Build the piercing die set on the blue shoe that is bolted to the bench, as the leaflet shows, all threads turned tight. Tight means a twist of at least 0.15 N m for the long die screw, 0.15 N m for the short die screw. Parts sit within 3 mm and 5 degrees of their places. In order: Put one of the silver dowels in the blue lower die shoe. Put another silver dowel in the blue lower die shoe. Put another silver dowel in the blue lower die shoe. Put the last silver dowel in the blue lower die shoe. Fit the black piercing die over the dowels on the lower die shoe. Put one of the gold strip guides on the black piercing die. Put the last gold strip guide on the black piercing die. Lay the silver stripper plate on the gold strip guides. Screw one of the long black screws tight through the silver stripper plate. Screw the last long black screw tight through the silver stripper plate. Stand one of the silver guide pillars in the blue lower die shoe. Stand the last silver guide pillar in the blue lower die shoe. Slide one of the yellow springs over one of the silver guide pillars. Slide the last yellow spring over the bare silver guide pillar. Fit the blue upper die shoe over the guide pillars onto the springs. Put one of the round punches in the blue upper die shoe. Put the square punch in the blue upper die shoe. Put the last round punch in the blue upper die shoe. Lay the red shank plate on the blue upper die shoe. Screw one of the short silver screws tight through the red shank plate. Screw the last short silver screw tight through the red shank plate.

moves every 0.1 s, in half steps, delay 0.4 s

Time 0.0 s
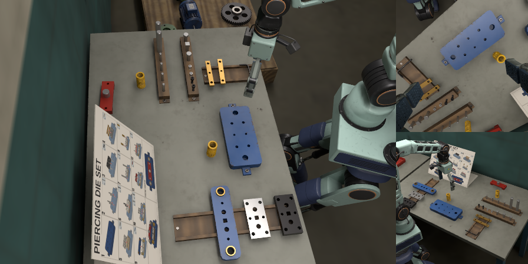C558 R555707425501600500473500404138e637608416

hold
B501498502
B502494509
B505487518
B507481527
B510476534
B511471540
B513468544
B514467547
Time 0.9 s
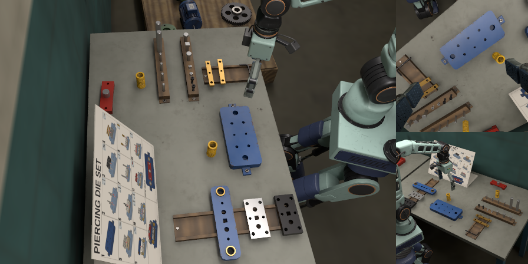C558 R555707425501600500477500403138e636608419

B514466548
B514466547
B513468544
B512472541
B510476535
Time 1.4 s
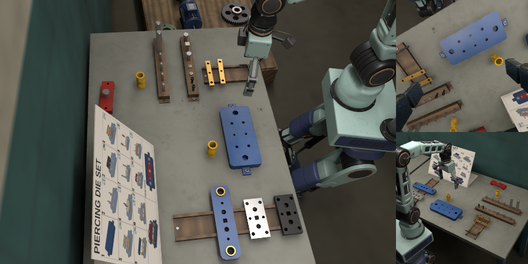C558 R551707427501600500493500400138e633608433

B507480528
B505486520
B503492511
hold
hold
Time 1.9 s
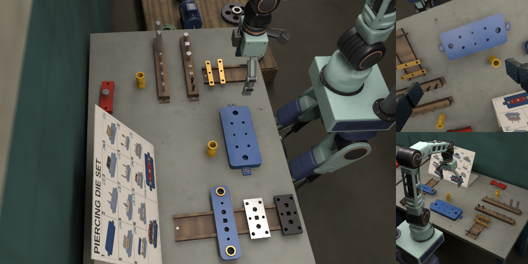C558 R548707427501600500508500400138e627608446

hold
hold
hold
R475518515500518500460
R448536529500536500460
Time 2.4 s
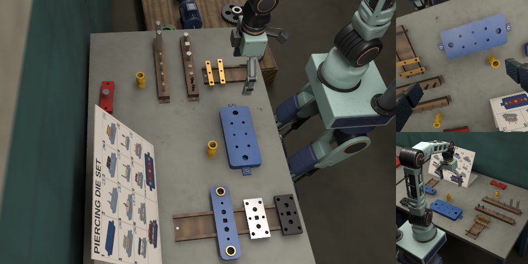C558 R547707427501600500511500401138e626608450

R424554542500554500460
R411564549500564500460
R407568553500568502460
R403568555500568502460
R403568555500570502460
R403568555500570504460
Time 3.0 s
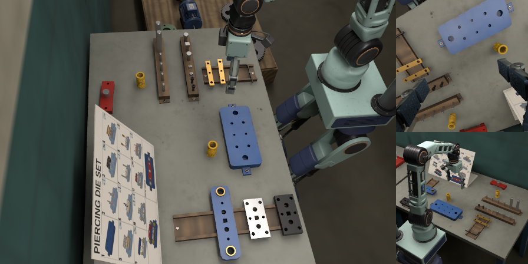C558 R537714433501600500486500401114e616610447

R405568553502570504468
R405570553502570502500
R407572551500568502500
R417572547500564504500
R440560533502550504500
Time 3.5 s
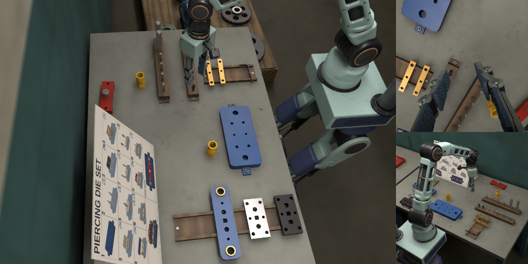C558 R512732447501600499430501429041e588622443

R463546518502536504500
R482526507500518504500
hold
hold
R500498500500500500500
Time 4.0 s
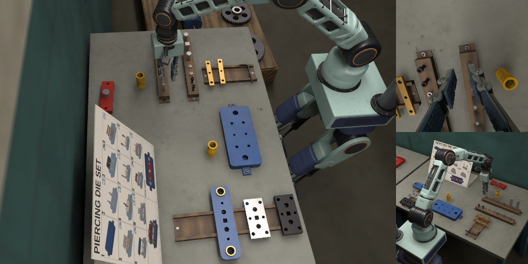C558 R490751459501600500402501480024e566642442

R500500500
hold
R500504500
R498518498
R496534496
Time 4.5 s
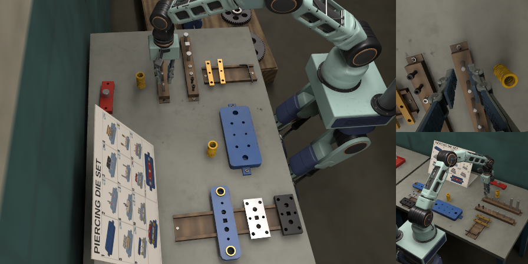C558 R487754460500600500401500488024e563645443

R496540498500500498500
R498534500
R500522500
hold
hold
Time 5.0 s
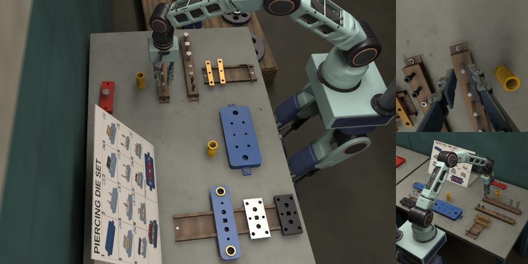C558 R487758460500600500401500488024e562647443

R500500500500500500476
hold
hold
hold
hold
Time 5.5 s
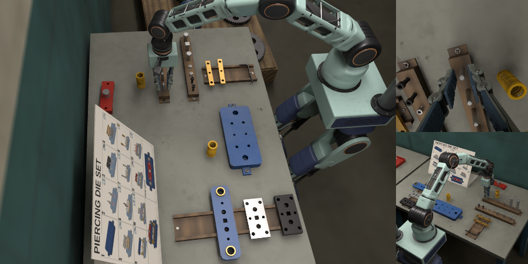C558 R487763460501600500401501488024e560650443

hold
hold
hold
R502472500
R508448496
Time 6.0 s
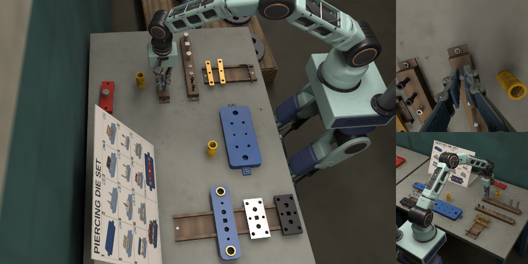C558 R487763460501600500401501488009e560650443

R537444478
R572460458
R597472445
R610484440500500500500
R614492438
R614494438
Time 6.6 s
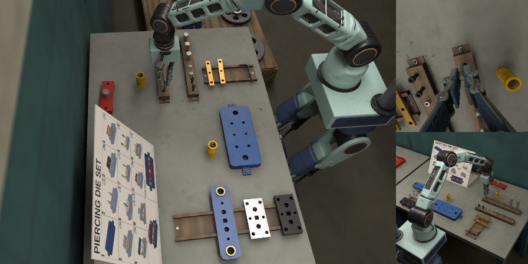C558 R490755458501600500401501488009e565643441

R614496436500500498500
R612498438
R610502438
R603506442500500498500
R579514456
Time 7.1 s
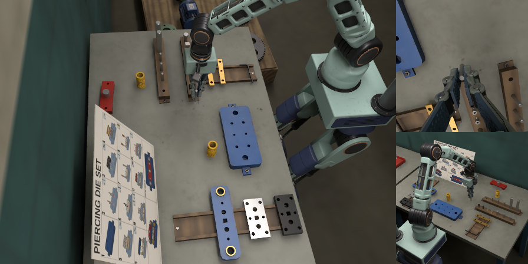C558 R519750442499600500401499488009e586625434

R548520473
R523516487
hold
hold
hold
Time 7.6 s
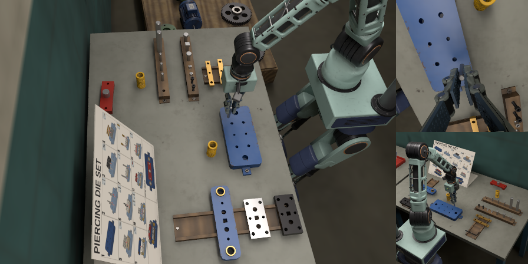C558 R547752427499600501401499488009e604616432

hold
hold
R498502500
R498508500
R496510502500500498500
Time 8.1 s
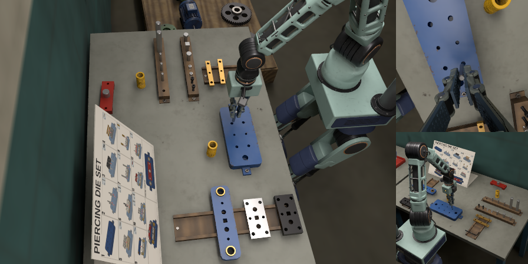C558 R549754426500600500401500488009e604616431

R496512502498500498500
R498512502498500498500
R500510500
R500510498
R500512500
R502512502
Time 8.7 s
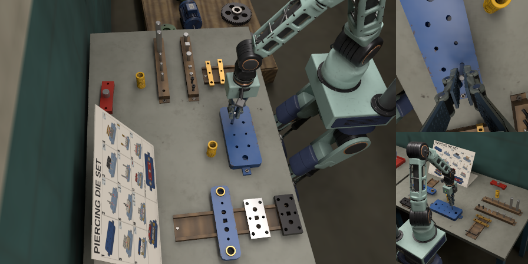C558 R549756426501600500401501488009e602617431

R502510500
R502516500
R502520500
R502522502
R504522502
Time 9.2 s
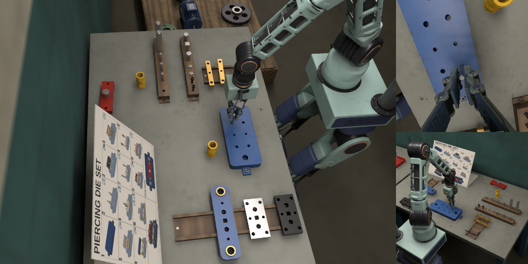C558 R549758426501600499401501488009e600618430

R504528500
R504530500
R504530500
R504528502
R504524502
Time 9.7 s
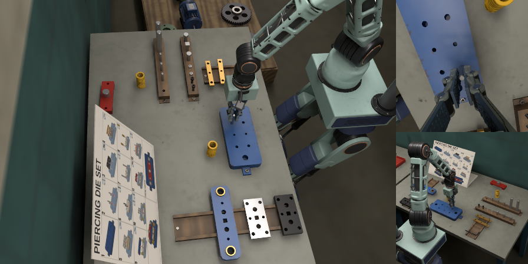C558 R549760426501600499401501488009e598619430

hold
hold
hold
R504508500502500498510
R504500500502500498507
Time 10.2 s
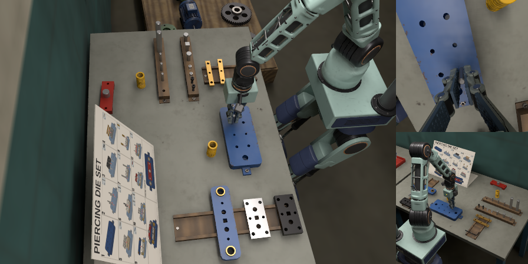C558 R549763426501600499401501488009e596620429

R502478500
R498456500
R498454500500500502500
R498462500
R500478498
hold
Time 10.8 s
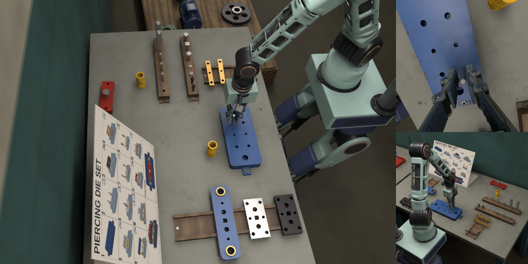C558 R549762426502600500401502488016e598620429

R500500500
R500500500500500500492
hold
hold
hold
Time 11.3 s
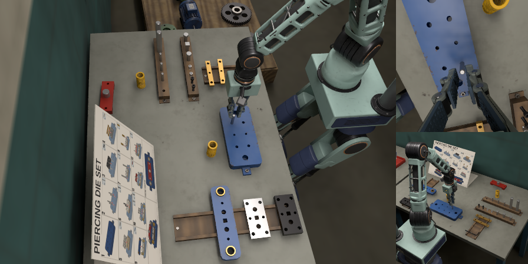C558 R549754426501600500401501488016e604616431

R500502500
R500508500
R500516500
R502518502
R504524502500500500497
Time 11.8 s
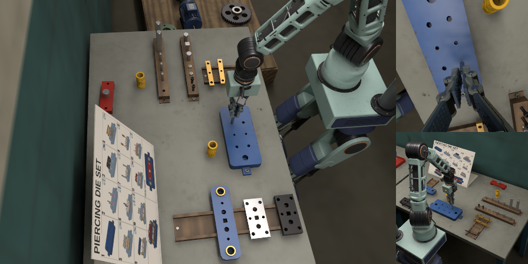C558 R549754426501600500401501488005e604616431

R504532502
R504536500
R504536500
R506534502
R498502500
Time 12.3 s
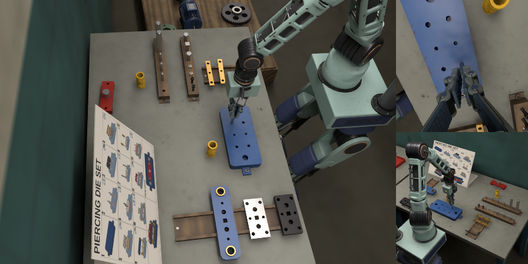C558 R549755426500600500401500488005e602616431

hold
hold
R500502500
hold
R496496504
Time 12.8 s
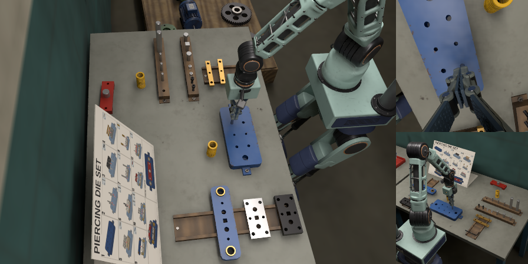C558 R549757426500600500401500488000e601617430

R479480515
R456466532500500500507
R427468554
R435484550
R469496524
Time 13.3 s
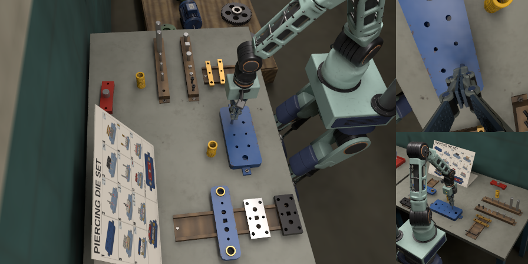C558 R549757426501600500401501488000e601617430

hold
hold
hold
R500500500500500500520
hold
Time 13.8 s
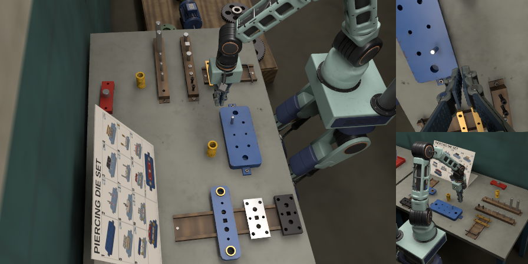C558 R536751435501600499401501488004e596619433

hold
hold
hold
R500504500
R500508500
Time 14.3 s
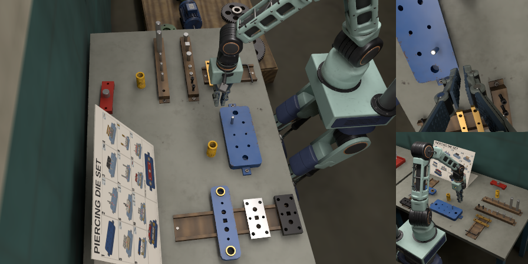C558 R536751435501600500401501488015e597619433

R500508500
hold
hold
hold
R475498519
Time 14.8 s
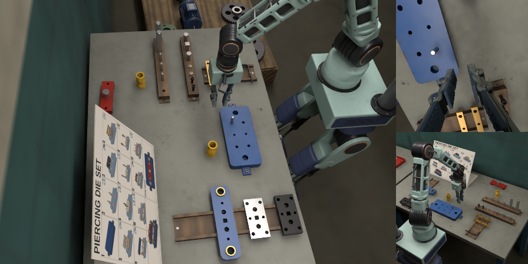C558 R536752435501600500401501488024e596619433

R448496537
R425496556
R412494565
R404492573
R404494573
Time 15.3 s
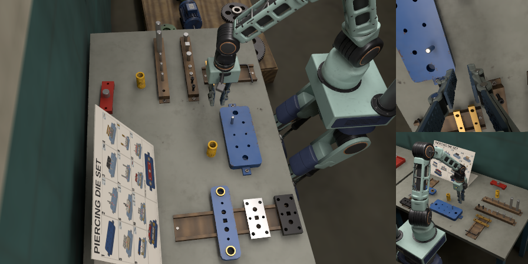C558 R532752438501600500401500488024e595620433

R406494573
R406496571
R406502571
R414510565
R437522547
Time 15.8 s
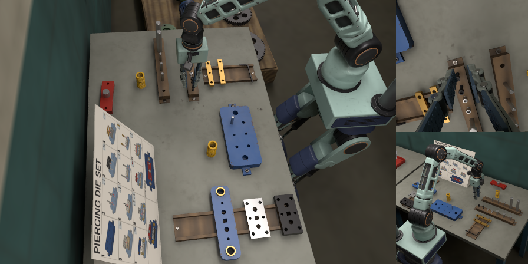C558 R508750456501600499401501488024e579629439

R465532524
R483538509
R494540502
R500542500
R502536500500500500476
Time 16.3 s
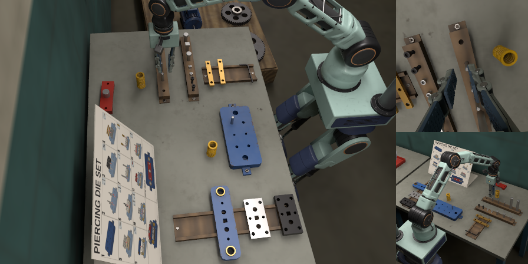C558 R487753472502600499401502488024e562645448

R500520500
hold
hold
hold
hold
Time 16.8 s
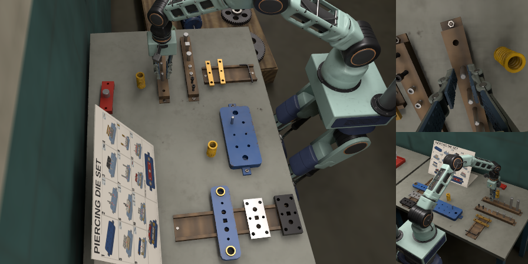C558 R485763473501600499401501488018e558652449

hold
hold
R502476500
R506450496
R531442482
R562452463
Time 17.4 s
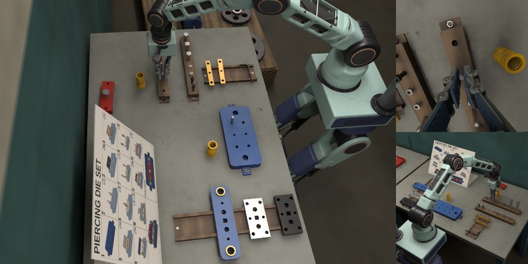C558 R485763473501600499401501488009e558652449

R583460449
R596470439
R602476436
R604480436
R602482436
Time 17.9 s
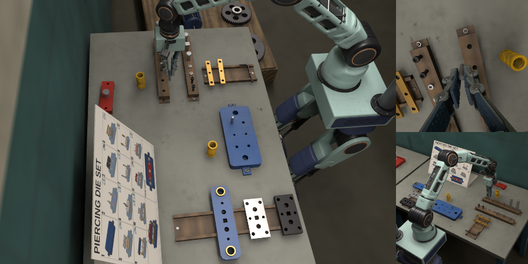C558 R494752467500600499401500488009e566642446

R602482436
R604482434
R602482436
R602488436
R602500436
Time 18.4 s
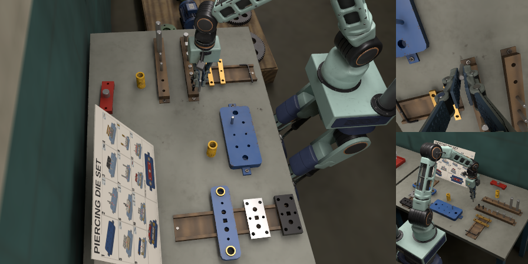C558 R522746450500600500401500488009e587623439

R593524441
R579544450
R550552469
R521548487
R504528498
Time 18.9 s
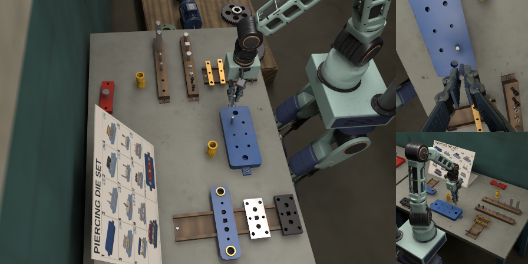C558 R550744433500600500401500488009e609612438

hold
hold
hold
hold
R500504498
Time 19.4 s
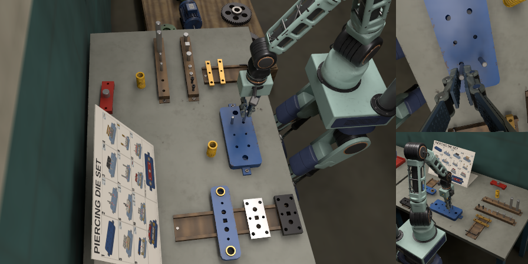C558 R559755427501600500401501488009e608613435

R500510498498500500500
R500512500
R500512502
R500510500
R500510500
R502510500
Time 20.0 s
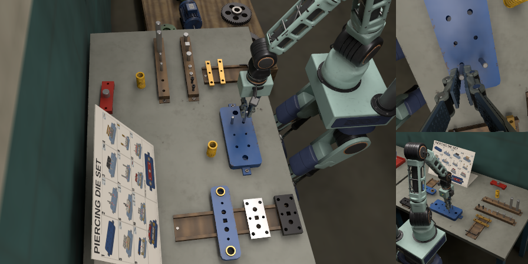C558 R559756427501600499401501488009e607614434

R502512500
R500512498
R500516498
R500516500
R502518500
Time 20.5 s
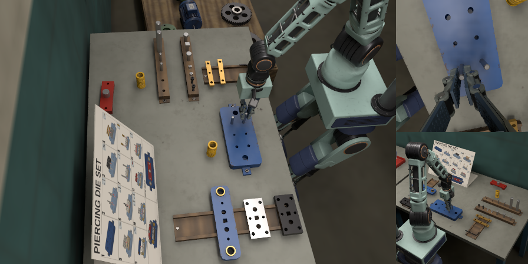C558 R559759427501600499401501488009e605615433

R502520500
R500522500
R500522498
R500520498
hold
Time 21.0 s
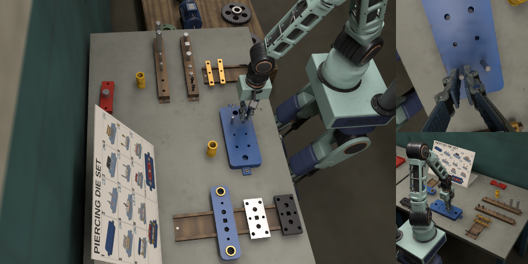C558 R559761427501600499401501488009e603616433

R502512498
hold
hold
R502506498500500498500
R502502498500500498513
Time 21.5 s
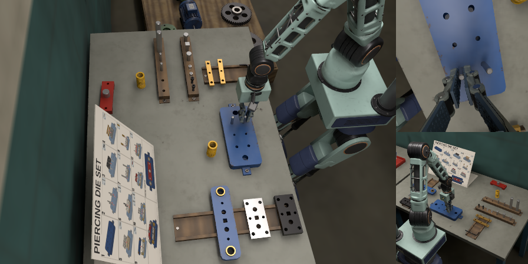C558 R559763427501600499401501488009e601617432

hold
R500500500
hold
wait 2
R500474500
R496450502
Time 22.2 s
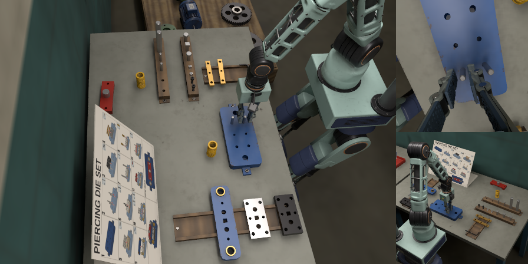C558 R559763427502600499401502488022e601617432

R475446519
R450456539
R422472560
R408484573502500500503
R401492579
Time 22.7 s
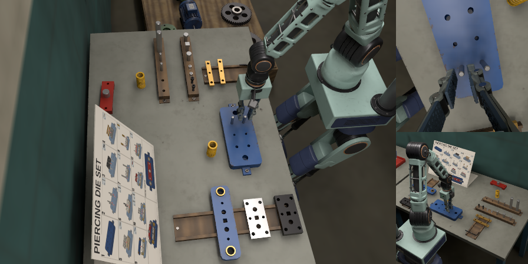C558 R559758427502600499401501488022e606615434

R399496578
R399498578
R400498576
R400496576
R402498577
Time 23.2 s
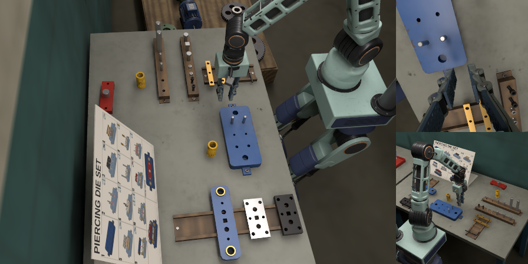C558 R538750443502600499401502488025e598617438

R401498579
R399500578
R400504574
R406510569502500504500
R429522554
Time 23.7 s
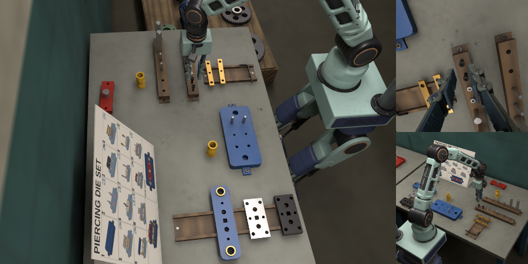C558 R511749464502600499401502488025e578629444

R456532534
R479540515
R494542502
R498540498
R500536500500500502475
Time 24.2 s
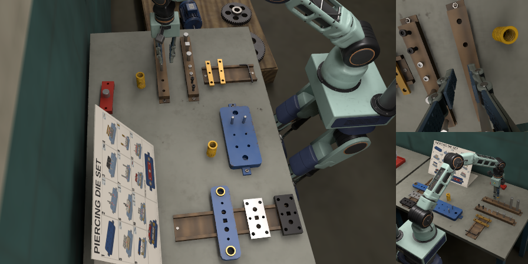C558 R487752483502600499401502488025e561647455

R500524500
hold
hold
hold
hold
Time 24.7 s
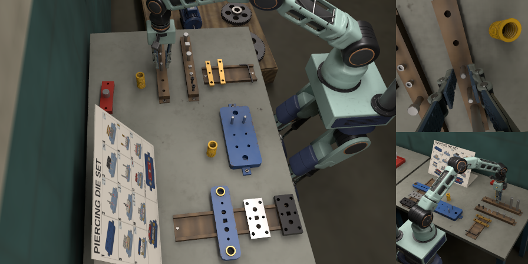C558 R484762485501600499401501488024e557654456

hold
hold
R502474500
R506450496
R526446471
R549462441
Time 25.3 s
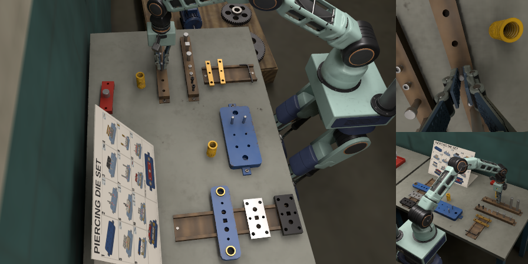C558 R484763485500600499401500488009e557654456

R563474417
R573484410
R577492406
R575496406
R576498404
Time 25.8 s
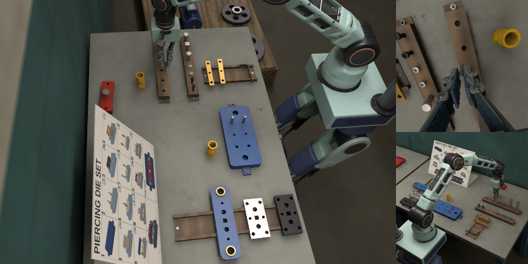C558 R489754479500600499401500488009e563645452

R576498404
R578498402
R578498404
R578498404
R578498404
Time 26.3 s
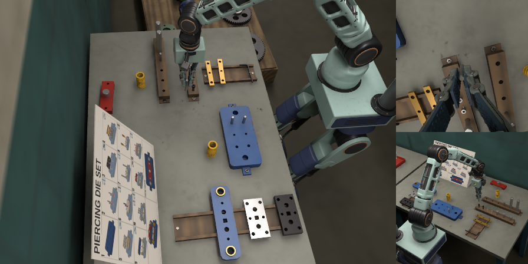C558 R510752453500600500401500488009e578629439

R578500402
R576500404
R573504408
R569510412
R552518435
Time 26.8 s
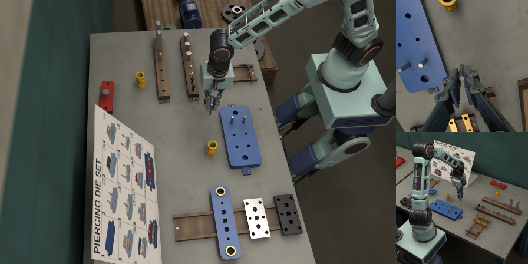C558 R531751427500600500401500488009e594621430

R534522460
R515514483
hold
R500500500498498500500
hold
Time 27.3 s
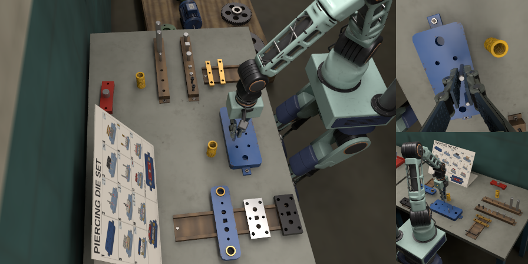C558 R550754404500600501401500488009e605618422

hold
hold
R500504502
R500510502498500498500
R500512500
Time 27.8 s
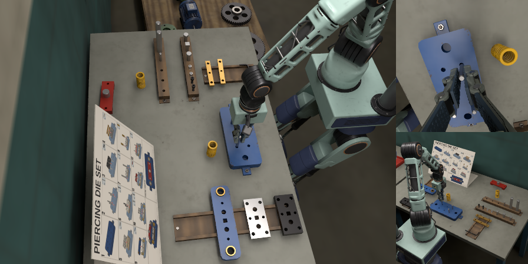C558 R551756402501600499401500488009e605619421

R498510500
R500510500
R502512502
R502512502
R502514500
R502518500
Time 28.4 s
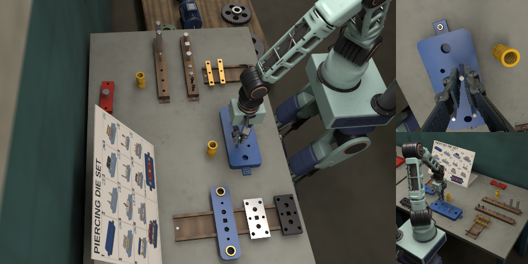C558 R551758402502600499401501488009e603620421

R502518500
R502520500
R502524500
R502526502
R502524502
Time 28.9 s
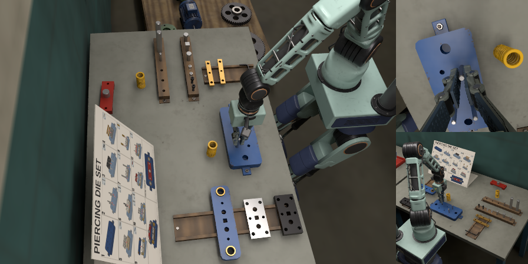C558 R552760402501600498401501488009e601621420

R502524502
R502524500
R502520500
hold
hold
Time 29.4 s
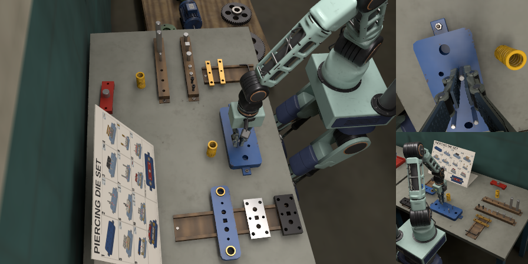C558 R552762402501600498401501488009e600622419

R502510500
R502506500502500498513
R502504500
hold
hold
hold
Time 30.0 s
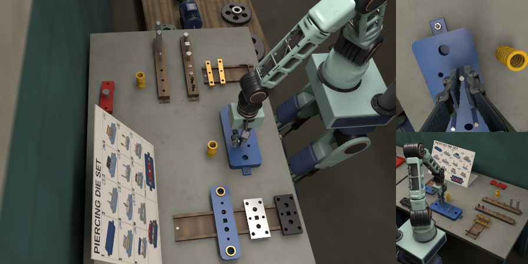C558 R552763402501600498401501488009e599622419

hold
R500474500
R498450504
R485442521
R467452544
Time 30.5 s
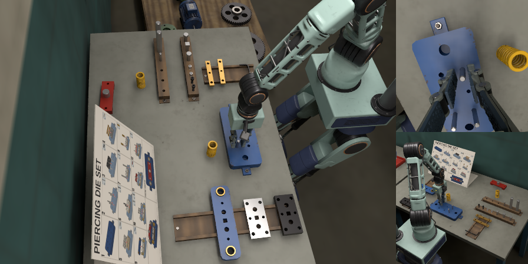C558 R552764402502600499401502488022e599623418

R446468571
R433482590500500500503
R428492600
R428494600
R426496600
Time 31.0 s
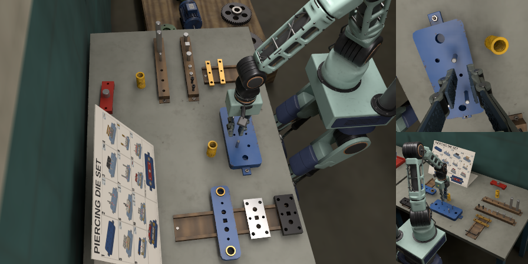C558 R547752409502600499401501488022e604618424

R426498598
R426498600
R428498600502500502500
R426498600
R426496600
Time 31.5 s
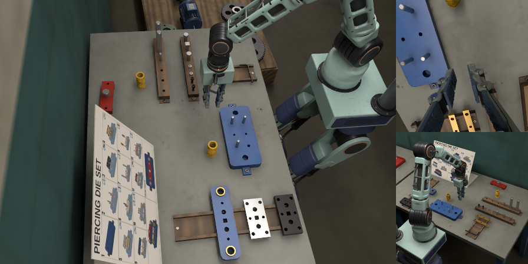C558 R527750435502600498401502488025e593621433

R426496600
R426498600
R426500600
R428500600502500502500
R428504596
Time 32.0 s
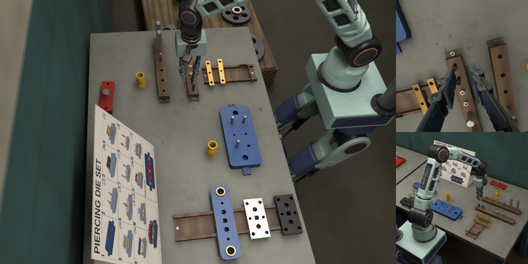C558 R507749462502600498401501488025e578629442

R433510590
R450524567
R470534540
R485540515
R494542504
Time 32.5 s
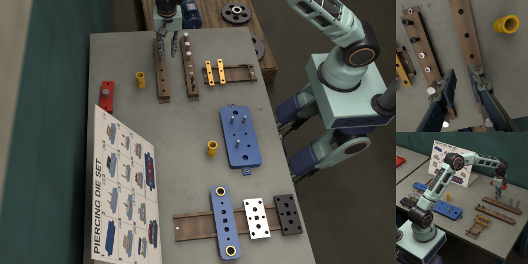C558 R488749489502600499401502488025e563645456

R500540500
R500536500502502500475
R500522500
R500506500500500502500
hold
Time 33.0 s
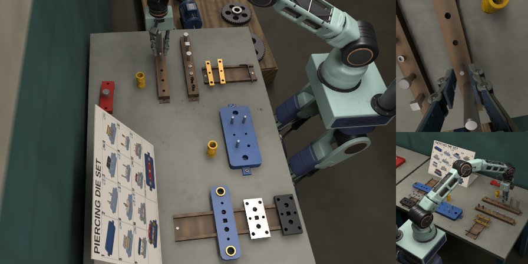C558 R482759497501600499401501488025e556657464

R500500500
hold
hold
hold
R500474500
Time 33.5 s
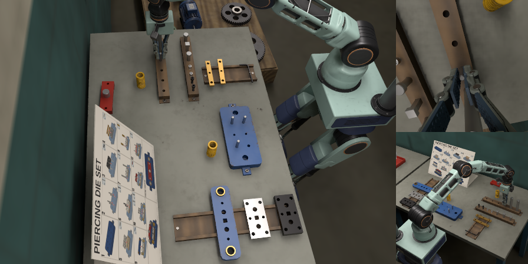C558 R482762497500600499401500488009e555659464

R504452496
R522444473
R543454448
R562466427
R573476416
R577484410
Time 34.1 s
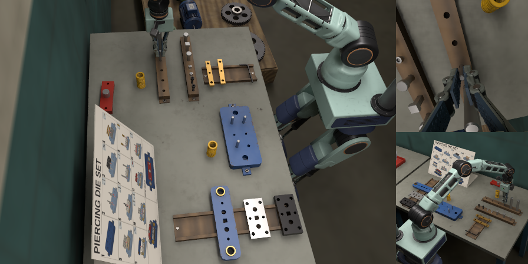C558 R482757497500600499401500488009e556656463

R577486408
R577488406
R577488408
R577488408
R575488410
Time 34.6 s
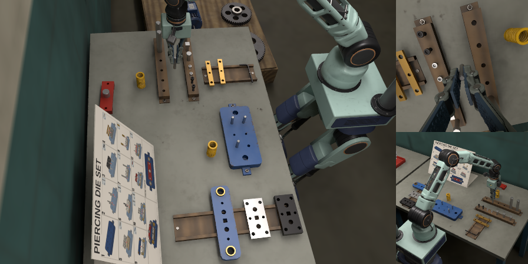C558 R498749478499600500401499489009e570636450

R575488410
R577488410
R577488408
R577490408
R577490408
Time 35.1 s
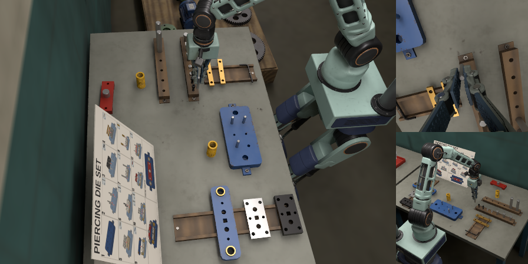C558 R520746452500600500401500488009e588622439

R577490408
R577496408498500498500
R575508410
R569530420
R558550431
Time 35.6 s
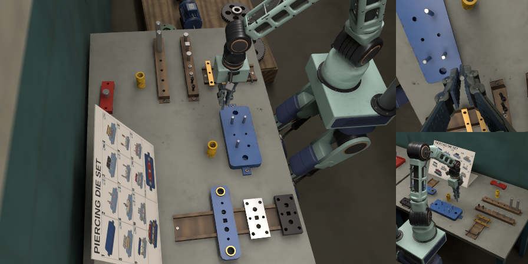C558 R541743428500600500401500488009e606614435

R536556458
R515546483
R504528496
hold
hold
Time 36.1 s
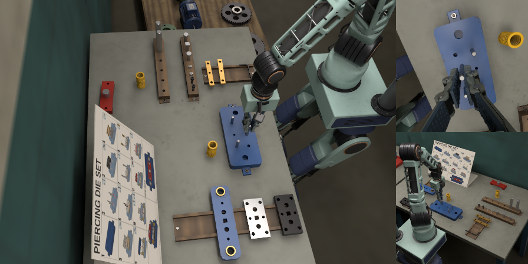C558 R560748406501600500401501488009e613613430

hold
R498502500
R498506500
R500510500
R500512500
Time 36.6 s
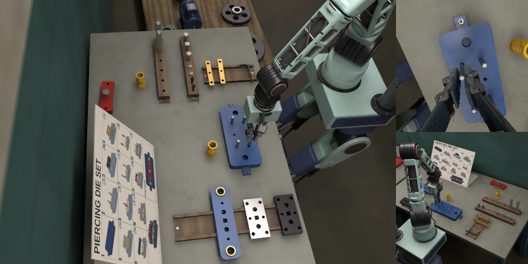C558 R562755403501600499401501489009e610615426

R500512500
R502512500
R502510500
R502510500
R502514502
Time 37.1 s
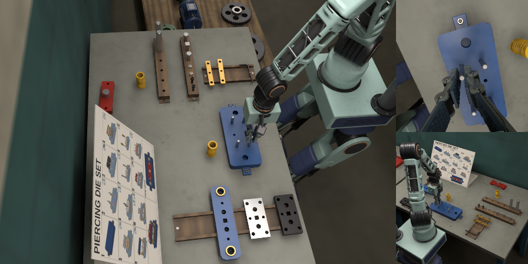C558 R562757403501600499401501489009e609616425

R500516502
R500516500500500500500
R500518500
R502520500
R502520500
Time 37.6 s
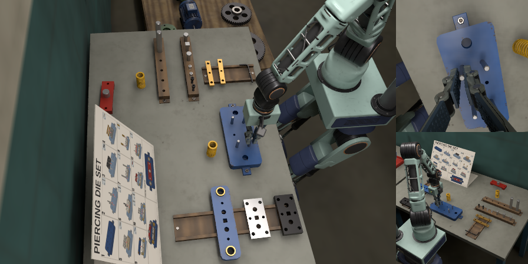C558 R562759403501600499401501488009e607617424

R500520502
R500518500
R500518500
hold
hold
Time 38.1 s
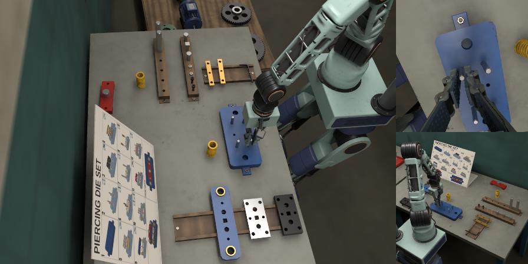C558 R562762403500600499401500488009e605618422

hold
R502508502
R502502502500500500513
hold
R500500500
hold
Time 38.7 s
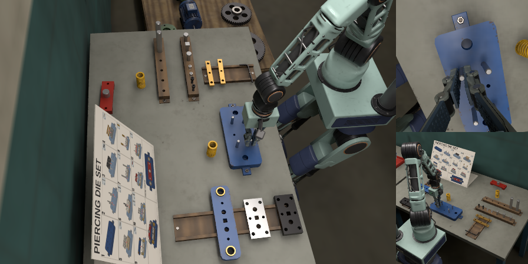C558 R562763403500600499401500488009e605619422

hold
hold
R500474500
R502450494
R514448469
R526464437502500500540
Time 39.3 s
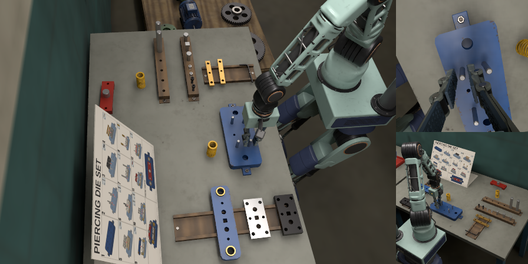C558 R562763404501600499401500488022e605619422

R537482408502500500540
R546496392500500500540
R549506387500500500540
R551510383500500500528
R551512383
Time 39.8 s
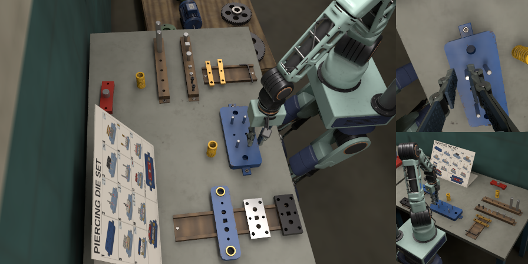C558 R565753397500600499401500488023e613615424

R551512385
R546516388
R544520396
R532526424
R521526453
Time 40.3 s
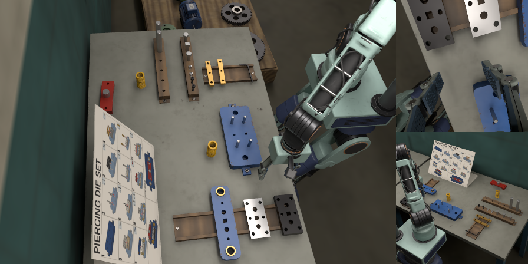C558 R578754367500600501401500489074e618620410

R507516480
R502506494
hold
hold
R498514504
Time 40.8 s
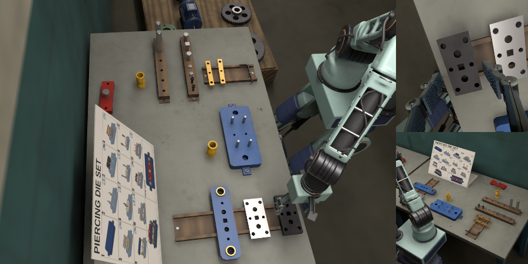C558 R588760343500600501401500489074e622629396

R496530508
R498538506500500498500
R500536504
R500522502
hold
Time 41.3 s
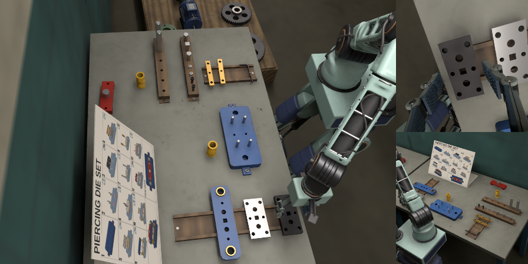C558 R588762343500600500401500488074e621630395

R500500500
R500500500500500500478
hold
hold
hold
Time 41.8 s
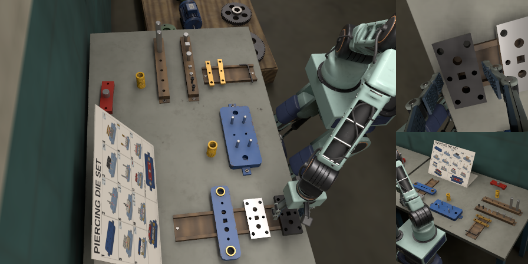C558 R588769344501600500401501488074e619633392

hold
hold
hold
R500500500500500500490
hold
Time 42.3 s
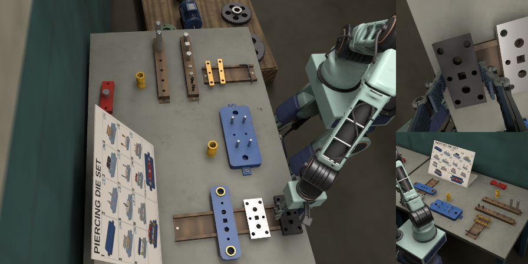C558 R588769344501600500401501488060e619633392

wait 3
R491480516
R482460535
R468448562
R459444588
R454450600
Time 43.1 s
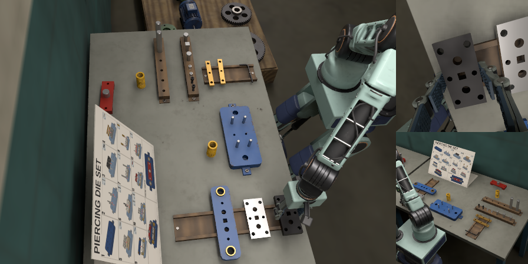C558 R588769344501600500401501488059e619633392

R454458602
R452464603
R452464603
R452464603
R452464603
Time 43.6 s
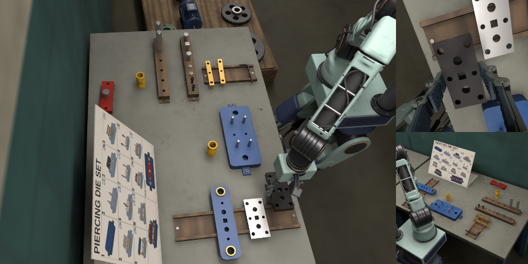C558 R579758362501600499401501488059e617622406

R452468601
R452474603
R454492602
R459508590
R473524561
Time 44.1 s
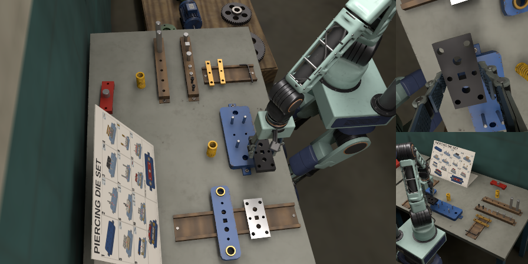C558 R567750390501600499401501488059e615615423

R486530529
R498520508
R500504500
hold
R500494500
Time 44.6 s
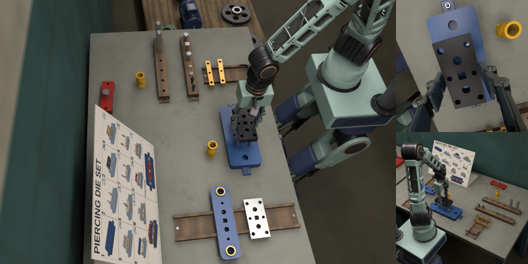C558 R556750414501600499401501488059e610614431

hold
R500498500
R500504500
R502506500
R502506500
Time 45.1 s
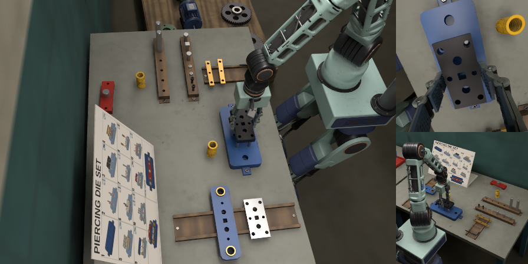C558 R555753415501600500401501488059e607615430

R502506500
R500506500
R500508500
R500512500
R500512502
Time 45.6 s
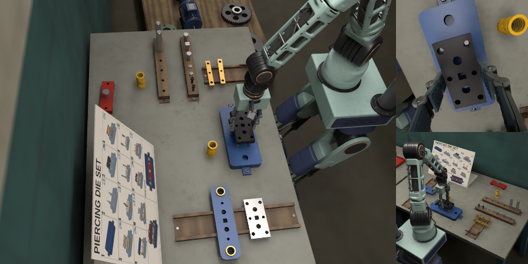C558 R555756415501600500401501488059e606616429

R502508502498500500500
R502506500
R502508500
R502510500
R502508500
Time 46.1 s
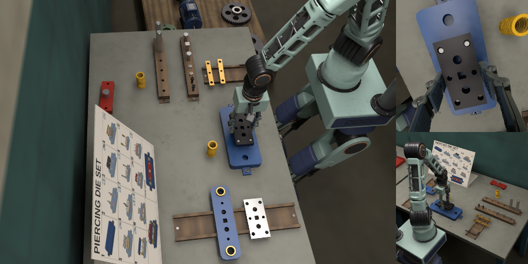C558 R555759415501600499401501488059e604617427

R502508500
R500508500
R500506500
R500504500
R500504500
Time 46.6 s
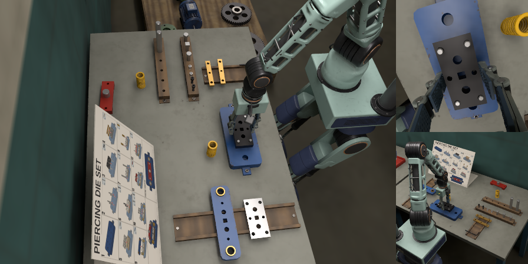C558 R555762415501600499401501488059e602618427

R500506500
R502506500
R502508500
hold
R502504500
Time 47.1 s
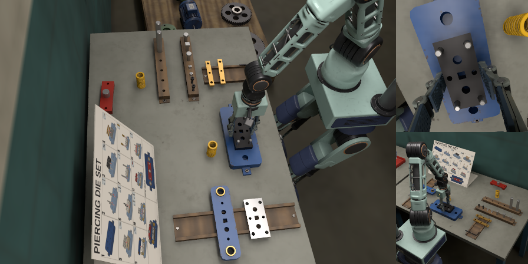C558 R555765415501600499401501488059e599620425

hold
hold
R500494500500500500500
hold
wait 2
R500500500500500500510
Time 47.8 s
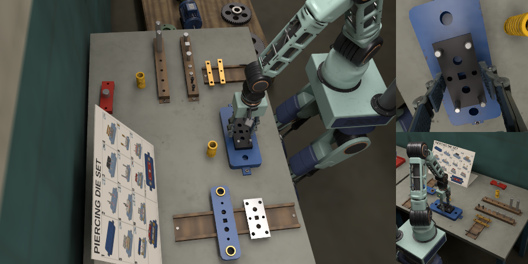C558 R555766415501600499401500488059e598620425

R500500500500500500509
hold
hold
hold
hold
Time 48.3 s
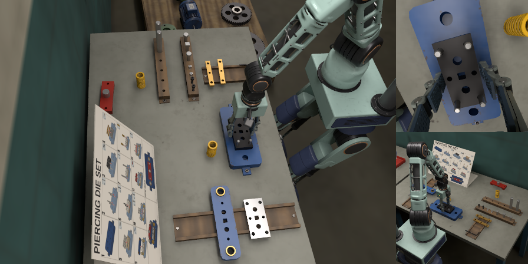C558 R555766415500600499401500488067e598620425

R502480500
R502456504
R497436524
R491430548502500500500
R485446581502502500500
R482474605502502500464
R479500617
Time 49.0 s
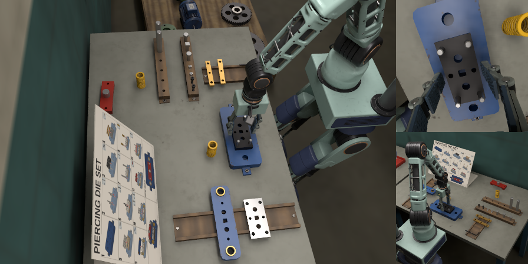C558 R556761415500600499401500488069e602618427

R479512619502502498500
R479520621502504498500
R479522619
R479522619502502502500
R479522615502502502500
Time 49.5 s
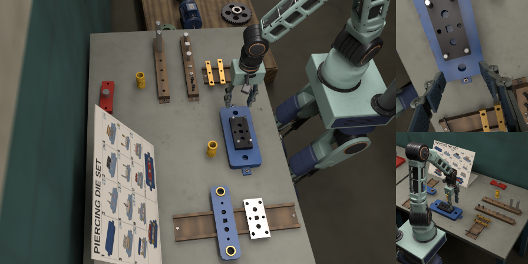C558 R552750437500600499401500489059e607613439

R480528613
R482532603502502500500
R488532575
R491528546
R495518520
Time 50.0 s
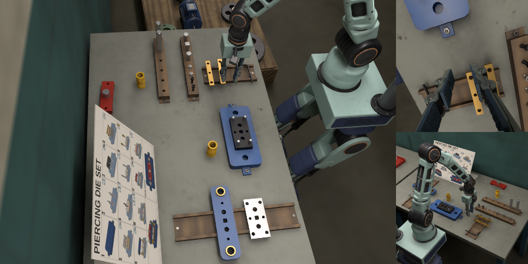C558 R546756469500600499400500492033e595617448

hold
hold
hold
R498510500
R494520500
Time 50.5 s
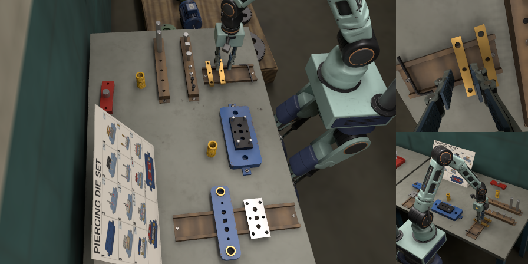C558 R543764487500600499400500492033e585623457

R494526500498502500500
R496524500
R500514500500500500500
hold
hold
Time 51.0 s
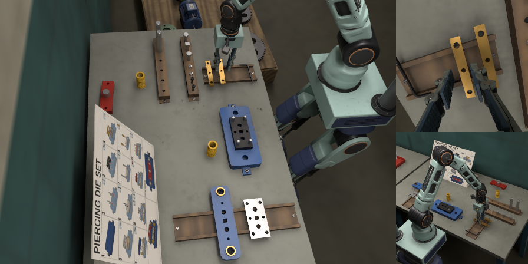C558 R542766487500600500400500493033e583625457

R500500500500500500478
hold
hold
hold
hold
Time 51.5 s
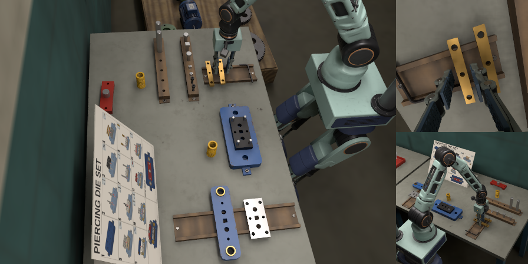C558 R542769487500600499400500493033e581626458

hold
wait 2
R501474484
R502450464500498500500
R508442428
R512452399500498500500
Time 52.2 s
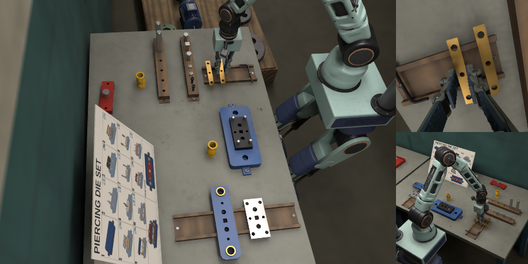C558 R542769487500600499400500493017e581626458

R513460381
R513468379500498498500
R513474379
R513476377498498500500
R515476375498498500500
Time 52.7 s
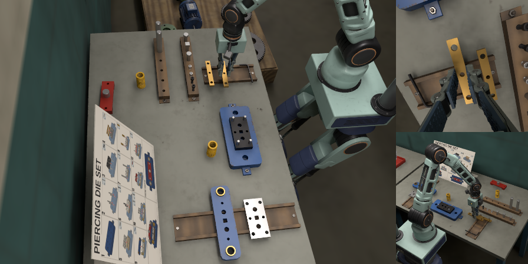C558 R543758472500600499400500492017e591619449

R515478377498498500500
R513488379498498500500
R512500387498498500500
R511516416
R505526450498498500500
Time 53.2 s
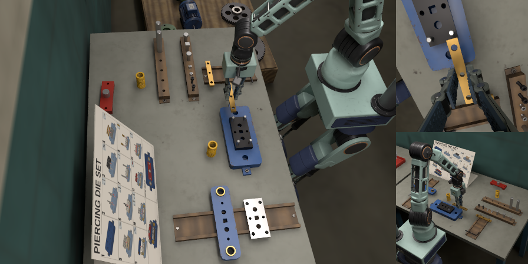C558 R547751439500600500400500490017e604615437

R501518480
R500506496
hold
hold
hold
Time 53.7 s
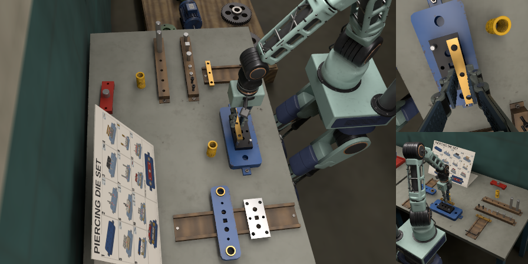C558 R550753414501600500401501488017e605616428

R500504500
R500508500
R500510500
R502510500
R502512500
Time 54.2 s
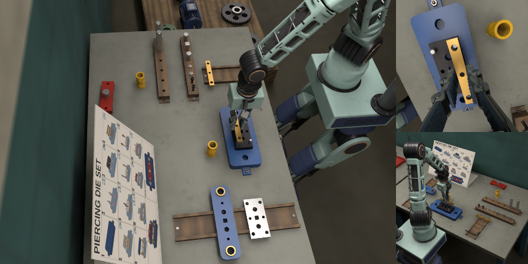C558 R550754414501600499401500488017e605617428

R500512500
R500510500
R500510500
R500510500
R500510500
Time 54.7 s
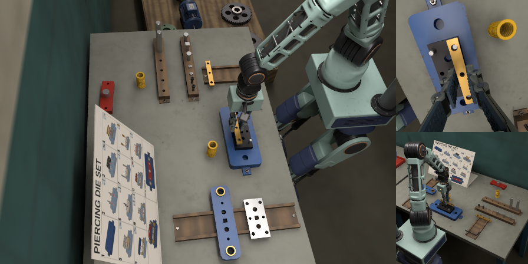C558 R550757414501600499401500488017e603618426

R500510500
R500510500
R500510500
R502510502
hold
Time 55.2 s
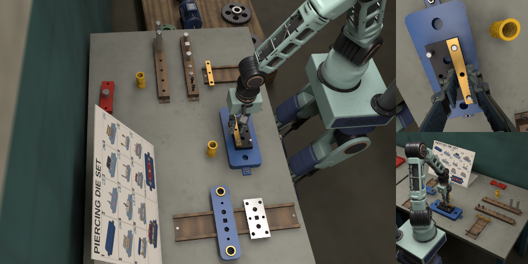C558 R550760414501600500401501488017e601619425

hold
R500500500
hold
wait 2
R500500500500500500510
R500500500500500500508
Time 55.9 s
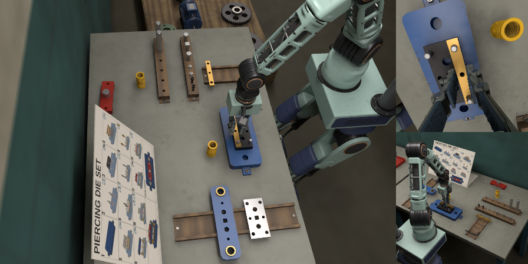C558 R550762414501600499401500488017e599620424

hold
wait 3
R500472506
R495446518
R487444555
R475462595502500500506
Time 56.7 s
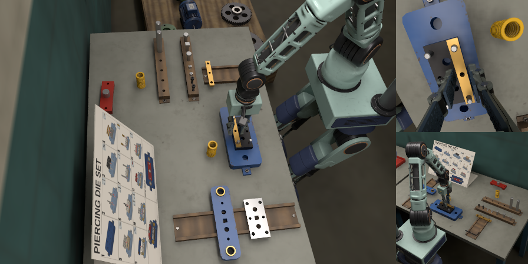C558 R550762414501600499401500488026e599620424

R467484618
R467504622
R467516626
R467520626
R467520622
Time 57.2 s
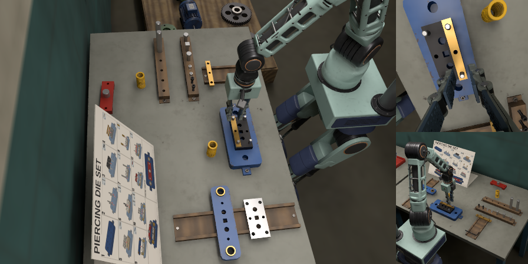C558 R547751425500600500401500488026e604615432

R467522622
R469526620
R472530613
R479532581
R487530549
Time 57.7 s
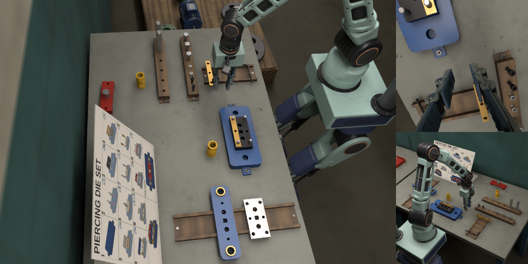C558 R538755458501600499401500488032e593619443

R493518522
hold
hold
hold
R496512500
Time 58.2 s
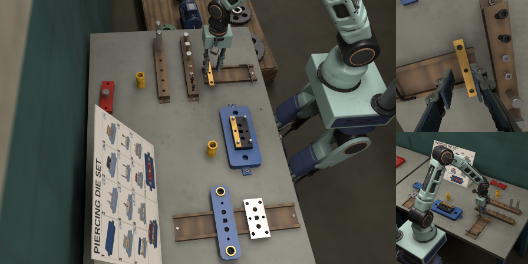C558 R532763483500600499401500488032e581626455

R492522500
R492528500
R496524498
R500516498
hold
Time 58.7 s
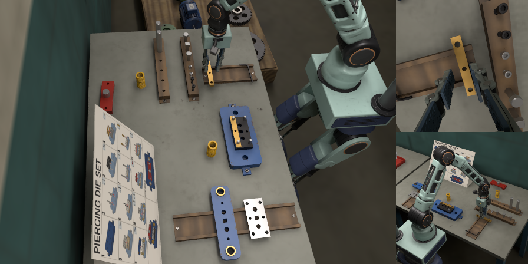C558 R531764484500600500401500488032e579627455

hold
R500498500498500500478
hold
R500500502500500500500
hold
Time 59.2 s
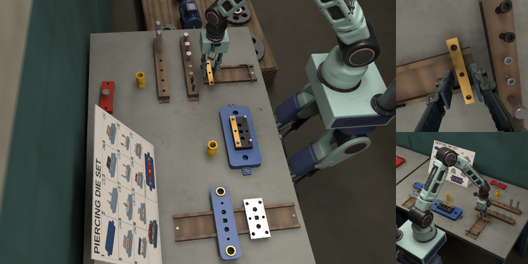C558 R530769484500600500401500488032e576630456

hold
hold
hold
hold
R507476484
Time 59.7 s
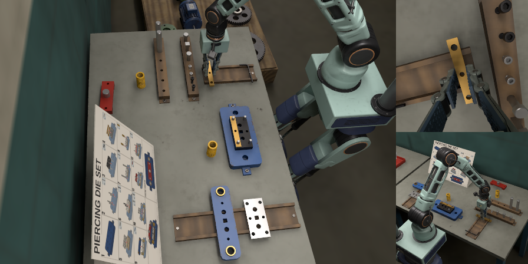C558 R530769484500600499401500488018e576630456

R516450465
R528442431
R542450402
R546462390
R549470385
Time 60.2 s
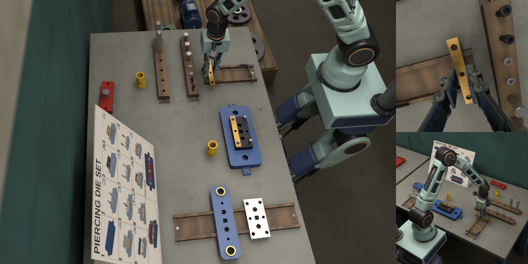C558 R531766482500600499401500488017e577629455

R551474385
R551474385
R551476385
R549480385
R549488385
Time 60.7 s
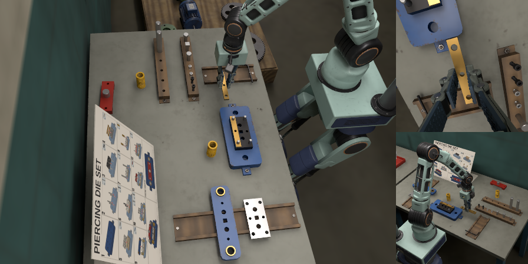C558 R543755455500600500401500488017e595618443

R548498393
R534514422
R519526453
R507520480
hold
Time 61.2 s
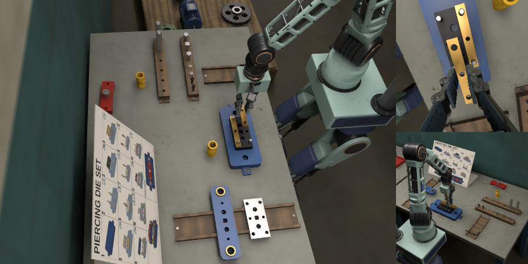C558 R557750424500600500401500488017e611613436

hold
R500500500
hold
hold
R500502500
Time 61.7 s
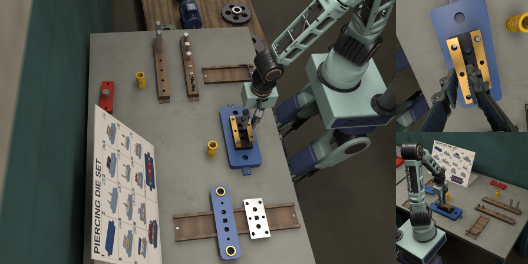C558 R560754415500600500401500488017e611614431

R500506500
R502510500
R502510500
R502510500
R500510500
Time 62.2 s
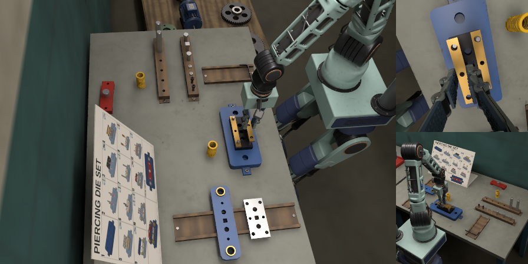C558 R560754415500600500401500488017e610614431

R500510500
R500510500
R500510500
R500512500
R500512500
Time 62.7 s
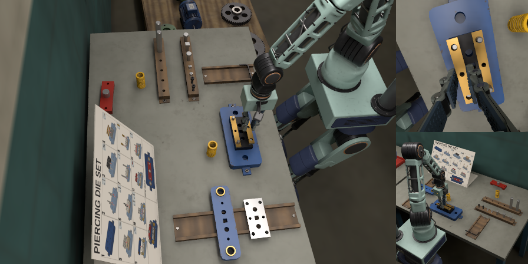C558 R561757415500600500401500488017e608615429

R500510500
R500510500
R502510500
R502508500
hold
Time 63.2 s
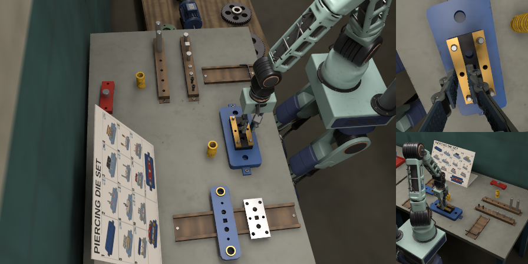C558 R561760415500600500401500488017e606616427

hold
R500504500
R500502500500500500510
R500502500500500500508
hold
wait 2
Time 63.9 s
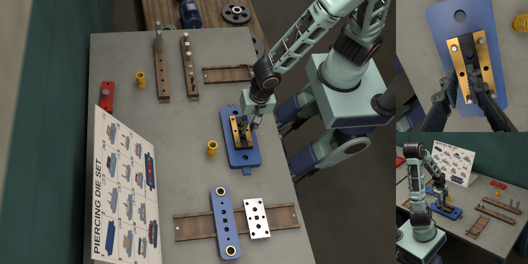C558 R561762415500600500401500488017e605617427

hold
R500470492
R501442476
R504444436
R504464396500500500540
R503488372500500500540
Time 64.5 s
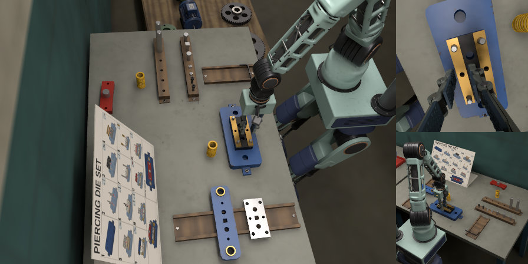C558 R561761415501600500401501488026e604617427

R505506368500500500540
R505516370500500500540
R505518368498500500528
R505518370498500500500
R503520372
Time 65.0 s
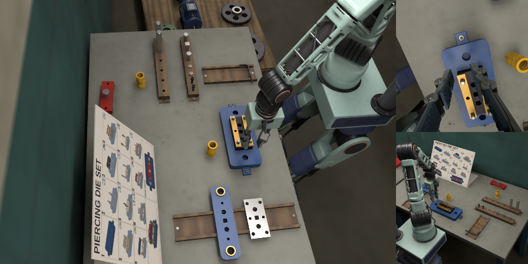C558 R562751392500600500401500488039e612616423

R503526372
R505530384
R503532414
R501530448
R499518476
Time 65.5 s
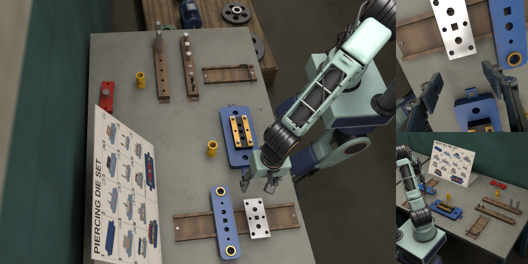C558 R563756356500600501401500488074e610627403

hold
hold
hold
hold
R500500500
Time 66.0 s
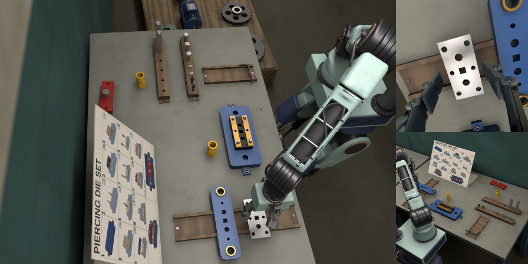C558 R563763340500600501401500488074e609638390

R498508500
R498520502
R498528504500500498500
R500528504
R498518502
R500508500
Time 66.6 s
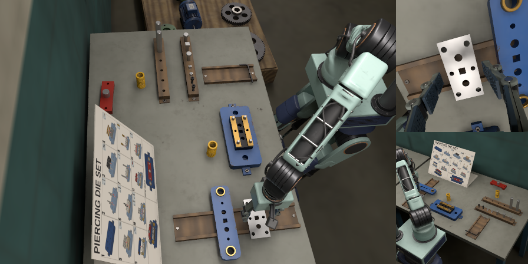C558 R563764340500600500401500488074e609638390

hold
R500500500500500500478
hold
hold
hold
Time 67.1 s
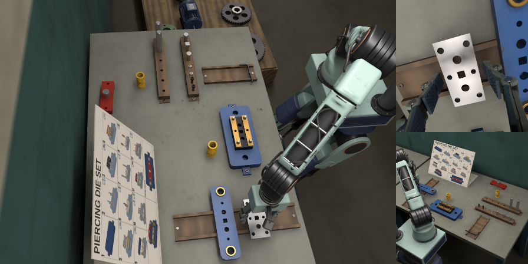C558 R563769340501600500401501488074e607641389

hold
hold
hold
R500500500500500500490
hold
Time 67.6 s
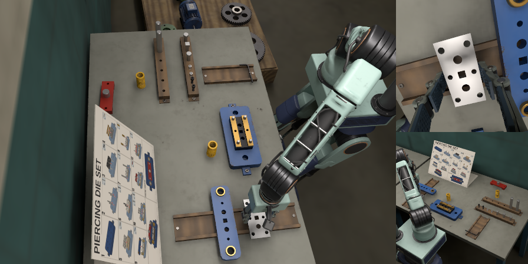C558 R563769340501600500401501488059e607641389

hold
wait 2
R497474516
R496450538
R492440574
R488444603
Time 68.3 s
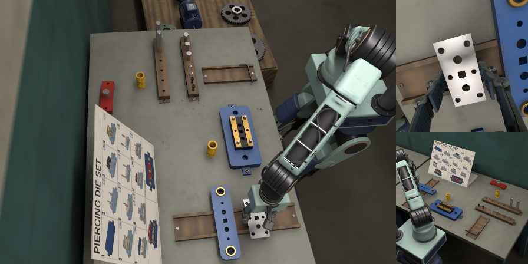C558 R563769340501600500401501488059e607641389

R487454621
R487464623
R487472625502500500500
R487474623
R487474625
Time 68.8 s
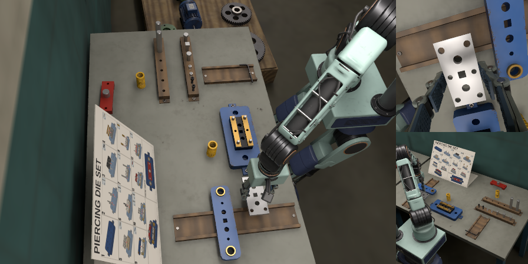C558 R561757358501600499401500488059e609630400

R487476623
R487486623
R487498615
R491512584
R495522550
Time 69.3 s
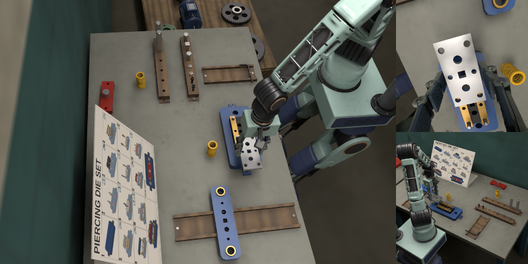C558 R558751392500600499401500488059e610618419

R497518520
hold
hold
hold
R500498500
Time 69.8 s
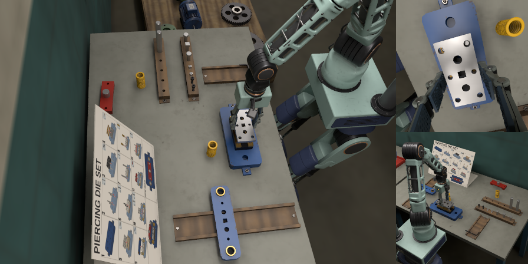C558 R555753415501600499401501488059e608615430

R500502500
R502506500
R502508500
R502506500
R500506500
R500508500
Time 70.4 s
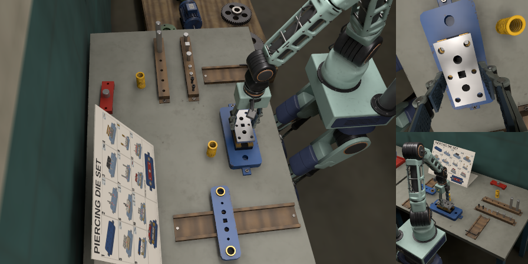C558 R555754415501600500401501488059e607615429

R500508500
R500508500
R500506500
R500508500
R502508502
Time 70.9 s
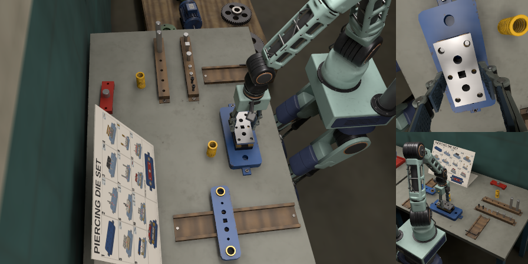C558 R555757414501600500401501488059e605616428

R502506502
R502504500
hold
hold
R500498500
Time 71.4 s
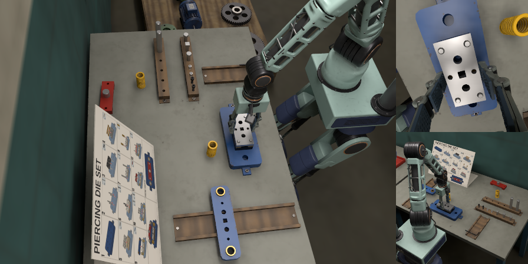C558 R555760414501600500401501488059e603618427

hold
hold
hold
R500500500500500500510
R500500500500500500509
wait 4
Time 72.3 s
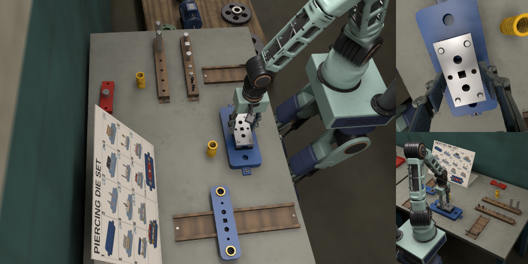C558 R555760415501600499401501488063e603618427

R496476506500496500500
R487454517500492500500
R461452548500484500500
R433468578502476500460
R418486596502472500460
R416498599500470500460
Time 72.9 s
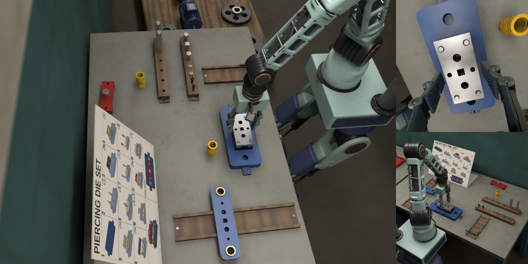C558 R555756415501600499401501486069e604617428

R414504601500470500500
R414506599502470502500
R416512597502470502500
R423516592502472502500
R442524569502478502500
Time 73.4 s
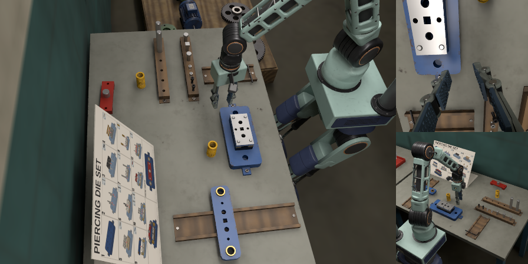C558 R536751438501600499407501463036e598617436

R464524542500484502500
R483516519
hold
hold
hold
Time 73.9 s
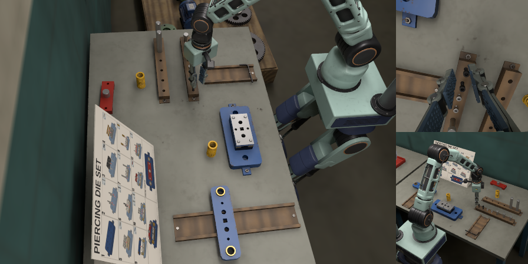C558 R517755460501600500419500442026e581626446

R496518500
R494534500
R496528498
hold
R500500500
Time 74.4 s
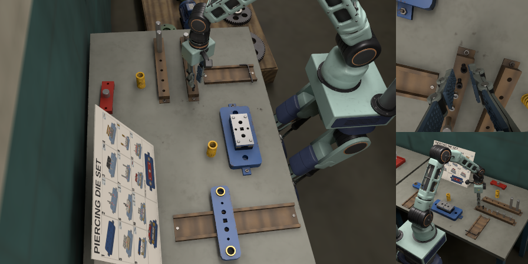C558 R515757462500600500420500440026e579628447

R500500502500500500481
hold
R500500500
hold
hold
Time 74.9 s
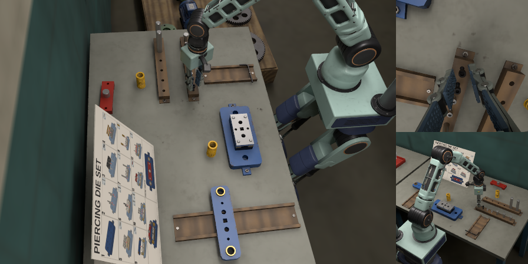C558 R514761461500600500420500440026e576630447

hold
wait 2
R500474500
R502452498500492500500
R511450487500458500500
R520462473500422500500
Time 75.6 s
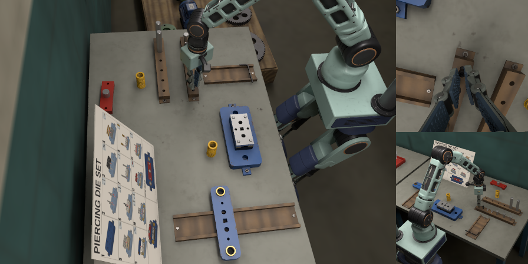C558 R514761461500600500420500440011e576631447

R526474465502408498500
R528480460502406498500
R530484458500404500500
R530486458500402500500
R530488458500404500500
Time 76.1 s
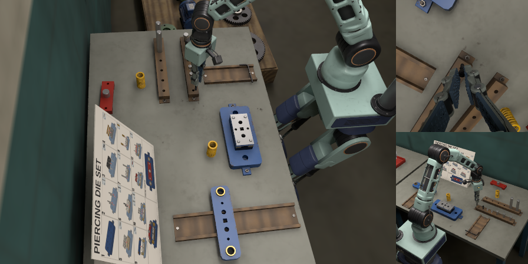C558 R517751458500600500449500414011e583625449

R530490458500404498500
R530490458500404498500
R530490458500406500500
R532490458500404500500
R532490458500404500500
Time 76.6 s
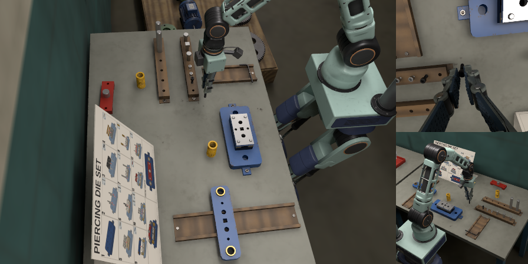C558 R526747446499600500537501407011e591619451

R530492458500404500500
R532492458500404500500
R530492458500404500500
R532492458500404498500
R533494456500402498500
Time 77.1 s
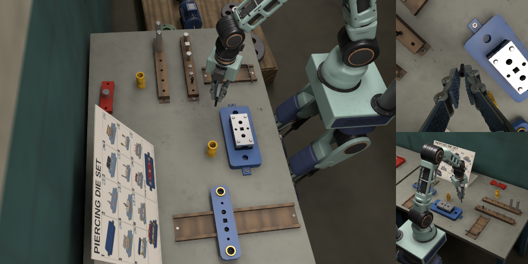C558 R534744435499600500596501471011e597616452

R532496458500404500500
R530496458500404500500
R530500458498406498500
R528508464500412498500
R522514471500424500500
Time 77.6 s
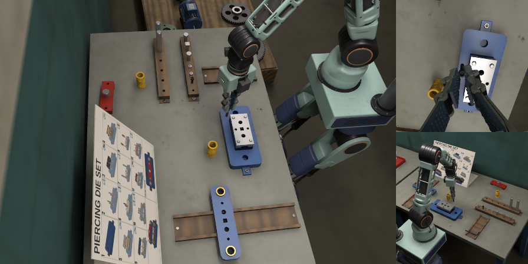C558 R543743423500600500581500558011e601614453

R511510483498454500500
R504506494
hold
R500500500500500500500
hold
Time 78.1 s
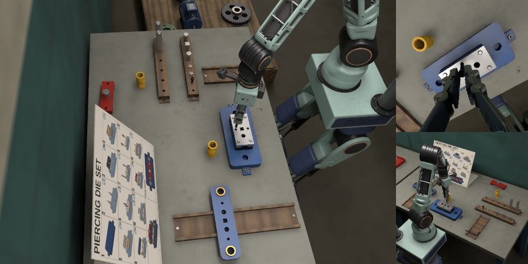C558 R550744414501600500516500599011e601614453

R500504502
R500508504500500502500
R500510502
R500510500
R500510500
R500510502
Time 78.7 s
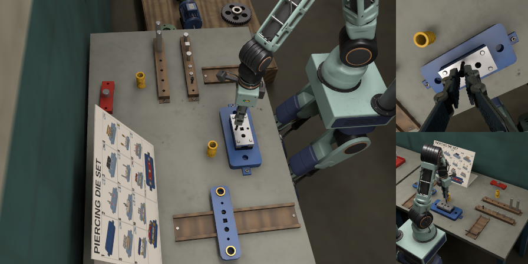C558 R550745414501600499513500599011e600615454

R500512502
R500512500
R500510500
R500510500
R500510500
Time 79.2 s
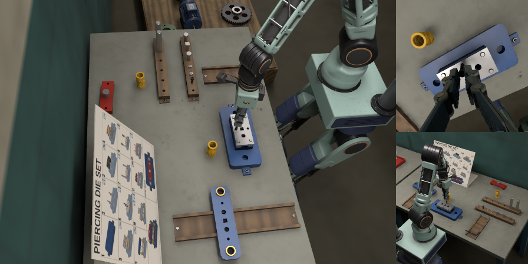C558 R550748414500600499513501599011e598616454

R500512500
R500512500
R500512500
R500510500
R500510500
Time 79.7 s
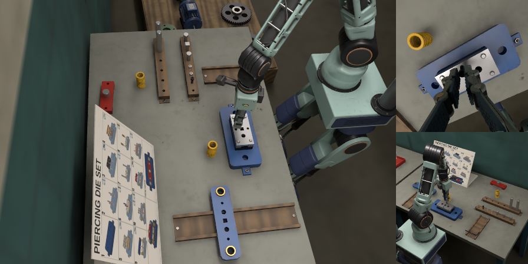C558 R550751415500600499513501599011e596617454

R500510500
R500510500
R502510500
R502510500
hold
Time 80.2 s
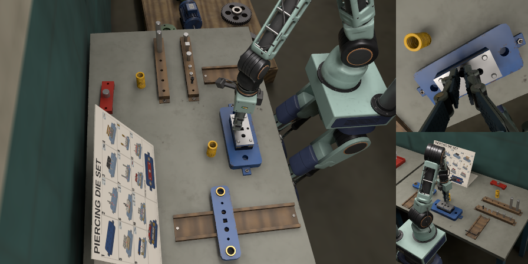C558 R550754414500600499513501599011e593618453

R502504500
hold
hold
R502504502502548498500
R502504502502598498500
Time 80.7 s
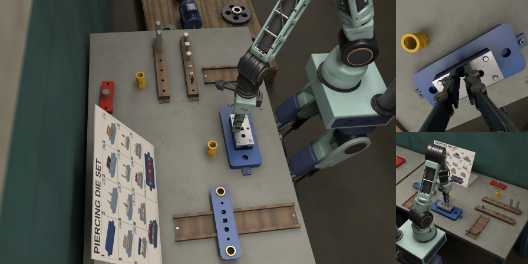C558 R550756414500600499513501599011e592619453

R502504502502618498500
R502504502502618498500
R500504502502618498500
R500504502500618500500
R500504502500620500500
R500504502500618500500
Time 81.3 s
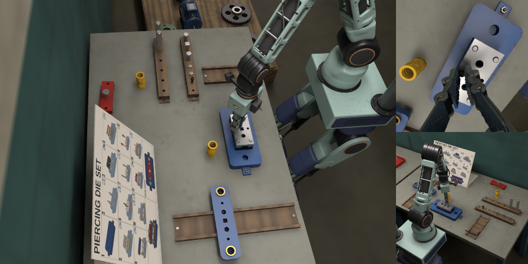C558 R550756414500600500572500569011e594618448

R500504502502618500500
R500504502502620500500
R500504504500618500500
R500504504500618500500
R500504504500620500500
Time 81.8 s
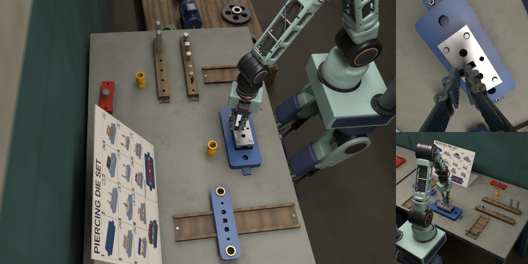C558 R550756414500600500595500468011e597617441

R500504504500620500500
R500504504502618500500
R500504504502618500500
R500504506500618500500
R500504506500618502500
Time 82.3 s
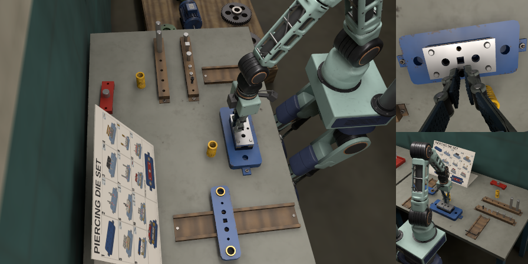C558 R550756414500600500514500401011e600617434

R500504506502620500500
R500504506502618500500
R500504506502618500500
R500504506502618500500e514510459
R500504508502618500500
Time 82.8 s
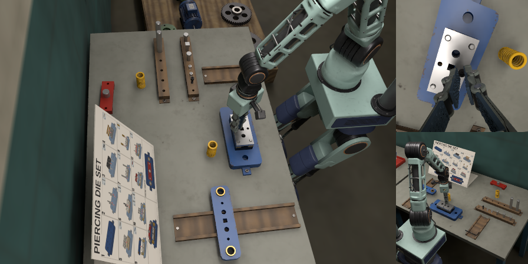C558 R550756414500600500418500442011e603617428

R500504508502618502500
R500504508502620502500
R500504508502610500500
R500502508502570500500
hold
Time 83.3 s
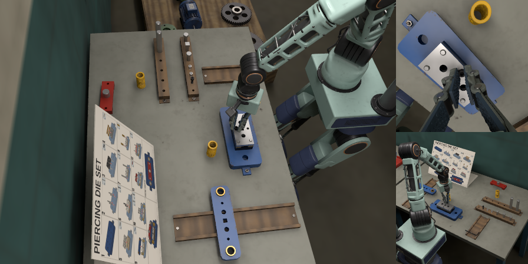C558 R550756414501600500411501546011e606619419

R500502508504506500500
hold
hold
R500502504500450500510
R500502502500400500507
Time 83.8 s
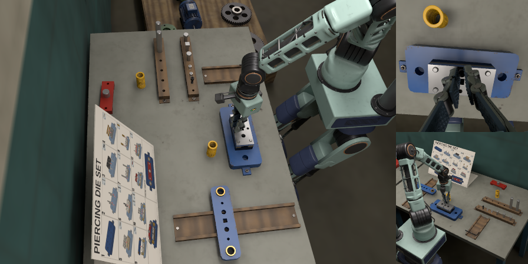C558 R550756414500600500456501590011e609621413

R500502500500382500500
R500500498500380498500
R500500498500380500500
R498500500500382500500
R500498500500380500500
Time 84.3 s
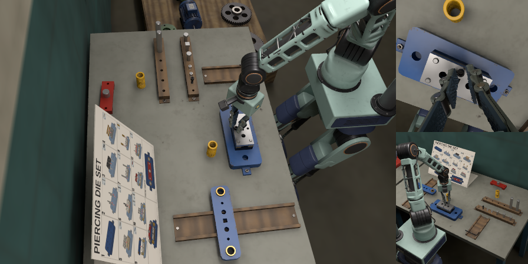C558 R550756414500600500420500560018e608620416

R500500500500380500500
R500500500500380500500
R500500500500382500500
R500500500500382500500
R502500502500380500500
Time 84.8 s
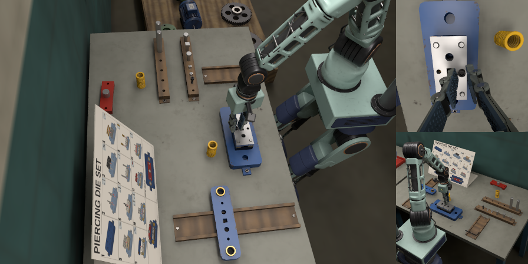C558 R550756414500600500412500453018e604618425

R500500500500380500500
R500500500500380500500
R500500500500382500500
R500500500500382500500
R500500500500380500500
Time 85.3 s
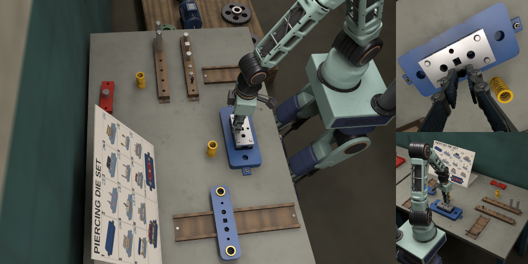C558 R550756414500600500503500400018e600617432

R500500500500380500500
R500500500500380500500e491502520
R500500500500380500500
R500500500500382500500
R500500502500382502500
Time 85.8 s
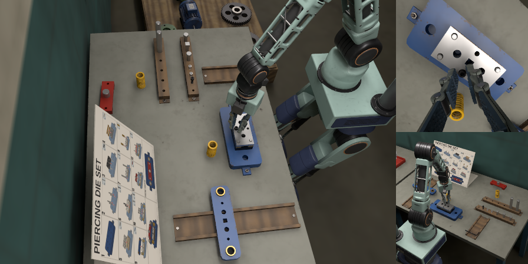C558 R550756414500600500591500459018e597617440

R500500502500380502500
R502500500500396500489
R500500500500480500500
R500500500500568500500
R502502500500612498500
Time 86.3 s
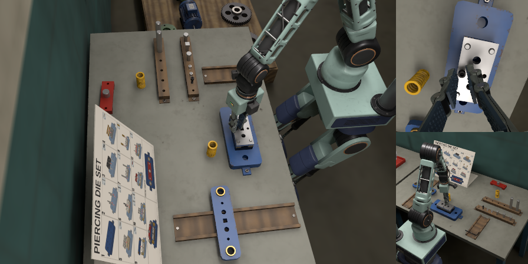C558 R550756415500600500577500564018e594618446

R502502500500622498500
R502502500500622498500
R500502500500620500500
R500502500500618500500
R500502500500620498500
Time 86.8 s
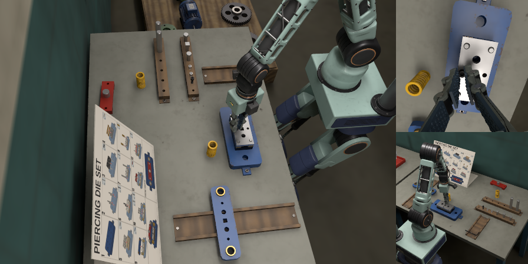C558 R550756414501600500591500542011e594618446

R500502500500618498500
R500502500500620500500
R498502500500620500500
R498502500500620498500
R498502500500620500500
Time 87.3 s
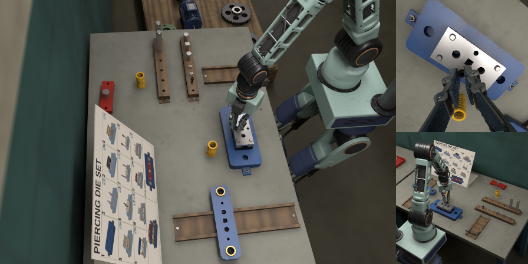C558 R550756414501600500577499436011e598617439

R498502500502618500500
R498502502500620500500
R498502502500620500500
R498502502502618500500
R498502502502620500500
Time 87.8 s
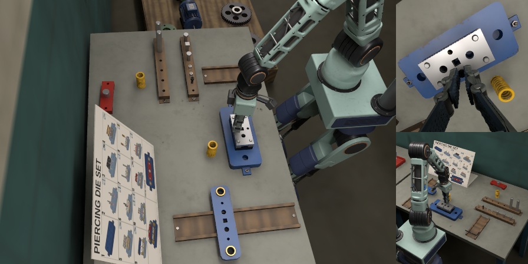C558 R550756414501600500477500403011e600617432

R500502502500622500500
R500502502500620500500
R500502502502618500500
R500502502502618500500
R500502502502620500500
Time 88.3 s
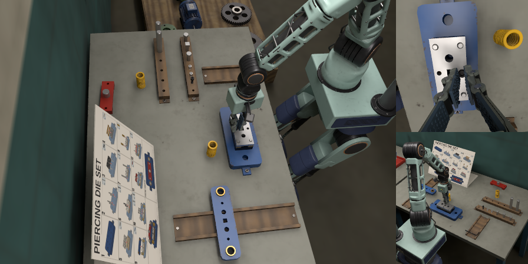C558 R550756414501600499402501480011e603618425

R500502502502612500500e517514455
R500502502502570500500
hold
hold
R502502502500500500500
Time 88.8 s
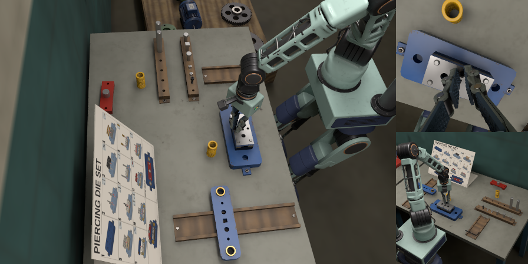C558 R550756414501600499438501578011e607620416

hold
R502502502500490500510
R502502502502448500507
R502502502502404500500
R498500500500384500500
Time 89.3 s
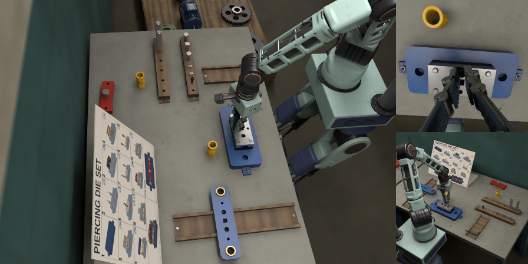C558 R550756414500600499456501590011e609622412

R498500500500380498500
R500500498500380500500
R500500498500380500500
R500498500500382500500
R500500500500382498500
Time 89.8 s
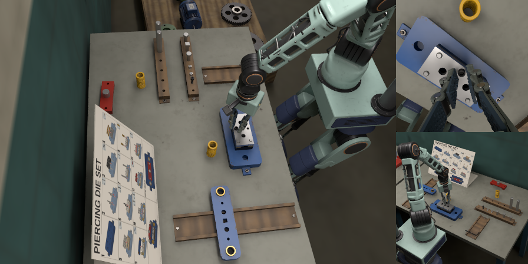C558 R550757414500600500408500540018e607620417

R500500500500380498500
R500500500498382500500
R500500500498380500500
R500500502500380500500
R500500500500380500500
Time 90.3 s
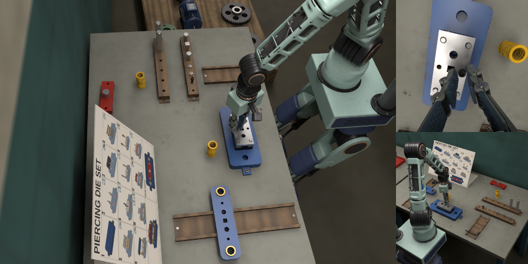C558 R550757414501600500424501435018e603618426

R500500500500380500500
R500500500500382500500
R500500500500382500500
R500500500500380500500e491500520
R500500500500382500500
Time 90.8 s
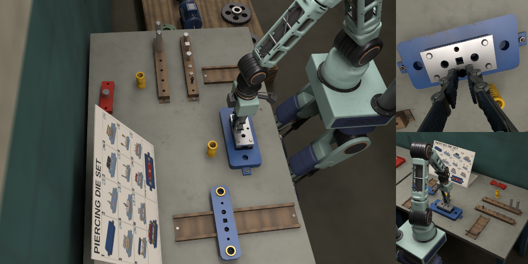C558 R550757414501600500526500403018e599617434

R500500500500380500500
R500500502500380500500
R502500500500382500500
R502500500500382500500
R500500500498380502500
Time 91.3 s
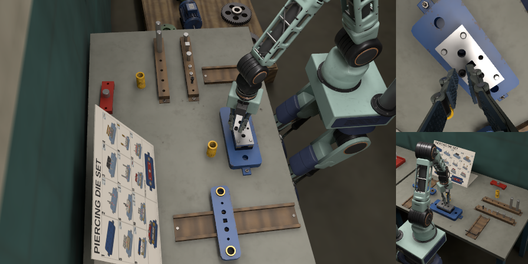C558 R550757414501600500598499481018e596617440

R498500500498396502489
R500500500500480500500
R500500500500570498500
R502502500500612498500
R502502500500620500500
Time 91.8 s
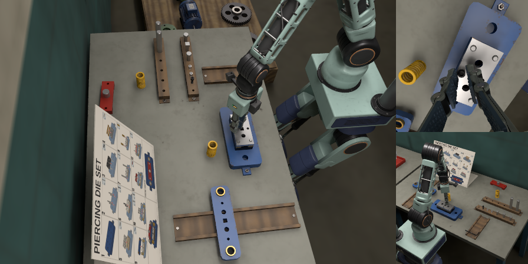C558 R550757415500600500561500579018e593618448

R502502500500620500500
R500502500500620498500
R500502500500620498500
R500502500500620498500
R500502500500620500500
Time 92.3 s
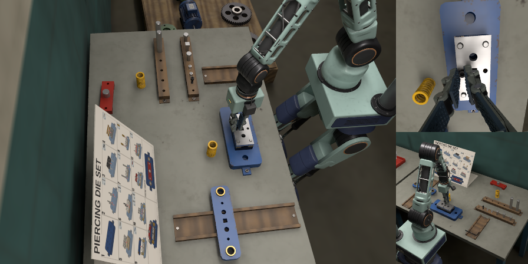C558 R550757415500600500598500520011e595618445

R500502500502620500500
R498502500500620498500
R498502500500620498500
R498502500500618500500
R498502500502618500500
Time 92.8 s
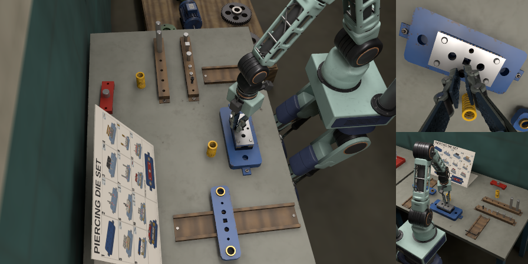C558 R550757414500600500561500421011e598617438

R498502502502620500500
R498502502500620500500
R498502502500620502500
R498502502502618500500
R500502502502620500500
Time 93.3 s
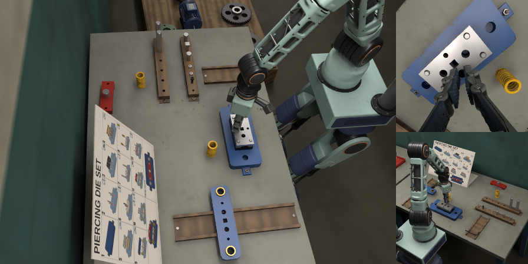C558 R550757414501600500456500410011e601617430

R500502502502620500500
R500502502502620500500
R500502502502618500500
R500502502502618500500e518514457
R500502502502612500500
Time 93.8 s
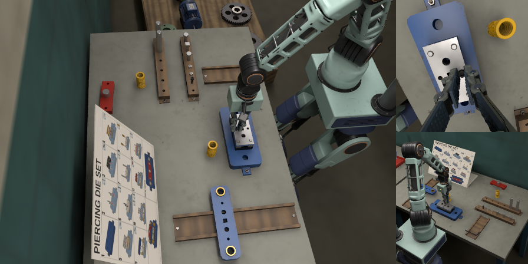C558 R550757414501600499400501502011e604618423

R502502502502570500500
hold
R502502502500504500500
R502502502500500500500
R502502502500490500510
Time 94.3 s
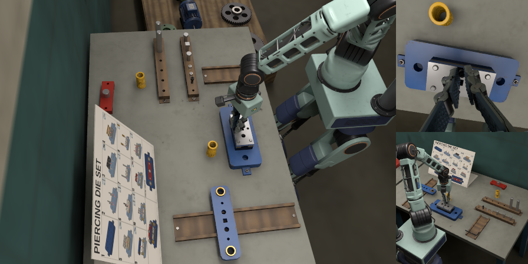C558 R550757414501600500452501588011e608621413

R502502502500448500507
R502502502502404500500
R498500500500384500500
R500500498500380500500
R498500500500380500500
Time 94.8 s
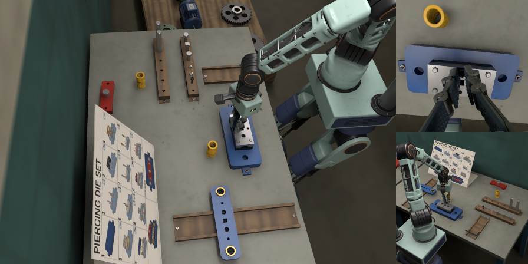C558 R550757414500600500450501587015e608622412

R500500500500382500500
R500498500500382500500
R500500500500382500500
R500500500500380500500
R500500500500380498500
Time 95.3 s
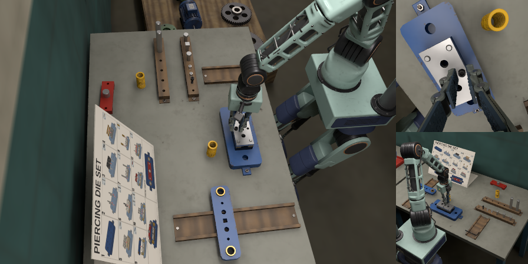C558 R550757414500600500400500496018e605619421

R500500500500382498500
R500500500500382500500
R500500500500382500500
R502500500500382500500
R500500500500380500500
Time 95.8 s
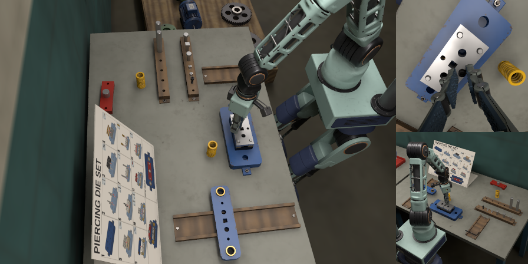C558 R550757414501600500460500408018e601618429

R500500502500380500500
R500500500500380500500
R500500500500380500500e489500519
R500500500500380500500
R500500500500380500500
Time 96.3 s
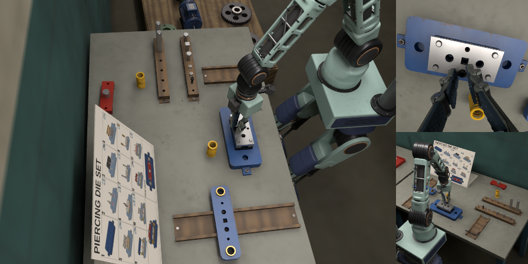C558 R550757414500600500565500424018e598617437

R500500500500382500500
R500500500498380500500
R500500500498382500500
R500500502500398500489
R500500500500480500500
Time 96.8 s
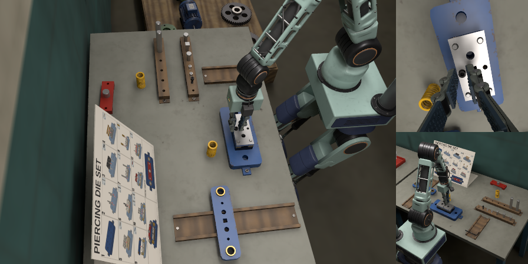C558 R550757414500600500597500525018e595618443

R500502500500568500500
R502502500500612500500
R502502500500620500500
R502502500500620498500
R500502500500620498500
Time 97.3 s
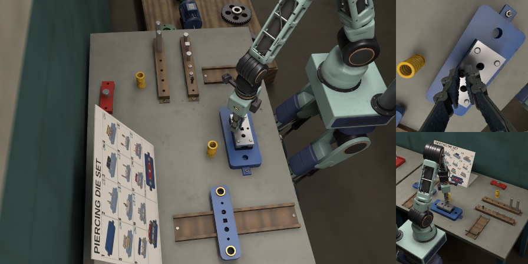C558 R550757415501600500565500576011e592619449

R500502500500620498500
R500502500502620500500
R500502500502620500500
R500502500500618500500
R498502500500620500500
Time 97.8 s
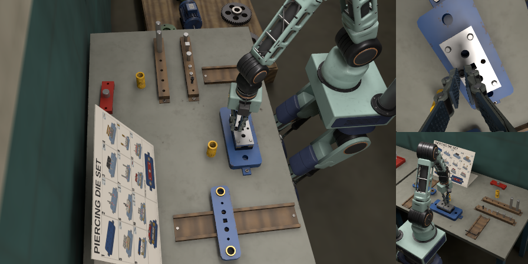C558 R550757414501600499597499476011e596617442

R498502500500620500500
R498502500500620500500
R498502500500620500500
R498502502500620500500
R498502502500618500500
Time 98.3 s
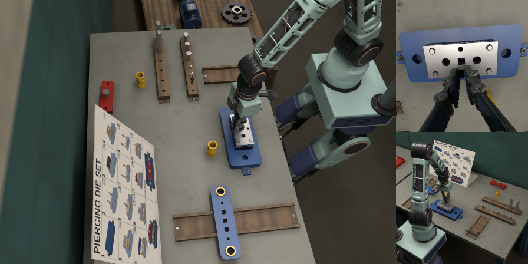C558 R550757414500600500521500402011e599617434

R498502502500618500500
R498502502500620500500
R500502502502620500500
R500502502502620500500
R500502502502620500500
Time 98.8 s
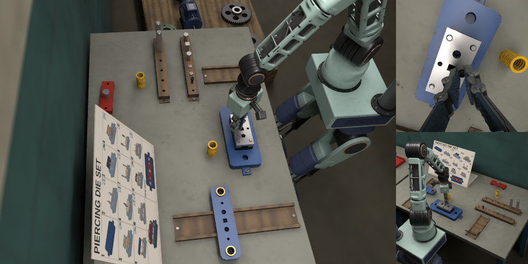C558 R550757414501600500421500438011e602618427

R500502502500618500500
R500502502502620500500
R500502502502610500500
R502502502502570500500
R502502502502526500500
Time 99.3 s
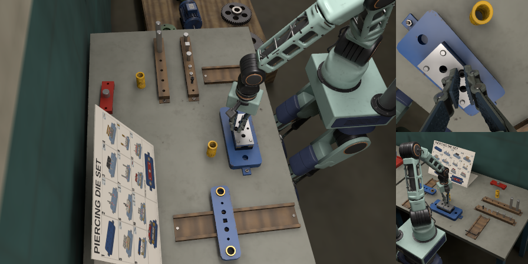C558 R550757414501600499410501544011e605619419

hold
hold
R502502502500448500510
R502502502500398500507
R502502502500380500500
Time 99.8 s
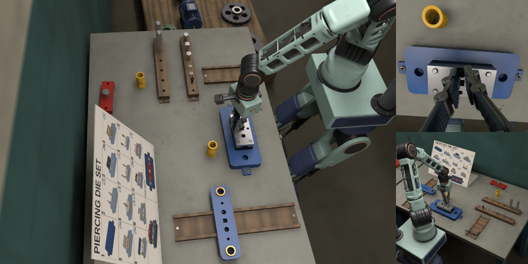C558 R550757414501600500456500590011e608622412

R500502500500380500500
R498500498500380500500
R498498500500380500500
R500498500500382500500
R500500500500382500500e491496524
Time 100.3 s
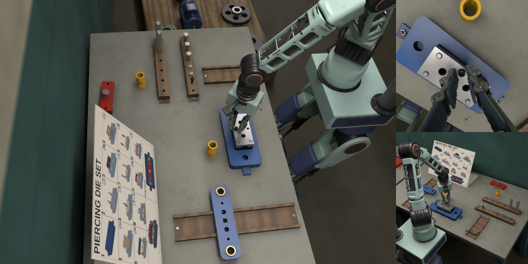C558 R550757414500600500408500540018e606620418

R500500500500380500500
R500500500500380500500
R500500500500382500500
R500500500500380500500
R500500500500382500500
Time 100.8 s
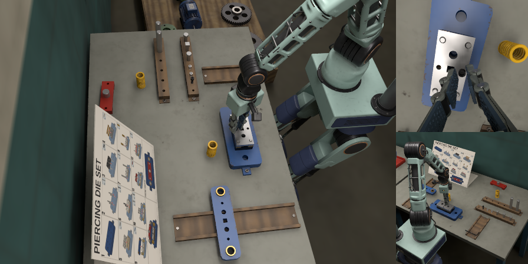C558 R550757414500600500424500435018e602618426

R500500500500382500500
R500500500500380500500
R500500500500380500500
R500500500500380500500
R500500500500382500500
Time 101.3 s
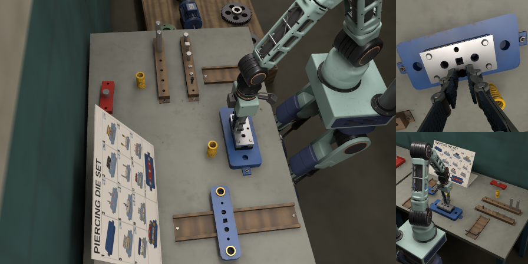C558 R550757414500600500525500403018e599617433

R500500500500382500500
R500500500500382500500
R500500500500382500500
R500500500500382502500
R500500502500380502500e491504524
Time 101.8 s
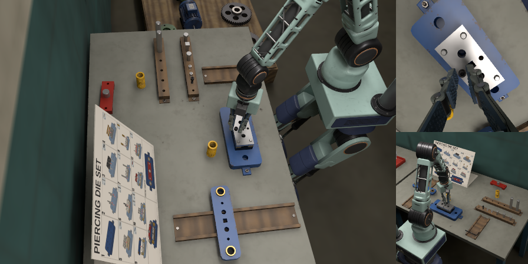C558 R550757414501600500598499481018e596617441

R502500502500398500489
R502502500500478500500
R500502500498564500500
R502500500500604498500
R500500500500614498500
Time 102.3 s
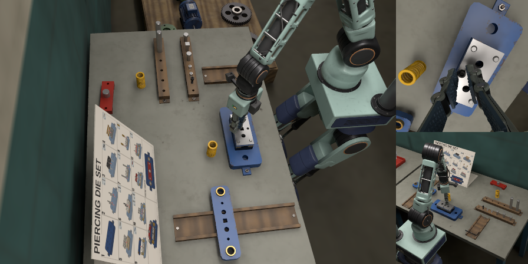C558 R550757415500600500561500579018e593618448

R500502500500614498500
R500502500500614500500
R500502500502612500500
R500502500500612498500
R500502500500612498500
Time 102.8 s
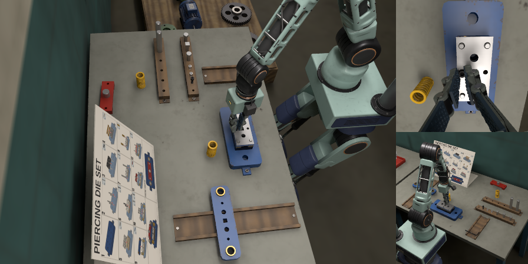C558 R550757414501600500597500526011e594618445

R500502500500612500500
R500502500502612500500
R498502500500614500500
R498502500500612500500
R498502500500610500500
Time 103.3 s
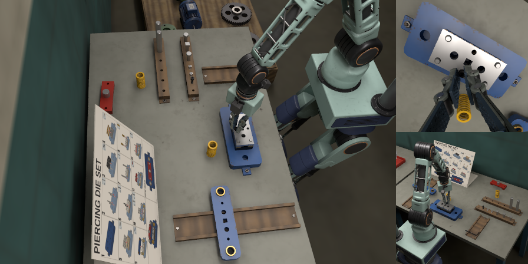C558 R550757414501600500570499429011e597617438

R498500500500612500500
R498500502500614500500
R498500502500612500500
R498500502500612500500
R498500502502612500500
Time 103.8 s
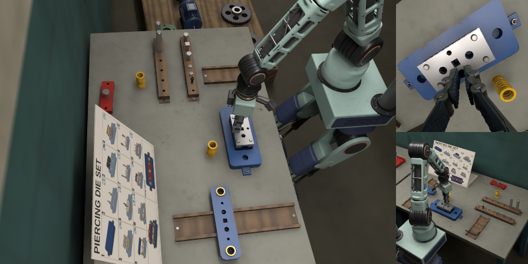C558 R550757414501600500473500404011e600617431

R500500502502612500500
R500500502502612500500
R500500500500612500500
R500502500500614502500
R500502500500606502500
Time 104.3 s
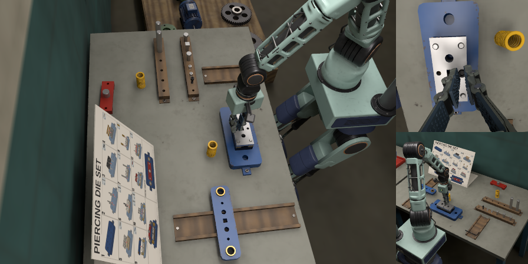C558 R550757414501600500403501476011e603618424

R498500500500568500500
hold
hold
hold
R498500500500510502500
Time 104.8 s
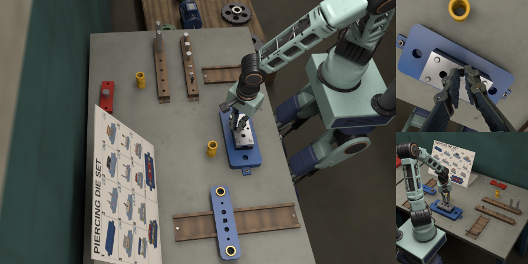C558 R550757414500600499427501568011e607620416

R498500500500518500500
R498500500500514500500
hold
hold
R500500500502502500510
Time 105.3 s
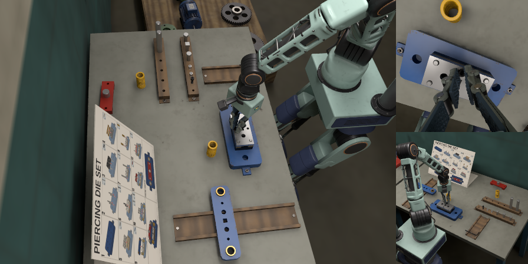C558 R550757414500600499433501574011e607621415

R500500500502500500506
R500500500500500500500
hold
hold
hold
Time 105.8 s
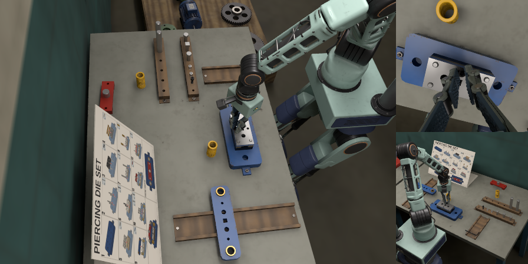C558 R550757414501600500436500577016e607621414

R493482512500488500500
R482464529500474500500
R461464560500454502500
R445478583500436500509
R436492597502428500500
R436498599502428500500
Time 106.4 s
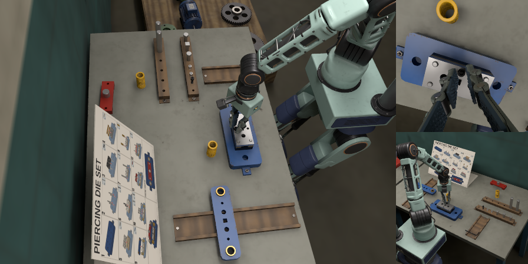C558 R550756414501600500433501575018e607620415

R436498601500426500500
R436500599500426500500
R436502601502426500500
R436504599502426500500
R439510595500428500500e445528549
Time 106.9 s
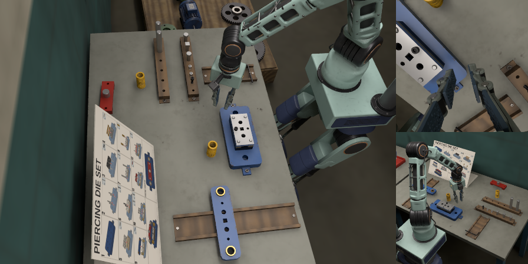C558 R536750436500600500404500527026e598620427

R447518583500436502500
R465528554500454502500
R482536527500474502500
R493538510
R498534502502496502481
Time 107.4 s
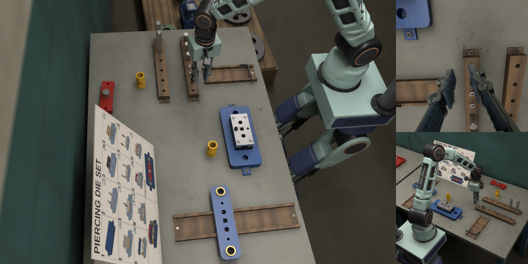C558 R518751462501600500408501460026e582626441

R500520500
R500506498500500500500
R500500498
hold
hold
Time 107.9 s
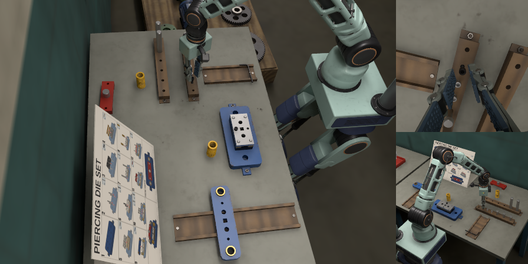C558 R513760471500600500420500440024e574632447

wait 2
R500474500500498500500
R502448498500490500500
R513442487500458500500
R524452473500422500500
R532464462502404498500
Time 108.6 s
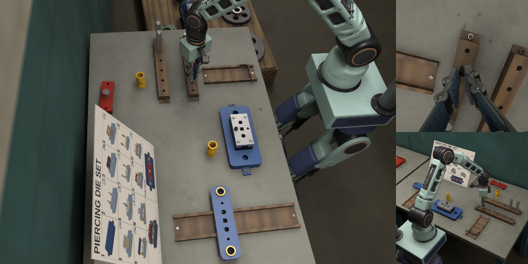C558 R513761470500600500420500440011e574632447

R539474456502404498500
R541482452500404498500
R541486450500402500500
R541490450500402500500
R543492450500402498500
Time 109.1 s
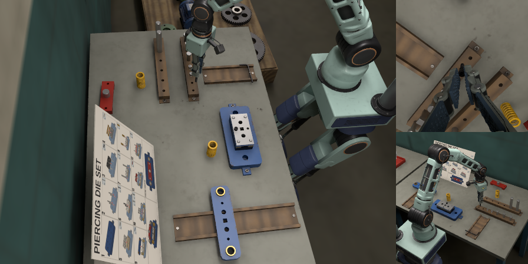C558 R518748465500600500459500409011e584624449

R543492450500404498500
R541494450500402498500
R543494450500402498500
R543494450500404500500
R543494448500402500500
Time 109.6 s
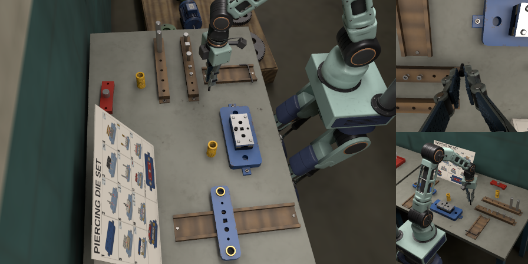C558 R529745452499600501547501412011e595617451

R541494450500402498500
R543494450500402498500
R543494450500404498500
R543496450500402500500
R543498450500402498500
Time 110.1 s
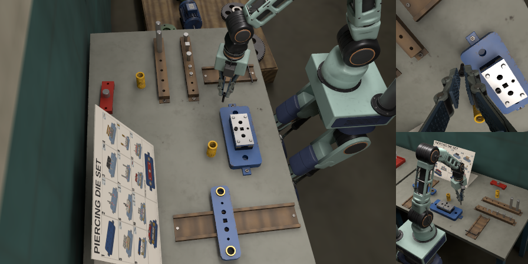C558 R541743439499600501599501484011e604613451

R543500450500404498500
R541504450500404498500
R534512458500412500500
R528518468498426498500
R517512483498456498500
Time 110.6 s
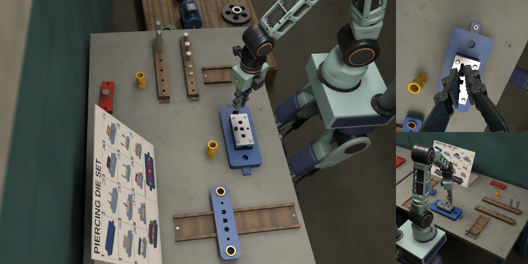C558 R552742425500600501572500569011e610611450

hold
R500500500
hold
hold
hold
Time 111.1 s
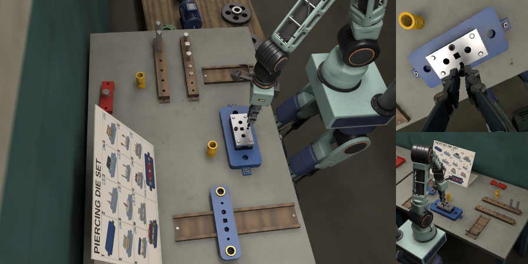C558 R561745416501600501510499600011e610611449

R500502500
R500506498498500502500
R500510498
R500510500498500502500
R500510500
R500510500
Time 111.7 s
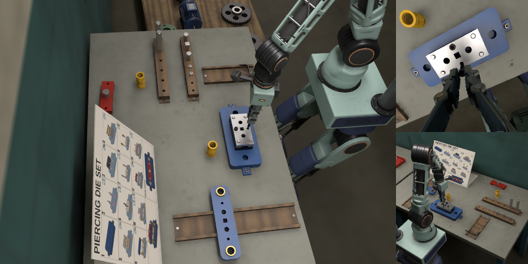C558 R561745416501600501509499600011e610611449

R500512500
R500512500
R500510500
R500510500
R500510500
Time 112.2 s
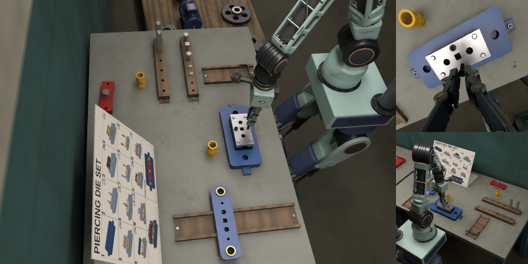C558 R561748416499600499509501600011e608611449

R500512500e496502492
R500510502
R502510500
R500510500
R500510500
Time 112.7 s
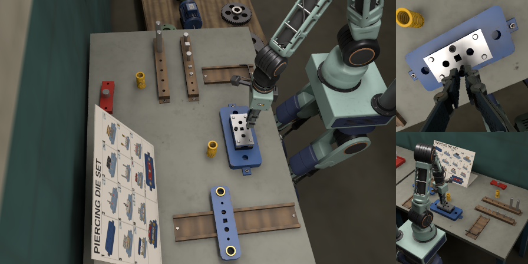C558 R561751415499600499509501600011e605612449

R500510500
R500512500
R500512500
R500510500
R500506500
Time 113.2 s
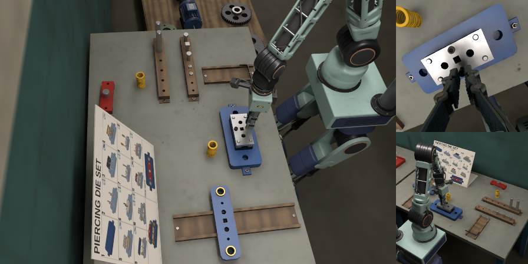C558 R561754416499600499509501600011e603613447

R500500500
hold
hold
hold
hold
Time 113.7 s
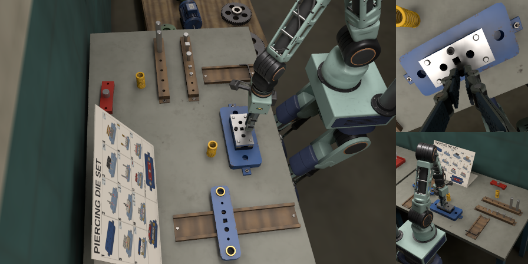C558 R561756416499600499509501600011e601614447

hold
R498502500502548498500
R498504500502598498500
R498506500502616498500
R498506500500618500500
R498506502500618500500
R498506502500616500500
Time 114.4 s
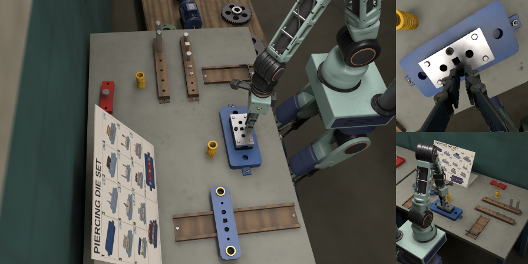C558 R561756416500600500523500597011e601614446

R498506502500620500500
R500506502500618500500
R500506502502618500500
R500506502502618500500
R500506502500618500500
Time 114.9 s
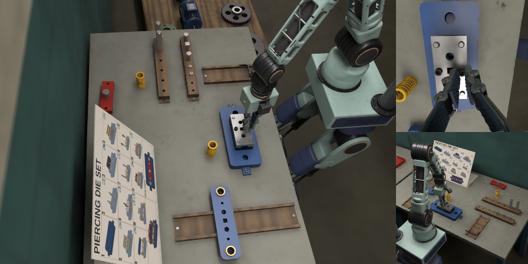C558 R561756415500600500597500526011e604614440

R500506502500618502500
R500506502500618502500
R500506502500618500500
R500506500500620500500
R500506500500618500500
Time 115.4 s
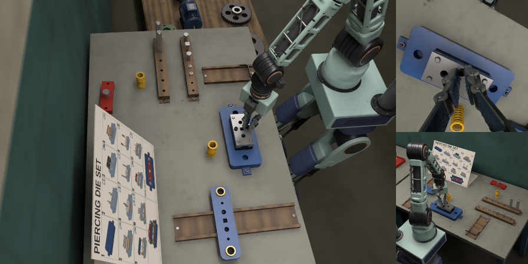C558 R560756415500600501567500426011e606614435

R500506500500618502500
R500506500500618502500
R500506500500618502500
R500506500500618502500e514508465
R500506500500618502500
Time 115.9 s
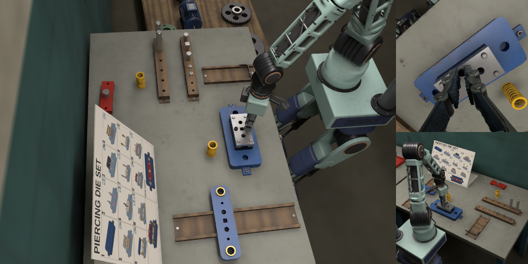C558 R560756415501600501464501407011e608615430

R500506498500616502500
R498504498500618502500
R498504500500618502500
R498504500500618502500
R498504500500612502500
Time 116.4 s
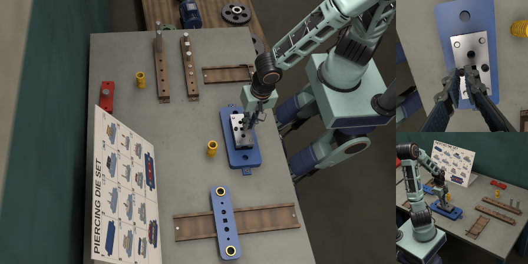C558 R561756415500600501401500489011e612616422

R498504500500570502500
hold
hold
hold
R498504500500450500510
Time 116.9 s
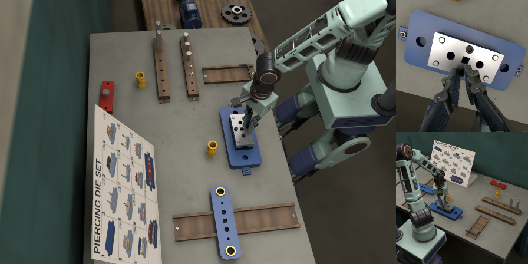C558 R561756415501600500443500582011e616619413

R498502500498400500507
R498502500498380500500
R500500500500380500500
R500500500500380500500
R500500500500382500500
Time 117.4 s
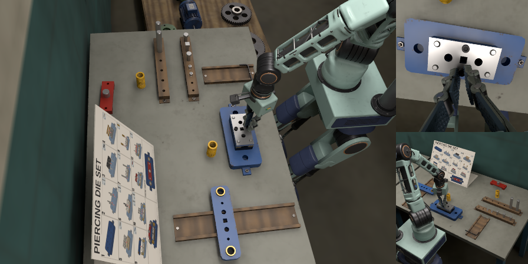C558 R561756415501600500441500581012e616619414

R500500500500382500500
R500500500500380500500
R500500500500382500500
R500500500500382500500
R500500500500382500500e491498518
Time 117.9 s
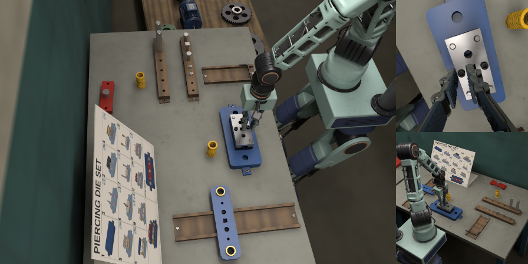C558 R560757415500600500402500482018e611616424

R500500500500380500500
R500500500500380500500
R500500500500382500500
R500500500500382500500
R500500500500380500500
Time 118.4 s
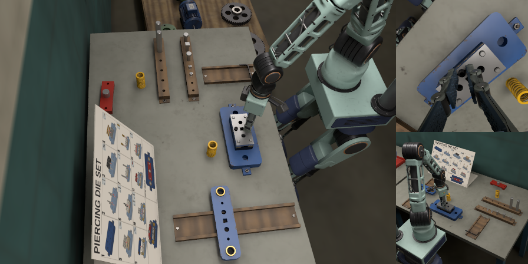C558 R560757415500600500473500404018e608615430

R500500500500382500500
R500500500500382500500
R500500500500382502500
R500500502500380502500
R500500502500382500500e493500516
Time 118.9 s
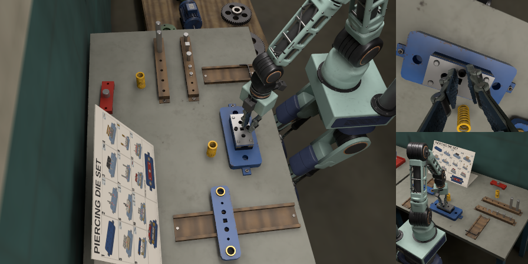C558 R560756415501600500575499434018e605614436

R500500500500380500500
R500500498500380500500
R500500500500396500489
R500500500500480500500
R500500500500568500500
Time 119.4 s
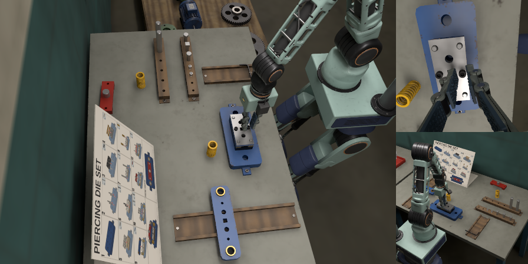C558 R560756416500600500592500538018e603614441

R502500500500612500500
R500502500500622500500
R500502498500622500500
R500502498500620500500
R500502498500618498500
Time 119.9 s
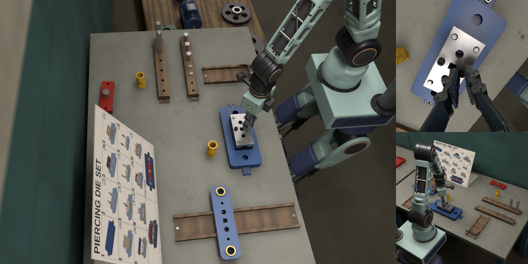C558 R560756416501600500569500572011e602615443

R498502498498618498500
R498502498500618500500
R498502498500620500500
R498502498500620500500
R498502500500618500500
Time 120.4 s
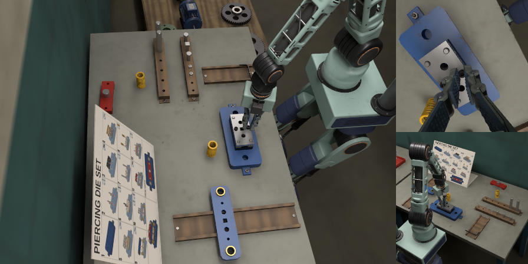C558 R561756416501600500595499468011e605614438

R498502500500620500500
R498502500500620500500
R498502500500618500500e512504469
R498502500500620500500
R498502502500620500500
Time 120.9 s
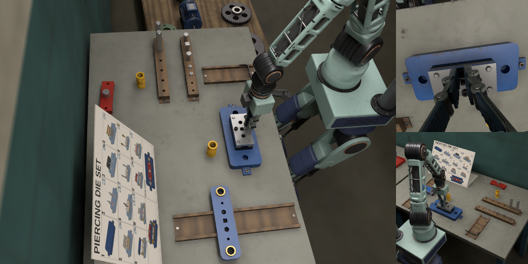C558 R561756415501600500514500401011e607614433

R498502502500618500500
R498502502502620500500
R498502502502620500500
R500502502500620500500
R500502502500620500500
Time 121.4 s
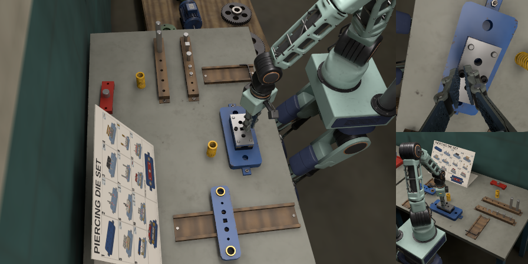C558 R561756415501600499417500444011e610615426

R500502502502620500500
R500502502502612500500
R500502502502570500500
R500502500502526500500
hold
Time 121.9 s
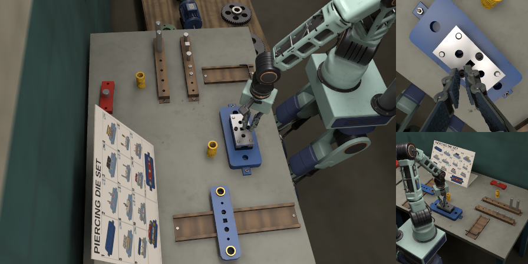C558 R561757415501600499414501551011e614617418

R500502500500500500500
hold
R500502500500490500510
R502502502500450500507
R502502502500406500500
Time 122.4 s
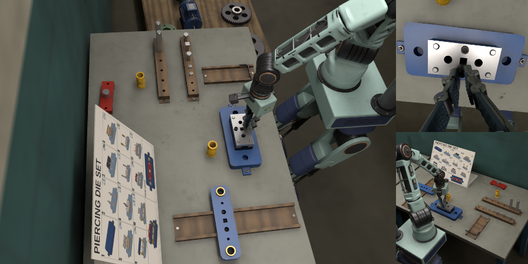C558 R560757415500600500453500588011e616619412

R500500500500384500500
R498498498500380500500
R498500498500380500500
R500500500500380500500
R500500500500380500500
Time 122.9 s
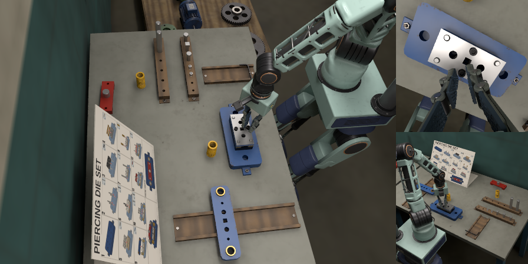C558 R561757415500600500418501557018e615618416

R500500500500380500500
R500500500500380500500
R500500500500382500500
R500500502500382500500e491498518
R500500500500380500500
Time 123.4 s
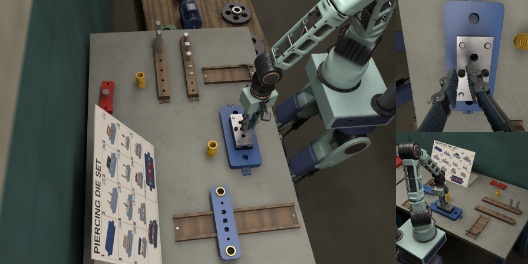C558 R561757415500600500413500450018e610615425

R502500500500380500500
R500500500500380500500
R500500500500382500500
R500500500500382500500
R500500500500380500500
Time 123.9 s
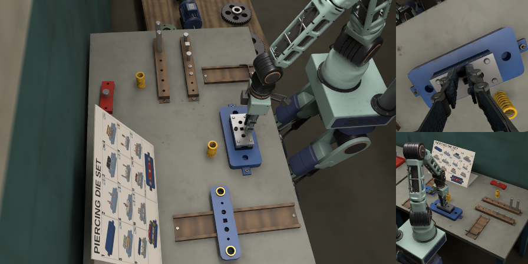C558 R560757415500600499507499400018e607615431

R500500500500380502500
R500500500500382502500
R500500500500380500500
R500500500500380500500
R500500502500380500500e493500516
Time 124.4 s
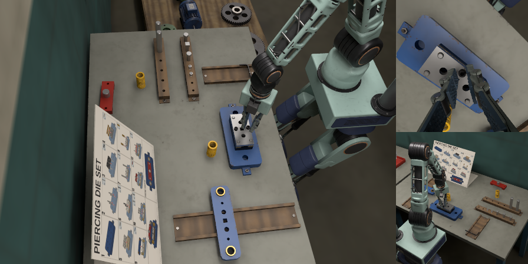C558 R560757415501600500593499462018e604614437

R502500502500380502500
R500500500500396502489
R500500500500480500500
R500500500500570498500
R500500500500612498500
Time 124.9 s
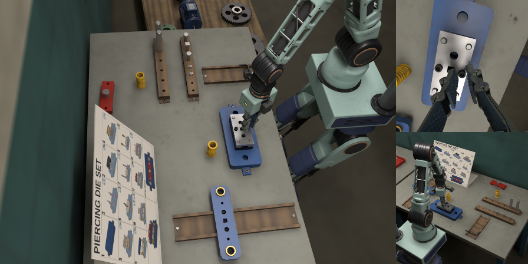C558 R560757416501600500574500567018e602615443

R500502500500620500500
R500502498500620500500
R500502498500620500500
R500502498500620498500
R498502498500620498500
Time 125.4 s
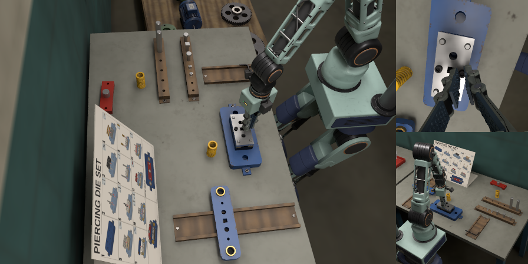C558 R560757416501600500589499545011e602614442

R498502498500618500500
R498502498500620500500
R498502500500620500500
R498502500500620500500
R498502500500620500500
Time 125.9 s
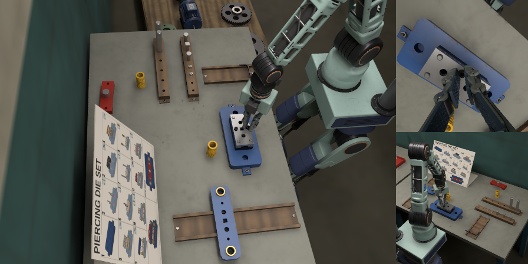C558 R561757416501600500579499439011e605614437

R498502500500618500500
R498502500500618500500
R498502500500618502500
R498502502500620500500
R498502502500620500500e514508465
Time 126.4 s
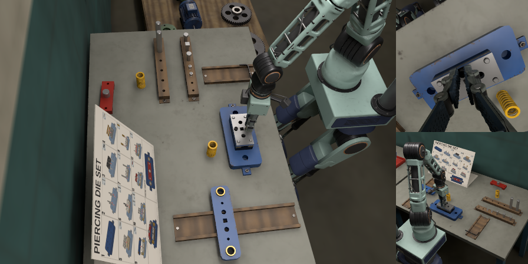C558 R561757415501600499479500402011e607615431

R498502502502620500500
R498502502502620500500
R500502502502618500500
R500502502500620500500
R500502502500620500500
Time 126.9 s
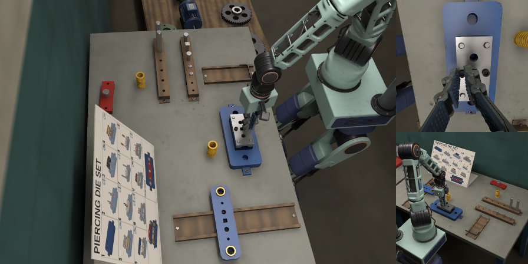C558 R561757415501600499403501476011e610616424

R500502502502612500500
R500502502502570500500
hold
hold
hold
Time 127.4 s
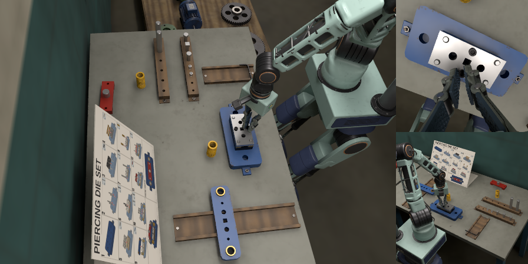C558 R560757415501600499435501576011e615618415

R502502500500450500510
R502502500502400500507
R500502502502380500500
R498500500500380500500
R500500500500382500500
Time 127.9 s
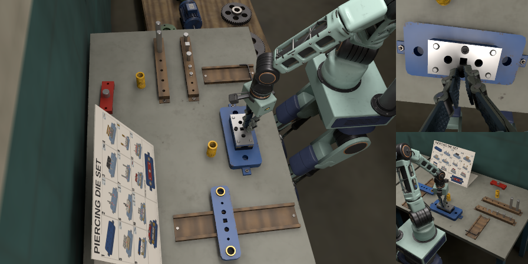C558 R560757415500600499449501586011e616619412

R500500500500382500500
R500500500500380500500
R500498500500380500500
R500500500500380500500
R500500500500380500500
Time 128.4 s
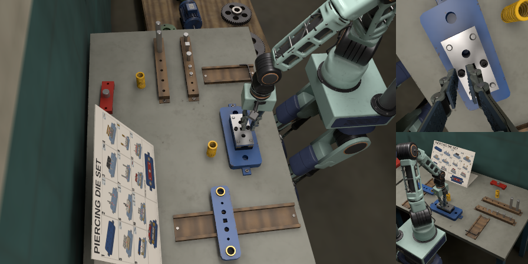C558 R561757415500600500400500493018e612616421

R500500500500380500500
R500500500500380500500
R500500500500380500500
R500500500500382500500e491500516
R500500500500382500500
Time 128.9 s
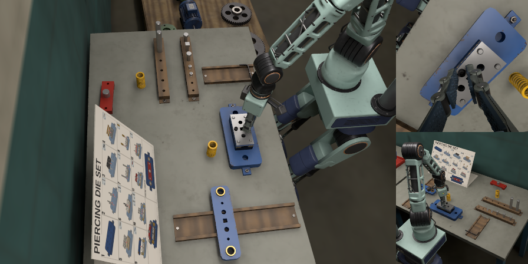C558 R560757415500600500463500407018e608615429

R500500500500382500500
R500500500500380500500
R500500500500380502500
R500500500500380502500
R500500500500382500500
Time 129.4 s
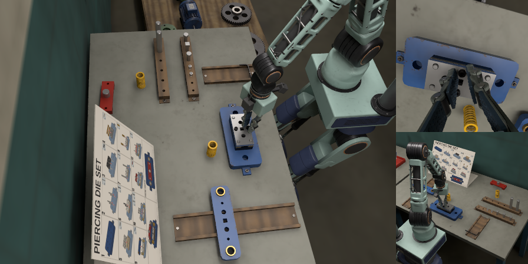C558 R560757415501600499567499426018e605614435

R500500500500382500500
R500500500500380502500
R502500500500380502500
R500500500500396500489e493502514
R500500500500482500500
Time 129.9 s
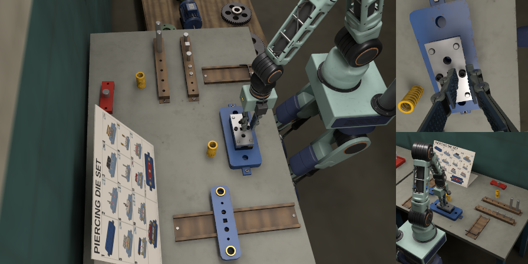C558 R560757416501600500596499528018e602615441

R500500500500570500500
R502500500500612500500
R500500500500618498500
R500502500500620498500
R500502500500620498500
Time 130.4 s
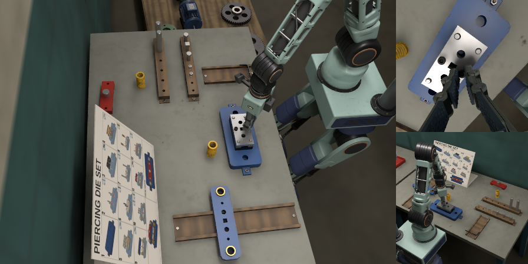C558 R560757416500600500562500578012e601615444

R500502498500620500500
R500502498500618500500
R498502498500620500500
R498502500500620500500
R498502500500620500500
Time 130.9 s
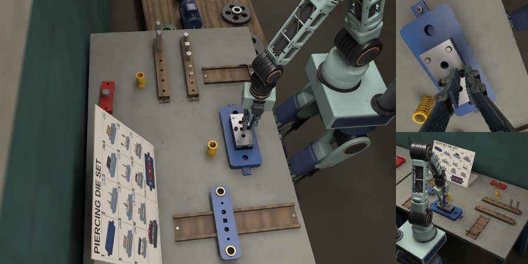C558 R561757416501600500598499479011e603614439

R498502500500620500500
R498502500500618500500
R498502500500618500500
R498502500500620500500
R498502500500620500500
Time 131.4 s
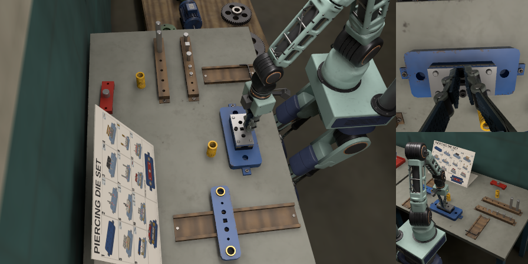C558 R561757415501600500524500403011e606615433

R498502502500620500500
R498502502500620500500e514506467
R498502502500618500500
R500502502502620500500
R500502502502618500500
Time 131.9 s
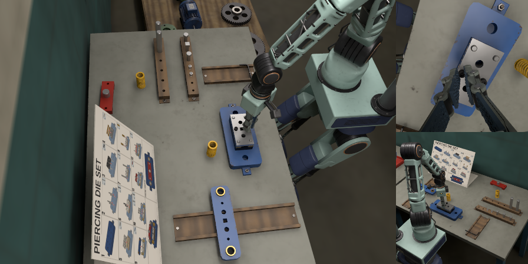C558 R561757415501600499423500436011e609615427

R500502502502620500500
R500502502502620500500
R500502502502612500500
R500502502502568500500
R500502500500524500500
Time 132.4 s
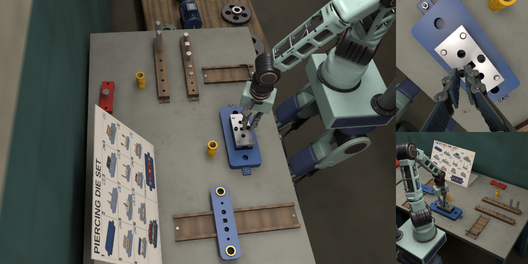C558 R561757415501600499409501541011e613617419

hold
hold
R502502500500450500510
R502502502500400500507
R500502502500378500500
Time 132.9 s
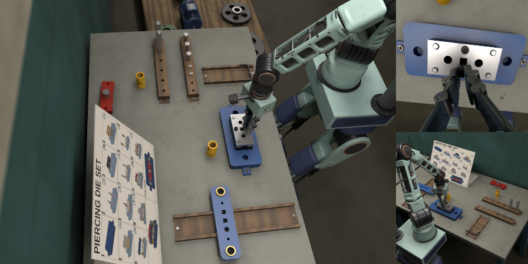C558 R560757415501600499453501588011e616620412

R498500500500378500500
R500500498500380500500
R500500500500382500500
R500500500500382500500
R500500500500380500500
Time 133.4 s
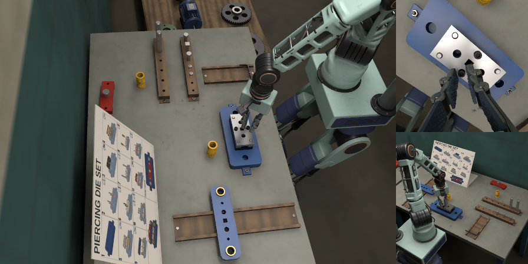C558 R561757415501600500407501536018e613618417

R500500500500380500500
R500500500500382500500
R500500500498382500500
R500500500500380500500
R500500500500380500500e493498518
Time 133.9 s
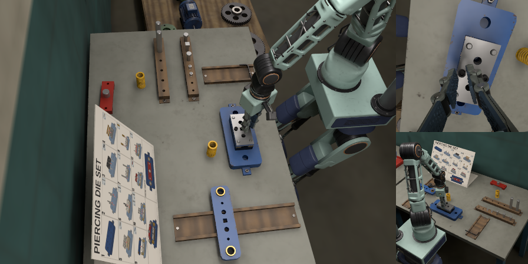C558 R561757415501600500427501432018e609616426

R500500500500380500500
R500500500500380500500
R500500500500380500500
R500500500500380500500
R500500500500380500500
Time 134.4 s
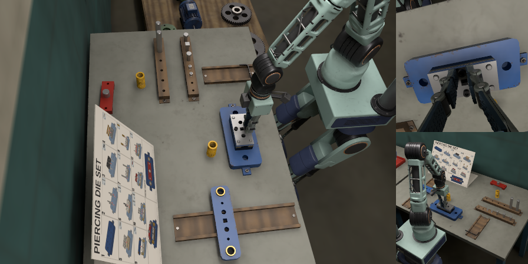C558 R561757415501600500528500404018e606615432

R500500500500380502500
R500500500500382502500
R500500500500382500500
R500500500500382500500
R500500502500380500500e491500518
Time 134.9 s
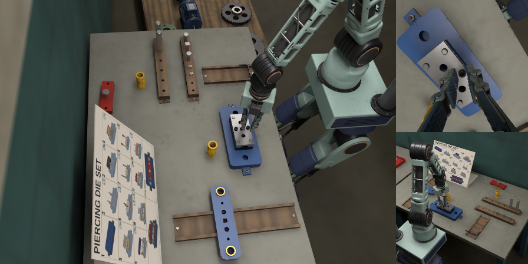C558 R560757415501600500599499484018e603615438

R502500502500398500489
R500500500500476500500
R500500500500562500500
R502500500500604500500
R500500500500614500500
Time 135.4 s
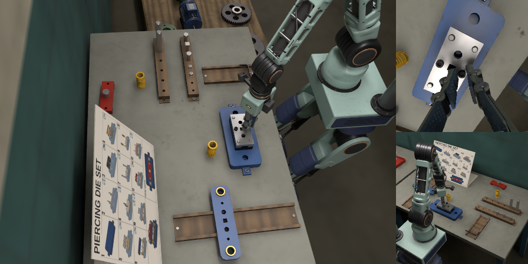C558 R560757416500600500559500581018e601615444

R500500500500614498500
R500500498500614498500
R500500498500612500500
R500500498500612500500
R500500498498614500500
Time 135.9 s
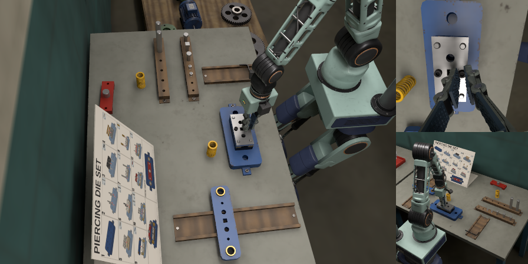C558 R560757416500600500596500529011e602615441

R498500500500612500500
R498500500500614500500
R498500500500612500500
R498500500500612500500
R498500500500612500500
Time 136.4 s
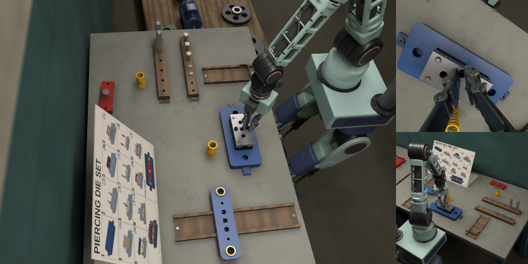C558 R561757416501600499572499431011e604615436

R498500500500612500500
R498500500500612500500
R498500500500612500500
R498500502500612502500
R498500502500610502500e516506469
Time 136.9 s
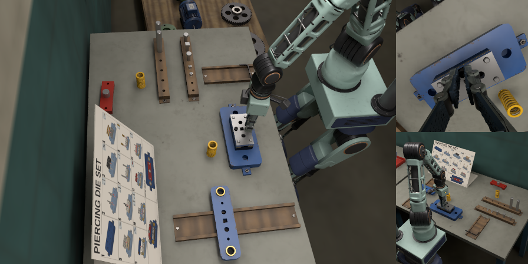C558 R561757415501600500476500403011e607615431

R498500502500614500500
R498500502502614500500
R500502500502614500500
R500502498500612500500
R500502500500604500500
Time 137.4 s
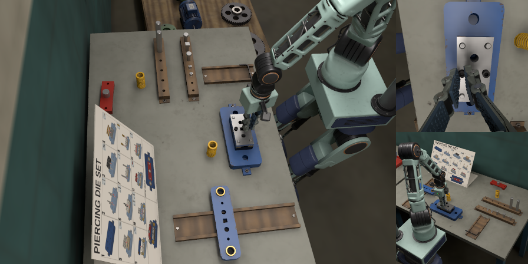C558 R561757415500600499404500472011e610616424

R500500500500564500500
R500502500500524500500
hold
hold
R500502500500500500510
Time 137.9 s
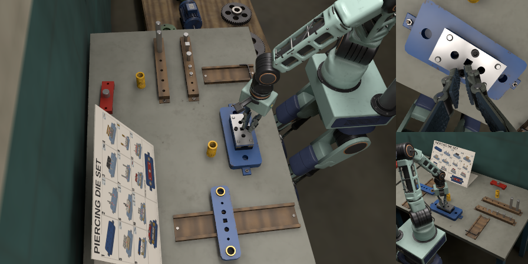C558 R561757415501600499424501565011e614618416

R500502500500500500507
hold
hold
hold
hold
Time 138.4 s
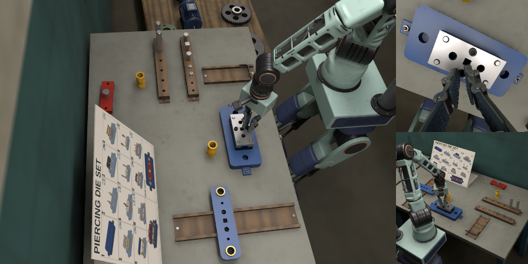C558 R561757415501600499427501568016e614618415

R491476512500496500500
R478454527500490500500
R453452555500484500500
R431462580502478500516
R421472594502476500500
R420478596500476500500
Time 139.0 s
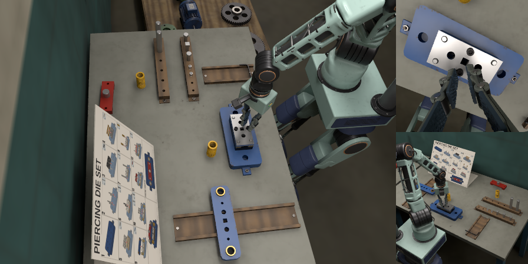C558 R559754416501600499426501567018e615618416

R418480598502474500500
R420482596502474500500
R420482596502476500500
R418482598500476500500
R418482598500476502500
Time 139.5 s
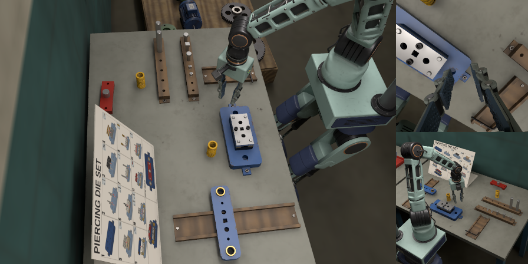C558 R540745439501600499413501550034e606617424

R418480598500476502500
R421480594502474502500
R418482596502474502500
R418482596500476502500
R418482596500476502500
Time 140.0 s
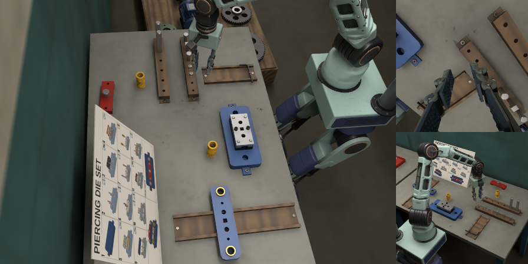C558 R518740465501600499404501529034e587624432

R418484596500476502500
R419486594500476502500
R425496586502478502500
R434508574502480502500
R457524546500488502500
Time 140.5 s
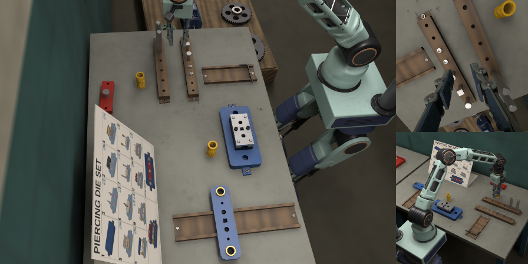C558 R496735491501600499400501505034e570637448

R483538517500494504500
R496542502502498504500
R498542498
R498544500
R498538500500500500478e492516492
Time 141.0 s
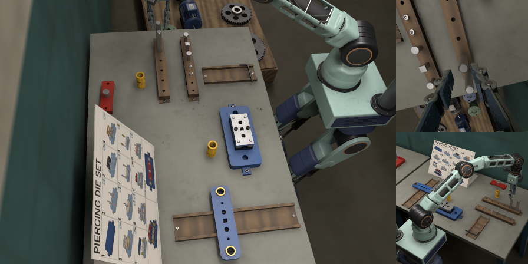C558 R481737509502600499401501489034e556658468

R500522500
hold
hold
hold
hold
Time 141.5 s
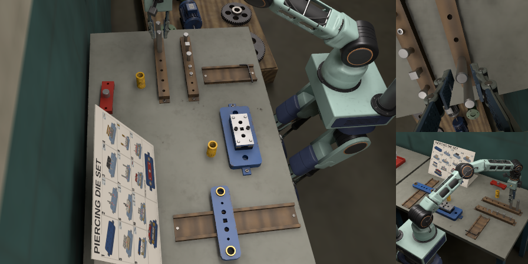C558 R480748510501600500401501488032e555661467

hold
R500498498500500500490
hold
hold
hold
hold
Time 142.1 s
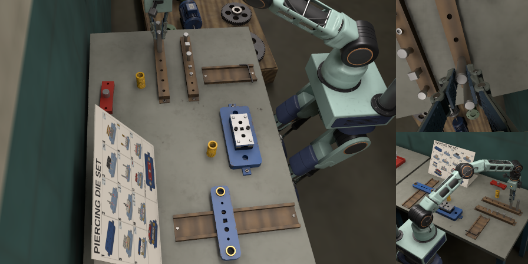C558 R480748510500600500401500488019e554662466

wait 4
R500496500
hold
hold
R500498500
R500494500
R500474500
R504450496
R521438479
R545440456
R566456434
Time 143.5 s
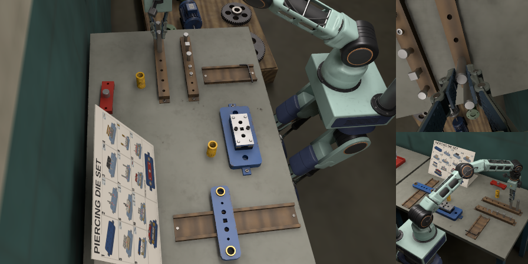C558 R480748509501600500401501488019e554661466

R581472420
R587488415
R587492415
R587496415
R585496415
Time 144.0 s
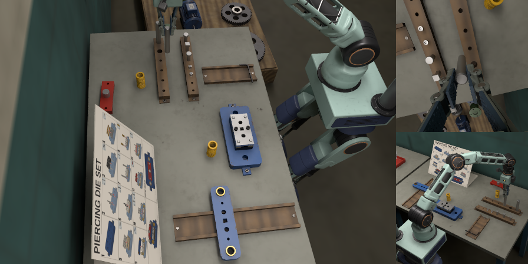C558 R491735499499600500401499488019e562645457

R585496415
R585496415
R587496415
R587496415
R585498415
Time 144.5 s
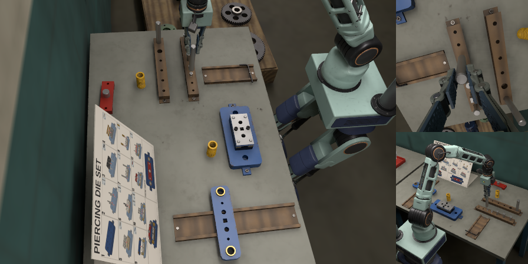C558 R514734475500600500401500488019e583625442

R585502413
R581510418
R574518426
R553528447
R530530470
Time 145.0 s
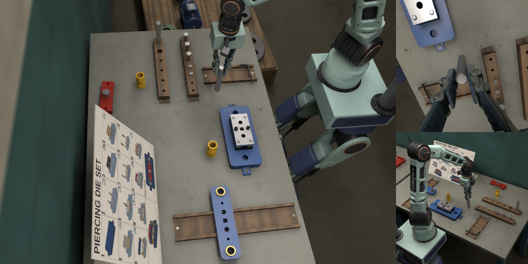C558 R538734452500600500401500488019e606613438

R511520489
R502506498
hold
hold
hold
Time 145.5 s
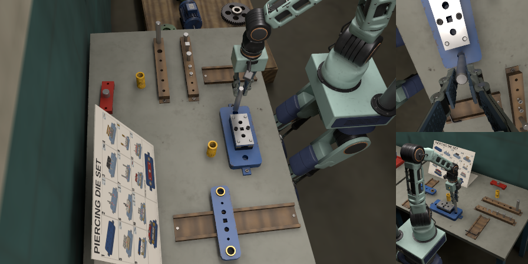C558 R552740438501600500401501488019e616610439

hold
hold
R500500500
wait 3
R500500498
R500504498
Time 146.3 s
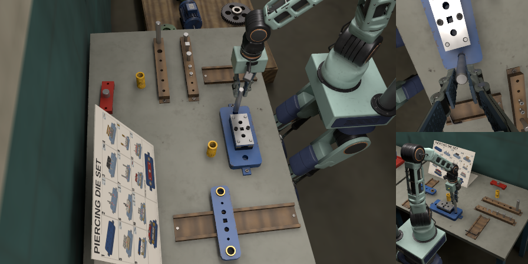C558 R552741438501600500401501488019e616610439

R500508498
R502510500
R500510500
R500510500
R502510500
R502508500
R502510502
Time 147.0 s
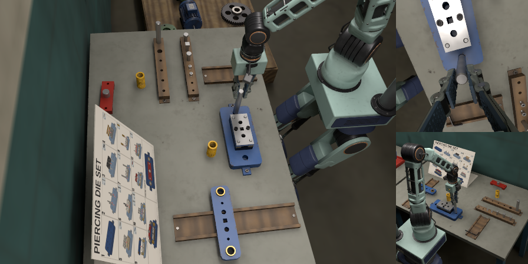C558 R553743438501600500401501488019e614611438

R502510502
R502510500
R500508500
R500510500
R500510500
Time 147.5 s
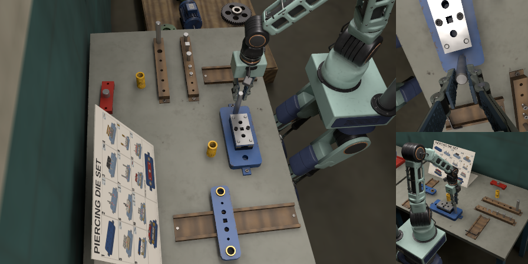C558 R553746438501600500401501488019e612612436

R500510500
R502514500
R502516500e493506488
R504516500500500500500
hold
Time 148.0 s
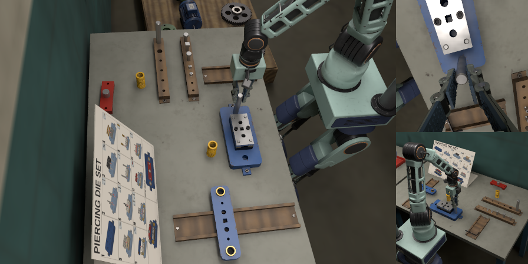C558 R553748438501600500401501488019e610613435

hold
R502508500
R502504500500500498513
R504502500
hold
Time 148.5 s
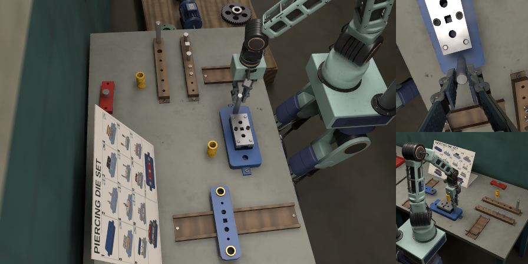C558 R553748438500600499401500488019e610613434

hold
hold
hold
hold
R498474500
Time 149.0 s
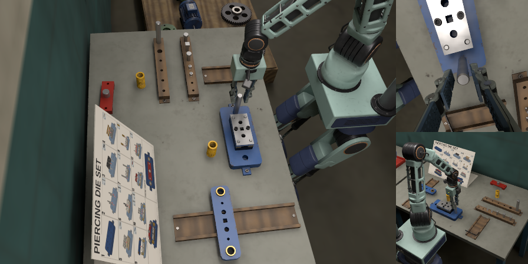C558 R553749438501600499401500488032e610613434

R496448502
R487442515
R472448534502500500500
R447464559504500500500
R427478582506500500503
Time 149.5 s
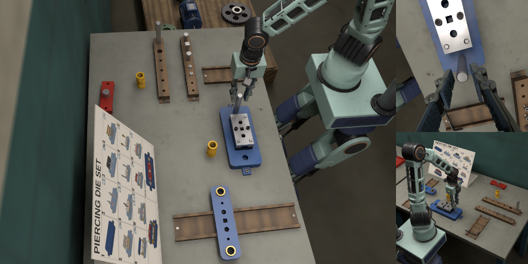C558 R553745438500600499401500488032e612612435

R419490594506500498503
R416494595506500500500
R416496595
R416496595506500502500
R416496595506500502500
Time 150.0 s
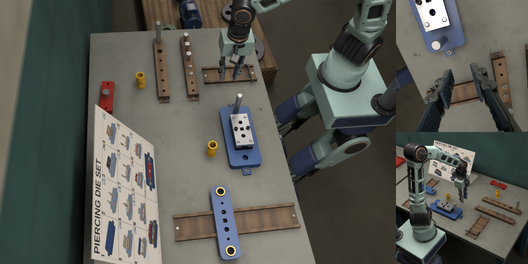C558 R540734452500600502401500488035e611612439

R417496593506500502500
R417496593506500502500
R417496593506500502500
R417496593506500502500
R416498595506500502500
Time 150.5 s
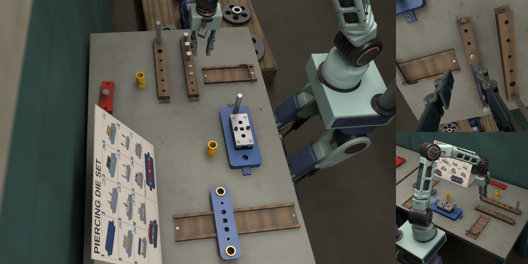C558 R517733478500600506401501488035e589621439

R417500593
R417502593504500502500
R425510584506500504500
R436520570506500504500
R460530540
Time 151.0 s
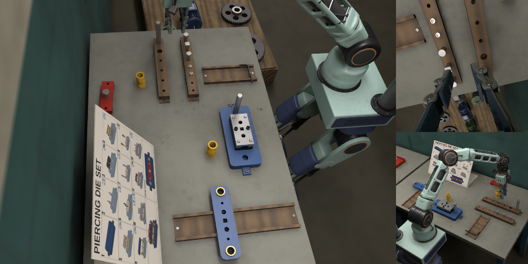C558 R494732503500599510401502488035e569637450

R483540515
R496542500
R498542500
R500542500
R500538500500500500477
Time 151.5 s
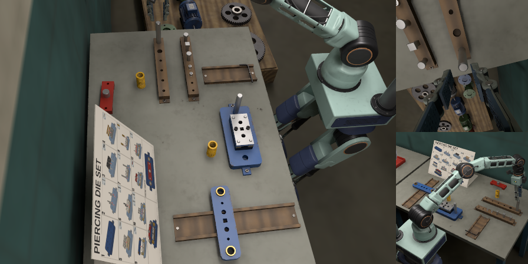C558 R479737521500599513401501488035e556659468

R500522500
hold
hold
hold
hold
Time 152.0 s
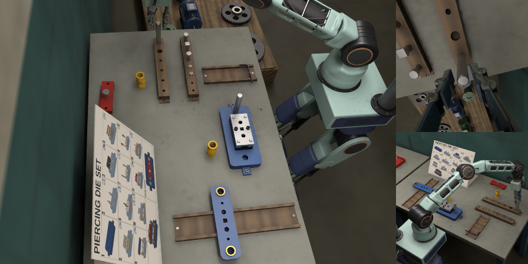C558 R479748521499599513401501488028e554663468

hold
R500498498500500500490
hold
hold
hold
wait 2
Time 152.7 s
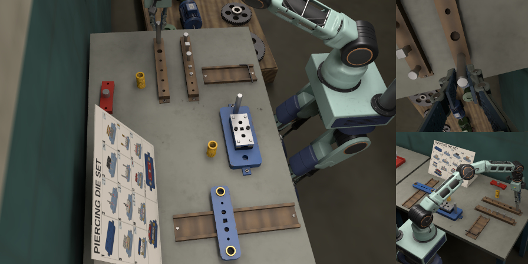C558 R479748521499599513401501488019e554663468

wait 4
R500472500e502494496
R502448494e509480488
R520440467
R540450438
R553460413
R562470397
R566480394
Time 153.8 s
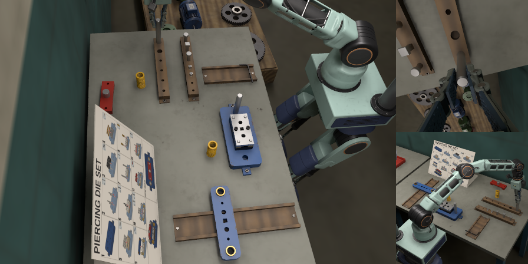C558 R479743520499599513401500488019e555661467

R564484393500500498500
R564484395
R564484393
R564484395
R564484395
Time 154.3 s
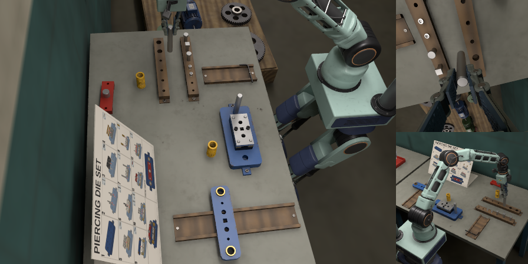C558 R493734497498599514401499488019e568639447

R564484393
R564484391
R564484393e572472472
R562486393
R562486393
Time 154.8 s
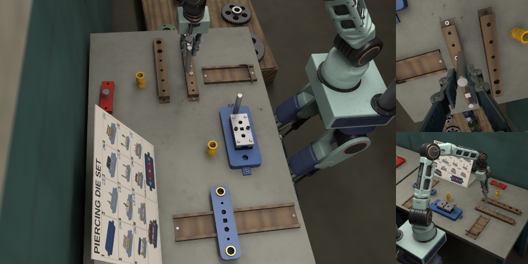C558 R511730469498599514401500488019e587625432

R562484395
R564484393498500500500
R566486392
R566486394
R564488393
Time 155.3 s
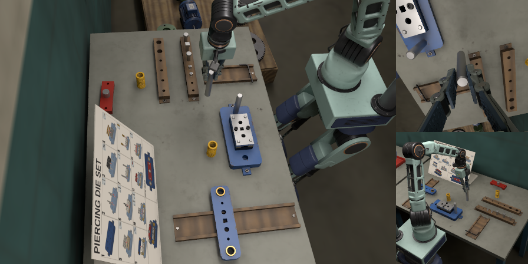C558 R528727440499599514401500488019e606617426

R562502395
R562518399
R553548415
R540570436
R522572463
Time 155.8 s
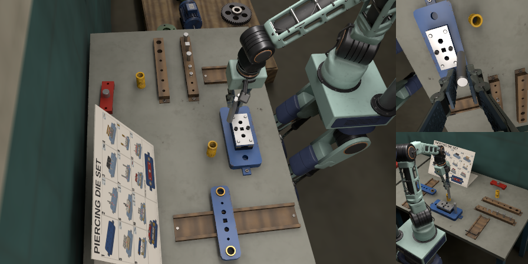C558 R546723412498599514401500488019e620613426

R507554484e492518461
R500528498e495510480
R500506502498500500500e498502494
R500498502
hold
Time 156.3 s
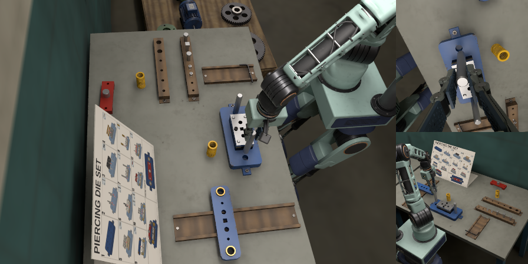C558 R558737392499599515401500488019e622617415

hold
hold
hold
hold
hold
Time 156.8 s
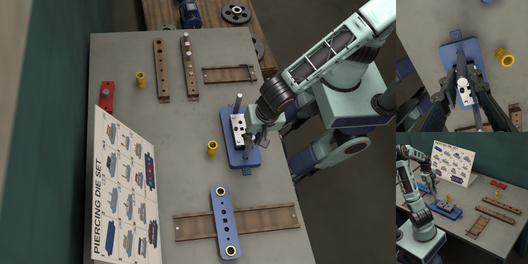C558 R558741391499599513401500488019e621618413

R500502500
R502506500
R502508500500500498500
R502510500
R500510500
R500508500
R500508500
R502510502
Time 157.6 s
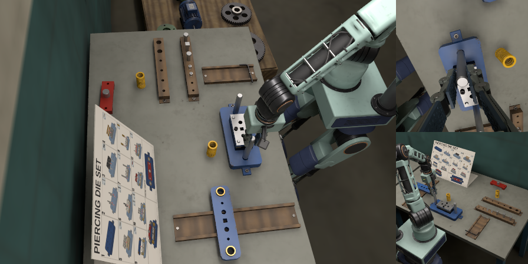C558 R558742392500599514401501488019e621618412

R502510502
R502508500
R500508500
R500510500
R500510500
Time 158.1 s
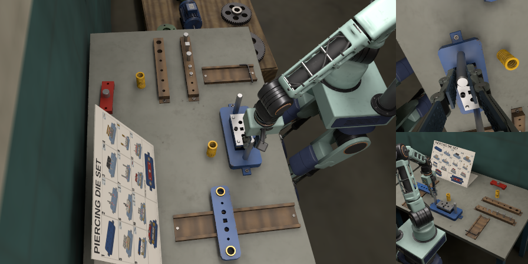C558 R558745392500599513401501488019e620619410

R502510500
R502510500
R502514500
R500516500
R502516502
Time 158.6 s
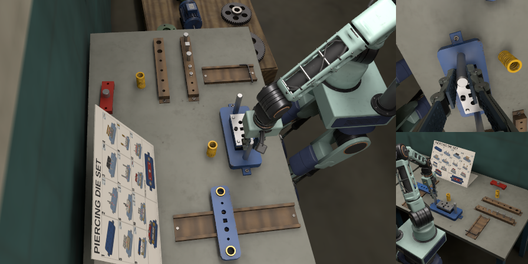C558 R558748392500599513401501488019e619620409

hold
hold
R502510502
R502508504500500500513
R502506504
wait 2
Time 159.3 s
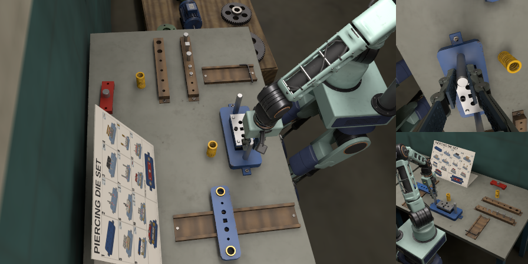C558 R558748391499599513401501488019e619621408

hold
hold
hold
hold
hold
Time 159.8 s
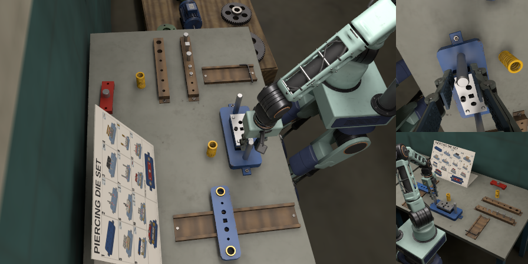C558 R559749392499599513401501488032e619621409

R500476498
R498450500
R492436508
R479442519
R450460541498500498500
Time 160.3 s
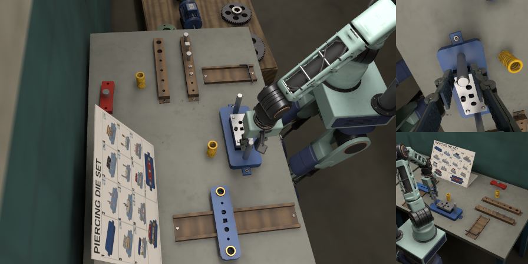C558 R559749392499599513401501488032e619620408

R424482566496500498520
R409500579
R409510577498500500500
R407514577498500502500
R409516577496500502500
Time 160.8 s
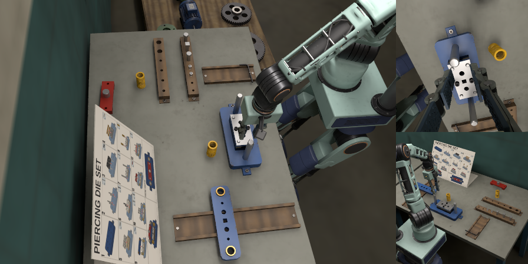C558 R553735396499599512401501488032e620616417

R411516577
R409516579498500502500
R409516577498500502500
R411516577496500502500
R411516577496500502500
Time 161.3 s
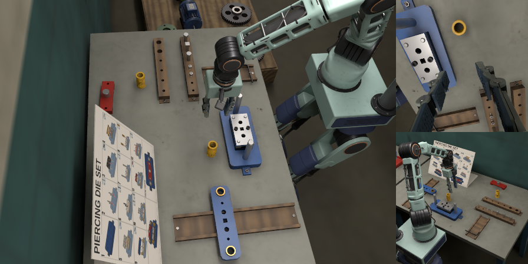C558 R529737417500600509401502488052e603621417

R409516577496500502500
R410516575
R409518577498500502500
R409518577496500502500
R409518577
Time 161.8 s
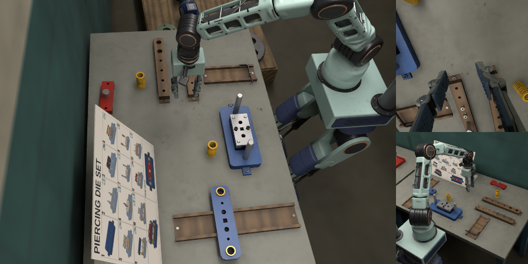C558 R504741438501600505401501488052e581632423

R414522573496500502500
R420528568
R441530551498500504500
R464528530498500504500
R483514509
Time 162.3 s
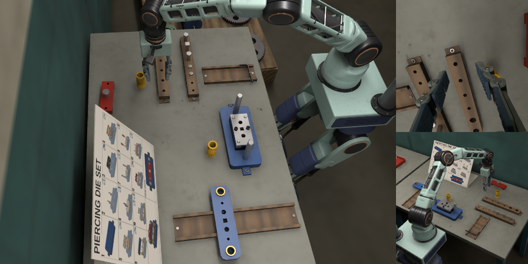C558 R479746459501600502401501488052e560651437

R494506502
hold
hold
R494510498
R490522495
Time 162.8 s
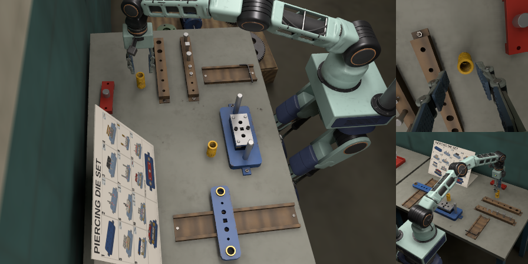C558 R466753470500600500401500488052e550669450

R492534496
R496536498
R500534500
R500530500
R500518500
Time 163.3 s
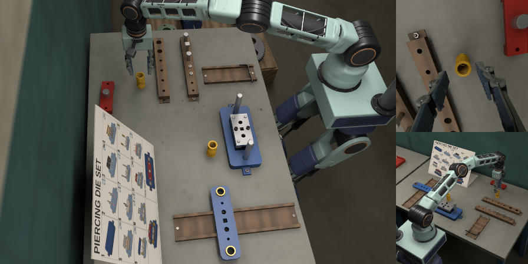C558 R465755470500600500401500488052e550671451

hold
hold
R500500500500500500472
hold
R500500500
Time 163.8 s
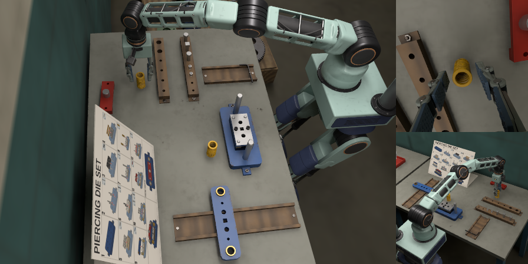C558 R465763469500600500401500488052e549675451

hold
hold
hold
hold
R500500500500500500490
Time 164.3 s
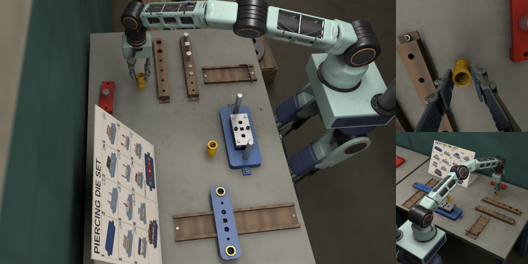C558 R465763469500600500401500488032e549675451

hold
hold
hold
hold
R508470496
R521442491
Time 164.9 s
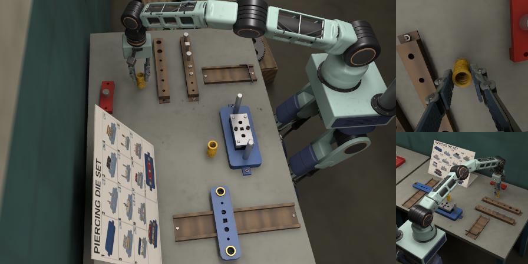C558 R465763469500600500401500488031e549675451

R549424481e537406456
R580430472
R598440464
R608450460
R608460460
R610464460
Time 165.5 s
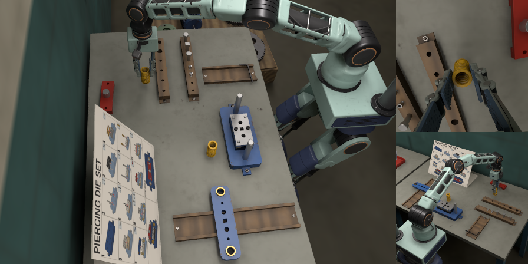C558 R472752467499600500401499488031e553663446

R611466458
R611466458
R613464458
R610464460
R608466460
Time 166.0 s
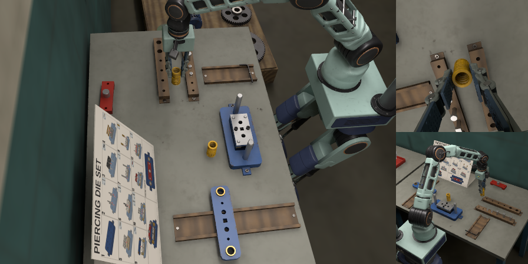C558 R501740456499600500401499488031e575634434

R611468458
R609472458
R602478462
R578494470
R549506481
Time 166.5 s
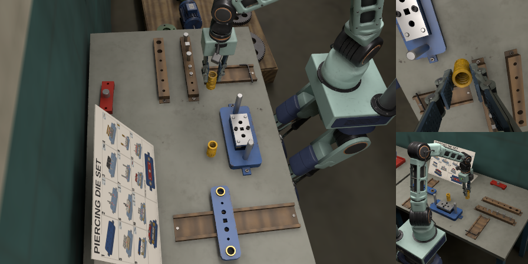C558 R531731445499600500401499488031e603616434

R521508491
hold
hold
hold
R502506500
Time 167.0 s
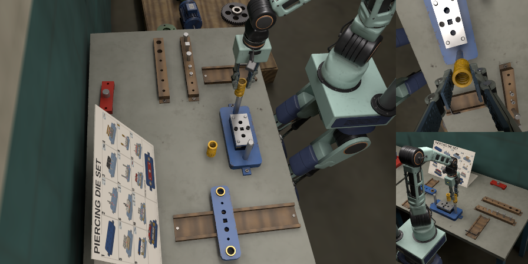C558 R552729437500600500401500488031e623608446

R502514500
R502516500
R500516500
R500526500
R500540500
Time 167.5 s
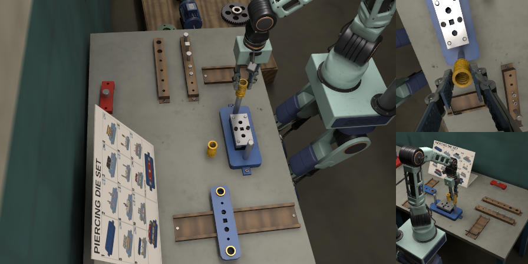C558 R553730437500600500401500488031e623608446

R500552500
R502560500
R502564500
R502562500
R502554500
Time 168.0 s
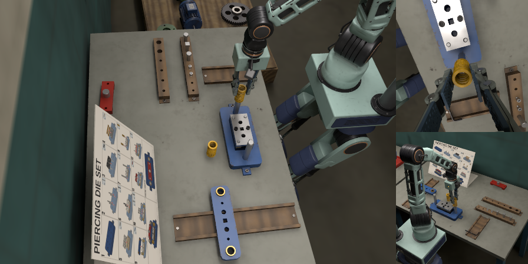C558 R553738437500600500401500488031e619609441

R502544500e467518476
R502530500
R502518500
hold
hold
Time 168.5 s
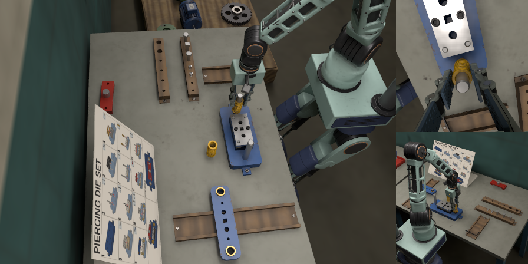C558 R553754437500600500401500488031e607614433

R500500500
hold
hold
hold
R500500500500500500512
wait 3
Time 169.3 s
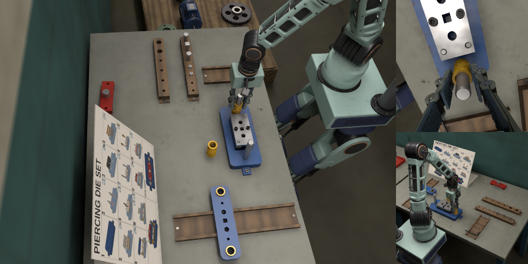C558 R553757437500600500401500488031e604616430

hold
hold
R500478500
R500452500
R500432496
R497422490
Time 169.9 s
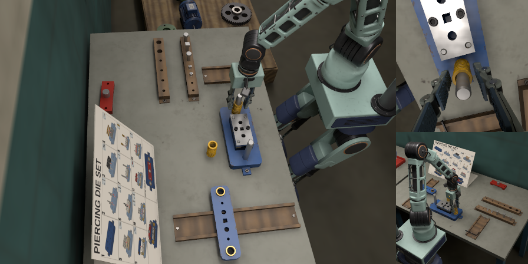C558 R553757437500600500401500488044e604616430

R482416471500500500500
R467422448500500500508
R454464423
R445508405
R444542401
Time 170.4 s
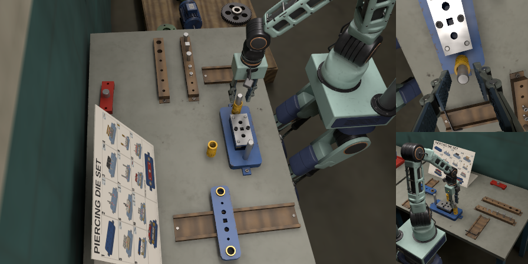C558 R553744436500600500401500488044e614611436

R445554407
R449560413
R455562419
R467556442
R480544467
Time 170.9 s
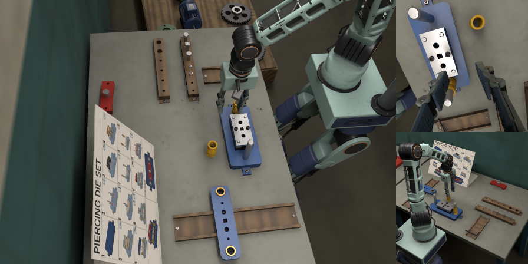C558 R541738416500600501401500488052e610615426

R491524485
hold
hold
hold
R498522500
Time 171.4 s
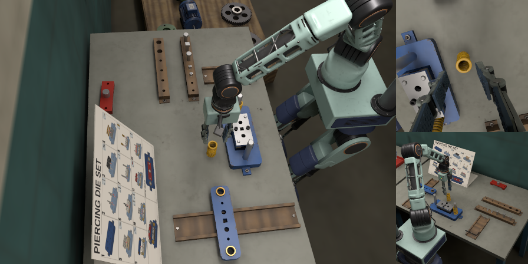C558 R531752398500600501401500488052e598627411

R498544502
R498552502
R498542502
R500524500
hold
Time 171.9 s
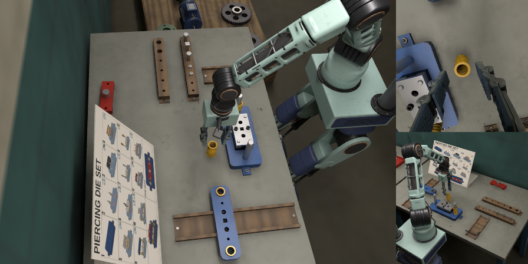C558 R530754398500600500401500488052e596628411

hold
R500500500500502500472
hold
hold
hold
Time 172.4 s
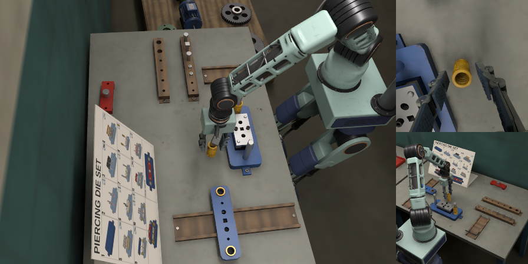C558 R530763398500600500401500488052e592632408

hold
hold
hold
hold
R502468500500500500490
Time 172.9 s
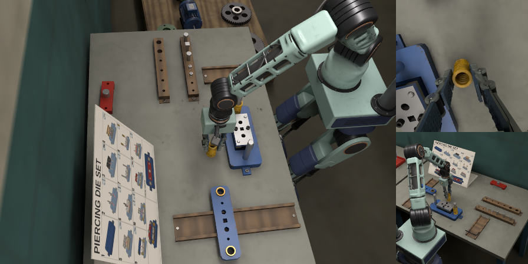C558 R530764398500600500401500489031e592633408

R506432498
R520402495
R535390492500500498500
R557394487
R575404482
R591420479
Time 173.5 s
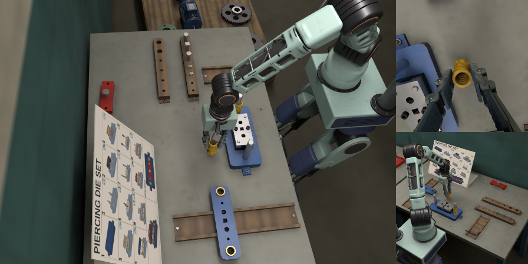C558 R530757398500600500401500489031e596629410

R593440477
R571478482
R545510489
R520518495
hold
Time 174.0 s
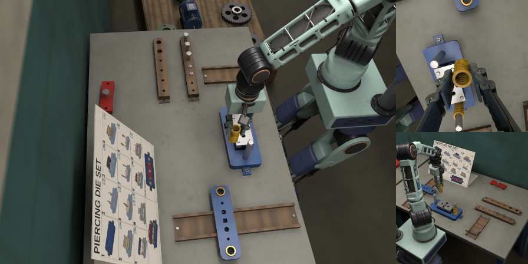C558 R547730394500600500401500489031e616614423

R502500500
hold
hold
R502506500
R504512500498500502500
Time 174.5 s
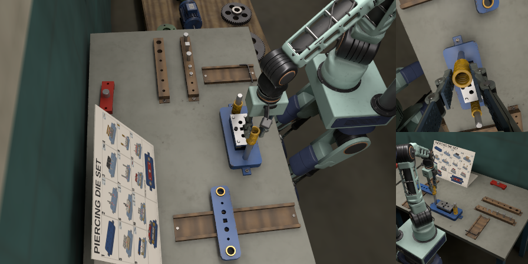C558 R558729392501600500401501489031e622612428

R502514500
R500512500
R500516500
R500522500
R500536500
R500550500
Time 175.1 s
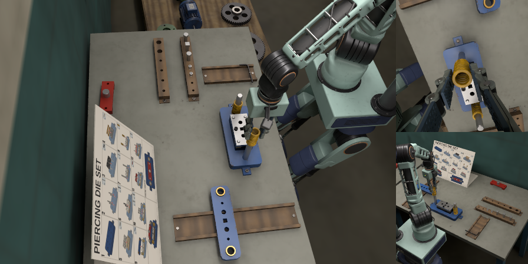C558 R559731392500600499401500489031e622612428

R500556500
R502556502
R502556502
R502554500
R500546500
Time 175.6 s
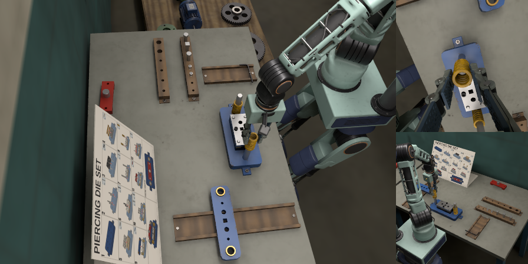C558 R558740392500600499401500489031e619614423

R500532500
R502520500
R500512500
R500506500
hold
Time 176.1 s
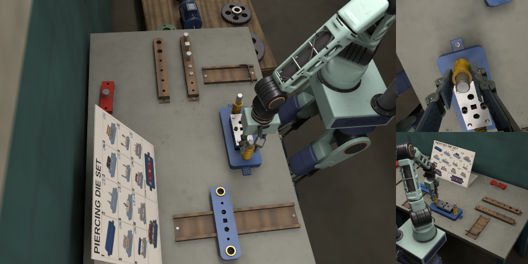C558 R559754392500600499401500489031e612619415

hold
hold
R502504502502498500513
hold
R500502500500500500500
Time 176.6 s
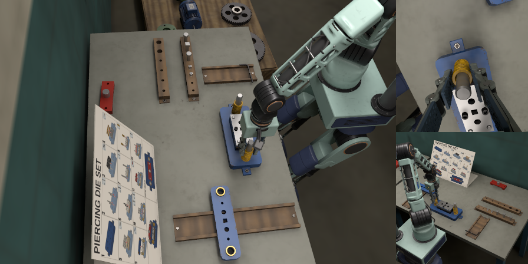C558 R559757392500600499401500489031e611620413

hold
hold
hold
R500476500
R500448500
R500428496
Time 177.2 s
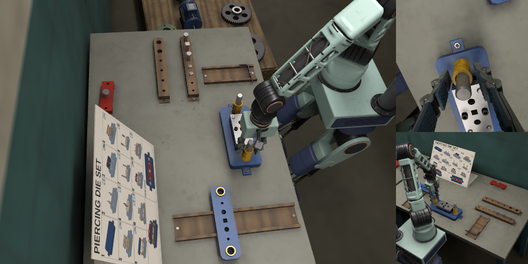C558 R559758392500600500401500488044e611620413

R497418488
R486420463
R476430435500500500530e513502485
R467468410e493524448
R462510396
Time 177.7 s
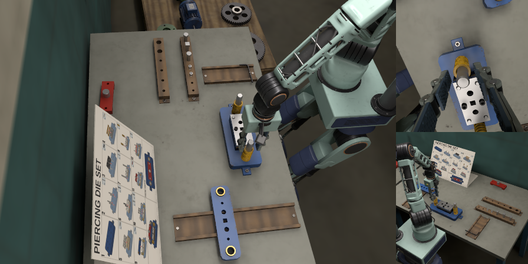C558 R559748391500600499401500488044e616617418

R460542394
R462552396500500500500
R464558396
R464560400
R465562404
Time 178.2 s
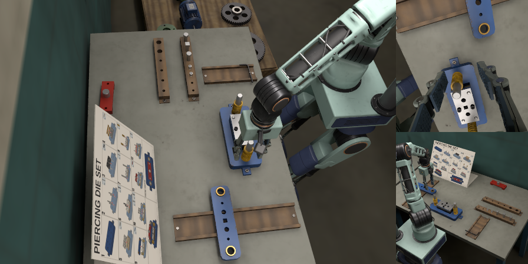C558 R552735373500600500401500488064e616620412

R469562412
R478556437
R486544463
R495524484
R498508494
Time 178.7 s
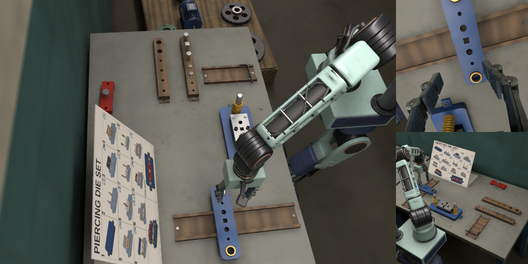C558 R542750346500600501401500488074e605640391

R498502500498500500500
hold
R500504500
R500522502
R498542504500500498500
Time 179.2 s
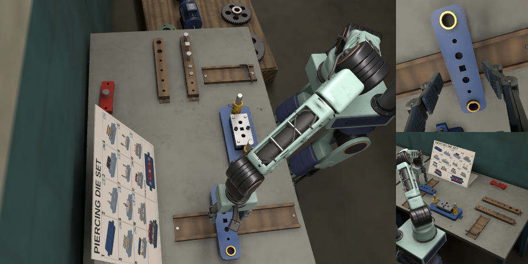C558 R539759337500600500401500488074e601650385

R498548504
R498540500
R502524500
hold
R500500500
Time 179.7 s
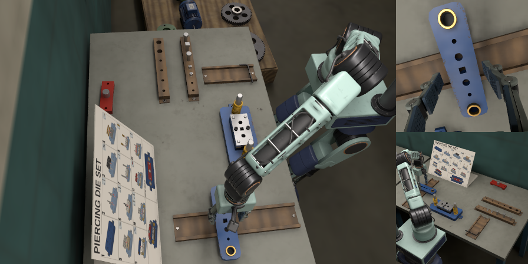C558 R539763337501600500401501488074e599652384

R500498498500500500478
hold
hold
hold
hold
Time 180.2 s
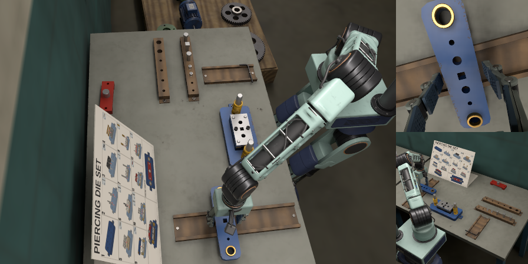C558 R538769337501600500401501488074e598655383

hold
hold
R500500500500500500490
hold
hold
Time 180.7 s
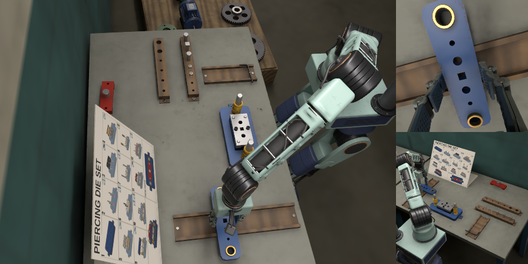C558 R539769337501600500401501488060e598655383

hold
hold
R500476502
R500446506
R501408516
R506378532
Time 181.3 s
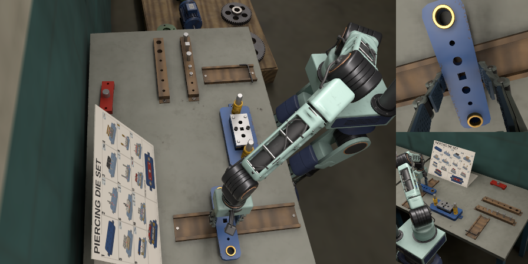C558 R539769337501600500401501488059e598655383

R513384559
R517400583
R522428603500500500500
R524446612
R527462620
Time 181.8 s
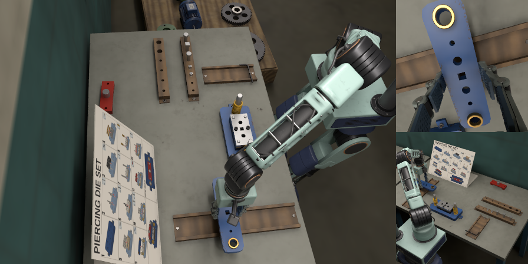C558 R539754341501600500401501488059e601645388

R525468620
R525470620
R525470620
R527474622
R525480620
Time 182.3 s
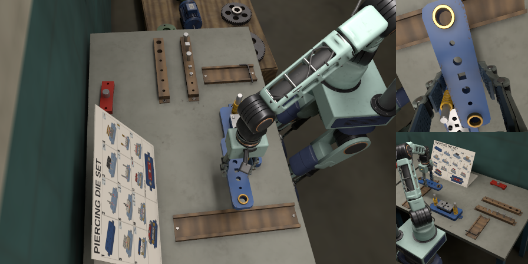C558 R545738368501600499401500488059e611624407

R524490608
R519500589
R513512559
R504516532
R499508512
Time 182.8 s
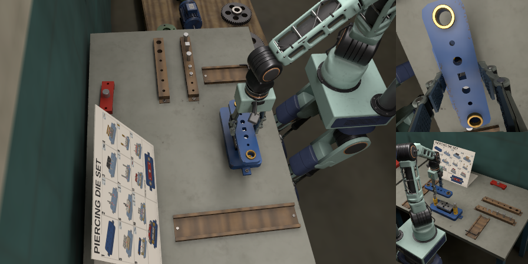C558 R552734400501600499401500488059e618612428

R500498502502500500500
hold
hold
hold
R502494502
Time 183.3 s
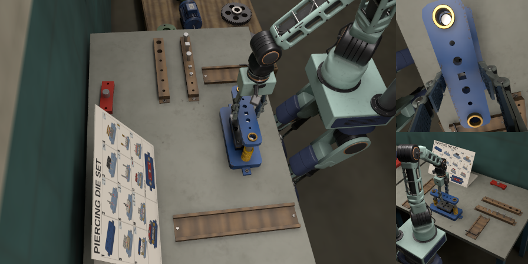C558 R555738415501600499401501488059e619611434

R504500502
R504502500
R502502500
R500502500
R500502500
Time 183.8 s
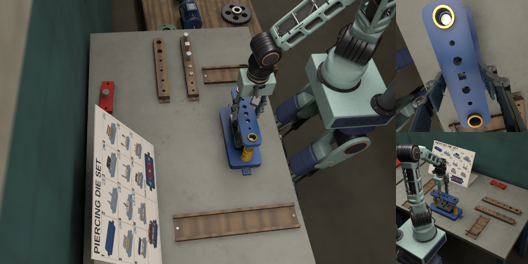C558 R555738414501600500401501488059e619611434

R500502500
R502502500
R502502500
R502502500
R502502502e497506490
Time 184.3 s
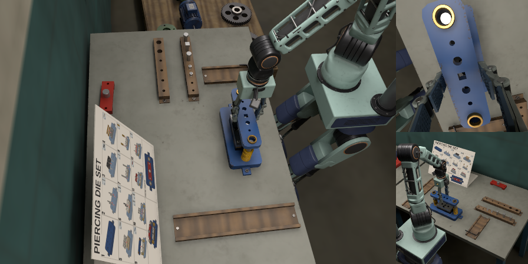C558 R555741414501600500401501488059e617612432

R500502502
R500502500
R502500500
R502500500
R500502500
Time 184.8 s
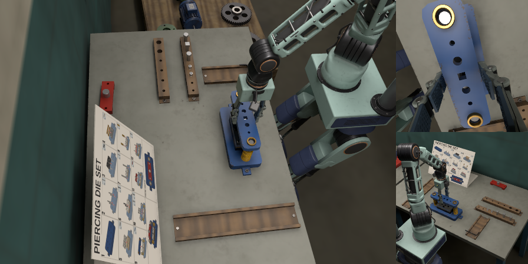C558 R556744414501600499401501488059e616613429

R500502500
R502502500
R502502502
R500502502
R500502500
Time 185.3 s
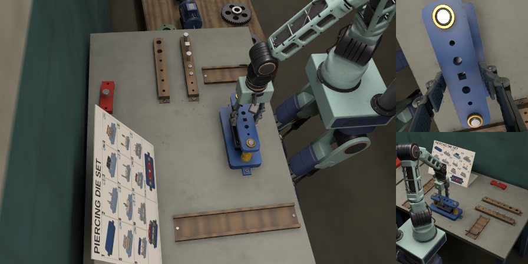C558 R556747414501600499401501488059e614614427

R502502500
R502502500
R504502502
R504504502
hold
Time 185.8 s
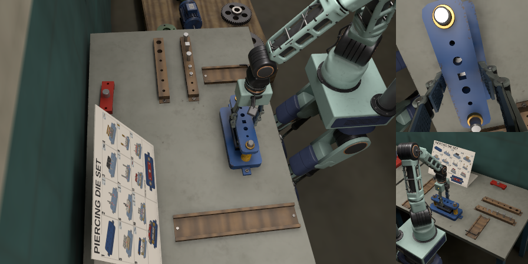C558 R556750414501600499401501488059e612615425

hold
R500492500
hold
hold
hold
hold
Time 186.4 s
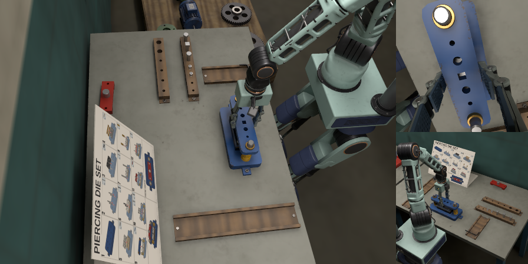C558 R556751414501600499401501488059e612615425

hold
hold
hold
hold
R500500500500500500510
R500500500500500500509
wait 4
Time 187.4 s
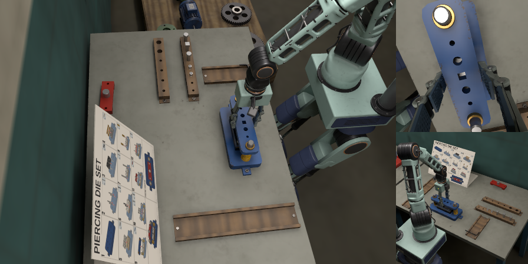C558 R556751414501600499401501488060e612615425

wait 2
R502480500
R502458504
R495440516
R482434533
R464450566500500500500
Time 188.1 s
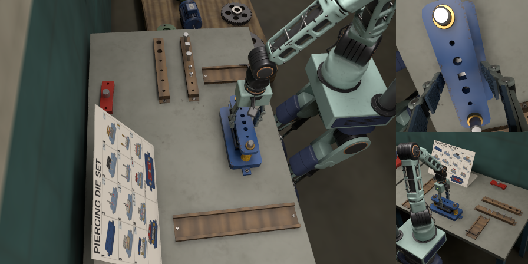C558 R556751414501600499401501488069e612615425

R449472595500500500467
R440494611
R438506611502500500500
R440514611
R442516611
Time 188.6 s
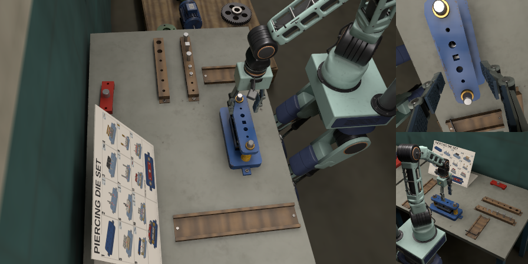C558 R552737422501600499401500488069e618611435

R442516611
R442514609
R442514609
R442516609
R442520609502500502500
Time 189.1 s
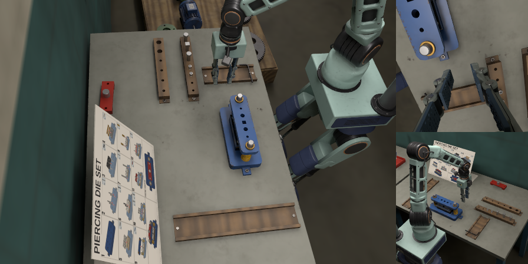C558 R536738452501600499401501488036e603615436

R442524607e428550538
R446534597
R455546584
R471550552
R489548519
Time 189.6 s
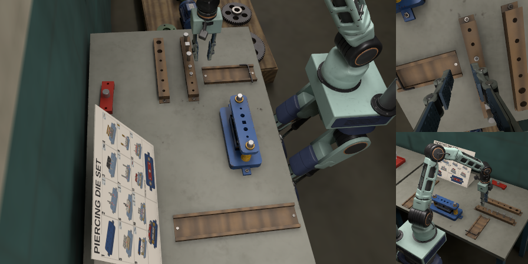C558 R519742481501600499401501488036e582625444

R498544500
R500538498502500502477
R500522500
hold
hold
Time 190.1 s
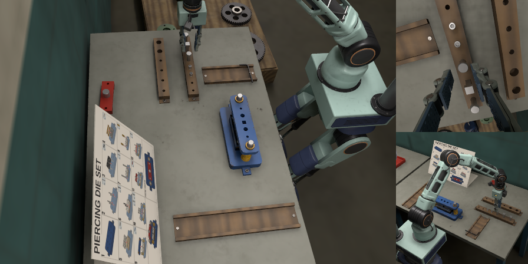C558 R510754499501600499401500488036e568638453

hold
hold
hold
R500500500500500500490
hold
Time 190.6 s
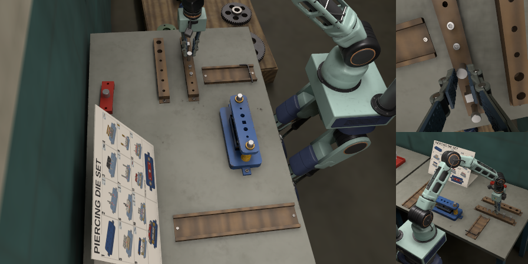C558 R510759499500600500401500488020e566640453

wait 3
R500472500
R502446494
R518434467
R536436436
R549442413
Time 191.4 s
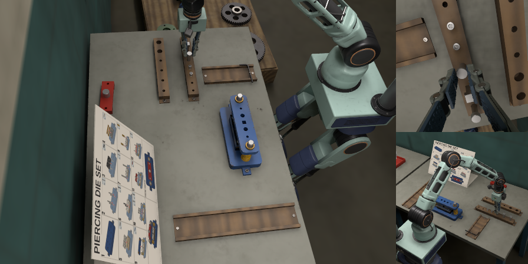C558 R510759499500600500401500488020e566640453

R558448401
R560454395
R562456391
R562456393
R562456391
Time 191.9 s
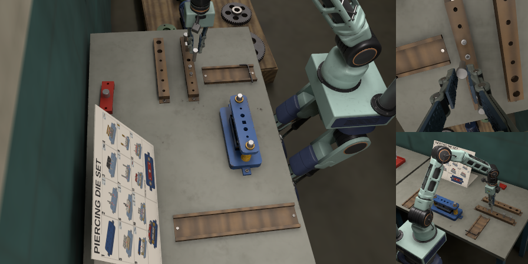C558 R516744487499600500401499488020e579628446

R560456393
R560458393
R562462391
R562470391
R560494395
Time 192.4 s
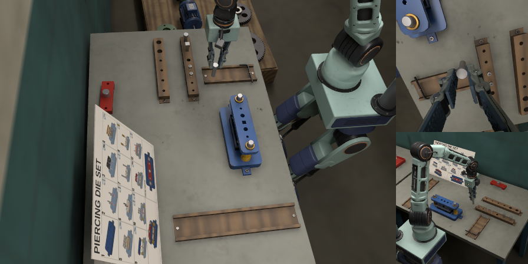C558 R533732459499600500401499488020e605614438

R554518403
R536538436
R516546471
R504530492
hold
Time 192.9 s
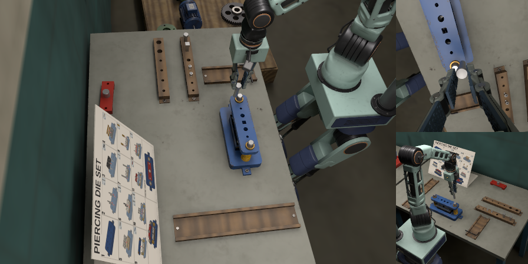C558 R550724430500600501401500488020e623608445

hold
hold
R498502500
R498506500500500498500
R498508500500500496500
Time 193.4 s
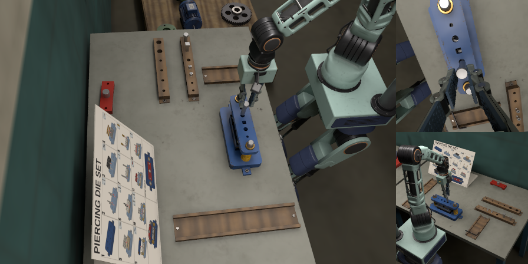C558 R555732421500600500401500488020e622609441

R500510500500500494500
R500512500
R500512500
R500512502
R500510502
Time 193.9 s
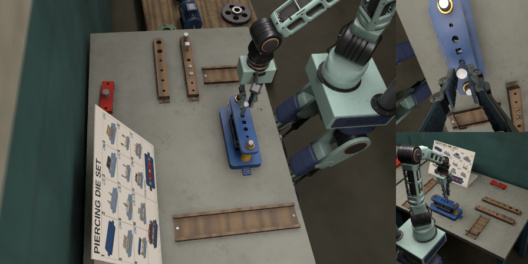C558 R555733421502600500401502488020e621609439

R500510500
R500510500
R500512500
R500512500
R500512500
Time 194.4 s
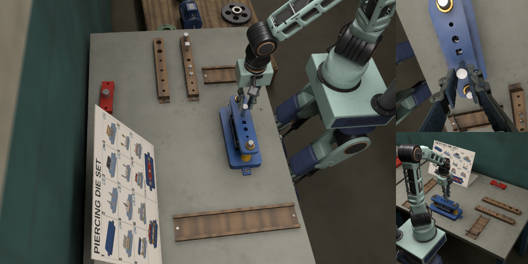C558 R555736421503600500401503488020e618610436

R500510500
R500510500
R500510500
R500512500
R500512500e497506486
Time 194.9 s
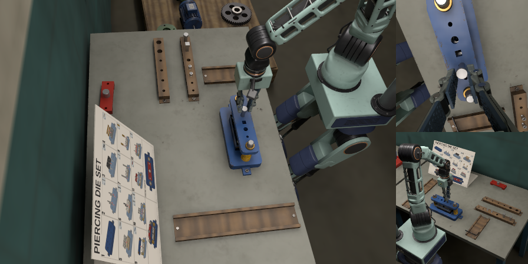C558 R555739421503600500401503488020e616611434

R500510500
R500510500
R500510500
R500512500
R500512500
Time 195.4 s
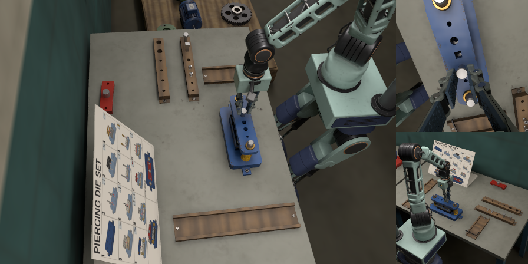C558 R555742421503600500401503488020e615612432

R502510500
R502510502
hold
R500502500
hold
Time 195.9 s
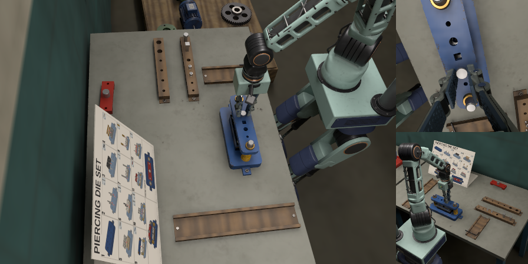C558 R555745421503600500401503488020e613613430

hold
R500500500
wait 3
R500500500500500500510
R500500500500500500509
hold
hold
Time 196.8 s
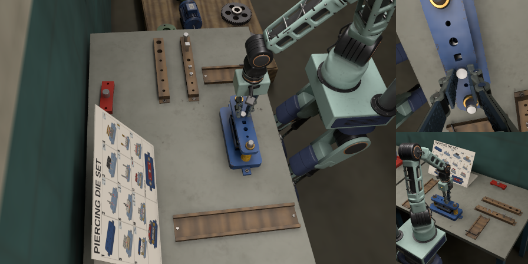C558 R555746421503600500401503488020e613613430

hold
hold
R498474504
R493450512
R479446545
R462458578500500500503
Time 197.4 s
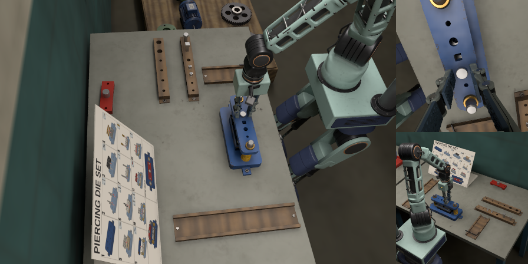C558 R555747421503600500401503488029e613613430

R448480599
R446500605
R444514607
R444518607
R446518607
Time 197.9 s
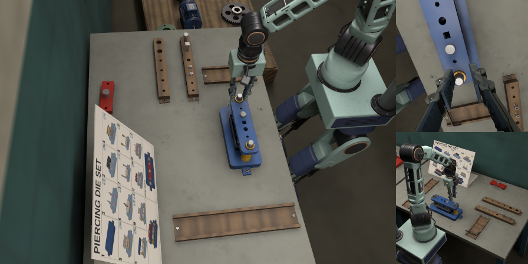C558 R549736433503600500401503488032e616611437

R446518605
R444520607500500504500
R444520607
R446518609
R446518605
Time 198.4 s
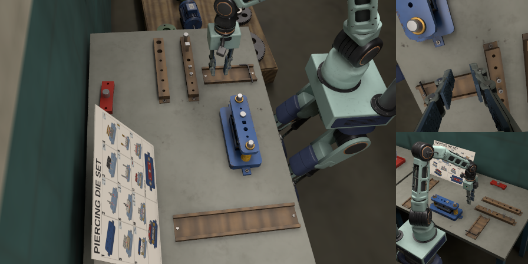C558 R534739462503600499401503488032e599617437

R446522605
R446526605
R450530597e445556549
R457534582502500504500e453554545
R473540551
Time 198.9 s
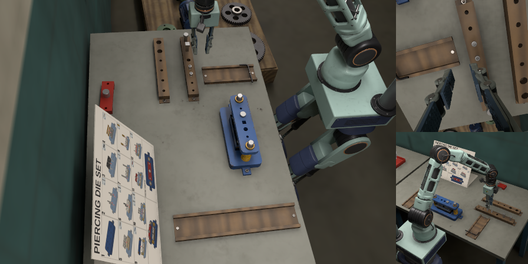C558 R518744491502600498401502488032e580627447

R487542521
R496540504
R498534498500500502478
R500520498
hold
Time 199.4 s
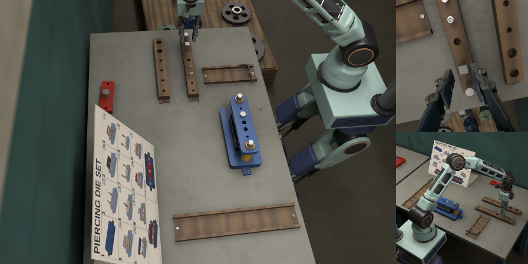C558 R508754512501600498401501488032e565642461

R500500500
hold
hold
hold
hold
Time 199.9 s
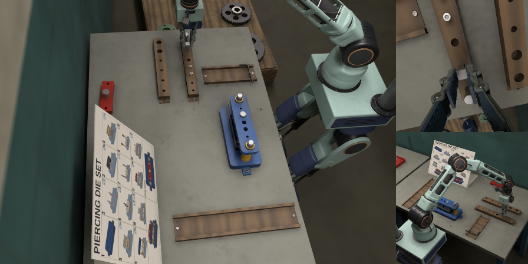C558 R508760512500600498401500488017e563645462

R500476500
R502450496
R516438471
R527442441
R539448418
R547456405
R550462397
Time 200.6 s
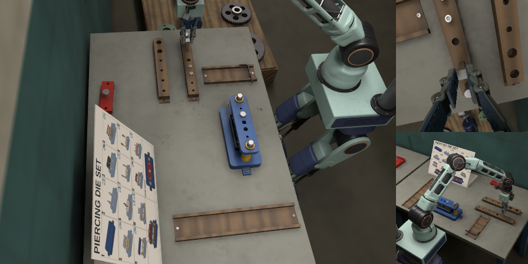C558 R508753511500600499401500488017e565643461

R550464395
R552464395
R550466397
R550466395
R550466395
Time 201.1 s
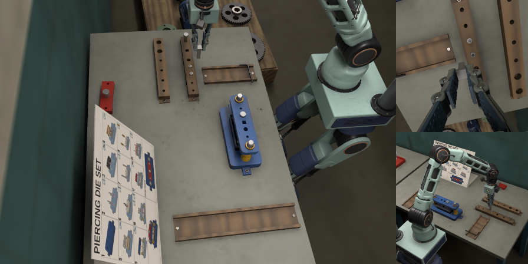C558 R520741487500600499401499488017e581627448

R550466395
R550466395
R550466395
R552466393
R552472393
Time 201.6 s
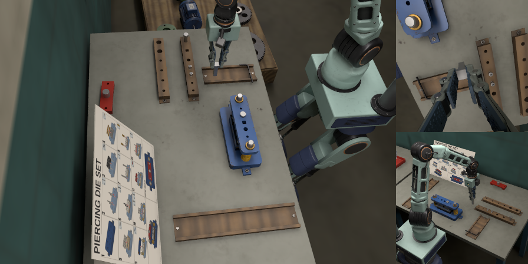C558 R534731459500600499401500488017e603615440

R550482395
R548508401
R543532412
R527546443
R511544477
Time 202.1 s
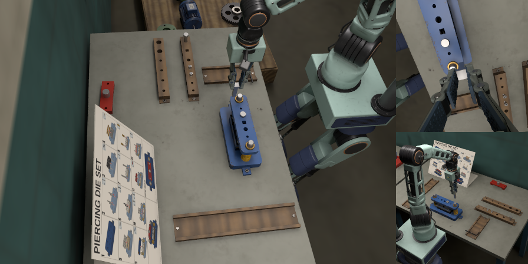C558 R548723430500600500401500488017e621609443

R502526496
R500508502
hold
hold
hold
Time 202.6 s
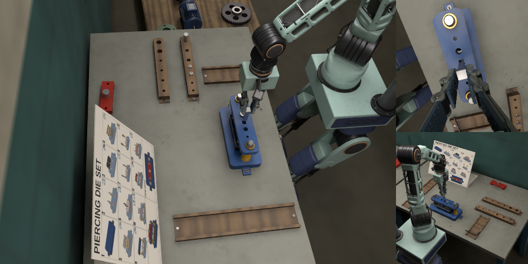C558 R556732414501600500401501488017e621610439

R500504498500500502500
R500510498
R500512500
R500512500
R502510500
R502510500
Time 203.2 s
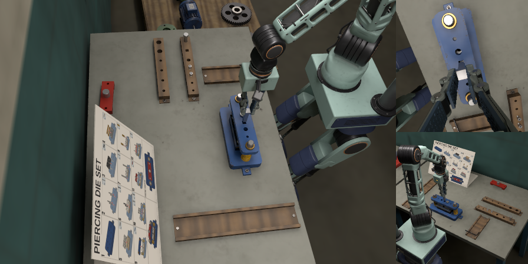C558 R555733414500600499401500488017e621610439

R500510500
R500512500e499502488
R500512500e499502488
R500510500e496502492
R498510500e496502494
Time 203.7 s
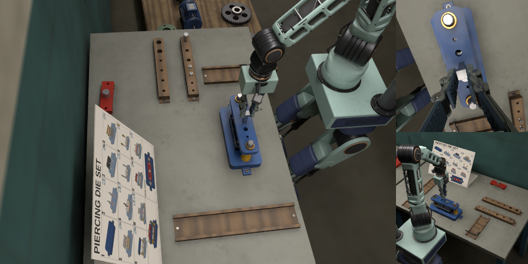C558 R556736415500600499401500488017e620610437

R500512500e494502494
R500512500e494502494
R500510500e496502494
R500510500e496502494
R500510500e494502494
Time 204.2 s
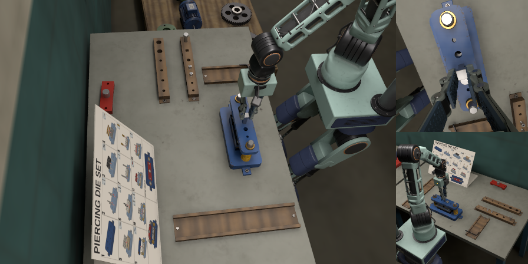C558 R556739414500600499401500488017e618611434

R500512500e494502492
R500512500
R500510500
R500510500
R500510500
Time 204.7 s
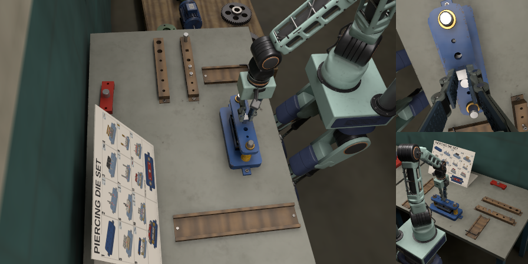C558 R556742414500600499401500488017e617612433

R500512500
R500512500
R500510500
hold
hold
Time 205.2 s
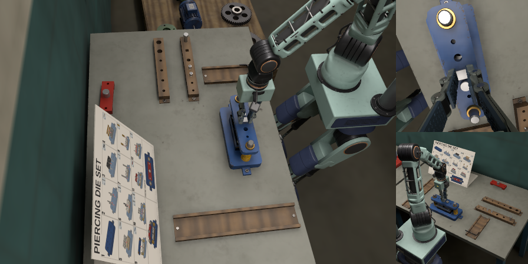C558 R556745414500600499401500488017e615613430

R500500500
hold
hold
hold
R500500500500500500510
R500500500500500500509
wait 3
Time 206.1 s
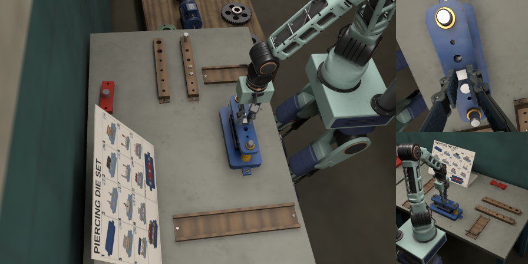C558 R556747414500600499401500488017e614613429

hold
R500474504
R495448512
R479442545
R463454582500500500509
R452476605
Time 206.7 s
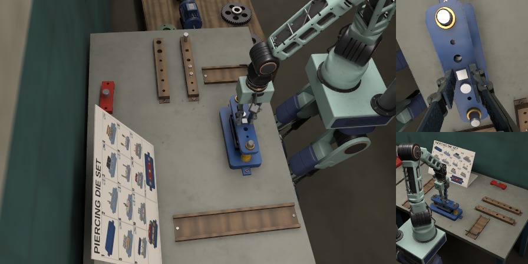C558 R556747414500600499401500488026e614613429

R449496613
R449512615
R447516615502500500500
R447518615
R449518615
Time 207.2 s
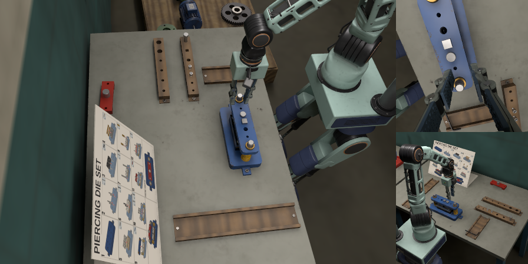C558 R549735430500600498401499488036e617611439

R449516615502500500500
R449516613
R449516613
R449516615
R449516615
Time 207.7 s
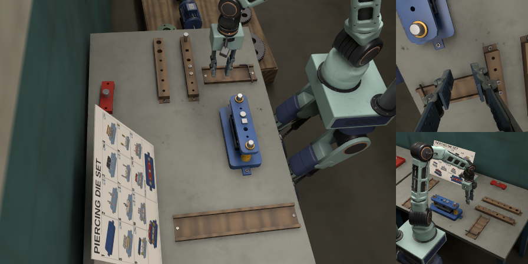C558 R535739461500600498401500488035e600616440

R449518615e431552548
R447520613
R448522611
R452526605
R459532594
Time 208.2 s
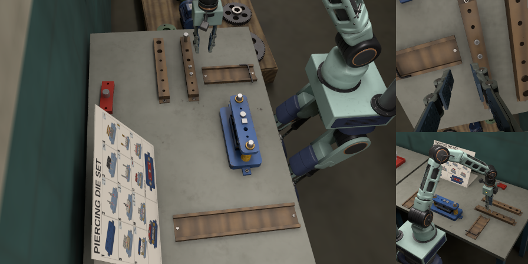C558 R521743492501600498401501488035e581627450

R473538561
R486542527
R496542506
R500536500502500500478
R500522500
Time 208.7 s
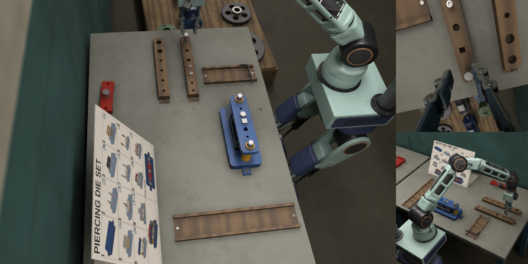C558 R508750521501600498401501488035e565644467

R498508498
hold
hold
hold
hold
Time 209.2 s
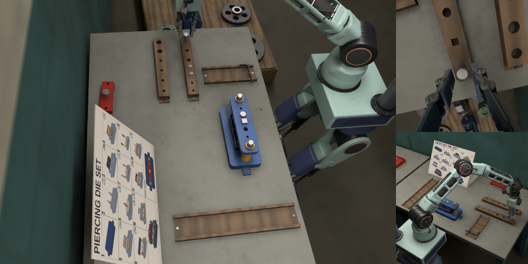C558 R506760525501600499401501488027e561650471

R500498500500500500490
hold
hold
R500500500
hold
hold
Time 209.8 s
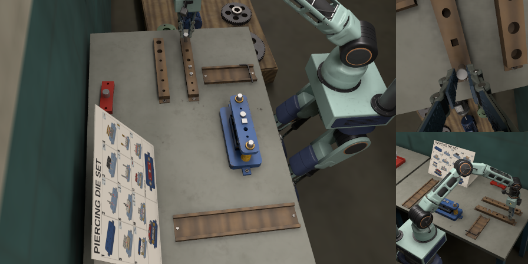C558 R506760525501600499401501488020e561650470

R500474500
R502450494
R514440469
R528446437
R537454412
R544464398
R546470392
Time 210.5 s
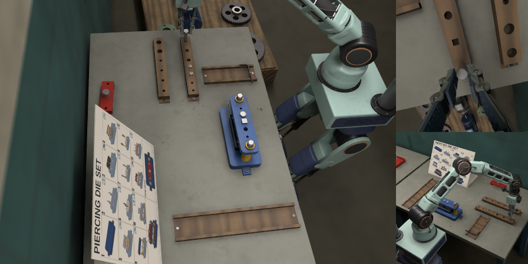C558 R506753523500600499401500488020e563648470

R548472389
R546472388
R546474388
R546474388
R548474389
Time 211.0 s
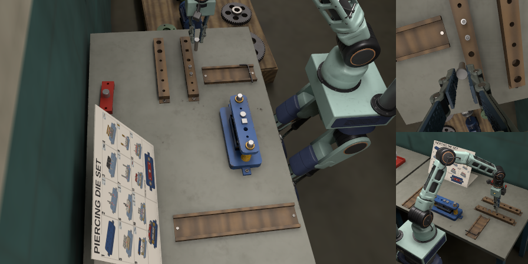C558 R517742498500600499401500488020e576630454

R546472390
R546472390498500500500
R546474390
R548474389
R546474388
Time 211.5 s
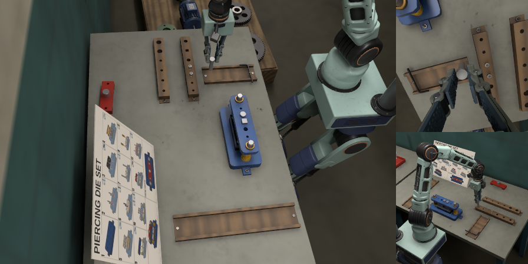C558 R530735468500600500401500488020e596617442

R546474388
R546476388
R546484388
R546500392
R542516402
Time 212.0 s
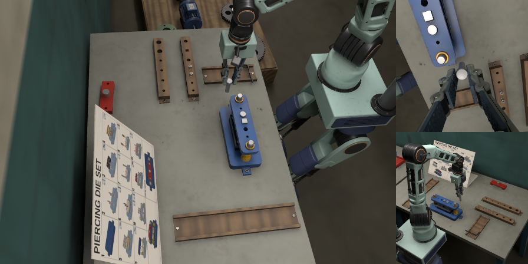C558 R543728438500600500401500488020e615610441

R528530433
R514536469
R505526490
hold
R500500502
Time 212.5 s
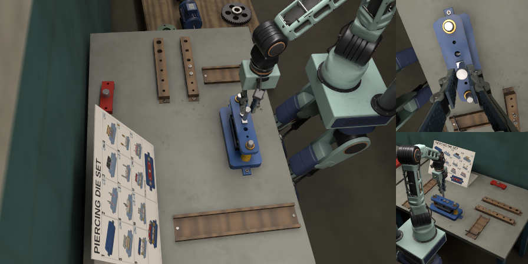C558 R555728410500600500401500488020e622609440

hold
hold
hold
R500502500
R500506500498500500500
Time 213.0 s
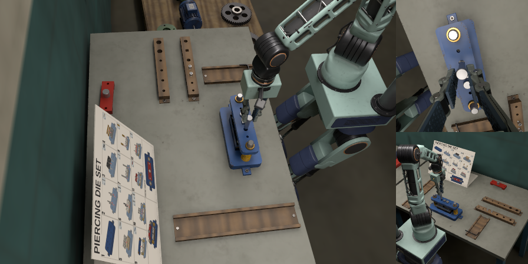C558 R556732408501600499401500488020e620610437

R500510500496500500500
R500512500
R500512500498500500500
R500510500e501502490
R500510500
R500512500
R500512500
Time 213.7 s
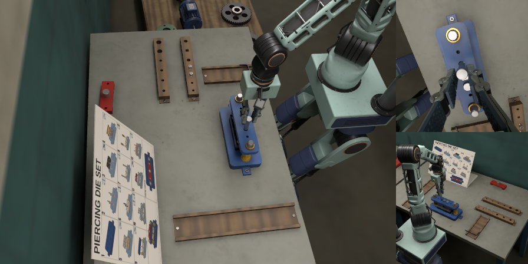C558 R556734408501600498401500488020e620610436

R500510500
R500510500
R500512500
R500512500
R500510500
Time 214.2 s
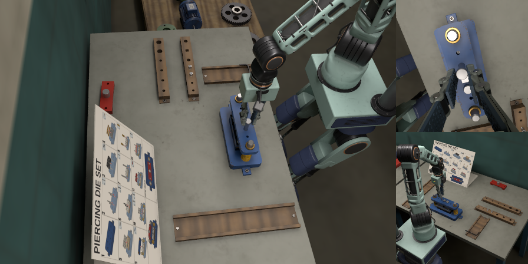C558 R556737408501600497401500488020e619611434

R500510500
R500512500
R500512500
R500510500
R500510500
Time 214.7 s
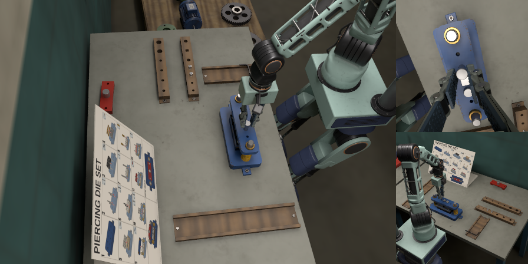C558 R556740408501600497401500488020e617612432

R500510500
R500510500
R500510500
R500512500
R500512500
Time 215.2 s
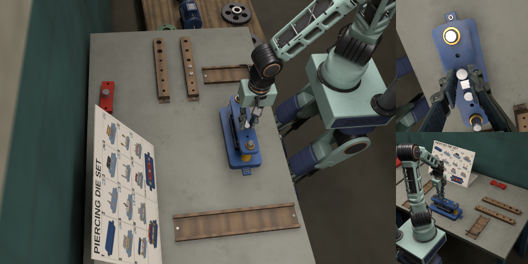C558 R556744408501600497401500488020e616613430

R502508500
hold
hold
R500500500
hold
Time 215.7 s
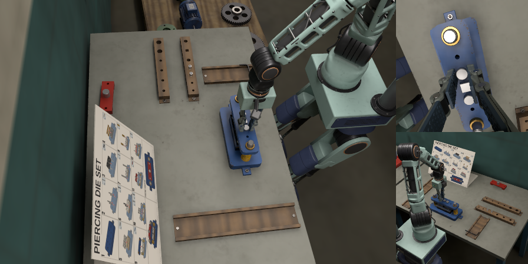C558 R556747408501600497401500488020e614614428

hold
hold
R500500500500500500510
R500500500500500500509
hold
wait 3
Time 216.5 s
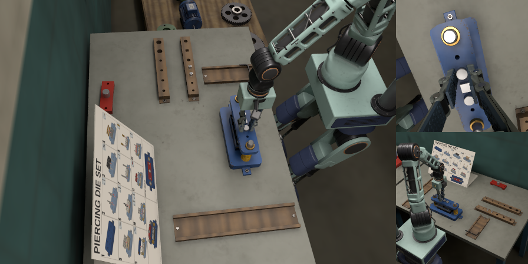C558 R556747408501600497401500488020e614614428

R494476502502496500500
R484452507504490500500
R447456521506480502500
R408474537510472503514
R383494543512466503500
R381506543512464505500
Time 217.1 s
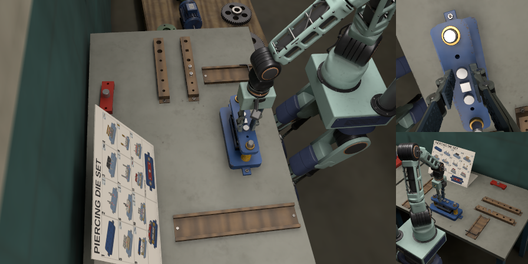C558 R556745408501600498401500487029e614613429

R381512545514464507500
R381516545512464507500
R381516545512464509500
R383516543510464509500
R383514541509464511500
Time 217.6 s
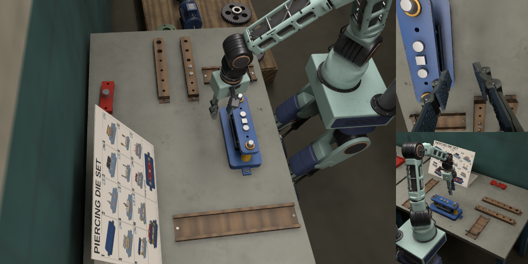C558 R532739417498600505408500462043e604618425

R381516543509464511500
R381514543509464513500
R379514543507462512500
R379514543507462512500
R379516543505464514500
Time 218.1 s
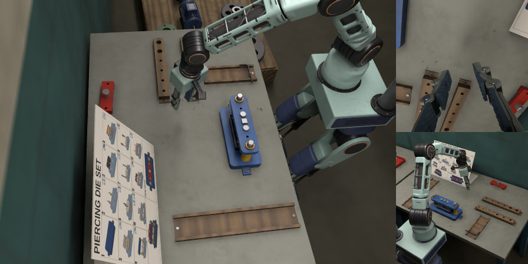C558 R500743429489598513426501433043e584630424

R379516541505464514500
R381516541505464514500
R384520539503464514500
R392524538501466514500
R418528529501474512500
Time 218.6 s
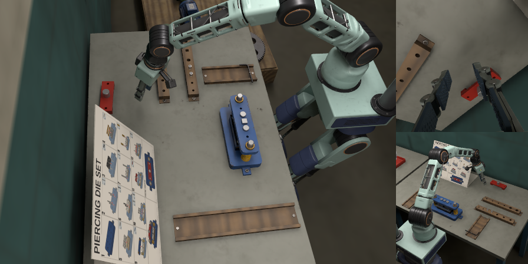C558 R468747441475596514452501412043e566645431

R447528517499482510500
R476516505500490508500
hold
R498500498
hold
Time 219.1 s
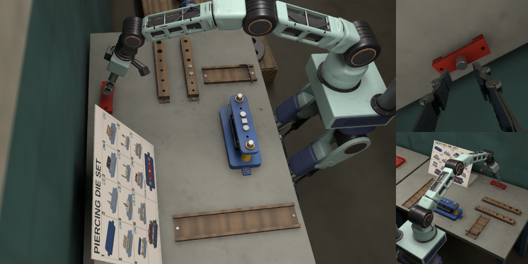C558 R440753452463593508481501402043e551668445

hold
R500524498
R502546498498500498500
R502554500
R500542502
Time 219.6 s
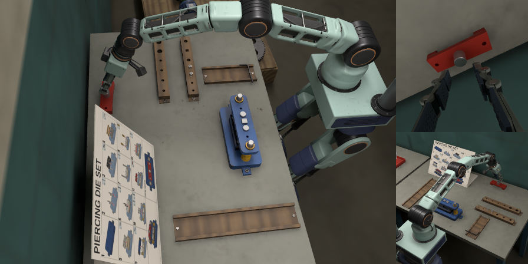C558 R437756452460591506485500401043e550671447

R500524498
R500508498
hold
R500500500500500500474
hold
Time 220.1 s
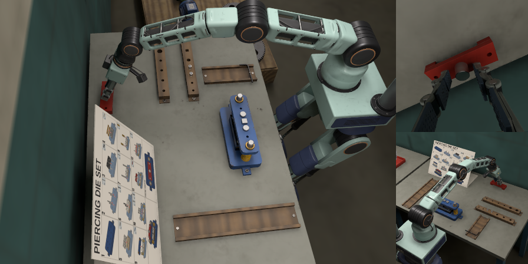C558 R437765452461592505485499401043e549676447

hold
hold
hold
hold
hold
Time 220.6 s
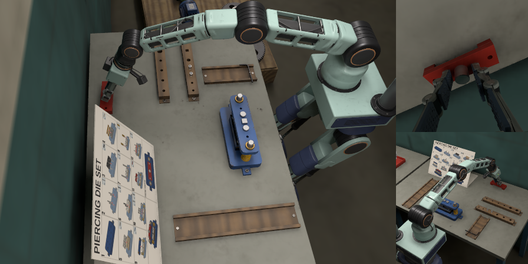C558 R437766452460592505485499401033e549677447

R500500500500500500490
hold
hold
hold
hold
hold
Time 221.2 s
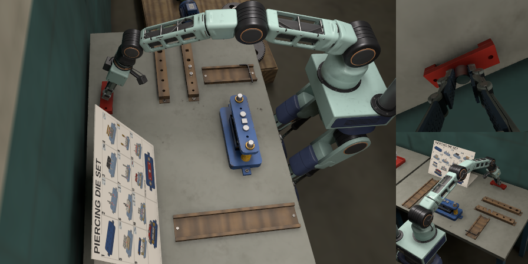C558 R437766452460592505485499401024e549677447

Re499498514
Re500498528
Re500500532
R500500500e500502532
Re500502530
Re498506530
Re500508532
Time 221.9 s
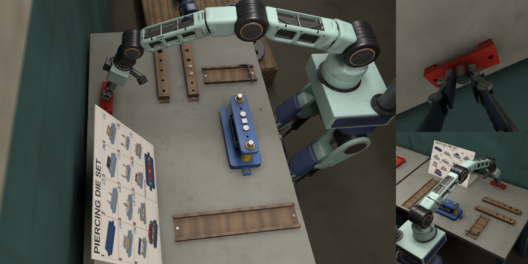C558 R437766452460592506485500401024e548676450

Re500510530
R500500498e500512530
Re500516530
Re500518530
Re500520530
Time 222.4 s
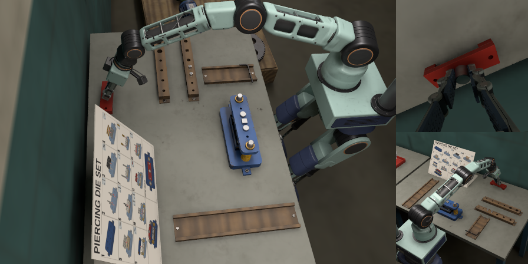C558 R437766452460592506485500401024e548677458

Re502520528
Re501524526
R506492498e504510528
R525470491498498500500
R549450483
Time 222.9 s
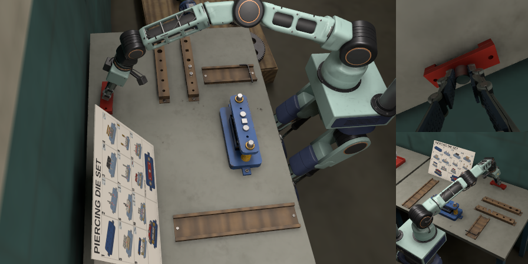C558 R437766452460592506485500401024e548681465

R582434475
R604446468498498500500e549392547
R616454465e556398539
R618458463498498498500e557406523
R618458463500498498500e558408507
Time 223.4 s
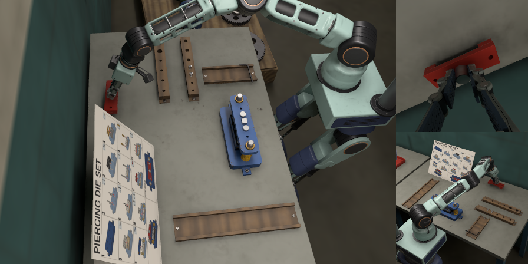C558 R444760449460591505486500401024e551677474

R618460461500498498500e560414499
R618460461e562418494
R618460463500498498500
R616460461
R616460461
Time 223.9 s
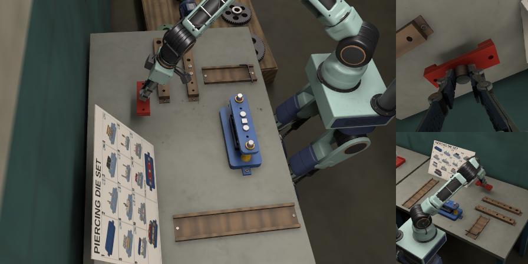C558 R475749440459591504488499401024e566649483

R616460461500498498500e580436474
R616460463e584442475
R614460462498498500500e592442465
R610460460e596448461
R598466466e586462465
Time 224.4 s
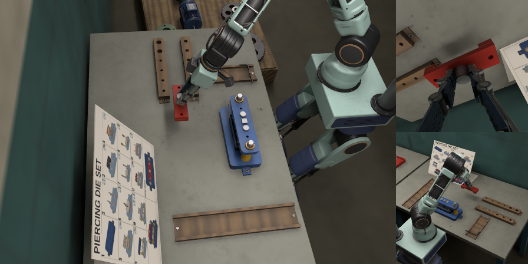C558 R507740430460591504489499401024e585627478

R586472471e582470467
R586480471500498500500e573478476
R598492466e543494510
R592508467498498500500e521502517
R559524477e515498483
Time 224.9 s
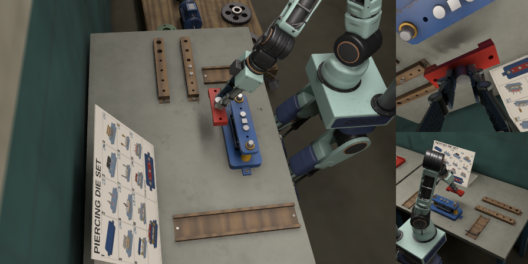C558 R536731421460591503490499400024e610612469

R529528486498498498500e510494459
R509514490e506498472
Re498502496
Re496502506
Re496502506
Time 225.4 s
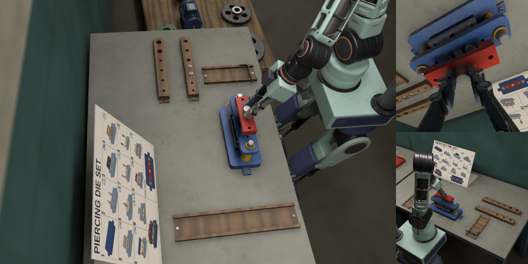C558 R557734415460591503492499400024e622609465

Re498502504
Re498504504
hold
hold
hold
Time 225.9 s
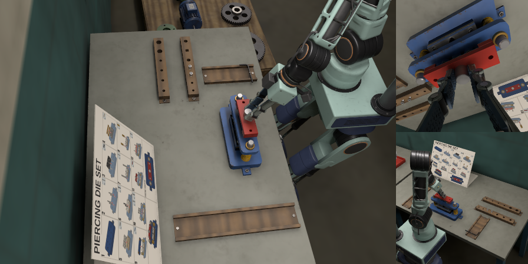C558 R558735414460592502492499400024e623608461

R500498502
R498500506502500500500
R498504506
R498508502502500500500e505498474
R500510502e508498468
R500508500e512500467
R502508500500500500500e510500469
R500508500e508502472
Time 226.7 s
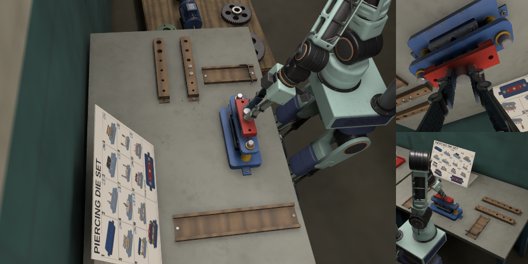C558 R557736415460592503492500400024e624608460

R500508498e493502490
R500508500e477506509
R500508498e471506514
R502510500e473506511
Re484504503
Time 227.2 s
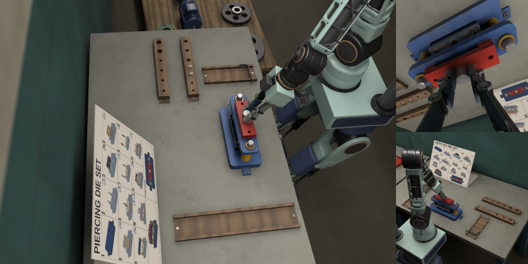C558 R557739416461592503492500400024e626608452

R500496500500500500500
hold
hold
R500498498
hold
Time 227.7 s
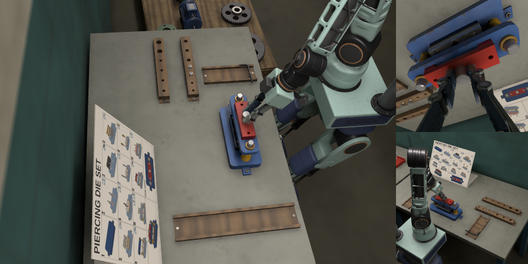C558 R557741415460592504492501400024e621608454

hold
R502496500498500500500
R502494500
R500492500
hold
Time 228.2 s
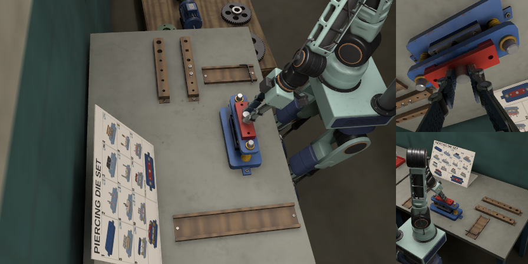C558 R557741415460592504492501400024e622608454

R500496500
R502500500
R500502500
R500502498
R500502500
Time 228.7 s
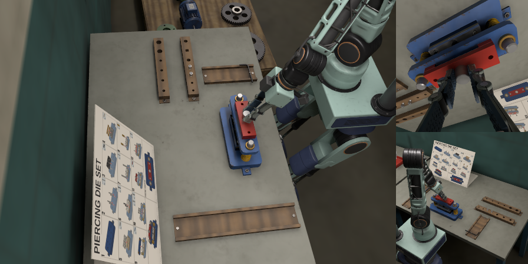C558 R557740415461592503492500400024e625608452

hold
hold
hold
hold
hold
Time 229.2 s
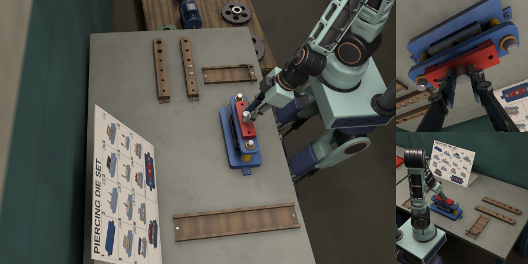C558 R557741416461592503492500400024e624608453

R500500498
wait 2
R498502498500500500510
R498502498500500500509
R500502500
hold
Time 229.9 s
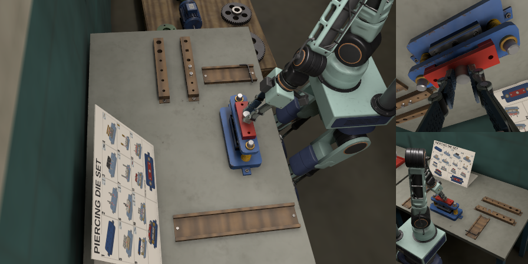C558 R557741416460592504492501400024e623608453

hold
hold
R500488500e520496495
R500478500500502498500e526496503
R500474502e504500534
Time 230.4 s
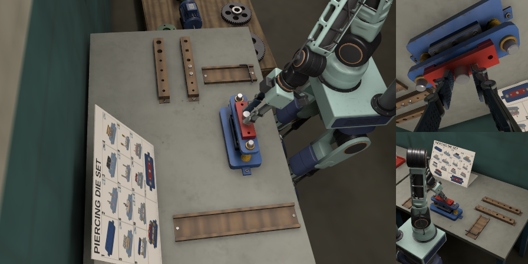C558 R557741415460592504492501400034e621608454

R498472502e487506559
R489468513498506498500
R470466542496518492500
R446476575497530486493
R433502594497534484500e460516540
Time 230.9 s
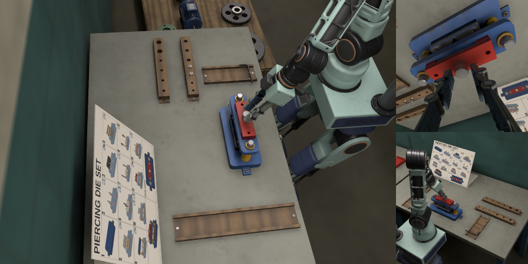C558 R557737416461592504491501400034e624608456

R430528596495534484500e442524537
R428542600495536484500e427536550
R428546602495536486500e424548562
R430548598493536486500e430554564
R430550600493536488500e434560562
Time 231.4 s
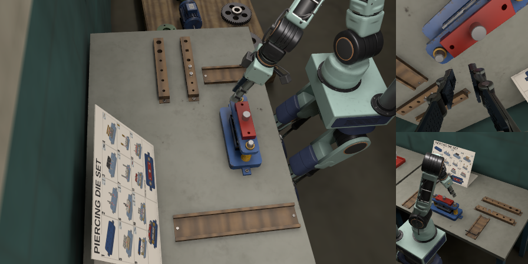C558 R545732432473596508470500405026e616612474

R428550600493536488500e442566561
R430550596491536489500e447570557
R433554592489536489500e451572553
R441554581490532491500e455570544
R461554552494522496500
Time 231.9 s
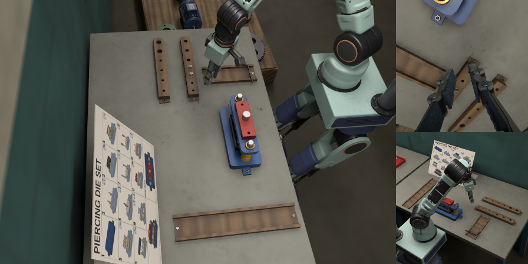C558 R527745459491599507440500420027e597625491

R480550527498512498500
R491544510500506500500
R496534500500502502481
hold
R500504500
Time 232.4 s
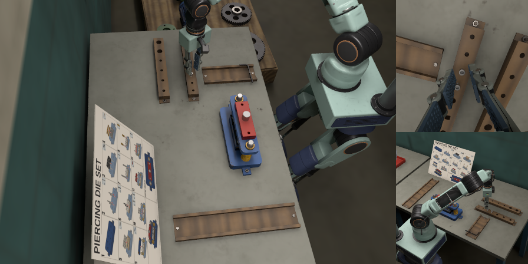C558 R513759478501600499421500439027e584645505

hold
R500500500
hold
hold
hold
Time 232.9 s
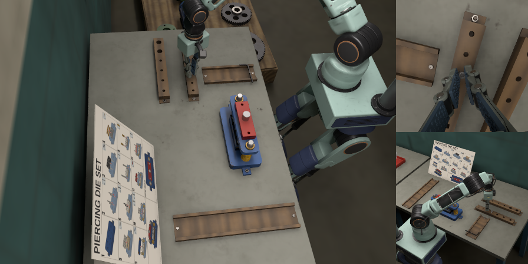C558 R512765479501600499420500440011e581648505

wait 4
R500474500
R502448498500494500500e520478499
R509440490502460500500e526480505
R517446479502426500500e525486511
R524452469500408500500e525490513
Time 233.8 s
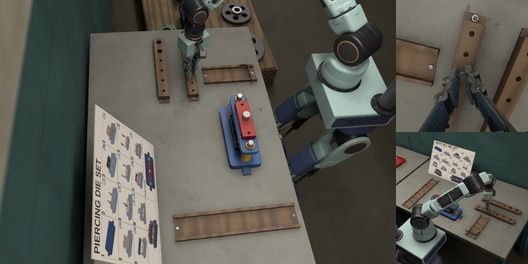C558 R512765479501600499420500440011e581648505

R530460462500406500500e523492511
R534466458500406500500e519494511
R535470456500408500500e517498513
R537472456500406500500e515502515
R537474454500406500500e511504513
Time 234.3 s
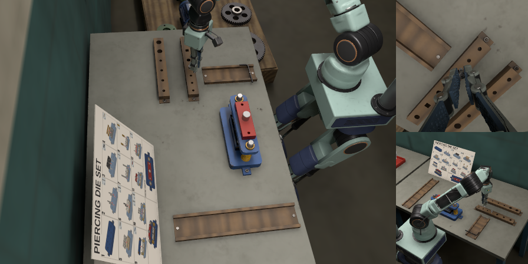C558 R516750474500600499463500407011e588643507

R537474454500408500500e507506512
R537476454500408500500e503510512
R539476454500406500500e501514512
R539476452500406500500e497516512
R539476452500408500500e493518510
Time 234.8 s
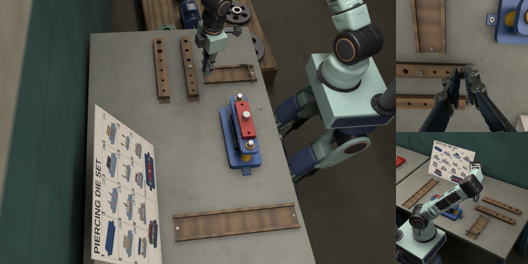C558 R526742462500600500548500413011e593642510

R537478454500406500500e490520507
R537478454500406500500e486522507
R539478452500408498500e480522505
R539480452500406498500e476524501
R539484452500406500500e472526498
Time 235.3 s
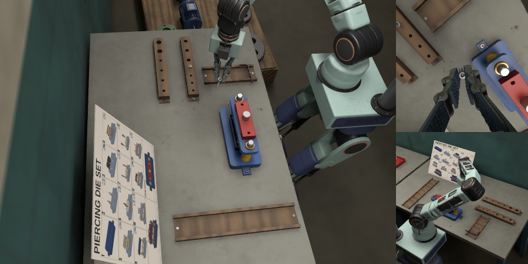C558 R536735449500600501598501482011e593645513

R539488452500408500500e468526494
R539494452500408500500e465528490
R532508460500416500500e462536492
R524520471500432500500
R513516485500460500500
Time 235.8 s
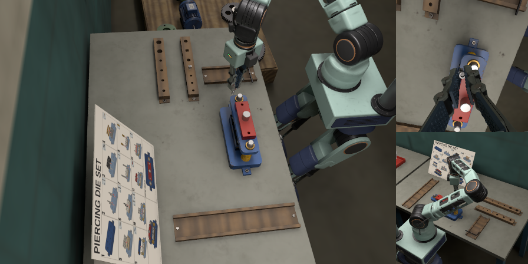C558 R547730437500600501577500564011e588651514

hold
R500500500498498500500
hold
hold
hold
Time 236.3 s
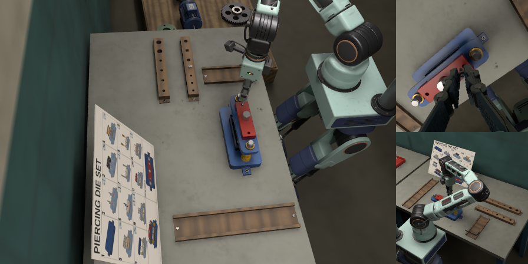C558 R553732429499600501528499596011e580659512

Re517462489
Re535426478
Re544416470
R500500500500500500500e544422466
Re544424460
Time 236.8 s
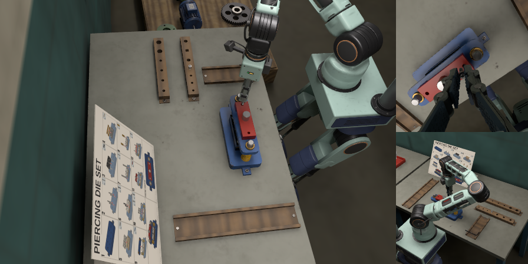C558 R553732429500600500528500596011e580659512

Re545428456
Re543434452
Re541440448
Re541444444
Re539448442
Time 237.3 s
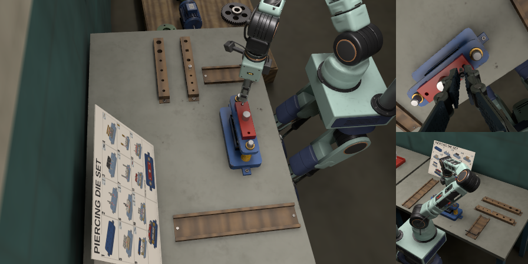C558 R553732429500600501528499596011e590639504

R498500502e537454440
Re536458438
Re534464438
Re529470440
Re522480457
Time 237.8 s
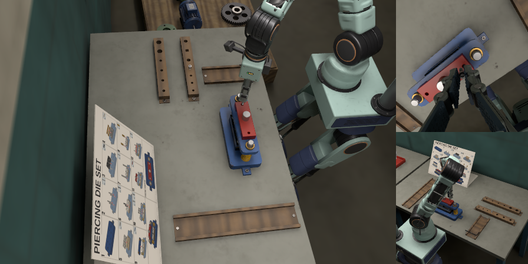C558 R553732429500600500528500596011e602622490

R500498500
hold
hold
hold
R500504500508500500500
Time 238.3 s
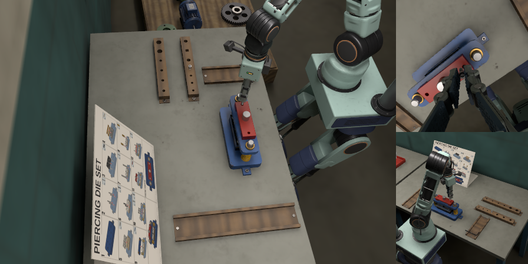C558 R553732429500600500528500596011e610614475

R502508500514500499500
R502508498516500499500
R500506500514500499500
R500504500510500501500
hold
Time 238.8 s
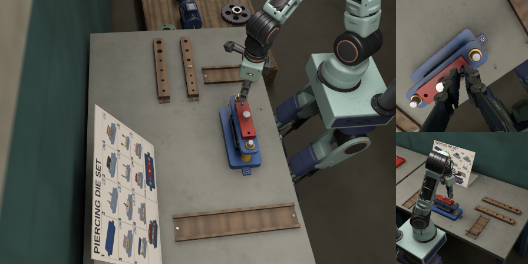C558 R553733429500600504528496596011e609614473

hold
hold
R500504500498500498500
R502508502
R500510502
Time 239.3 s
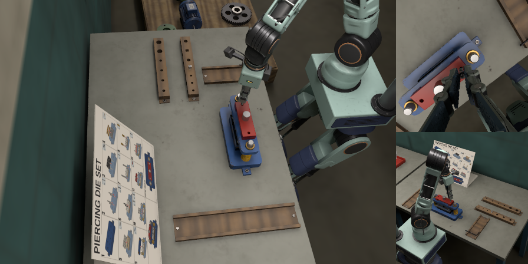C558 R553734429500599513528488595011e605614469

R500510500
R500510500
R500510500
R500510500
R500510500
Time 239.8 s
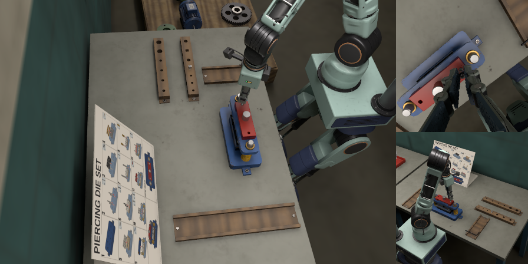C558 R553736429501599512528488595011e604615470

R500510500
R500510500
R500510500
R502510500
R500500500
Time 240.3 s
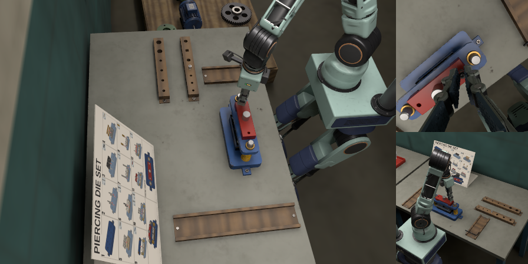C558 R553738429501599512528488595011e602616470

hold
hold
hold
hold
hold
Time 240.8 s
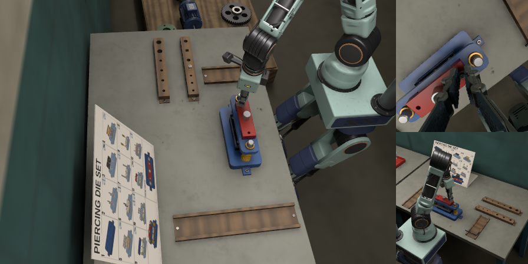C558 R553740429501599512528488595011e600616470

R500498500500500500510
R500500500500500500508
hold
R502500500
hold
R502500500496500500500
R502500500490500501500
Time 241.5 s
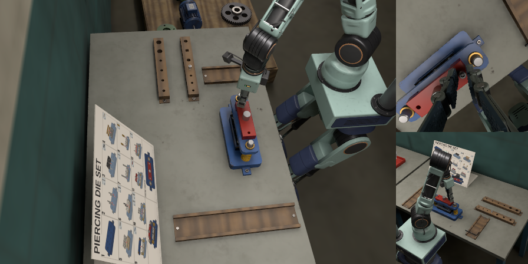C558 R553740429501599512528488595019e600616470

R504500502486500501500
R504500502486500501500
R502500500490500501500
hold
hold
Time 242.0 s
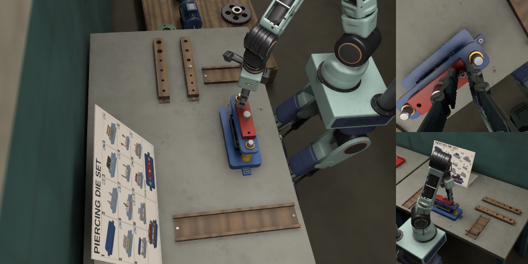C558 R554740429501600507528493596019e602616472

R500502500500500500487
hold
hold
hold
hold
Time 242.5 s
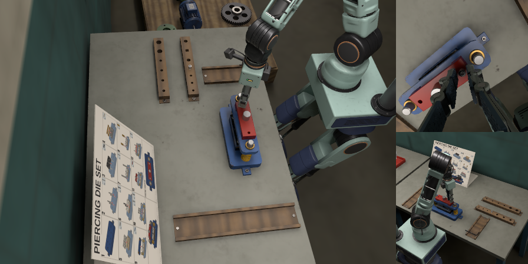C558 R554740429500600501528499596019e605615474

hold
R500502500498548500500
R500502500498598500500
R500502500500616500500
R500502500500618498500
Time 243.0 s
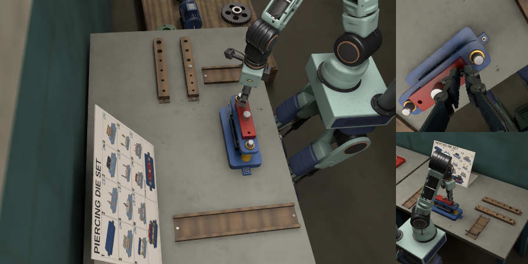C558 R554740429500600501528499596011e605615474

R500502500500616500500
R500502500500618500500
R500502500500614500500
R500502500500616500500
R500502498500616500500
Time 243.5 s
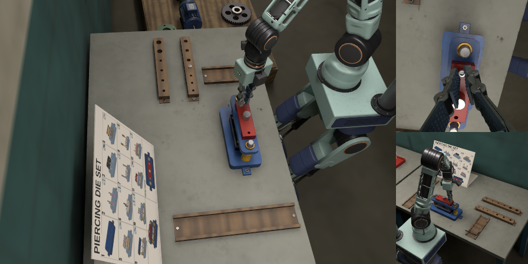C558 R554740429500600500593499538011e609612466

R500502498500616500500
R500502500500618500500
R500502500500618500500e500500494
R500502500500616500500
R500502500500616500500
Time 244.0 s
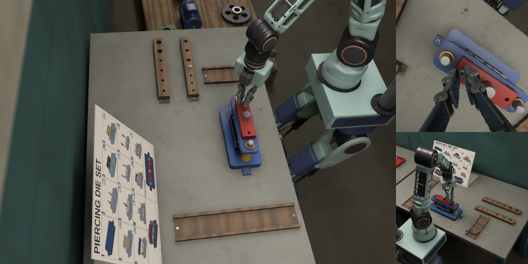C558 R554740429500600501577500436011e611611458

R500502500500616502500
R500504500500616502500
R500504500500616500500
R500504500500618500500
R500504500500616502500
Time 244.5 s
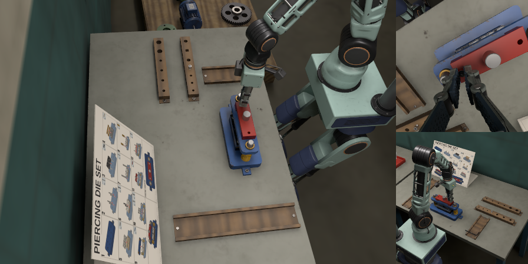C558 R554740429501600501478501403011e612610455

R500504500500616502500
R500504500498618500500
R500504500498616500500
R500504500500616500500
R500504498500610500500
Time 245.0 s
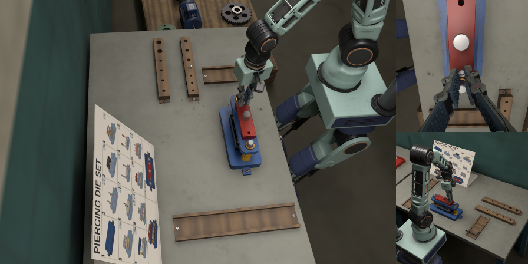C558 R554740429500600501403500474011e613610452

R502504498500576500500
R502504498500538500500
R502504498500522500500
R502504498500518500500
R502504498500518500500
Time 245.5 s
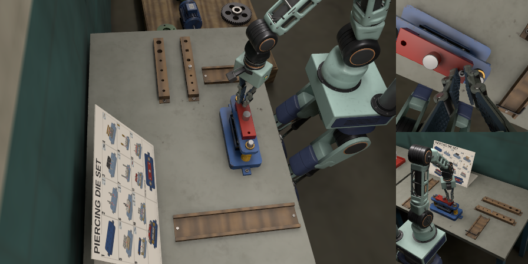C558 R554740429501600501429500570011e614610450

R502504498500518500500
R502504498500516500500
R502504498500516500500
R502504500500518500500e503500482
R502504500500518500500e506500466
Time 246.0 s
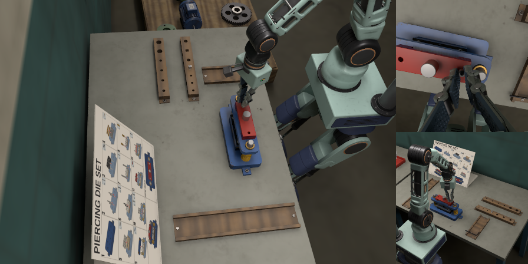C558 R554740429500600501446500584011e614610449

R502504500502516500500e508502462
R502504500502516500500e508502462
R502504500502514500500
Re503502484
hold
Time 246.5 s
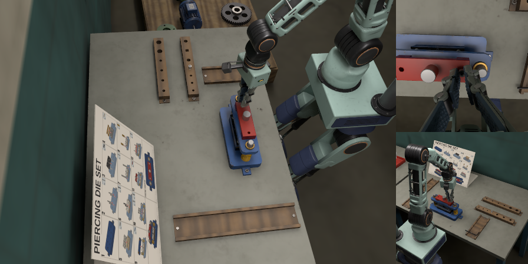C558 R554740429500600500461500592011e615610446

hold
hold
R500504500498450498510
R500504502498400498507
R500502502498378500500
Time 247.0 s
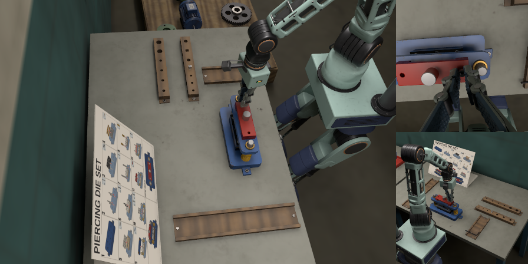C558 R554740429500600501469499595011e617610440

R502500500500378500500
R500500500500380500500
R498500500500382500500
R500500502500380500500
R500500500500380502500
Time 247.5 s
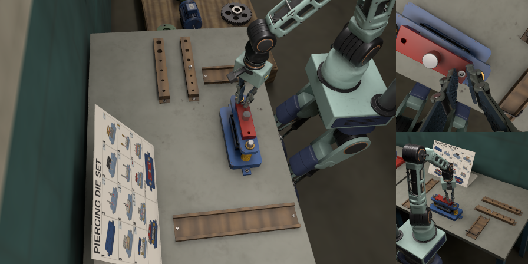C558 R554741429501600499415501552018e616610442

R500500500500380500500
R500500500500380500500
R500500500500380500500
R500500500500380500500
R500500500500380500500
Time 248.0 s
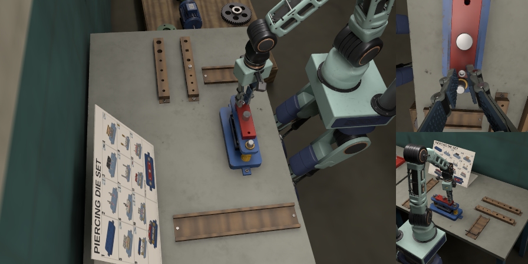C558 R554741429500600500416500446018e615610444

R500500502500380500500
R500500502500380502500
R500500500500378502500
R500500500500380500500
R500500500502380500500
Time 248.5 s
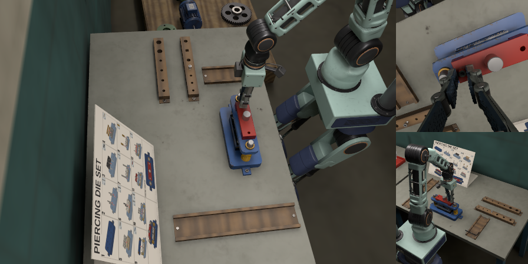C558 R554741429501600500511500401018e615610446

R500500500500380500500
R500500500500378500500
R498500502500378502500
R500500500500382502500
R502500500500382500500
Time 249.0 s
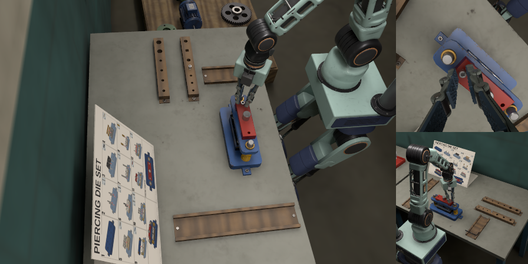C558 R554741429501600500594499466018e614610447

R500500500500396500489
R498500500500478500500
R500500500500568500500
R502500500500614500500
R502500500500622500500
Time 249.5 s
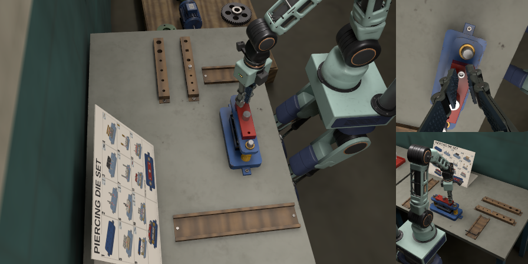C558 R554741429501600500572500569018e614610449

R500500500500620498500
R500500500500620498500
R498500500500620500500
R498500500500618500500
R498500500500618500500
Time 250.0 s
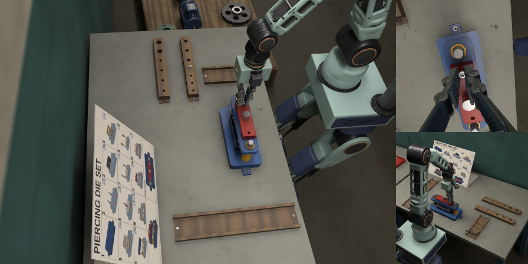C558 R554741429500600500600500507011e614610448

R496500500500620500500
R496500500498620500500
R496500500500620500500
R498502500500620500500
R498502502500620502500
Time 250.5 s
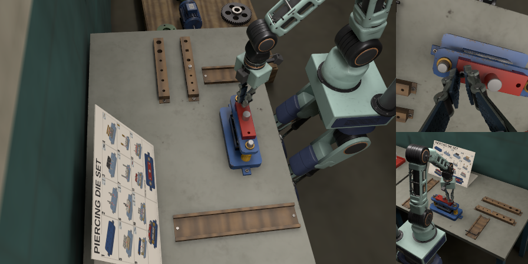C558 R554741429501600500550500413011e615610447

R498502502500620502500
R496502502500622500500
R496500502500620500500
R498500502500620500500e503500486
R498502502500620500500
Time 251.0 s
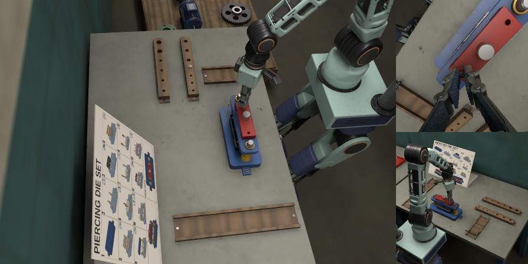C558 R554741428500600500444500417011e615610445

R498500502500620500500
R498500502500620500500
R500500502500620500500
R500500502500620500500
R500500502500612500500
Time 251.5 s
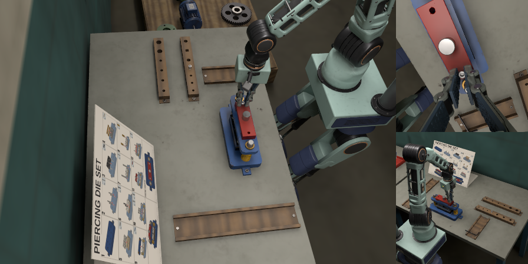C558 R554741428501600499401501515011e615610442

R500500500500570500500
R500500500500526500500
hold
hold
R502500500500450500510
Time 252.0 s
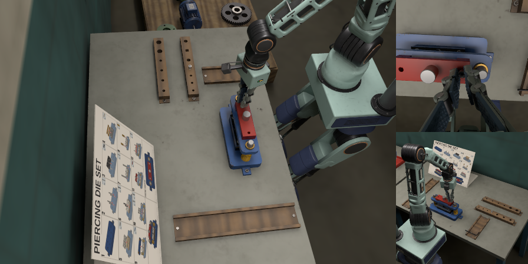C558 R554741428500600500464501593011e616610440

R502500500500400500507
R502500502500382500500
R500500502500380500500
R500500500502380500500
R500500500500380500500
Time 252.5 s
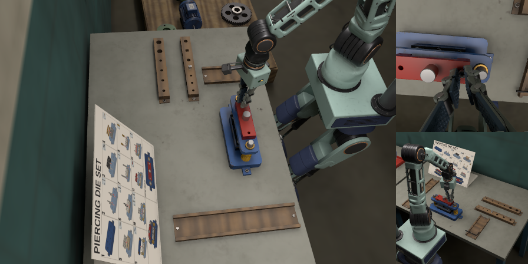C558 R554741428500600500446501584013e616610440

R500500500500380500500
R500500500500380500500
R500500500500382500500
R500500500500380500500
R500500500500382500500
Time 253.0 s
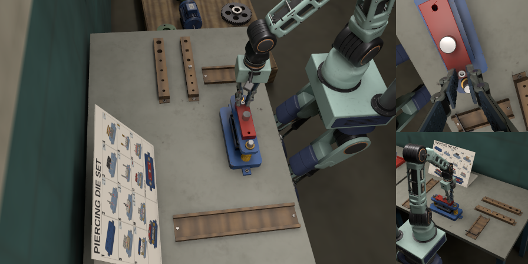C558 R554741429501600500401501488018e615610443

R500500500500380500500
R500500500500380500500
R500500500500380502500
R500500502500380502500
R500500502500380500500
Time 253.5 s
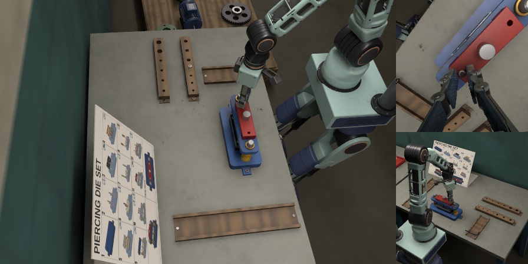C558 R554741429501600500467500406018e615610445

R500500500500380500500
R500500500500380500500
R500500500502380500500
R500500500500382502500
R500500500500380502500
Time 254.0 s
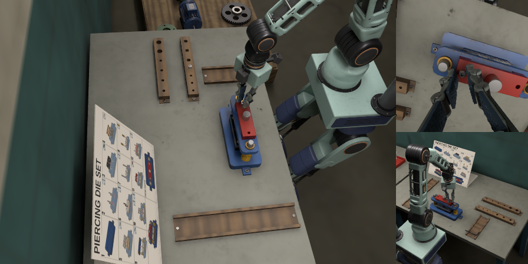C558 R554741429501600499571499429018e614610447

R500500502500380500500
R500500500500380500500
R500500500500398500489
R500500500500478500500
R500500500500568500500
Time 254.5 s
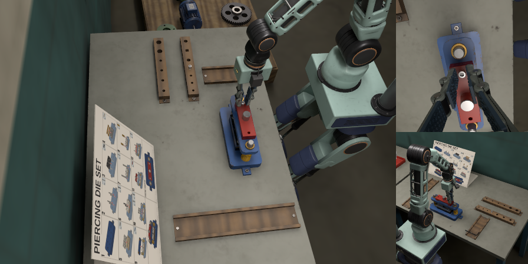C558 R554741429500600500594500533018e614610448

R502502500500612500500
R500500500500620500500
R500500500500620498500
R500500498500620498500
R498500498500620500500
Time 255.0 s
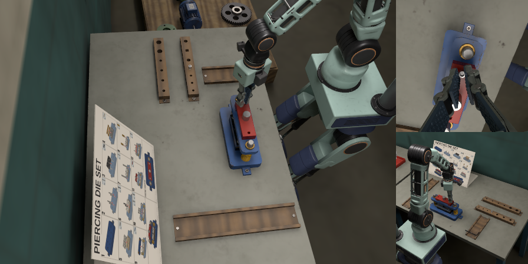C558 R554741429500600499587500550011e614610449

R498500498500620500500
R498500498500620500500
R498502498500620500500
R496502500498620500500
R496502500498622500500
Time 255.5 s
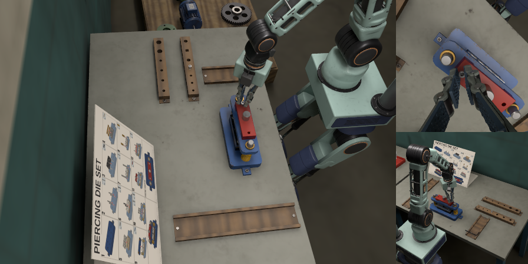C558 R554741429501600500583499444011e614610447

R496502500500620500500
R498502500500620500500
R498502500500620500500
R498502500500620500500
R498502500500620500500
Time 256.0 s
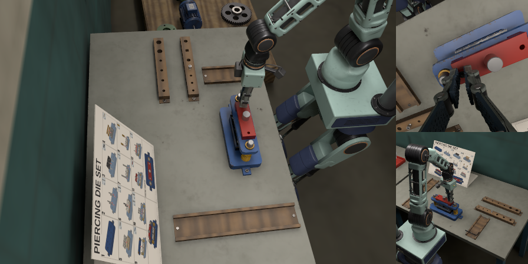C558 R554741429501600500485500401011e614610446

R498502502500620500500
R498502502500618500500
R498502502500620500500
R498500500500620500500e505502484
R498500500500620500500
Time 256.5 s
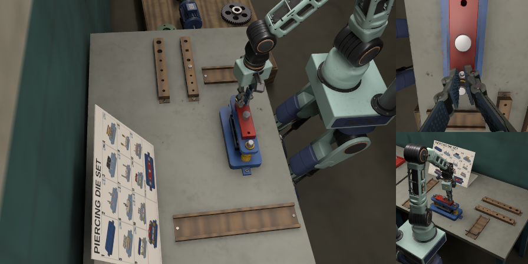C558 R554741428501600500404501471011e615610444

R500500500500620500500
R500500500500612500500
R500500500500572500500
R500500498500526500500
hold
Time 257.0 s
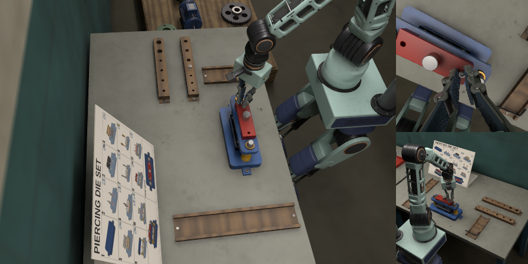C558 R554741428500600499432501573011e616610441

hold
R502500500500450500510
R502500500500400500507
R502500502500380500500
R500500502500380500500
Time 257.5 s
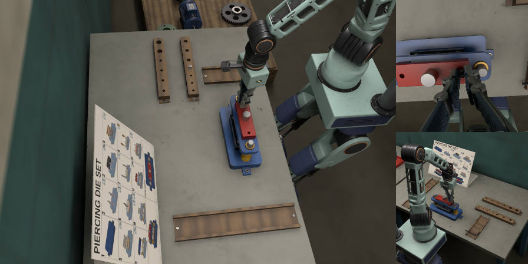C558 R554741428500600500469500595011e616610440

R500500500500380500500
R500500500500380500500
R500500500500380500500
R500500500500382500500
R500500500500382500500
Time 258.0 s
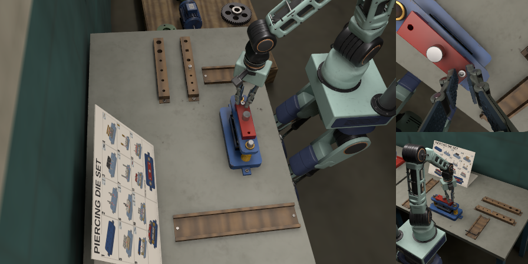C558 R554741429500600499405501532018e616610442

R500500502500380502500
R500500502500380502500
R500500500500380500500
R500500500502380500500
R500502500502380500500
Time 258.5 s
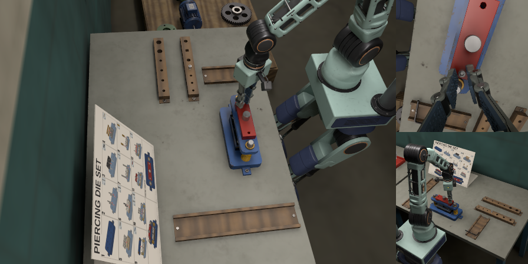C558 R554741429501600499429500429018e615610444

R500500500500380500500
R500500500500380500500
R500500500500382500500
R500500500500380500500
R500500502500380500500
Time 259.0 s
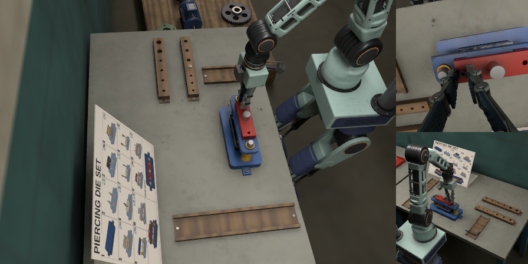C558 R554741429501600500534500406018e614610445

R500500502500380500500
R500500500500382502500
R500500500500382502500
R500500500500380500500
R500500500500396500489
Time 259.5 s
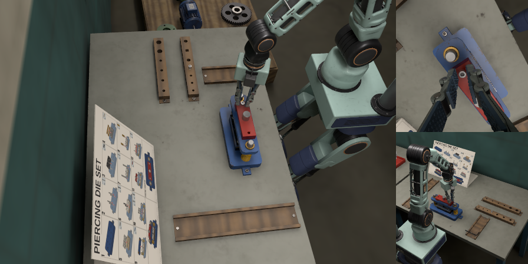C558 R554741429501600500599499489018e614610447

R500500500500480500500
R500500500500568500500
R502500500500612500500
R500500500500620500500
R500500500500622498500
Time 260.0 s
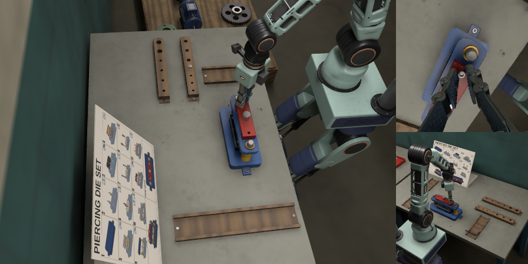C558 R554741429501600500565500576013e613610449

R500500500500622498500
R498500500500620500500
R498500500500618500500
R498500500500618500500
R498500500500622500500
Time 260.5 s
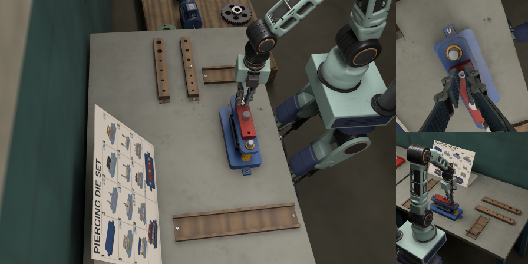C558 R554741429501600500599499484011e614610448

R498500500500620500500
R496502500500620500500
R496502500500620502500
R498502500500620502500
R498502500500620502500
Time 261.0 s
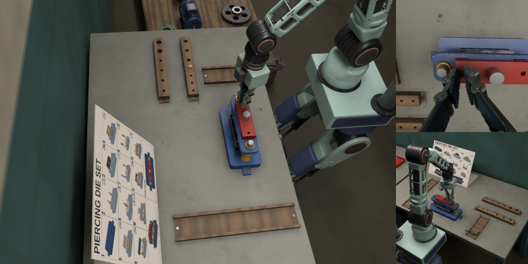C558 R554741429501600500529500404011e614610446

R496502502498620500500
R496500502498620500500
R498502502500620500500
R498502502502620500500
R498502502500618500500
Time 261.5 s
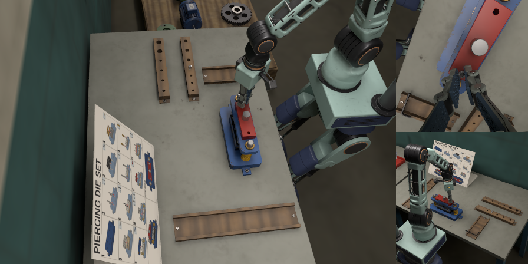C558 R554741428501600500426501432011e615610444

R498502500500620500500e503500484
R498502500500622500500
R500500500502620500500
R500500500500610500500
R500500500500570500500
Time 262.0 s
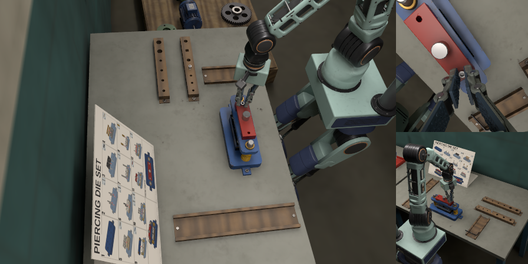C558 R554741428501600499407501536011e615610442

hold
hold
hold
R500500500500450500510
R502500500500402500507
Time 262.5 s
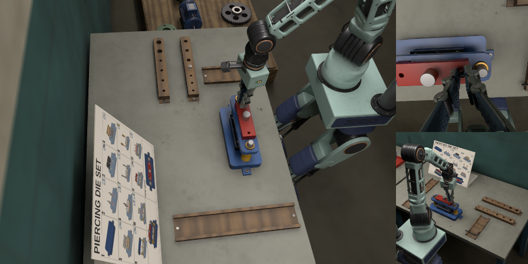C558 R554741429500600500468500595011e616610439

R502502500500382500500
R502500500500380500500
R500500502500380500500
R500500502500378500500
R500500500500380500500
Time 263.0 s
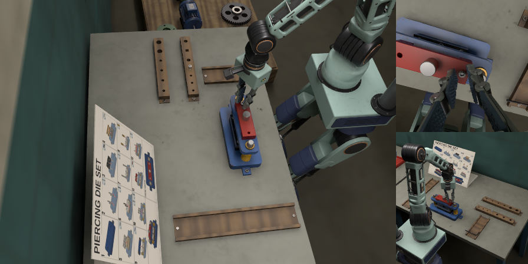C558 R554741428500600500429501570018e616610440

R500500500500380500500
R500500500500380500500
R500500500500382500500
R500500500500380500500
R500500502500380502500
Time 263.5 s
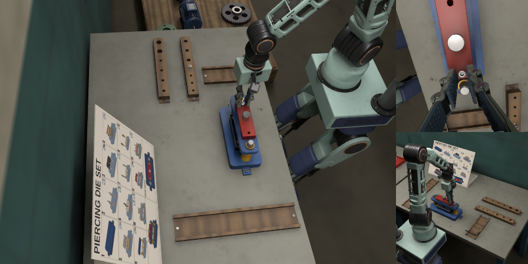C558 R554741429501600500406500467018e615610443

R500500502500380502500
R500500500500382500500
R500500500502380500500
R500500500502380500500
R500500500500380500500
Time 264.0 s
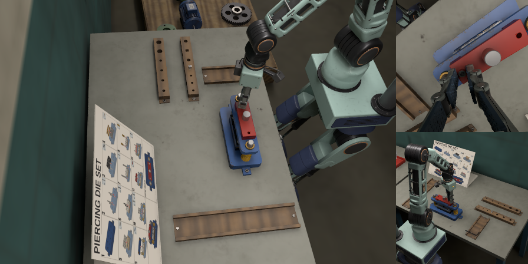C558 R554741429500600499489499401018e614610445

R498500500500380500500
R500500500500380500500
R500500500500382500500
R500500502500382500500
R500500502500380502500
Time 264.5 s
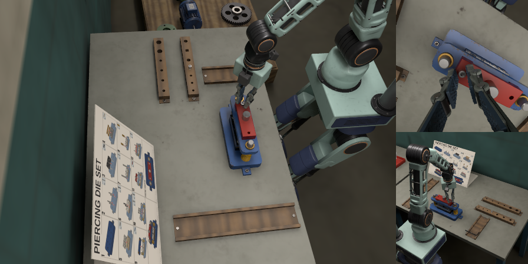C558 R554741429500600500585499447018e614610447

R500500500500380502500
R500500500500396500489
R500500500500476500500
R500500500500564500500
R502500500500606500500
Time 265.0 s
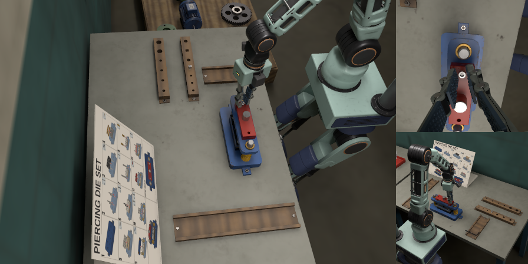C558 R554741429500600500585500553018e613610449

R500500500500614498500
R500500500500614498500
R500500498500614500500
R500500498500612500500
R498500498500612500500
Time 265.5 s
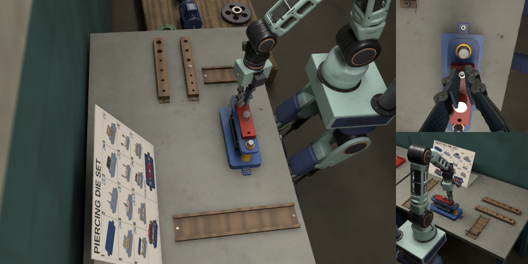C558 R554741429500600500595500533011e613610449

R498500498500612500500
R498500500498614500500
R498500500498612500500
R496500500500614500500
R496500500500614500500
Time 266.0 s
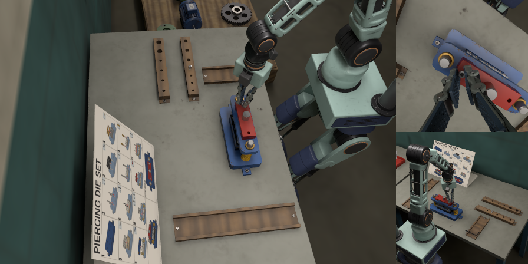C558 R554741429501600500574500433011e614610447

R496500500500614500500
R498500500500612502500
R498500502500614502500
R498500502500612500500
R496500502500612500500
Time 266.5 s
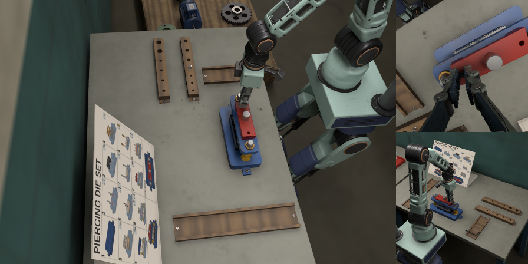C558 R554741429501600500479500402011e614610445

R498500502500614500500
R498500502500614500500e505500486
R498500502500612500500
R500500502500614500500
R500500502500614500500
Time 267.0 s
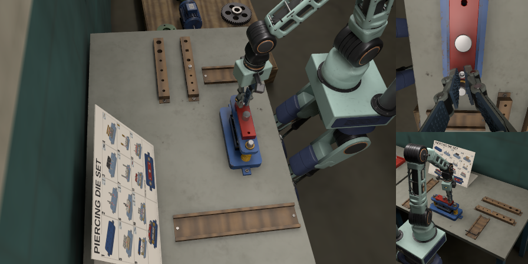C558 R554741428501600500404501471011e614610443

R500500500500606500500
R500500500500568500500
hold
R500500500500504500500
hold
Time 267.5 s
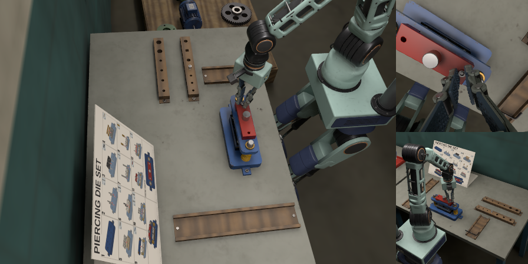C558 R554741429501600499426501568012e615610441

hold
R500500500500536500500
R500500498500568500500
R500500498500550500500
R500500500500520500500
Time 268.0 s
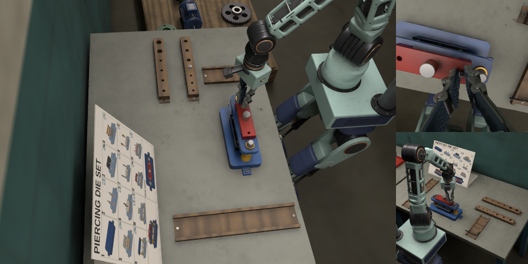C558 R554741429501600499442501581011e616610440

hold
hold
R502500500500500500510
R502500500500500500506
hold
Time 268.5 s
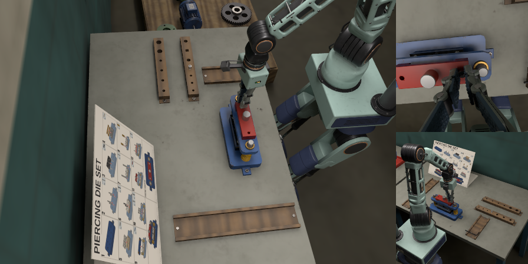C558 R554741429500600500472500596011e616610439

hold
hold
hold
R489476511500484500500
R476456529500466500500
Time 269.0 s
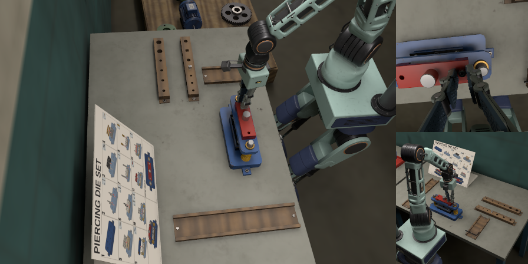C558 R554741428500600500472500596017e616610439

R456470562500444500500
R439498589502426500509
R428520600502416500500
R426528602502412500500
R426532604500410500500
R426534604500410500500
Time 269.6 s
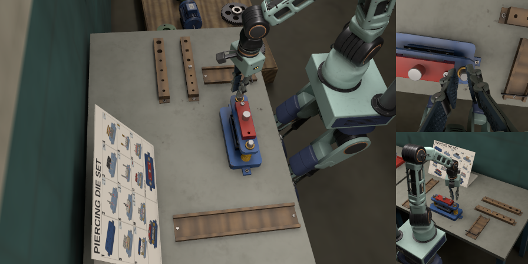C558 R547736438500600499443500582017e616610442

R426536604502410502500
R428538600502410502500
R431546594500412502500
R435556588500414502500
R454558562500432502500
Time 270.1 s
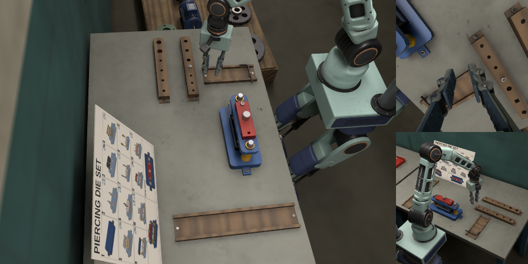C558 R527744466501600499401501514026e594618446

R476556533502454502500
R491550510502476502500
R498542502502492502481
R500526498
hold
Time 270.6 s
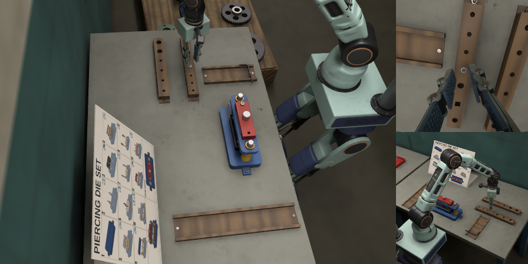C558 R511757487502600499416501446026e575632462

hold
hold
hold
hold
hold
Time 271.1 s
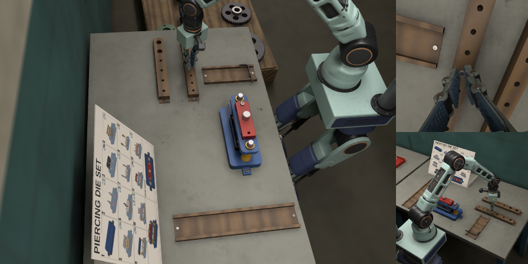C558 R511765488501600500420500440011e571636464

R500474500
R502448496500494500500
R511440477500462500500
R523446453500428500500
R534452438500410498500
R536458430500406498500
R536466428500408500500
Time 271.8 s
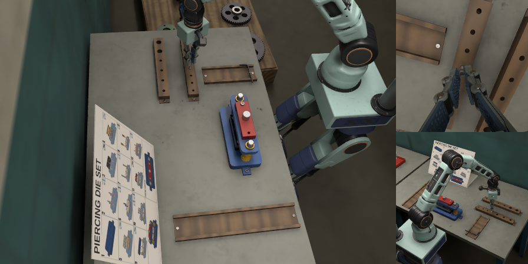C558 R511758487500600500423500436011e573633463

R538468426500408500500
R538468426500408498500
R538468426500406498500
R538470426498406498500
R538470426498406498500
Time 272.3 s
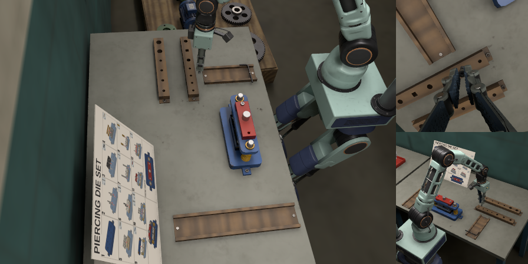C558 R520746470499600501496501400011e587622461

R538470426500408500500
R538468426500406500500
R538468426498406498500
R536470426498406498500
R538470426498406498500
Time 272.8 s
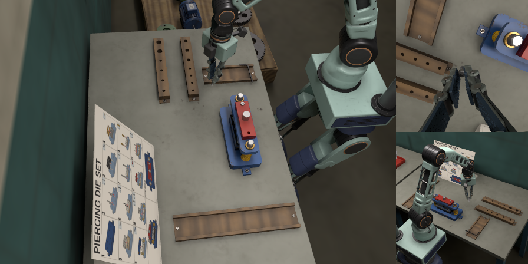C558 R531738450500600500575500434011e599615458

R538468424500406500500
R540470424500406500500
R540474426500406500500
R538478424498406498500
R538486422498406498500
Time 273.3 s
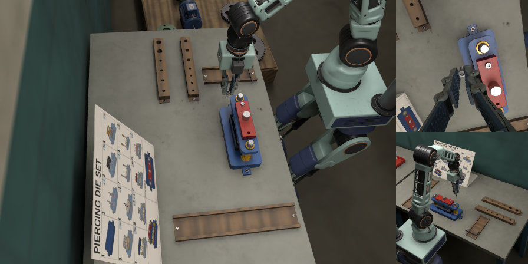C558 R541729430500600500599500517011e609611454

R538506426500408498500
R536526434500408500500
R523540455498422500500
R511544477498440500500
R502530492498468500500
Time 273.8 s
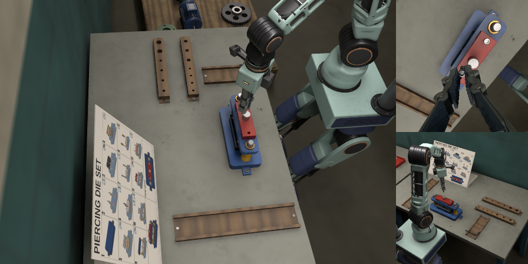C558 R552724409501600500550499587011e615609451

hold
hold
R500498502500500500500
hold
hold
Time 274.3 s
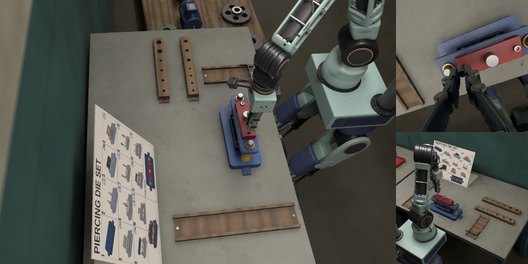C558 R556732401501600500498500600011e608612450

hold
R502504502
R504508504500500502500
R502512502
R502510500
R500510500
R500510500
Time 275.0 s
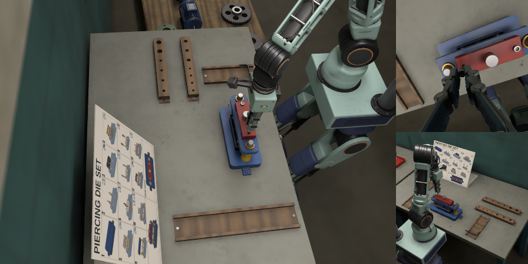C558 R557732401501600500497500600011e608612450

R500512500
R500512500
R500510500
R502510500
R500512500
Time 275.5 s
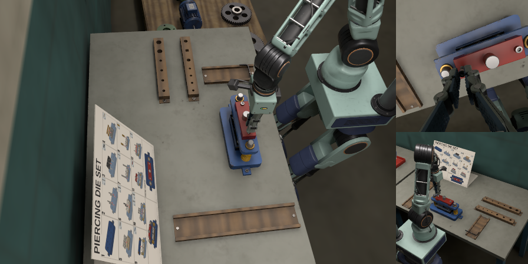C558 R557735401500600500498500600011e607612450

R500512500
R500510500
R500508500
R500506500
hold
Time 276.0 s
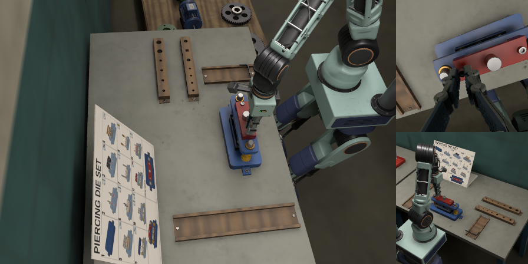C558 R557738402500600500497500600011e605613449

hold
R500502500500550500500
R500502500502598498500
R500502500502614498500
R500502500500618500500
R500502500500618500500
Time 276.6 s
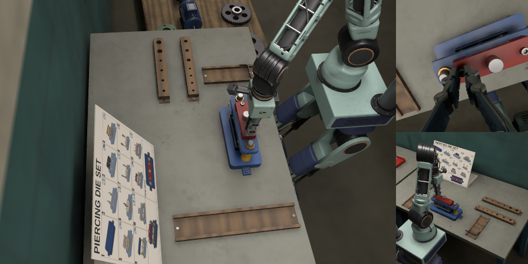C558 R557740401500600500497500600011e603613449

R500502500500618500500
R500502498500616500500
R498502498500618500500
R498502498500618500500
R498502498500618500500
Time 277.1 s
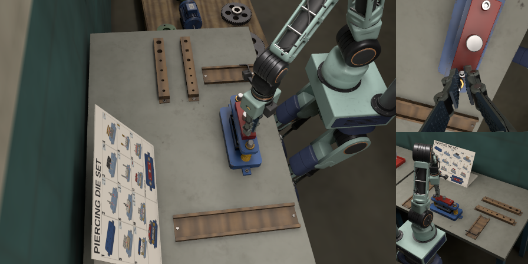C558 R557740401501600501583499555011e606613445

R498502498500616500500
R498502498500618500500
R498502498500618502500
R498502500500618502500
R498502500500616500500
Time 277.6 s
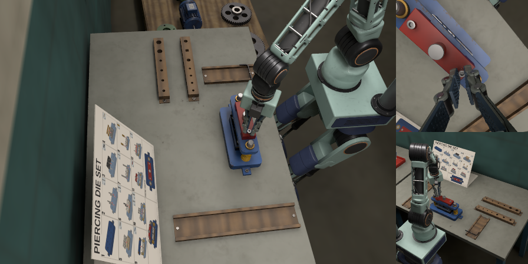C558 R557740401501600501587500451011e608612442

R498502500500616500500
R498502500500618502500
R498502500500618502500
R498502500500618500500
R498502500500618500500
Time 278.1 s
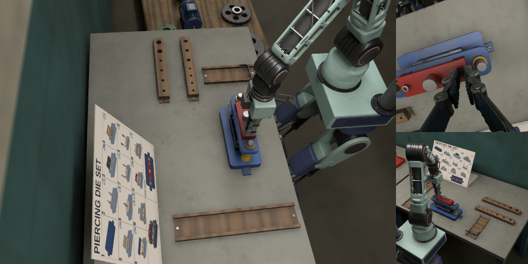C558 R557740401501600501497501400011e610612439

R498502500500618502500
R498502500500616502500
R498502500500618502500
R498502500500614500500
R498502500500592500500
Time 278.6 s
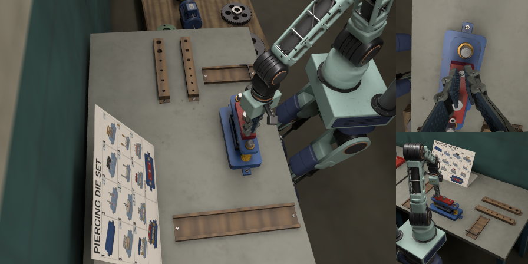C558 R557740401501600501410501457011e612612436

R498502500500568502500
R500502500500558502500
R500502500500554500500
R498502500500534500500
R498502500500514500500e503502490
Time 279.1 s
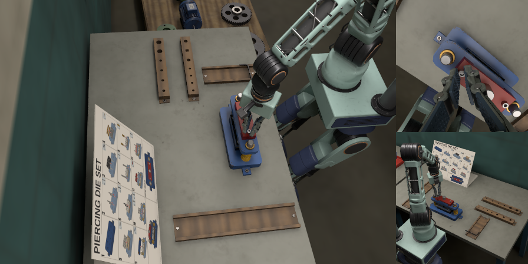C558 R557740401501600500416501555011e613612433

hold
hold
R500500500500500500500
hold
hold
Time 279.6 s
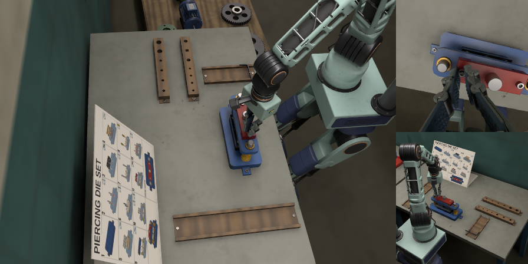C558 R557740401501600500443500582011e614612432

hold
R500502500500448500510
R500502500500398500507
R500502502500380500500
R500500500500380500500
R500500500500380500500
R500500500500382500500
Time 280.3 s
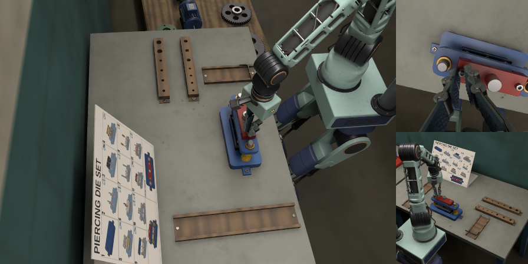C558 R557740401501600500432500573011e615612432

R500500500500378500500
R500500500500378500500
R500500500500382500500
R500500500500382500500
R500500500500380500500
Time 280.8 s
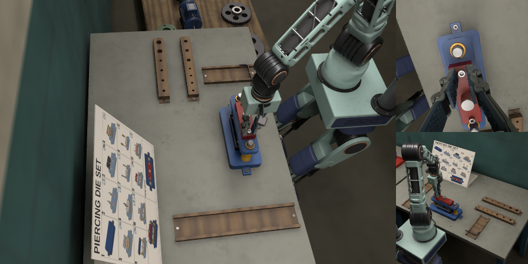C558 R557740401500600500404500471018e613612435

R500502500500380500500
R500502500500380500500
R500500500500380500500
R500500500500380500500
R500500500500380500500
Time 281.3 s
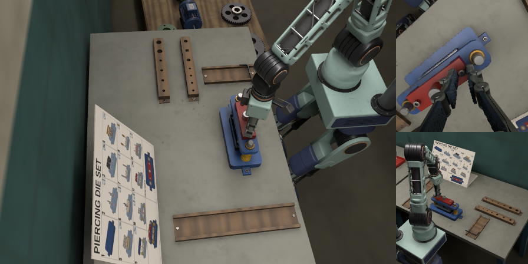C558 R557740401500600500485500401018e611612438

R500500500500382500500
R500498500500380500500
R500500500500380502500
R500500500500380502500
R500500500500380500500
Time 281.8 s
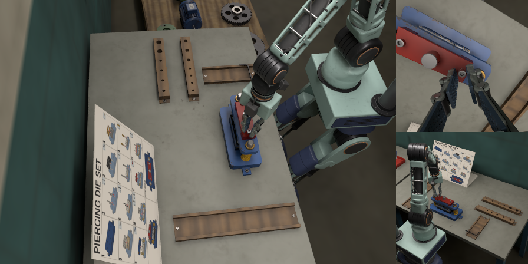C558 R557741401501600500582499443018e609612441

R500500500500380500500
R500500502500382500500
R500500502500396502489
R500500500500480500500
R500500498500568500500
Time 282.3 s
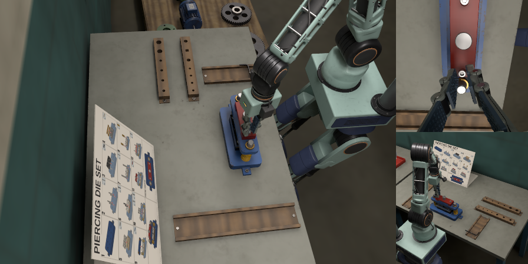C558 R557740401501600500587499550018e607612444

R500500500500612500500
R500500500500620500500
R500500498500622498500
R498500498500620498500
R498500498500620500500
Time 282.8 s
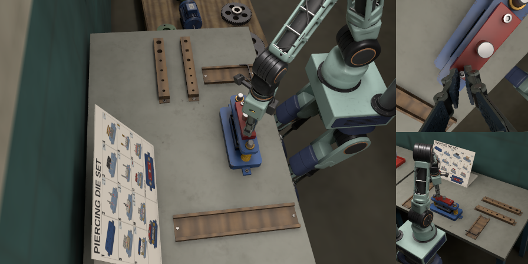C558 R557741401501600500560499580011e606613445

R498500498500620500500
R498500498500620500500
R496500498500620500500
R496500498500620500500
R496500498500620500500
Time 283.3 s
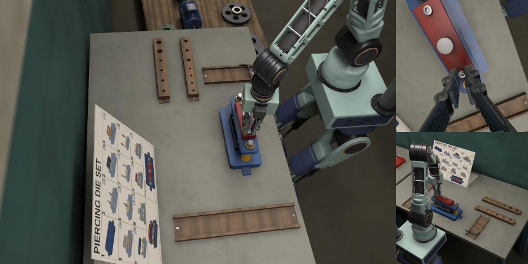C558 R557741401501600500598499480011e608612442

R496502498500620502500
R496502498500620502500
R496502498500620500500
R496502498500618500500
R496502498500618502500
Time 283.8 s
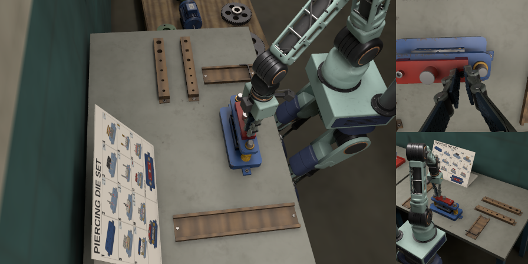C558 R557741401501600500524500403011e610612438

R496502500500620502500
R496502500500620502500
R496502500500620500500
R496502500500620502500
R496502498500620502500
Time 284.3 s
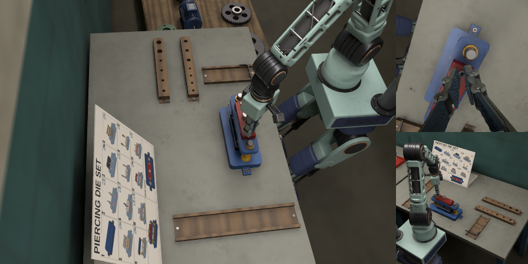C558 R557741401501600501424501436011e611612435

R496502498500620502500
R496502498500612502500
R496500498500570502500
hold
R496500498498504500500
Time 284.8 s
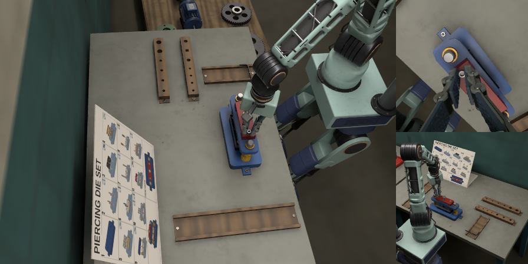C558 R557741401501600500409501541011e613612432

hold
hold
R498500500500448502510
R500500500500400502507
R500502502500380500500
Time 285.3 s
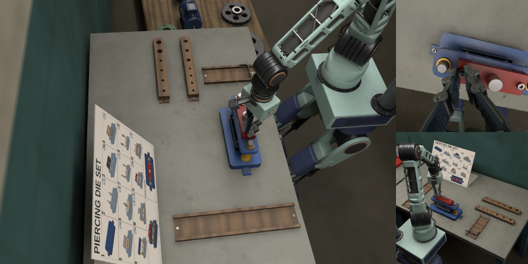C558 R557741401501600500443500582011e614613431

R502502502500378500500
R500500500498378500500
R500498500498378500500
R500500500500382500500
R500500500500382500500
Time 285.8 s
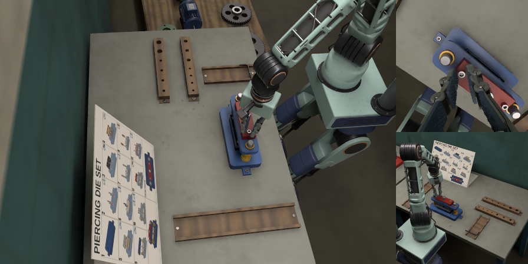C558 R557741401501600500407500538018e613612433

R500500500500380500500
R500500500500378500500
R500500500500380500500
R500500500500382500500
R500500502500380500500
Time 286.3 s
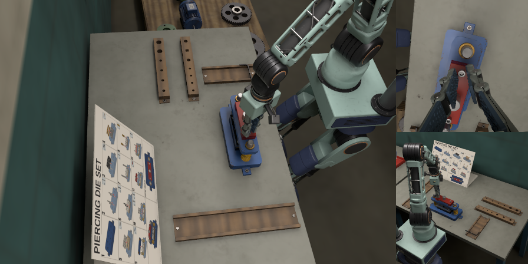C558 R557741401501600500426501433018e611612436

R500500500500380500500
R500500500500380500500
R500500500498380500500
R500500500498380500500
R500500500500380502500
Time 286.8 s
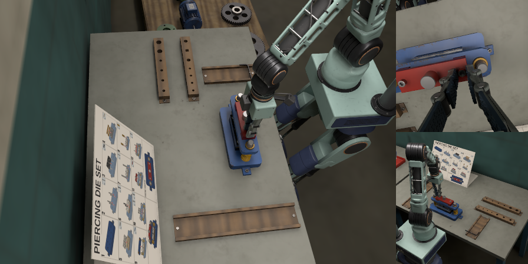C558 R557741401501600500529500404018e610612439

R500500500500380502500
R500500500500380500500
R500500500500380500500
R500500500500378500500
R500500502500380500500
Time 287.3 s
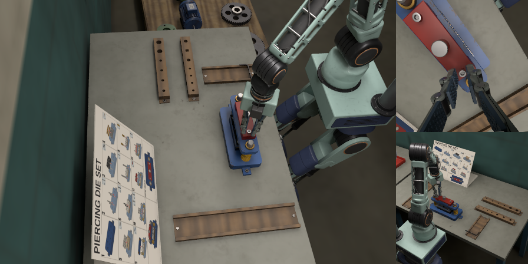C558 R557741401501600500599499484018e608612442

R500500500500398502489
R500500500498480500500
R500500500500568500500
R498500500500612500500
R498500498500620500500
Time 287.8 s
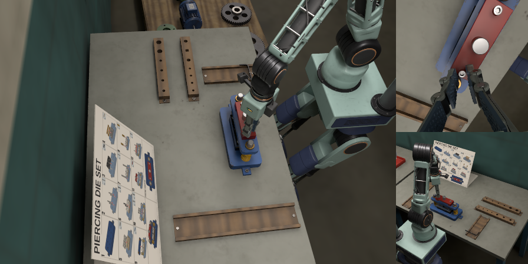C558 R557741401501600500557499582018e605613445

R498500498500620498500
R498500498500620498500
R498502498500620500500
R498502498500618500500
R496502498500620500500
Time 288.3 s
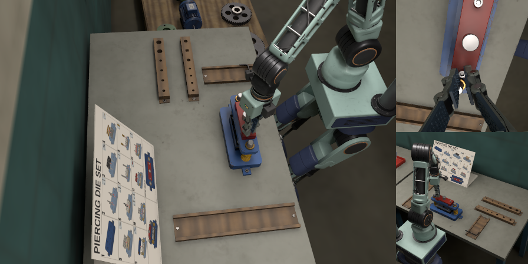C558 R557741401501600500589499545011e606613444

R496502498500622500500
R496502498500620500500
R496502498500620500500
R496502498500620500500
R496502498500618500500
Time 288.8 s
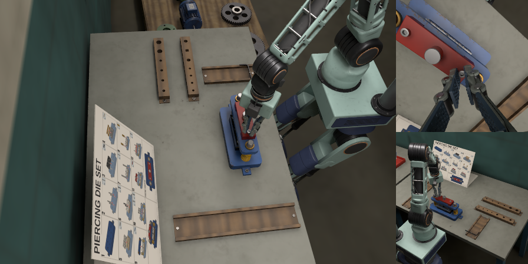C558 R557741401501600500580499440011e608612440

R496502498500620500500
R496502498500620500500
R496502498500620502500
R496502498500622502500
R496502498500622502500
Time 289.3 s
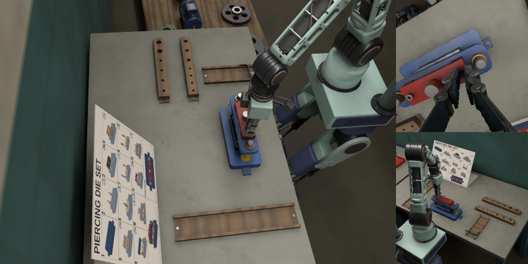C558 R557741401501600500481500402011e610612437

R496502498500618500500
R496502498500620500500
R496502498500620502500
R496502498500620502500
R496502498500612502500
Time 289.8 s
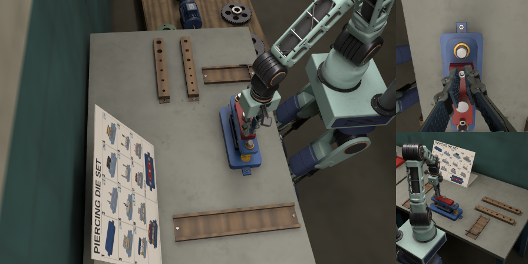C558 R557741401501600500403501475011e612612434

R496502498500570502500
hold
hold
hold
R500502498500450500510
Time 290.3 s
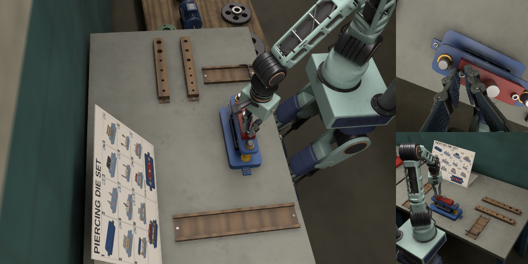C558 R557741401501600500434501575011e614613431

R502502500498400500507
R502502502498380500500
R500500502500380502500
R500498500500382502500
R500500500500380500500
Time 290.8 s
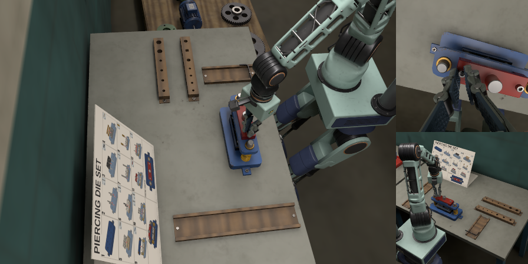C558 R557741401501600500432500573013e614613431

R500500500500380500500
R500500500500380500500
R500500500500380500500
R500500500500380500500
R500500500500380500500
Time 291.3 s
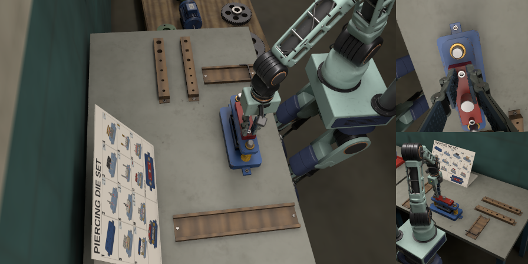C558 R557741401501600500404501471018e612612434

R500500500500380500500
R500500500500380500500
R500500500500382500500
R500500500500380500500
R500500500500380500500
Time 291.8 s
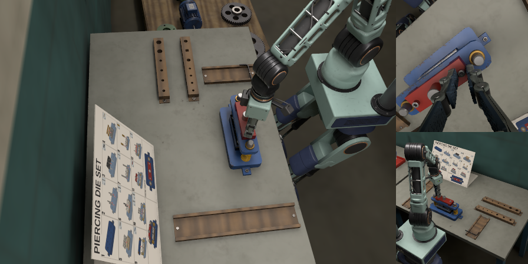C558 R557741401500600500485500401018e610612437

R500500500500380500500
R500500500500380500500
R500500500500380500500
R500500500500382500500
R500500500500380500500
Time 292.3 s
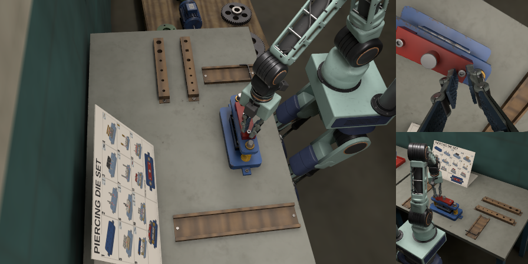C558 R557741401501600500582500443018e608612440

R500500502498380500500
R500500502498380500500
R500500500500396502489e496500506
R500500498500480500500
R500500498500570500500
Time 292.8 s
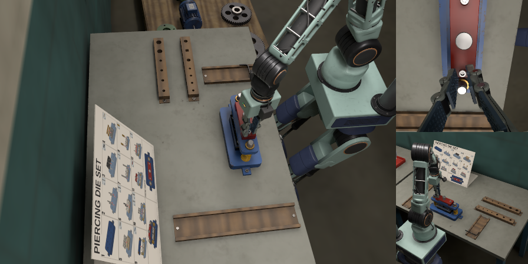C558 R557741401501600500587499549018e606613444

R498500498500612500500
R498500498500622500500
R498500498500620500500
R498500498500620500500
R498500498500620500500
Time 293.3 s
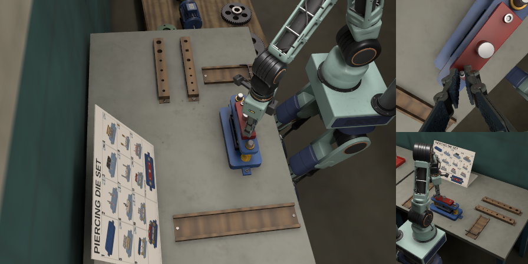C558 R557741401501600500560499580011e605613445

R496500498500620500500
R496502498500620500500
R496502498500620500500
R496502496500620500500
R496502496500620500500
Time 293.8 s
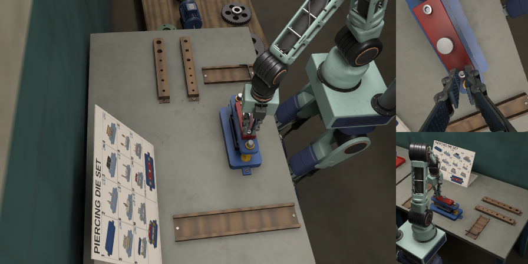C558 R557741401501600500598499480011e608612441

R496502498500620500500
R496502498500620500500
R496502498500620502500
R496502498500618502500
R496502498500620502500
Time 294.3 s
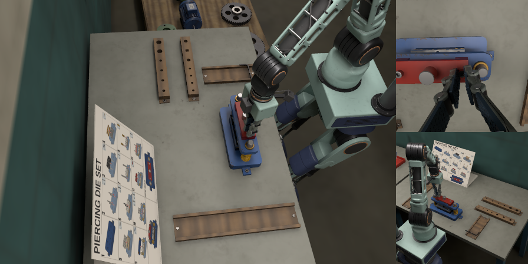C558 R557741401501600500524500403011e609612438

R494502498500620500500
R496502498500620502500
R496502498500620502500
R496502498500620502500
R496502496500618500500
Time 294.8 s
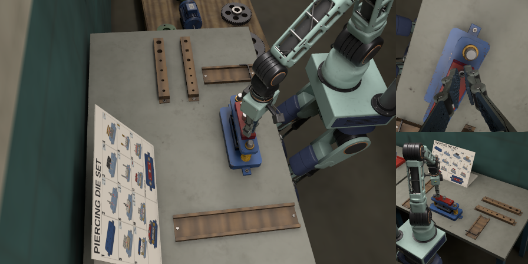C558 R557741401501600500424501436011e611612434

R496502496500620502500
R496502496500612502500
R496502496500570502500
hold
R496502496498504502500
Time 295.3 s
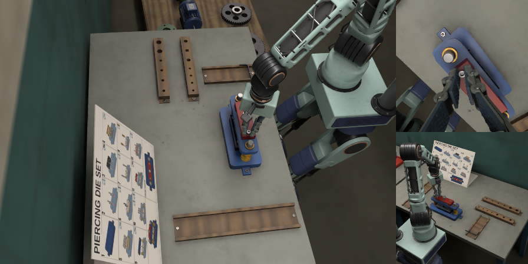C558 R557741401502600500408501540011e613613431

hold
hold
R498502498500450500510
R500502500498400500507
R502502502498380500500
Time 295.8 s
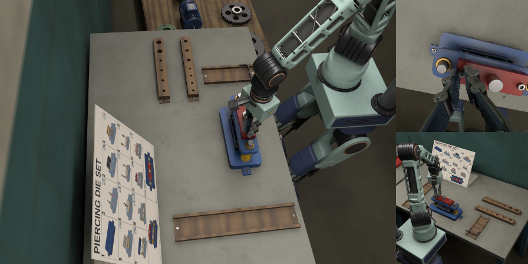C558 R557741401501600501443500582011e614613429

R502500502500380500500
R500500500500380502500
R500500500500380500500
R500500502500378500500
R500500500500380500500
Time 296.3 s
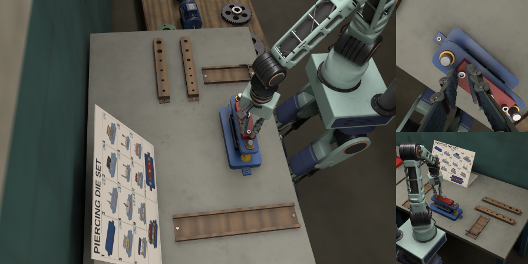C558 R557741401501600500407501537018e613612431

R500500500500382500500
R500500500500380500500
R500500500500380500500
R500500500500380500500
R500500500500380500500
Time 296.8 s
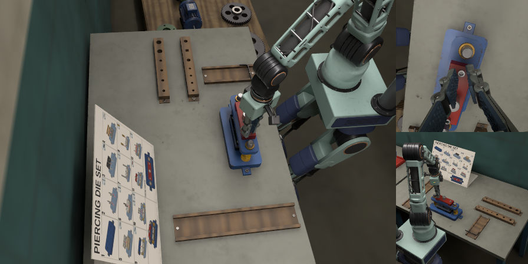C558 R557742401500600500427501432018e611612435

R500500500500380500500
R500500500500382500500
R500500500500380500500
R500500500500380500500
R500500502500380500500
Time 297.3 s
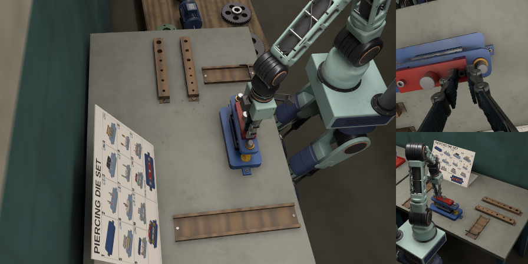C558 R557741401500600500530500404018e610612438

R500500500500380500500
R500500500500380500500
R500500500500380500500
R500500500500380502500
R500500500498378502500
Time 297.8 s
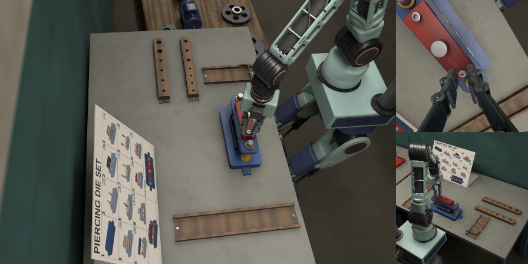C558 R557741401501600500599499484018e607612441

R500500500500396500489
R500500500500478500500
R500500500500564500500
R500500500500604500500
R500500498500612498500
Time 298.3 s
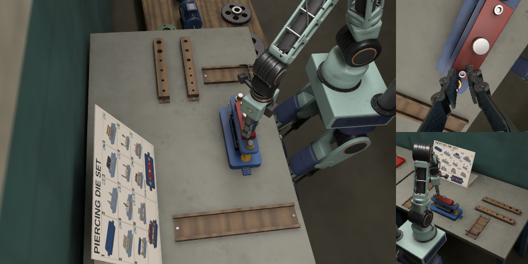C558 R557741401500600500557500582018e605613445

R500500498500614498500
R498500498500614500500
R498500498500614500500
R498500498500614500500
R498500498500612500500
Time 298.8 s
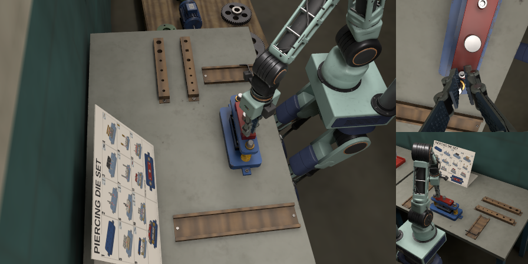C558 R557741402501600500586499550011e606613444

R498500498500610500500
R496500498500614500500
R496500498500612500500
R496500498500614500500
R496500498500614500500
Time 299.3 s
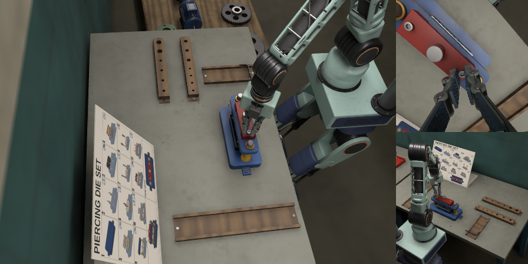C558 R557741401501600500586499450011e608612440

R496500500500614502500
R496500500500612502500
R496500500500610500500
R496500500500610500500
R496500500500614502500
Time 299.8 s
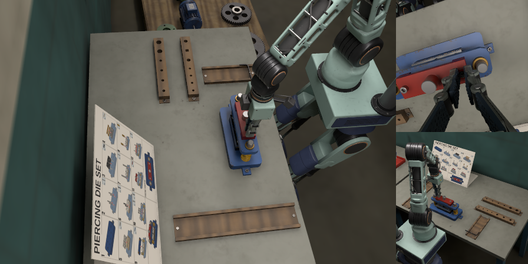C558 R557741401501600500498500400011e610612437

R496500500500614502500
R496500500500614500500
R498500500500614500500
R498500500500614500500
R498500500500604500500
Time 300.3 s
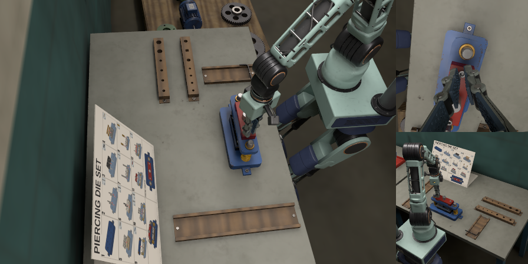C558 R557741401501600500413501451011e612612434

R498500500500566500500
R498500500
hold
hold
R498500500500512500500
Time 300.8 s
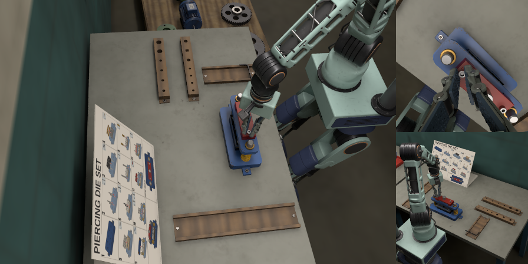C558 R557741401501600500413501550011e613612431

R498500500500520500500
R498500500502514502500
hold
R500500502500502500500
hold
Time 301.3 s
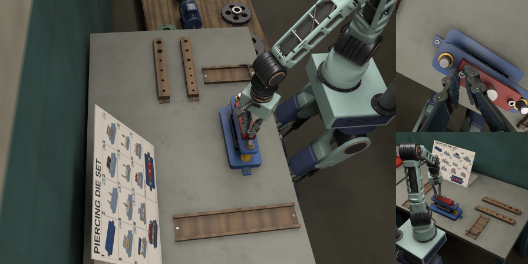C558 R557741401501600500421501561011e614612431

hold
R500500502500450500510
R500500502500402500506
R500500502500382500500
R502500500500380500500
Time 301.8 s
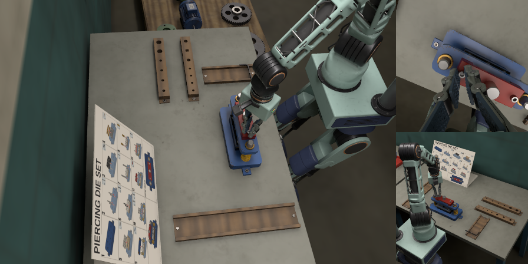C558 R557741401501600500425501566011e614612431

R502500500500380500500
R500500500500394500489
R500500500500470500500
R498500500500550500500
R498500498500590500500
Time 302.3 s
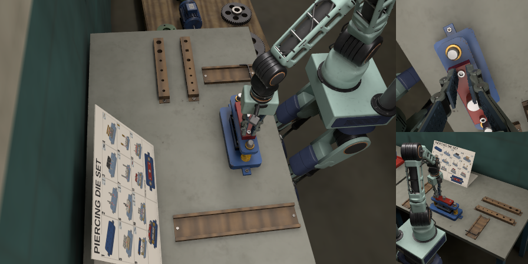C558 R557741401501600500400501492017e612612433

R498500498500598500500
R498500498500598502500
R498500498500592502500
R498500500500558500500
R498500500500520500500
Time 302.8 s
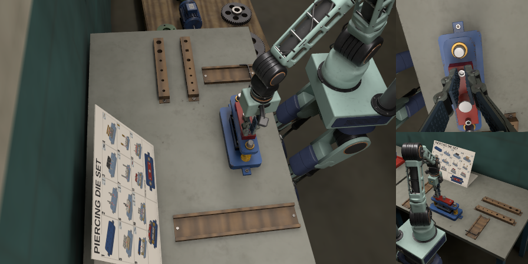C558 R557741401501600500401501484012e612612433

hold
hold
R498500500500530500500
R498500500500556500500
R498500500500544502500
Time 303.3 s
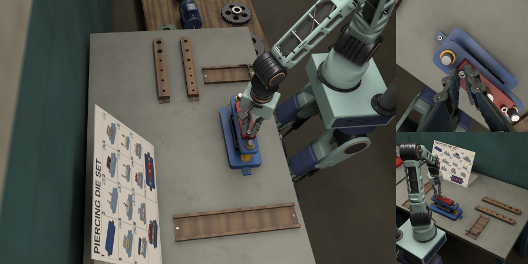C558 R557741401501600500411501545011e613612431

hold
hold
hold
R500500502500502500510
R500500502500500500506
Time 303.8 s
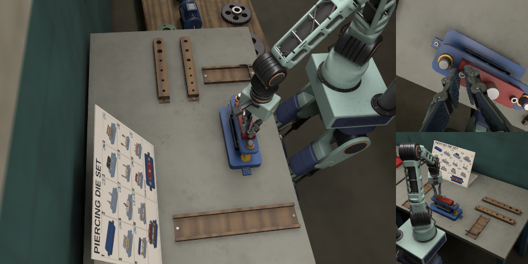C558 R557741401501600500425501566011e614612431

hold
hold
hold
hold
R500474504500484500500
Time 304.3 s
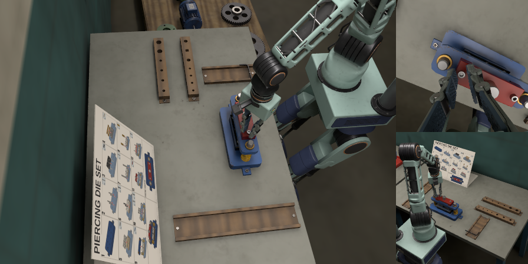C558 R557741401500600500426500567018e614612431

R499448514500464500540
R498444544500440500500
R494458574500422500500
R493482588500418500500
R495504584502422500500
R497522552502444500500
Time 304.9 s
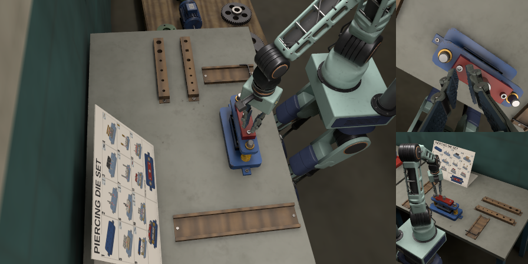C558 R557734403500600500415500552019e617611435

R499530522502468498500
R500532506
R500532502
R500530500500500500500
R500528500
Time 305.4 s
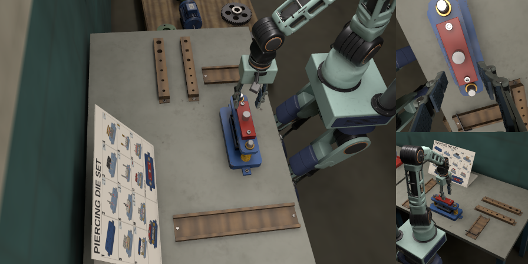C558 R555734422500600499400500492057e621609444

R500528500
R500526500
R500516500
hold
hold
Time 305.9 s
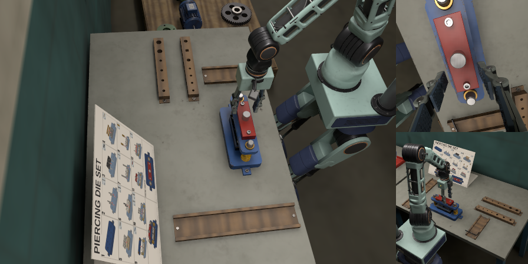C558 R555742422501600500401501488057e615610440

hold
R498500500500500502479
R496500500
hold
hold
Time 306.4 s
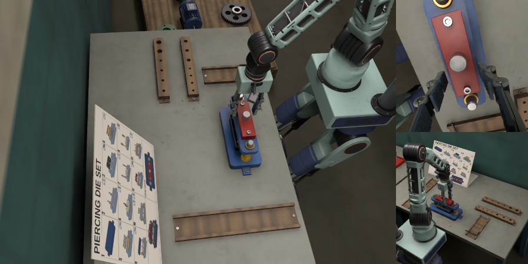C558 R555745422501600500401501489057e613611439

R498500498
hold
R496500496
R496500496500500500490
hold
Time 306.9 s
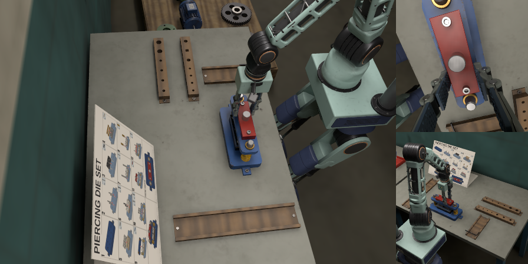C558 R555745422500600500401500489044e613611439

R496500496
hold
hold
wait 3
R494500494
R492500494
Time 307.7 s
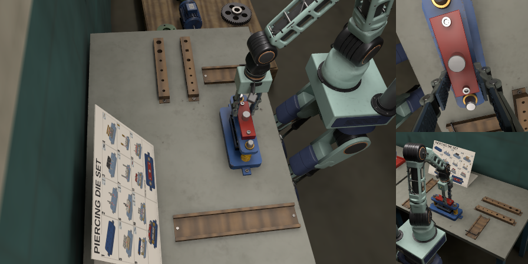C558 R555745422501600500401501489043e612611438

hold
R492500494
R494500494500500502500
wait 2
R496500496
R498500498500500502514
hold
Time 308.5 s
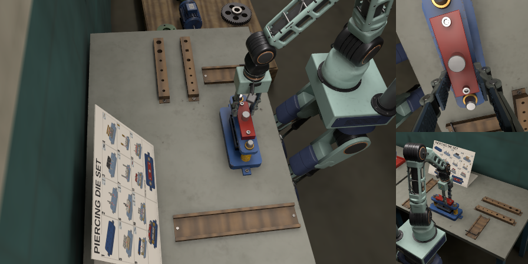C558 R554745422501600500401501488043e612611438

hold
hold
hold
hold
R500476500
R500452500
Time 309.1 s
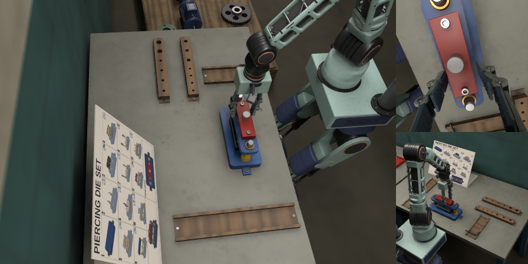C558 R554745421501600500401500488058e612611438

R500438500
R500440500
R500462500
R500488500e510500493
Re505502482
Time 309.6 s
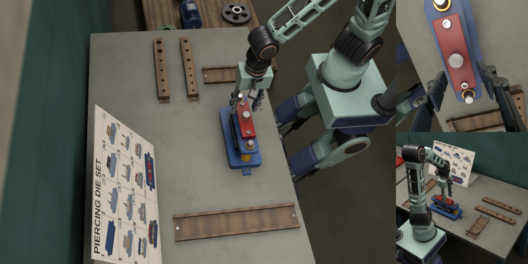C558 R554738422500600500401500488058e616610440

R500500498
Re505502484
hold
Re507502480
Re507502476
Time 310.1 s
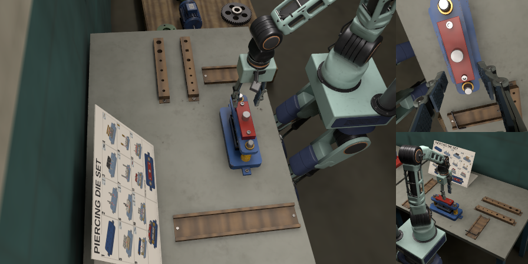C558 R554731421501600500401501488058e621609442

R500500500e507504474
Re507504474
Re510504471
Re510506467
Re510508461
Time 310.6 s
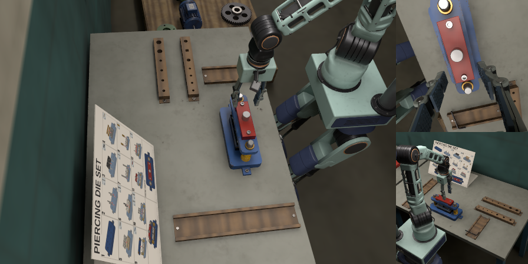C558 R554731421501600500401501488058e623609438

R500500502e513512455
Re513514451
Re513518447
Re511522441
Re512526437
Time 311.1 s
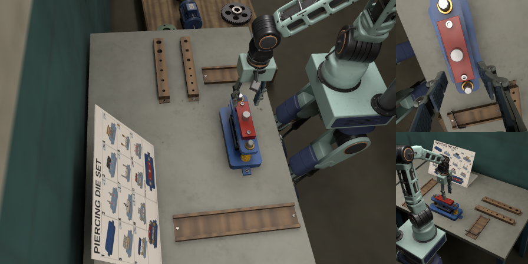C558 R554731422501600499401501488058e625611429

Re512530435
R500502502502500500500e510534434
R500480502502500500503e517528451
R500434500e531506486
R502400500e539492512
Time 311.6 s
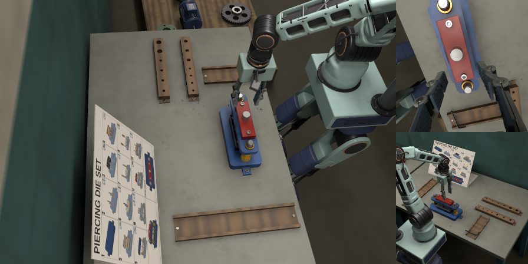C558 R554731422501600499401501488058e629616414

R502392500e535490514
R500404500e524500499
R500430500e512504497
R500456500e504502500
R500482502
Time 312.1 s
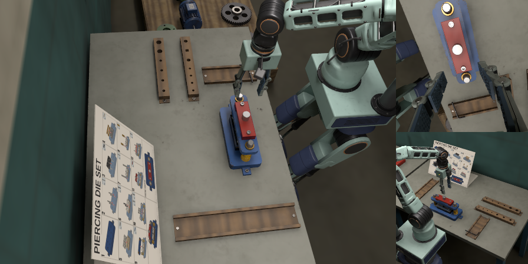C558 R554716422500600500401500488061e636620406

hold
R500500500
hold
hold
hold
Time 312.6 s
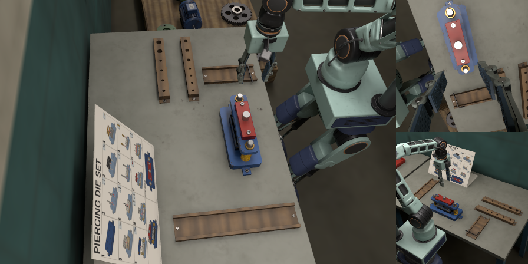C558 R554702422500600500401500488061e640620406

hold
hold
hold
hold
hold
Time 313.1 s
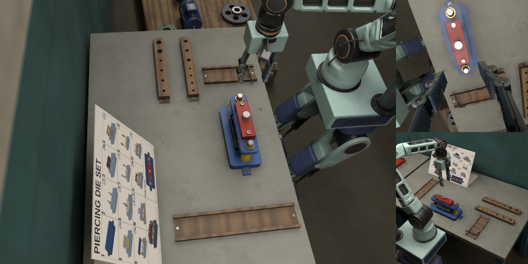C558 R554702422501600500401501488061e640620406

hold
hold
hold
hold
hold
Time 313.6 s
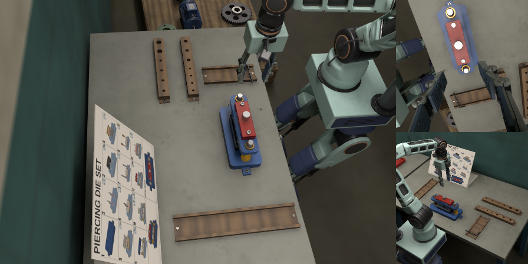C558 R554702422501600500401501488061e640620406

done
